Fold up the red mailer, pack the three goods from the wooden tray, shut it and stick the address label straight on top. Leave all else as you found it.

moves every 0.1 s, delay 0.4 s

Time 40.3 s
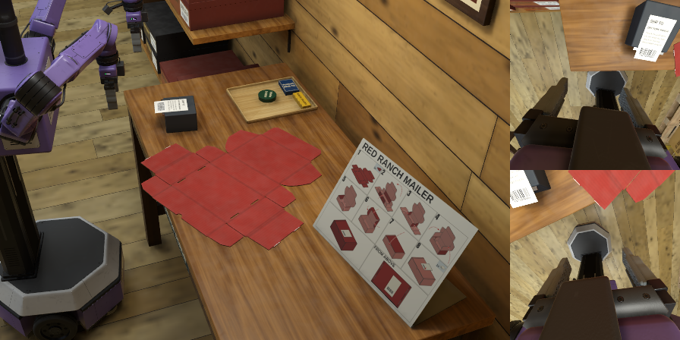C538 R396759660500600500515500401094e371705579 L403755744500600500515500401094e334708791

hold
R500498500 L500498500
R500493500e500492500 L500492500e500492500
R500484500e500484500 L500484500e500484500
R500475500e500475500 L500475500e500475500
R499467500e499470500 L500467500e500470499
R499464500e498468501 L500464500e499468498
R500465500e498469501 L500465500e499469499
R500468500e499470501 L499469500e500470499
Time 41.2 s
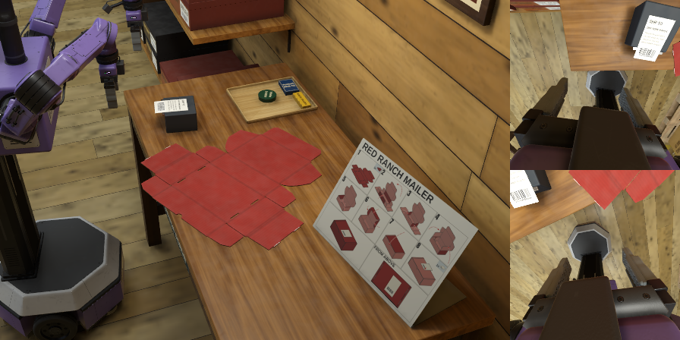C538 R396758660500600500515500401094e371703579 L403753744500600500515500401094e334706791

R500471500e500471500 L499471500e500471500
R500471500e500471500 L500471500e500471500
R500473500e500471500 L500472500e500471500
R500472500e500471500 L500472500e500471500
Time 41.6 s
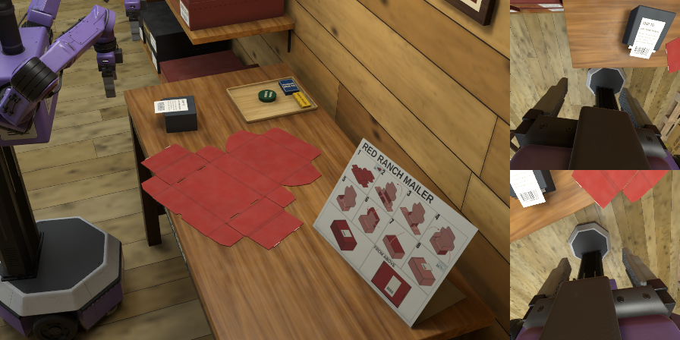C538 R396747660500600500515500401094e370694580 L403743744500600500515500401094e333697791

R500472500e500471500 L500472500e500471500
R500474500e501472499 L500474500e501472501
R500480500e503476499 L500480500e501476502
hold
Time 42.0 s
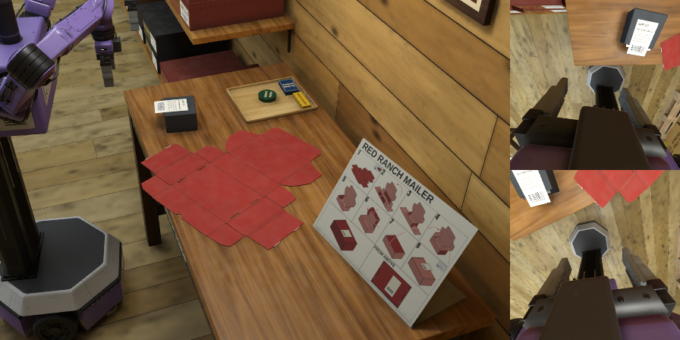C538 R396738660500600500515500401094e370685580 L403734744500600500515500401094e333688791

hold
hold
hold
hold
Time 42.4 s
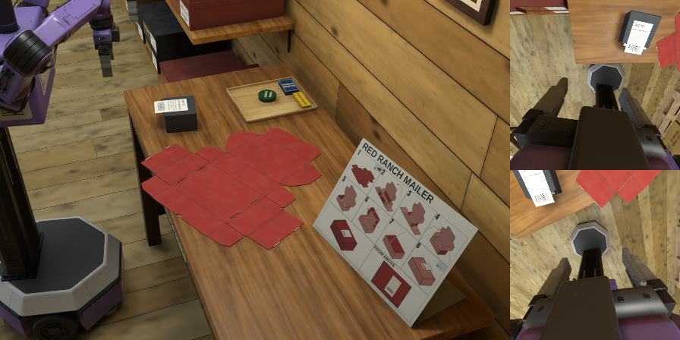C538 R396730660500600500515500401094e371677580 L403726744500600500515500401094e334679791

hold
B500500497
B500500491
B500500482
B500500473
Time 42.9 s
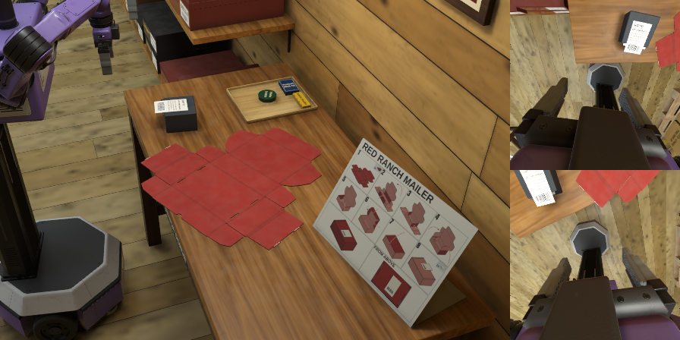C538 R396729660500600500515500401094e371675579 L403725744500600500515500401094e334678792

R500500498 L500500498 B500500464
B500500456
B500500448
L500499499 B500500441
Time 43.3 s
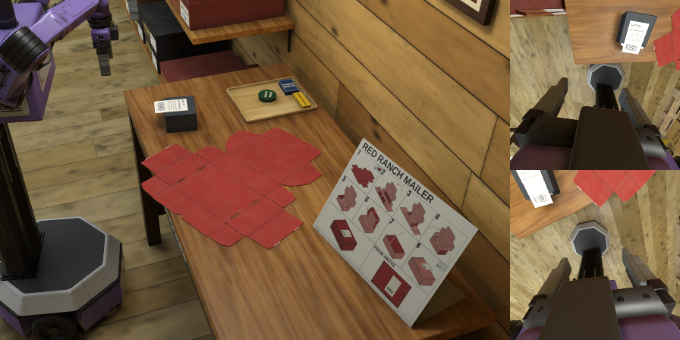C538 R396729657500600500512500401094e369675578 L405725741500600500512500401094e336678791

B500500434
L500499499 B500500428
B500500423
L500500499 B500500418
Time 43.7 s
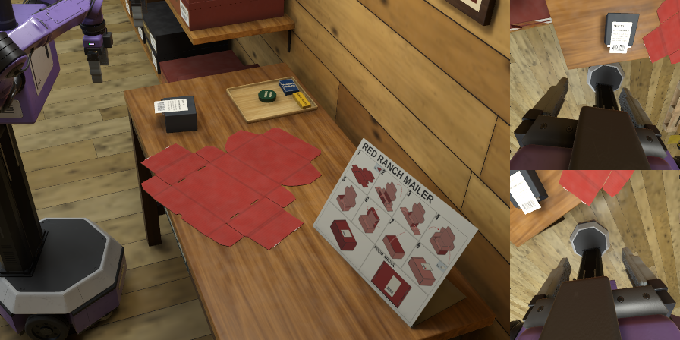C538 R393729646500600500499500400094e357675572 L412725728500600500499500400094e349678787

R499499499 L500500499 B500500415
B500500412
B500500411
B500500409
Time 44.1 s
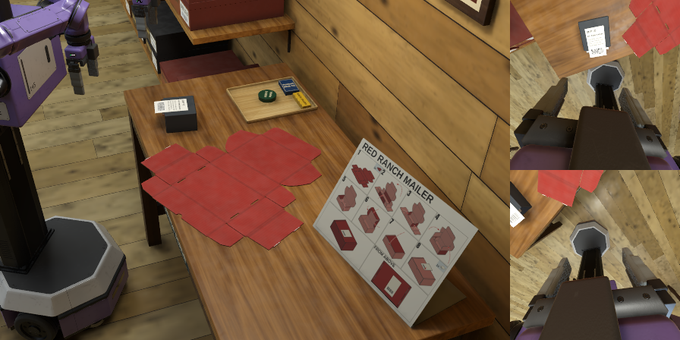C538 R385729630500600500479500402094e336675564 L421725706500600500479500402094e370677777

B500500409
B500500409
B500500412
B500500414
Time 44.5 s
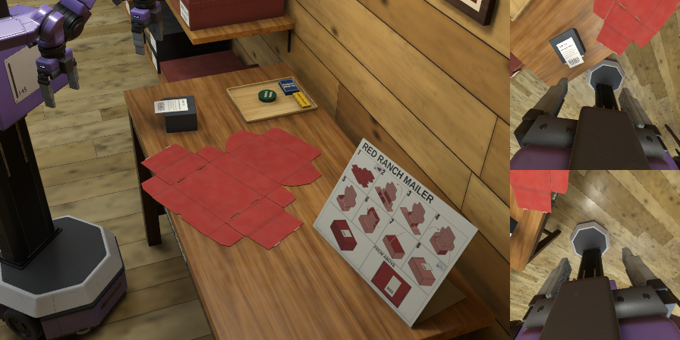C538 R371729612500600500456500410094e309675560 L425725678500600500456500410094e392677759

B500500418
B500500422
B500500428
B500500434
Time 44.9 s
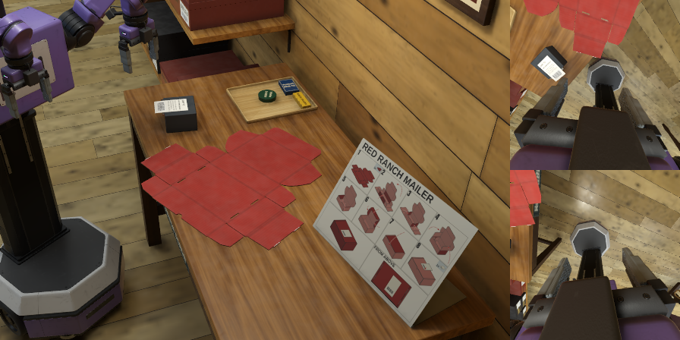C538 R354729598500600500435500424094e280675564 L422725649500600500436500423094e410677735

B500500440
R501500501 B500500447
B500500455
L501500501 B500500464
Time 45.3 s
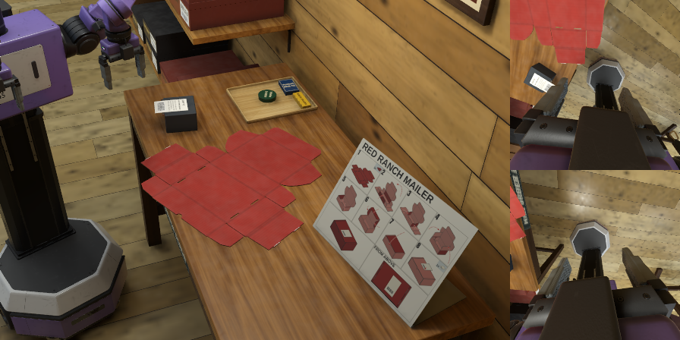C538 R337729591500600500421500439094e257675572 L414725626500600500421500439094e421677712

B500500472
B500500481
R501500500 B500500490
R501500500 L501500501 B502500497
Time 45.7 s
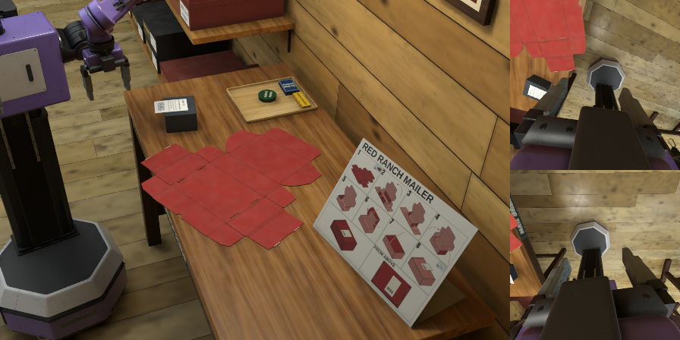C538 R324729587500600500413500451094e242675581 L405725611500600500413500451094e425677694

B506500500
B513500500
B521500500
B528500500
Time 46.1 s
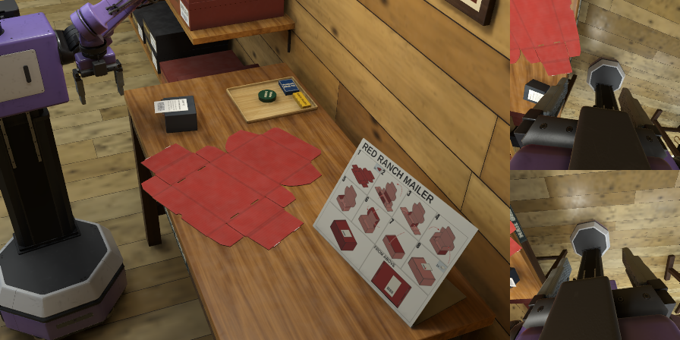C538 R320729587500600500411500455094e236675585 L402725607500600500411500455094e426677687

B534500500
B541500500
L500500500 B547500500
B553500500
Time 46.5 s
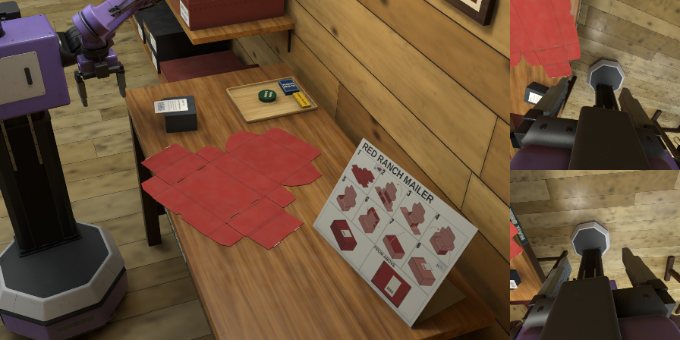C538 R323729582500600500411500455094e238675581 L405725602500600500411500455094e428678683

B557500500
B563500499
B567500499
B571500499
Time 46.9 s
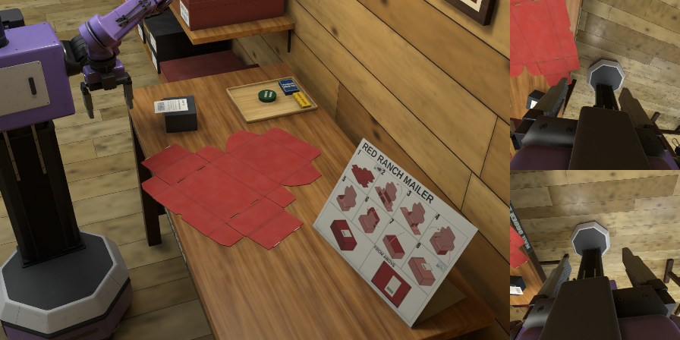C538 R330729567500600500411500455094e245675568 L413725587500600500411500455094e435678670

B573500499
B576500499
B578500499
B580500499
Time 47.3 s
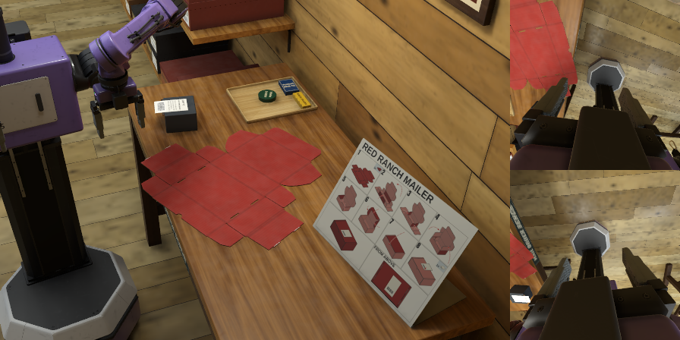C538 R342729544500600500411500455094e256675546 L424725565500600500411500455094e446678648

B580500499
B580500499
B579500500
B578500500
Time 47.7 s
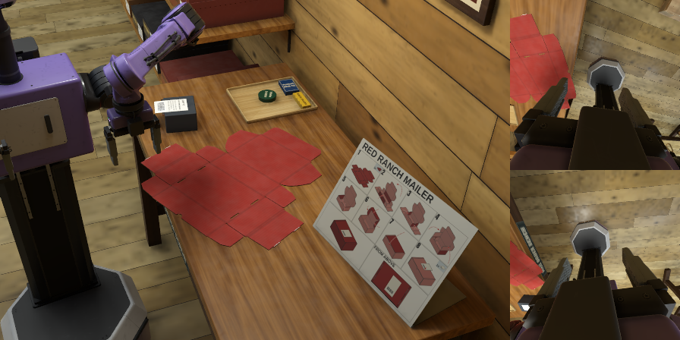C538 R355729517500600500411500455094e269675520 L437725537500600500411500455094e459678621

B576500499
B574500499
B571500499
B567500500
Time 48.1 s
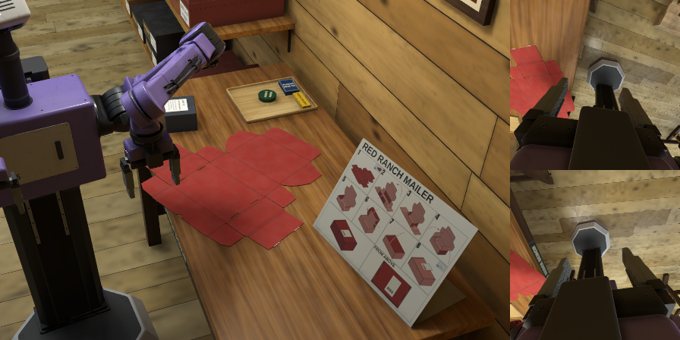C538 R369729489500600500410500455094e283675491 L452725509500600500411500455094e474678592

B562500499
B557500499
B552500499
B547500500
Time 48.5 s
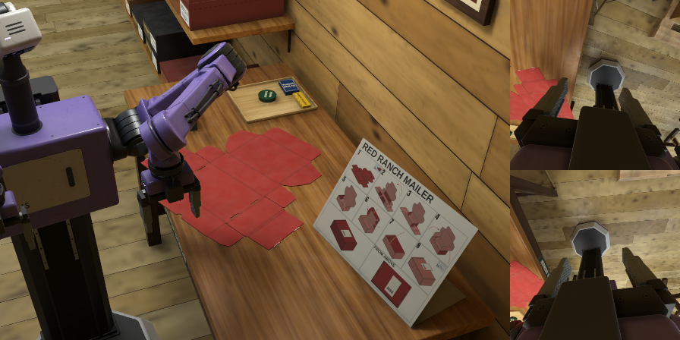C538 R382729462500600500410500456094e297675465 L465725482500600500410500455094e487678566

B540500500
B534500500
B527500500
B520500500
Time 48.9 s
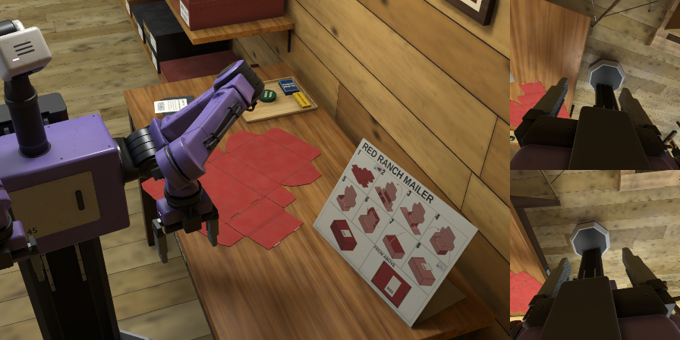C538 R392729442500600500410500456094e307675444 L474725462500600500410500456094e497678544

B513500500
hold
B502500502
B500500507
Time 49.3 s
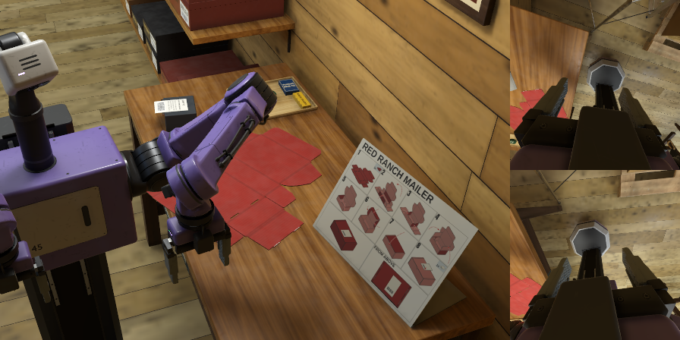C538 R398729431500600500410500456094e313675431 L480725450500600500410500456094e504678532

B500500514
B499500522
B499500528
R501500501 L501500501 B500500534
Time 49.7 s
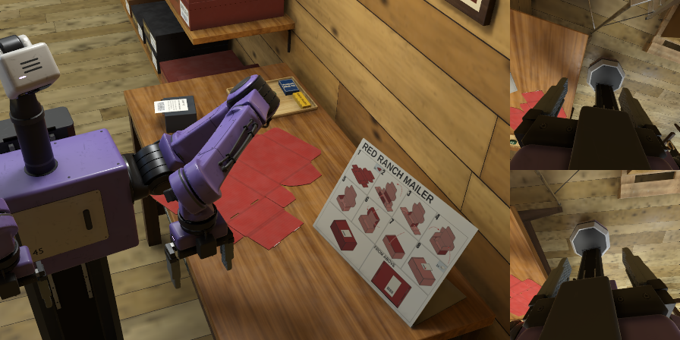C538 R399729429500600500410500456094e315675428 L481725448500600500410500456094e505678528

B500500539
B500500544
R501500500 B500500550
B500500556
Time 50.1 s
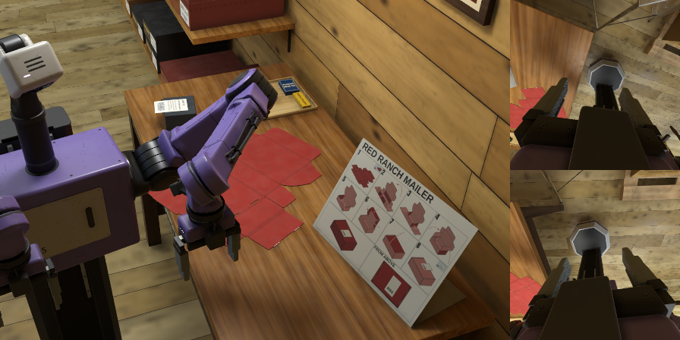C538 R404729430500600500413500450094e319675425 L485725455500600500413500450094e504678535

B500500561
B500500565
L500499501 B500500570
L500500501 B500500574
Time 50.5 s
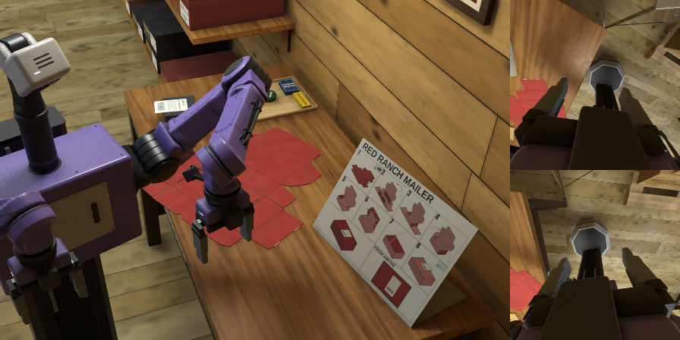C538 R415729433500600500420500440094e331675417 L492725468500600500420500440094e502678549

B500500578
B500500581
L500500501 B500500584
B500500587
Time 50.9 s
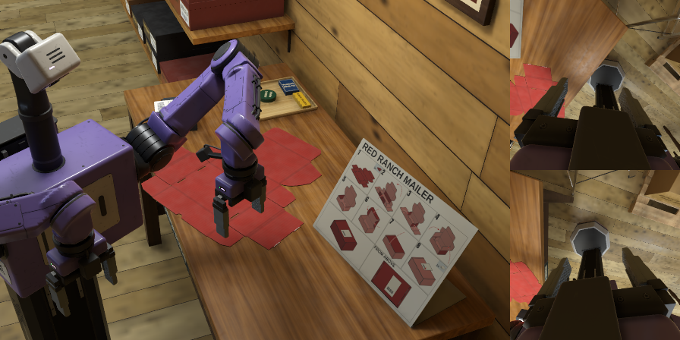C538 R430729439500600500433500426094e350675409 L500725488500600500433500426094e494678568

B500500590
B500500592
R500500501 B500500593
B500500593
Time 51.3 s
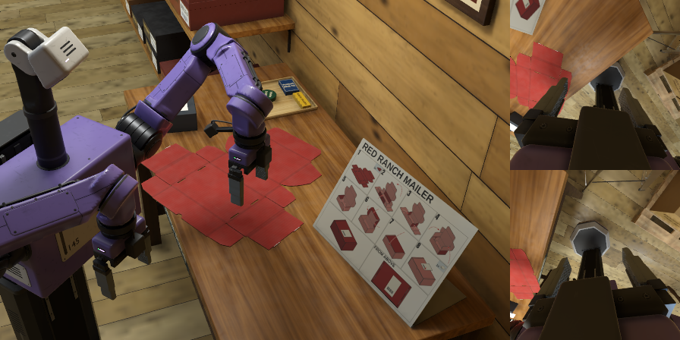C538 R447729451500600500451500413094e374675404 L504725514500600500451500413094e480678591

B500500594
B500500595
B500500595
B500500594
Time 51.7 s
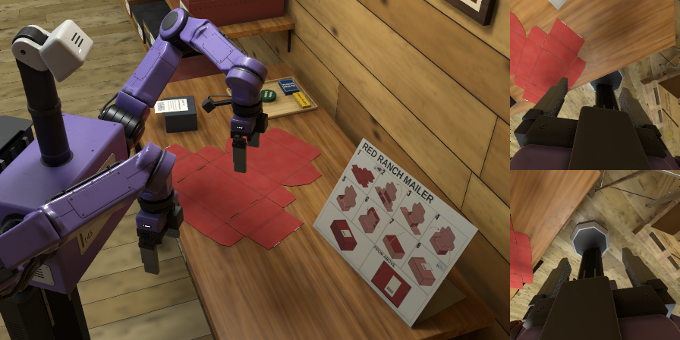C538 R462729469500600500474500403094e403675404 L501725544500600500475500403094e459678612

B500500592
B500500590
B500500588
B500500586
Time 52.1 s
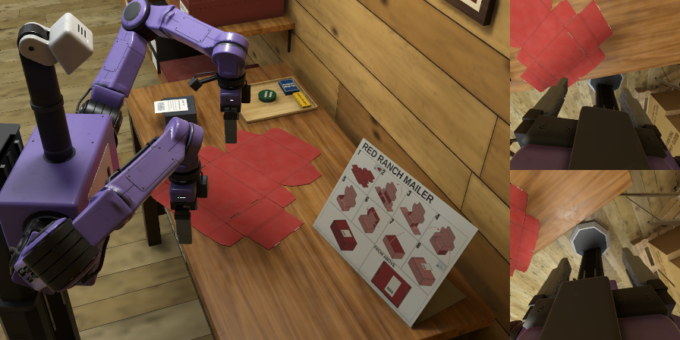C538 R472729490500600500500500400094e432674412 L490725572500600500500500400094e432678628

B500500584
B500500580
B500500576
B500500572
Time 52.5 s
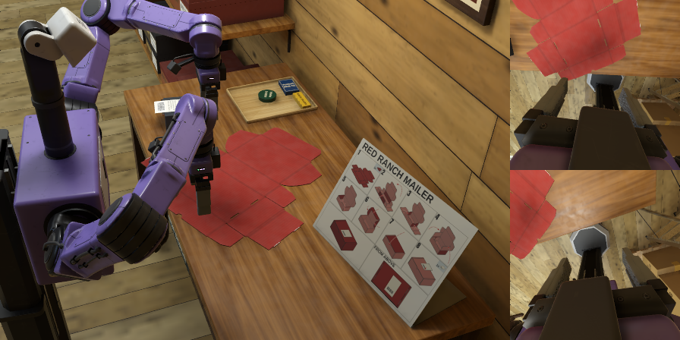C538 R476729511500600500525500403094e457674427 L474725596500600500525500403094e404678636

B500500568
B500500563
B500500558
R500500499 B500500553
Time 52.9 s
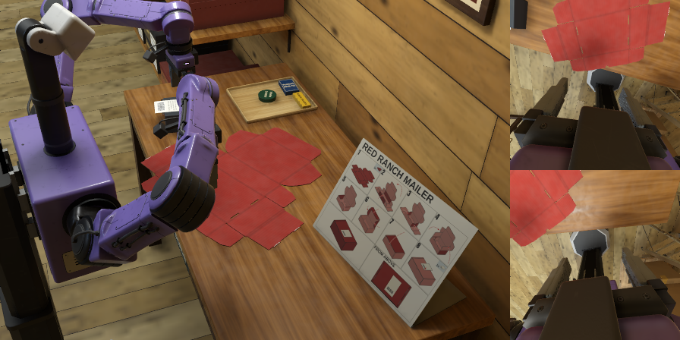C538 R475729531500600500545500411094e475674445 L455725613500600500545500411094e377678636

L501499499 B500500548
B500500542
B500500536
B500500529
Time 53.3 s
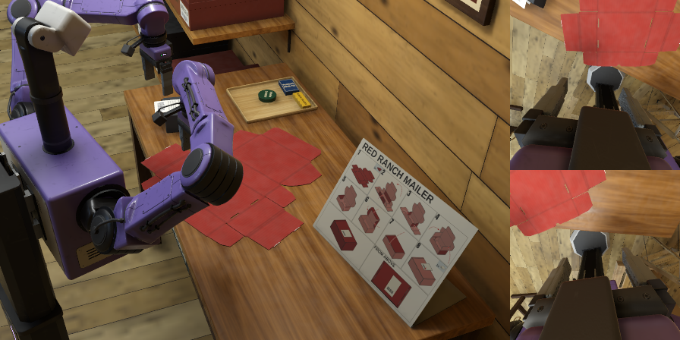C538 R472729546500600500560500420094e487674462 L437725623500600500560500420094e356678633

R501500499 B500500523
B500500517
L501500499 B500500512
hold
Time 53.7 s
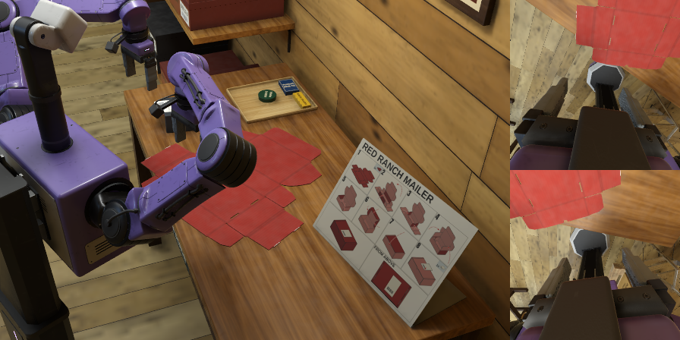C538 R468729555500600500569500427094e493675474 L425725628500600500569500427094e343678628

hold
L501500500
hold
hold
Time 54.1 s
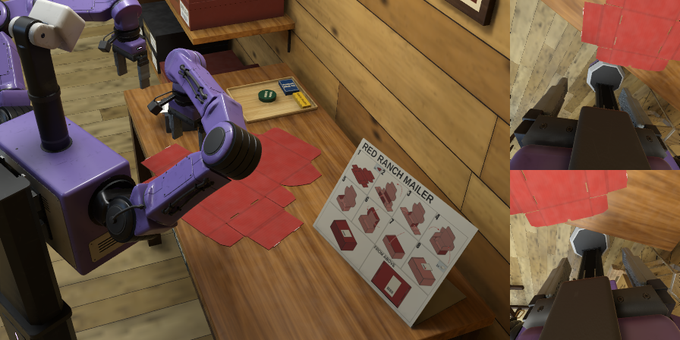C538 R467729559500600500572500430094e495675480 L420725630500600500572500431094e337678626

hold
hold
L501501502501499500500
L504502506503498499500
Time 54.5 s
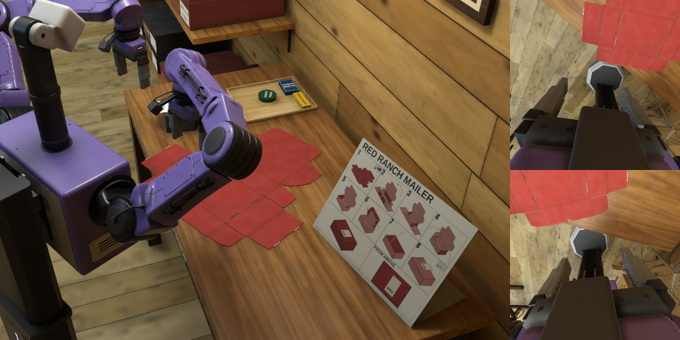C538 R467729559500600500572500430094e495675480 L420725630500600500572500431094e337677625

L508505514506496497500
L514507523509494495500
L520510532513491493500e507505506
L526511541516489490500e510506508
L532512549520488487500e512508510
L539511555522487484500e513509511
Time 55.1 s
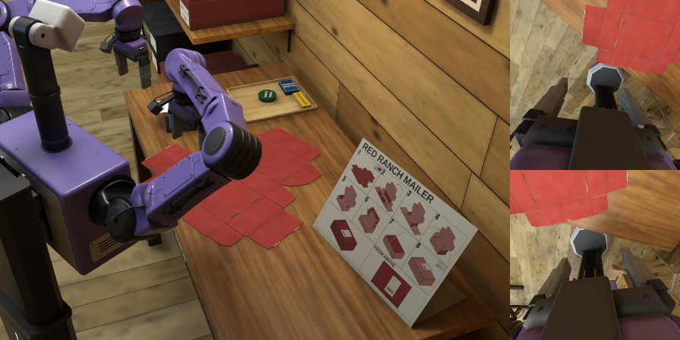C538 R467729559500600500572500430094e495675480 L421725631501600502573501432094e337677626

L545509560524487480500e515511512
L551507562525487476500e517513513
L557504562525489471500e517516514
L562502557525492467500e518518515
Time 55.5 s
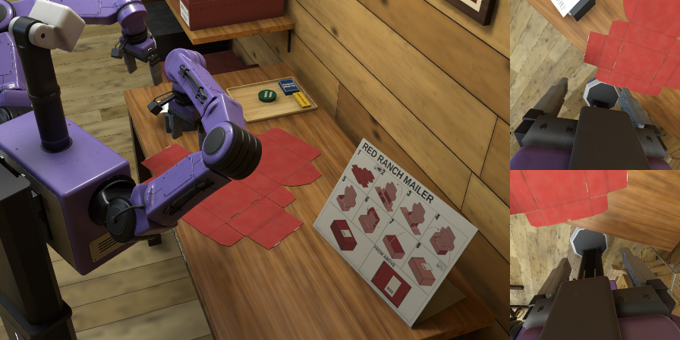C538 R467729559500600500572500430094e495675480 L428728642508598518580504440094e340679628

L567499550523496464500
L571499538520502462500
L574500524516508461500
L575504507511515461500e520529516
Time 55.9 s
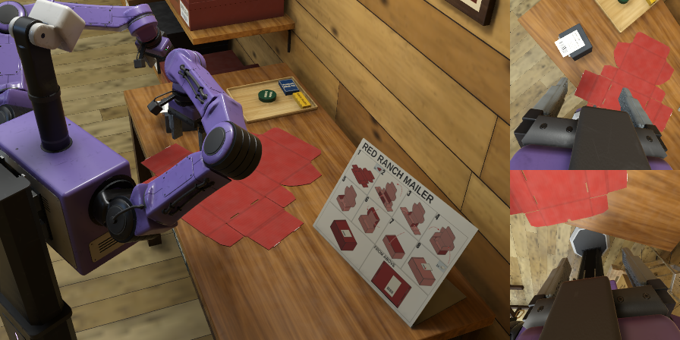C538 R467729559500600500572500430094e495675480 L442731661524587543588500453094e346682631

L574512489505522463500e520531515
L569522470499528467500e520533514
L562534452493534473500e519536514
L550545436489538481500e517539513
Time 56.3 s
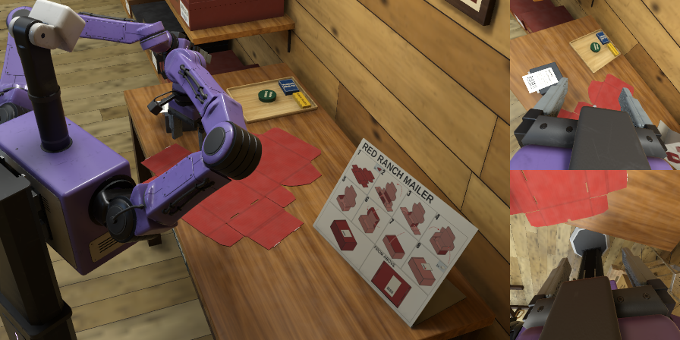C538 R467729559500600500572500430094e495675480 L463731675550561561585478452094e352689636

L537552426486541489500e515538511
L523555421485541496500e510540510
L509552424486540503500e508536508
L497550433489537510500e505533506
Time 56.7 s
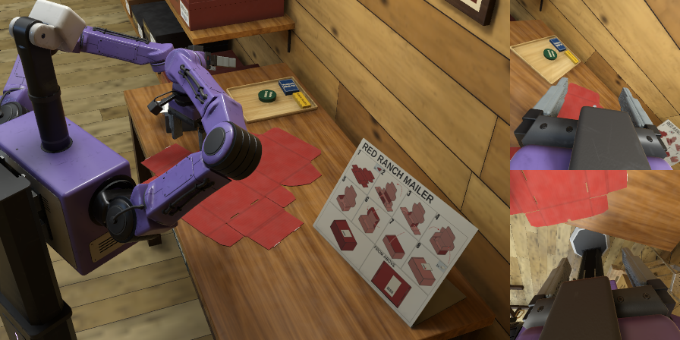C538 R467729559500600500572500430094e495675480 L485736670581535546558453434094e359698641

L486551447492532516500e502531505
L477555464497525523500e500529504
L470561482501518528500e499526503
L465564500505510531500e499526503
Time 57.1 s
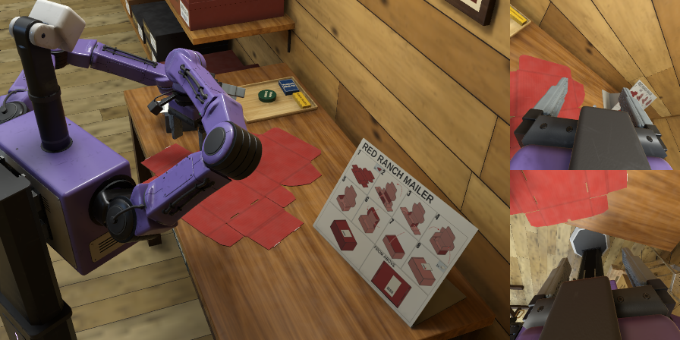C538 R467729559500600500572500430094e495675480 L495751648595531504523438425094e363709644

Re500500500 L463565517509503533500e499524502
L461562531512496532500e499522502
Re499502500 L461558543515490531500e499520500
Re500501500 L462549551517485528500e498518500
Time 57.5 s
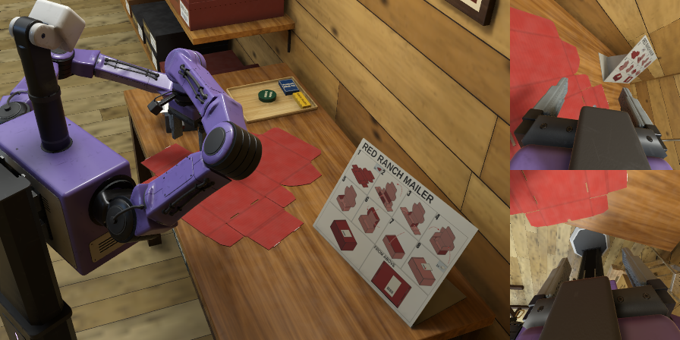C538 R467729559500600500572500430094e495675480 L491767634584547474512437424094e364718645

L463540555518482525500e499515500
L465532556518481521500e497516499
L468524555518480518500e497515499
L471517551517481514500e497513499
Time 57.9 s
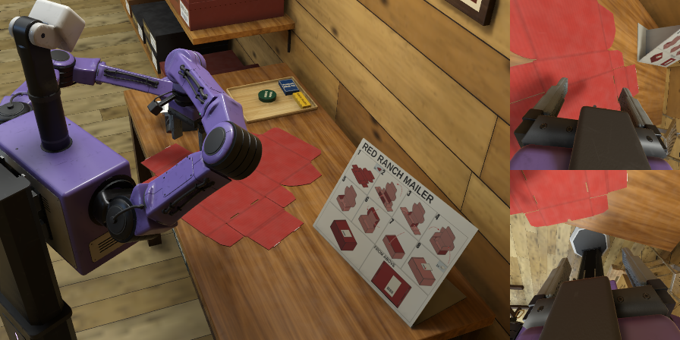C538 R467729559500600500572500430094e495675480 L479787640563575480531452418094e363725645

L475511546516483511500e498510499
L479506538514485508500e500506500
L484503530511488506500e501503500
L488502520508492504500e500503500
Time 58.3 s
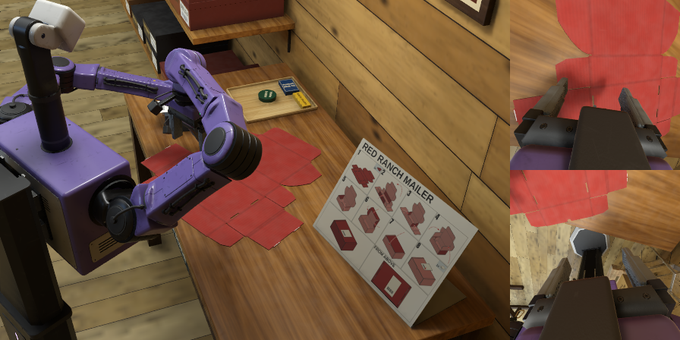C538 R467729559500600500572500430094e496674480 L468798657544589505555477420094e362730645

L493500512505495502500e501502500
Le500501500
hold
hold
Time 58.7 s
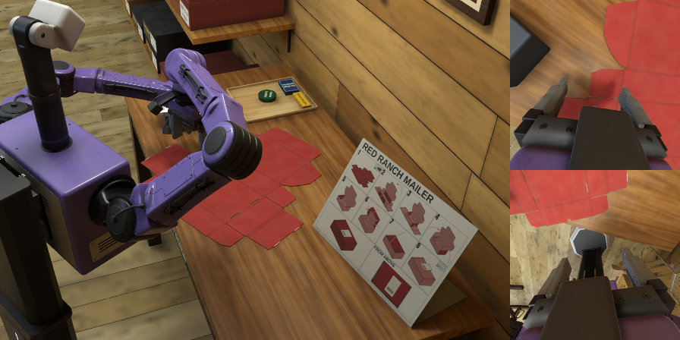C538 R467729559500600500572500430094e496675480 L461801670532591525569496428094e362733645

hold
L500500500
hold
R508508504501500499490 L500500500500500500490
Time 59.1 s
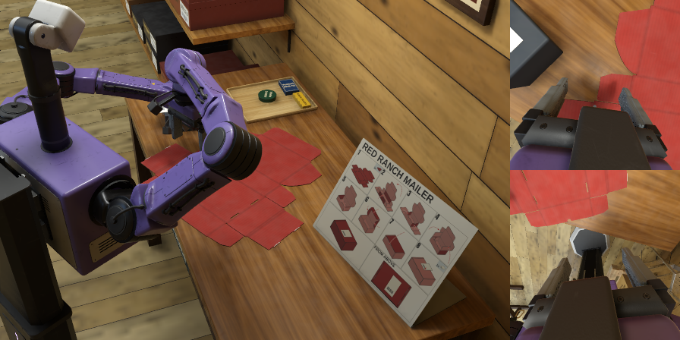C538 R467729559500600500572500430094e495675480 L459801673529591531573500431094e362733645

R523523512503500497500
R537538520505500495489 L500500500500500500490
R547548526506500494500
R551552528506500494490e523527512 L501500500500500500489
R552553528507500494500e523529513 L500500500
R552553528507500493489e522530513 L500500500500500500490
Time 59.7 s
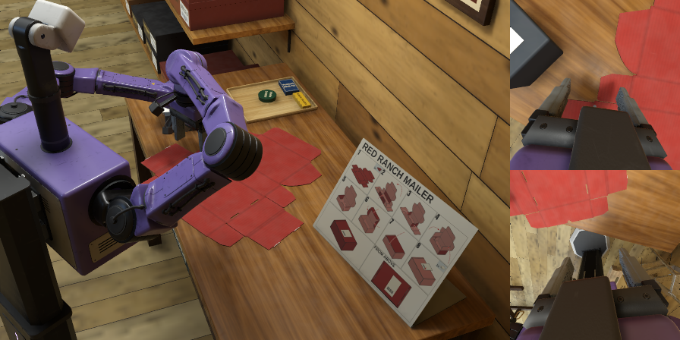C538 R468731560501600501572500430084e496676480 L459801673529590531573500431084e362733645

R552553528507499493500e519529513
R552552528507499493490e517529514 L500500500500500500489
R552552528508500493500e516530514 L500500500
R552552528508500493489e514530515 L500500500500500500490
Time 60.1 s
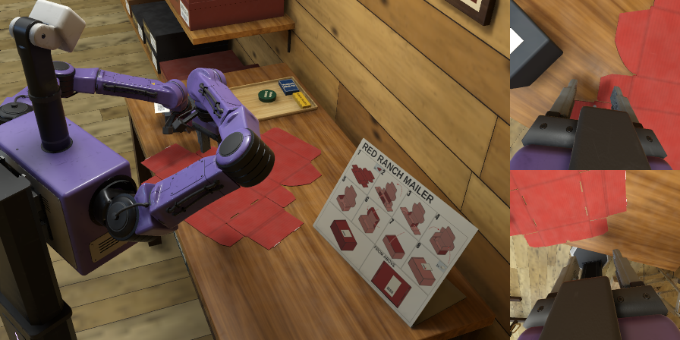C538 R483746568506600506572500430063e502683484 L459801673529590531573500431063e362733645

R553553528508500493500e513530516
R553553528507500493490e511531518 L500500499500500500489
R553552528507499492500e510531519
R552552528507500492489 L500500500500500500490
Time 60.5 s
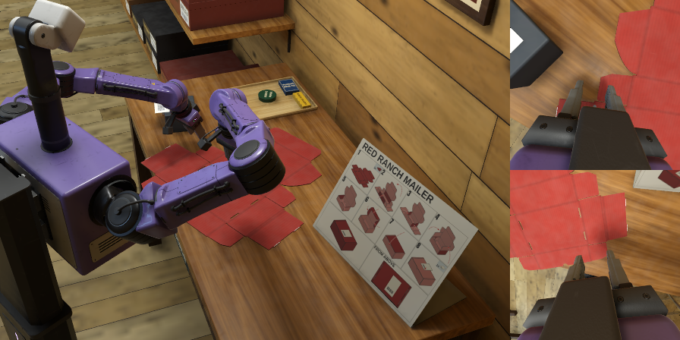C538 R498762577513598513572500431042e508692489 L459801673529590531573500431042e362733645

R552552528508500492500
R552552528508500493490 L500500500500500500489
R552552528508499493500e503536524
R544543523507499494500 L500500500
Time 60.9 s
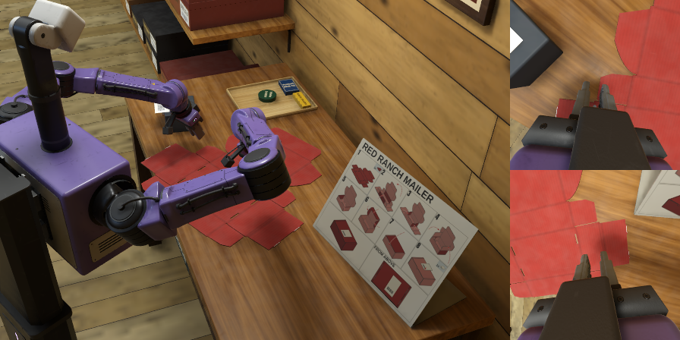C538 R514778586519596520572500431021e512701495 L459801673529590531573500431021e362733645

R530529515
hold
hold
R501500501
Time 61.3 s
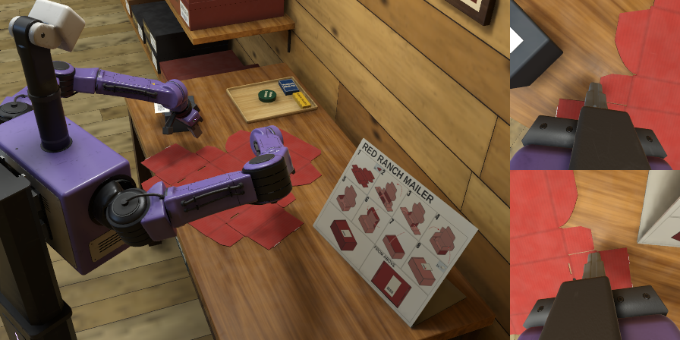C538 R530794594526593527572500431000e513710502 L459801673529590531573500431000e362733645

hold
hold
R499513500 L499513500
R498526498500501500500 L497525501500501501500
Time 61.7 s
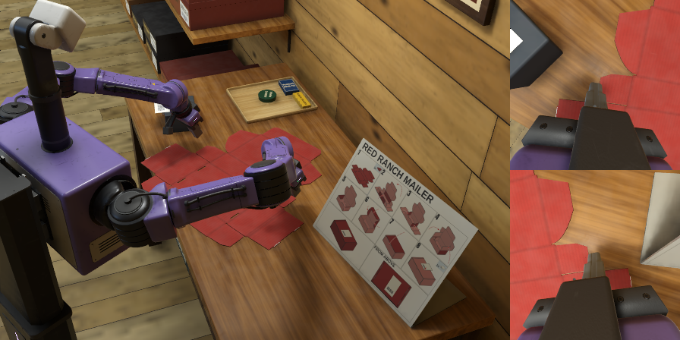C538 R537801598529591531573500431000e513716506 L459801673529590531573500431000e362733645

R498533498 L496533500e504513498
R499530499 L498530501e502515497
R500524499e501513505 L499525500e503512498
R500518499e500511504 L500518500e502509498
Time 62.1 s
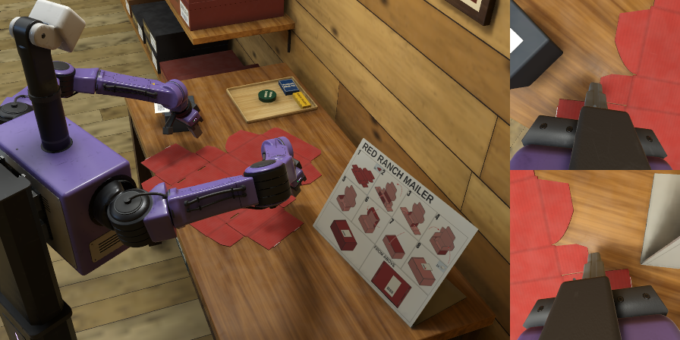C538 R537802598529591531573500431000e513716506 L459802673529590531573500431000e362733645

R499512499e500508501 L499512500
hold
R500504500
L500504500499500500500
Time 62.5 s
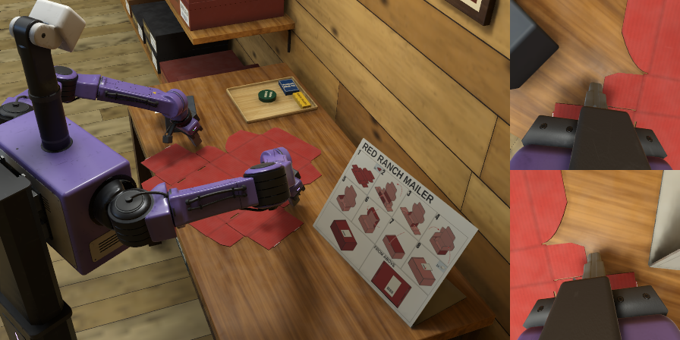C538 R537811598529591530572500431000e513720508 L458811673529591531572501431000e363737644

hold
hold
R499502501 L501503499
R497501503 L503502497
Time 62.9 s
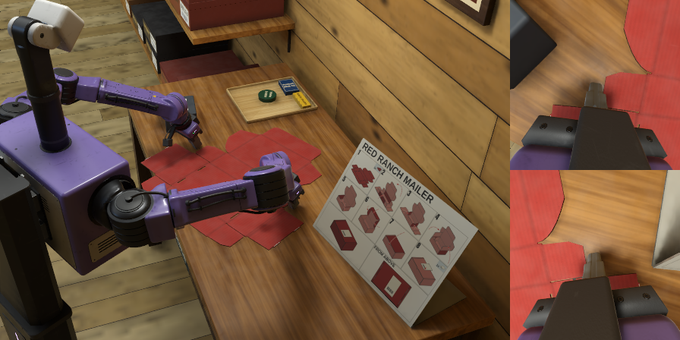C538 R537813598529590531572500431000e513722509 L458813673529590531572500431000e363738644

R495501505 L505501495
R493501508 L507501493
R494501507 L507501493
hold
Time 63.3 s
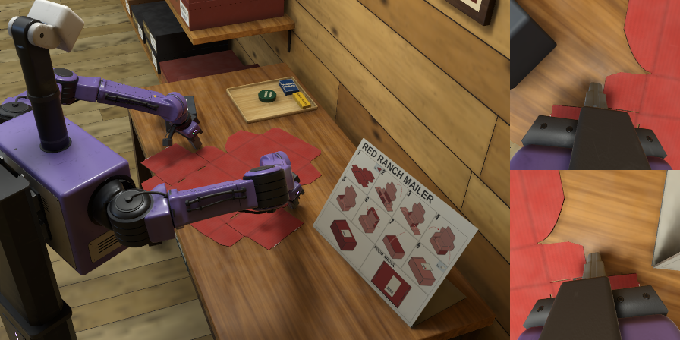C538 R537813598530590531572500431000e513722509 L458813673529591531572500431000e363738644

hold
hold
hold
R499496503 L502496499
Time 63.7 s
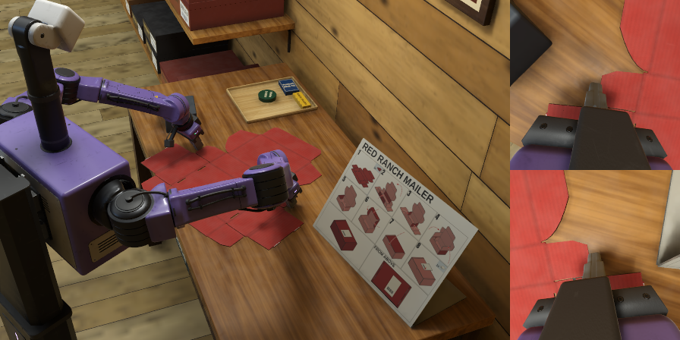C538 R535813599529591530572500431000e512721510 L459813671529591530572500431000e364738644

R498490503 L503491498
R497483504 L504483497
R494478505 L505478495
R491474507 L508474492e501492501
R489473510 L511474489e505492501
R487474513 L514474487e507493500
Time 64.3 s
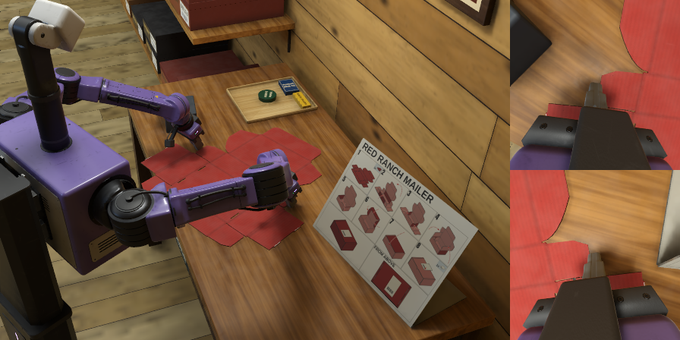C538 R535813600530591530572499431000e512721510 L460813672528591531572501431000e365737644

R487478513 L514478487
R499493501503500503500e503501491 L501493499497500496500
R513512488506500506500 L487512513494500494500
R519532483509500509500 L482532518491500491500
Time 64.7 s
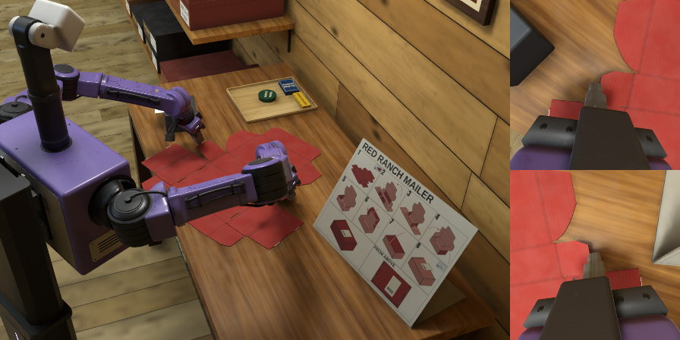C538 R534806601530591530572499430000e512717510 L461806670528591531572501431000e365735645

R515541487511500510500 L487540514490500489500
R504532496510500510500 L497532503490500489500e486519498
R495517504510500509500 L504516495491500490500
R491497508511500511500 L508497492489500489500
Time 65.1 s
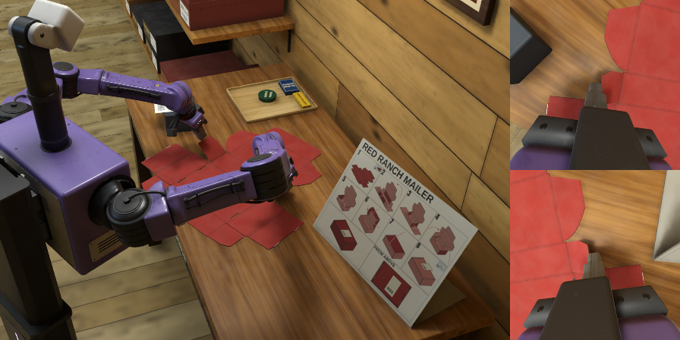C538 R532802602528591531572502430000e512716509 L462802669530591529572498431000e364734645

R489485509513500513500 L509484490488500487500
R488476511514500514500 L511476488486500486500
R484472515514500514500 L515472484486500486500
R480472520512500512500e502502491 L520472480488500488500
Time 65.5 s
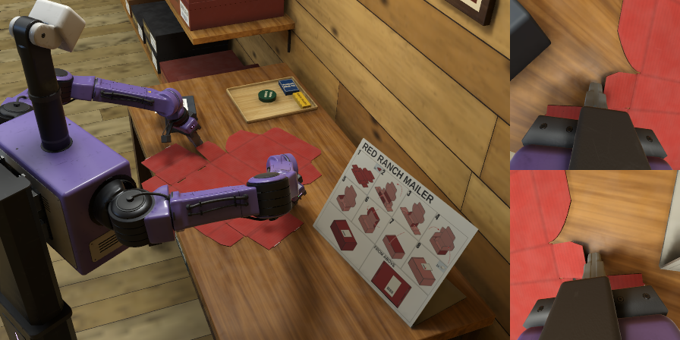C538 R535812599519589541571517431000e514723504 L460812672540589520571483432000e359739645

R477475524508500508500e500501501 L525475477
R473479528502500502500 L529479473498501497500e516497500
R469484530497500497500 L531484470503501503500e526496499
R467493532493500493500 L532494468507500507500
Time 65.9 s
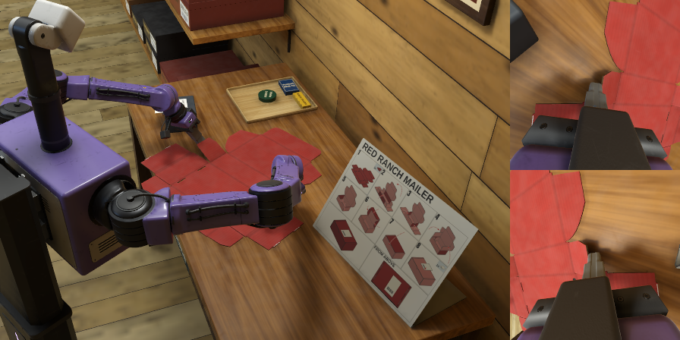C538 R532806602507585553567535435000e515724498 L463806669552585508568465436000e355739645

R467503533491500490500 L533503467510500510500
R469514531491500490500 L531515469510500510500
R473523527491500491500 L528523473509500509500
R478528521493500493500 L522528479507500507500
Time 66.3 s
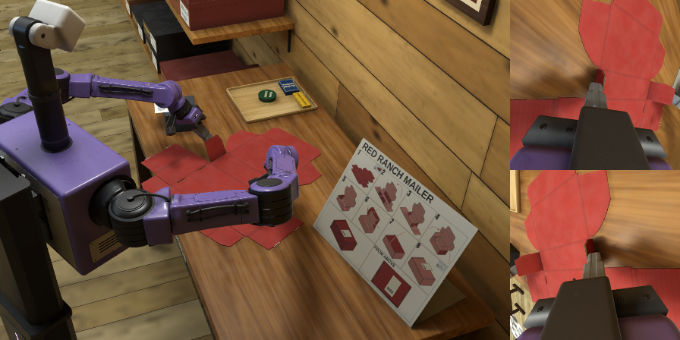C538 R524799610502582557565542437000e515723501 L471799661557582503565458437000e358738645

R484529515494500494500 L516529484506500505500e528511489
R490525510496500495500 L510525490504500504500e520511491
R494519506497500496500 L506520493503500503500e513510493
R497512503
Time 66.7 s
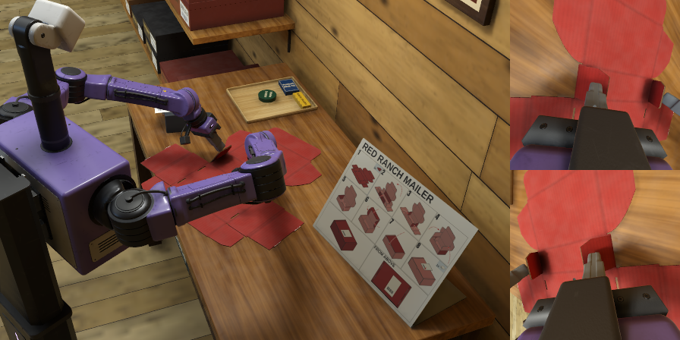C538 R514802620510587549569530434000e510719516 L480802652548587511569471434000e372737643

R499505500 L500505498
R502491497499500499500 L497492502501500501500
R506479494498500499500e505489489 L493480506502500502500
R514467486496500496500 L486467515504500504500
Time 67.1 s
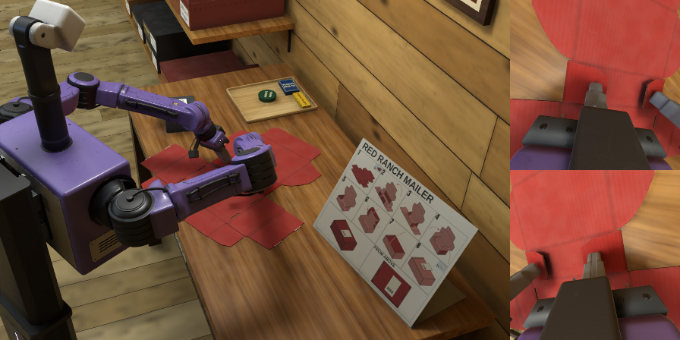C538 R510810624515588544570522432000e506722525 L485810648543589516570478432000e380740640

R522461478494500494500 L478461522506500506500
R533468467492500492500 L467467532508500508500e478480510
R539478457491500492500 L457478538508500510500e471483510
R530492444488500495500 L443492529505500512500e464490510
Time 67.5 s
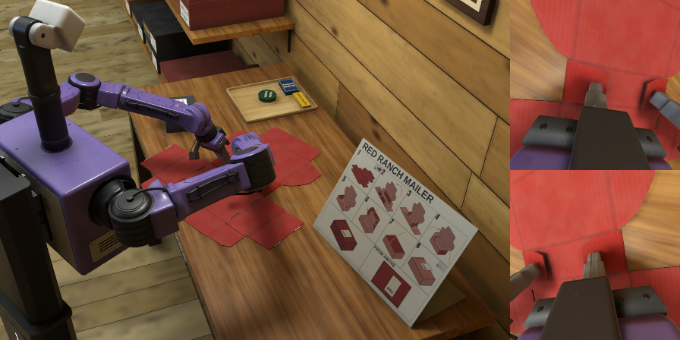C538 R511809623517589543570520432000e505721525 L484809648542589517571480432000e380739640

R513502432487500499500e513486460 L432501512501500514500
R491508426485500504500e512488457 L425508490496500514500
R474511424486500507500e510490457 L424510473493500514500
R463512426486500510500e508493459 L427512462490500514500
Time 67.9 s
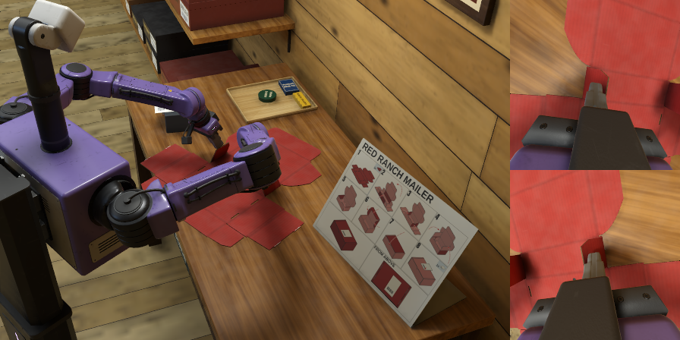C538 R519799615523590537572510431000e508714519 L476799656536590524572490431000e374733643

R457513429486500511500e506494462 L430513456488501514500
R453514430486500512500e504496465 L432513452487500513500
R451514431487500513500e503497466 L432513450487500513500
R450513431487500513500e502499467 L432512449487500513500
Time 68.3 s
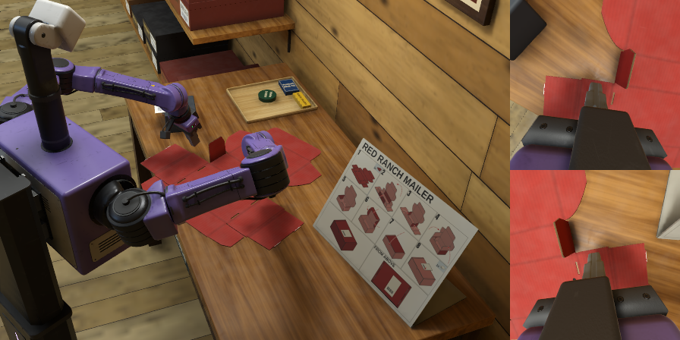C538 R520800594522594525572501430000e512710506 L455800657524594523572499431000e360730646

R452512435488500512500e501500470 L435511452488500512500
R465508452490500509500e501502478 L452508464491500510500
R479505471e500502488 L472505478494500506500
hold
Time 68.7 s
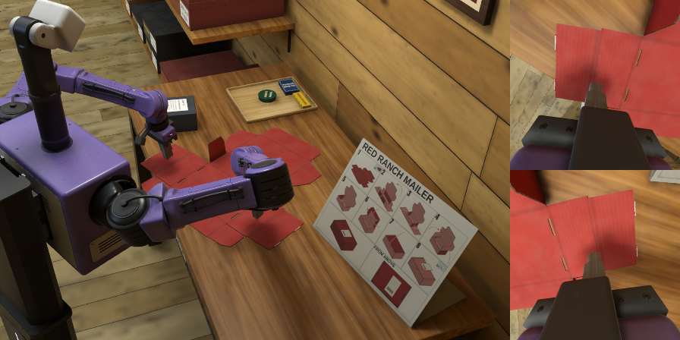C538 R507804573512599512572500430000e514708495 L434804643511599511572500431000e347729645

hold
hold
hold
R499510500 L499510500
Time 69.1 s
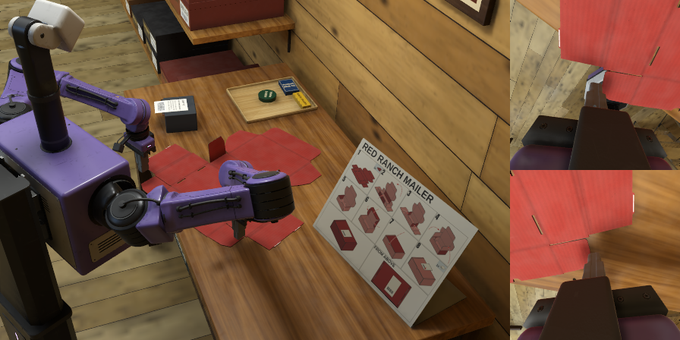C538 R495806556502600501572500430000e514709486 L418806630501600501572500431000e338729644

R500520500 L499520500
R500526500 L499526500
R500524500 L501524500
R497516503 L503516497
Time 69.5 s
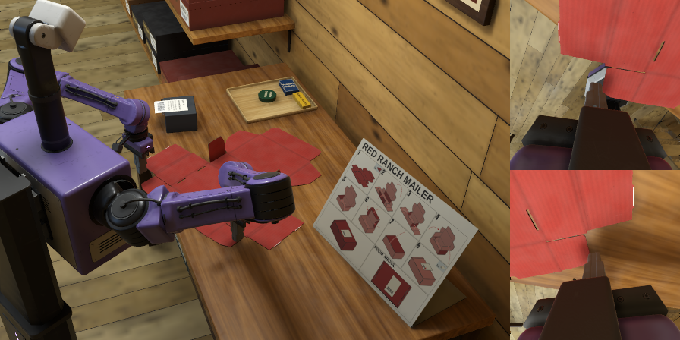C538 R495807555500600500572500430000e514709486 L417807630500600500572500431000e338729644

R494508505 L505508495
L505502494
R496500504 L503499497
R498496503 L502494498
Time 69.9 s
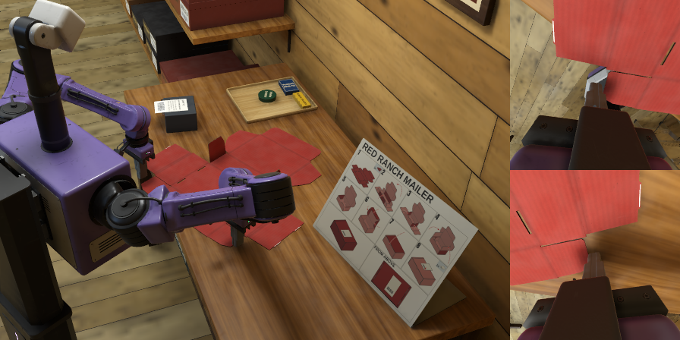C538 R495813556500600500572500430000e515711489 L417813630500600500572500431000e339731644

R497490503 L502489498
R496483504e499494495 L504483497
R494478505e499493494 L505478495
R492475507 L508475492
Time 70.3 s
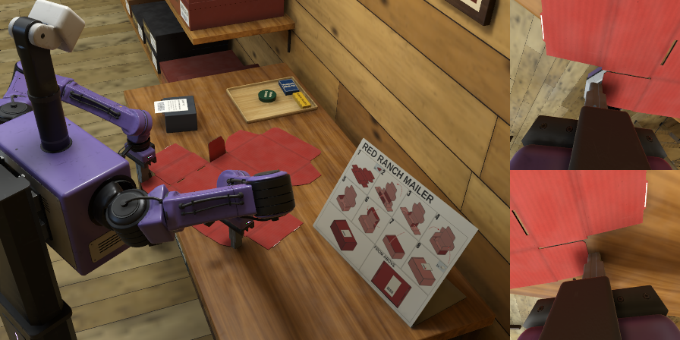C538 R494815556501600499572499430000e515711492 L418815629499600500572500431000e341732644

R490474510 L510474489
R487474513 L513474486
R487478513502500502500 L513479487
R499494501504500504500 L501494499496501497500
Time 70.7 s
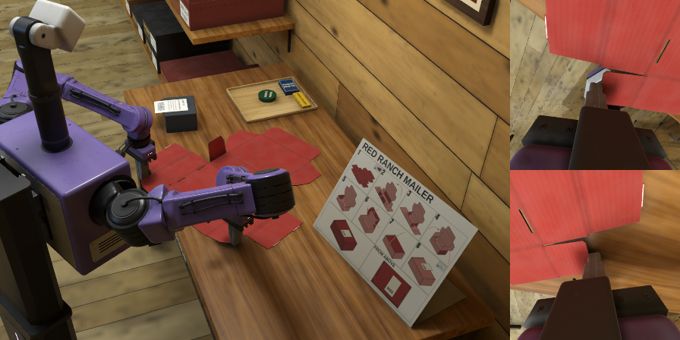C538 R493811557501600499572499430000e514710491 L419811629499600500572501431000e341730644

R512512488507500507500 L487512512493501494500e469509493
R517531483509500509500e506531458 L482532517491500491500e460517491
R513540487510500510500 L486540512490500489500
R503532496510500509500 L496532502491500489500
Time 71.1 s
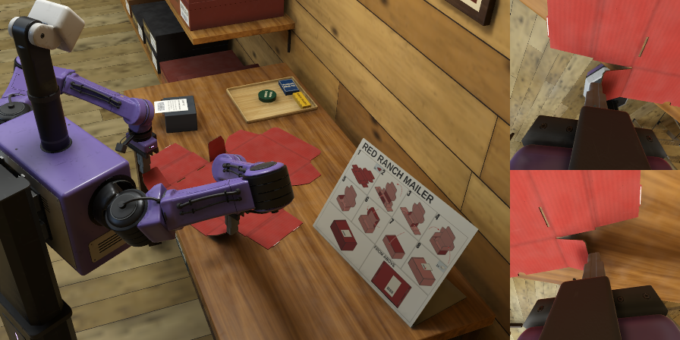C538 R491803559501600499572498430000e513706492 L421803626499600501572501431000e343727645

R495517505510500509500 L505516495491500490500
R491498509511500510500 L509498492490500489500
R490484510513500513500 L510484490487500487500
R487475512514500514500 L512476488486500486500
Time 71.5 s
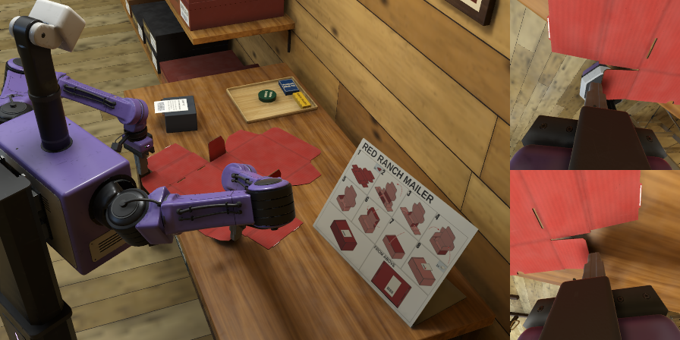C538 R494809556493600506571510431000e515712482 L418809629506600493572490431000e335730643

R484471516514500514500 L516471484486500485500
R479471520512500512500 L521471479489500488500
R476474525508500508500e501500502 L525474476492500492500
R472479528503500503500e503492523 L529478473497500498500e521499508
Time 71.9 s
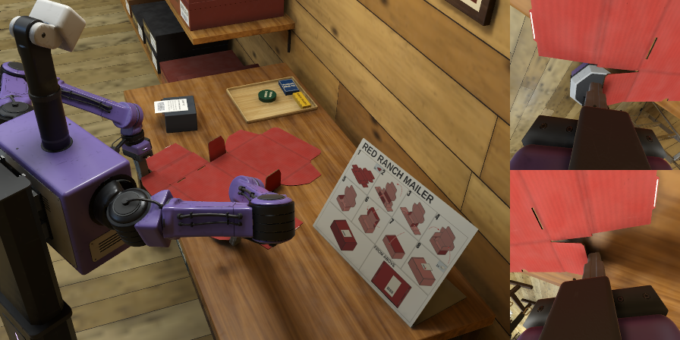C538 R492812558482597517570525433000e515717477 L420812628518597483570475433000e330732641

R469485530497500497500e505484542 L531485470503500503500e536499513
R467494532493500493500e503478560 L532494468507500507500e550501514
R467503532491500490500e499478571 L533504468510500509500e561501513
R469515530491500490500 L531515470509500510500e564503509
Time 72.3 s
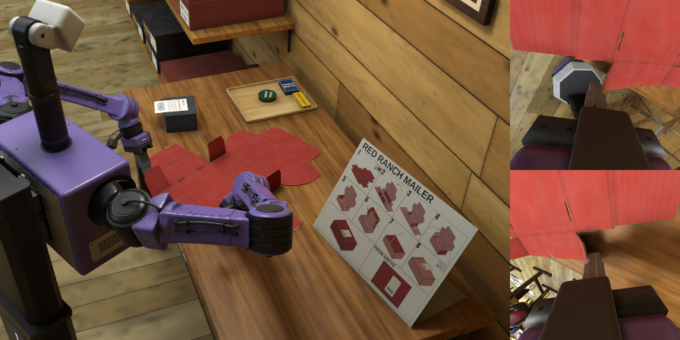C538 R487803563470591529565542437000e514718472 L425803622531591471565458437000e328730640

R473523527492500491500 L527523473509500509500e560505505
R478528521493500493500 L521528479507500507500e549508501
R484529515495500495500 L515528484506500505500e539510498
R490525509496500496500 L510525490504500504500
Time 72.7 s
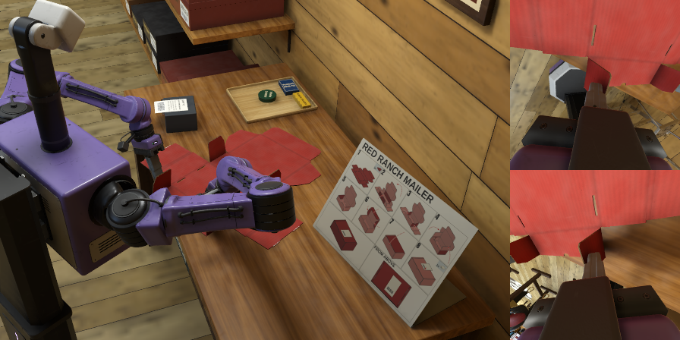C538 R477800572474593525567536435000e515712487 L435800613526593475567464435000e340730644

R494520505 L506519494503500502500
R497512502499500498500 L503513497
R499504501 L500505499501500501500
R502492498499500499500 L497491502501500501500
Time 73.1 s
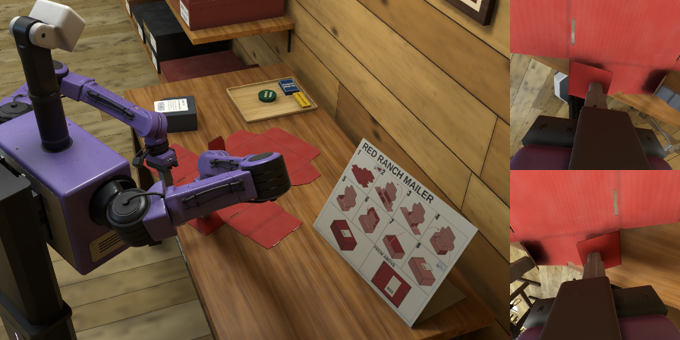C538 R470808580482597517570524433000e512711507 L442808606517597483570476433000e357732645

R506479494498500498500 L493479506502500502500
R514467487496500496500e500478482 L486467514504500504500e487480503
R522462478494500494500e500474475 L478462522506500506500e482477502
R533468466492500492500e502477467 L467468532508500508500e473479502
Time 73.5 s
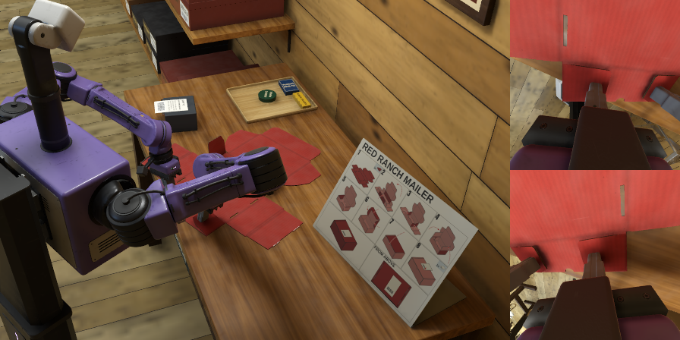C538 R468812581485598515570521432000e511712512 L444812604515598486571479432000e362734645

R543478458491500491512e503482462 L458478542508500509512e464483501
R553491456492500492500e505492457 L455491552507500509500e457490499
R560500459493500494525e506501455 L457500559506500507525e456496497
R566507466495500496500e506509459 L465506566504500505500e461501496
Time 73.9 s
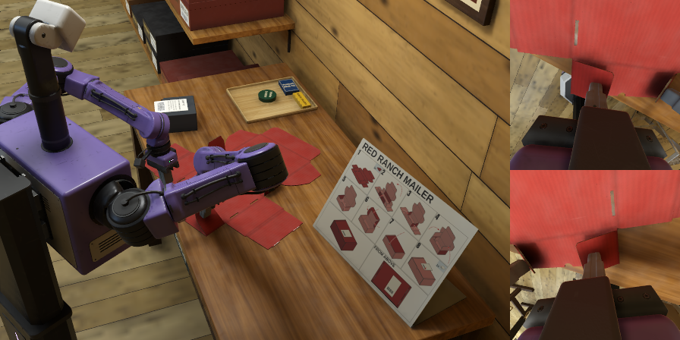C538 R472805578489599512571516431000e511706508 L440805608512599489571484432000e359729646

R570510476496500498513e505512468 L476510570503500503513e471503496
R572512492499500499500e505516482 L491512572501500501500e487505498
R572513507500500501512e505518496 L505514572499500500512e503506501
R572514518502500502500e505521509 L516514572498500498500e516508502
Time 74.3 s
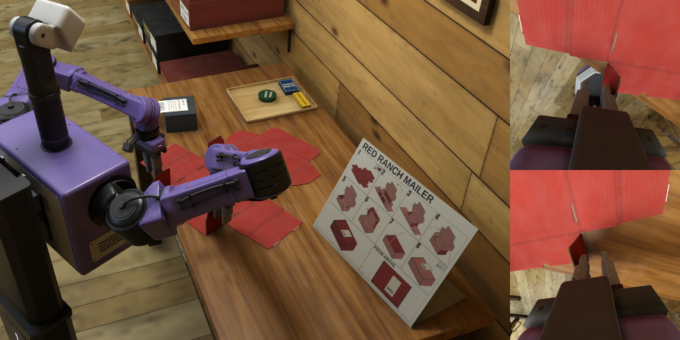C538 R486800566497600504572505431025e512702495 L428799621504600496572495431025e347725646

R567514523503500503500e504521516 L521514567497500497500e523509503
R550510518 L518510550
hold
hold
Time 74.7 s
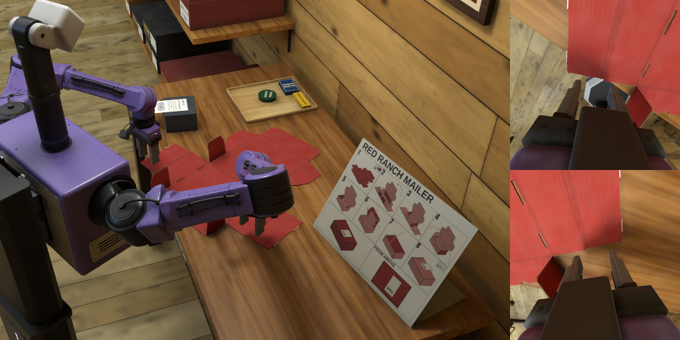C538 R507803562498600502572503430050e514707488 L423803643502600498572497431050e341726645

hold
hold
hold
R501501500
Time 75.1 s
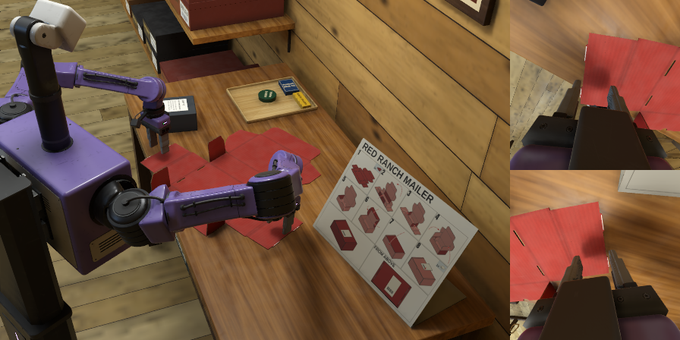C538 R524807568495600504572506431050e515712492 L428807660504600495572494431050e347728645

hold
R500506500 L500505500
R500515500 L500515500
R500523500 L500523500
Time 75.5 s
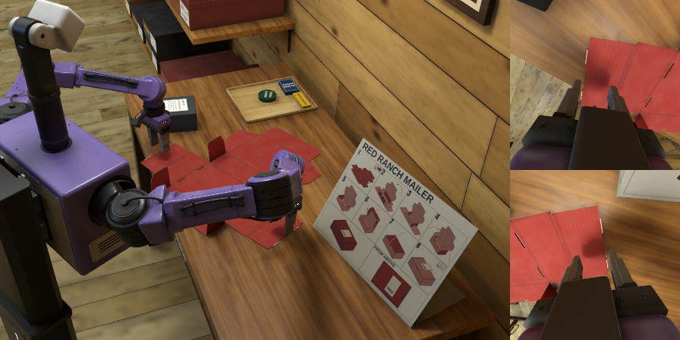C538 R525806568495600504572506431050e515712492 L428806660504600495572494431050e347729645

R500525500 L500525500
R499520502 L501520499
R495512504 L504511495
R494504505 L506505494
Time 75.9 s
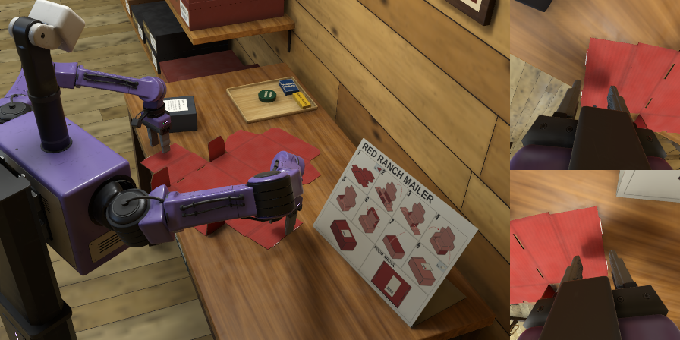C538 R525808568495600505572506431050e515713493 L428807661504600495572494431050e347729645

L505501495
R496498503 L504498497
R498493502e500498497 L502493498
R498486503501500501500e500496493 L503486498499501499500
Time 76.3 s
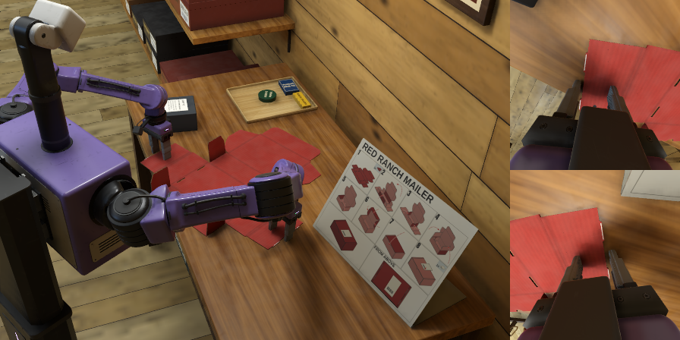C538 R525814568495600504572506431051e515715495 L429814660504600495572494431050e349731645

R496479504503500503500e500495490 L504479496497500497500
R493472506506500506500e500494484 L506472493494500494500
R490467510510500510500e501498478 L510467490490500489500
R485465515514500514500 L515465485486500486500e482497498
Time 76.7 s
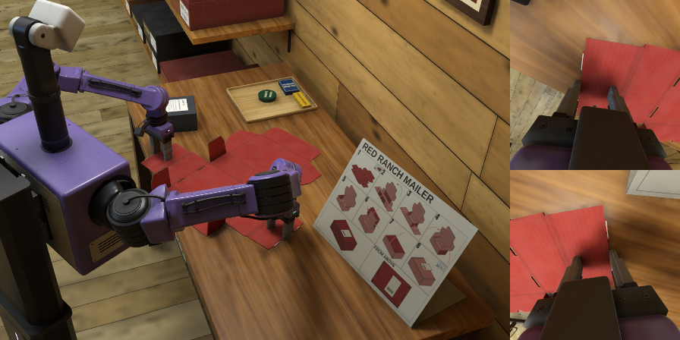C538 R524814569496600504572506431051e515715496 L430814659504600496572494431051e350731646

R481465519516500516500 L520465481484500483500e484499498
R476469524516500516500 L525469476484501484500e492502499
R471476529514500515500 L529477471485501485500e499503500
R468486532 L532487468490501490500e509504501
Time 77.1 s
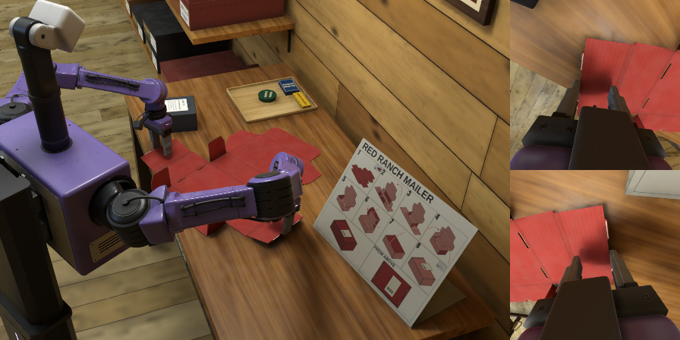C538 R523807570492599508571511431052e515714492 L431807659508599492572489431052e348729646

R467497533503500504500 L533497467496500497500e520503502
R469507531497500497500 L532507469503500504500
R473514528492500492500 L528514473507500509500
R486513515489500489500 L514513485510500512500
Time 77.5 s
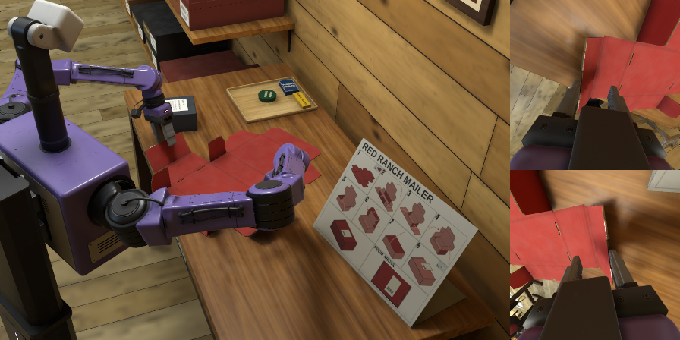C538 R517796575478595522568532434051e515714486 L436796653523595478568468435051e344728645

R505505496488500489500 L495505504511500512500
R519493482488500488500 L482493518511500512500
R521476480490500488500 L480476520512500511500
R515473487491496490504 L482472504509500509489e499484500
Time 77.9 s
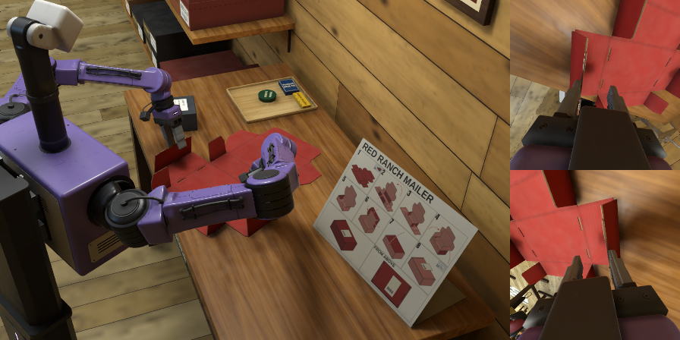C538 R508794584477595522568532434049e515712495 L446794644523595478568468434049e352727646

R509480499494488493500e496491509 L486478481505500505500
R507490510497481497505 L489487462500500501488
R505498517499476499500 L489494450497500498500
R504499519500474500504 L490494444496500497489
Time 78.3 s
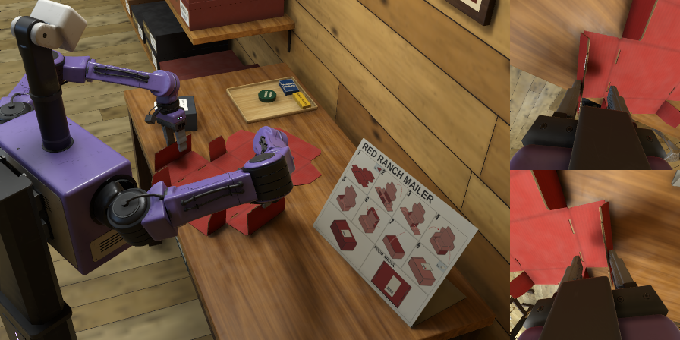C538 R510794582489599510571515431050e513706499 L444794646511599489571485432050e355724646

R503500518500473501500 L489494441496500496500
R502500519500473501505 L489495440496500496491
R503501519500473501500 L490496440495500496500
R503500519500473501505e497514520 L494497440495500496495
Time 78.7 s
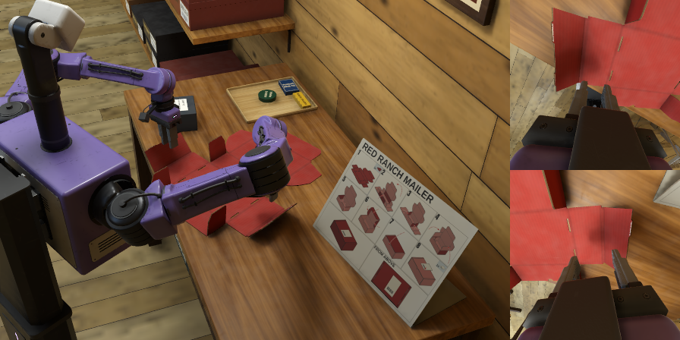C538 R513789583494600504581507442060e511704503 L440788639507599493572490431028e353721646

R504500519500473501500e497516519 L501498441
R504500518500473501504 L509500442497501498500
R504500519500474501500 L518502444e541499499
R504501519500474501505 L524505446e549501497
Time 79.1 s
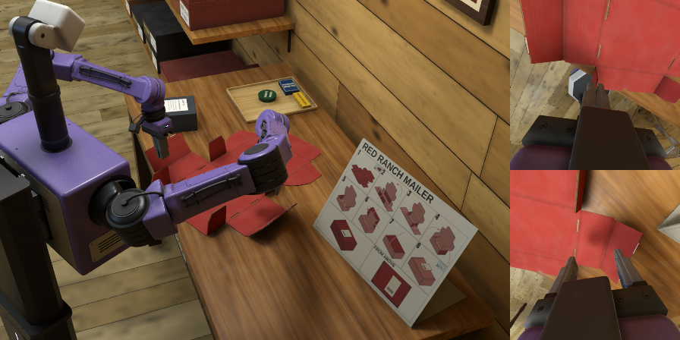C538 R514789589492600502594508468069e511707509 L437787621512599489571484432005e349720646

R503501519500474501500 L527506448e553500494
R503501519500473500504 L529506449e556498490
R504501519501473500500 L529506448e556499487
R504502519501473500503 L530506449e555500484
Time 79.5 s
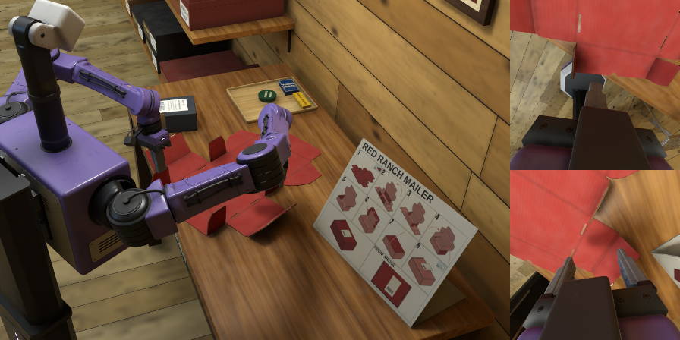C538 R515789595490600499599510496078e509712515 L438786603514598486571480432000e355718646

R505502520501474501500 L530507449e555503480
R505504520500474501503 L532509451e553505477
R506504521500474501500 L535512454e553506473
R506506521500473500500 L537515457e551511470
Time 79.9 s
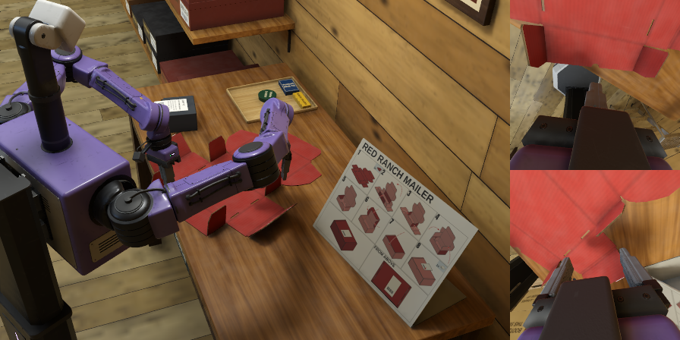C538 R516789601490599496596511524087e507716522 L447788587514598485570480432000e372718643

R507507522500473500500 L539517459e547512468
R506507519500478500500 L533516466e538514472
R504506513500485500500 L522511477
hold
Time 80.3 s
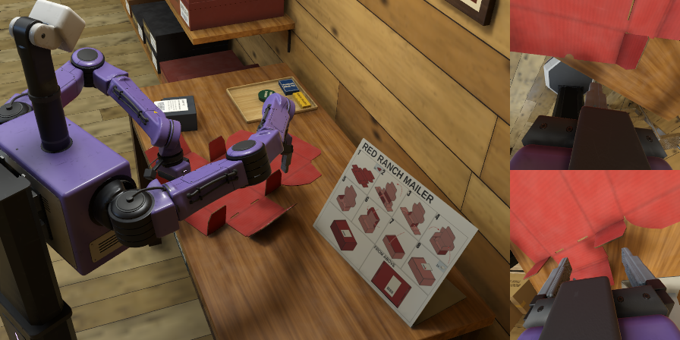C538 R517790607490599494586512550093e502721530 L456791572514598485570480432000e389719637

hold
hold
hold
hold
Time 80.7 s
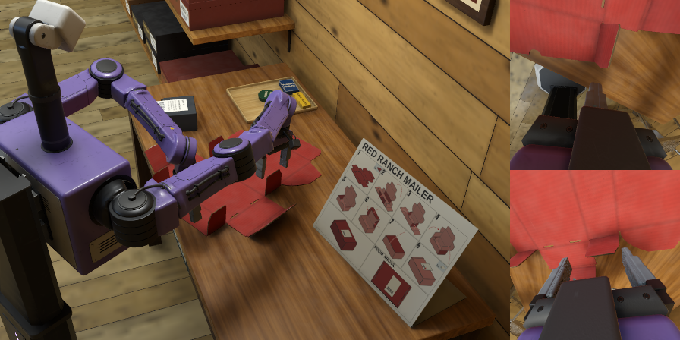C538 R519792613491599491571513570093e493726540 L467796561514598485571480432000e403723628

hold
R499515499 L502516502
R497528497 L504529504
R495532495 L506533507e501521498
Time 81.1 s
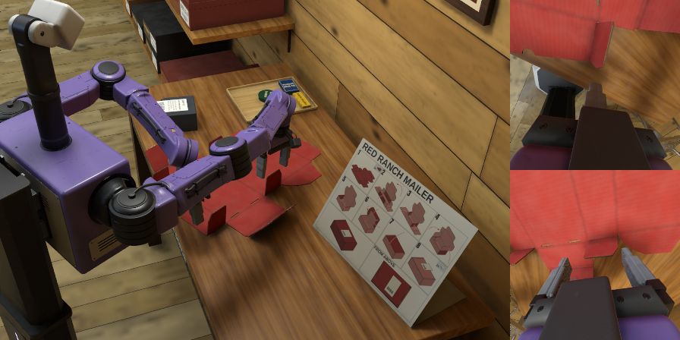C538 R519792613492599491569512572093e492726542 L468796560514598485570479432000e403723627

R493524493 L508524509
R493510493 L508509508502499498500
R492499492 L507498507504498495500
R491491491 L507491507507498493500
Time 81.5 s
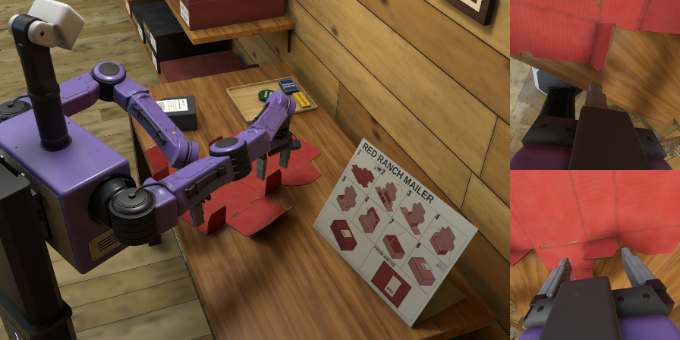C538 R519795613492599491569512571093e492728542 L468799560514598485570479432000e404725627

R490487490 L509488509509497491500
R488486488 L511487511511497489500
R486486486e517488479 L513486513513496488500e503482497
R484488484e516487479 L515487516514496487500e504484495
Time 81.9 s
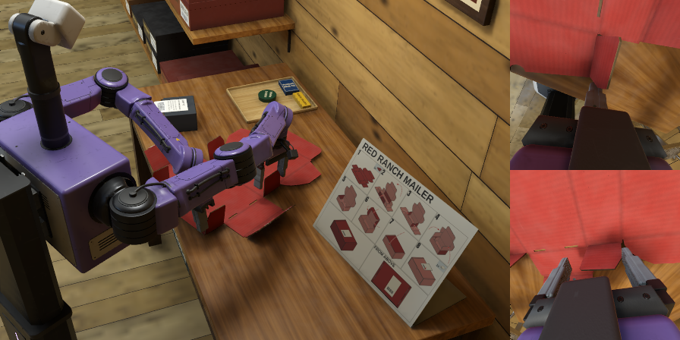C538 R517801611492599491569512572093e495728539 L470805563515598486571479432000e404728627

R482490482e515489479 L517488518514496487500e505486494
R482492482 L519491520514496487500e505487494
R482495482 L519493520513496487500e505490494
R486498486 L518495522513496487500e504492495
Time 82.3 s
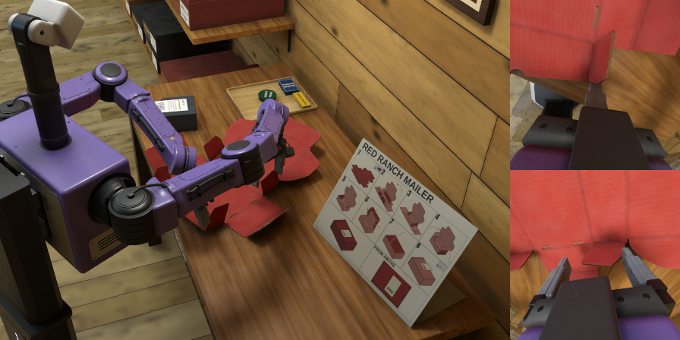C538 R515796609493599492569510572094e500723533 L472801564525597496570479432000e405723626

L517497524513496488500e504494495
R496502496 L516497523513496488500e505495494
L516497521512496488500e505495494
L516497519510496490500e505497494
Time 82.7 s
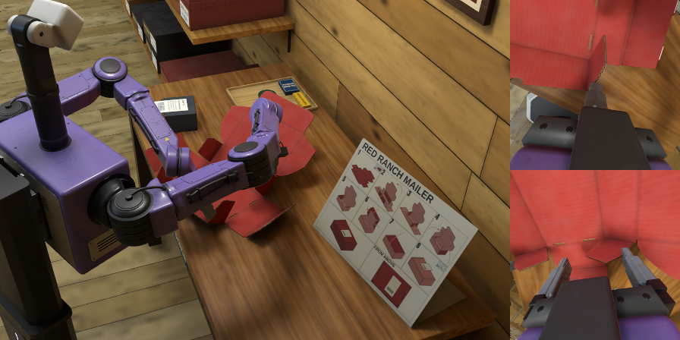C538 R510793604494600493569510572094e505719526 L477797569538592510570479432000e406719625

R498503498 L517498520507497493500e502500498
R496503496 L518501521505498496500e501502499
R494502494499500502479 L519503521e499505502
R493503493 L515505516e499505502
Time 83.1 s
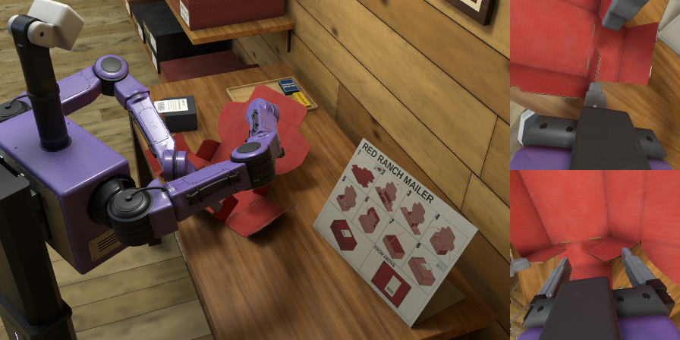C538 R508792602493599492569510572093e506718524 L481795575548584524570479432000e407717623

R492504491 Le499504502
R489505488
R485507484
R483510482
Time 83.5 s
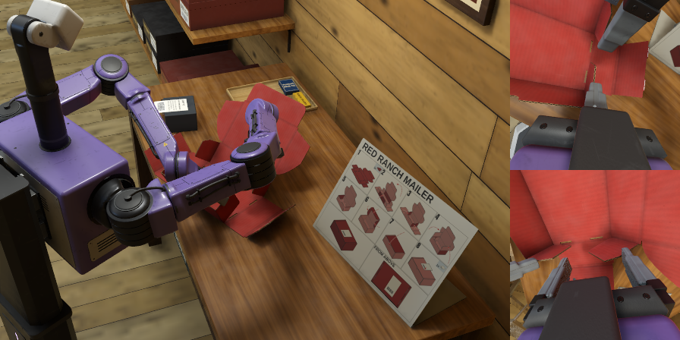C538 R507792601493599492569510572092e506718524 L486793580553579530570479432000e408716623

R483513482499500500500
R488515486503500496500
R492515491507500492500e507500483
R497513496508500493500
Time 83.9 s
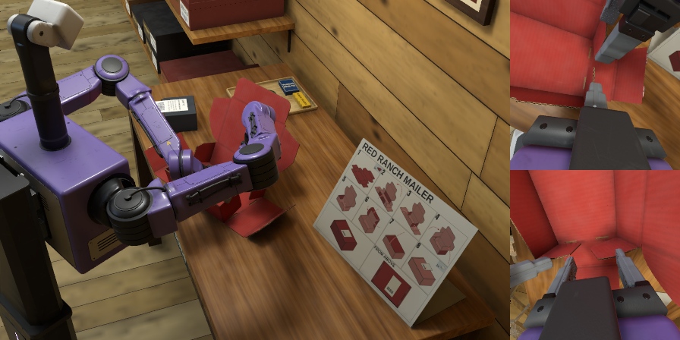C538 R504792598493599493569510572073e508716521 L488793582553579531570479432000e408717623

R499511498505500496491
hold
R500511498500500499492 L497504500499500502500
L488492501499500506500
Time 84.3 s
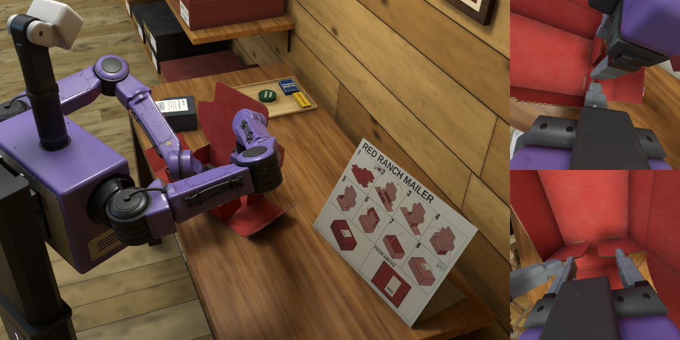C538 R500795593497600496569505572072e510715516 L488793582553579531570479432000e408717623

R501510499 L477480504499501511500
R501511499 L467475516499501517500
R500512499 L464477528498502521500e474476519
L461485542498501523500e467484525
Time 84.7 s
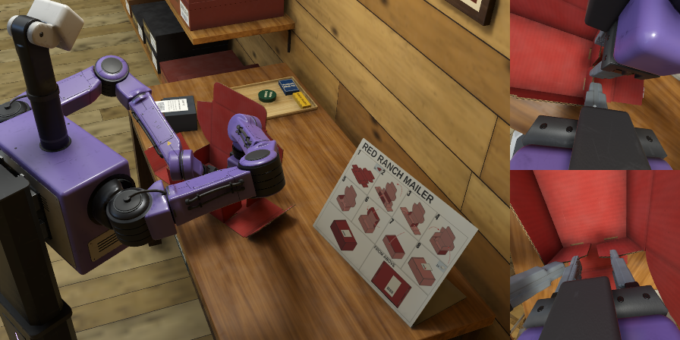C538 R499795593500600501569500572053e511715514 L488793582554579531570479432000e408717623

L459490553497501521500e458489530
R500512498 L458494562498501515500e450494533
L458497567e443498533
L459499569e437503532
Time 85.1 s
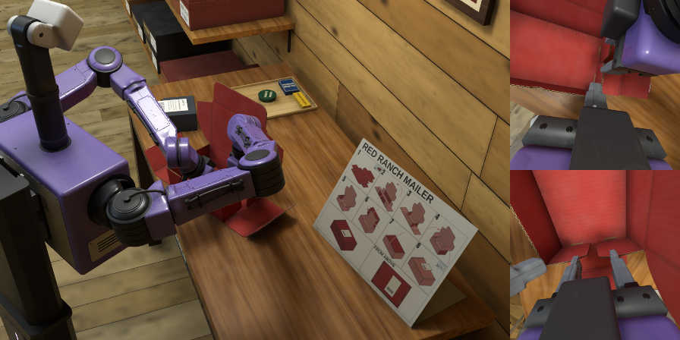C538 R499796593500600501570499572053e511715514 L480788585543585529572488431000e403710626

L460501570e434506528
L461501570e433509523
L461501570e434510517
L462502570e435512512
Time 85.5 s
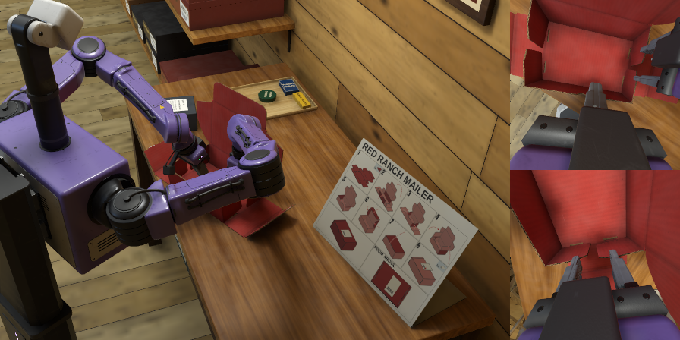C538 R499796593501600501570499572053e511715514 L468785602528592527572499431000e389708635

L463504570e439513507
L465507571501500500500e443514503
L466510571502500500500e448514500
L468512571502500499500e453514498
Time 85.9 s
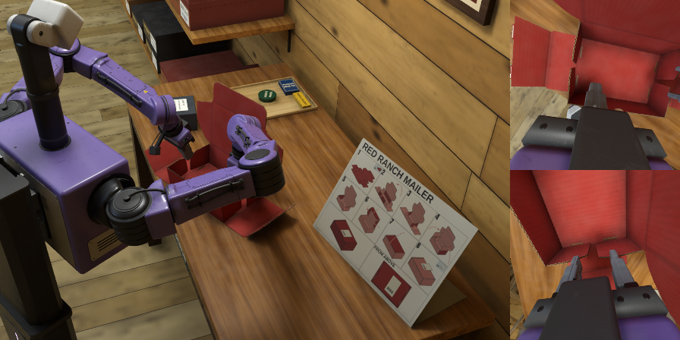C538 R499796593501600501570499572052e511715514 L455785623527593527572499430000e368710643

L469514570502500498500e458515496
L472516567498500496500e464516495
L475519560494500495500
L482520544487500493500
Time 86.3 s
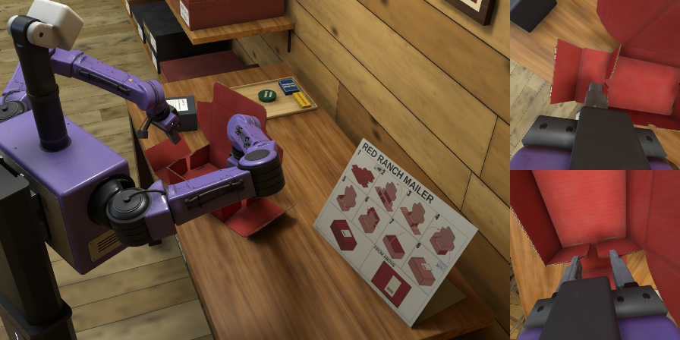C538 R499796593500600501570499572052e511715514 L444786644527592527572499430000e350714645

L489520528482501491500
L496518514479502489500
L500516506477502489500
L502515503476502489500
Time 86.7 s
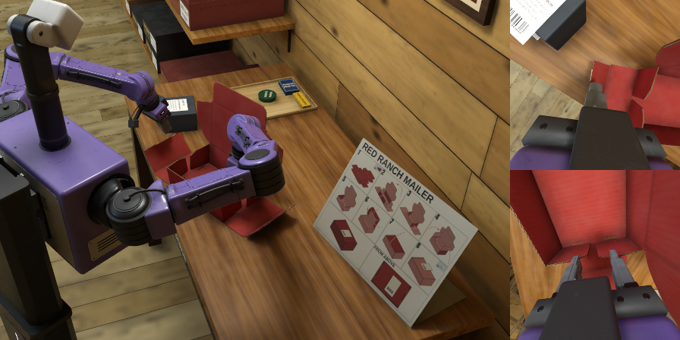C538 R499796593500600501570499572052e511715514 L435790664530592526571496430000e338719644

L503514501477502489500
L503511501483501492500
L502506501490501495500
hold
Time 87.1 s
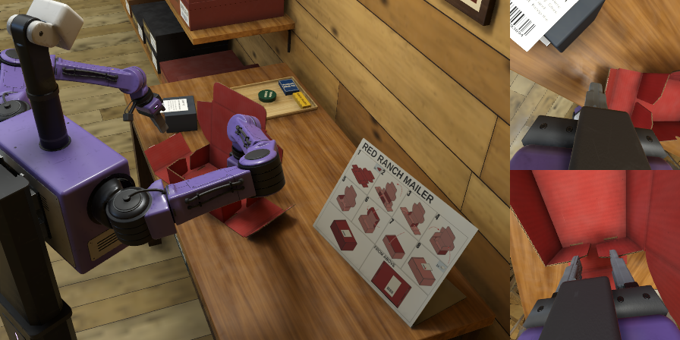C538 R499796593500600501570499572052e511715514 L431796671539592507569475432000e334722643

hold
hold
hold
hold
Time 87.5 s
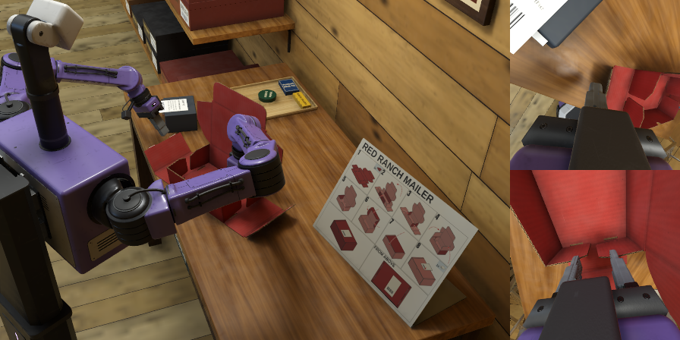C538 R499796593501600501570499572052e511715514 L432800671548587488565456438000e334725643

hold
L502502501
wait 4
L509517494498501498500
L516532487496502496500
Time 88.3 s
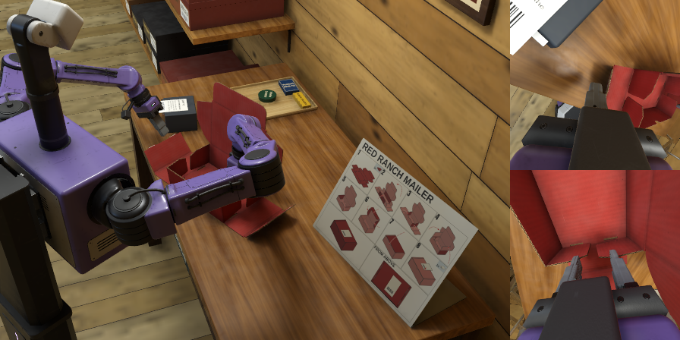C538 R499796593500600501570499572052e511715514 L432800671548587487564455438000e335726643

L522539481e518520503
L524534479e519517503
L526521477499500499500
L526510475499500500510
L523497478500500500508
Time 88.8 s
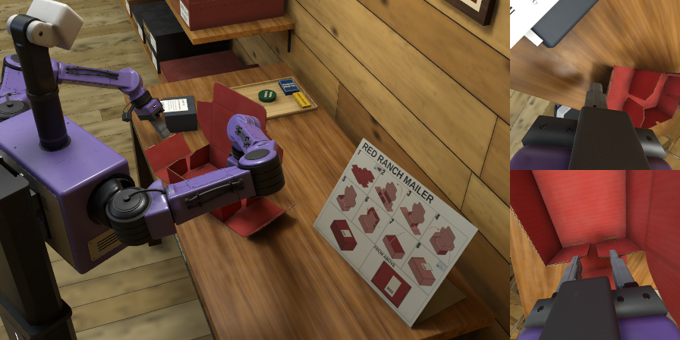C538 R499796593501600501570499572052e511715514 L433803670549586485563453438000e336727643

L517488484500500500507
L512481489
L511477490500500500517
L511477490
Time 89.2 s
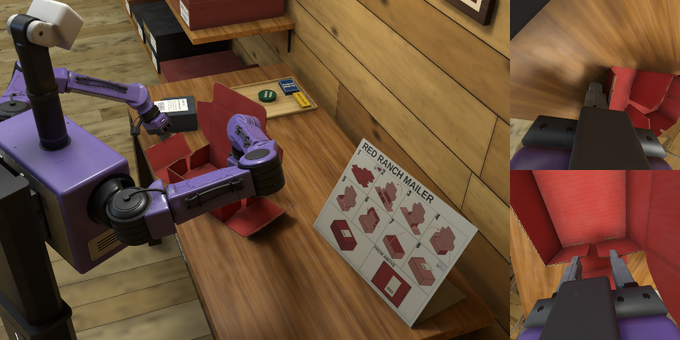C538 R499796593501600501570499572052e511715514 L441812663551584483561450439009e342731644

L513478488499500500506
R501512498 L516480485
L518483483500500500505
L520485481501499498500
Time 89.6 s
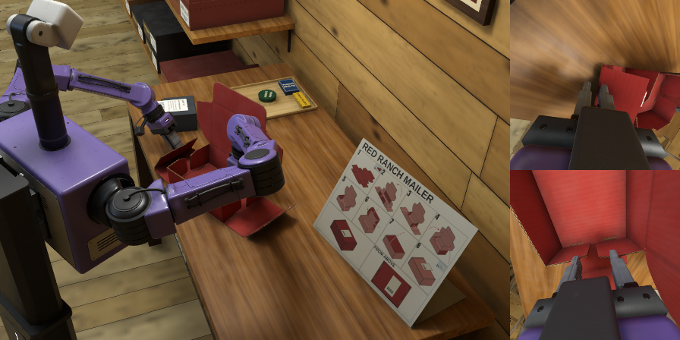C538 R499796593501600501570499572052e511715514 L445807660551584483562450439026e343728645

L521488480503498496505e504494501
L522490479505496495500e503496501
L522492478507495494506
L522494478509494495500
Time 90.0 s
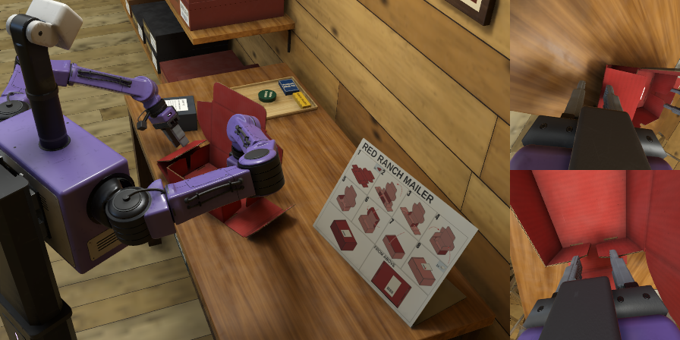C538 R499796593501600501570499572052e511715514 L448800656551584483562450439035e344725645

L523496477511494496504
L524499476512496501500
L524502476513498506500
R501512498 L519504482
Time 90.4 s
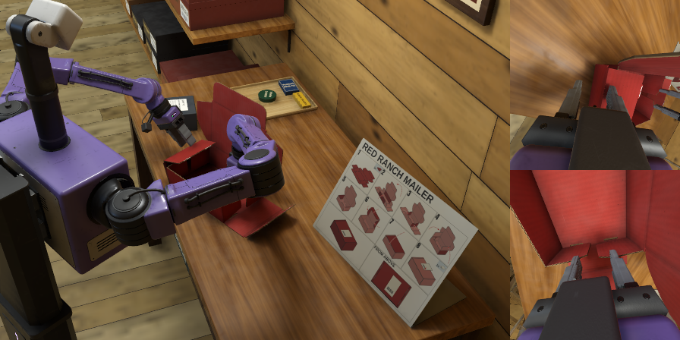C538 R499796593501600501570499572052e511715514 L454795650556582489561450439046e345723645

L512504490506500506500
hold
hold
hold
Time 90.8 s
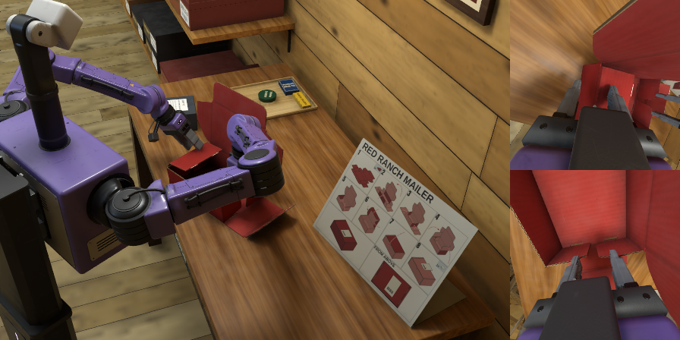C538 R499796593501600501570499572053e511715514 L460794643558582501564456437050e351720646

L502502500
hold
hold
L502501501500500500500
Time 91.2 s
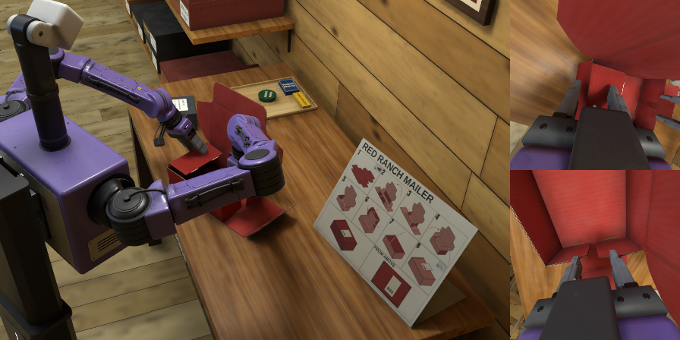C538 R499796593500600501570499572052e511715514 L463794641554584506566462435050e356718646

L502502501501500501500
R501512498 L502507500505500505500
L502513500511500511495e523497498
L502519501515500515500
L501523502517500517489
L499526503516500516500
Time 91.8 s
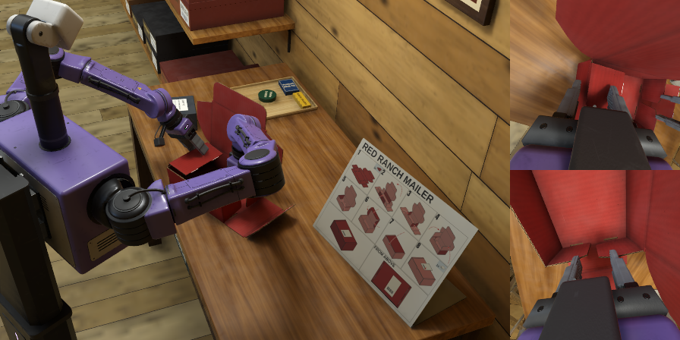C538 R499796593500600501570499572052e511715514 L463794640554584506566463435050e356718646

L499529504515500515495
L499531503511500511500
L500530503507500508500
L499524503
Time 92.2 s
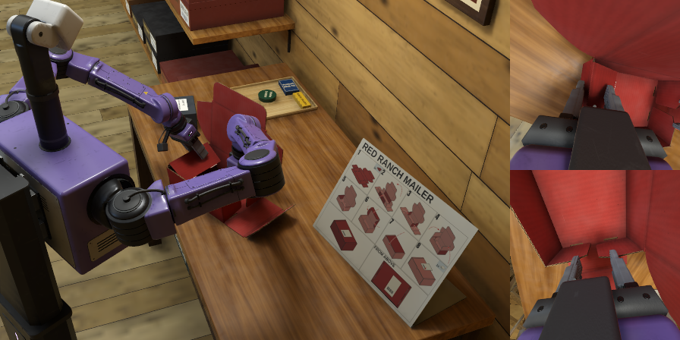C538 R499796593500600501570499572052e511715514 L463798640543589517569479431038e364716645

hold
hold
L500505502500500501497
L500503502500500500497
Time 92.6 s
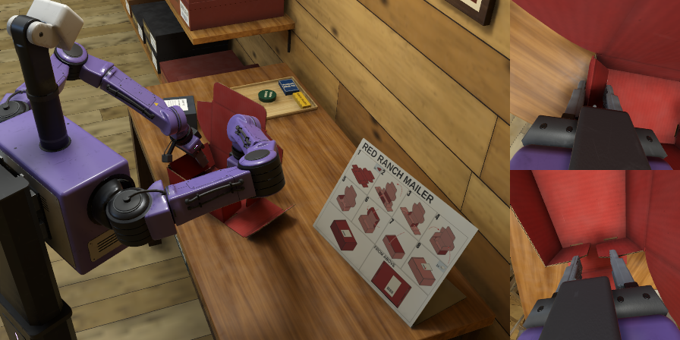C538 R499796593500600501570499572052e511715514 L463806641531591528571498429034e374717643

L500502502500500500486
L499502504
L499502502500500501490e495504502
L498502504500500501490e494502502
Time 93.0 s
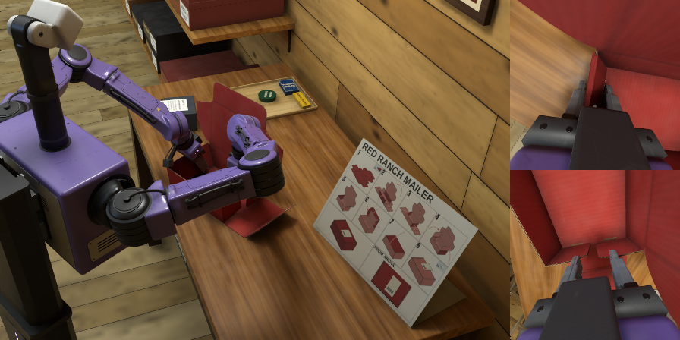C538 R499796593501600501570499572052e511715514 L463810641530591529571500429033e376718642

L498502503500500501492e497502501
L498502503500500500492e496499501
L499501503501500501497e500500500
R501509497 L499500503504500502500
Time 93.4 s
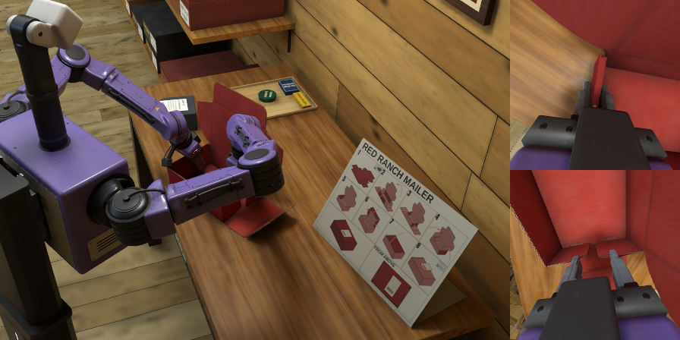C538 R499796593501600501570499572052e511715514 L462810642530591530571499430017e375718643

R501507497 L499499504508501504510
R501507498 L498498505511501505500
L499498504512501505500
L499498504509500504500
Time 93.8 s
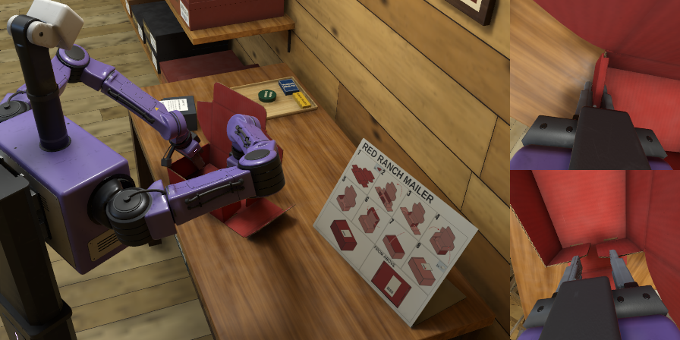C538 R499796593500600501570499572052e511715514 L461810642530591530571499430015e374718643

L499501503506500503492
L499505503
R500507498 L500509502
L500511502
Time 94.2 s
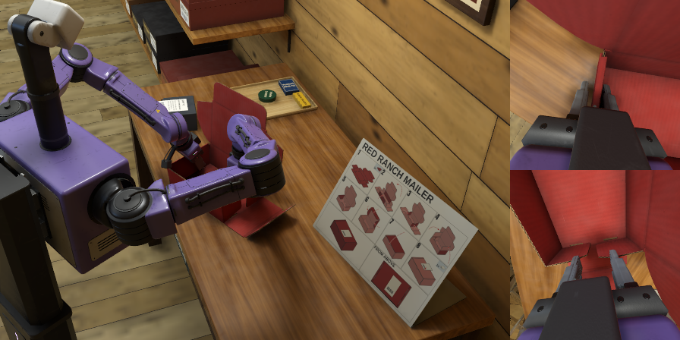C538 R499796593500600501570499572052e511715514 L461809643526589537570509429025e377717642

L500514502
L500514502501500501492
hold
L500513502501500501503
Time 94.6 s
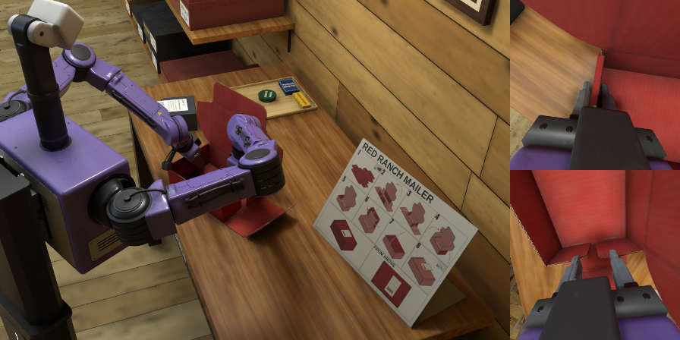C538 R499796593501600501570499572052e510715514 L461809643525588541570513430020e379717641

hold
L500514502
L500515502
L500517502
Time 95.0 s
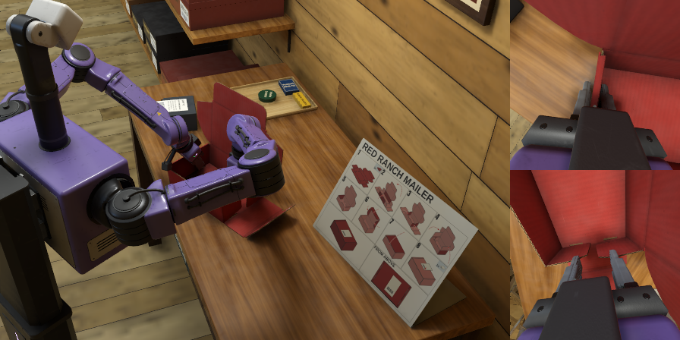C538 R499796593501600501570499572052e511715514 L461810643526588541570512430018e379717641

L500518502
hold
hold
hold
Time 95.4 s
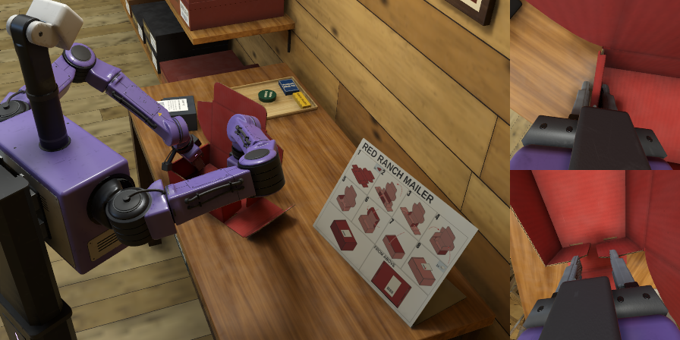C538 R499796593501600501570499572053e511715514 L460811643524588540570513430021e380717641

L501516503
L501516503503499499497
L501516503503499499509
L501516503503499499510
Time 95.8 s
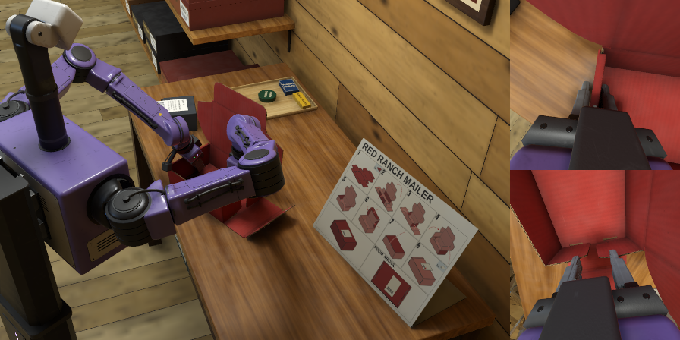C538 R499796593501600501570498572052e511715514 L460811643524589539569513429021e380717641

hold
L501516503503500498490
hold
hold
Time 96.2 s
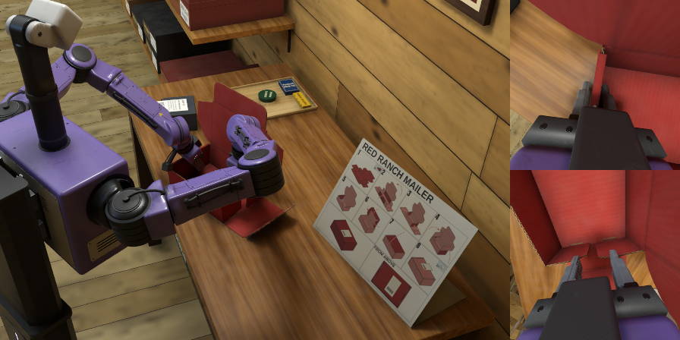C538 R499796593501600501570498572052e511715514 L460811643523589539570513429021e380717641

hold
hold
hold
hold
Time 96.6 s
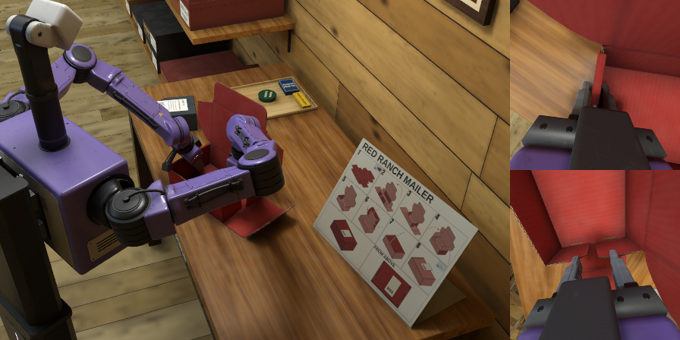C538 R499796593501600501570498572052e511715514 L460811643523589539569513429021e380718641

hold
hold
hold
hold
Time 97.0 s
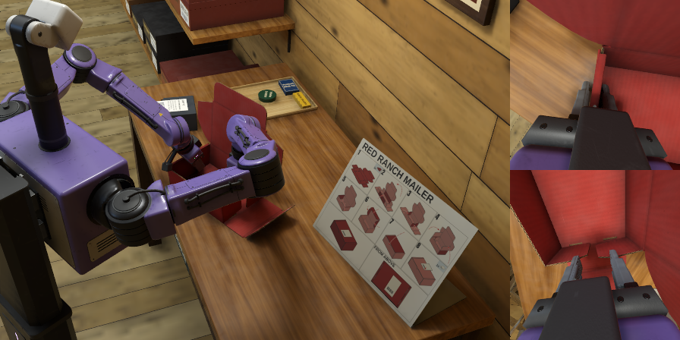C538 R499796593501600501570498572052e511715514 L460811643523589539569513429021e380717641

hold
hold
hold
hold
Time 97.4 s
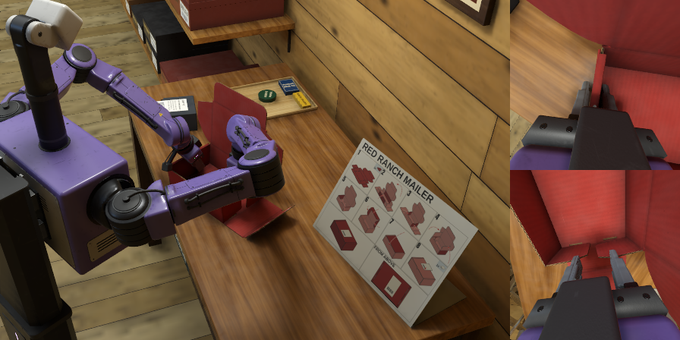C538 R499796593501600501570498572052e511715514 L460811643523589539569513429022e380717641

R501505499
R503494497499504503500
R507482494500508504495e504493485
R512481491501515506500
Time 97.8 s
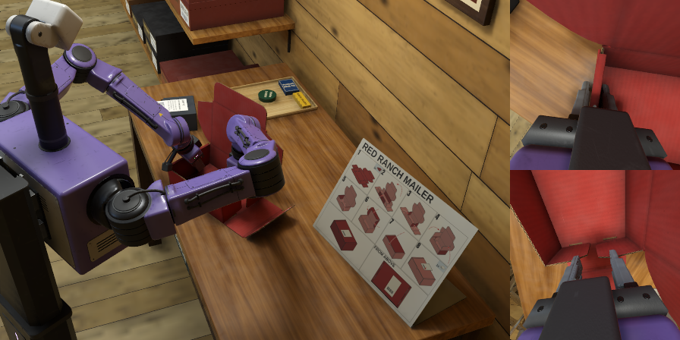C538 R499796593501600501570498572052e511715514 L460811643523589539569513429022e380717641

R516484490503519507495
R519494488503522508500
R520499488503523508495 L501514503
R521501488503524508500 L501511503
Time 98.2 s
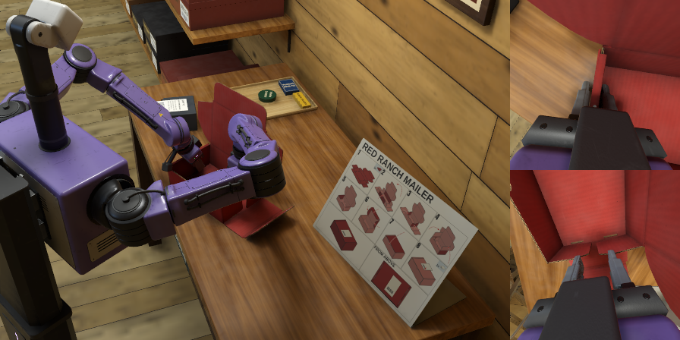C538 R500793591499600501573500568047e511714512 L460811643523589539569513429021e380718641

R520501488504524508495 L501508503e499507501
R520501488504524508500e505504471 L501507503
R520501487504524508495e505507471
R520501487504524508500
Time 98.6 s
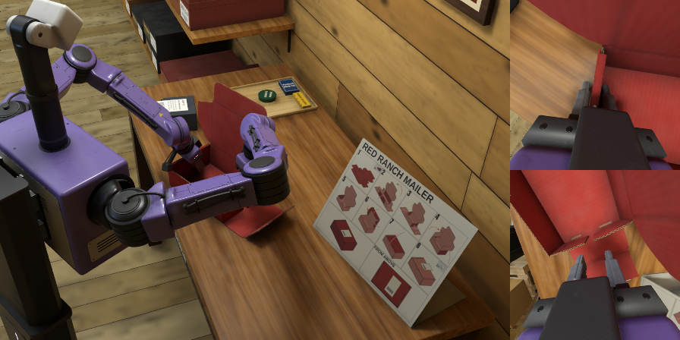C538 R505790587492600506586504551036e513713505 L460811643523589539569513429021e380718641

R520501487504524508495
R520501487504524508500
R520501487504524508495
R520500487504524508500
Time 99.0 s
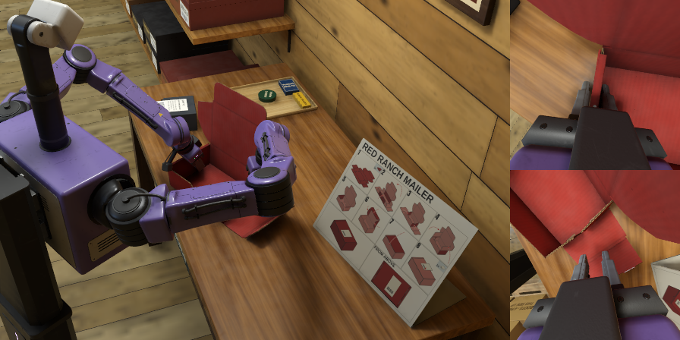C538 R511790583486598513596510527026e515714496 L460811643523589540570513429021e379718641

R520500487504524508495
R520500487504524508500
R521500487504524508497
R521501487504523508500
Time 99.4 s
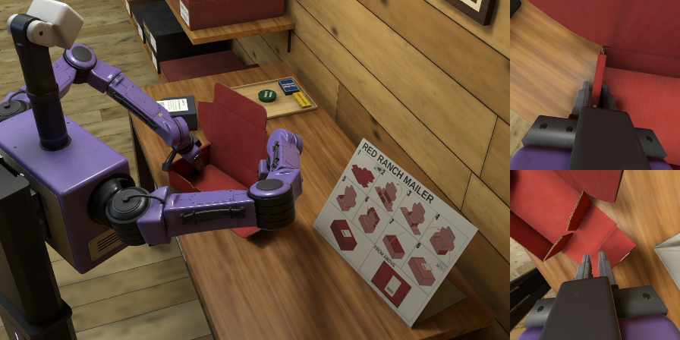C538 R517789579483596522598517503016e516715488 L461811643524588540570514430021e379718641

R521502487503523508500e497507477
R520504489504523508500
R520507491504524508494
R519513493504524508500
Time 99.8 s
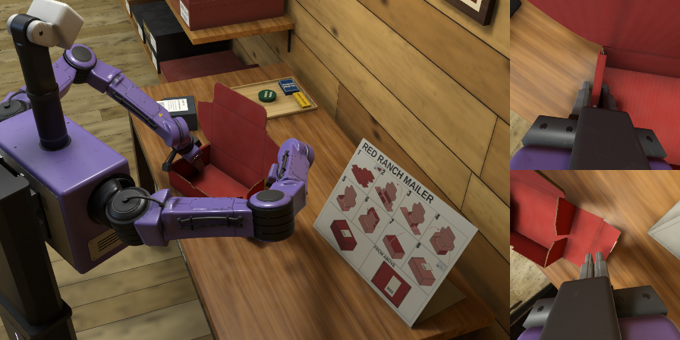C538 R523789574481593531594526479006e515716480 L461811643524588540570514430021e379718641

R517519496504524508500
R515526500504524508500
R511533504504523508500
R501541511504517508500
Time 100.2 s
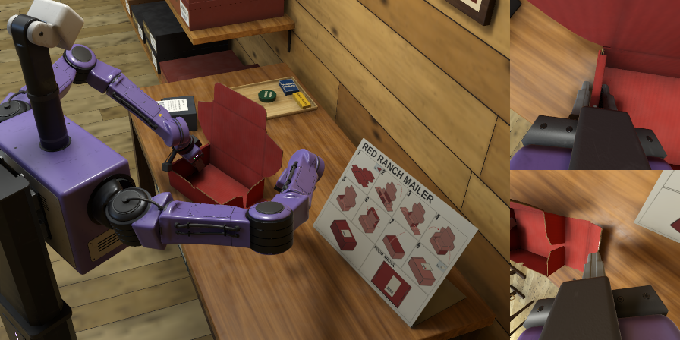C538 R529790571482590539584535458000e514718473 L461811643524588541570514430021e379718641

R490546519505510507500
R482543523504504505500e504519520 Le501505500
R478536524
R476523526
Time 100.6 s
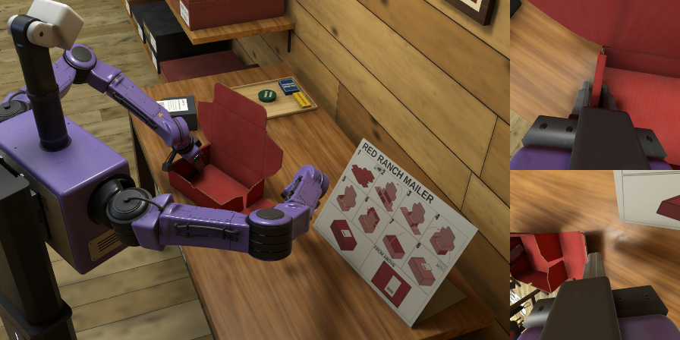C538 R533797570485587547567544440000e514720471 L461811643524588541570514430021e379718641

R474510528501500500510
R478497524501500500508
R484487518500500500506
R490481512
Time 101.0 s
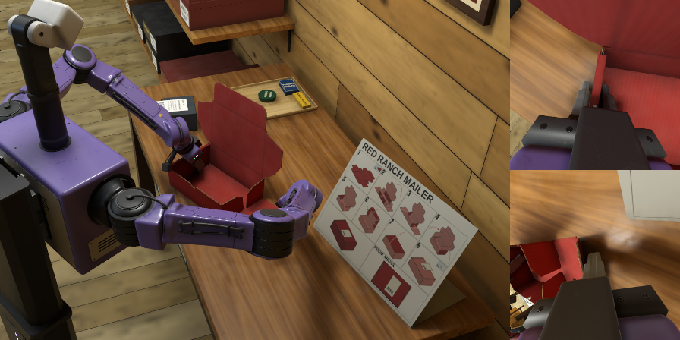C538 R528810576483584551561549438000e515725477 L461811643524588541570514430021e379718641

R490478511500499500513
R490478512
R487478514500499500507 L500509503
R485481517
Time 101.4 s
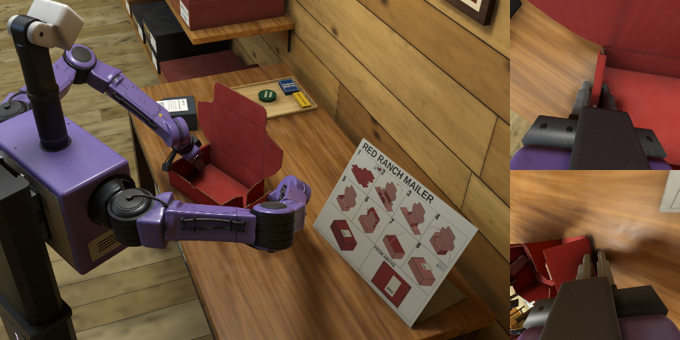C538 R522809582484584552561550438016e516724482 L461811643524588541570514430021e379718641

R484483518500500500504e500491508
R483485519502501499500e500493508
R482486520504503497505
R481487521505505495500
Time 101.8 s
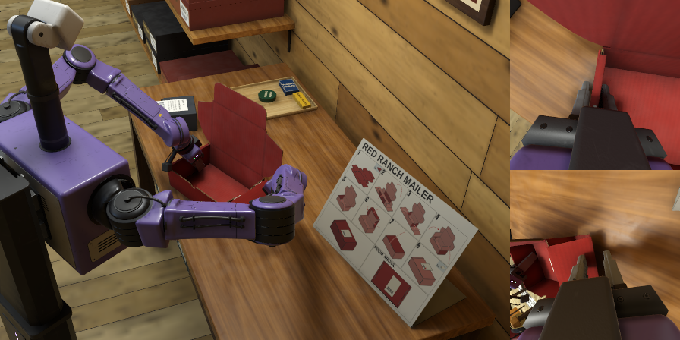C538 R519802585484584552562550439032e516721482 L461811643524588540570514429021e379718642

R480488522506506493506
R479490523506506491500
R477494524504505490504e496478525
R474500526499503489500e495481535 L501509502
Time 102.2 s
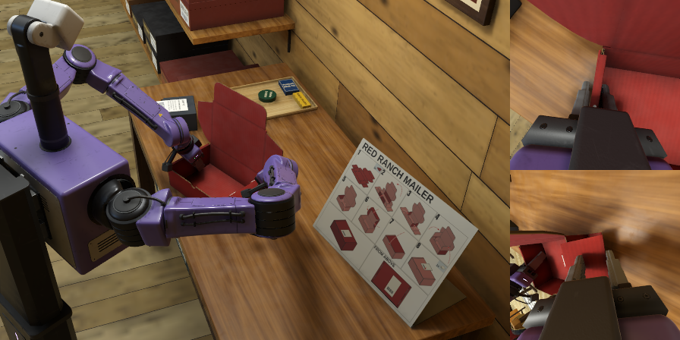C538 R514797590486583554561550439040e516718485 L460811643524588541570514430021e379718642

R474506526494502489500
R478510523 L500509502
R484513516496500497500 L500509502501499499500
hold
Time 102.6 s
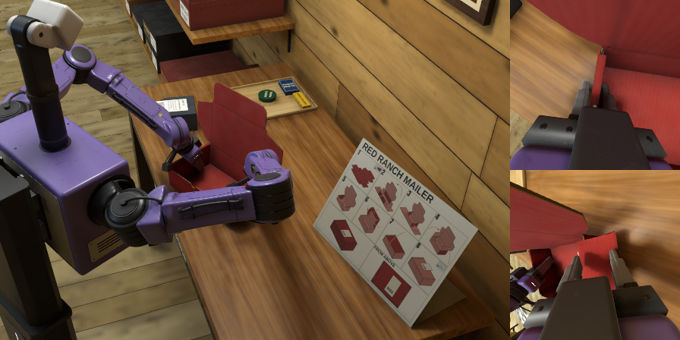C538 R509792596499581559563546437052e515711489 L460811643524588541570514430021e379718642

hold
hold
hold
R499510502499500504500
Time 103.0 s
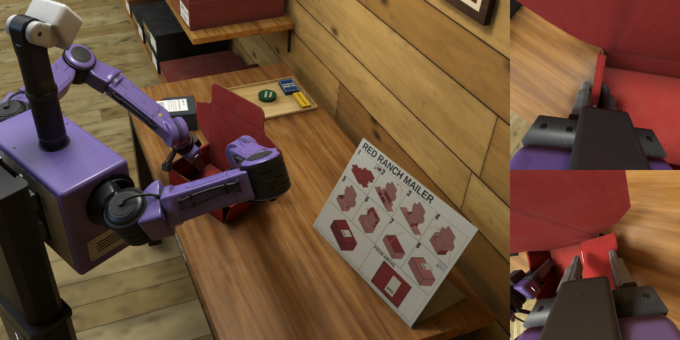C538 R503790601509584554567535434051e513705499 L460811643524588541570513430021e379718642

R501504499498500503497 L501509502
R505504495497500501500
R509503491496500498473
R515503485495500497500
R520503480495500497520
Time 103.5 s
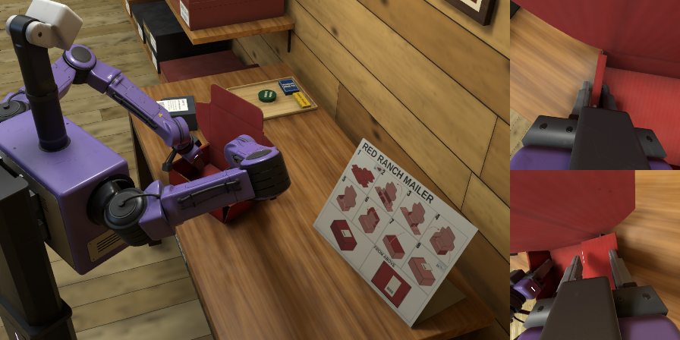C538 R503790601509584554567535434050e512705500 L460811643523588541570514430021e380718641

R524506476500500502500e505508471
R526510476506500507540e508520458
R520514481512500513530
R513515489515500515500
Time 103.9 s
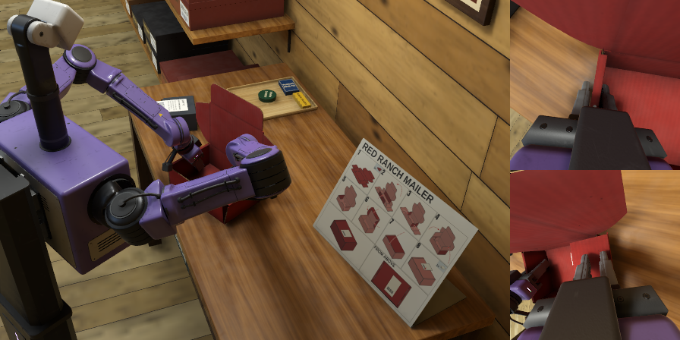C538 R505790599511586551568531433020e512703499 L460811643523588541570514430021e379718641

R506513496515501515500
R503510501513501513500
R502506502509501509500
hold
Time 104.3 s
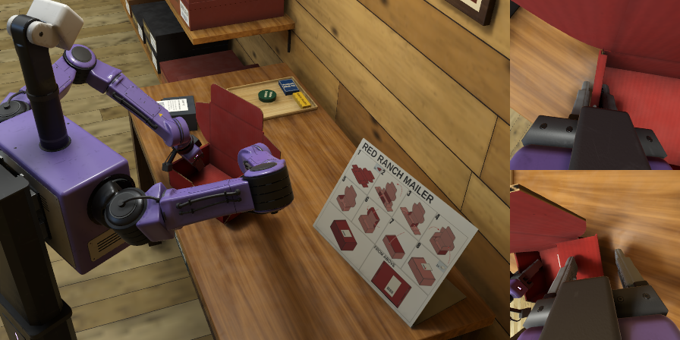C538 R512792592506584553566536435070e514707489 L460811643523588541570514430021e379718641

R501503502502500502500
hold
hold
hold
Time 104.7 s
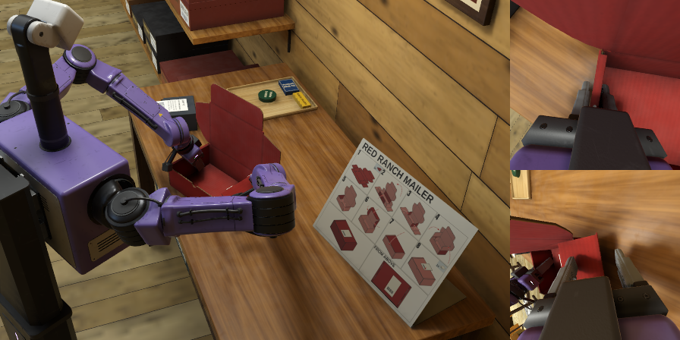C538 R513795591495576565559555441070e515714481 L460811643523588541570514430021e379718641

hold
R494502509502500502492
R487501516504500504490
R481499522503500503500
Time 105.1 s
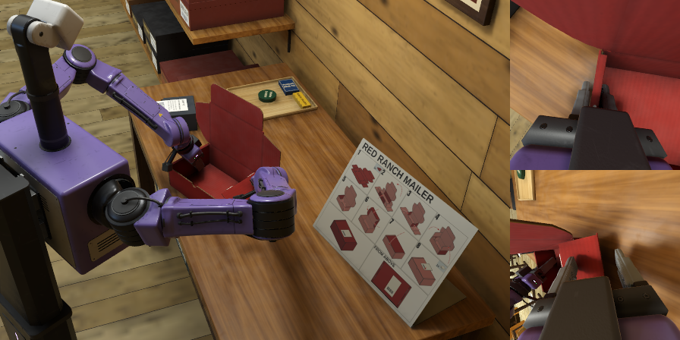C538 R513796591493574567558557442070e515715480 L460811643523588541570514430021e379718641

R479496524500500501495e500491525
R480495523496500496500e499486528
R482496520492500493496e497482531
R486499517488500489500
R489501513486500487500
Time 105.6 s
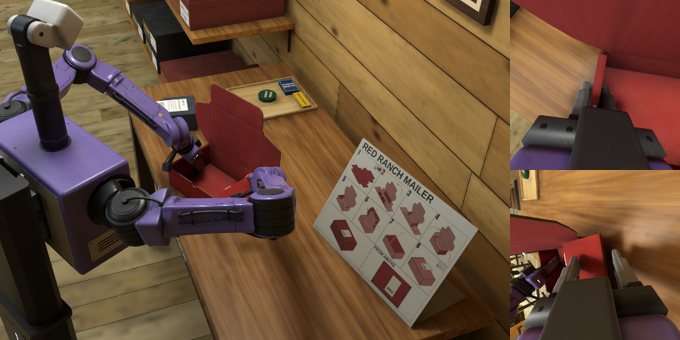C538 R510796594492572569556560444060e515715483 L460811643523588541570514430021e379718641

R493502509487500487500
R497502506490500489500
hold
hold
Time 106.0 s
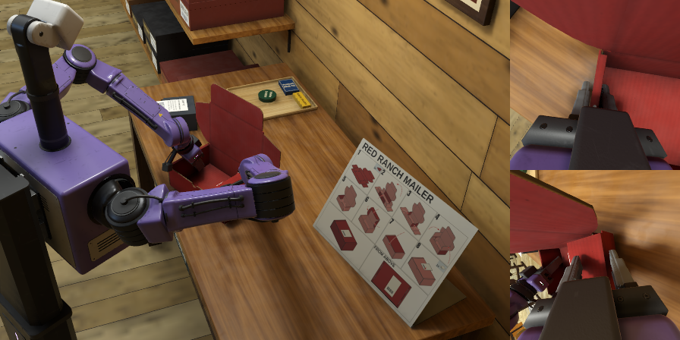C538 R504794600496576564560554440051e515711492 L460811643523588541570514430021e379718641

R501501501498500499500
hold
hold
R501502502
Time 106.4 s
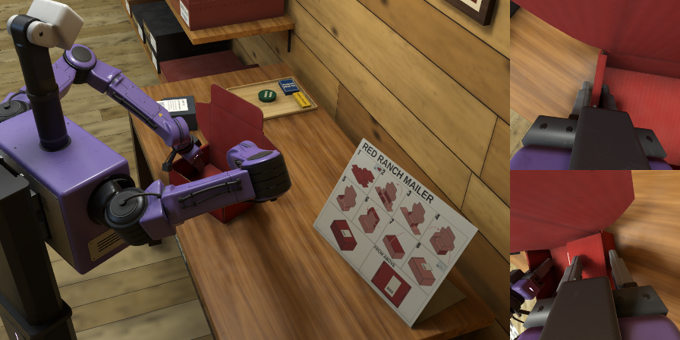C538 R502794602505583555565539435051e512706501 L460811643523588541570514430021e379718641

R501503502499500499500
R501508503494500495500
R500514504489500490494
R501520503485500486500
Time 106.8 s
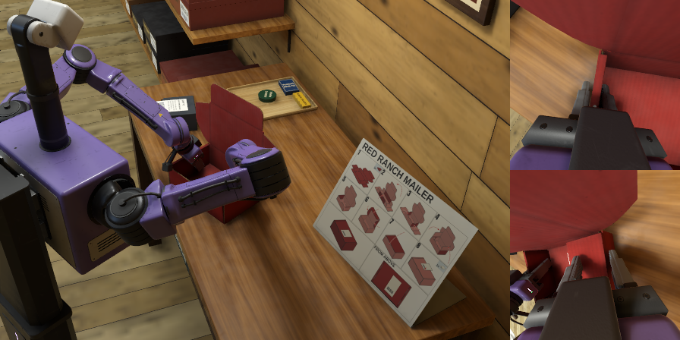C538 R502794602506584554566537434051e512705501 L460811643523588541570514430021e379718641

R502524501484500484493e485495541
R504527499484500484500e485502541
R503531500485500486493
R503532500488501489495
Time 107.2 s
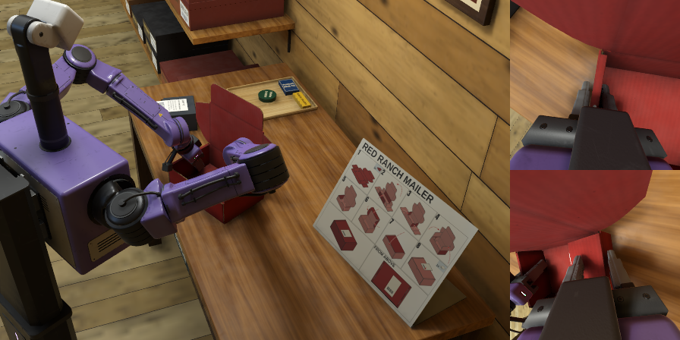C538 R502796602511586549568529433045e511704505 L460811643523588541570514430021e379718641

R502532501492500493500
R501524500496500496497
R501516500498500499490
R503509498499500500490
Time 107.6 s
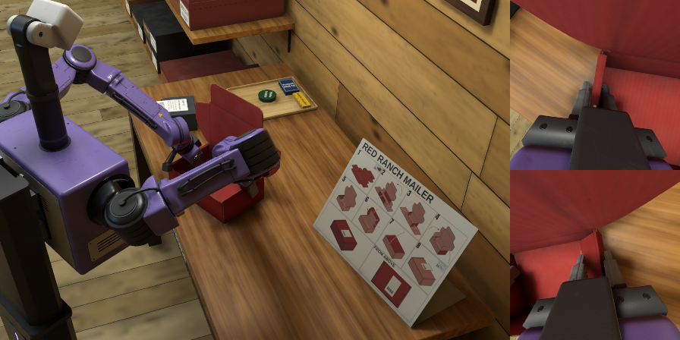C538 R503803601526590534571506430033e507703517 L460811643523588541570514430021e379718641

R502507498499500500490
R503506498499500500490
R502505499499500500490
R502504499499500500490
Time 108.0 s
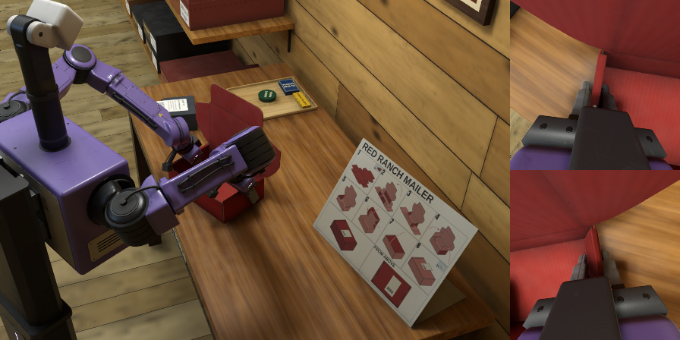C538 R504809601530590530571500429028e504706523 L460811643523588541570514430021e379718641

hold
R502502500497500496500 L501506502
R503501499496500493508 L501504502
R503500499494500489500
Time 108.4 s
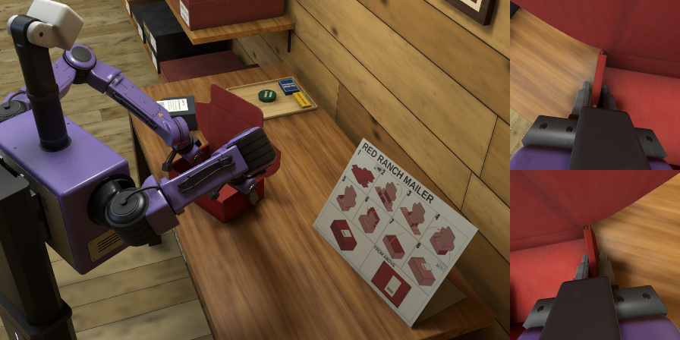C538 R505810600530590530571500429017e505706522 L460811643523588541570514430021e379718642

R504499499494500487500e489497516
Re492498512
R503501499497500494493
R503505500
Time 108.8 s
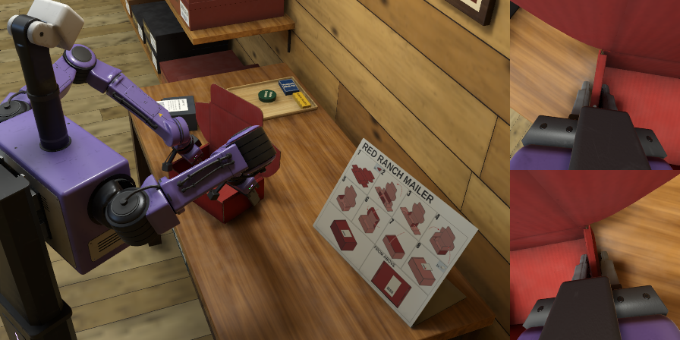C538 R505810600533590529571497430024e504706523 L460811643523588541570514430021e379718641

R501510500
R501512500
R501514500499501499490
R501515500499501499490
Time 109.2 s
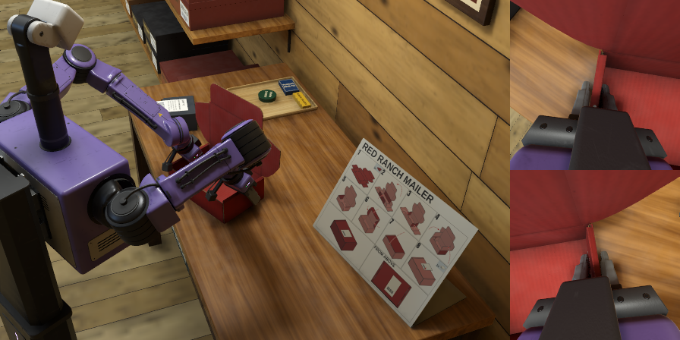C538 R505809599541588525570487430022e502705526 L460811644524588541570514430021e379718641

R500514501
R500514501498500498503
R500514501
R501516501 L500505502
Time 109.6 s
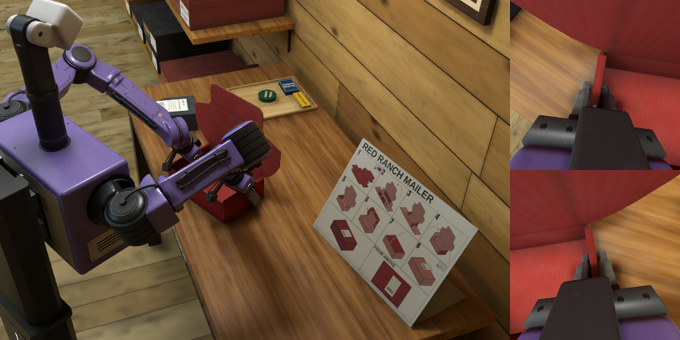C538 R506810599540588526570488430018e502705526 L460811644524588542570514430021e380718641

R501517502499501497500
R501518502
R501518502 L501505501
R501518502
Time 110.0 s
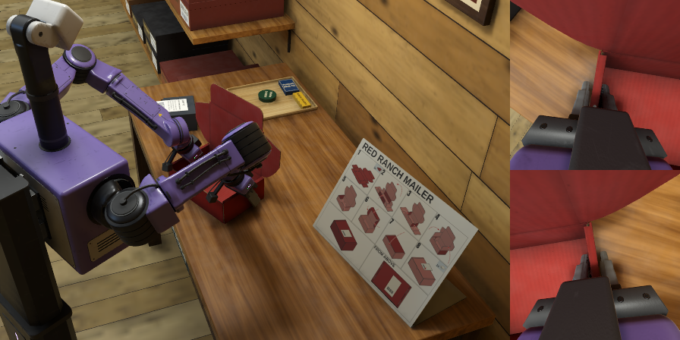C538 R505811599540588526571488430021e502706526 L460811644524588541570514430021e380718641

hold
hold
hold
hold
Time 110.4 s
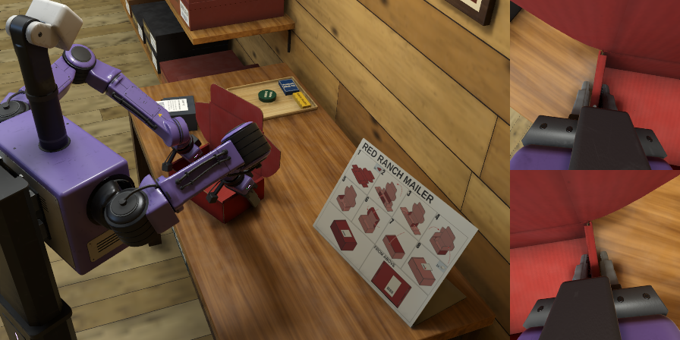C538 R505811599539588525571488431022e502706527 L460811644524588542570514430021e379718641

R501512503502501500500 L501504501497500498500
R500507504504502504500 L502502500493500496500
R499502504506502507500 L502500499489500494500
R500497504507502507500 L503498499489500494500
R501496504506501505500 L503498500491500495500
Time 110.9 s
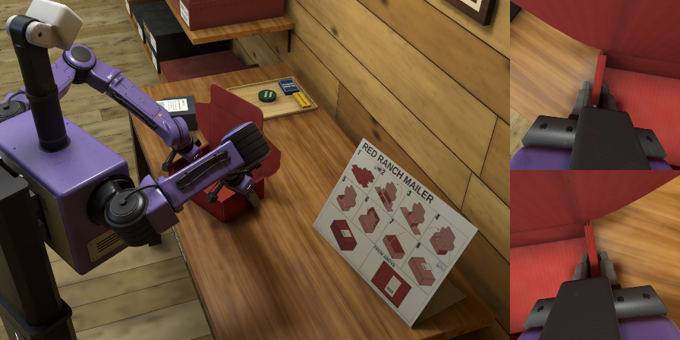C538 R505811599539589525571488431022e502706527 L460811644524588542570514430021e380718641

R502497503
hold
hold
hold
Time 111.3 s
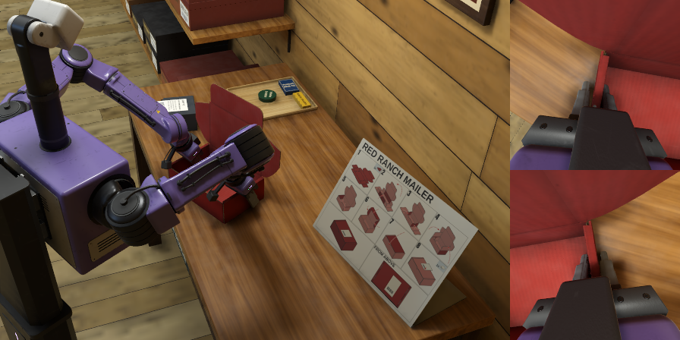C538 R504811599532591527571496430022e504706524 L460811643527590534571505430021e376718643

R500500500500500499490 L500501500500500500479
R500500500500500500490e501502499
R500500500500500500493e501502499
R500500501500500500493e501502499
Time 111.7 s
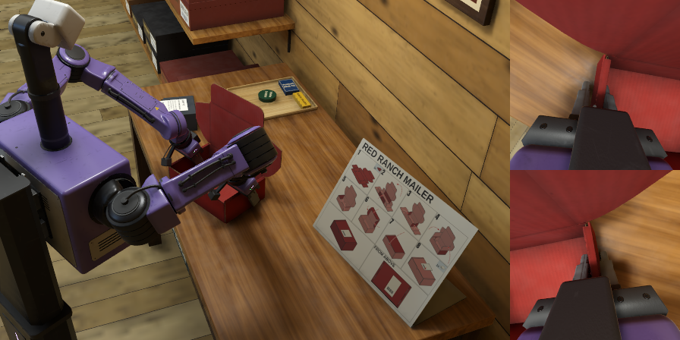C538 R505810600530591530571500429021e505706522 L461810643529591530571500430021e374718643

R500498500500500500494e501501499 L500499500
R500490500 L500490499
R501479498 L501479497
R505468491 L505468491
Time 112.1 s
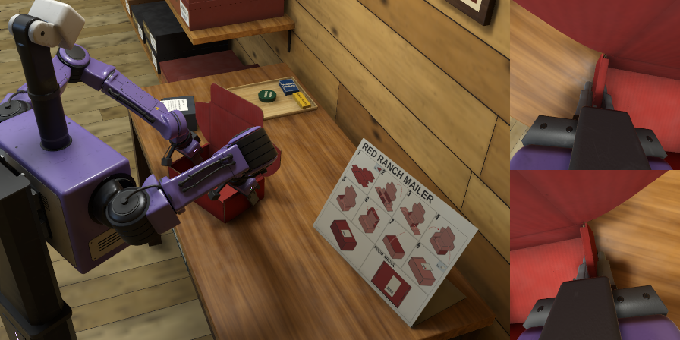C538 R505810600530591530571500429013e505706522 L461810643529591530571500430013e374718643

R509462482 L510462482e502481497
R513459475500501500500 L514458475e509480494
R516458470 L517458470500501500500e511480493
R517458468 L518458468e514479491
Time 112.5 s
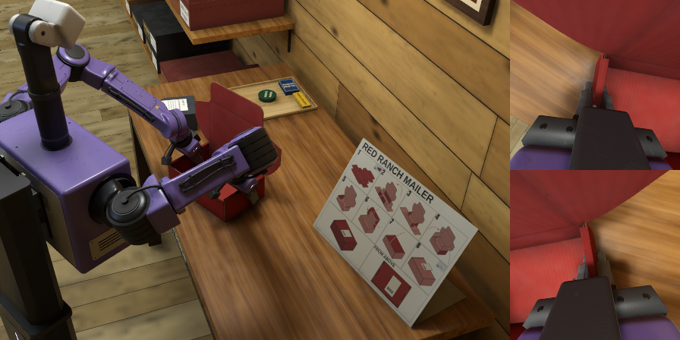C538 R505808600530591530571500430013e505705521 L461808643529591530571500430013e374717643

R517460469 L518460468
R512470477 L513470476
hold
hold
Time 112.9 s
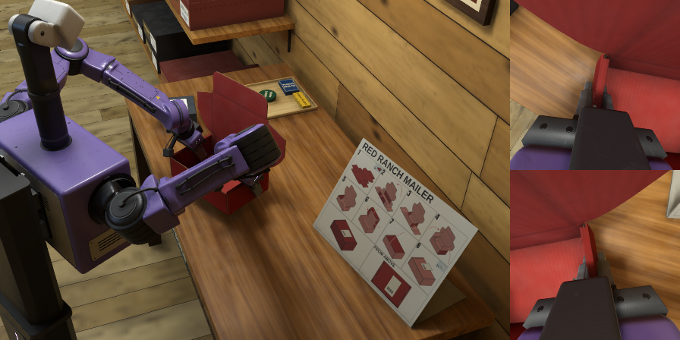C538 R508796594530590530571500430013e507697511 L465796637529591530571500430013e375711642

hold
hold
hold
B500500501
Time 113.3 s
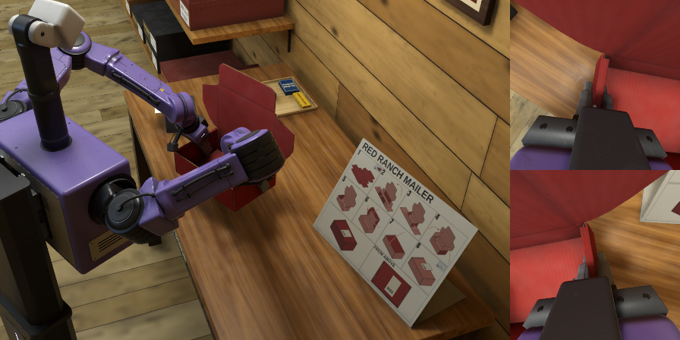C538 R513786586530590531571500430013e508692499 L469786629529591530571500430013e380705639

B502500508
B504500521
L500500501 B508500538
R499500503 L499501502 B511501553
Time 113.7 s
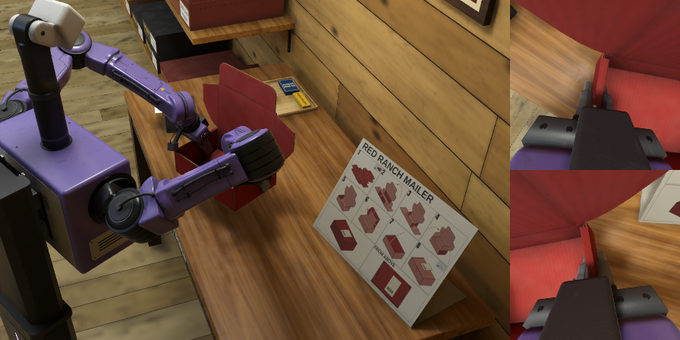C538 R513785586530590530571500429013e508692498 L469785629529591530571500430013e380705639

B514501565
R498500503 B515501573
R498500502500500500500 L499500500 B516501577
B517501579
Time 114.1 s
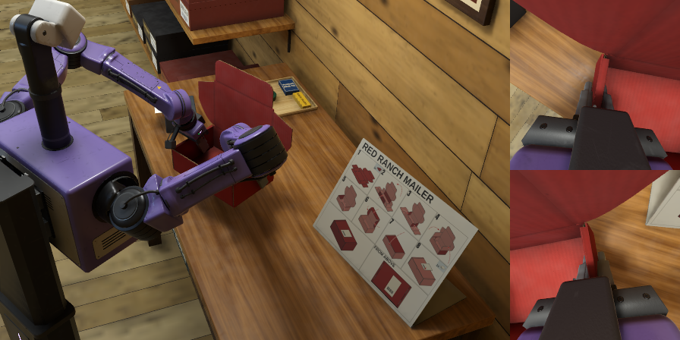C538 R510785593529590532574500433013e509692505 L465785633528591531575500433013e375705639

L499499499 B516501577
B515501571
B513501562
Re502503500 B511501550
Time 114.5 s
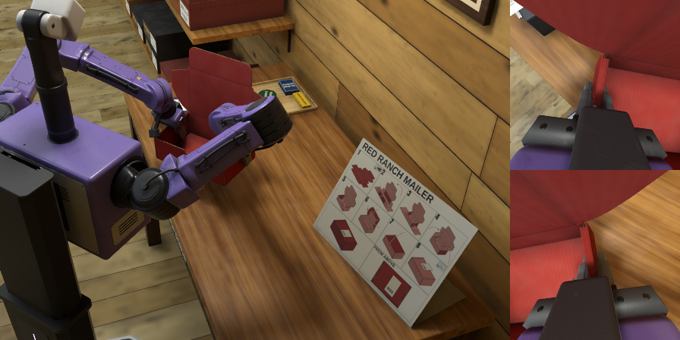C538 R497785620522590536586500449013e513692534 L445785651521591536586500449013e355705639

R501500499 B507500535
L502499498 B504500519
R502500498 L503499498 B504500506
R502500498500501500500 B511500500
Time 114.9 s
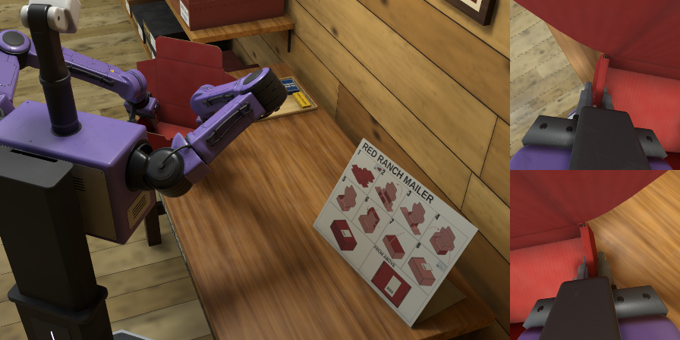C538 R478785645514590540594500467013e511692564 L420785665514591539594500467013e335705635

R501500499 B522500499
L502502502 B534500499
B544500500
B553500500
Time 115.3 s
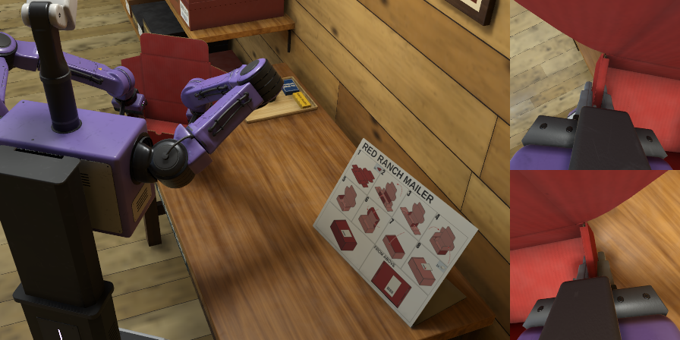C538 R471785652511590541596500474013e510692574 L412785669511591540596500474013e329705633

B561500500
B567500500
B571500500
B573500500
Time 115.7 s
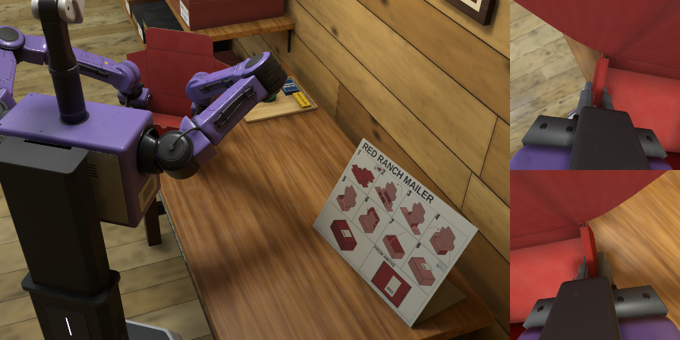C538 R474785663512590541596500473013e513692585 L415785680511591541596500473013e332705645

B574500500
B572500500
B568500500
B562500500
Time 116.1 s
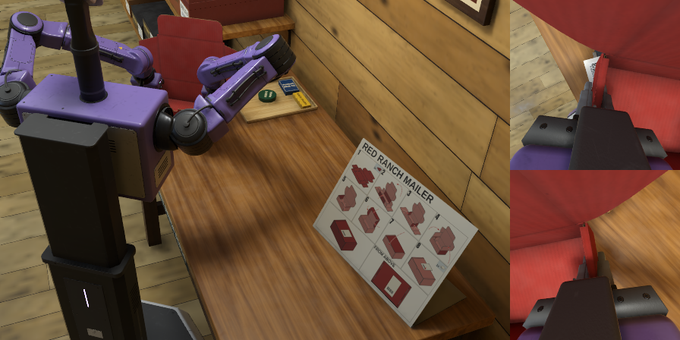C538 R481785688512590541596500473013e519692610 L422785704511591540596500473013e339705670

B555500501
B547500501
B537500500
B525500500
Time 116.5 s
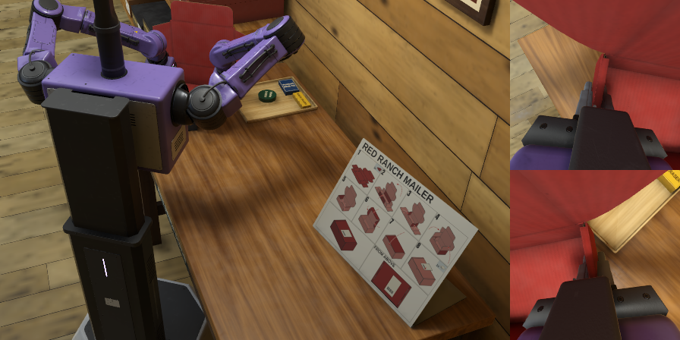C538 R488786716512591541596500473013e527692637 L429786733511591540596500473013e346705697

B513500500
B504500498
B501500490
B501500479
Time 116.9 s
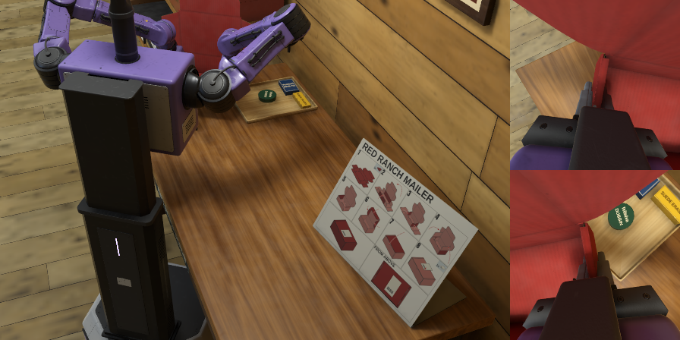C538 R493786735512591541596500473013e532692656 L434786752511591540596500473013e351705716

R501500500 B503500467
B504500457
L503500500 B505500448
R501500498 B506500439
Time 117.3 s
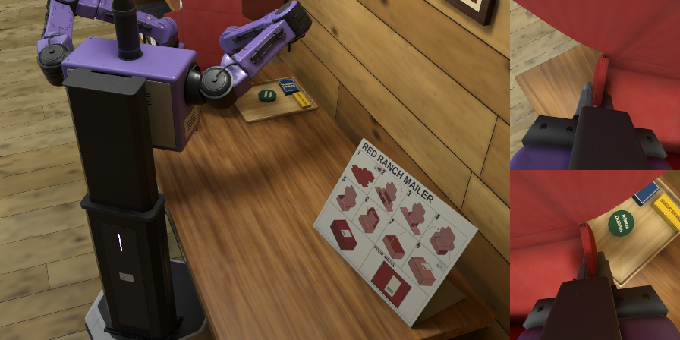C538 R495785737512590541596500472013e533692658 L436785754511591540596500473013e353705720

B506500431
L502499499 B507500424
B507500419
B508500415
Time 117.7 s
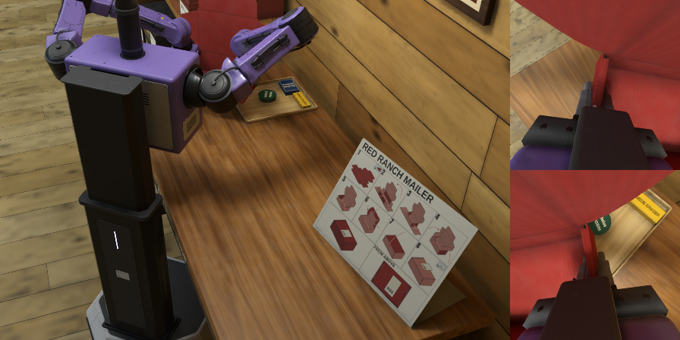C538 R508785730516591539592500462013e537692647 L451786753516591539592500462013e365705728

B508499412
B509499411
B508499412
B508499414
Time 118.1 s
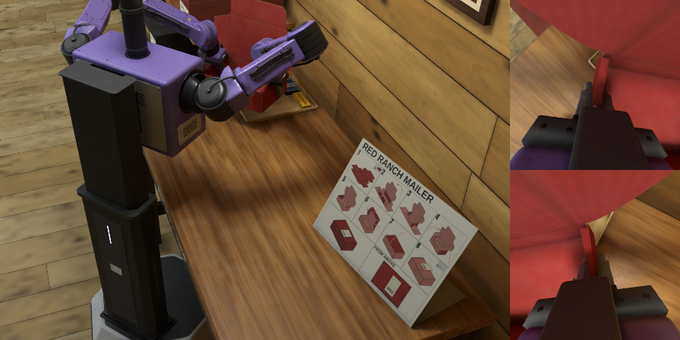C538 R530785711524590535583500444013e542692624 L479785746523591535583500444013e389705738

L500499499 B508499417
B508500421
B507500428
B506500435
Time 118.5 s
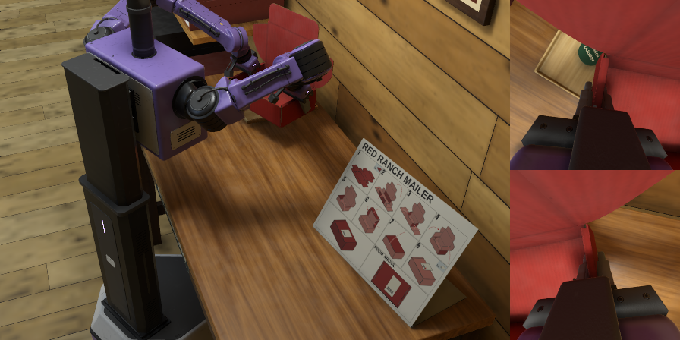C538 R551785684531591529567500426013e541692597 L510785730531591528567500426013e420705745

B505500443
L499499500 B504500452
B504500462
R499500502 B503500473
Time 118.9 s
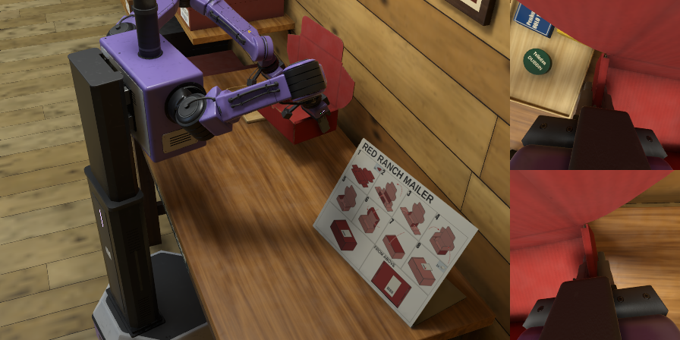C538 R563785656537591521549500413013e535692573 L533785710536591521549500413013e449705744

L499500501 B502500484
R499500503 L499500502
hold
hold
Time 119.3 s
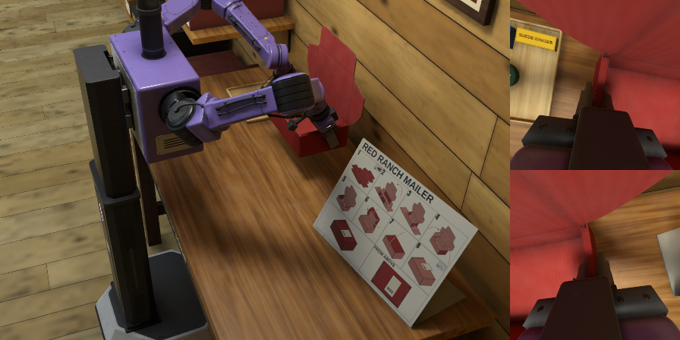C538 R568785637540590516536500407013e528692559 L545785694539591516537500407013e467705740

hold
L500499499
hold
hold
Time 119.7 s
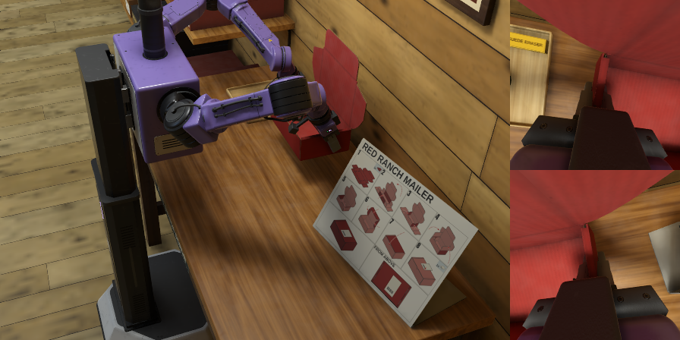C538 R568785634540590515534500406013e527692557 L548785691539591514534500406013e471705739

R486505512500500500500 L486506512
R473511524 L472511524
R460517535500499500500e507498538 L459517535500499500500e465506533
R455518540e507500543 L453518539e459508535
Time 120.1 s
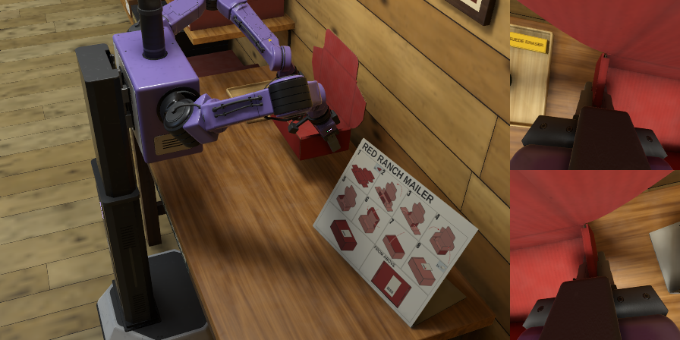C538 R568785634540590515534500406013e527692557 L547785692539591514534500406013e470705739

R454520540e506503545 L452520539e457512534
R457522537e505505547 L455522536
R464528530500499500500e505511544 L462527530
R472533524e506517539 L470532523
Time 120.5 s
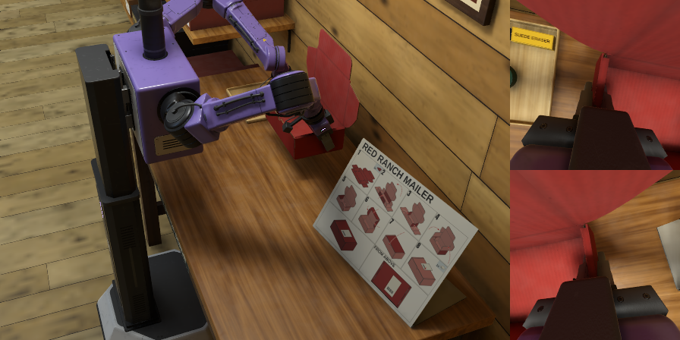C538 R563788639540590515534500406013e528691563 L542788697540591514534500406013e465705744

R482539516 L480538515
R491541508 L490540508
R497536503 L496535502
R499527500 L499527500500500500500
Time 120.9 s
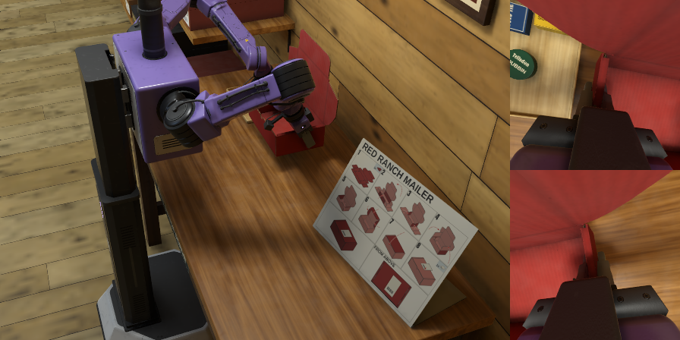C538 R549794651540590515535500406013e529693577 L528794708540591515535500406013e452709754

R500516500 L499516499
hold
hold
hold
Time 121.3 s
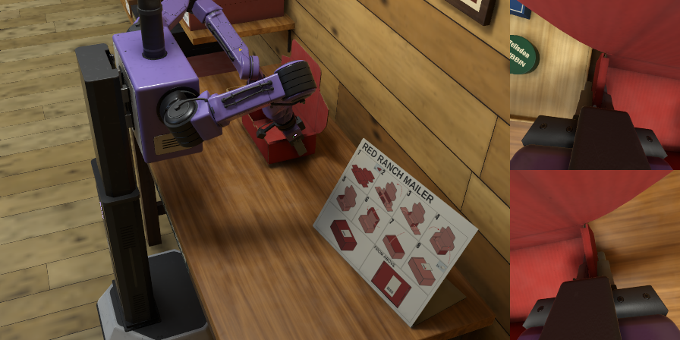C538 R545806655539591515535500406013e531699585 L523806712539591515535500406013e450714755

hold
R500502500500500500521 L500501500500500500521
hold
hold
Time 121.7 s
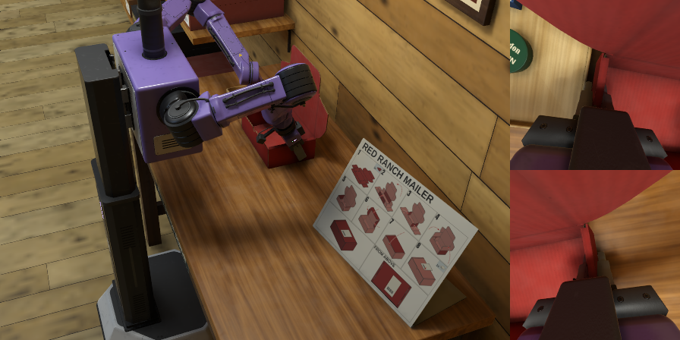C538 R545810655539591515536500407013e532702587 L523810712539591515536500407013e452716755

hold
R500491499 L500490500
R500473499e496483489 L500472500
R500454499e492472483 L500454500
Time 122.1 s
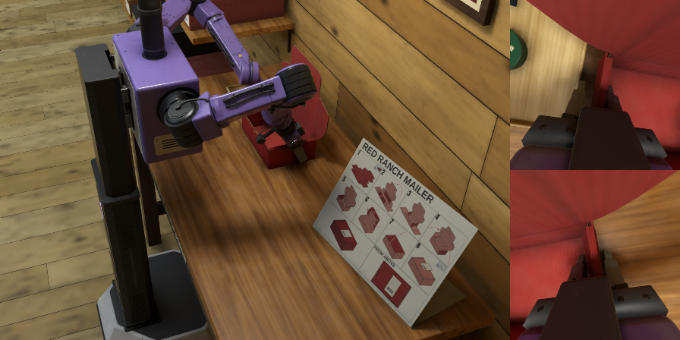C538 R545810655539591515536500407034e532702587 L522810712539591515536500407034e452716755

R500441500e488465479 L500441500e480476505
R494442493500500501500e486465474 L491442501500500502500
R486452480499500504500e486469467 L477452506499500504500
R476466466497500507500e487475459 L461466510498500508500
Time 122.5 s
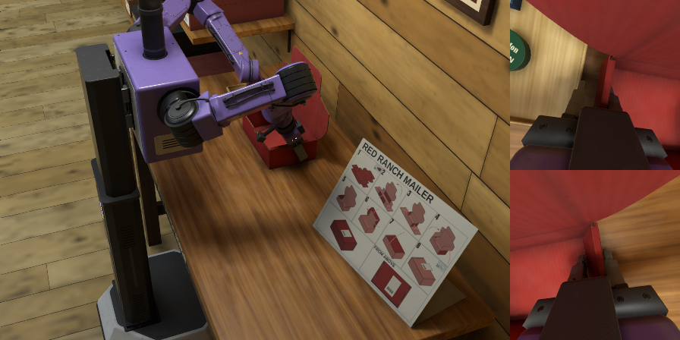C538 R545807655539591515536500407034e532700586 L523807712539591515536500407034e451715755

R469478455496500510500e488482454 L447478514496500510500
R472486451495500512500e489490451 L452490522496500510523
R485490453495500514500e491499451 L470501535497500509500
R499492457494500515500e493506453 L491510546498500507540
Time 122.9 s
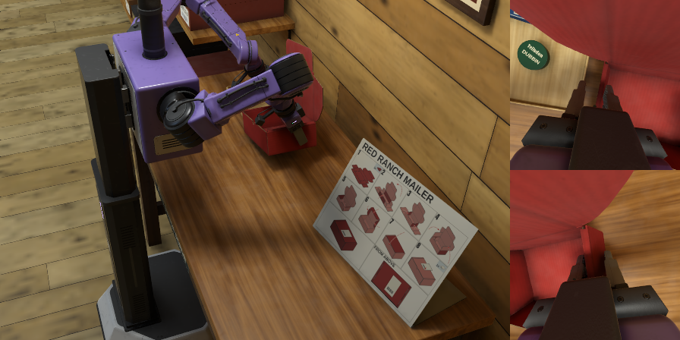C538 R543790652538591515535501407034e528690578 L519790713538592514536500407034e443708757

R509493460494500516500e494510456 L507514553498500506524
R511494467495500514500e494509466 L515515555498500505511
R507496478e496507478 L518514556499500505500
L521514555499500505500
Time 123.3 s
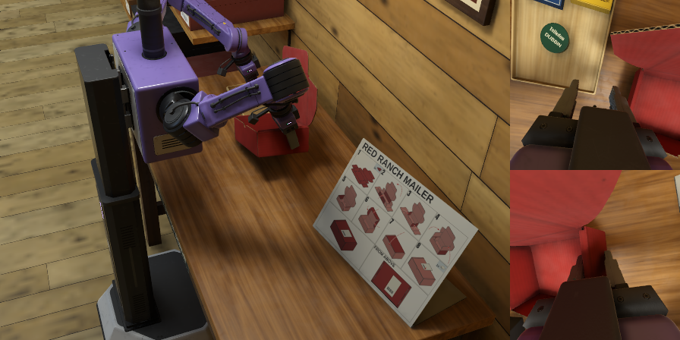C538 R535785638527596511536500407035e525686564 L506786720529595511535500406072e427710761

L524515555499500505500
L522514546499500504500
L516509531
hold
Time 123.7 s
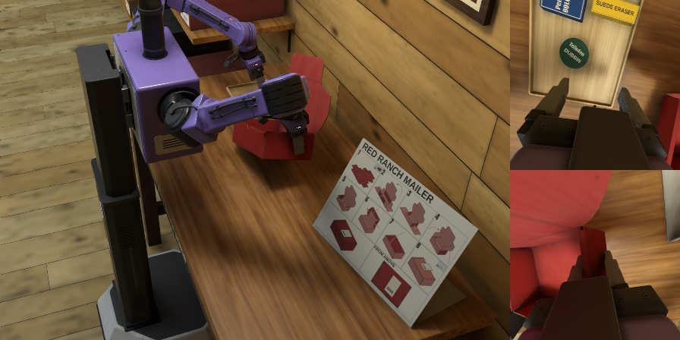C538 R538783628514599506536501407035e523688552 L510791736524597509535500406090e422714762

hold
hold
hold
hold
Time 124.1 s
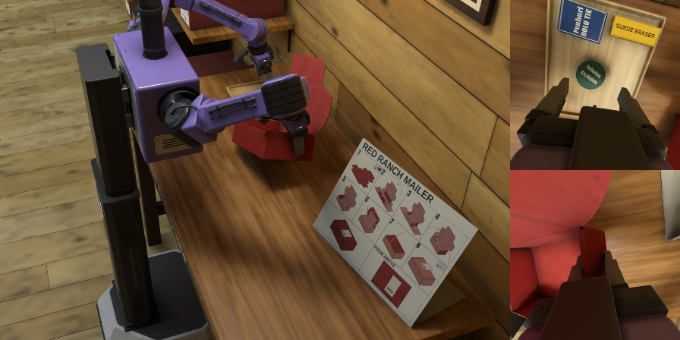C538 R539783628513599505536500407035e523689551 L517795750519598507535500406090e428713762

hold
hold
L499499499
hold
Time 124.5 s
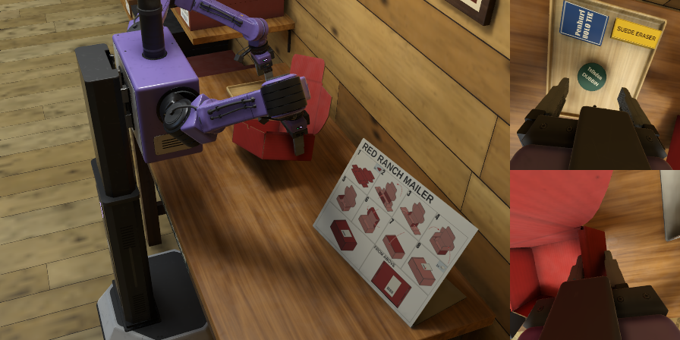C538 R538783628513599505535500406035e523689551 L517795751519598508535500406090e428713761

hold
hold
R500500500500500500493
hold
hold
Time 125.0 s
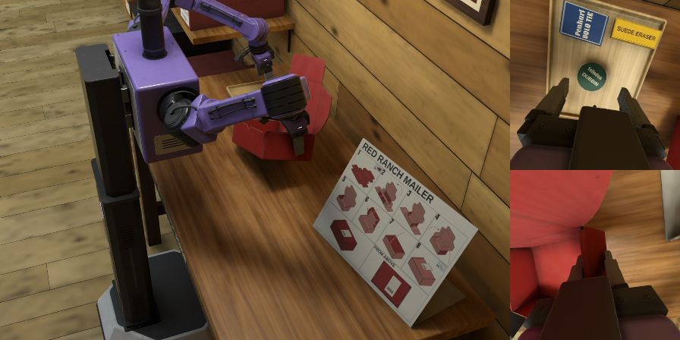C538 R538783628513599505535500406035e523689551 L517795750519598508535500406090e428713762

hold
R500499500500500500490
hold
hold
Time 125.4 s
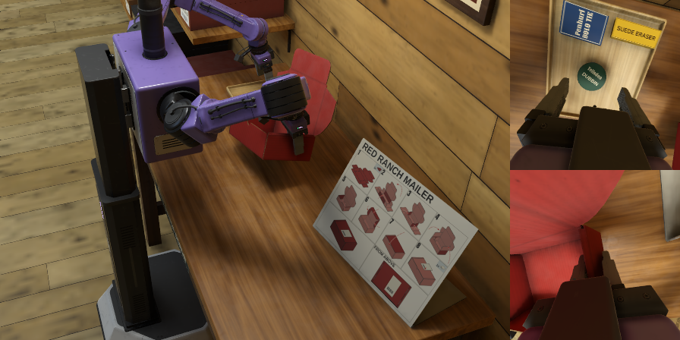C538 R538783628513599505535500406029e523689551 L517795750519598508535500406090e428713762

R500500500
R500500500501500500492
hold
hold
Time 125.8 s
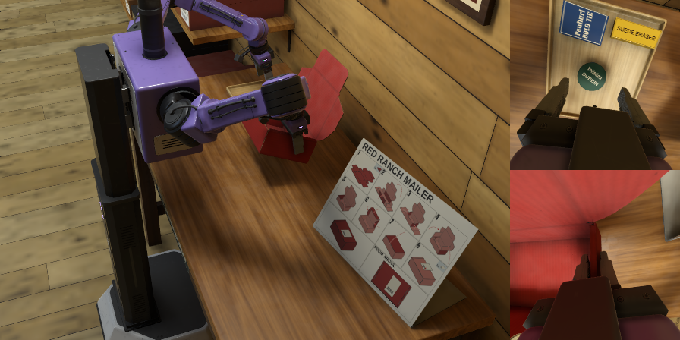C538 R538783628513599505535500406020e523688552 L517795750519598508535500406090e428713762

hold
R499499500500500500492
R499499500500500500493
R500500502500500500494
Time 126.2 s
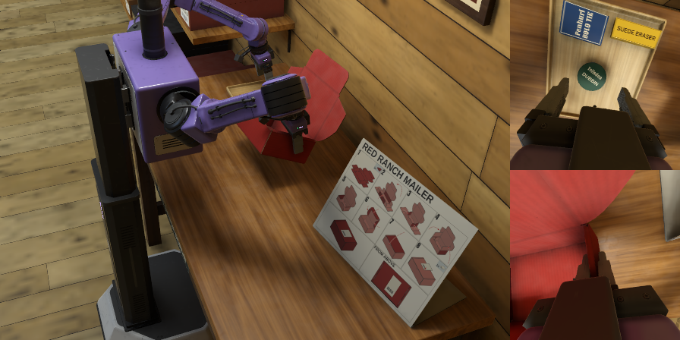C538 R538783628513599505535500406016e523689551 L517795750519598508535500406090e428713762

R503506511502500497494
R506512522503500494494
R507517531504500491500
R508519537505500489500e512503540 L500500501
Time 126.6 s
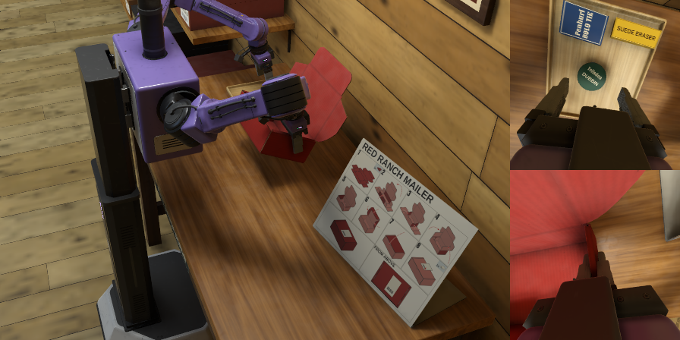C538 R538783628514599505535500406013e523688551 L517795750519598508535500406090e428713762

R508520538505500488500e512506541
R508520538505499488500e511508542
R508520538505499488500e509510543
R508518537505499489500e507511541
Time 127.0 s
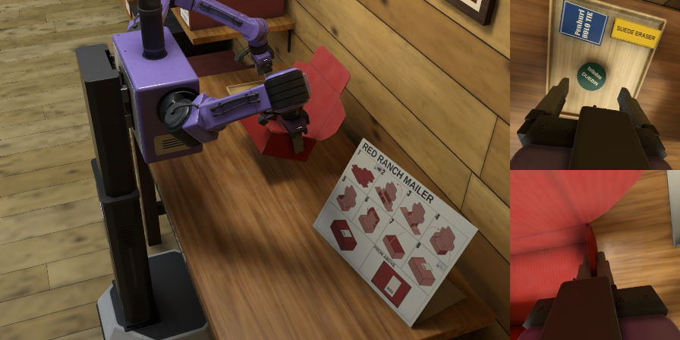C538 R540787634519598507535500406013e525688557 L517794750519598508535500406090e428713762

R506513528
R503507517
R501503507502500498500
R500500501
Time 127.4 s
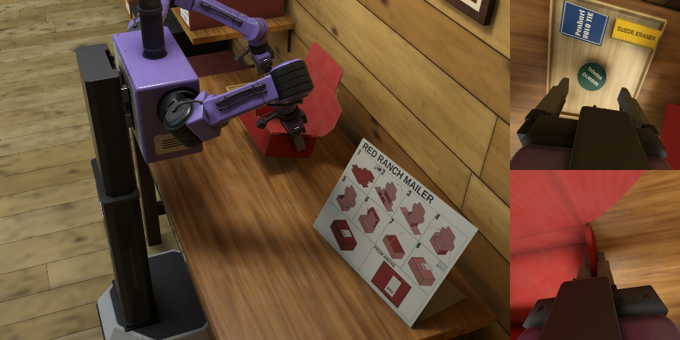C538 R543793645531594511535499406013e528690571 L517794750519598508535500406090e428713762

hold
hold
R507508511
R514515520
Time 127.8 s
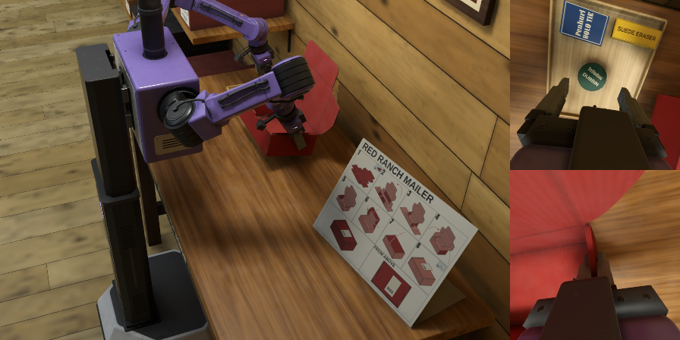C538 R544796651536592513535500406013e529692578 L517795751519598508535500406090e428713762

R514519520
R509516514
R501512505
R495509499
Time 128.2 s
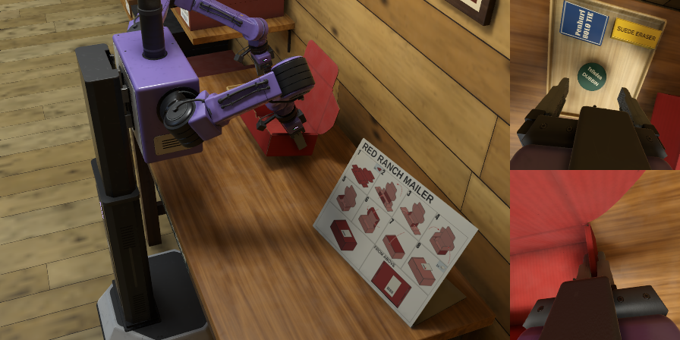C538 R544797652537592513535500406013e529692578 L517794750520598508535500406090e428713762

R492507497
R491507497
R491509497
R490510496e502507502
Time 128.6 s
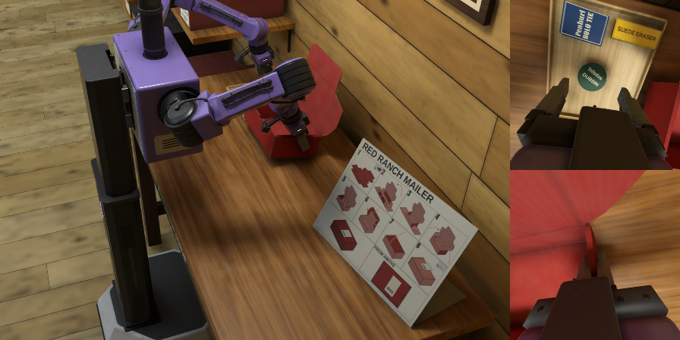C538 R547802656536592513535500406013e530697584 L517795751519598508535500406090e428713762

R492510497
R495508498499499502540
R497506499499499502540
R499503499499500502540
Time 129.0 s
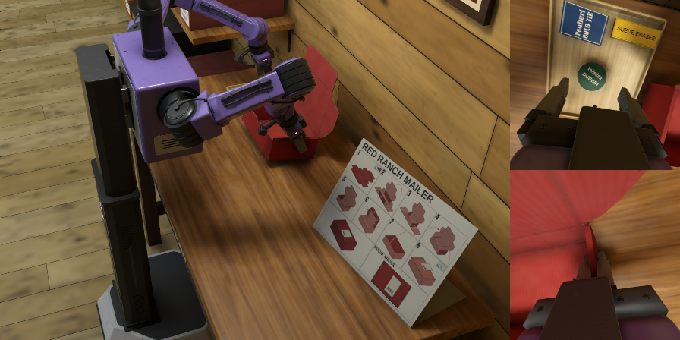C538 R545804655538591514535500406013e531697585 L517794751520598508535500406090e428713762

R500500499500500501517
hold
R500500500500500500500
R500500500
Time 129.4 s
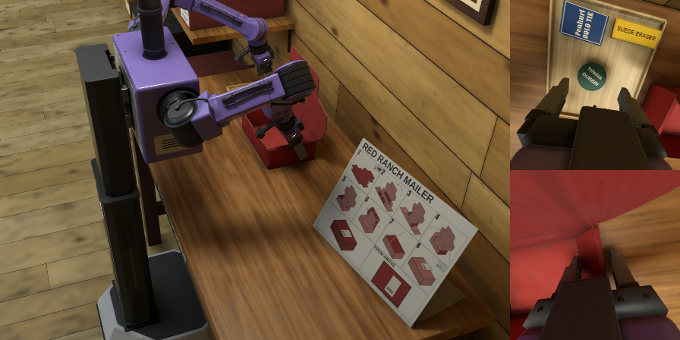C538 R543806655537592514536500407056e531699585 L517795751519598508535500406090e428713762

hold
hold
R500484500 L500516503
R500468500 L501530505
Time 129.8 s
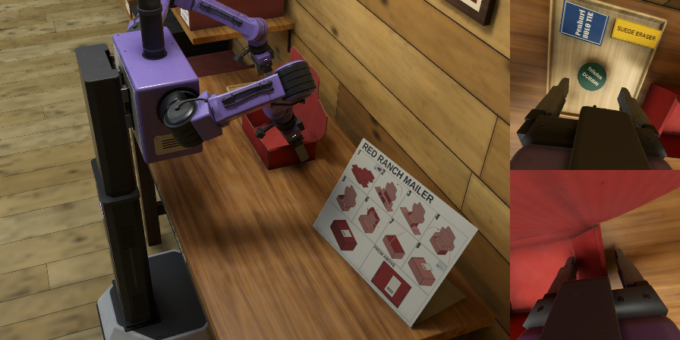C538 R543806655536592514535500406071e531699585 L517794751520598508535500406090e428713762

R500453500e490472483 L501540506500500501500
R500449497499500500497e489472478 L501539505
R498454484498500504500 L501534503
R495463469497500508496 L500528501
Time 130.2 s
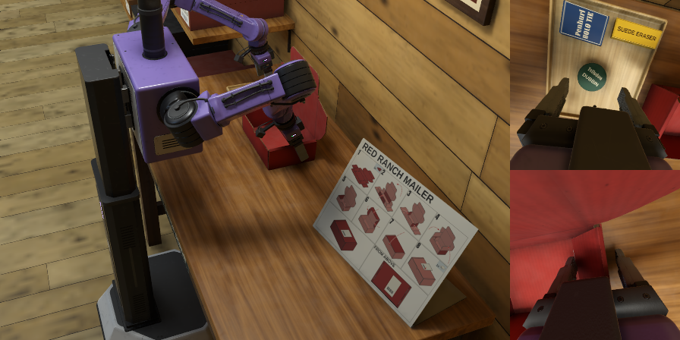C538 R543804655536592514535500406071e531698585 L517796751519598507535500406090e428713762

R492475452496500512500 L500519500
R490484441495500514497e491497438 L500510500500500499460
R489490435494500516500e489504435 L500503500500500499460e499504501
R489493436494500516500e488509437 L500500500500500500460
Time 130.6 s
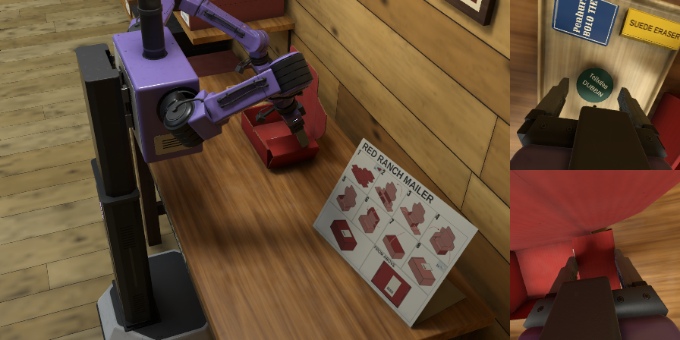C538 R543789653535593513535500406064e528690579 L517808753518598507535500406090e433716761

R492495452495500513500 L500500500500500500490
L500500500500499500490
R497500488 L500500500500500500490
hold
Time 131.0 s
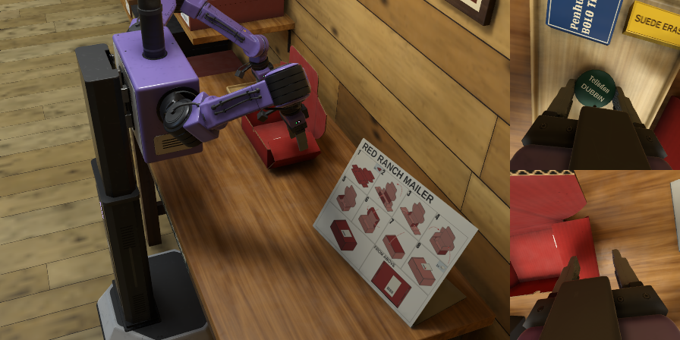C538 R541784636522597509535500406061e525687561 L517812752519598507535500406068e434717761

hold
L500500500500500500500
hold
hold
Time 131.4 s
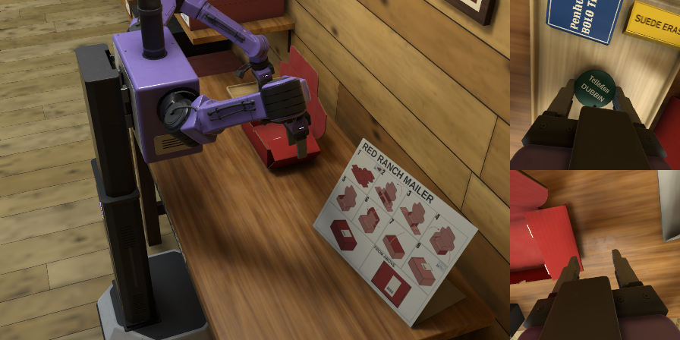C538 R539783626513599506536501407061e523689549 L517812752519598507536500407068e434717761

hold
L500500500500500500520
hold
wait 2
L500488500
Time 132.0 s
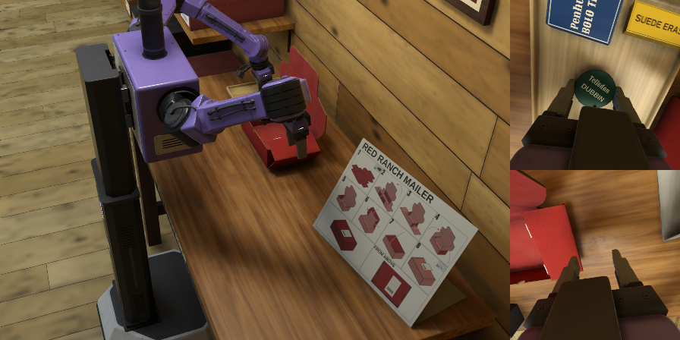C538 R539783626513599505535500406061e523689549 L517812752519598507535500406068e434717761

L500467500
L498446498500500499494e479487502
L494434495e470488503
L488438483501500497477
L483451467502500495500
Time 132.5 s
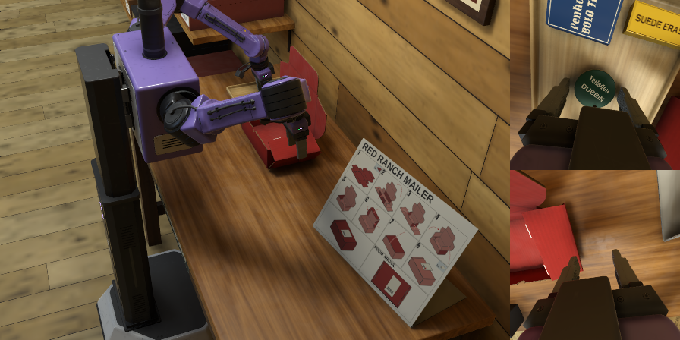C538 R539783626513599505535500406061e523689549 L517811752519598507535500406088e434717761

L486468450503500493483
L495480437503500493500
R503501502503501499500 L507489431503500493496
R509504507509501498500 L518494429502500493500e545480490
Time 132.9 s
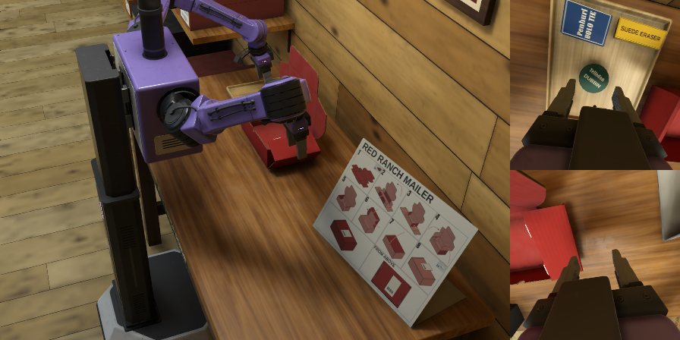C538 R539783626513599505535500406061e523689549 L516794751520598507536500407059e427714762

R513507511515502497504 L524500432503500492500e553482487
R516508514519502496500 L526507437503500490500
R516508515521503495500 L522520450503500490500
R517507516521503495500 L514536468
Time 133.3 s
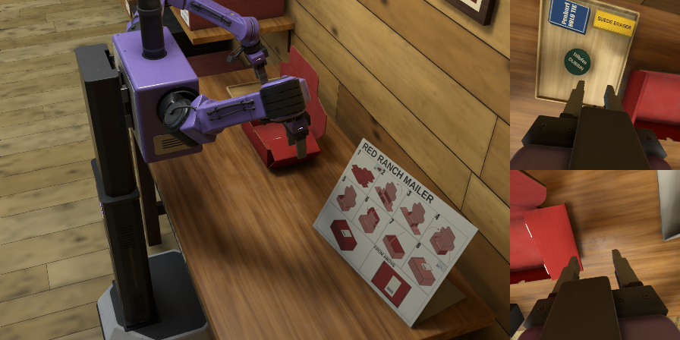C538 R539783626513599505535500406061e523689549 L513786735527596511536500407038e425711762

R516508517522503495504 L507549485501500496497
R517508517522502495500 L502557495e525525495
R515509518522502496500 L500554501505500499492e524525494
R513511518522502497500 L499543503512501500500
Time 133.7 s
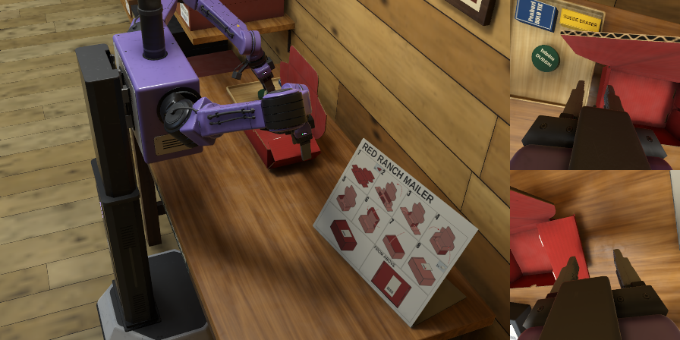C538 R543785630517596521533515407065e523695544 L521787715536592515536501407038e441706757

R508516518522502499500 L499530504515501499489
R502522519522502502500 L499518503512501499500
R498522517518501503500 L499514502
R497516512512500503500 L499515502
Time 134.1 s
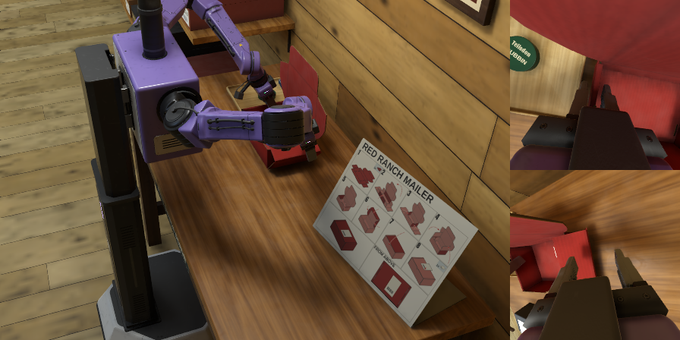C538 R548788635522588541532534411069e523702538 L523802711538591516536501407027e451711755

R497508513508500502494 L499515502
R494504518507500502500 L499513502502500502496
R491501526506500502500
R490498531503500502500
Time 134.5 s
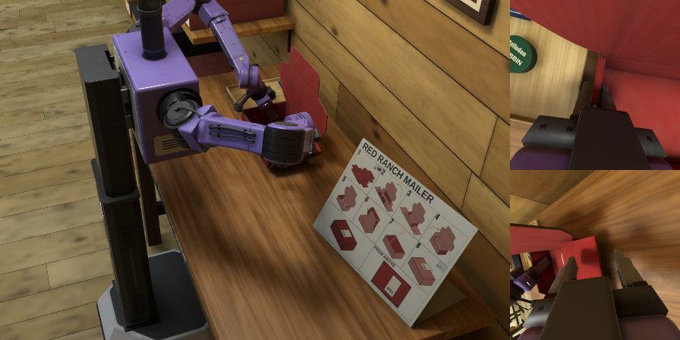C538 R550794640522577559530553420069e523711535 L523809712540588527536512407019e457714752

R490495530498500500493 L500509502
R491494527493500498500
R493496523488500495496
R495499518483500494500
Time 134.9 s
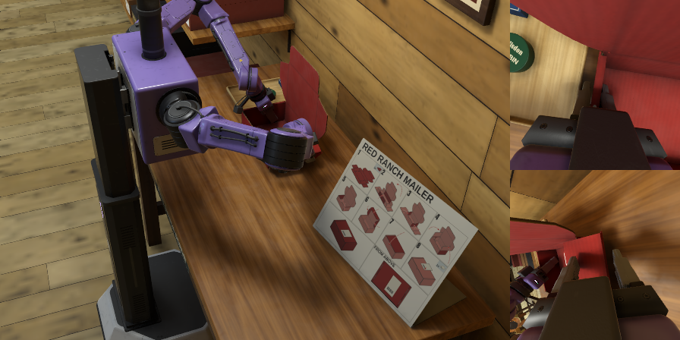C538 R548796645521573566529560425063e525716537 L523810712540588526535512407019e458715752

R497501514482500493500
R499501509484500494500
R499501505489500496500
hold
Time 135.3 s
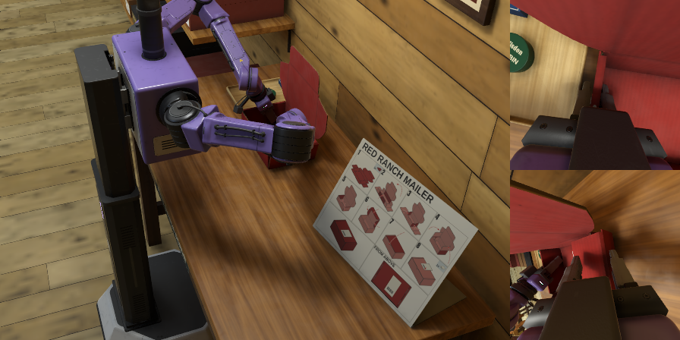C538 R544794654522575562529556422052e529715545 L523811712540588526535512407019e458715751

R501501501
hold
hold
hold
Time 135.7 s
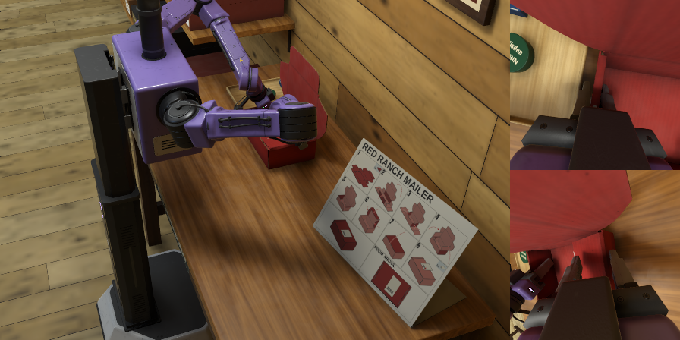C538 R543794657527583549533540414052e532709556 L523811712539588526535512407019e458715751

hold
R502501501
R503502501
hold
R503502501
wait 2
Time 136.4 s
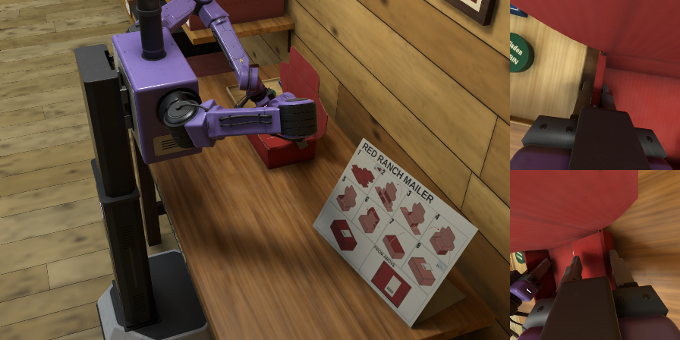C538 R543794657528584547533537413052e533708558 L523811712539588526535512407019e458715751

hold
R502506502493499497500
R503512501486499495493
R503518501480499493500e505490544
R503522499478499492486e505494546
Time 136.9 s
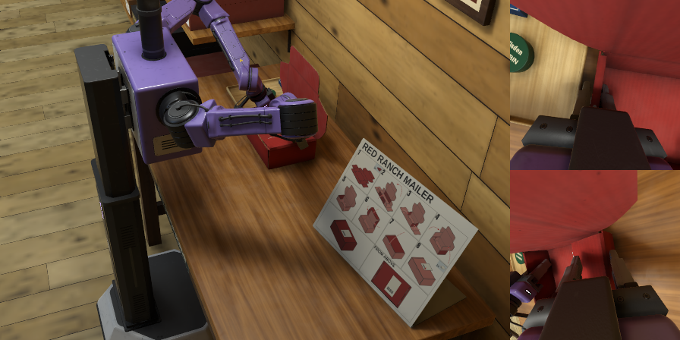C538 R544794657528584547533537413052e533708558 L523811712539588526535512407019e458715751

R502526498478500492500
R502529497480500493481
R502531497485500495500
R502530499491500497500
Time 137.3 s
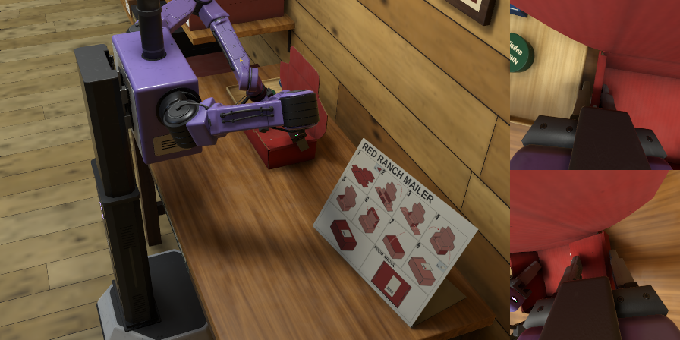C538 R544798657532588536535524409052e533706564 L523811712539588526535512407019e458715751

R502522499495500498500
hold
R501506500
hold
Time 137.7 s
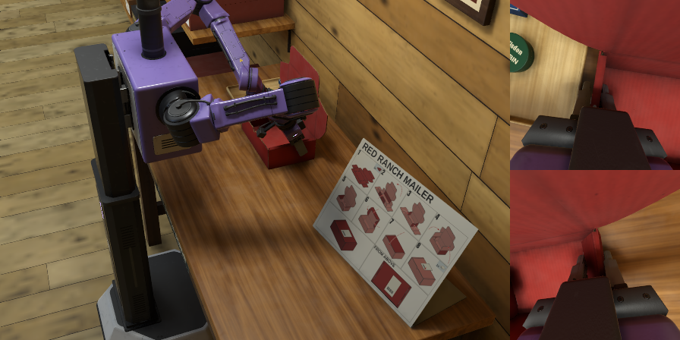C538 R544806657538591518536503407033e534706578 L523811712539588526535512407019e458714751

R501502500500500500497
R501501500500500500508
R501501500500500500490
R501501501500500500490
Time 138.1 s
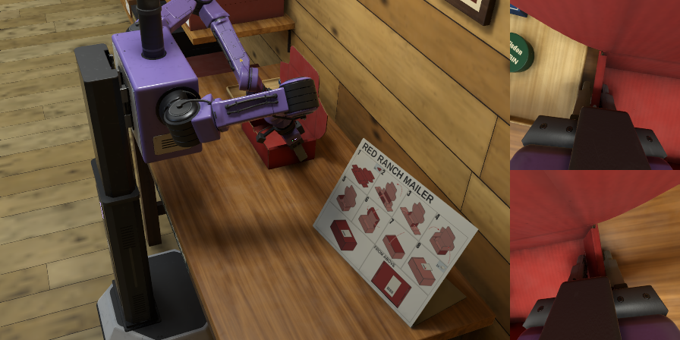C538 R544810656540591515536500407033e534709583 L523811712539588526535512407019e458714751

R502501499500500501490
R502501499500500501490
R502501497500500501490
R502501498499500500492
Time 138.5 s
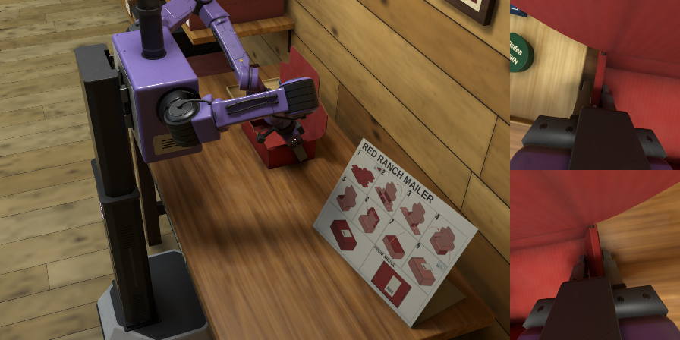C538 R545810655540590515536500407024e534709583 L522811712539588526535512407019e458714751

R502501498499500500493
R502501499499500500493
R501501500500500500494
R501501500500500500494
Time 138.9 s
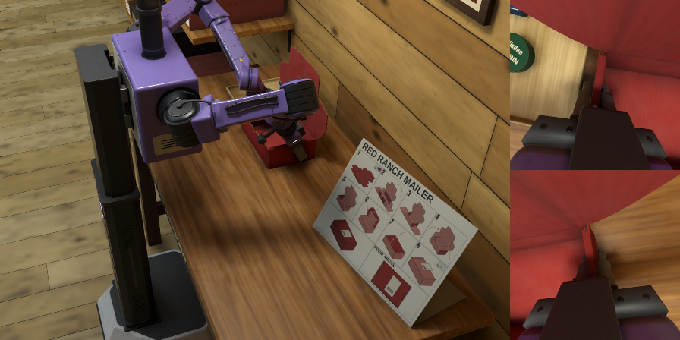C538 R545810654539591516536500407013e535709581 L522811712539588526535512407019e458714751

hold
hold
hold
hold
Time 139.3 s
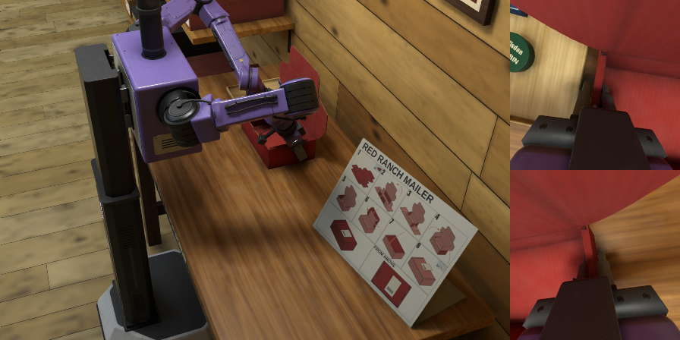C538 R545810654540591515536500407013e535708581 L522811712539588526535512407019e458714751

hold
R502500499497500498508
R503499498494500495510
R504498497491499492500
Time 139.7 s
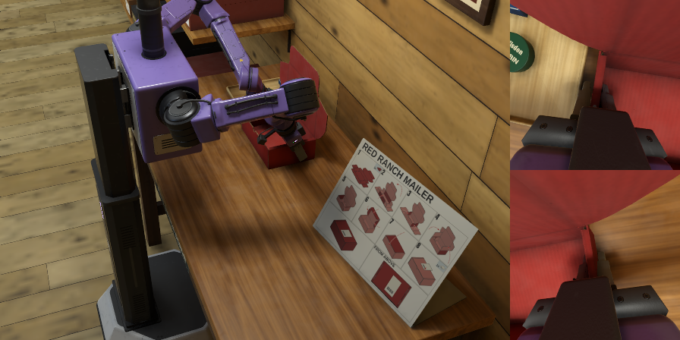C538 R545810654540591515536500407013e535708581 L522811712539588526535512407019e458714751

R504497497490499491500e496496520
R503499498
R503501499495500496494
R502505499
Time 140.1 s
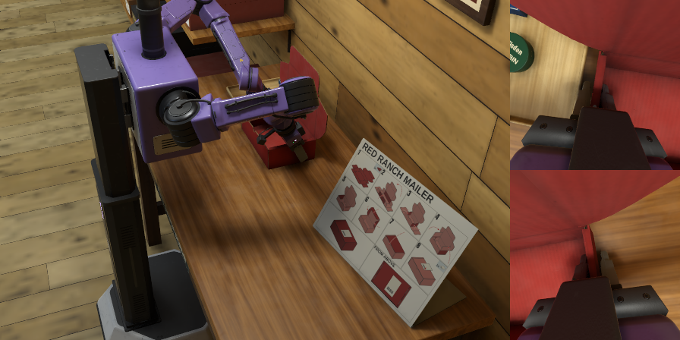C538 R545810654542590512536496407023e534708582 L522811712539588526535512407019e458714751

R502509499
R502512500
R502514500499501500493
hold
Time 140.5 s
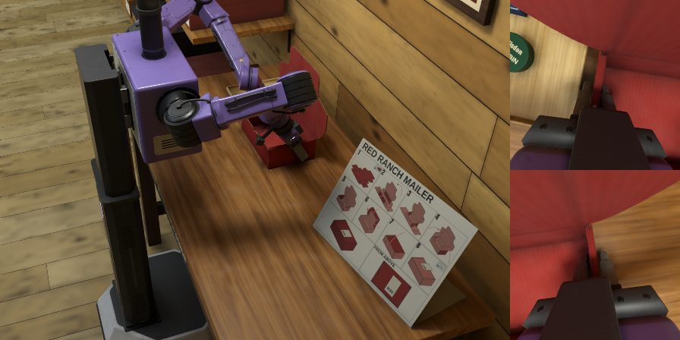C538 R546809653548588506536487408020e533707587 L522811712539588526535512407019e458715751

hold
hold
R502513499
R502516499497500499510
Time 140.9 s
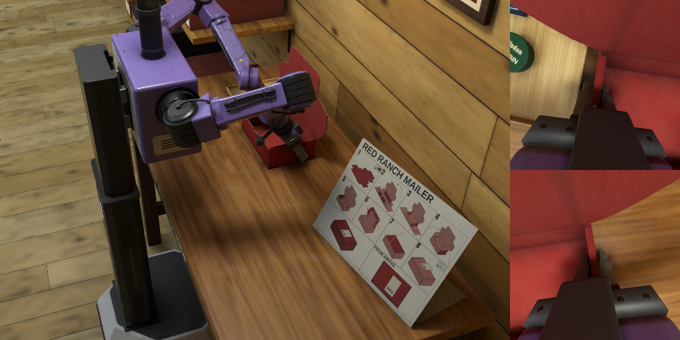C538 R546810653548588507536488408018e533707587 L522811712539588526535512407019e458715751

R502519499
R502519499498500499492
R503519500
R503519500
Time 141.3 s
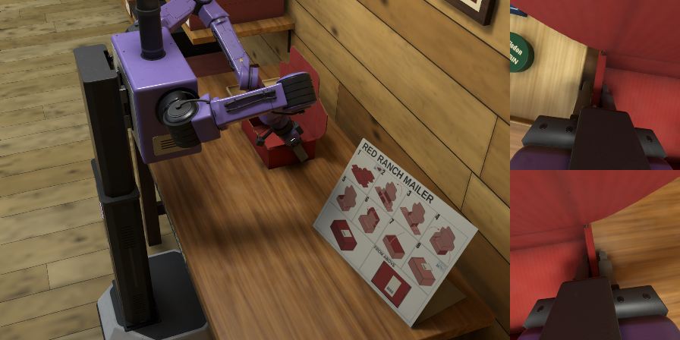C538 R546810653547588508536489407020e533708587 L522811712539588526535512407019e458715751

hold
hold
hold
hold
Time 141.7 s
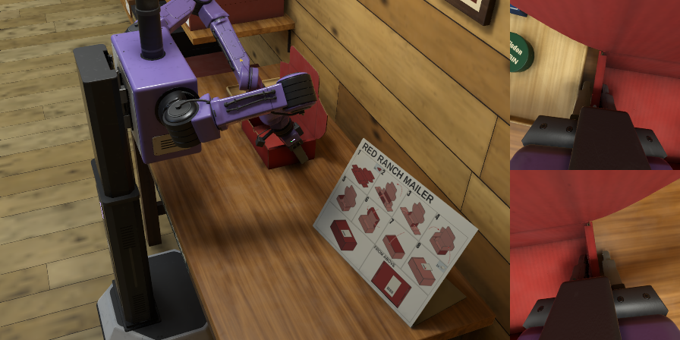C538 R545811653545589507537488408028e534708587 L522811712539588526535512407019e458715751

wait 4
R505510499498501494496
R505503499498501494509
R505498499
R505494499499501495500
R504495499
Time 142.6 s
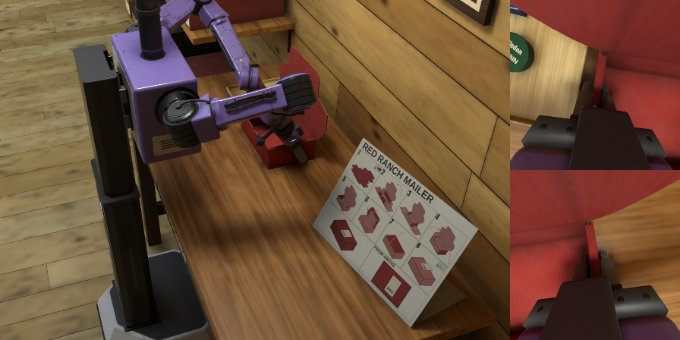C538 R545811654544590507537489408023e534708587 L522811712539588526535512407019e458715751

R503497500500499498490
hold
hold
R501501500498500499504
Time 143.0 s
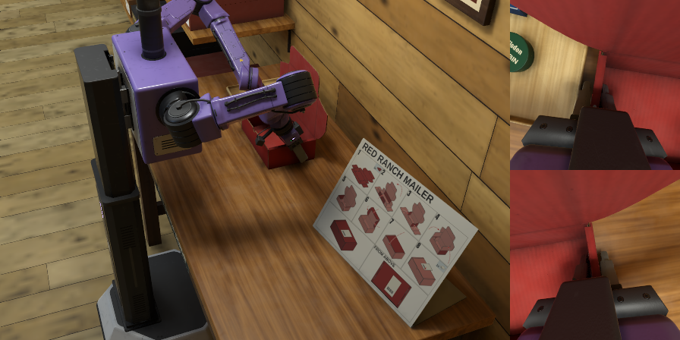C538 R546810653547588505536486408023e533707588 L522811712539588526535512407019e458715751

R501501500498501499491
hold
hold
L500508502503499500500
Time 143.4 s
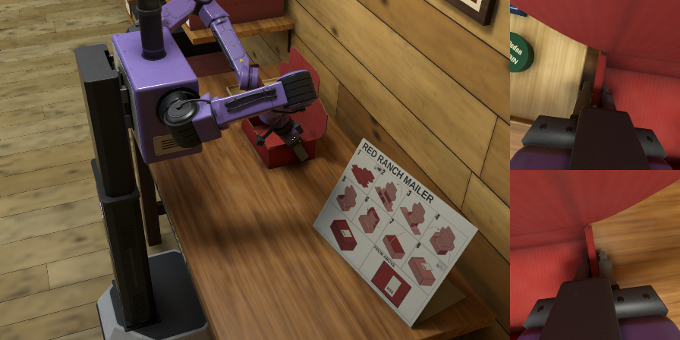C538 R546809653547588508537488408018e533706587 L522811712539588526535512407019e458715752

hold
hold
hold
hold
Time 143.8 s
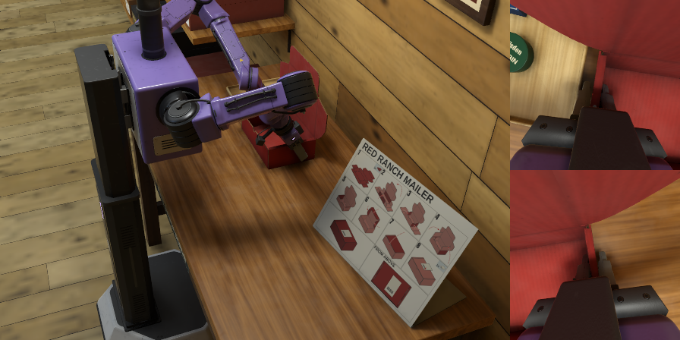C538 R546809653547588509536490407017e533706586 L522811712539588526535512407019e458715752

R502502499495500498508
hold
R502504500e500504507
R502507500498500499508
R502510500
R502512500
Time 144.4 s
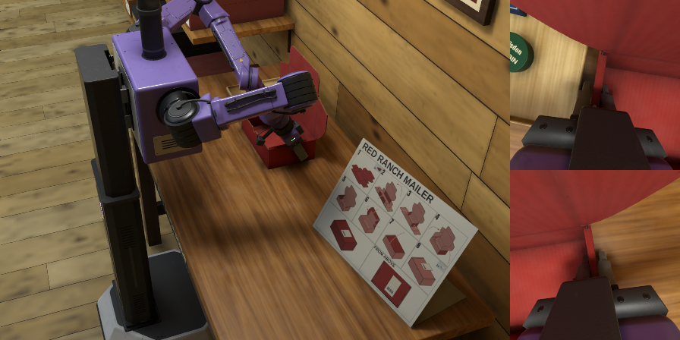C538 R546809653547588509536490407017e533706586 L522811712539588526535512407019e458715752

R502515500498501500500
R502517500
R502518500498500499508
R502519500498500499500 L501508502
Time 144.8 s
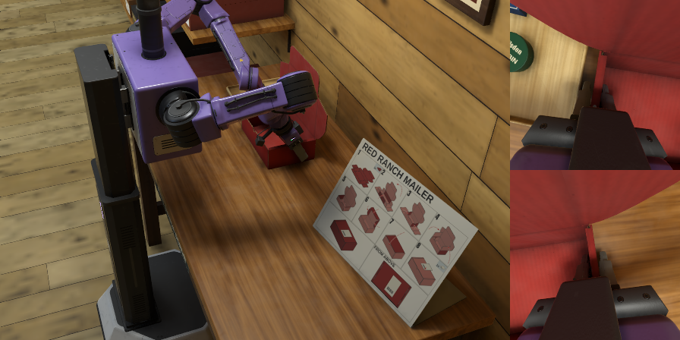C538 R546809653548587507537487408019e533707587 L522811712539588526535512407018e458715751

R502518501
hold
R503517501
hold
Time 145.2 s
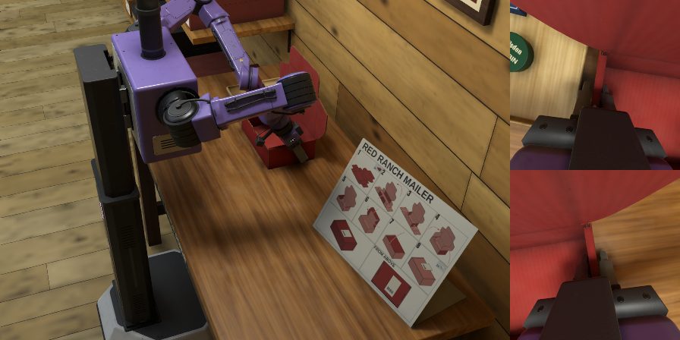C538 R546811653547588506536487407020e533708588 L522811712539588526535512407019e458715751

hold
hold
hold
hold
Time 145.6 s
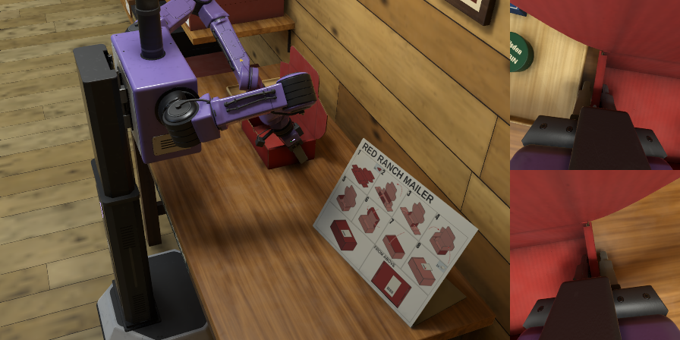C538 R545811653546589506536487408020e534708588 L522811712539588526535512407019e458715751

hold
hold
hold
hold
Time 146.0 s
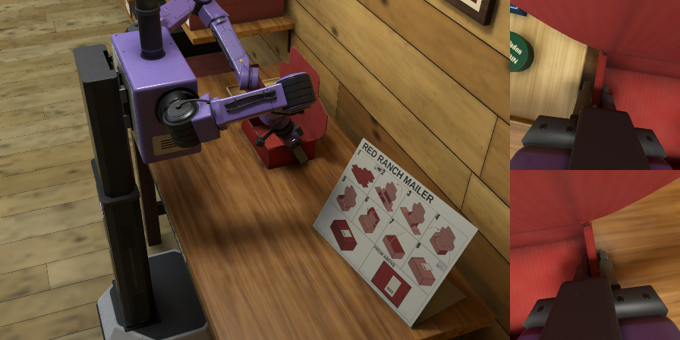C538 R545811653546589506536487408020e534708588 L522811712539588526535512407019e458715751

R503511501500500497510 L501506501503499500510
R503506501500500497538 L501503501503499500508
R503500501 L501498500
R503496502501500497500 L500493500502499500500
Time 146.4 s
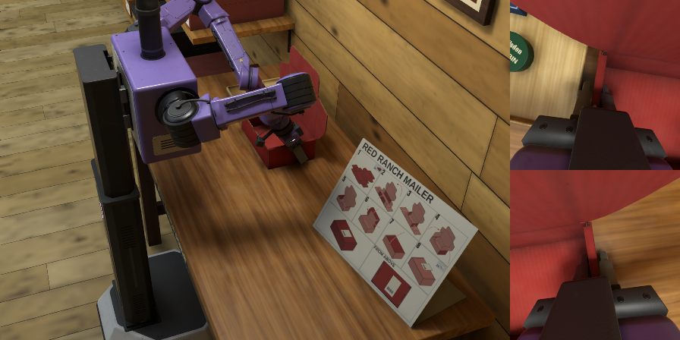C538 R545811653546589506536487408020e534708588 L522811712539588526535512407019e458715751

R502489502505500501500 L501487499497499500500e490496506
R501481504510501506500e502494473 L501479498491499499518
R499463503511501508500e500485463 L501467497488499499500
R498448501e495474464 L500455498490499499507
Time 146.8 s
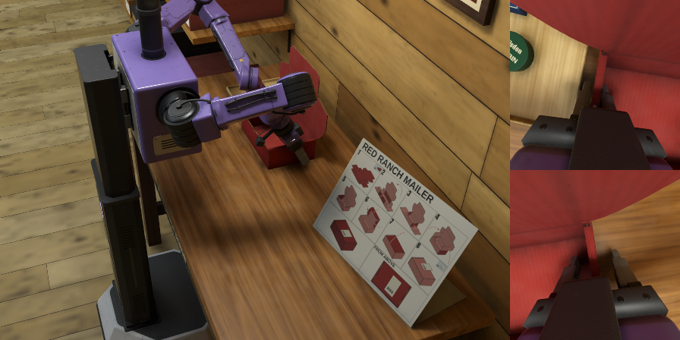C538 R545811653545589506536487408058e533708588 L522811712539589526536512407019e458715751

R497439493504500505500e490467464 L501445498
R495441482500500507496e487467461 L499443502497500500514
R492454464496500511500e487476450 L490457517498500502500
R489470446494500516494e486487441 L480474533498500504522
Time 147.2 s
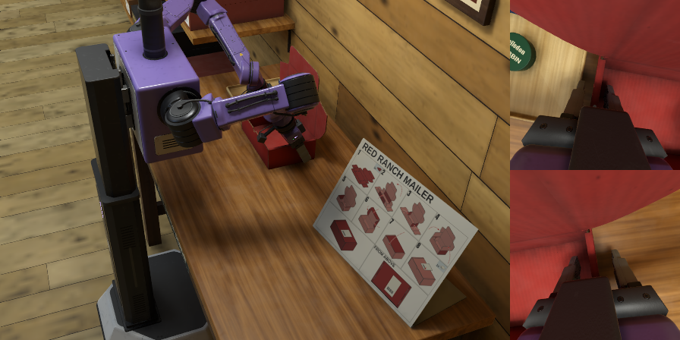C538 R546807654542590512536495407058e534706582 L523806712539590520537505407036e453713754

R485482433492500520500e484497434 L472490546498500506500
R484488431492500521500e482503435 L469498552497500508515
R487493448494500516500e486505453 L474504553497500509500
R492496469496500510500 L482509552496500511500
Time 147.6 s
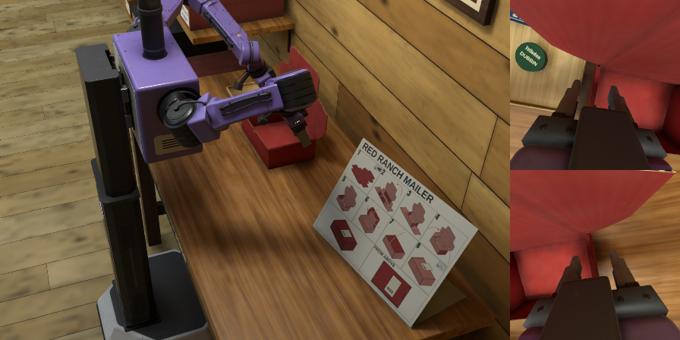C538 R545789650536592514536500407054e531696569 L522789712539591515537500407052e444707756

R496500487 L495514554496500511500
L506519557496500510500
L513521559497499509500
L516520557498500507500
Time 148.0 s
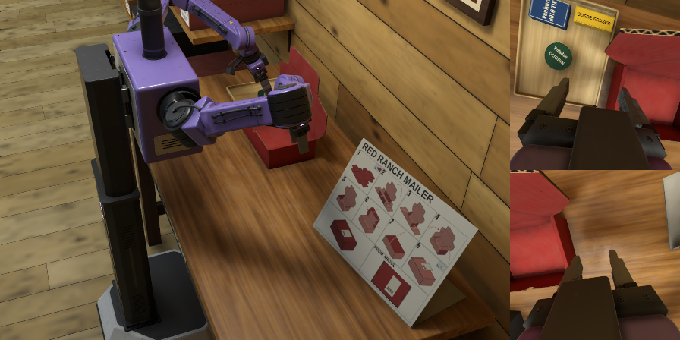C538 R541783630517598507536500407051e526696550 L514786726533594513537500407089e427711761

L512514542
hold
hold
hold
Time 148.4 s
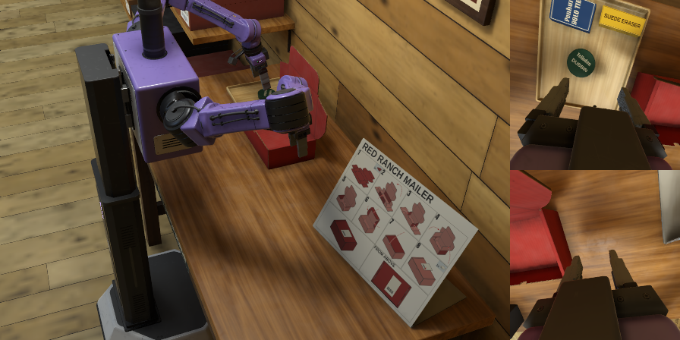C538 R540783627513599505536500407051e525696547 L513791743522597508537499407089e424713762

hold
R500500500
hold
hold
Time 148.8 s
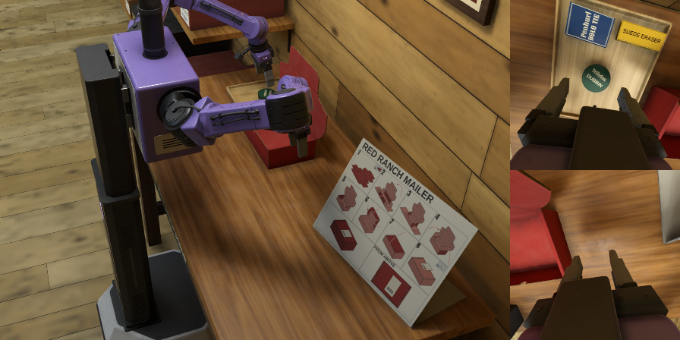C538 R540783627513599505536500407051e525696547 L516795753519598507536500407089e428713762

R499499500
R498499499 L500500500
hold
hold
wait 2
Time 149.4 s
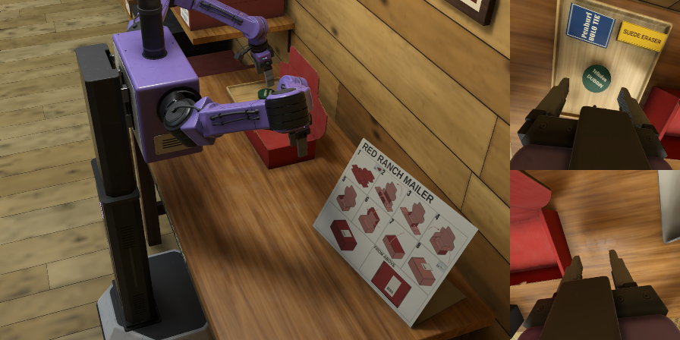C538 R540783627513599505536500407051e525696547 L516795754519598507536500407089e428713762

L501516498
L502530496e510509500
L502540496
L502540496
L501534497
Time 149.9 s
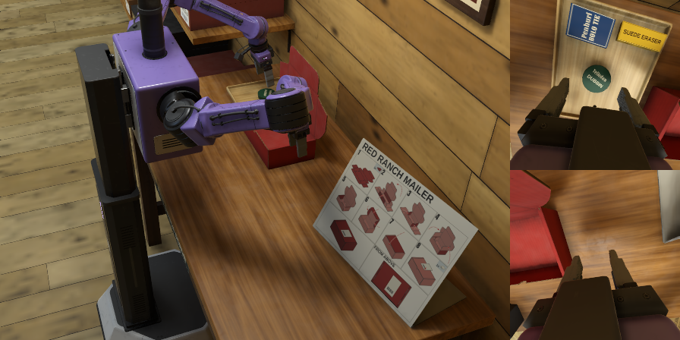C538 R539783627513599505536500407051e525696547 L516795754519598507536500407089e428713762

L500528499
L500518499
hold
L500504500
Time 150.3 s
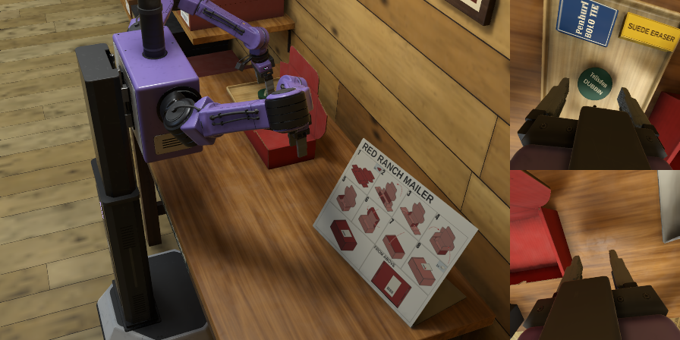C538 R540783627513599505536500407051e525695547 L517806753518598507536500407089e432715761

hold
hold
L500500500500500500460
L500500500500500500460
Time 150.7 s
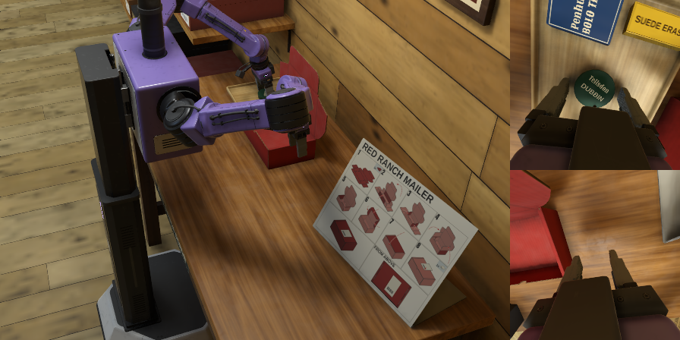C538 R539783627513599505536500407051e525695547 L517811752519598507536500407089e434717761

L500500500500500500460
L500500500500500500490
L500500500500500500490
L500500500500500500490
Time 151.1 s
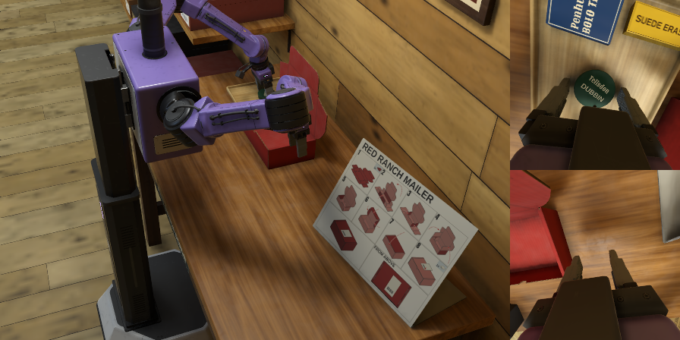C538 R539783627513599505536500407051e525695547 L517812752519598507536500407072e435717761

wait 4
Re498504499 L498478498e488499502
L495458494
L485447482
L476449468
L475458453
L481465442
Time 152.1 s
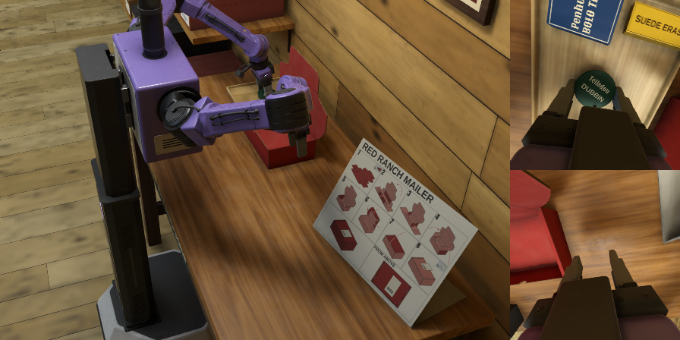C538 R540783627513599505536500407051e525696547 L517810752519598508536500407068e434717761

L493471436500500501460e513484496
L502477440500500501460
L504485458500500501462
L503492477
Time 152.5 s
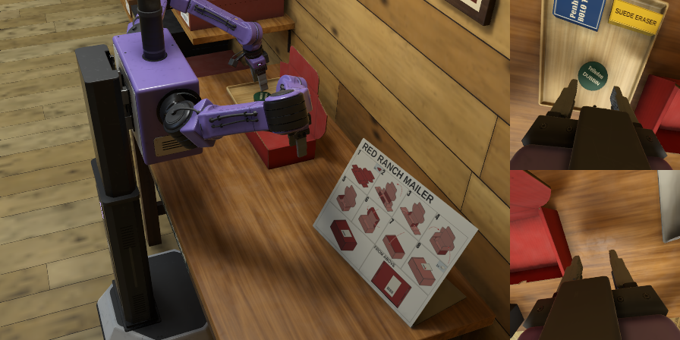C538 R539783627513599505536500407051e524696547 L511794743520598508537500407058e425714762

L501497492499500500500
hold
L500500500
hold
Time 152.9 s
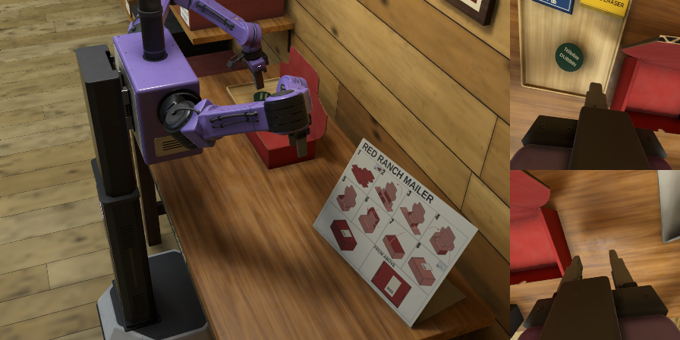C538 R540783627513599505536500407051e524696547 L511788726519598508537501407000e430709760

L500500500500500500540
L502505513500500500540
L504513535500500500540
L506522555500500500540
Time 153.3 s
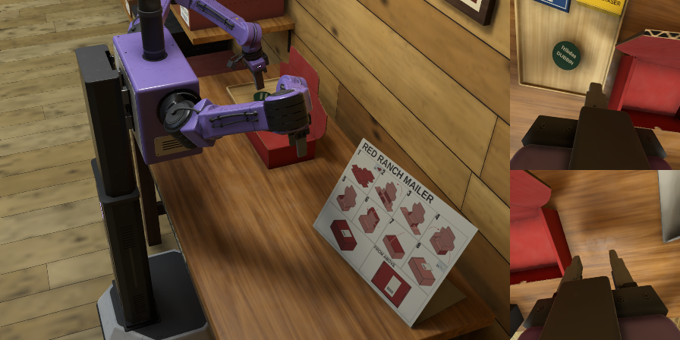C538 R539783627513599505536500407051e524696547 L511787725519598507537500407000e431709760

L507527567500500500540
L506524559500500499514
L504515539501500499500
hold
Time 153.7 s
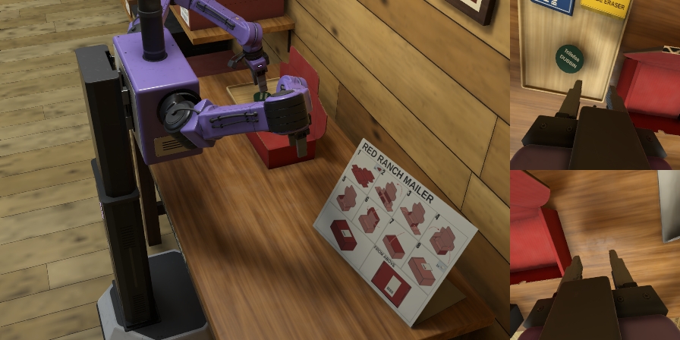C538 R539783627513599505536500407051e524696547 L512789730519598507537500407060e430710760

hold
hold
hold
L500502500
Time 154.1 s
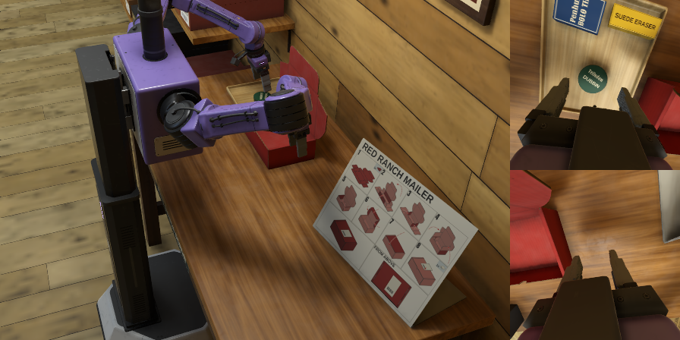C538 R539783627513599505536500407051e524696547 L514796747519598507536500407089e426714762

L500515499e505505500
L500529498e510509500
L500537497
L500536498
L500531499
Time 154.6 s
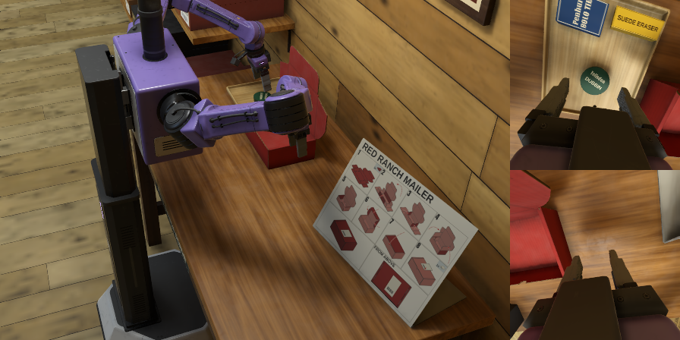C538 R539783627513599505536500407051e524696547 L514796747519598508537500407089e426714762

L499525499
L499517500
hold
L500504500
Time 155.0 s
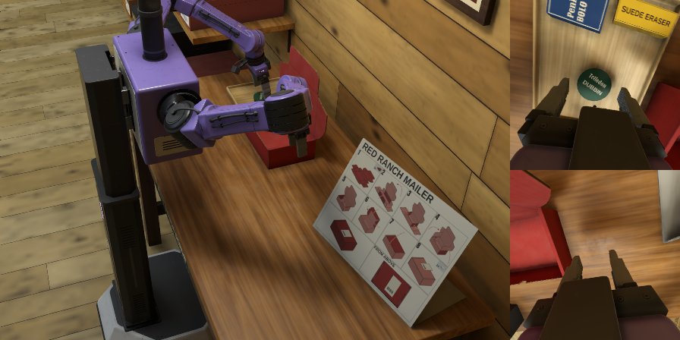C538 R539783627513599505536500407051e524696547 L514805747519598508537500407089e429716762

hold
hold
L500500500500500500460
L500500500500500500460
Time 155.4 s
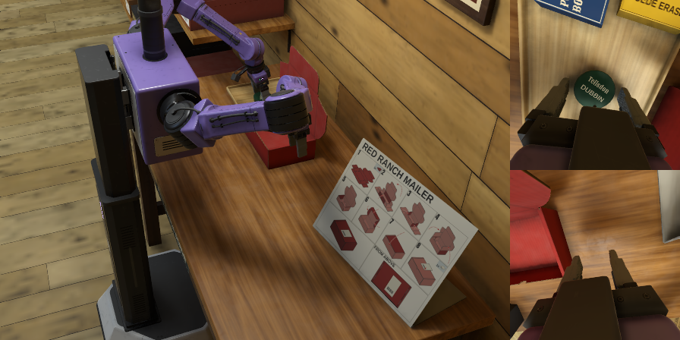C538 R539783627513599505536500407051e524696547 L514812747519598508537500407089e432718761

L500500500500500500460
L500499500500500500490
L500499500500500500490
L500499500499500500490
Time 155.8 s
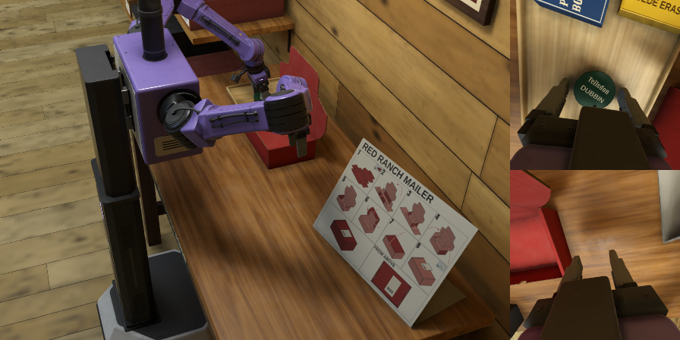C538 R539783627513599505536500407051e524696547 L514812747519598508537500407088e432718761

hold
hold
hold
L500500500
hold
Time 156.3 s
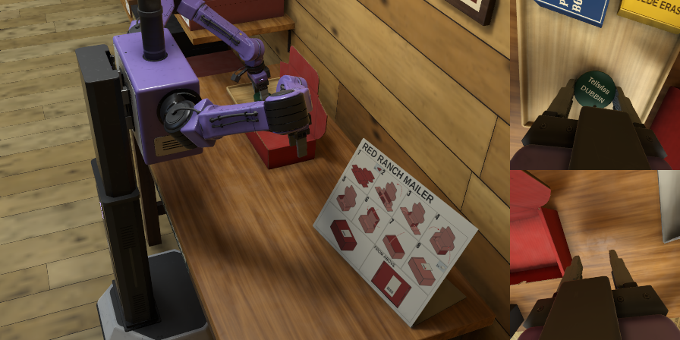C538 R539783627513599505536500407051e524696547 L514812747519598508537500407068e432718761

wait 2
L498479498
L496459494
L488448482e474491502
L480450468e473494502
L478458454
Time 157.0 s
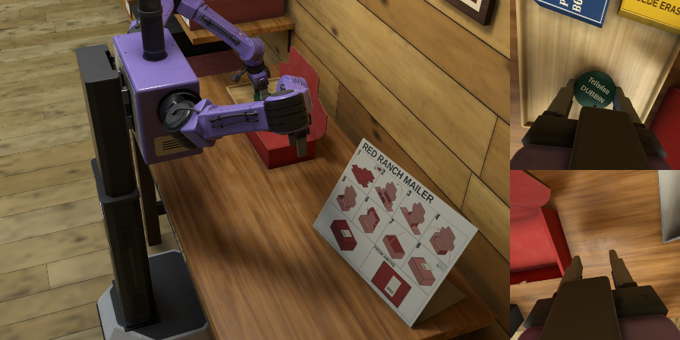C538 R539783627513599505536500407051e524696547 L514812747519598507537499407068e432718761

L484463446
L495466441
L506468438
L517471438
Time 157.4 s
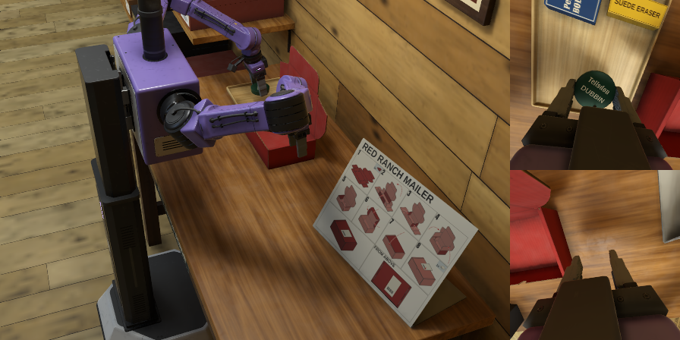C538 R539783627513599505536500407051e524697547 L510798741520598507537499407068e425716762

L524474438e555468479
L529481438e560472474
L531488438e562476468
L529503438e562485466
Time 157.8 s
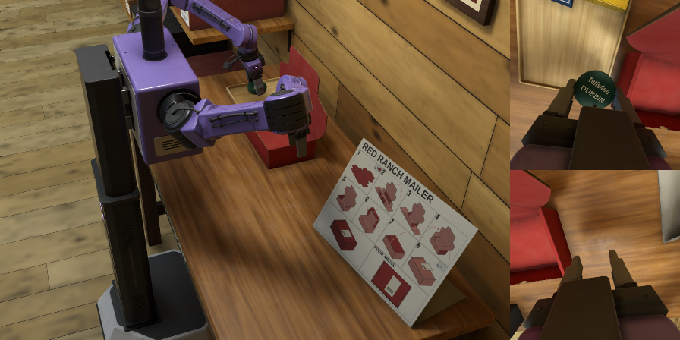C538 R539783627513599505536500407051e524696547 L509788724520598507537500407068e427711761

L524518441e559496466
L521538458e550511473
L519553478e540524481
L519565496e531533488
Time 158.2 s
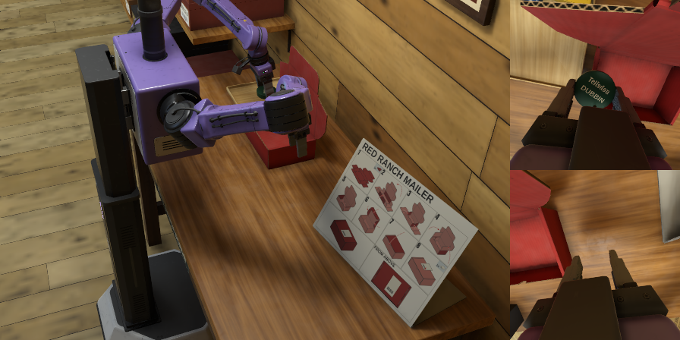C538 R539783627513599505536500407051e524696547 L517782705519598508537500407068e445701754

L519567505e526538491
L514559506e520535493
L509545504e514528495
L504528503
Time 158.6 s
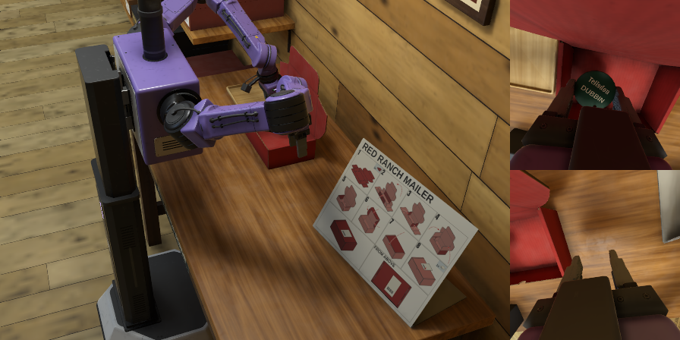C538 R539783627513599505536500407051e524696547 L524793693519598508537500407068e461701745

L501514502501500499510
L500506501500500500508
hold
hold
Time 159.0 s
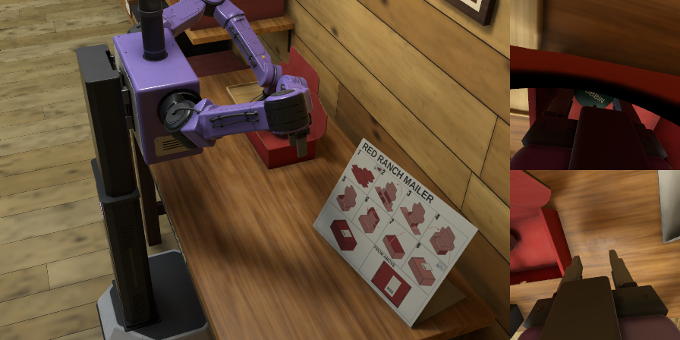C538 R540783627513599505536500407051e524696547 L529810694519598507537500407068e469712742

hold
hold
hold
hold
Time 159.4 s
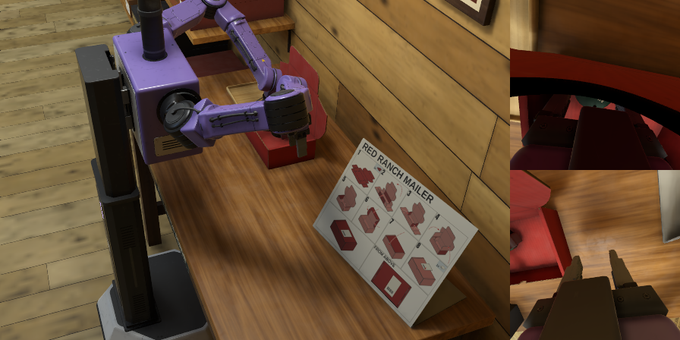C538 R539783627513599505536500407051e524696547 L529812694519598507537500407076e470714742

L500477501
L499455502500501500500e486476506
L496437510501503500500e474469514
L490434519501506501497
L483440533501510502500
L478448544501513502500
L474455552501516503500e439497532
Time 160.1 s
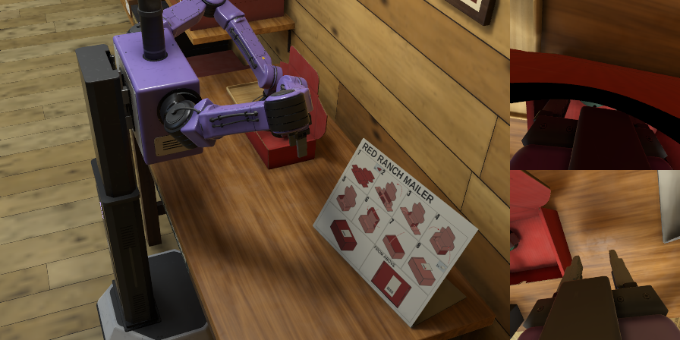C538 R540783627513599505536500407051e524696547 L529808695519598507537500407076e468711743

L473459557501517503496
L474464559501520503500
L477469561502522503500
L482476558502524504500
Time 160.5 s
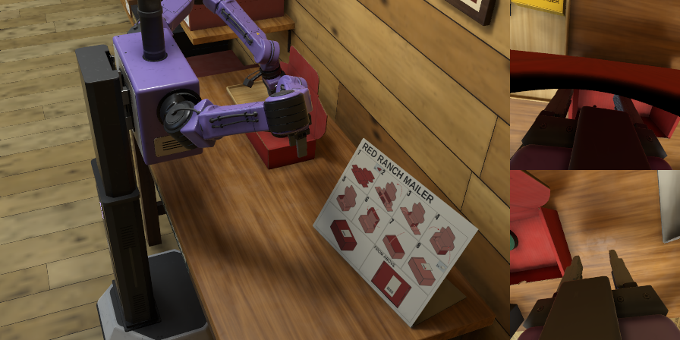C538 R539783627513599505536500407051e524696547 L525789702519598506529501404073e456703749

L487483555502525504495
L494491549502526505500
L500498544502526504500
L506506538502526504500e501510502
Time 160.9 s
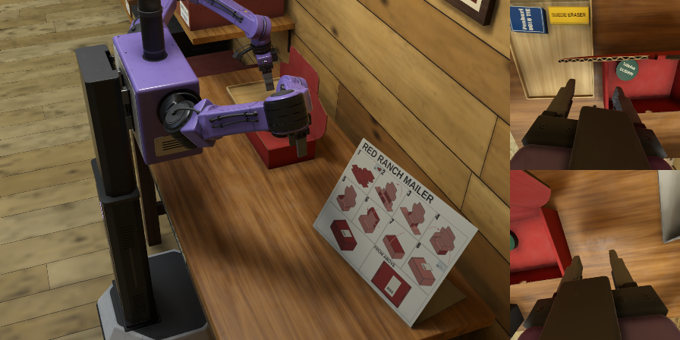C538 R539783627513599505536500407051e524696547 L517777720518598504509502400069e436705758

L512512532502525504497e509509501
L517517526502525504500
L522521520502525503500
L526524515502526503500
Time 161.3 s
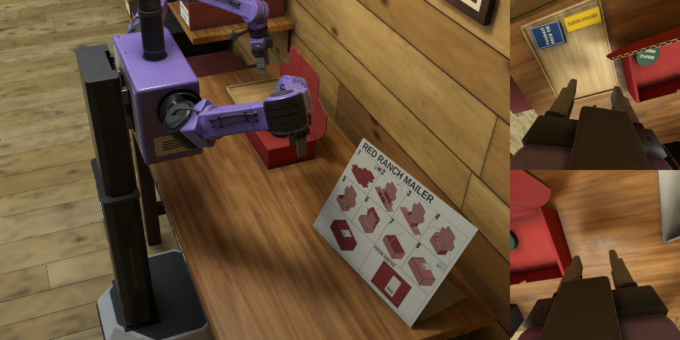C538 R539783627513599505536500407051e524696547 L514773735515599501482503402064e427708760

L529526511502526503500
L532527508502526503500
L534527504502525503500
L536526501502525502500
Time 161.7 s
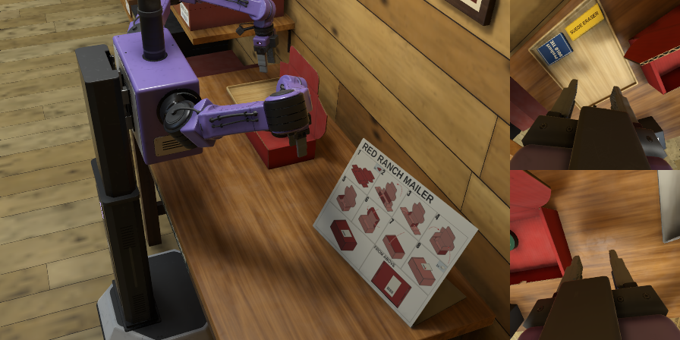C538 R539783627513599505536500407051e524696547 L519777745510599499457504410061e431711760

L538525498502525502500
L539522496502526502500e545517480
L539519494502526502500e545517477
L539515493502526503500e543519474
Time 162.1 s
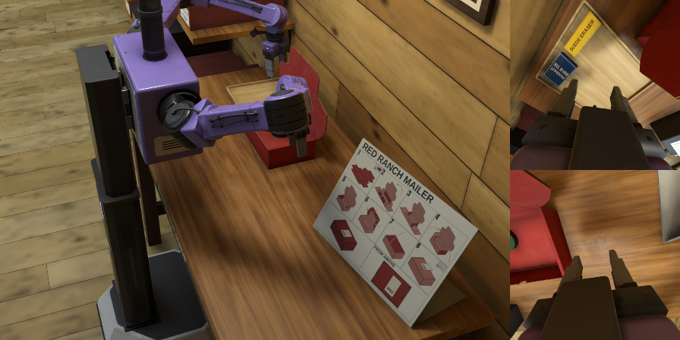C538 R539783627513599505536500407051e524696547 L528785748506600498434503425061e443713758

L537512493502524502500
L528507494501518502500
hold
L507501498
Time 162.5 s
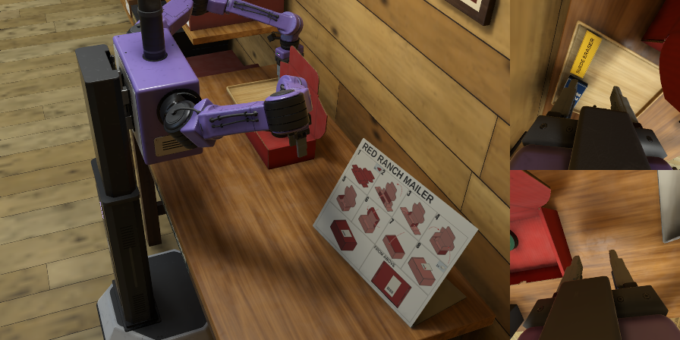C538 R539783627513599505536500407051e524696547 L539792747502600499416501446061e457717752

hold
hold
hold
L501515499501502499489
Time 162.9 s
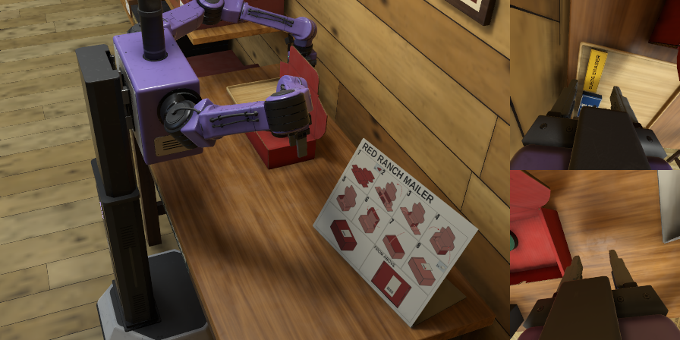C538 R540783627513599505536500407051e524696547 L549795746499600499406499465061e467721745

L501529498501503499486
L500540497500504500500
L500539497500503500500
L500534498
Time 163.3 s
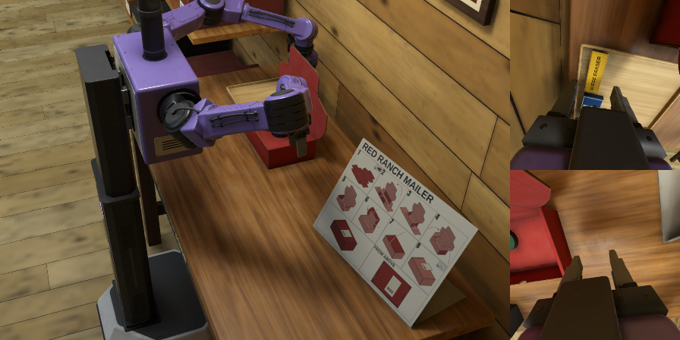C538 R539783627513599505536500407051e524696547 L549796745499600499406499466061e468722745

L500527499
L500518500
hold
hold
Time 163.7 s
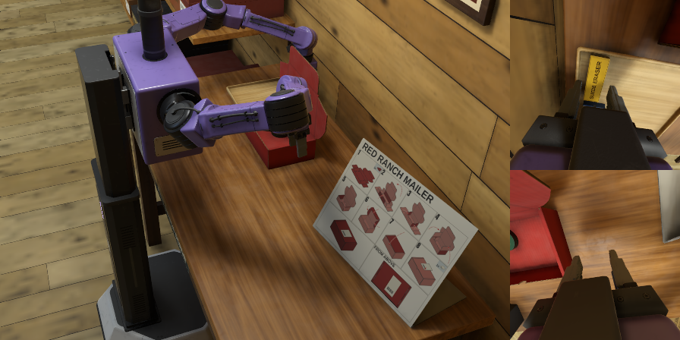C538 R539783627513599505536500407051e524696547 L550805745500600500405500470047e469726743

hold
hold
L500500500500501500460
L500500500500501500460
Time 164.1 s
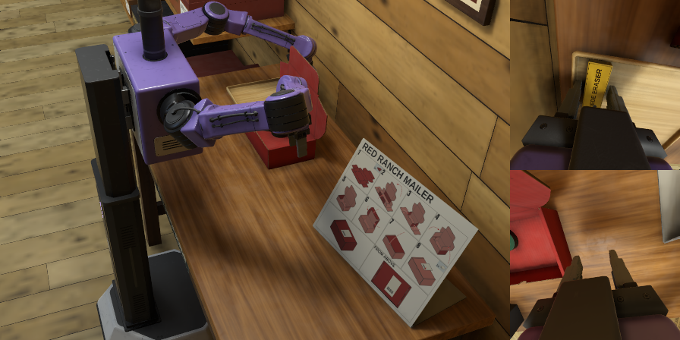C538 R539783627513599505536500407051e524696547 L550812745500600500405500470047e471729742

L500500500500500500460
L500500499500500500490
L500500499500500500490
L500500500500500500490
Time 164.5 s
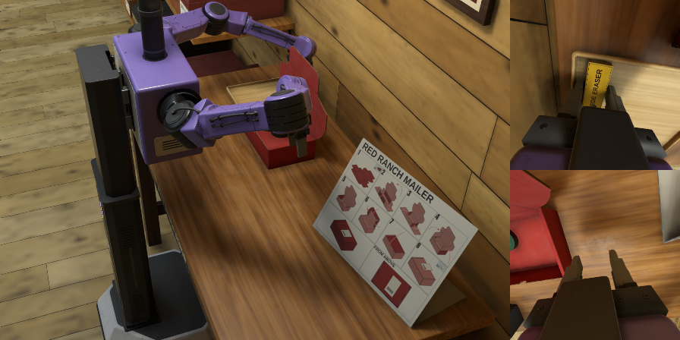C538 R539783627513599505536500407051e524696547 L550812745500600500404500470035e471729742

L500500500
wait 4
L499478501e494491506
L496456502e489481511
L490436504
L481430506
L472432509500499500500
L463437511
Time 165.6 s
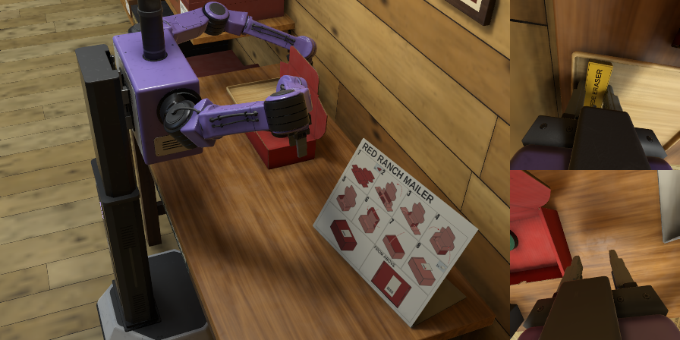C538 R539783627513599505536500407051e524696547 L549812745500600500404500471034e471729742

L452446511499498501500e450475527
L443456508499498501500e442482527
L435469502e437491526
L430481494499498501500e434498523
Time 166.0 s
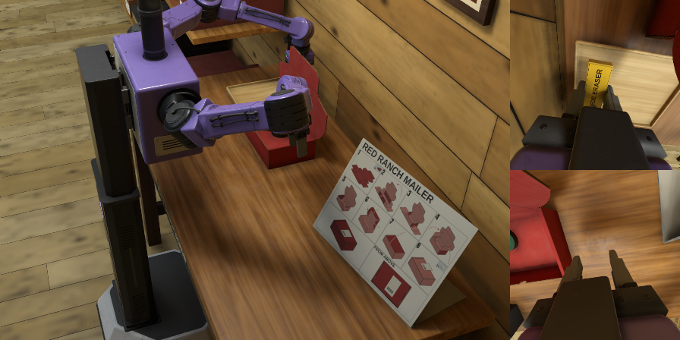C538 R539783627513599505536500407051e525696547 L545792746501600501404501470034e463719748

L430494483
L434504471500498501500
L445512458500498501500
L456516446
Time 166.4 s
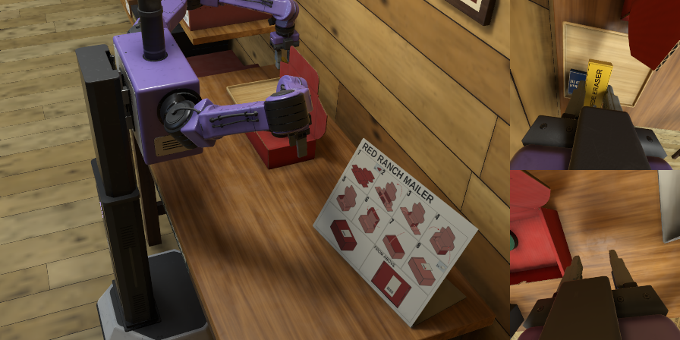C538 R540783627513599505536500407051e524696547 L530777749501600500405501469034e446712756

L470518437499498502500
L482518431
L494516428499498501500e532493494
L504514427e546492489
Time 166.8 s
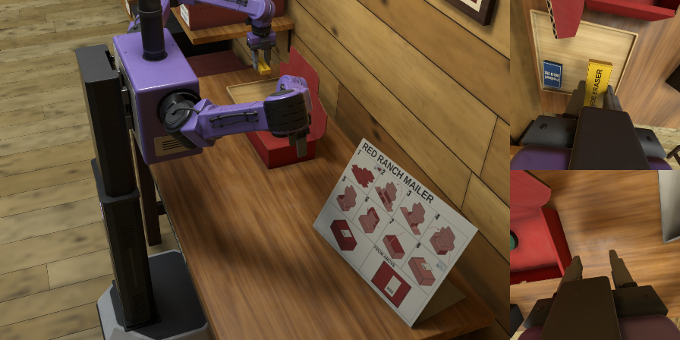C538 R539783627513599505536500407051e524696547 L510777742501600501406501467034e428713761

L512511426
L517509426
L520508427e564488471
L520510431499499500500e561493468
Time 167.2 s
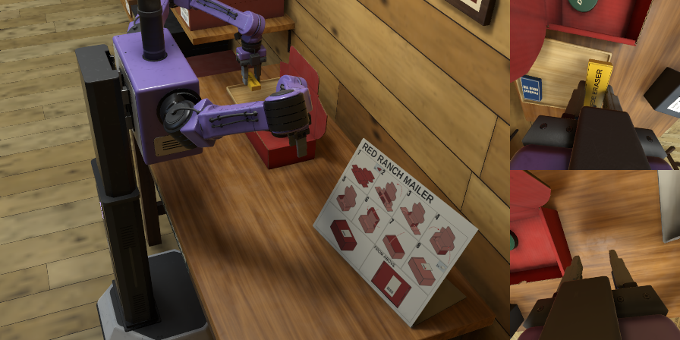C538 R539783627513599505536500407051e524696547 L503782723500600501406500465034e430712761

L515526448e549505474
L509545469e535519483
L503561486e524529490
L500567496e517535494
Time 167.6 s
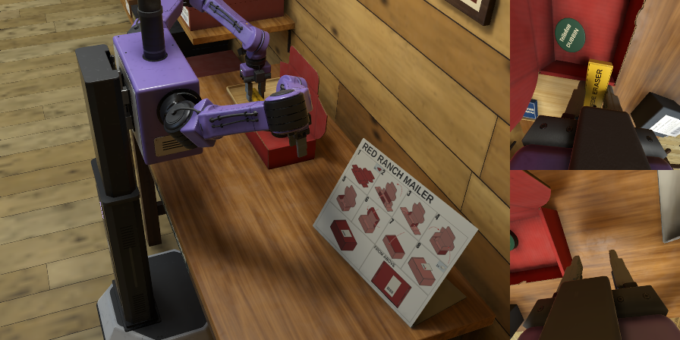C538 R539783627513599505536500407051e524696547 L507785701500600501407500464034e448709755

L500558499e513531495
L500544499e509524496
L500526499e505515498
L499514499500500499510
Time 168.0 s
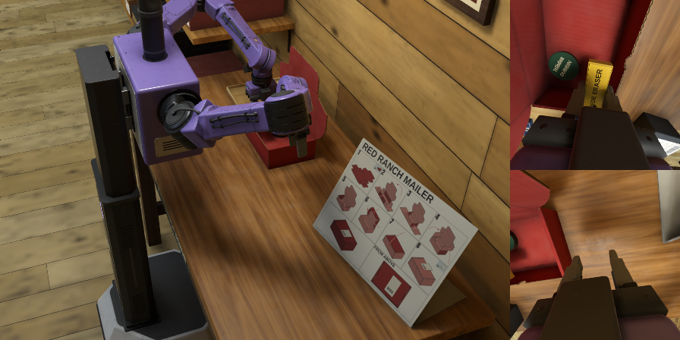C538 R540783627513599505536500407051e524696547 L511796688499600500407499464034e461712748

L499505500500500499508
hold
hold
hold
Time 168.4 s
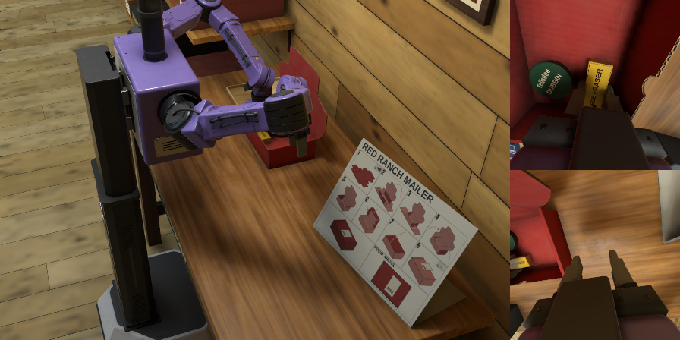C538 R540783627513599505536500407051e524697547 L511811688499600500407499463034e465720747

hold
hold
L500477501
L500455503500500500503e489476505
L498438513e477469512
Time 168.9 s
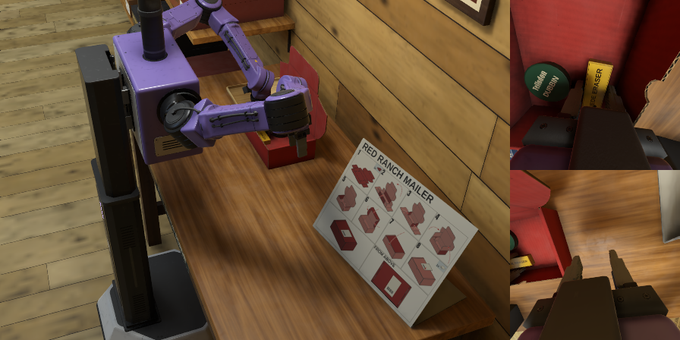C538 R539783627513599505536500407051e524696547 L511813688500600500407500463042e465721747

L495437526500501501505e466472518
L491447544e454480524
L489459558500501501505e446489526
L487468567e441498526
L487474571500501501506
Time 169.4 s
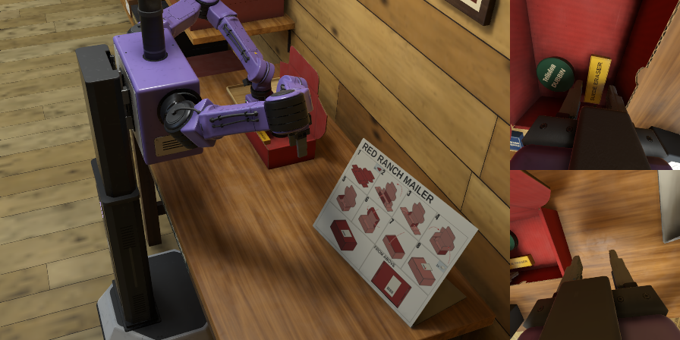C538 R540783627513599505536500407051e524696547 L511803689501600500407500463045e462716749

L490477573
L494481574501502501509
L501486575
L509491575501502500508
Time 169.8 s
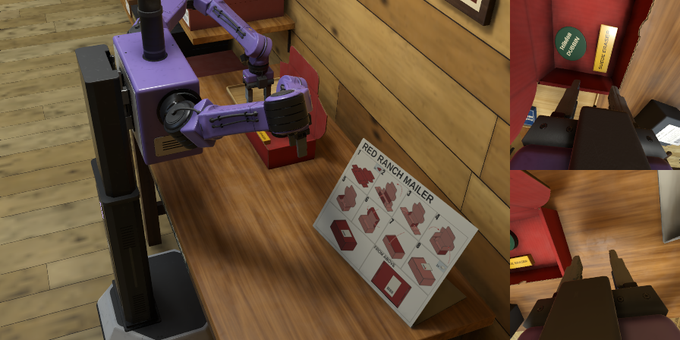C538 R539783627513599505536500407051e524696547 L509788704500600500407500464053e447711756

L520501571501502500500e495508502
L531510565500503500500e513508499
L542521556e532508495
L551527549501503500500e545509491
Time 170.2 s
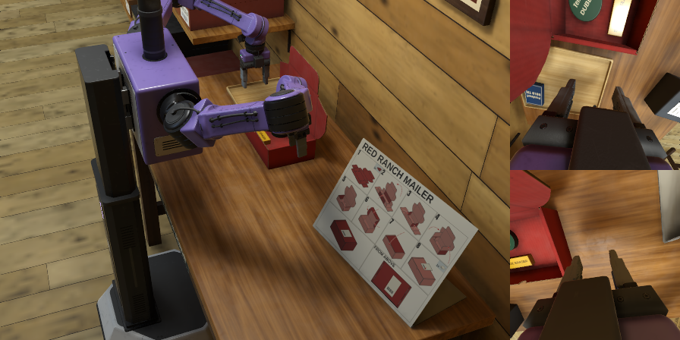C538 R539783627513599505536500407051e524696547 L506782725500600499406500466068e431712761

L554531545501503500500
L555530546
L551527550501502499500
L545522553501502499500
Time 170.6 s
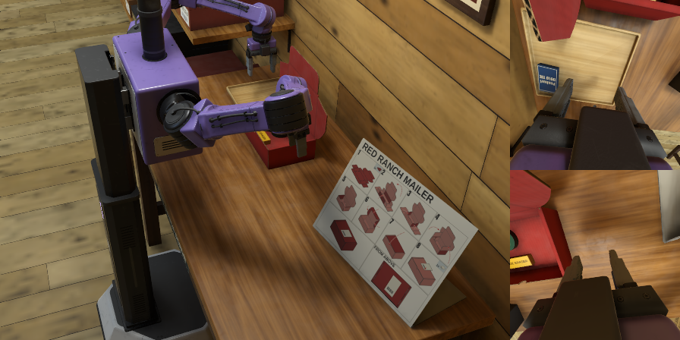C538 R539783627513599505536500407051e524696547 L514783746500600499405500468076e432714761

L532515542
hold
hold
hold
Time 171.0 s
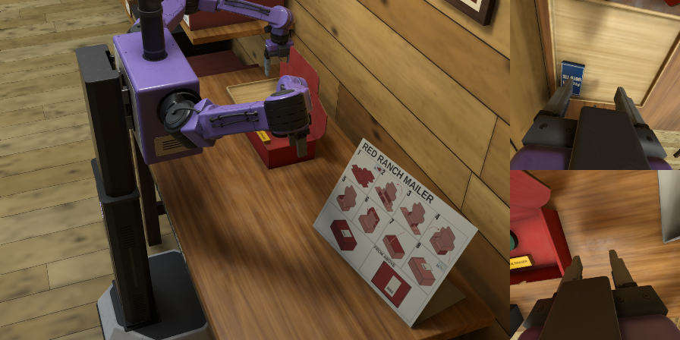C538 R539783627513599505536500407051e524696547 L530792760499600499404499470076e449718756

hold
hold
hold
hold
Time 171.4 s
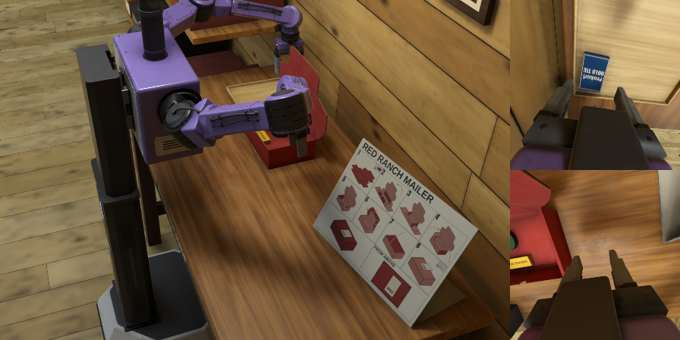C538 R540783627513599505536500407051e524696547 L538796770499600499404499472076e459722752

L501512499500501500500
L502525498500502500497
Re500501500 L503535497500503500500e507519495
L503536497
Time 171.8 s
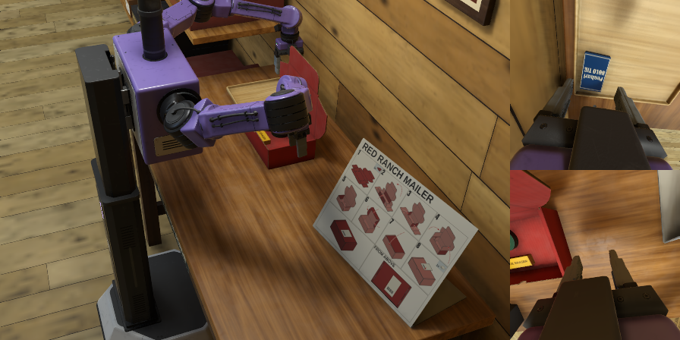C538 R539783627513599505536500407051e524696547 L538796771500600500404500472076e458722752

L502532498
L501525499
L500516499
L500508499500500500488
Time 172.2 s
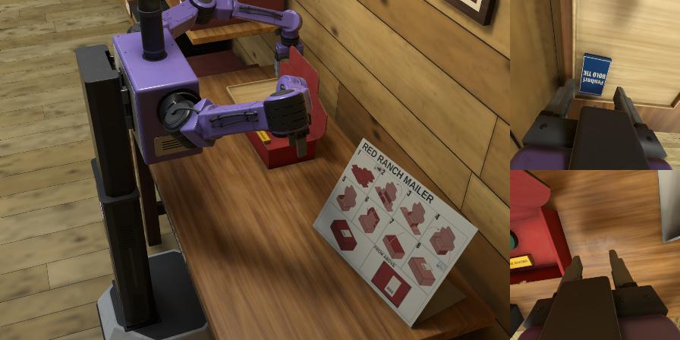C538 R539783627513599505536500407051e524696547 L538801770499600500404499473073e460724751

hold
L498501499
L498503500
L498506500
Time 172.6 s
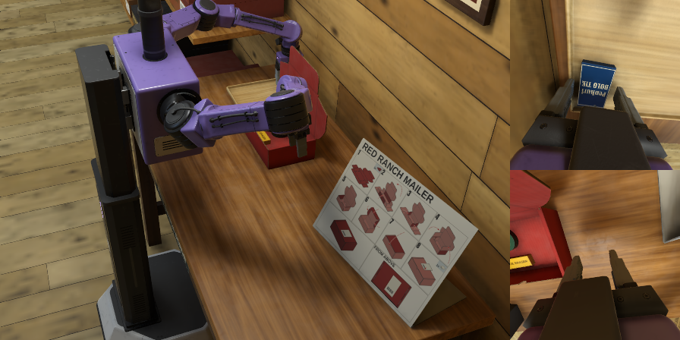C538 R539783627513599505536500407051e524696547 L539810770500600500403500474073e462729749

L499506500
hold
hold
hold
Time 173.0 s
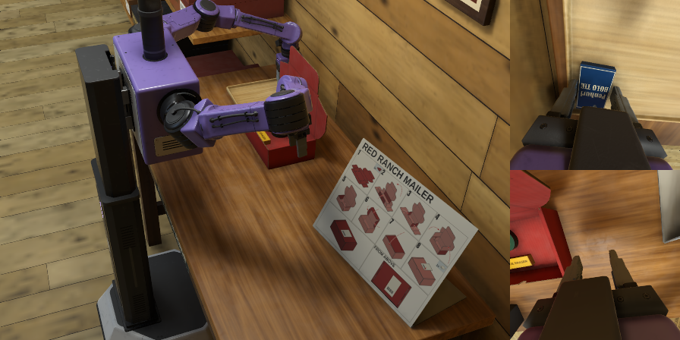C538 R539783627513599505536500407051e524697547 L539811770499600500403499474061e462729749

L500500500500500499460
L500500500500500499460
L500500500500500500460
L500500500500500500490
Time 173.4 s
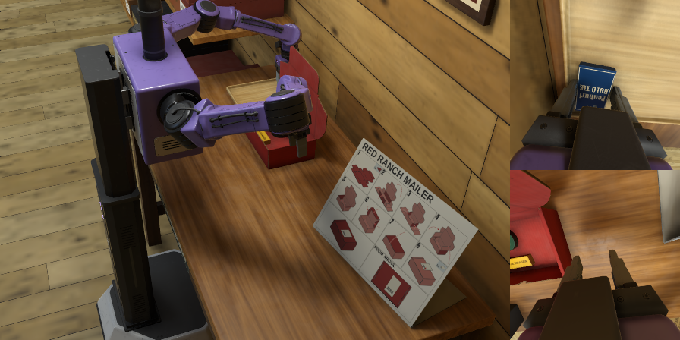C538 R540783627513599505536500407051e524697547 L538812770499600500403499474061e462730749

L500500500500500500490
L500500500500500500490
hold
hold
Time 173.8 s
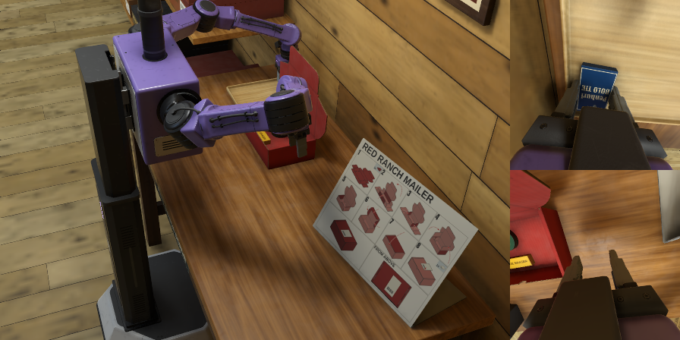C538 R539783627513599505536500407051e524696547 L538812770500600500403500474053e462730749

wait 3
L498478496
L493458491
L480452477500499500500e465470521
L464460463500498500500e454473525
L452473451e447480525
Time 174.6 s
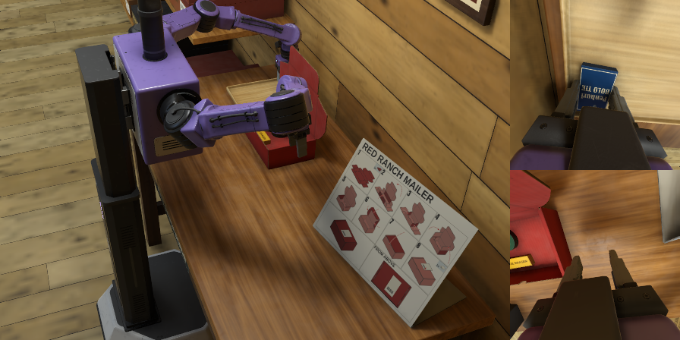C538 R539783627513599505536500407051e524697547 L538812770500600500403500474053e462730749

L446479447499497501500
L445481445499497501500
L446481444499497501500
L450479440499497501500
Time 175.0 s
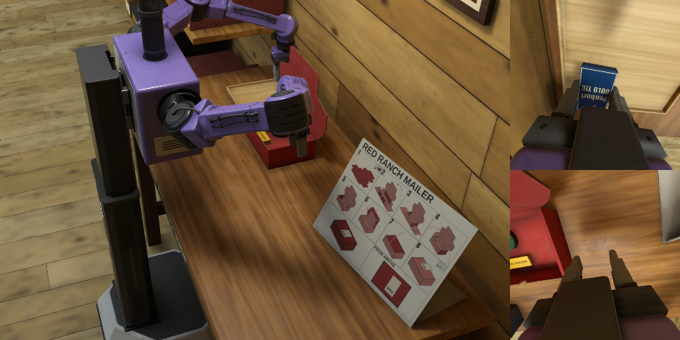C538 R540783627513599505536500407051e524697547 L532800763501600501404501473053e454723754

L455479437e472493505
L465480432499498501500e488493501
L475482428500498501500e504491498
L489485424500498501500
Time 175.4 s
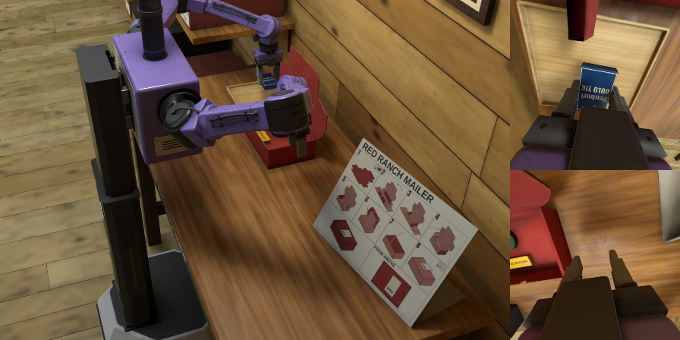C538 R539783627513599505536500407051e524696547 L516794746501600501404501470053e438717760

L500488422500498501500
L511492422499498501500
L519495423499498500500e561483473
L526497425499498500500e565486466
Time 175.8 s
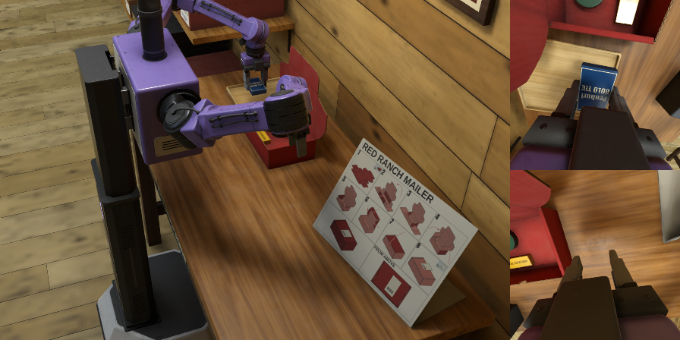C538 R539783627513599505536500407051e524697547 L506788726501600500405501468053e431715761

L532500427e566491460
L537502429e564495455
L540503430499499499500e561498449
L542504431500498499500e557501445
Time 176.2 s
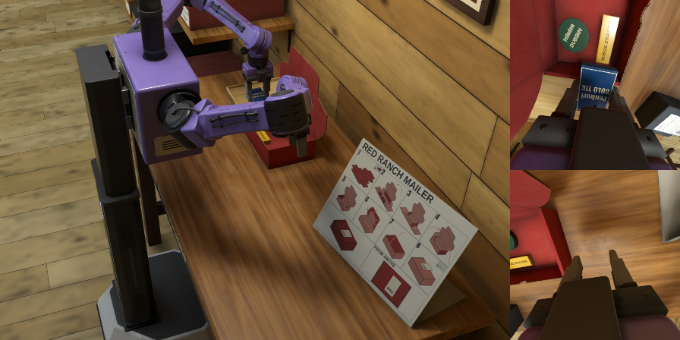C538 R539783627513599505536500407051e524696547 L509785702500600500406500466053e446709756

L540507434e551505444
L530523451e539515456
L517543470e526527473
L507560487499500499500
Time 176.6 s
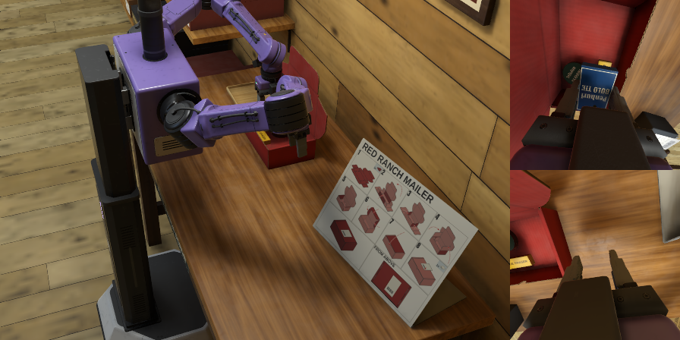C538 R539783627513599505536500407051e524696547 L521786681499600500406499465053e466706744

L502566496
L501558499
L500545500
L500527500
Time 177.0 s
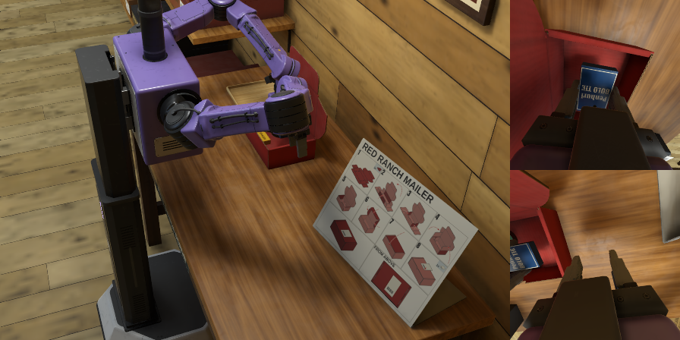C538 R540783627513599505536500407051e524697547 L530793667499600501407500464053e479709729

L499514500500500500510
L500505501500500500508
Le499504502
hold
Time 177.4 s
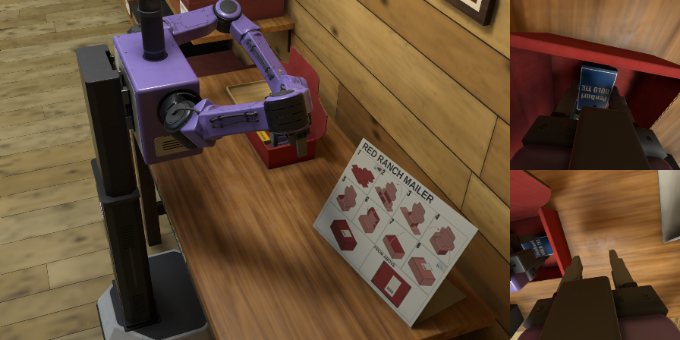C538 R540783627513599505536500407051e524697547 L530810666500600500407500464053e483719726

hold
hold
hold
L500479500
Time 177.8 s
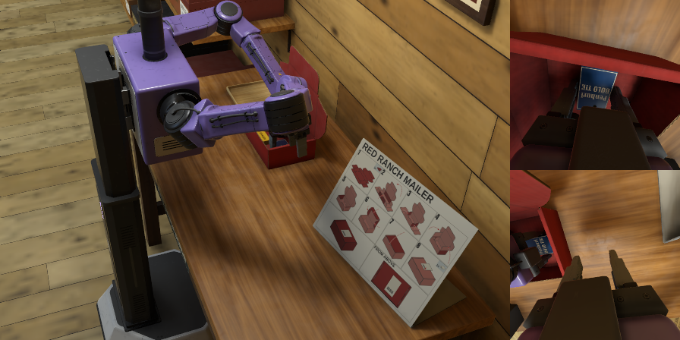C538 R539783627513599505536500407051e524697547 L530813666500600500407500464061e483721726

L500458500e494475506
L500439502500500499500e490464509
L498433506500500499490e485463514
L494438520501500498500e478466522
L490446534502500497491e470470530
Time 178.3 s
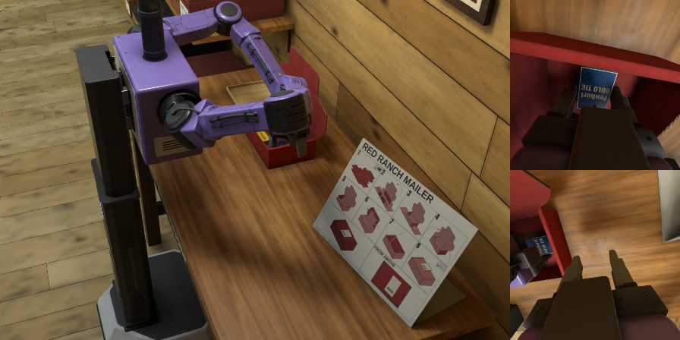C538 R539783627513599505536500407051e524697547 L530812666500600500407500464061e483721726

L487455548502500495500e461474538
L485461556503500494490e455481542
L484465560503500493500
L484469558503500494500
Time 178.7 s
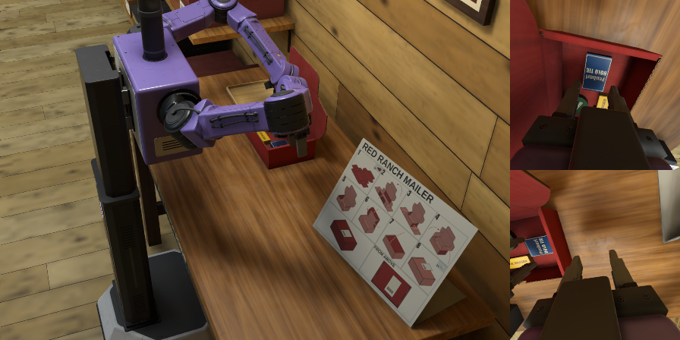C538 R539783627513599505536500407051e524697547 L530793668501600500407501464051e479711730

L487478543
L492487525
L496495511501500499500
L500499503501500500500
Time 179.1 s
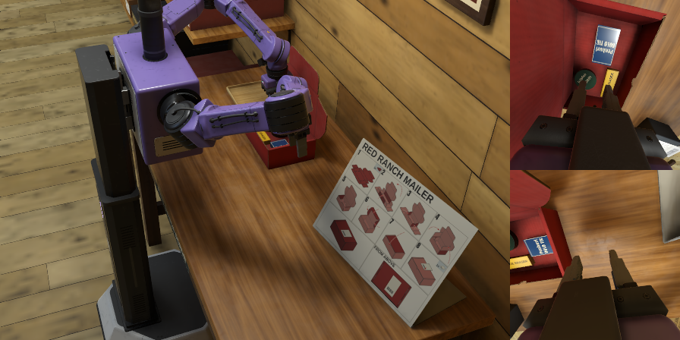C538 R539783627513599505536500407051e524697547 L525780683507600502407508464032e466704742

L500500501
hold
hold
hold
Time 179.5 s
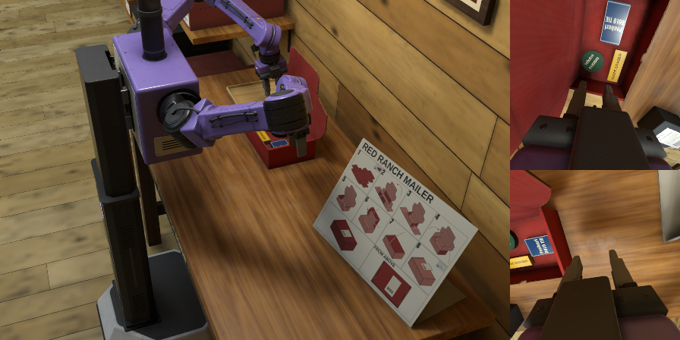C538 R539783627513599505536500407051e524697547 L522775694511599504408512464032e457702748

hold
hold
hold
B496500500
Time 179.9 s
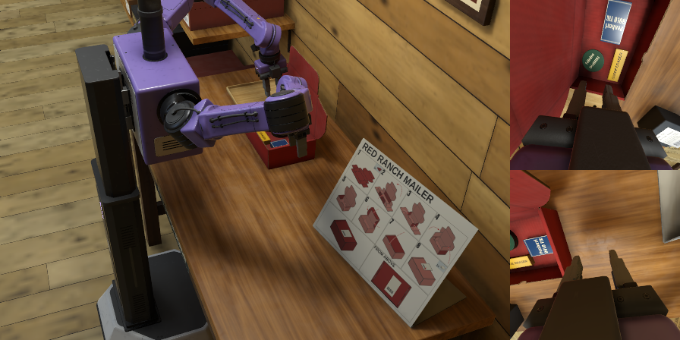C538 R539783627513599505536500407051e524697547 L522775694511599504408512464032e457702748

B483500500
B467500500
B455500500
L494496498 B453500500
B461500500
B478500500
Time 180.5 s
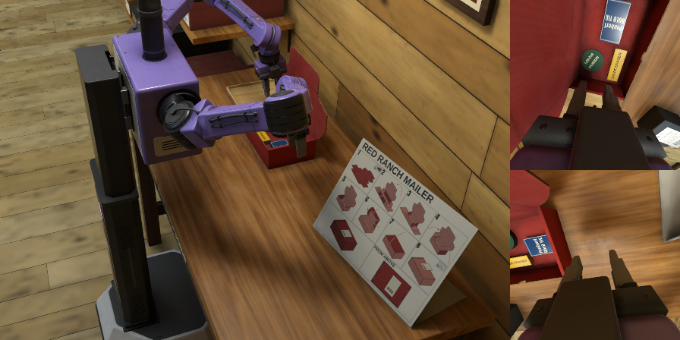C538 R538783626513599505536500407051e522697546 L521775694511599504407511464032e455702748

hold
hold
hold
hold
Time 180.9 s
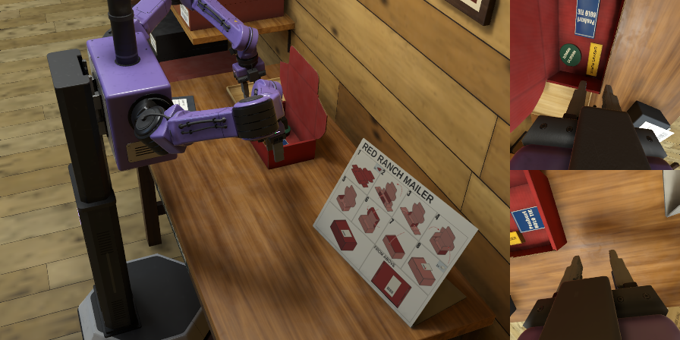C538 R520782619514599505536500407051e506697540 L503774687512599505408513464032e439702742

L496498499
hold
hold
R509497504502493499497 L505497507500500501500
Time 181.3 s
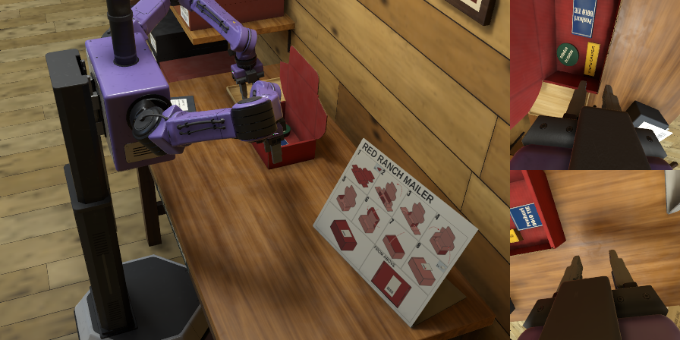C538 R521783620513599505536500407051e505697539 L503775687511599504407512464032e437702741

R514492507505486498500 L507492513501500502500
R520488510507480497500 L509487519501500502500
R523487512509477497497 L511486522501500503500
R525487513509476497500 L512486523501500503500
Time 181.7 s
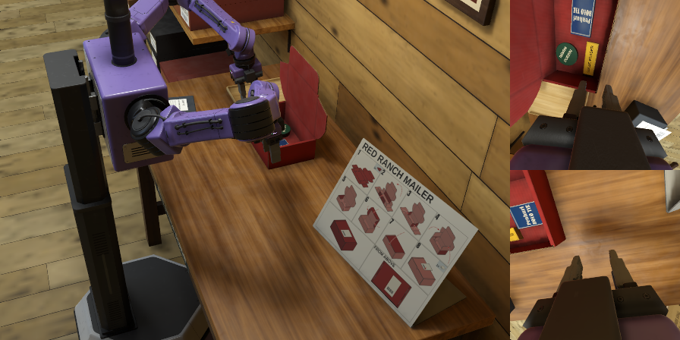C538 R520783619513599505536500407051e505697539 L502775687511599504408512464032e437702741

R524488513509476497500 L513486524501500503500
R524487512509476497500e500516489 L513486524501500503500
R523487512509476496496e501516492 L512486523502500503500
R523487512509476496500e502517494 L512486523502500503500
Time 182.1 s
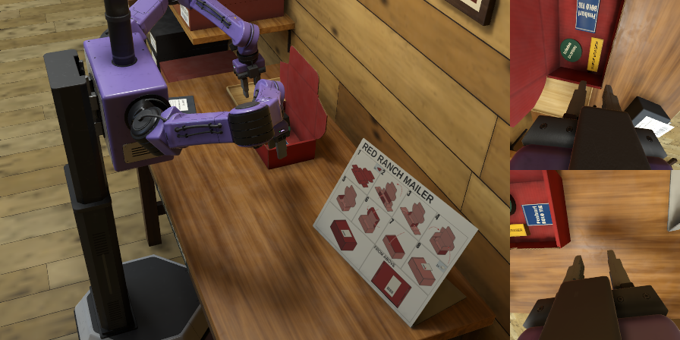C538 R525780622514598513551504414045e504699536 L504772691509599505407510464032e436701741

R523487512509476496500 L512486523502500503500
R523487512509477497500 L512486523501499503500
R523486512509477497497 L512486523501500503500
R522487512509476497500 L512486523501500503500
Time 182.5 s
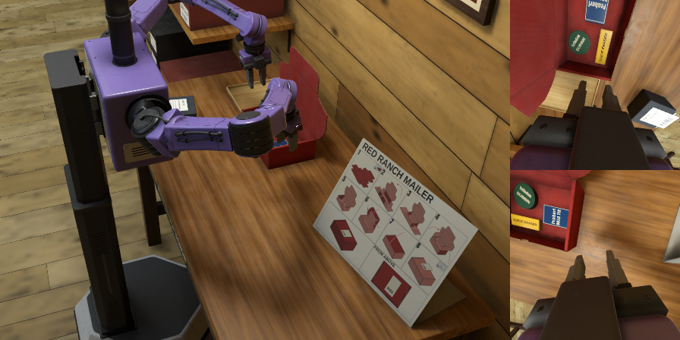C538 R532776626512596525572510431041e504703533 L508767699506600506407507464032e436700741

R522487512509476496500 L512486523501500503500e505500497
R522487512509476496500 L512486523502500503500e506500496
R522487511509476496496 L512486523
R522487511508476497500 L512486523502500503500
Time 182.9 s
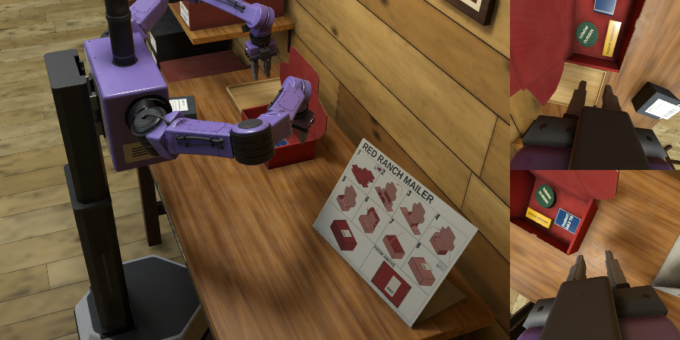C538 R539772630507593537587513452038e505708532 L512763706502600507407505464032e436699740

R522488511509476497500 L513487522501500503500
R522489512509476497500 L516489521501500503500
R523492511509477497500 L518492520501500503500
R523495512509477496500 L521495518502500503500
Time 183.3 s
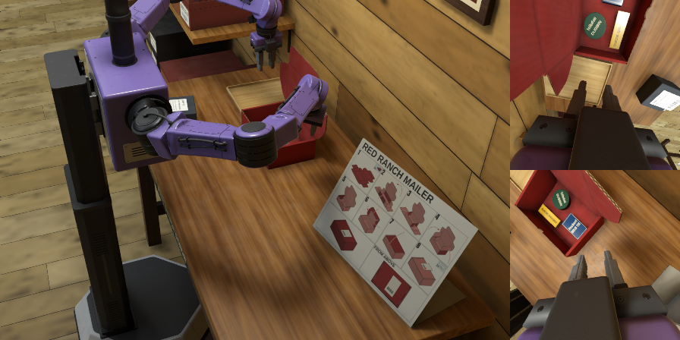C538 R546769633500589546596513477034e507711534 L516759713499600509407502464032e438699739

R525497511509477496500e513516528 L523498516502499503500
R525499512509476496500e514518534 L525500514502499503500
R524501511508477497500 L525501511501500503500
R518502508506483498500 L518502508501500502500
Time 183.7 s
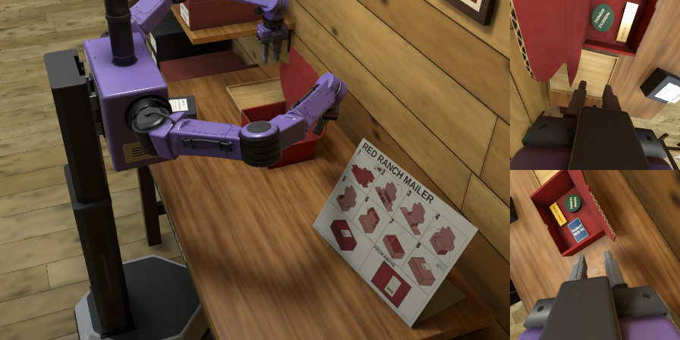C538 R552765637489585552599511503034e510714539 L520755720496599510407500464032e441698736

L511501504
hold
L500499500
hold
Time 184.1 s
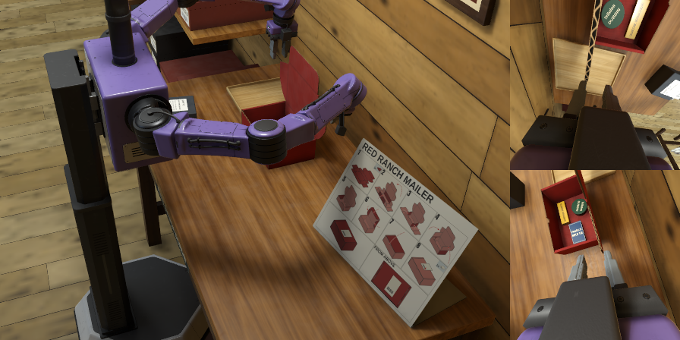C538 R560764640478580556596506529034e514719549 L527755724492599511407497463032e449700731

hold
hold
Re500507499
Re500515498
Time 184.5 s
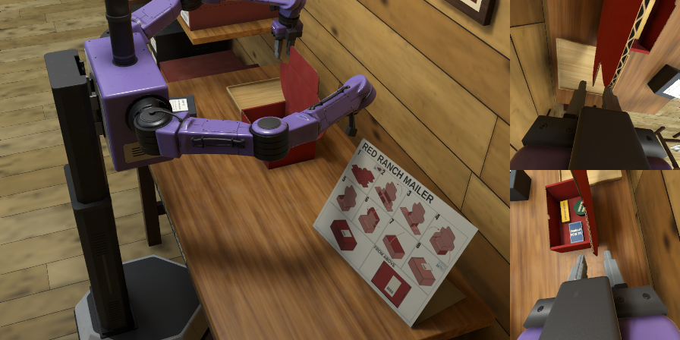C538 R563765642474579556593504537034e515720553 L530755725491599511407496464032e451701728

R499499500e500520499 Le500502501
Re500522501
Re499523501
hold
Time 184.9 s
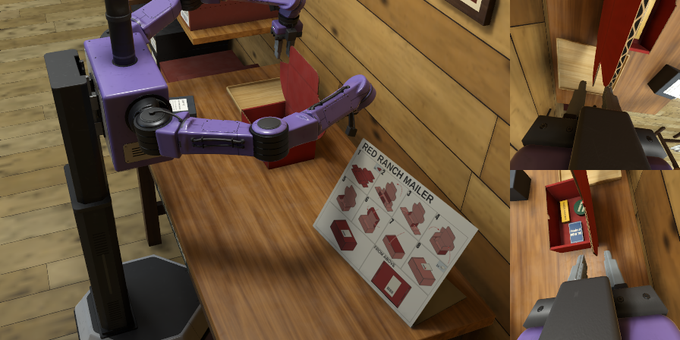C538 R563765642475579556593504537034e515721553 L530755725491599512407496464032e451701728

R500500500
hold
hold
hold
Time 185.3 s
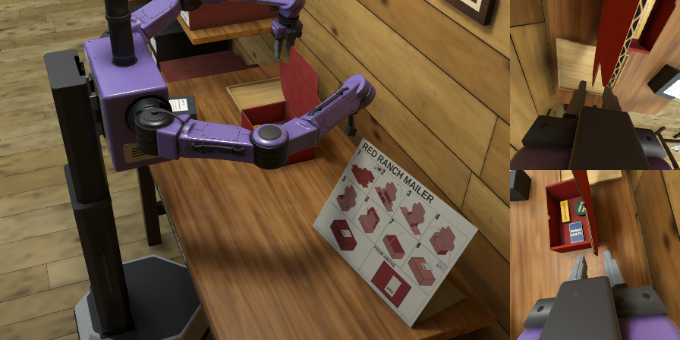C538 R562765642475579556593504537034e515727553 L530755725491599512407496464032e451701729

R496511508500500499495 L499514502500500500497
R492522516500500499493 L497527504
R489529521 L496536505
R490527521 L496535505
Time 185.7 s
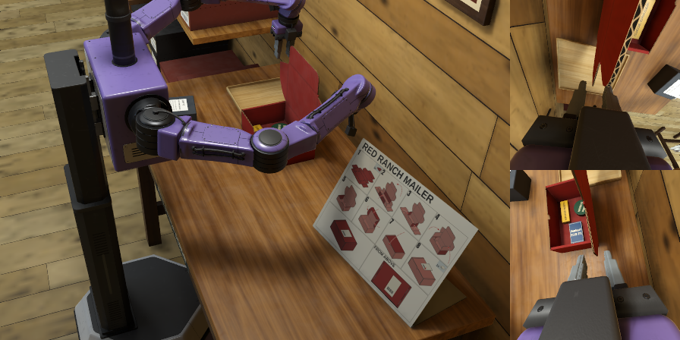C538 R563765642475579556593504537034e515729554 L530755725491599512407496464032e451701729

R493519514 L497525504
hold
L499505499500500499497
hold
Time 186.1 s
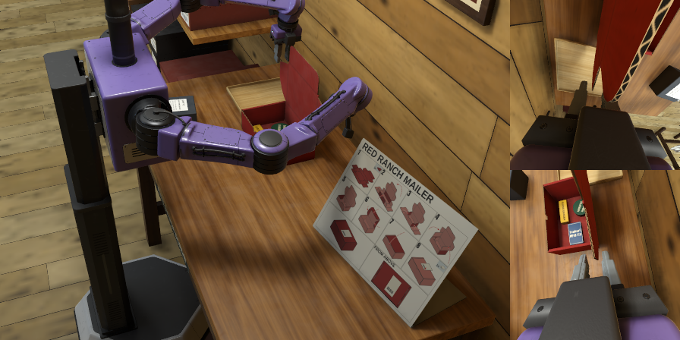C538 R561769645475579556593503537027e515731555 L529761726491599512407496464029e451703730

L500500500
R500500500500500500474 L500500501500500500474
hold
R500500500
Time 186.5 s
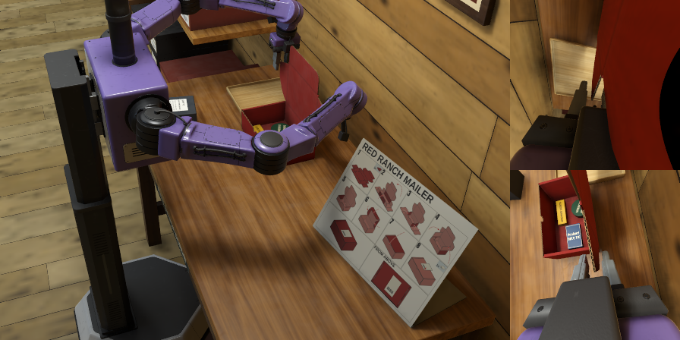C538 R559774648475579556593503537027e515733556 L529767727491599512407496464026e450705731

hold
hold
hold
R499500500500502500500 L499500500500499500500
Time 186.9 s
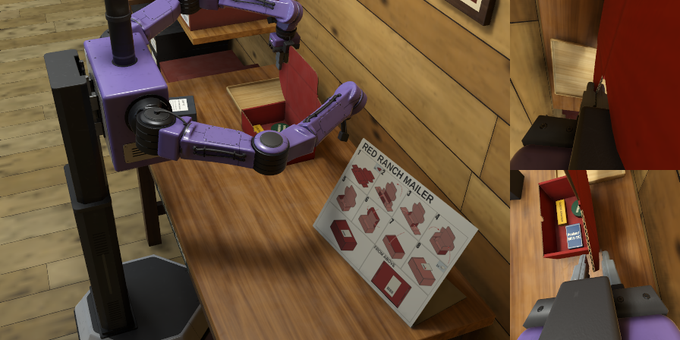C538 R559774648475579556593503537027e515733556 L529767727492599511407497464006e450705732

R496500499500508500500 L496500498501492500500e500500501
R493500498500516500500e495501477 L493500497501485500500e497498502
R490500498499521500500e493500469 L490499495501478500500e496495502
R488500498499524499500e491498468 L488499493501475500500e495493502
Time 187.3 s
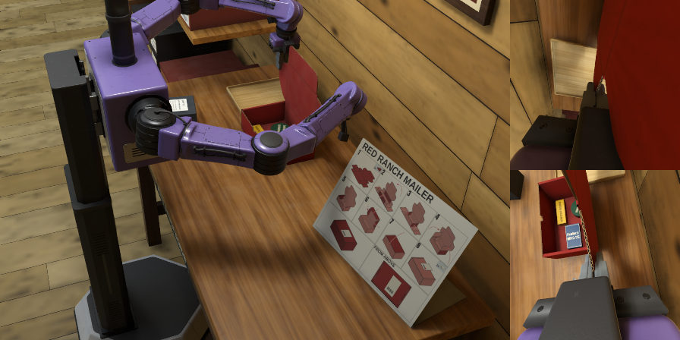C538 R559774648475579556593503536007e515733556 L529767727492599512407496464006e450705732

R488499499499525499500e491495470 L488499492501474499500
R487499499500526499500 L488499491501474499500
R486499500500526498500 L488500490501474499500
R486499501501526498500 L488500488501473499500
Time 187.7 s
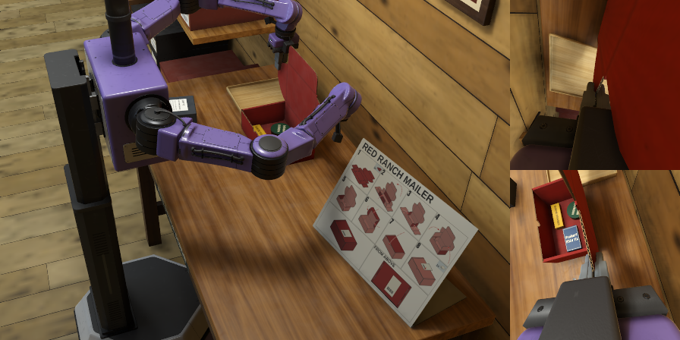C538 R558774648483579559597503524007e514733550 L527767726491599511412497453006e450705732

R486499502501526498500 L489500488501473499500
R486500503501526498500 L490500487500473498500
R487500504501526498500e497494493 L490500486500474498500
R487500504501525497500 L491501486500474497500
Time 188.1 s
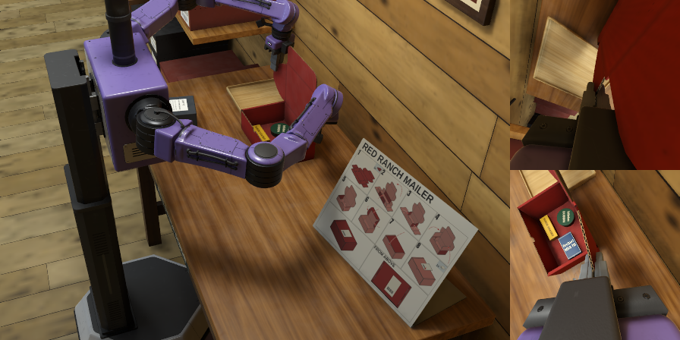C538 R554774647500579561600502497007e512731541 L524767724489599510428499431006e447702733

R487501505502525497500 L491501485501474497500e493492502
R487501505502525496500 L492501485501474496500
R487501506503526496500 L493502485500474496500
R488501507503526496500 L493502484500474496500
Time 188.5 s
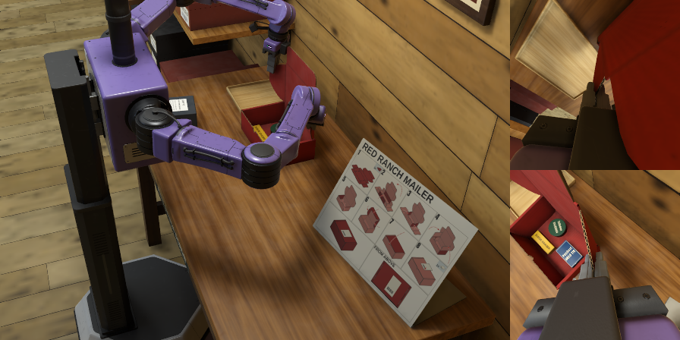C538 R550774648519579559595500470007e510728537 L520767721489599507450501413006e446699733

R488502507504526496500 L494503484500474495500
R489502508504526496500e509505523 L494503484500474495500
R489503508505526496500 L495503484500474494500
R490503509505526496500 L496503484499474494500
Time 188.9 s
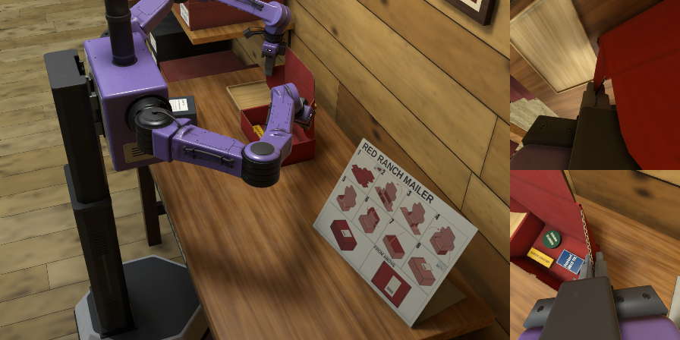C538 R546775649537576552583497445007e510727538 L518768716491599505476503403006e443696734

R490503509505525495500 L497504484499474494500e494493500
R491503509506525495500 L498504484498474493500e494493500
R491504509506525495500 L498504485498475493500
R491505509507524494500 L498505486498476492500
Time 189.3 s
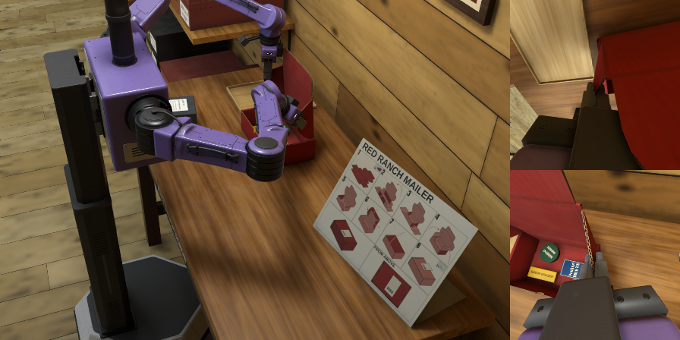C538 R543775651554573542565497424007e513728544 L516769712496600503504504400006e441693734

R491507506508518490500 L494508488500482489500
R490510502508510485500e500519518 L490512490503490484500
R489513499508504481500e499520508 L486516492506496481500
R489515497508501480500e497524505 L485518493507499480500
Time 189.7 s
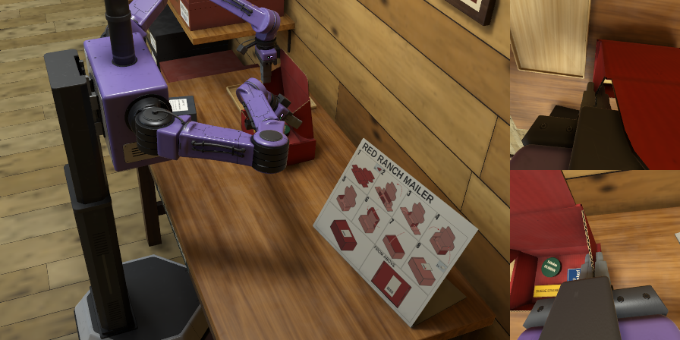C538 R540776653567568530541499409007e515729554 L515770707503600502531501405006e439690734

R490517497508500480500 L485520494507500480500
R491517497507500480500 L486521494507500480500e489493501
R492518497507500479500 L487522495507501480500e495496500
R493517498507500480500 L488521495507500481500
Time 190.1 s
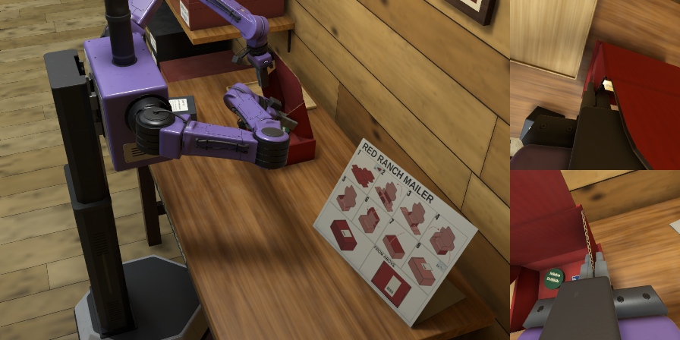C538 R537779654580555524527503404007e516734561 L513773704518598506545497411006e434686734

R495513499505500485500 L491516495505501486500
hold
hold
R499502500 L500502499500500500500
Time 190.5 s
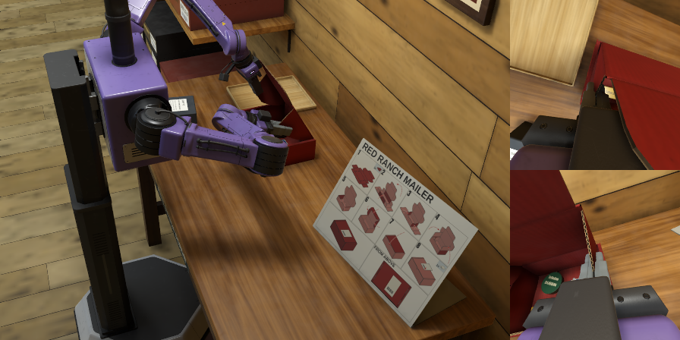C538 R534783653590534528528506404007e515741563 L509779702539591515545495411006e430684735

hold
L500501500
L500501500500500501530
hold
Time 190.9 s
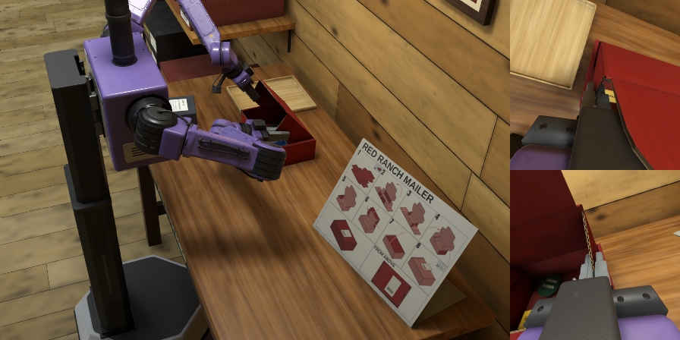C538 R533786653593521529528507404006e514746565 L507783701551584518544493410006e430684735

hold
R500501500
L499497500500500501504
L489482498500502501500
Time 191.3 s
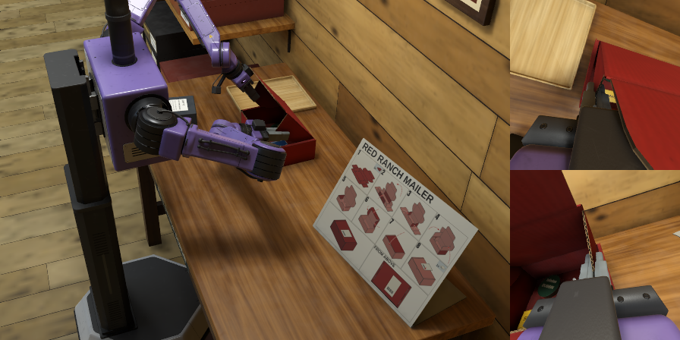C538 R533787653593520529528507404006e514746565 L507783701551584518544493410011e430684735

L479466496501504502500
L475460502501510504500e452487510
L478465511502516507500e448498517
L483472519502522509500
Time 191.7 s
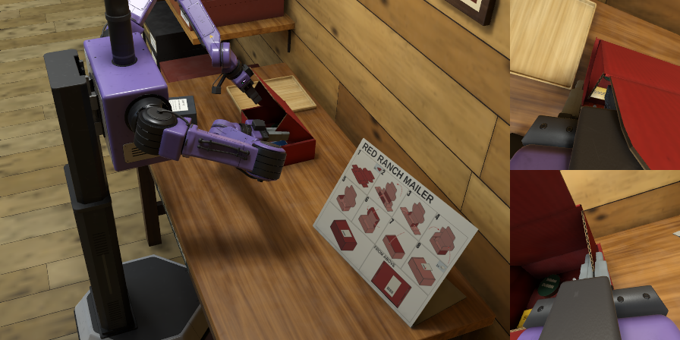C538 R532787653593520529529507404006e514746565 L507783701550585518544493410040e430684735

L487477523503525510503
L489478524503526509500
L491478523503525509500
L495478519503525509500
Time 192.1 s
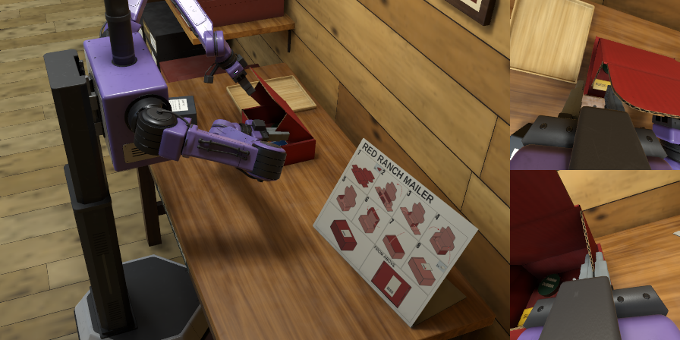C538 R532787652593521530529507404006e514746565 L501773701549586515537496407040e419680737

L501479516503525510504
L507480511503526510500
L513480507503526510500e515502500
L517480503503525510500e522498497
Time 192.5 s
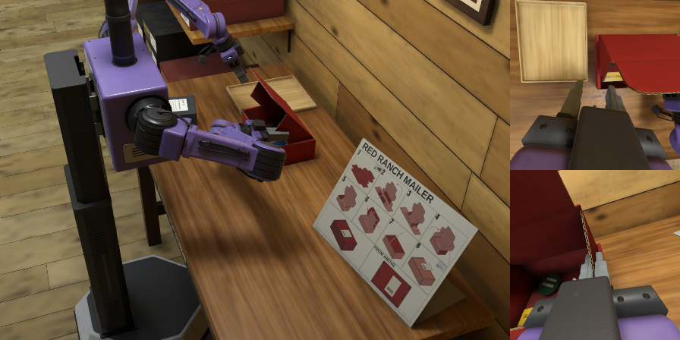C538 R532787653593521529529507404006e514746565 L497766708543590506512501401043e405686743

L519480502503525509505
L520480501503525509500
L520480501502525509503
L521480501502525509500
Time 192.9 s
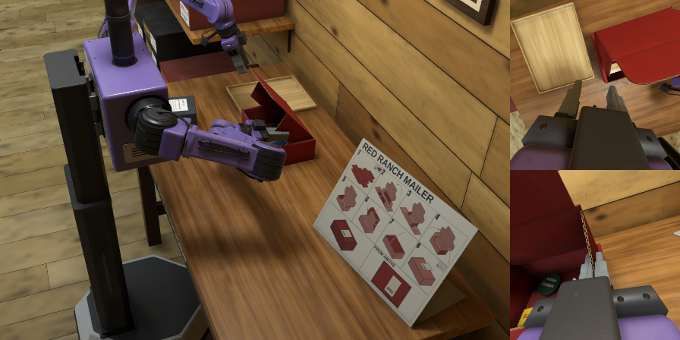C538 R532787653593521529529507404006e514746565 L498759712534594498485504401047e404688745

L521480500502525509504
L521480499503525509500
L520481497503525509506
L520484492503525509500
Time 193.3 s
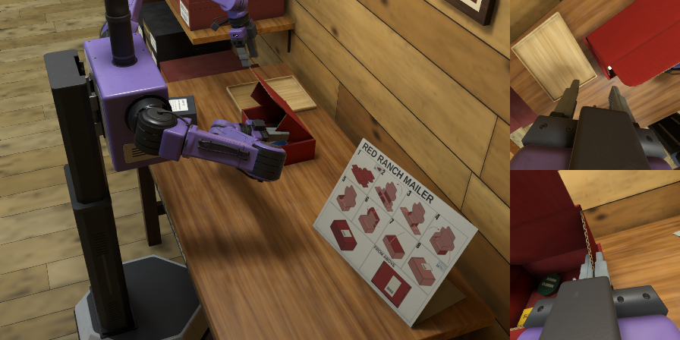C538 R532787653593521529529507404006e514746565 L503753713523597493459504409055e412687743

L519489484503525509511
L518497470503525509500e541501477
L517504457503525509510
L517510446503525508500
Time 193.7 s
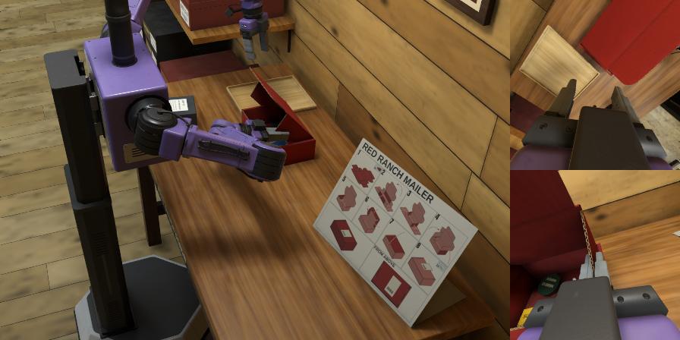C538 R532787653593521529529507404006e514746565 L510747713512599491436501423065e422684739

L518515440502523508500
L520522437502517506500
L520528438501511504500
L516524454
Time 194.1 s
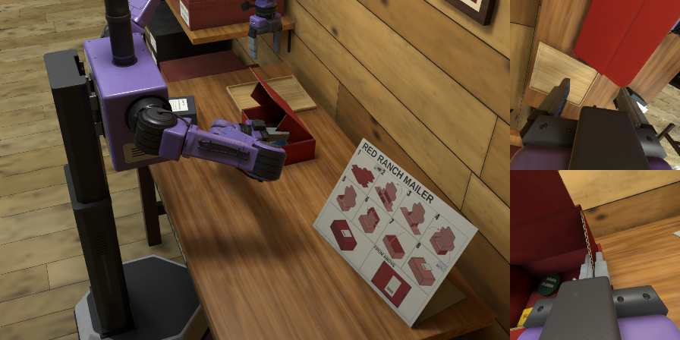C538 R532787653593521529529507404006e514746565 L515745706499600493418495443086e435684732

L509515473
L504506490
hold
hold
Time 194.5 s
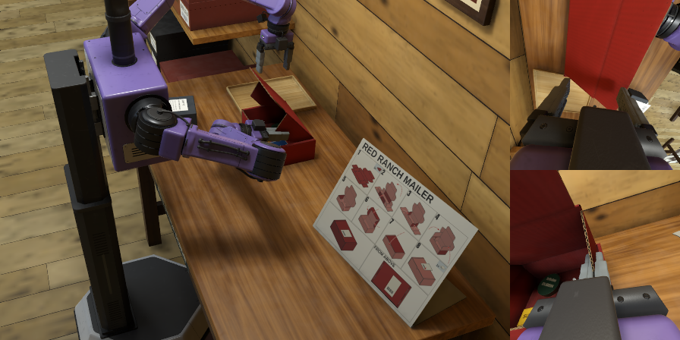C538 R532787653593521529529507404006e514746565 L521750688490599496408490461086e449686720

hold
hold
hold
L497503500500501499500e498503506
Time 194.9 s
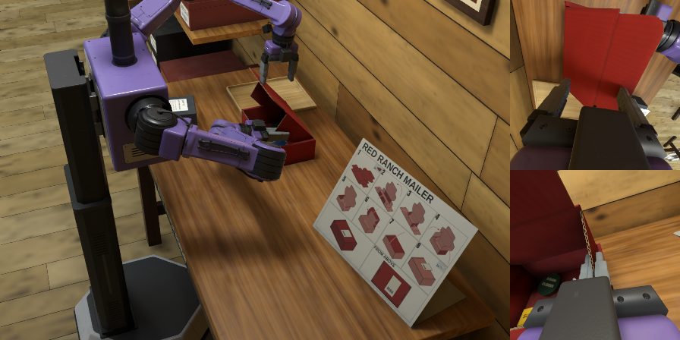C538 R532787653593521529529507404006e514746565 L524754681490599497408489463086e453687715

L493507499500502499503
L488511498500502500503
L484515496
L482519495
L483523495
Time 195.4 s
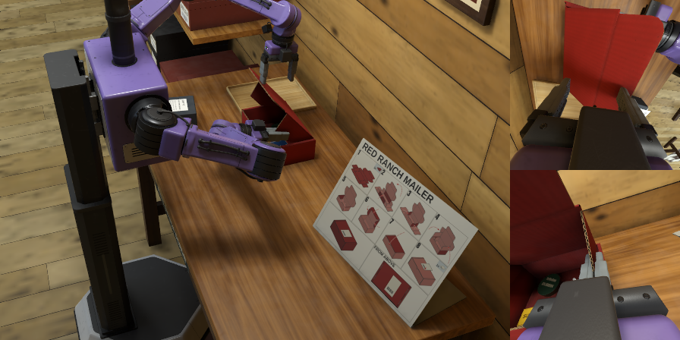C538 R532787653593521529529507404006e514746565 L523754681490599496408490463086e453687716

L486527496
L492529497
L497530499
L502530501
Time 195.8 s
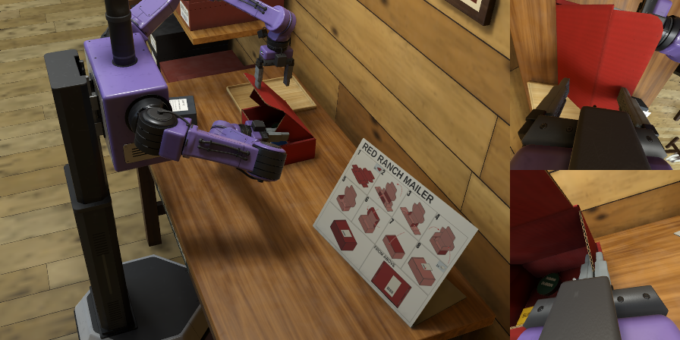C538 R532787653593520530529507405007e514746565 L519758680490599497407490464089e451688718

L504528502501501497500
L506524502502501494491
L507520503505500488500e498502506
L508517505507500483482
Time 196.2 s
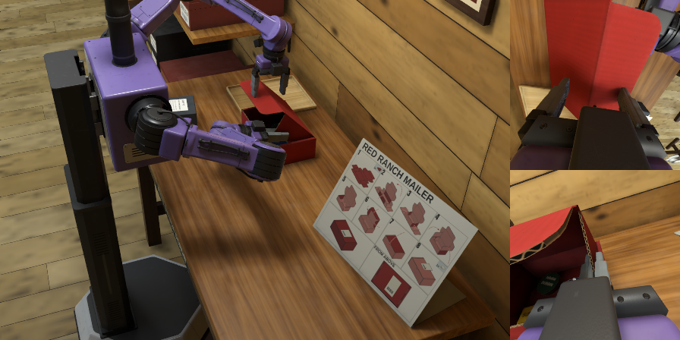C538 R532787653593520530529507405007e514746565 L517766679490599496407489464089e451689720

L510517506509499479500
L509513504508500479490
L508509503507500479500
L507507502506500481490
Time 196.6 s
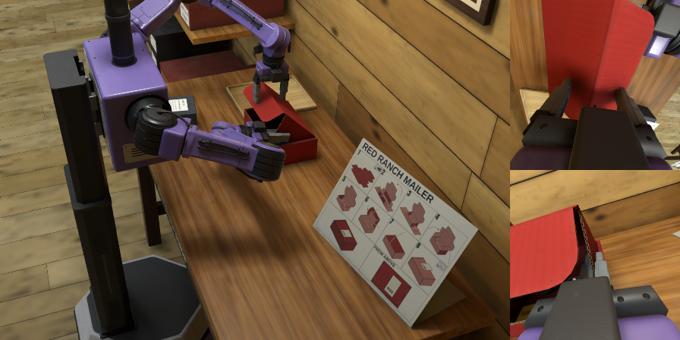C538 R533788652594519529528506404007e513747565 L518772679495600498407495465070e452691720

L506505502505500486500
hold
hold
L502504501500500499497
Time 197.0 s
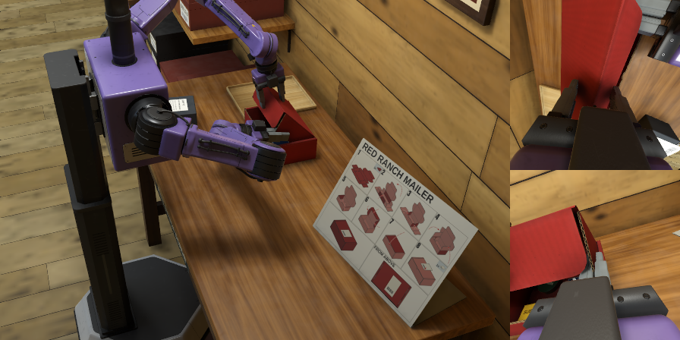C538 R533787652593521529528506404007e514746565 L521775680518598507408519465055e449688722

hold
hold
hold
R499499501501500499528
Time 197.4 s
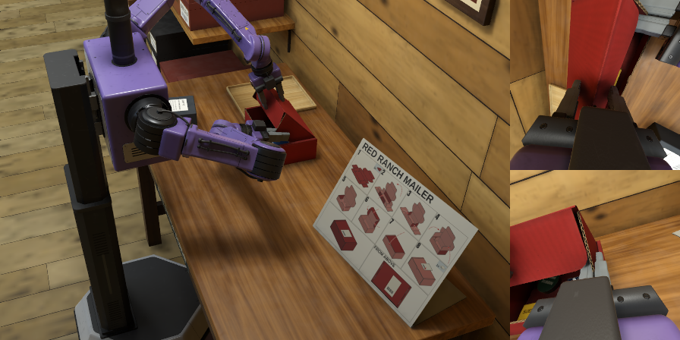C538 R533787652593521529528506404006e514746565 L522775680526596510410528466051e448685721

hold
hold
L500504500
R497498500
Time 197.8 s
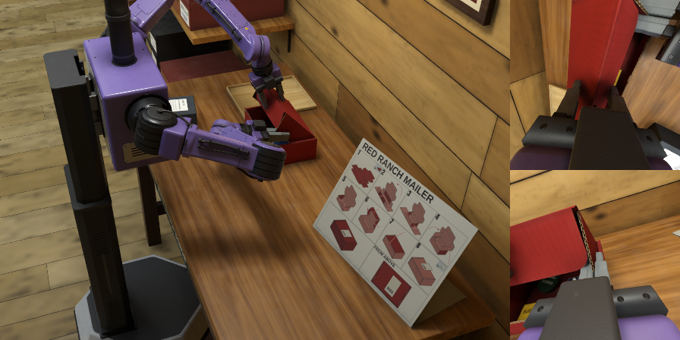C538 R533787652593522529528506404010e514746565 L522775681527596510410528466050e448685721

R481494496
R462490492500502500500
R446485488501503500500
R441484486501504500500 L499505501501499499500
R454487489 L497510501503499493500
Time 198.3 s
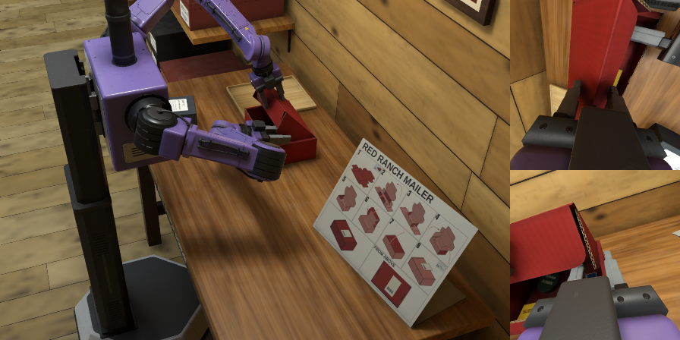C538 R532787652593521529528506404034e513746565 L522775681527596510410529466050e448685721

R473494493 L493516499505499487500e498491492
L491521499507499482500e498488488
L489524498507499479500e501488483
L489525498507499478500e507492480
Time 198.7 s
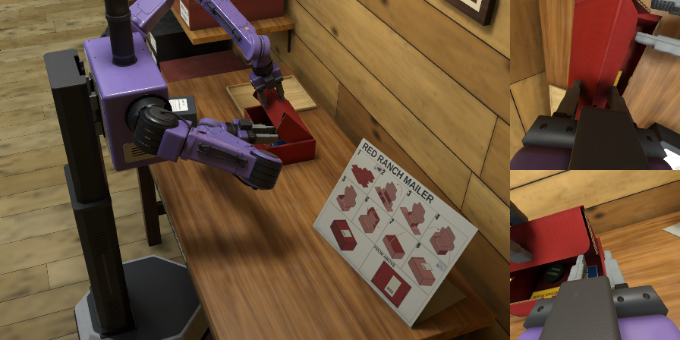C538 R520784649594521527526506404034e510754564 L522775680527596509410529467050e448685721

L490525497507500478500e512498479
L491526498507500478500e518508481
L493525498507500479500
L495518498504500484500
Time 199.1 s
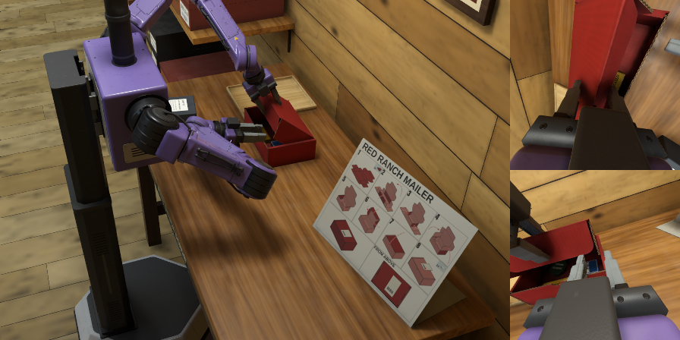C538 R513782648594521526525507403034e507761564 L520780680542590516416545468049e447682718

R500500500 L498511498
hold
L499502499500500499500
hold
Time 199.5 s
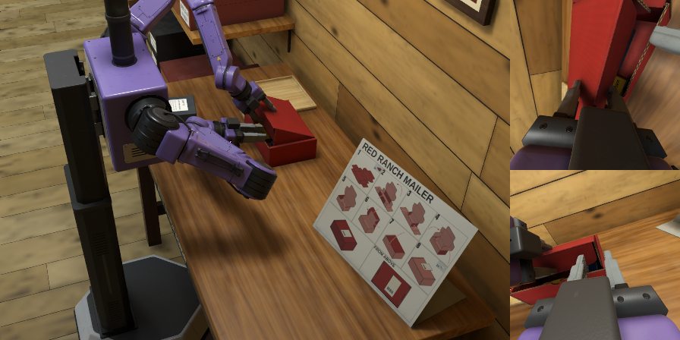C538 R513782647594521526525507403034e507761564 L517787679561576523429565473049e452683712

hold
hold
L501499500499500504500
L502498500498501508500
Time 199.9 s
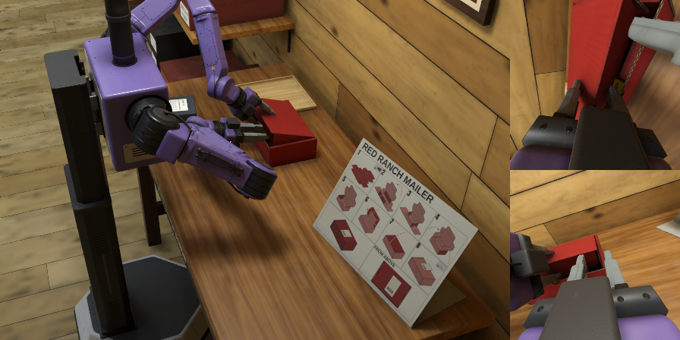C538 R513782648594521526525507403034e507761564 L517790679567570524435571474050e454686711

L503497501497501511500
L503496501496501514503
L501497501495500517500
L498498500493500520503
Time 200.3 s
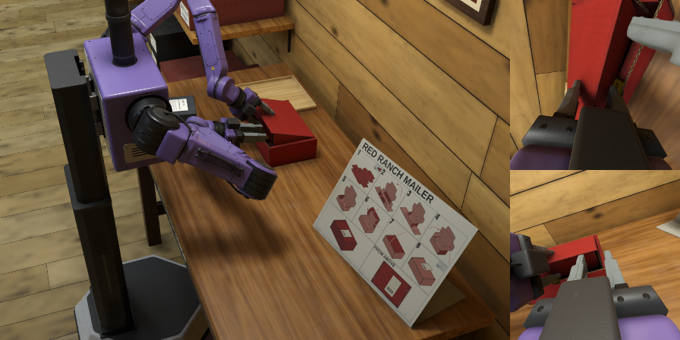C538 R513782648594521526525507403034e507761564 L517790679567570524434571475050e454685711

L494500498492500523500
L491501496491500524511
L489503495491500524500
L487505494491500522514
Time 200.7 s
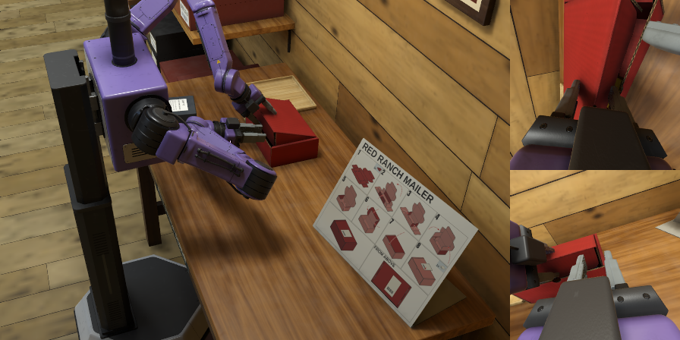C538 R513782647594521526525507403034e507761564 L517789679557579521425561473053e452683711

L487510494493500518500
L489514495495500513504
L492519497e509516506
L494522498e509515503
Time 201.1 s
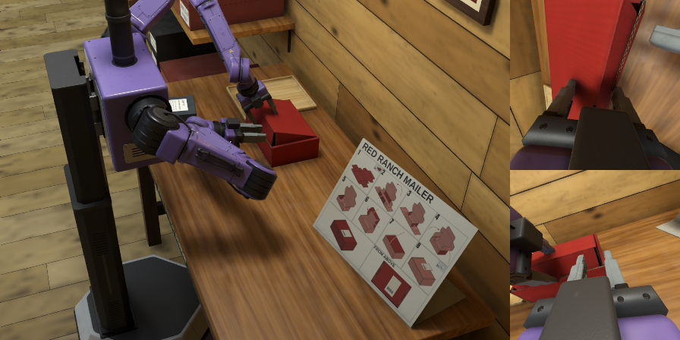C538 R513782647594521526525507403034e507761564 L515789679536592514413539468068e450682714

L497519499e507511502
L498514500e505507500
Le503504500
L499500500
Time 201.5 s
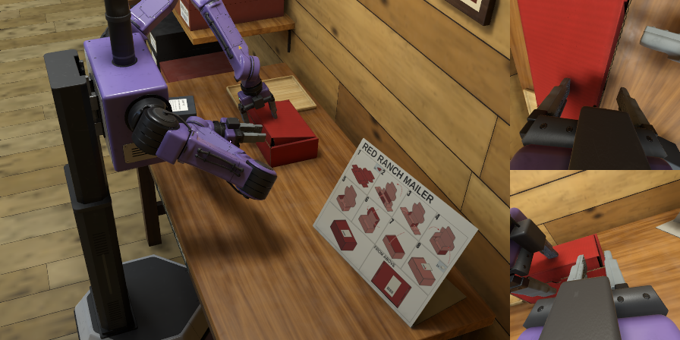C538 R513782648594521526525507403034e507761564 L512792677521597508409523466087e451686717

L499480500
L499462500
L500460500
L499472500
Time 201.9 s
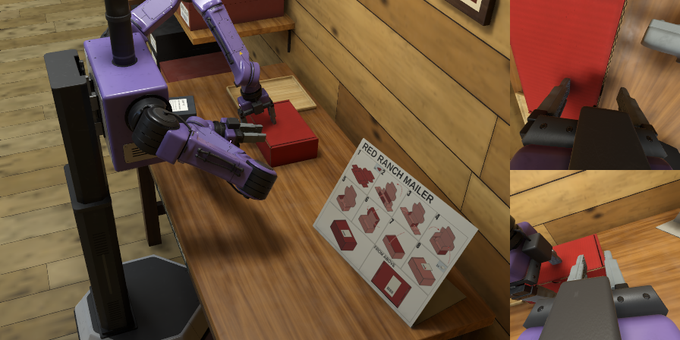C538 R513782647594521526525507403034e507761564 L511797677520598508408522466086e453689717

hold
hold
L501500500
hold
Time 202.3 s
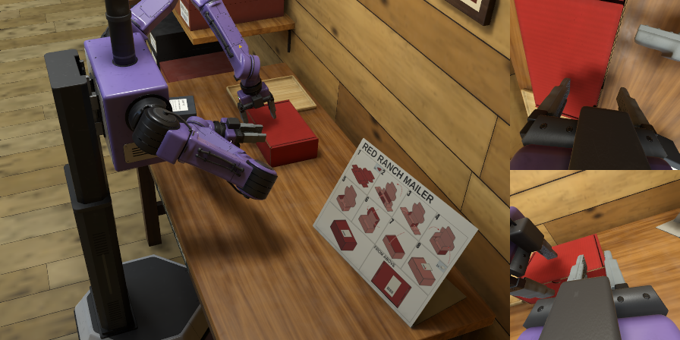C538 R513782648594521526525507403034e507761564 L511789677520598508408521466086e450685718

hold
B495500500
B485500500
B474500500
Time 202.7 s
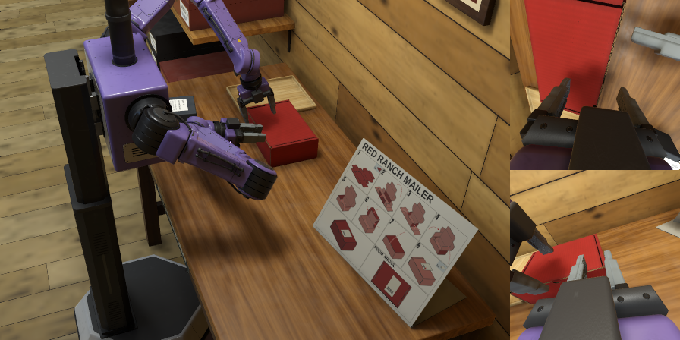C538 R513782648594521526525507403034e507761564 L511786677520598508408521466086e449684718

B463500500
B453500500
B444500500
B438500499
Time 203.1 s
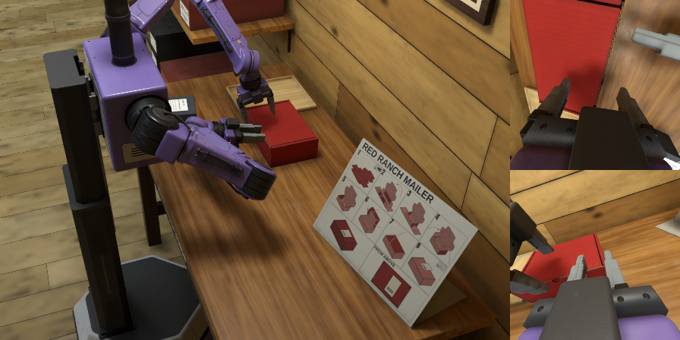C538 R512783647594521526525507403034e505761563 L510787676519598508408521466086e447684717

B433500499
B428500499
B426500500
B426500500
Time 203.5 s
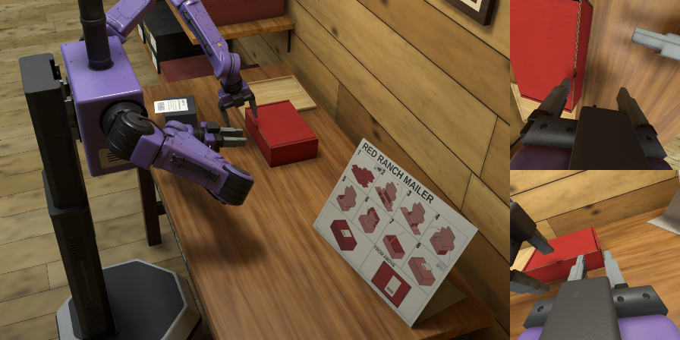C538 R495782641594521526525507403034e489761557 L493786670520598508408521466086e430684711

B427500500
B430500500
B436500500
B443500500
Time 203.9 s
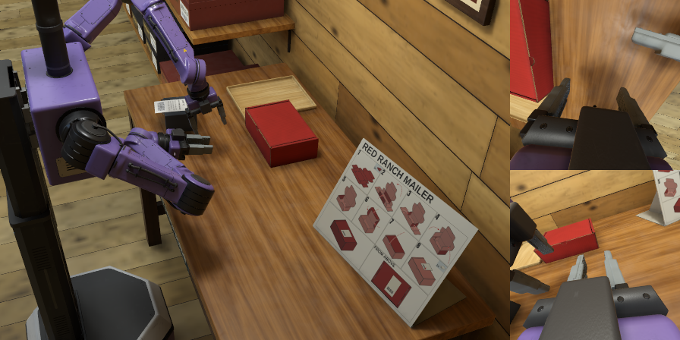C538 R469782631594521525525507403034e463761547 L467786660520598508408521467086e405684701

B450500499
B459500499
B470500500
B482500500
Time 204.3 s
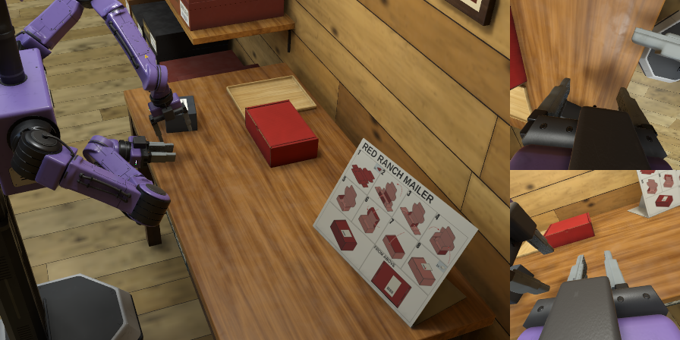C538 R442782621595520525525507403034e437761537 L440786650520598508408521467086e379684692

hold
hold
hold
hold
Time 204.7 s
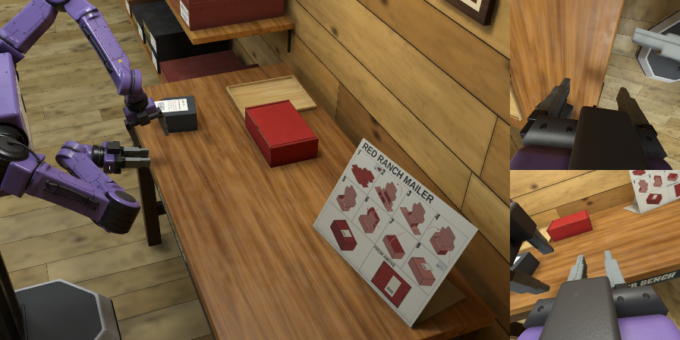C538 R426782614595520525524507403034e421761531 L424786644520598508408522467086e363684685

hold
hold
hold
hold
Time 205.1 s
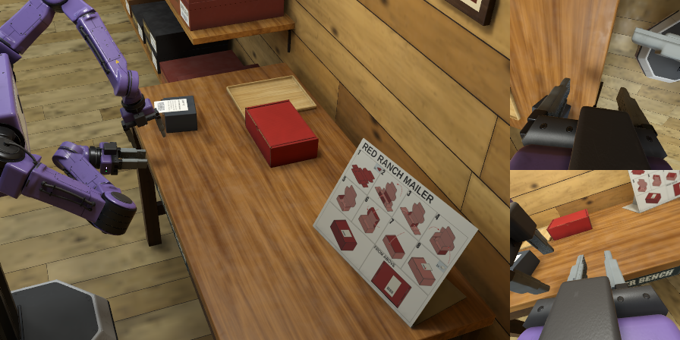C538 R426782614595521525524507403034e419761530 L424786643520598508408521467086e361684685

hold
hold
L495497521501501496488
L492495542502502492474
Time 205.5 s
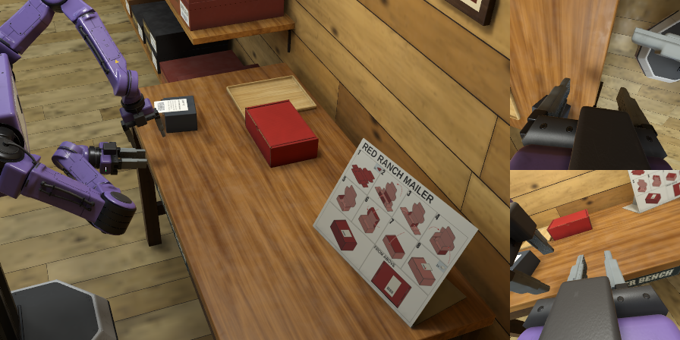C538 R425782614595521525524507403034e419761530 L423786643520598508408521467086e361684685

L488494561503503488500e457493539
L486494568503504486483e450497544
L485496569504504485500e446504545
L485498569505504484487e442510545
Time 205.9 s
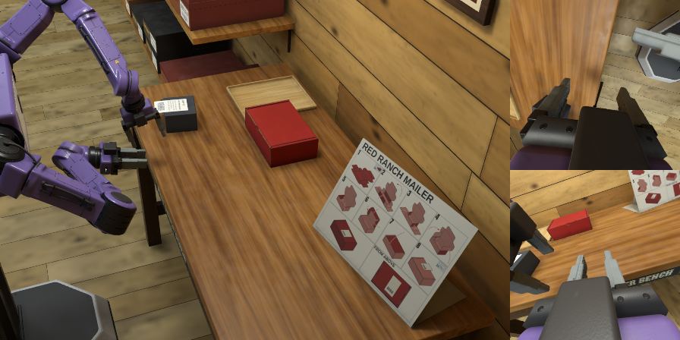C538 R425782614595521525524507403034e419761530 L423786644520598508408522467078e361684685

L485501568505504482500e438520546
L484504567505505480500e431531547
L482506564506506479500e423545546
L479507560506506478500e414560541
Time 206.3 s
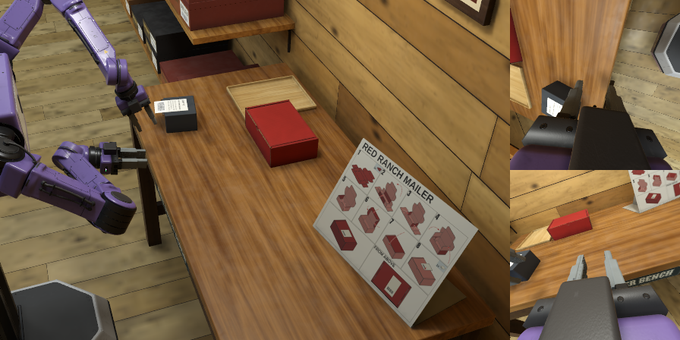C538 R425782614595521525524507403034e419761530 L419784663534594510411535471043e347682698

L477506552506505479500e412566530
L477505541506504480500e423551516
L483506531505504483500e450526504
L499511522504504487500e477522503
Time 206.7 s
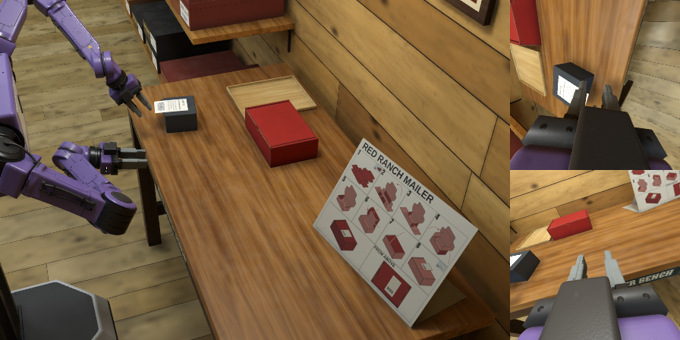C538 R425782614594521525524507403034e419761530 L415785684552584512418553478030e326690712

L516517518503503491500e497533506
L521518515e502537508
L516513511e504531505
Le501516502
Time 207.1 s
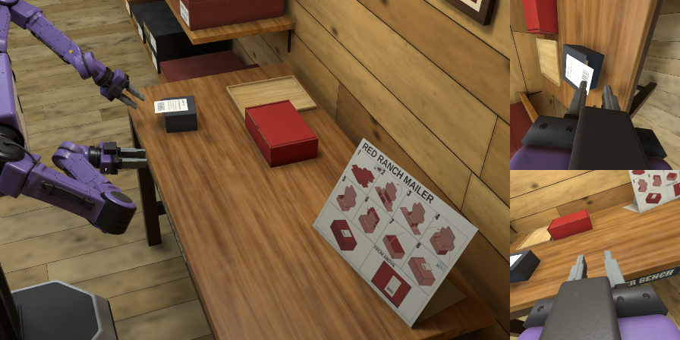C538 R425782614595521525524507403034e419761530 L407786699570570514431571485030e302706719

hold
hold
hold
hold
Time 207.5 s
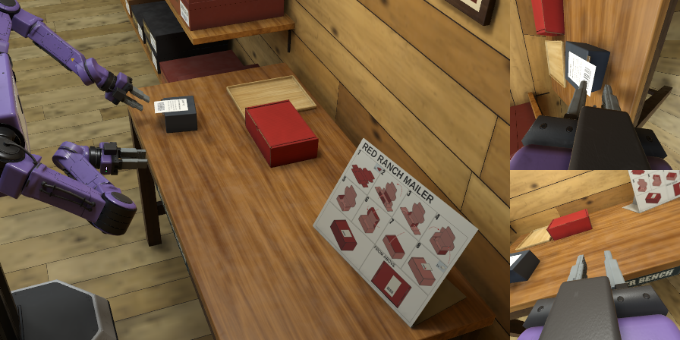C538 R425782614595521525524507403034e419761530 L412791704575565513436576489030e301715720

L507507504
L515513505
L522515506
L525513505
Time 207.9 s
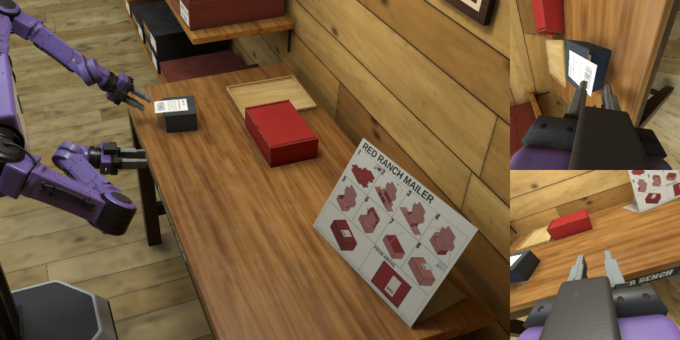C538 R425782614595521525524507403034e419761530 L413791704575564513437576489030e301717721

L525506503
L522499503
L515491502500500499500
L509487501
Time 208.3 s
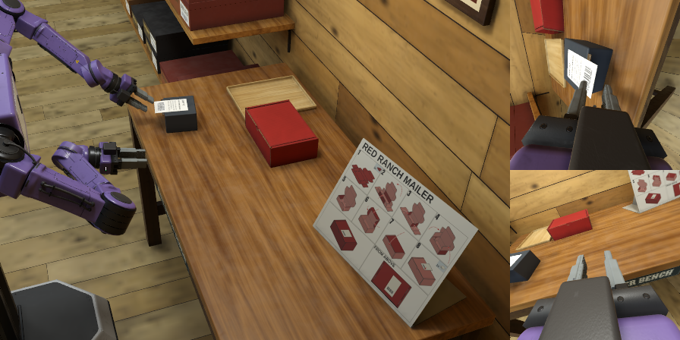C538 R425782614595521525524507403034e419761530 L416794706575564514436576489030e306715721

L504488500
hold
hold
hold
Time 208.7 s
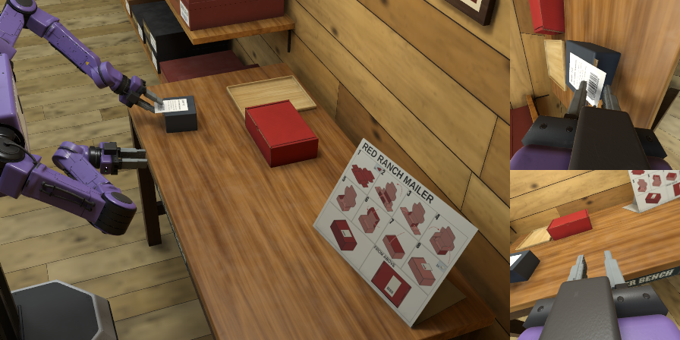C538 R425782614595521525524507403034e419761530 L423795707575564513436576489030e315713721

L501500500
L501500500500500500470
hold
hold
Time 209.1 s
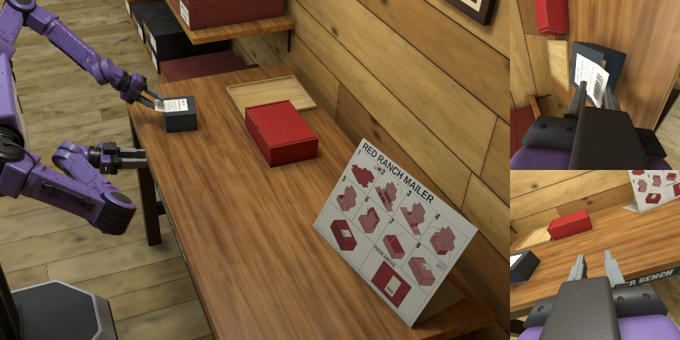C538 R425782614595521525524507403034e419761530 L423792707576564513437577489030e315711721

hold
hold
hold
L501494500
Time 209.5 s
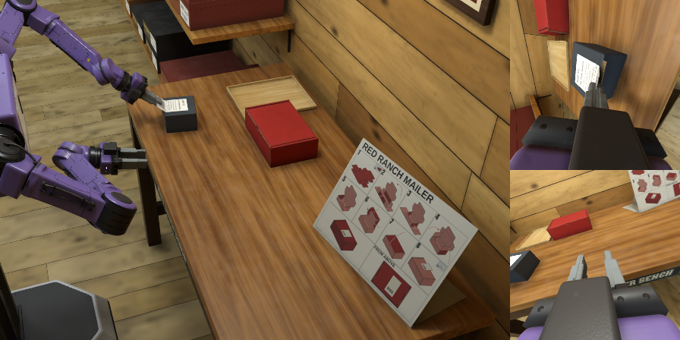C538 R425782614595521525524507403034e419761530 L424792707576564513437577489000e315711721

L502488501
L505481501
L508477502
L511473502
L514470503
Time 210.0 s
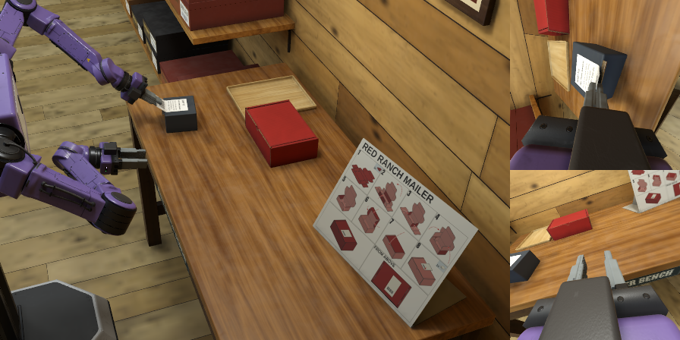C538 R425782614595521525524507403034e419761530 L424792707576564513437577489000e315711721

L517467503
L520464503
L519457503e514458481
L515453502e511452476
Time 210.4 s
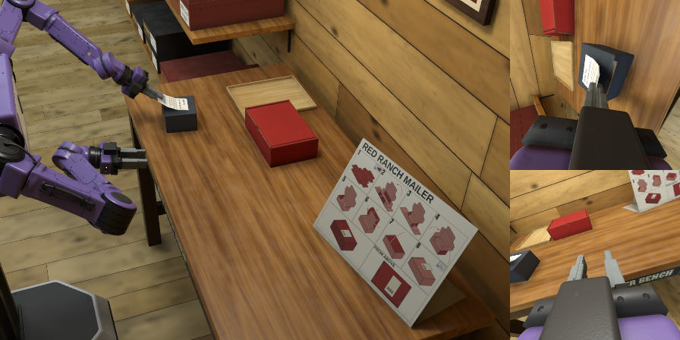C538 R425782614595521525524507403034e419761530 L426786708575564513437577489000e316706719

L509462501
hold
hold
hold
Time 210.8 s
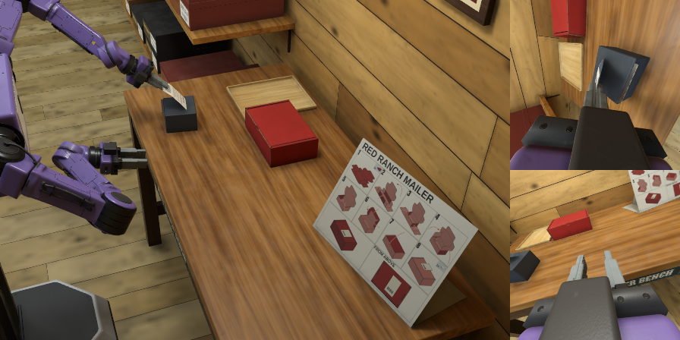C538 R425782614595521525524507403034e419761530 L431776709576564513437577489000e319697716

hold
hold
L500499500
hold
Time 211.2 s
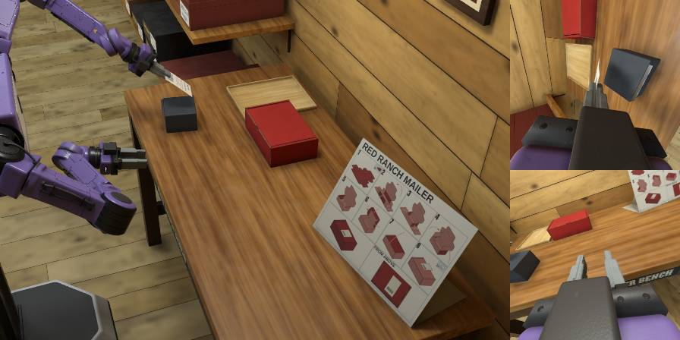C538 R425782614595521525524507403034e419761530 L433766709576564513437577489000e321687711

B502500500
B509500500
B520500500
B532500500
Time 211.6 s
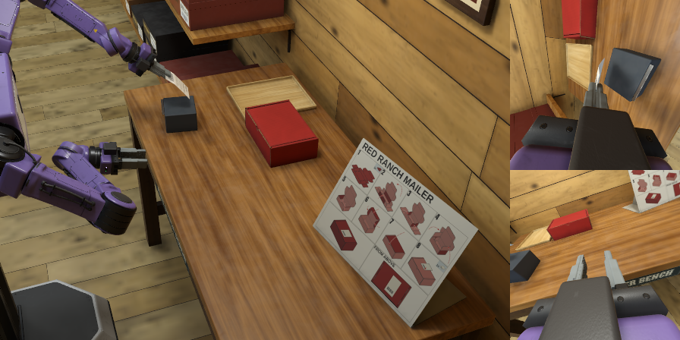C538 R425782614595521525524507403034e419761530 L433766709576564513437577489000e321687711

B543500500
B552500500
B560500500
B566500500
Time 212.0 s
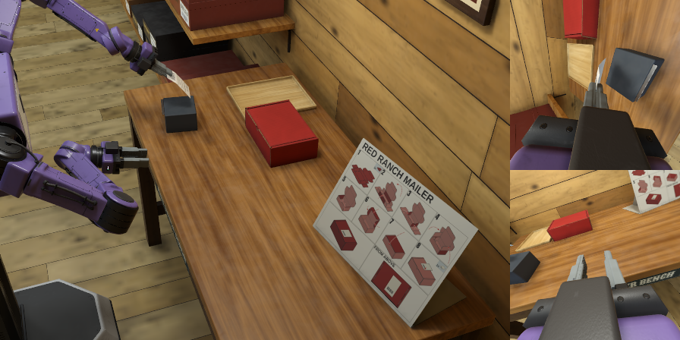C538 R428782615595520525524507403034e422761532 L436765710576564514437577489000e324687712

B571500500
B573500499
B574500499
B574500499
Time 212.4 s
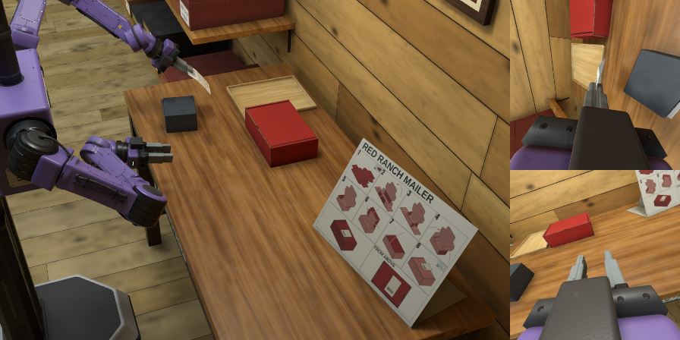C538 R446782622595521525524507403034e441761538 L455766717576564513437577489000e343687719

B571500500
B566500500
B560500500
B552500500
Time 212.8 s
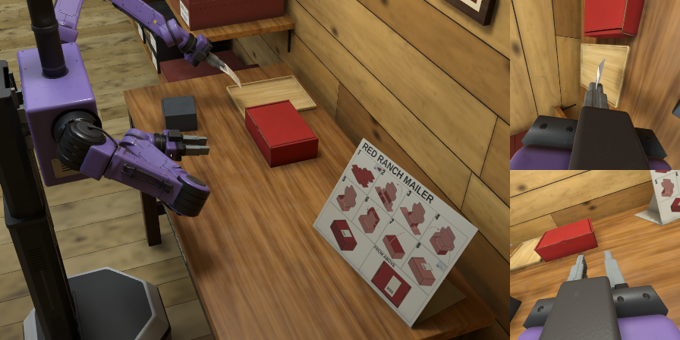C538 R474782632595521525524507403034e467761548 L482766727576564513437577489000e369686729

B543500500
B532500500
B522500500
hold
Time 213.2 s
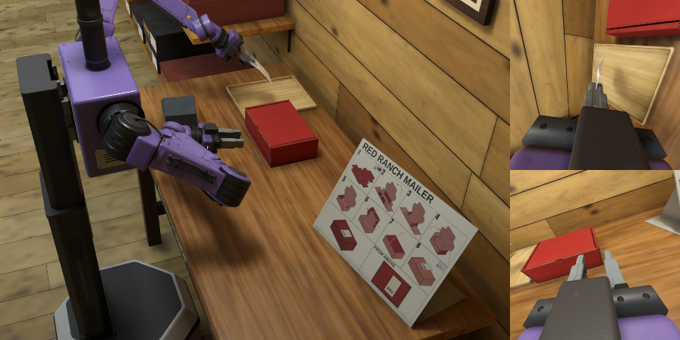C538 R499782641595521525524507403034e492761558 L507766736575564513437577489000e395686738

hold
hold
hold
hold
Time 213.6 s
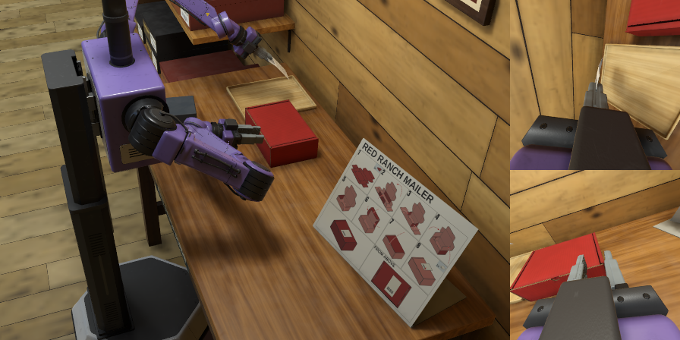C538 R512782646595521525524507403034e505761563 L521766741575564513437577489000e408686743

hold
R508500502499498508496 L503501481500498500500
R514499503499495515493 L505501461500497500500
R521498504499493522500 L508502443500495500500
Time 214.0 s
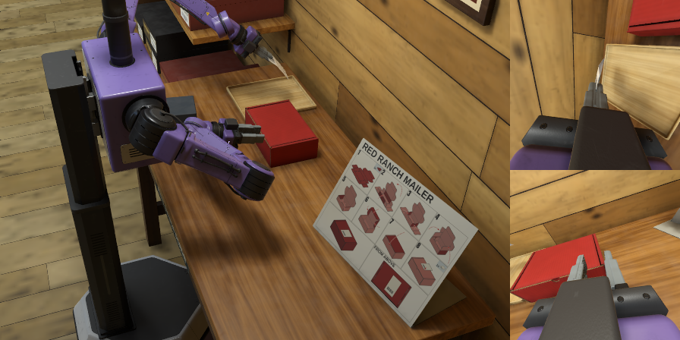C538 R512782646595520525524507403034e506761563 L520766741576564513437577489000e408686743

R524498505499492525497 L510503436500495500500
R524498505499492526500 L511503434500495500500
R523497505499492526496 L510502434500495500500
R521496505499492526500 L509502434500495500500
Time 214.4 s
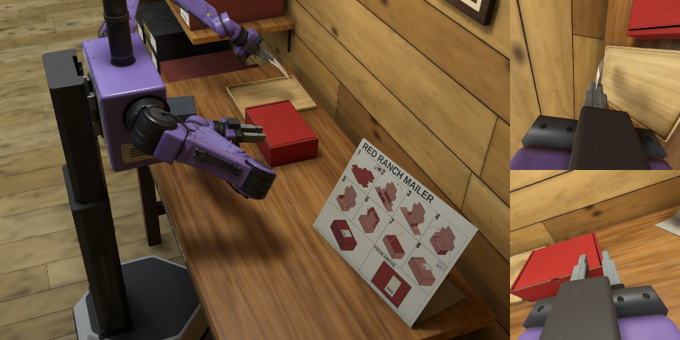C538 R514782647593526526525508404027e507758562 L521766738575564514437577488000e409687743

R521496505499491526497 L509503434500495500500
R521496505499491526500e498476476 L509503433500495500500
R522496505499491526496e497482479 L510503434500495500500
R521495505499491526500 L509503433499495500500
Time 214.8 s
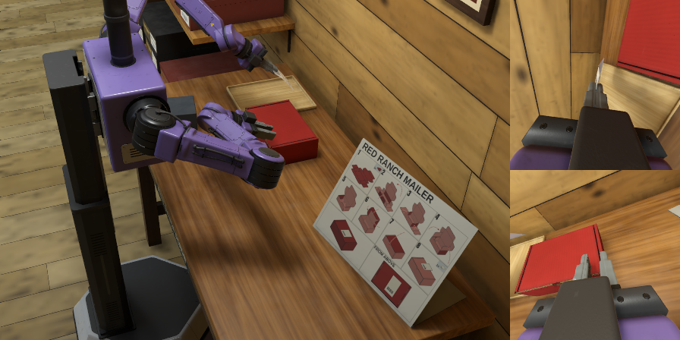C538 R521782648581549533530513406020e512743555 L525767718574564519437577485000e421686740

R521495505499492526497 L509503437499495500500
R520494505499492526500 L506502453
R520494505499492526500 L503502472500498500500
R520493505499492526500e502495505
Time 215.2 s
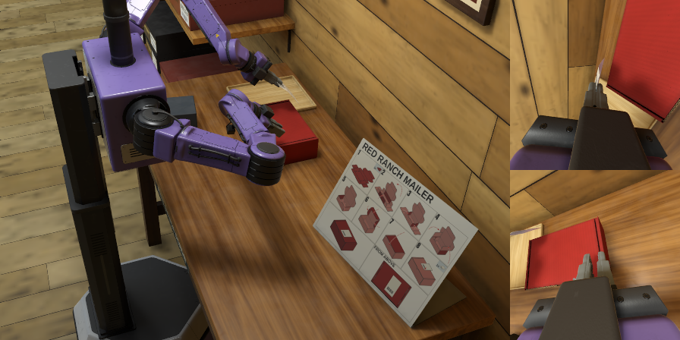C538 R528781650561569538534520408013e512735548 L528768698573564523438577481000e436683729

R520493506499491526497e503499510
R520493505499491526500e504502515
R520493504499492526495
R520492504499492526500
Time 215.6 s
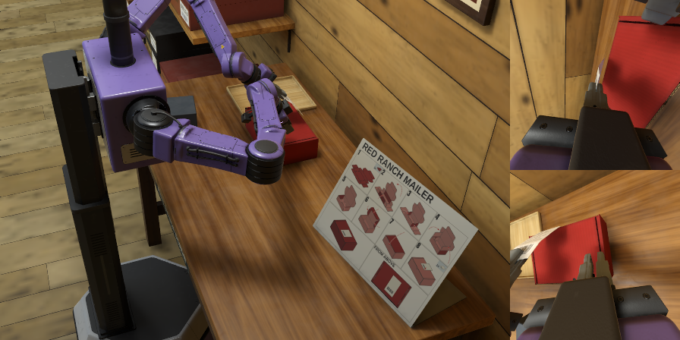C538 R534780651537584540535528410010e512731545 L530769682572565526439576478000e446681716

R518492504499492524500
R513493503500494518500
hold
hold
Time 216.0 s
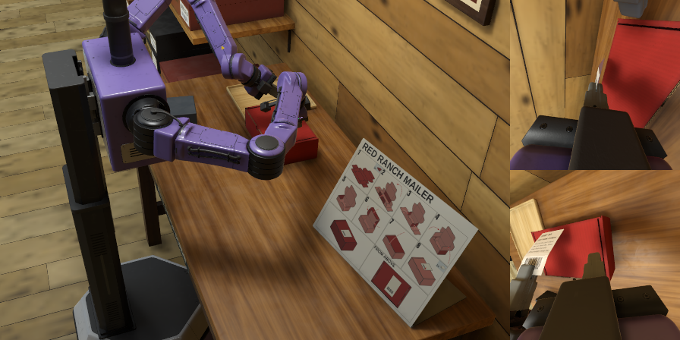C538 R540778653509591541534536413000e513730549 L530769681572564526439576478000e447681716

R500499500
hold
hold
R498503509 L496511499
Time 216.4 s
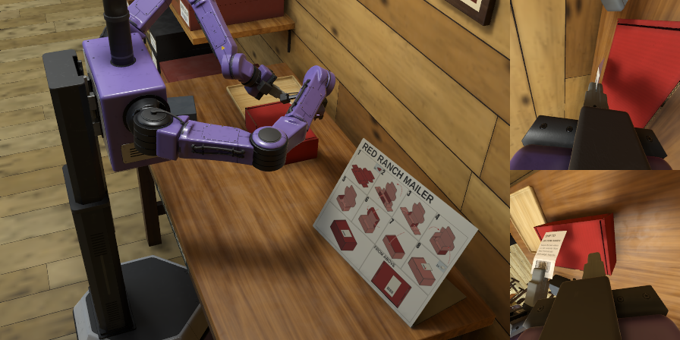C538 R545776654486591540531542415000e515730557 L530769681572565526439576478000e447681716

R496506517 L491522497e510512499
R494509525 L484530495
R493510528e502506525 L481531494
R492510529e501505524 L480530494
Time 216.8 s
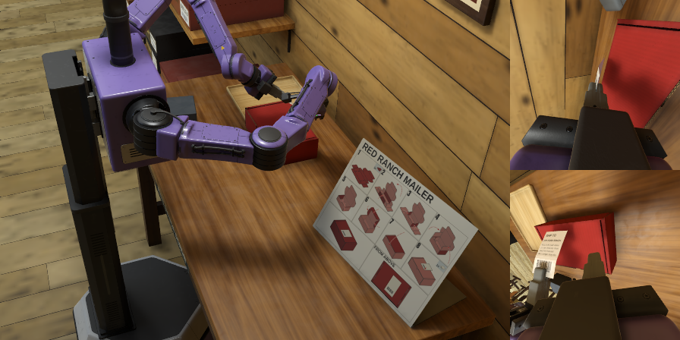C538 R545776654485591540531543415000e515730557 L530769681572564526439576478000e447681716

R492509529e500505524 L481528493
R492509528e500504525 L484528494
R493509528e499505525 L487526495
R493509529e498505526 L490525497
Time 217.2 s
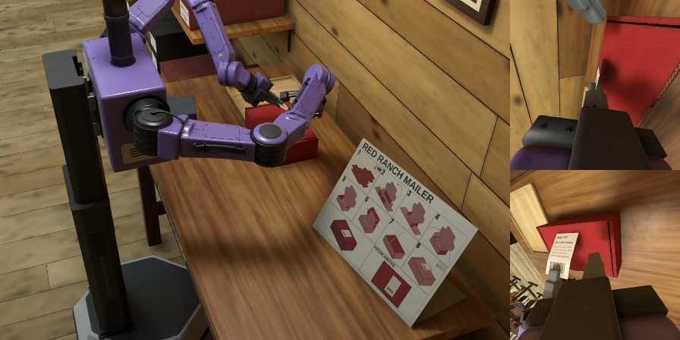C538 R544778660485591540531542415000e515731562 L527776680572565526439576478000e450684715

R492511530e497507527 L493522498
R488518539 L496515498
R485526545 L498509499
R487529538
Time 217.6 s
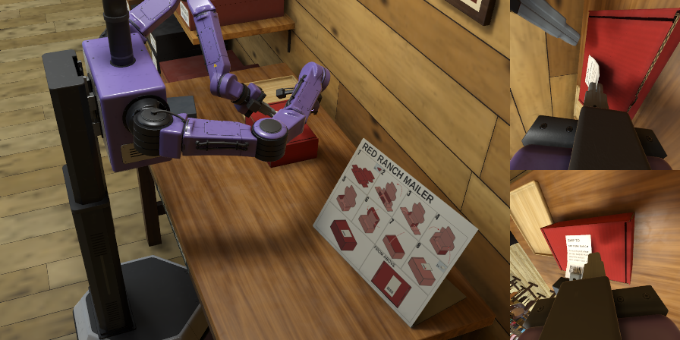C538 R541781668485591540531542415000e515732570 L521785678572564526439577478000e453688714

R492527524
R497523510
R499519502
R500513499
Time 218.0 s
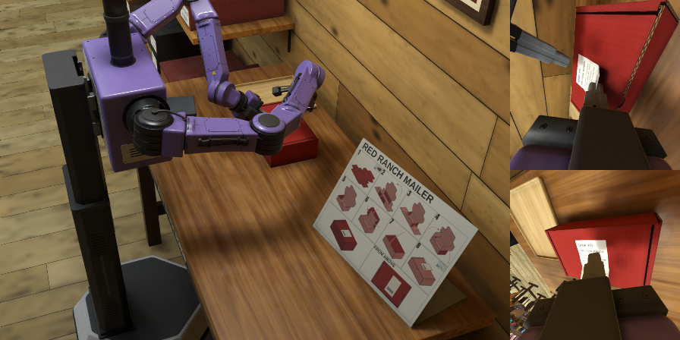C538 R538786679485591540531542415000e513734580 L520790677572564526439576478000e456692713

R500506500
R500494500e500500499
R497483499e502495497
R485482494e505494488
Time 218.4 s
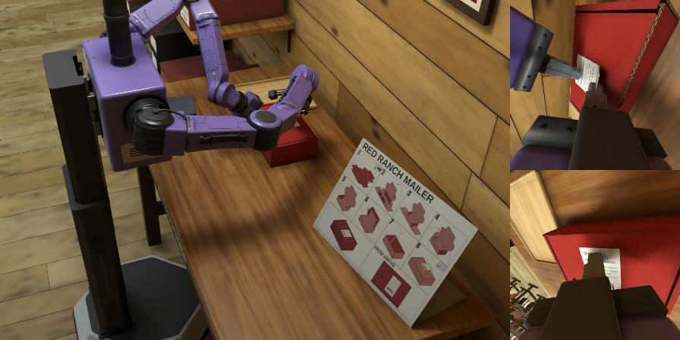C538 R536793685485591540531542415000e512737586 L520791678572564526439576478000e456692713

R472487490e506495478
R472500489
R481511493
R492517497
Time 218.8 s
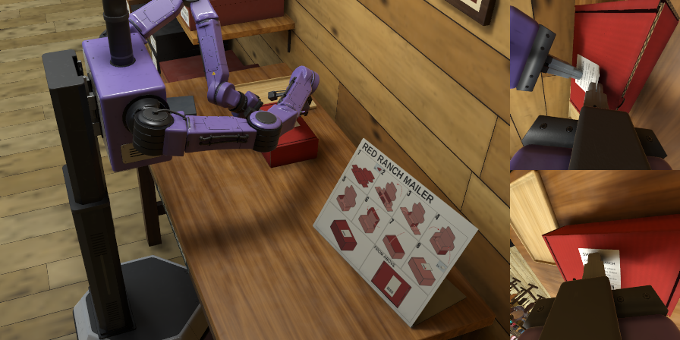C538 R536793685486591540531542415000e512737586 L520791678572565526439576478000e456692713

R498519499
hold
R500508499 L500499500
hold
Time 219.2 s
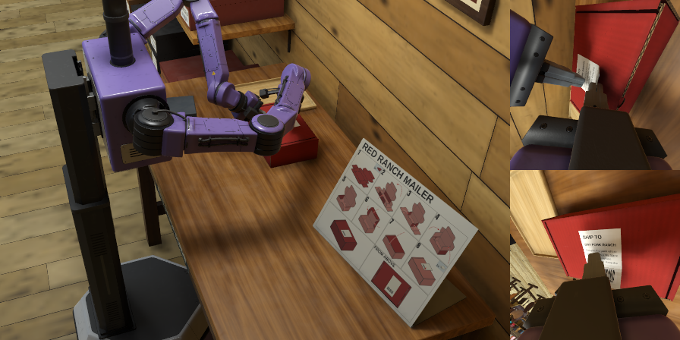C538 R529790682486591540531542415000e513736580 L520790677572564526439577478000e456692713

hold
hold
hold
L500498500500500499516
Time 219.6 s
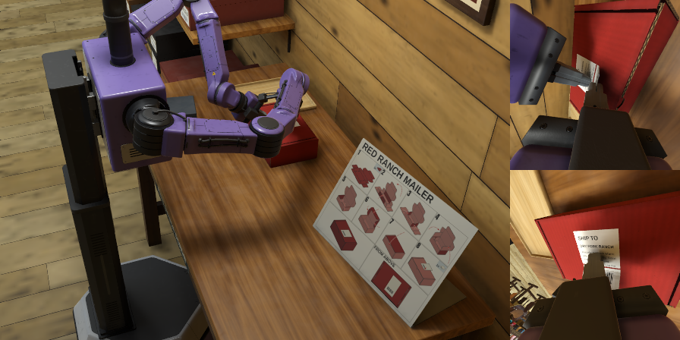C538 R528794682486590540531543415000e513738580 L520791678572565526439576478000e457692713

hold
hold
hold
L496500499
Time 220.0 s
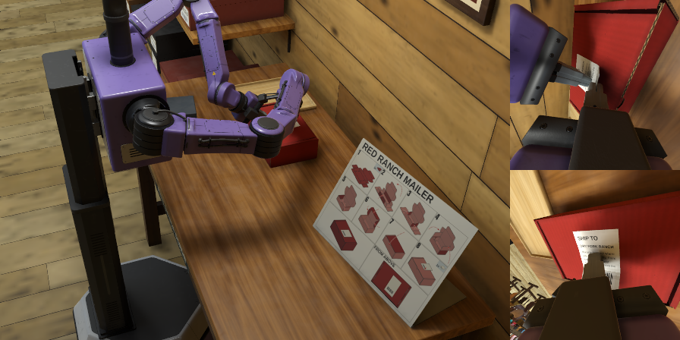C538 R528794682485590541531543415000e513738580 L520791678571565526439576478000e456692713

L489499496
L481495493500500500503
L477490492
L477482492500500500506
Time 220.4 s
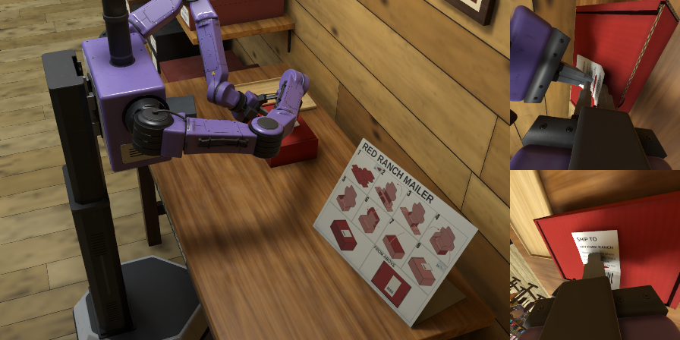C538 R528794682486590541531543415000e513738580 L519790677572564526440577478016e456692713

L479474493
R500498500 L482470503499498503514e476477511
R500485500 L484472521495495507500
R495478498 L484476539491491512514
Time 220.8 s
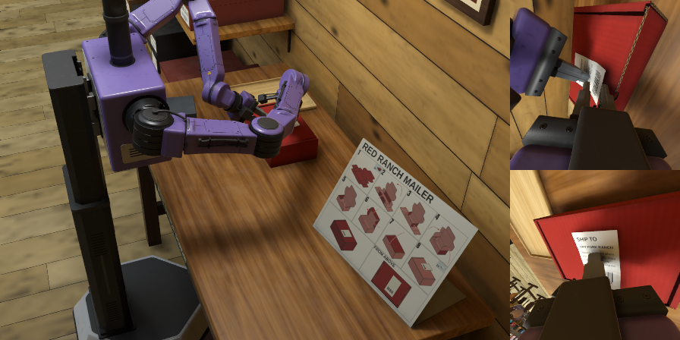C538 R528794682486590541531543415000e513738580 L515789676572564526440577478019e456690713

R486476495e503490489 L484478549488490514500
R476485492 L483479552486489515515e436493550
R470497490 L483480552486489516500e436500547
R474507490 L484480552486489516514
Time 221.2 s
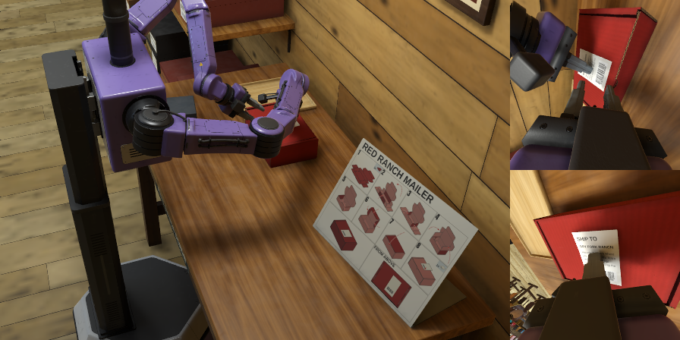C538 R528794682486590540531543415000e513737580 L509781676570566526438575476036e449684715

R483515494 L484480552486489516500
R492519497 L484480552485489516515
R497520499 L483480552485489516500e452517525
R499517499 L486483544488490514500e464517520
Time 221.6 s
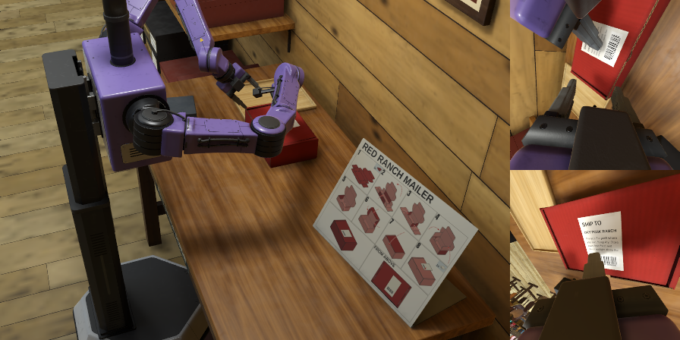C538 R523788680486591540531542415000e514735576 L503774691557579524432561460065e431680730

L490489529e479512512
L495495514496497505500e491506505
Le498501501
hold
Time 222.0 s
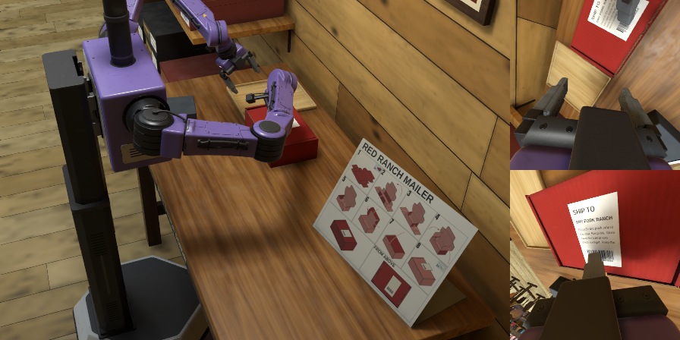C538 R519793679486591540531542415000e514737574 L499768707541590516429542444094e413684740

hold
hold
hold
hold
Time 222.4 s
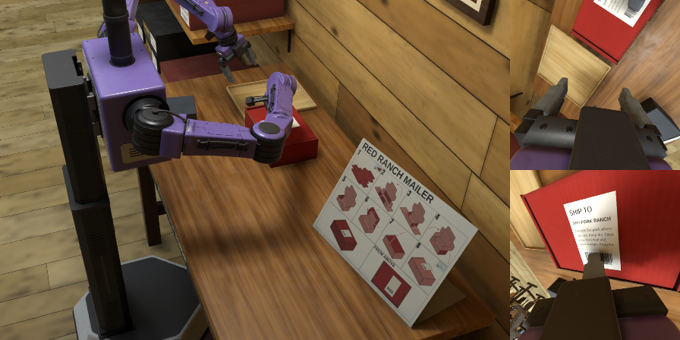C538 R519794679486590540531543415000e514738574 L496765714533594512429532438094e407687743

L501500500
L502500500
hold
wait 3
R501482496498500500510
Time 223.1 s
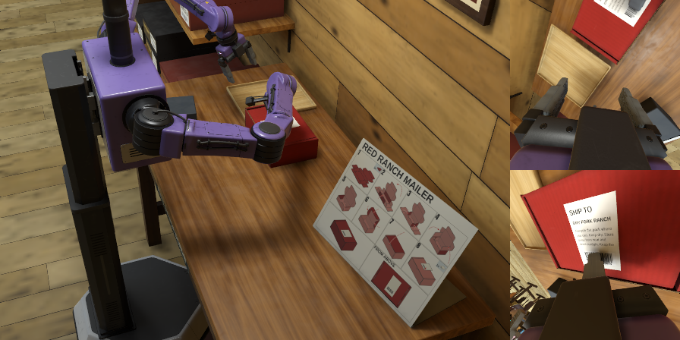C538 R519794679486590540531543415000e514738574 L496765714532594512429532438094e407686743

R504462489497500499526e504477494
R510452471493501495500e505468481
R515456451490501491522e504466468
R519465434486501488500e502468459
R521472426484501487523e498467454
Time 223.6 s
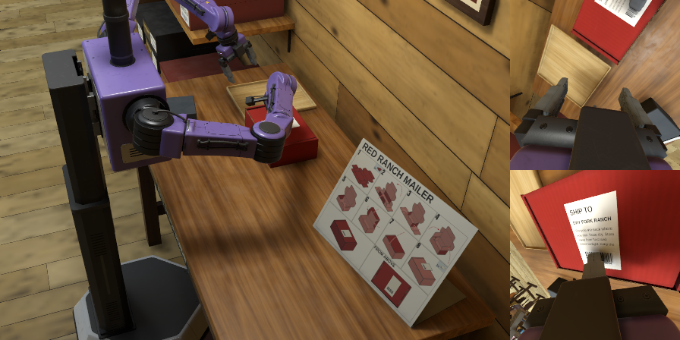C538 R519793678486591540531542415016e514737574 L496765714532594512429532438094e408686743

R523474423484502487500e495469454
R523475423483502486522e492470455
R523474423483502486500e489472455
R521475426483502487500e488477460
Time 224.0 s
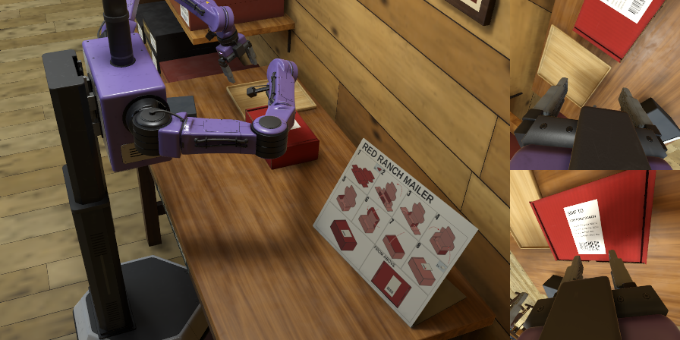C538 R523780664495595531534531411063e515728566 L496765714532594512429532438094e408687743

R516481445487501491500e490484470
R509489467e494492483
R504496486496500498500e497494493
Re499497498
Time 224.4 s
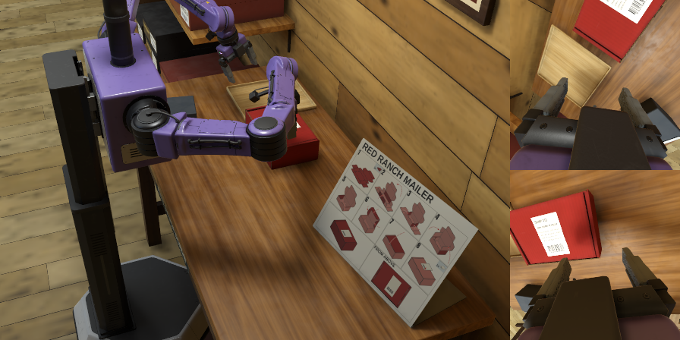C538 R531772641510598515535511407094e514719552 L496765714532594511429532438094e407687743

hold
hold
hold
hold
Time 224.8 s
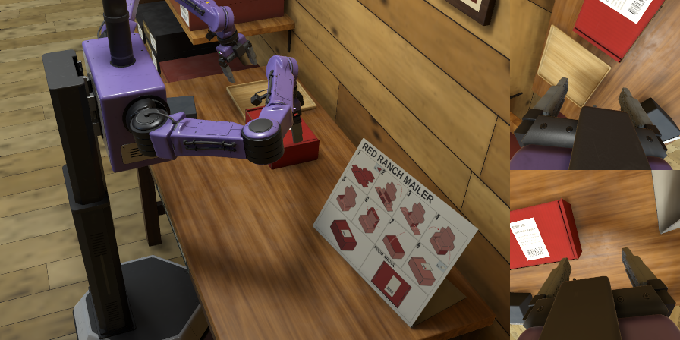C538 R534769630516599506534501406094e511715544 L496765714532594512429532438094e407687743

hold
hold
hold
hold
hold
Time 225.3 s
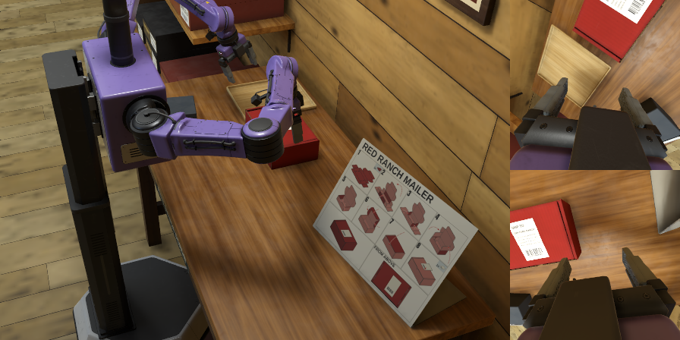C538 R534769630516599506534500406094e511714544 L496765714532594512429532438094e408687743

hold
hold
hold
hold
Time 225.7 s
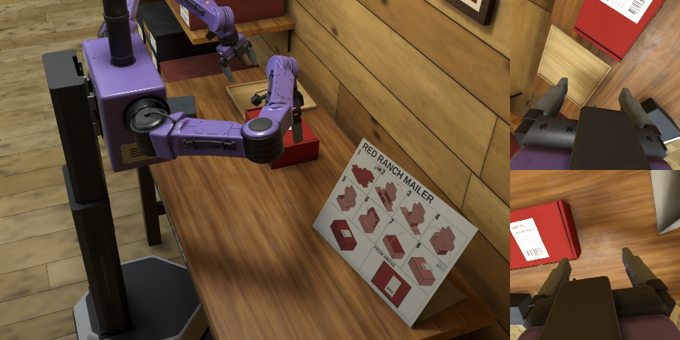C538 R534769630516599506534500406094e511714544 L496765714532594512429532438094e408687743

hold
hold
hold
hold
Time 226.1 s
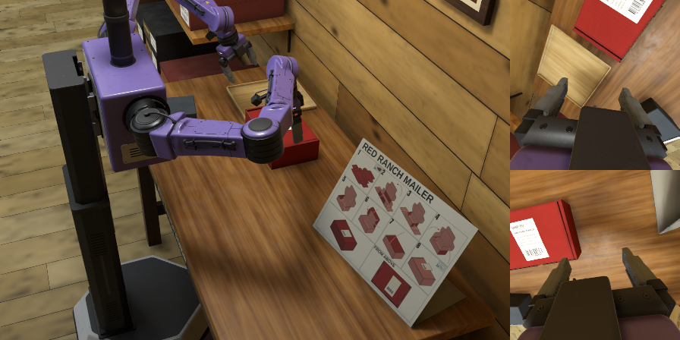C538 R534769630516599506534500406094e511714544 L496765714532594512429532438094e408687743

done
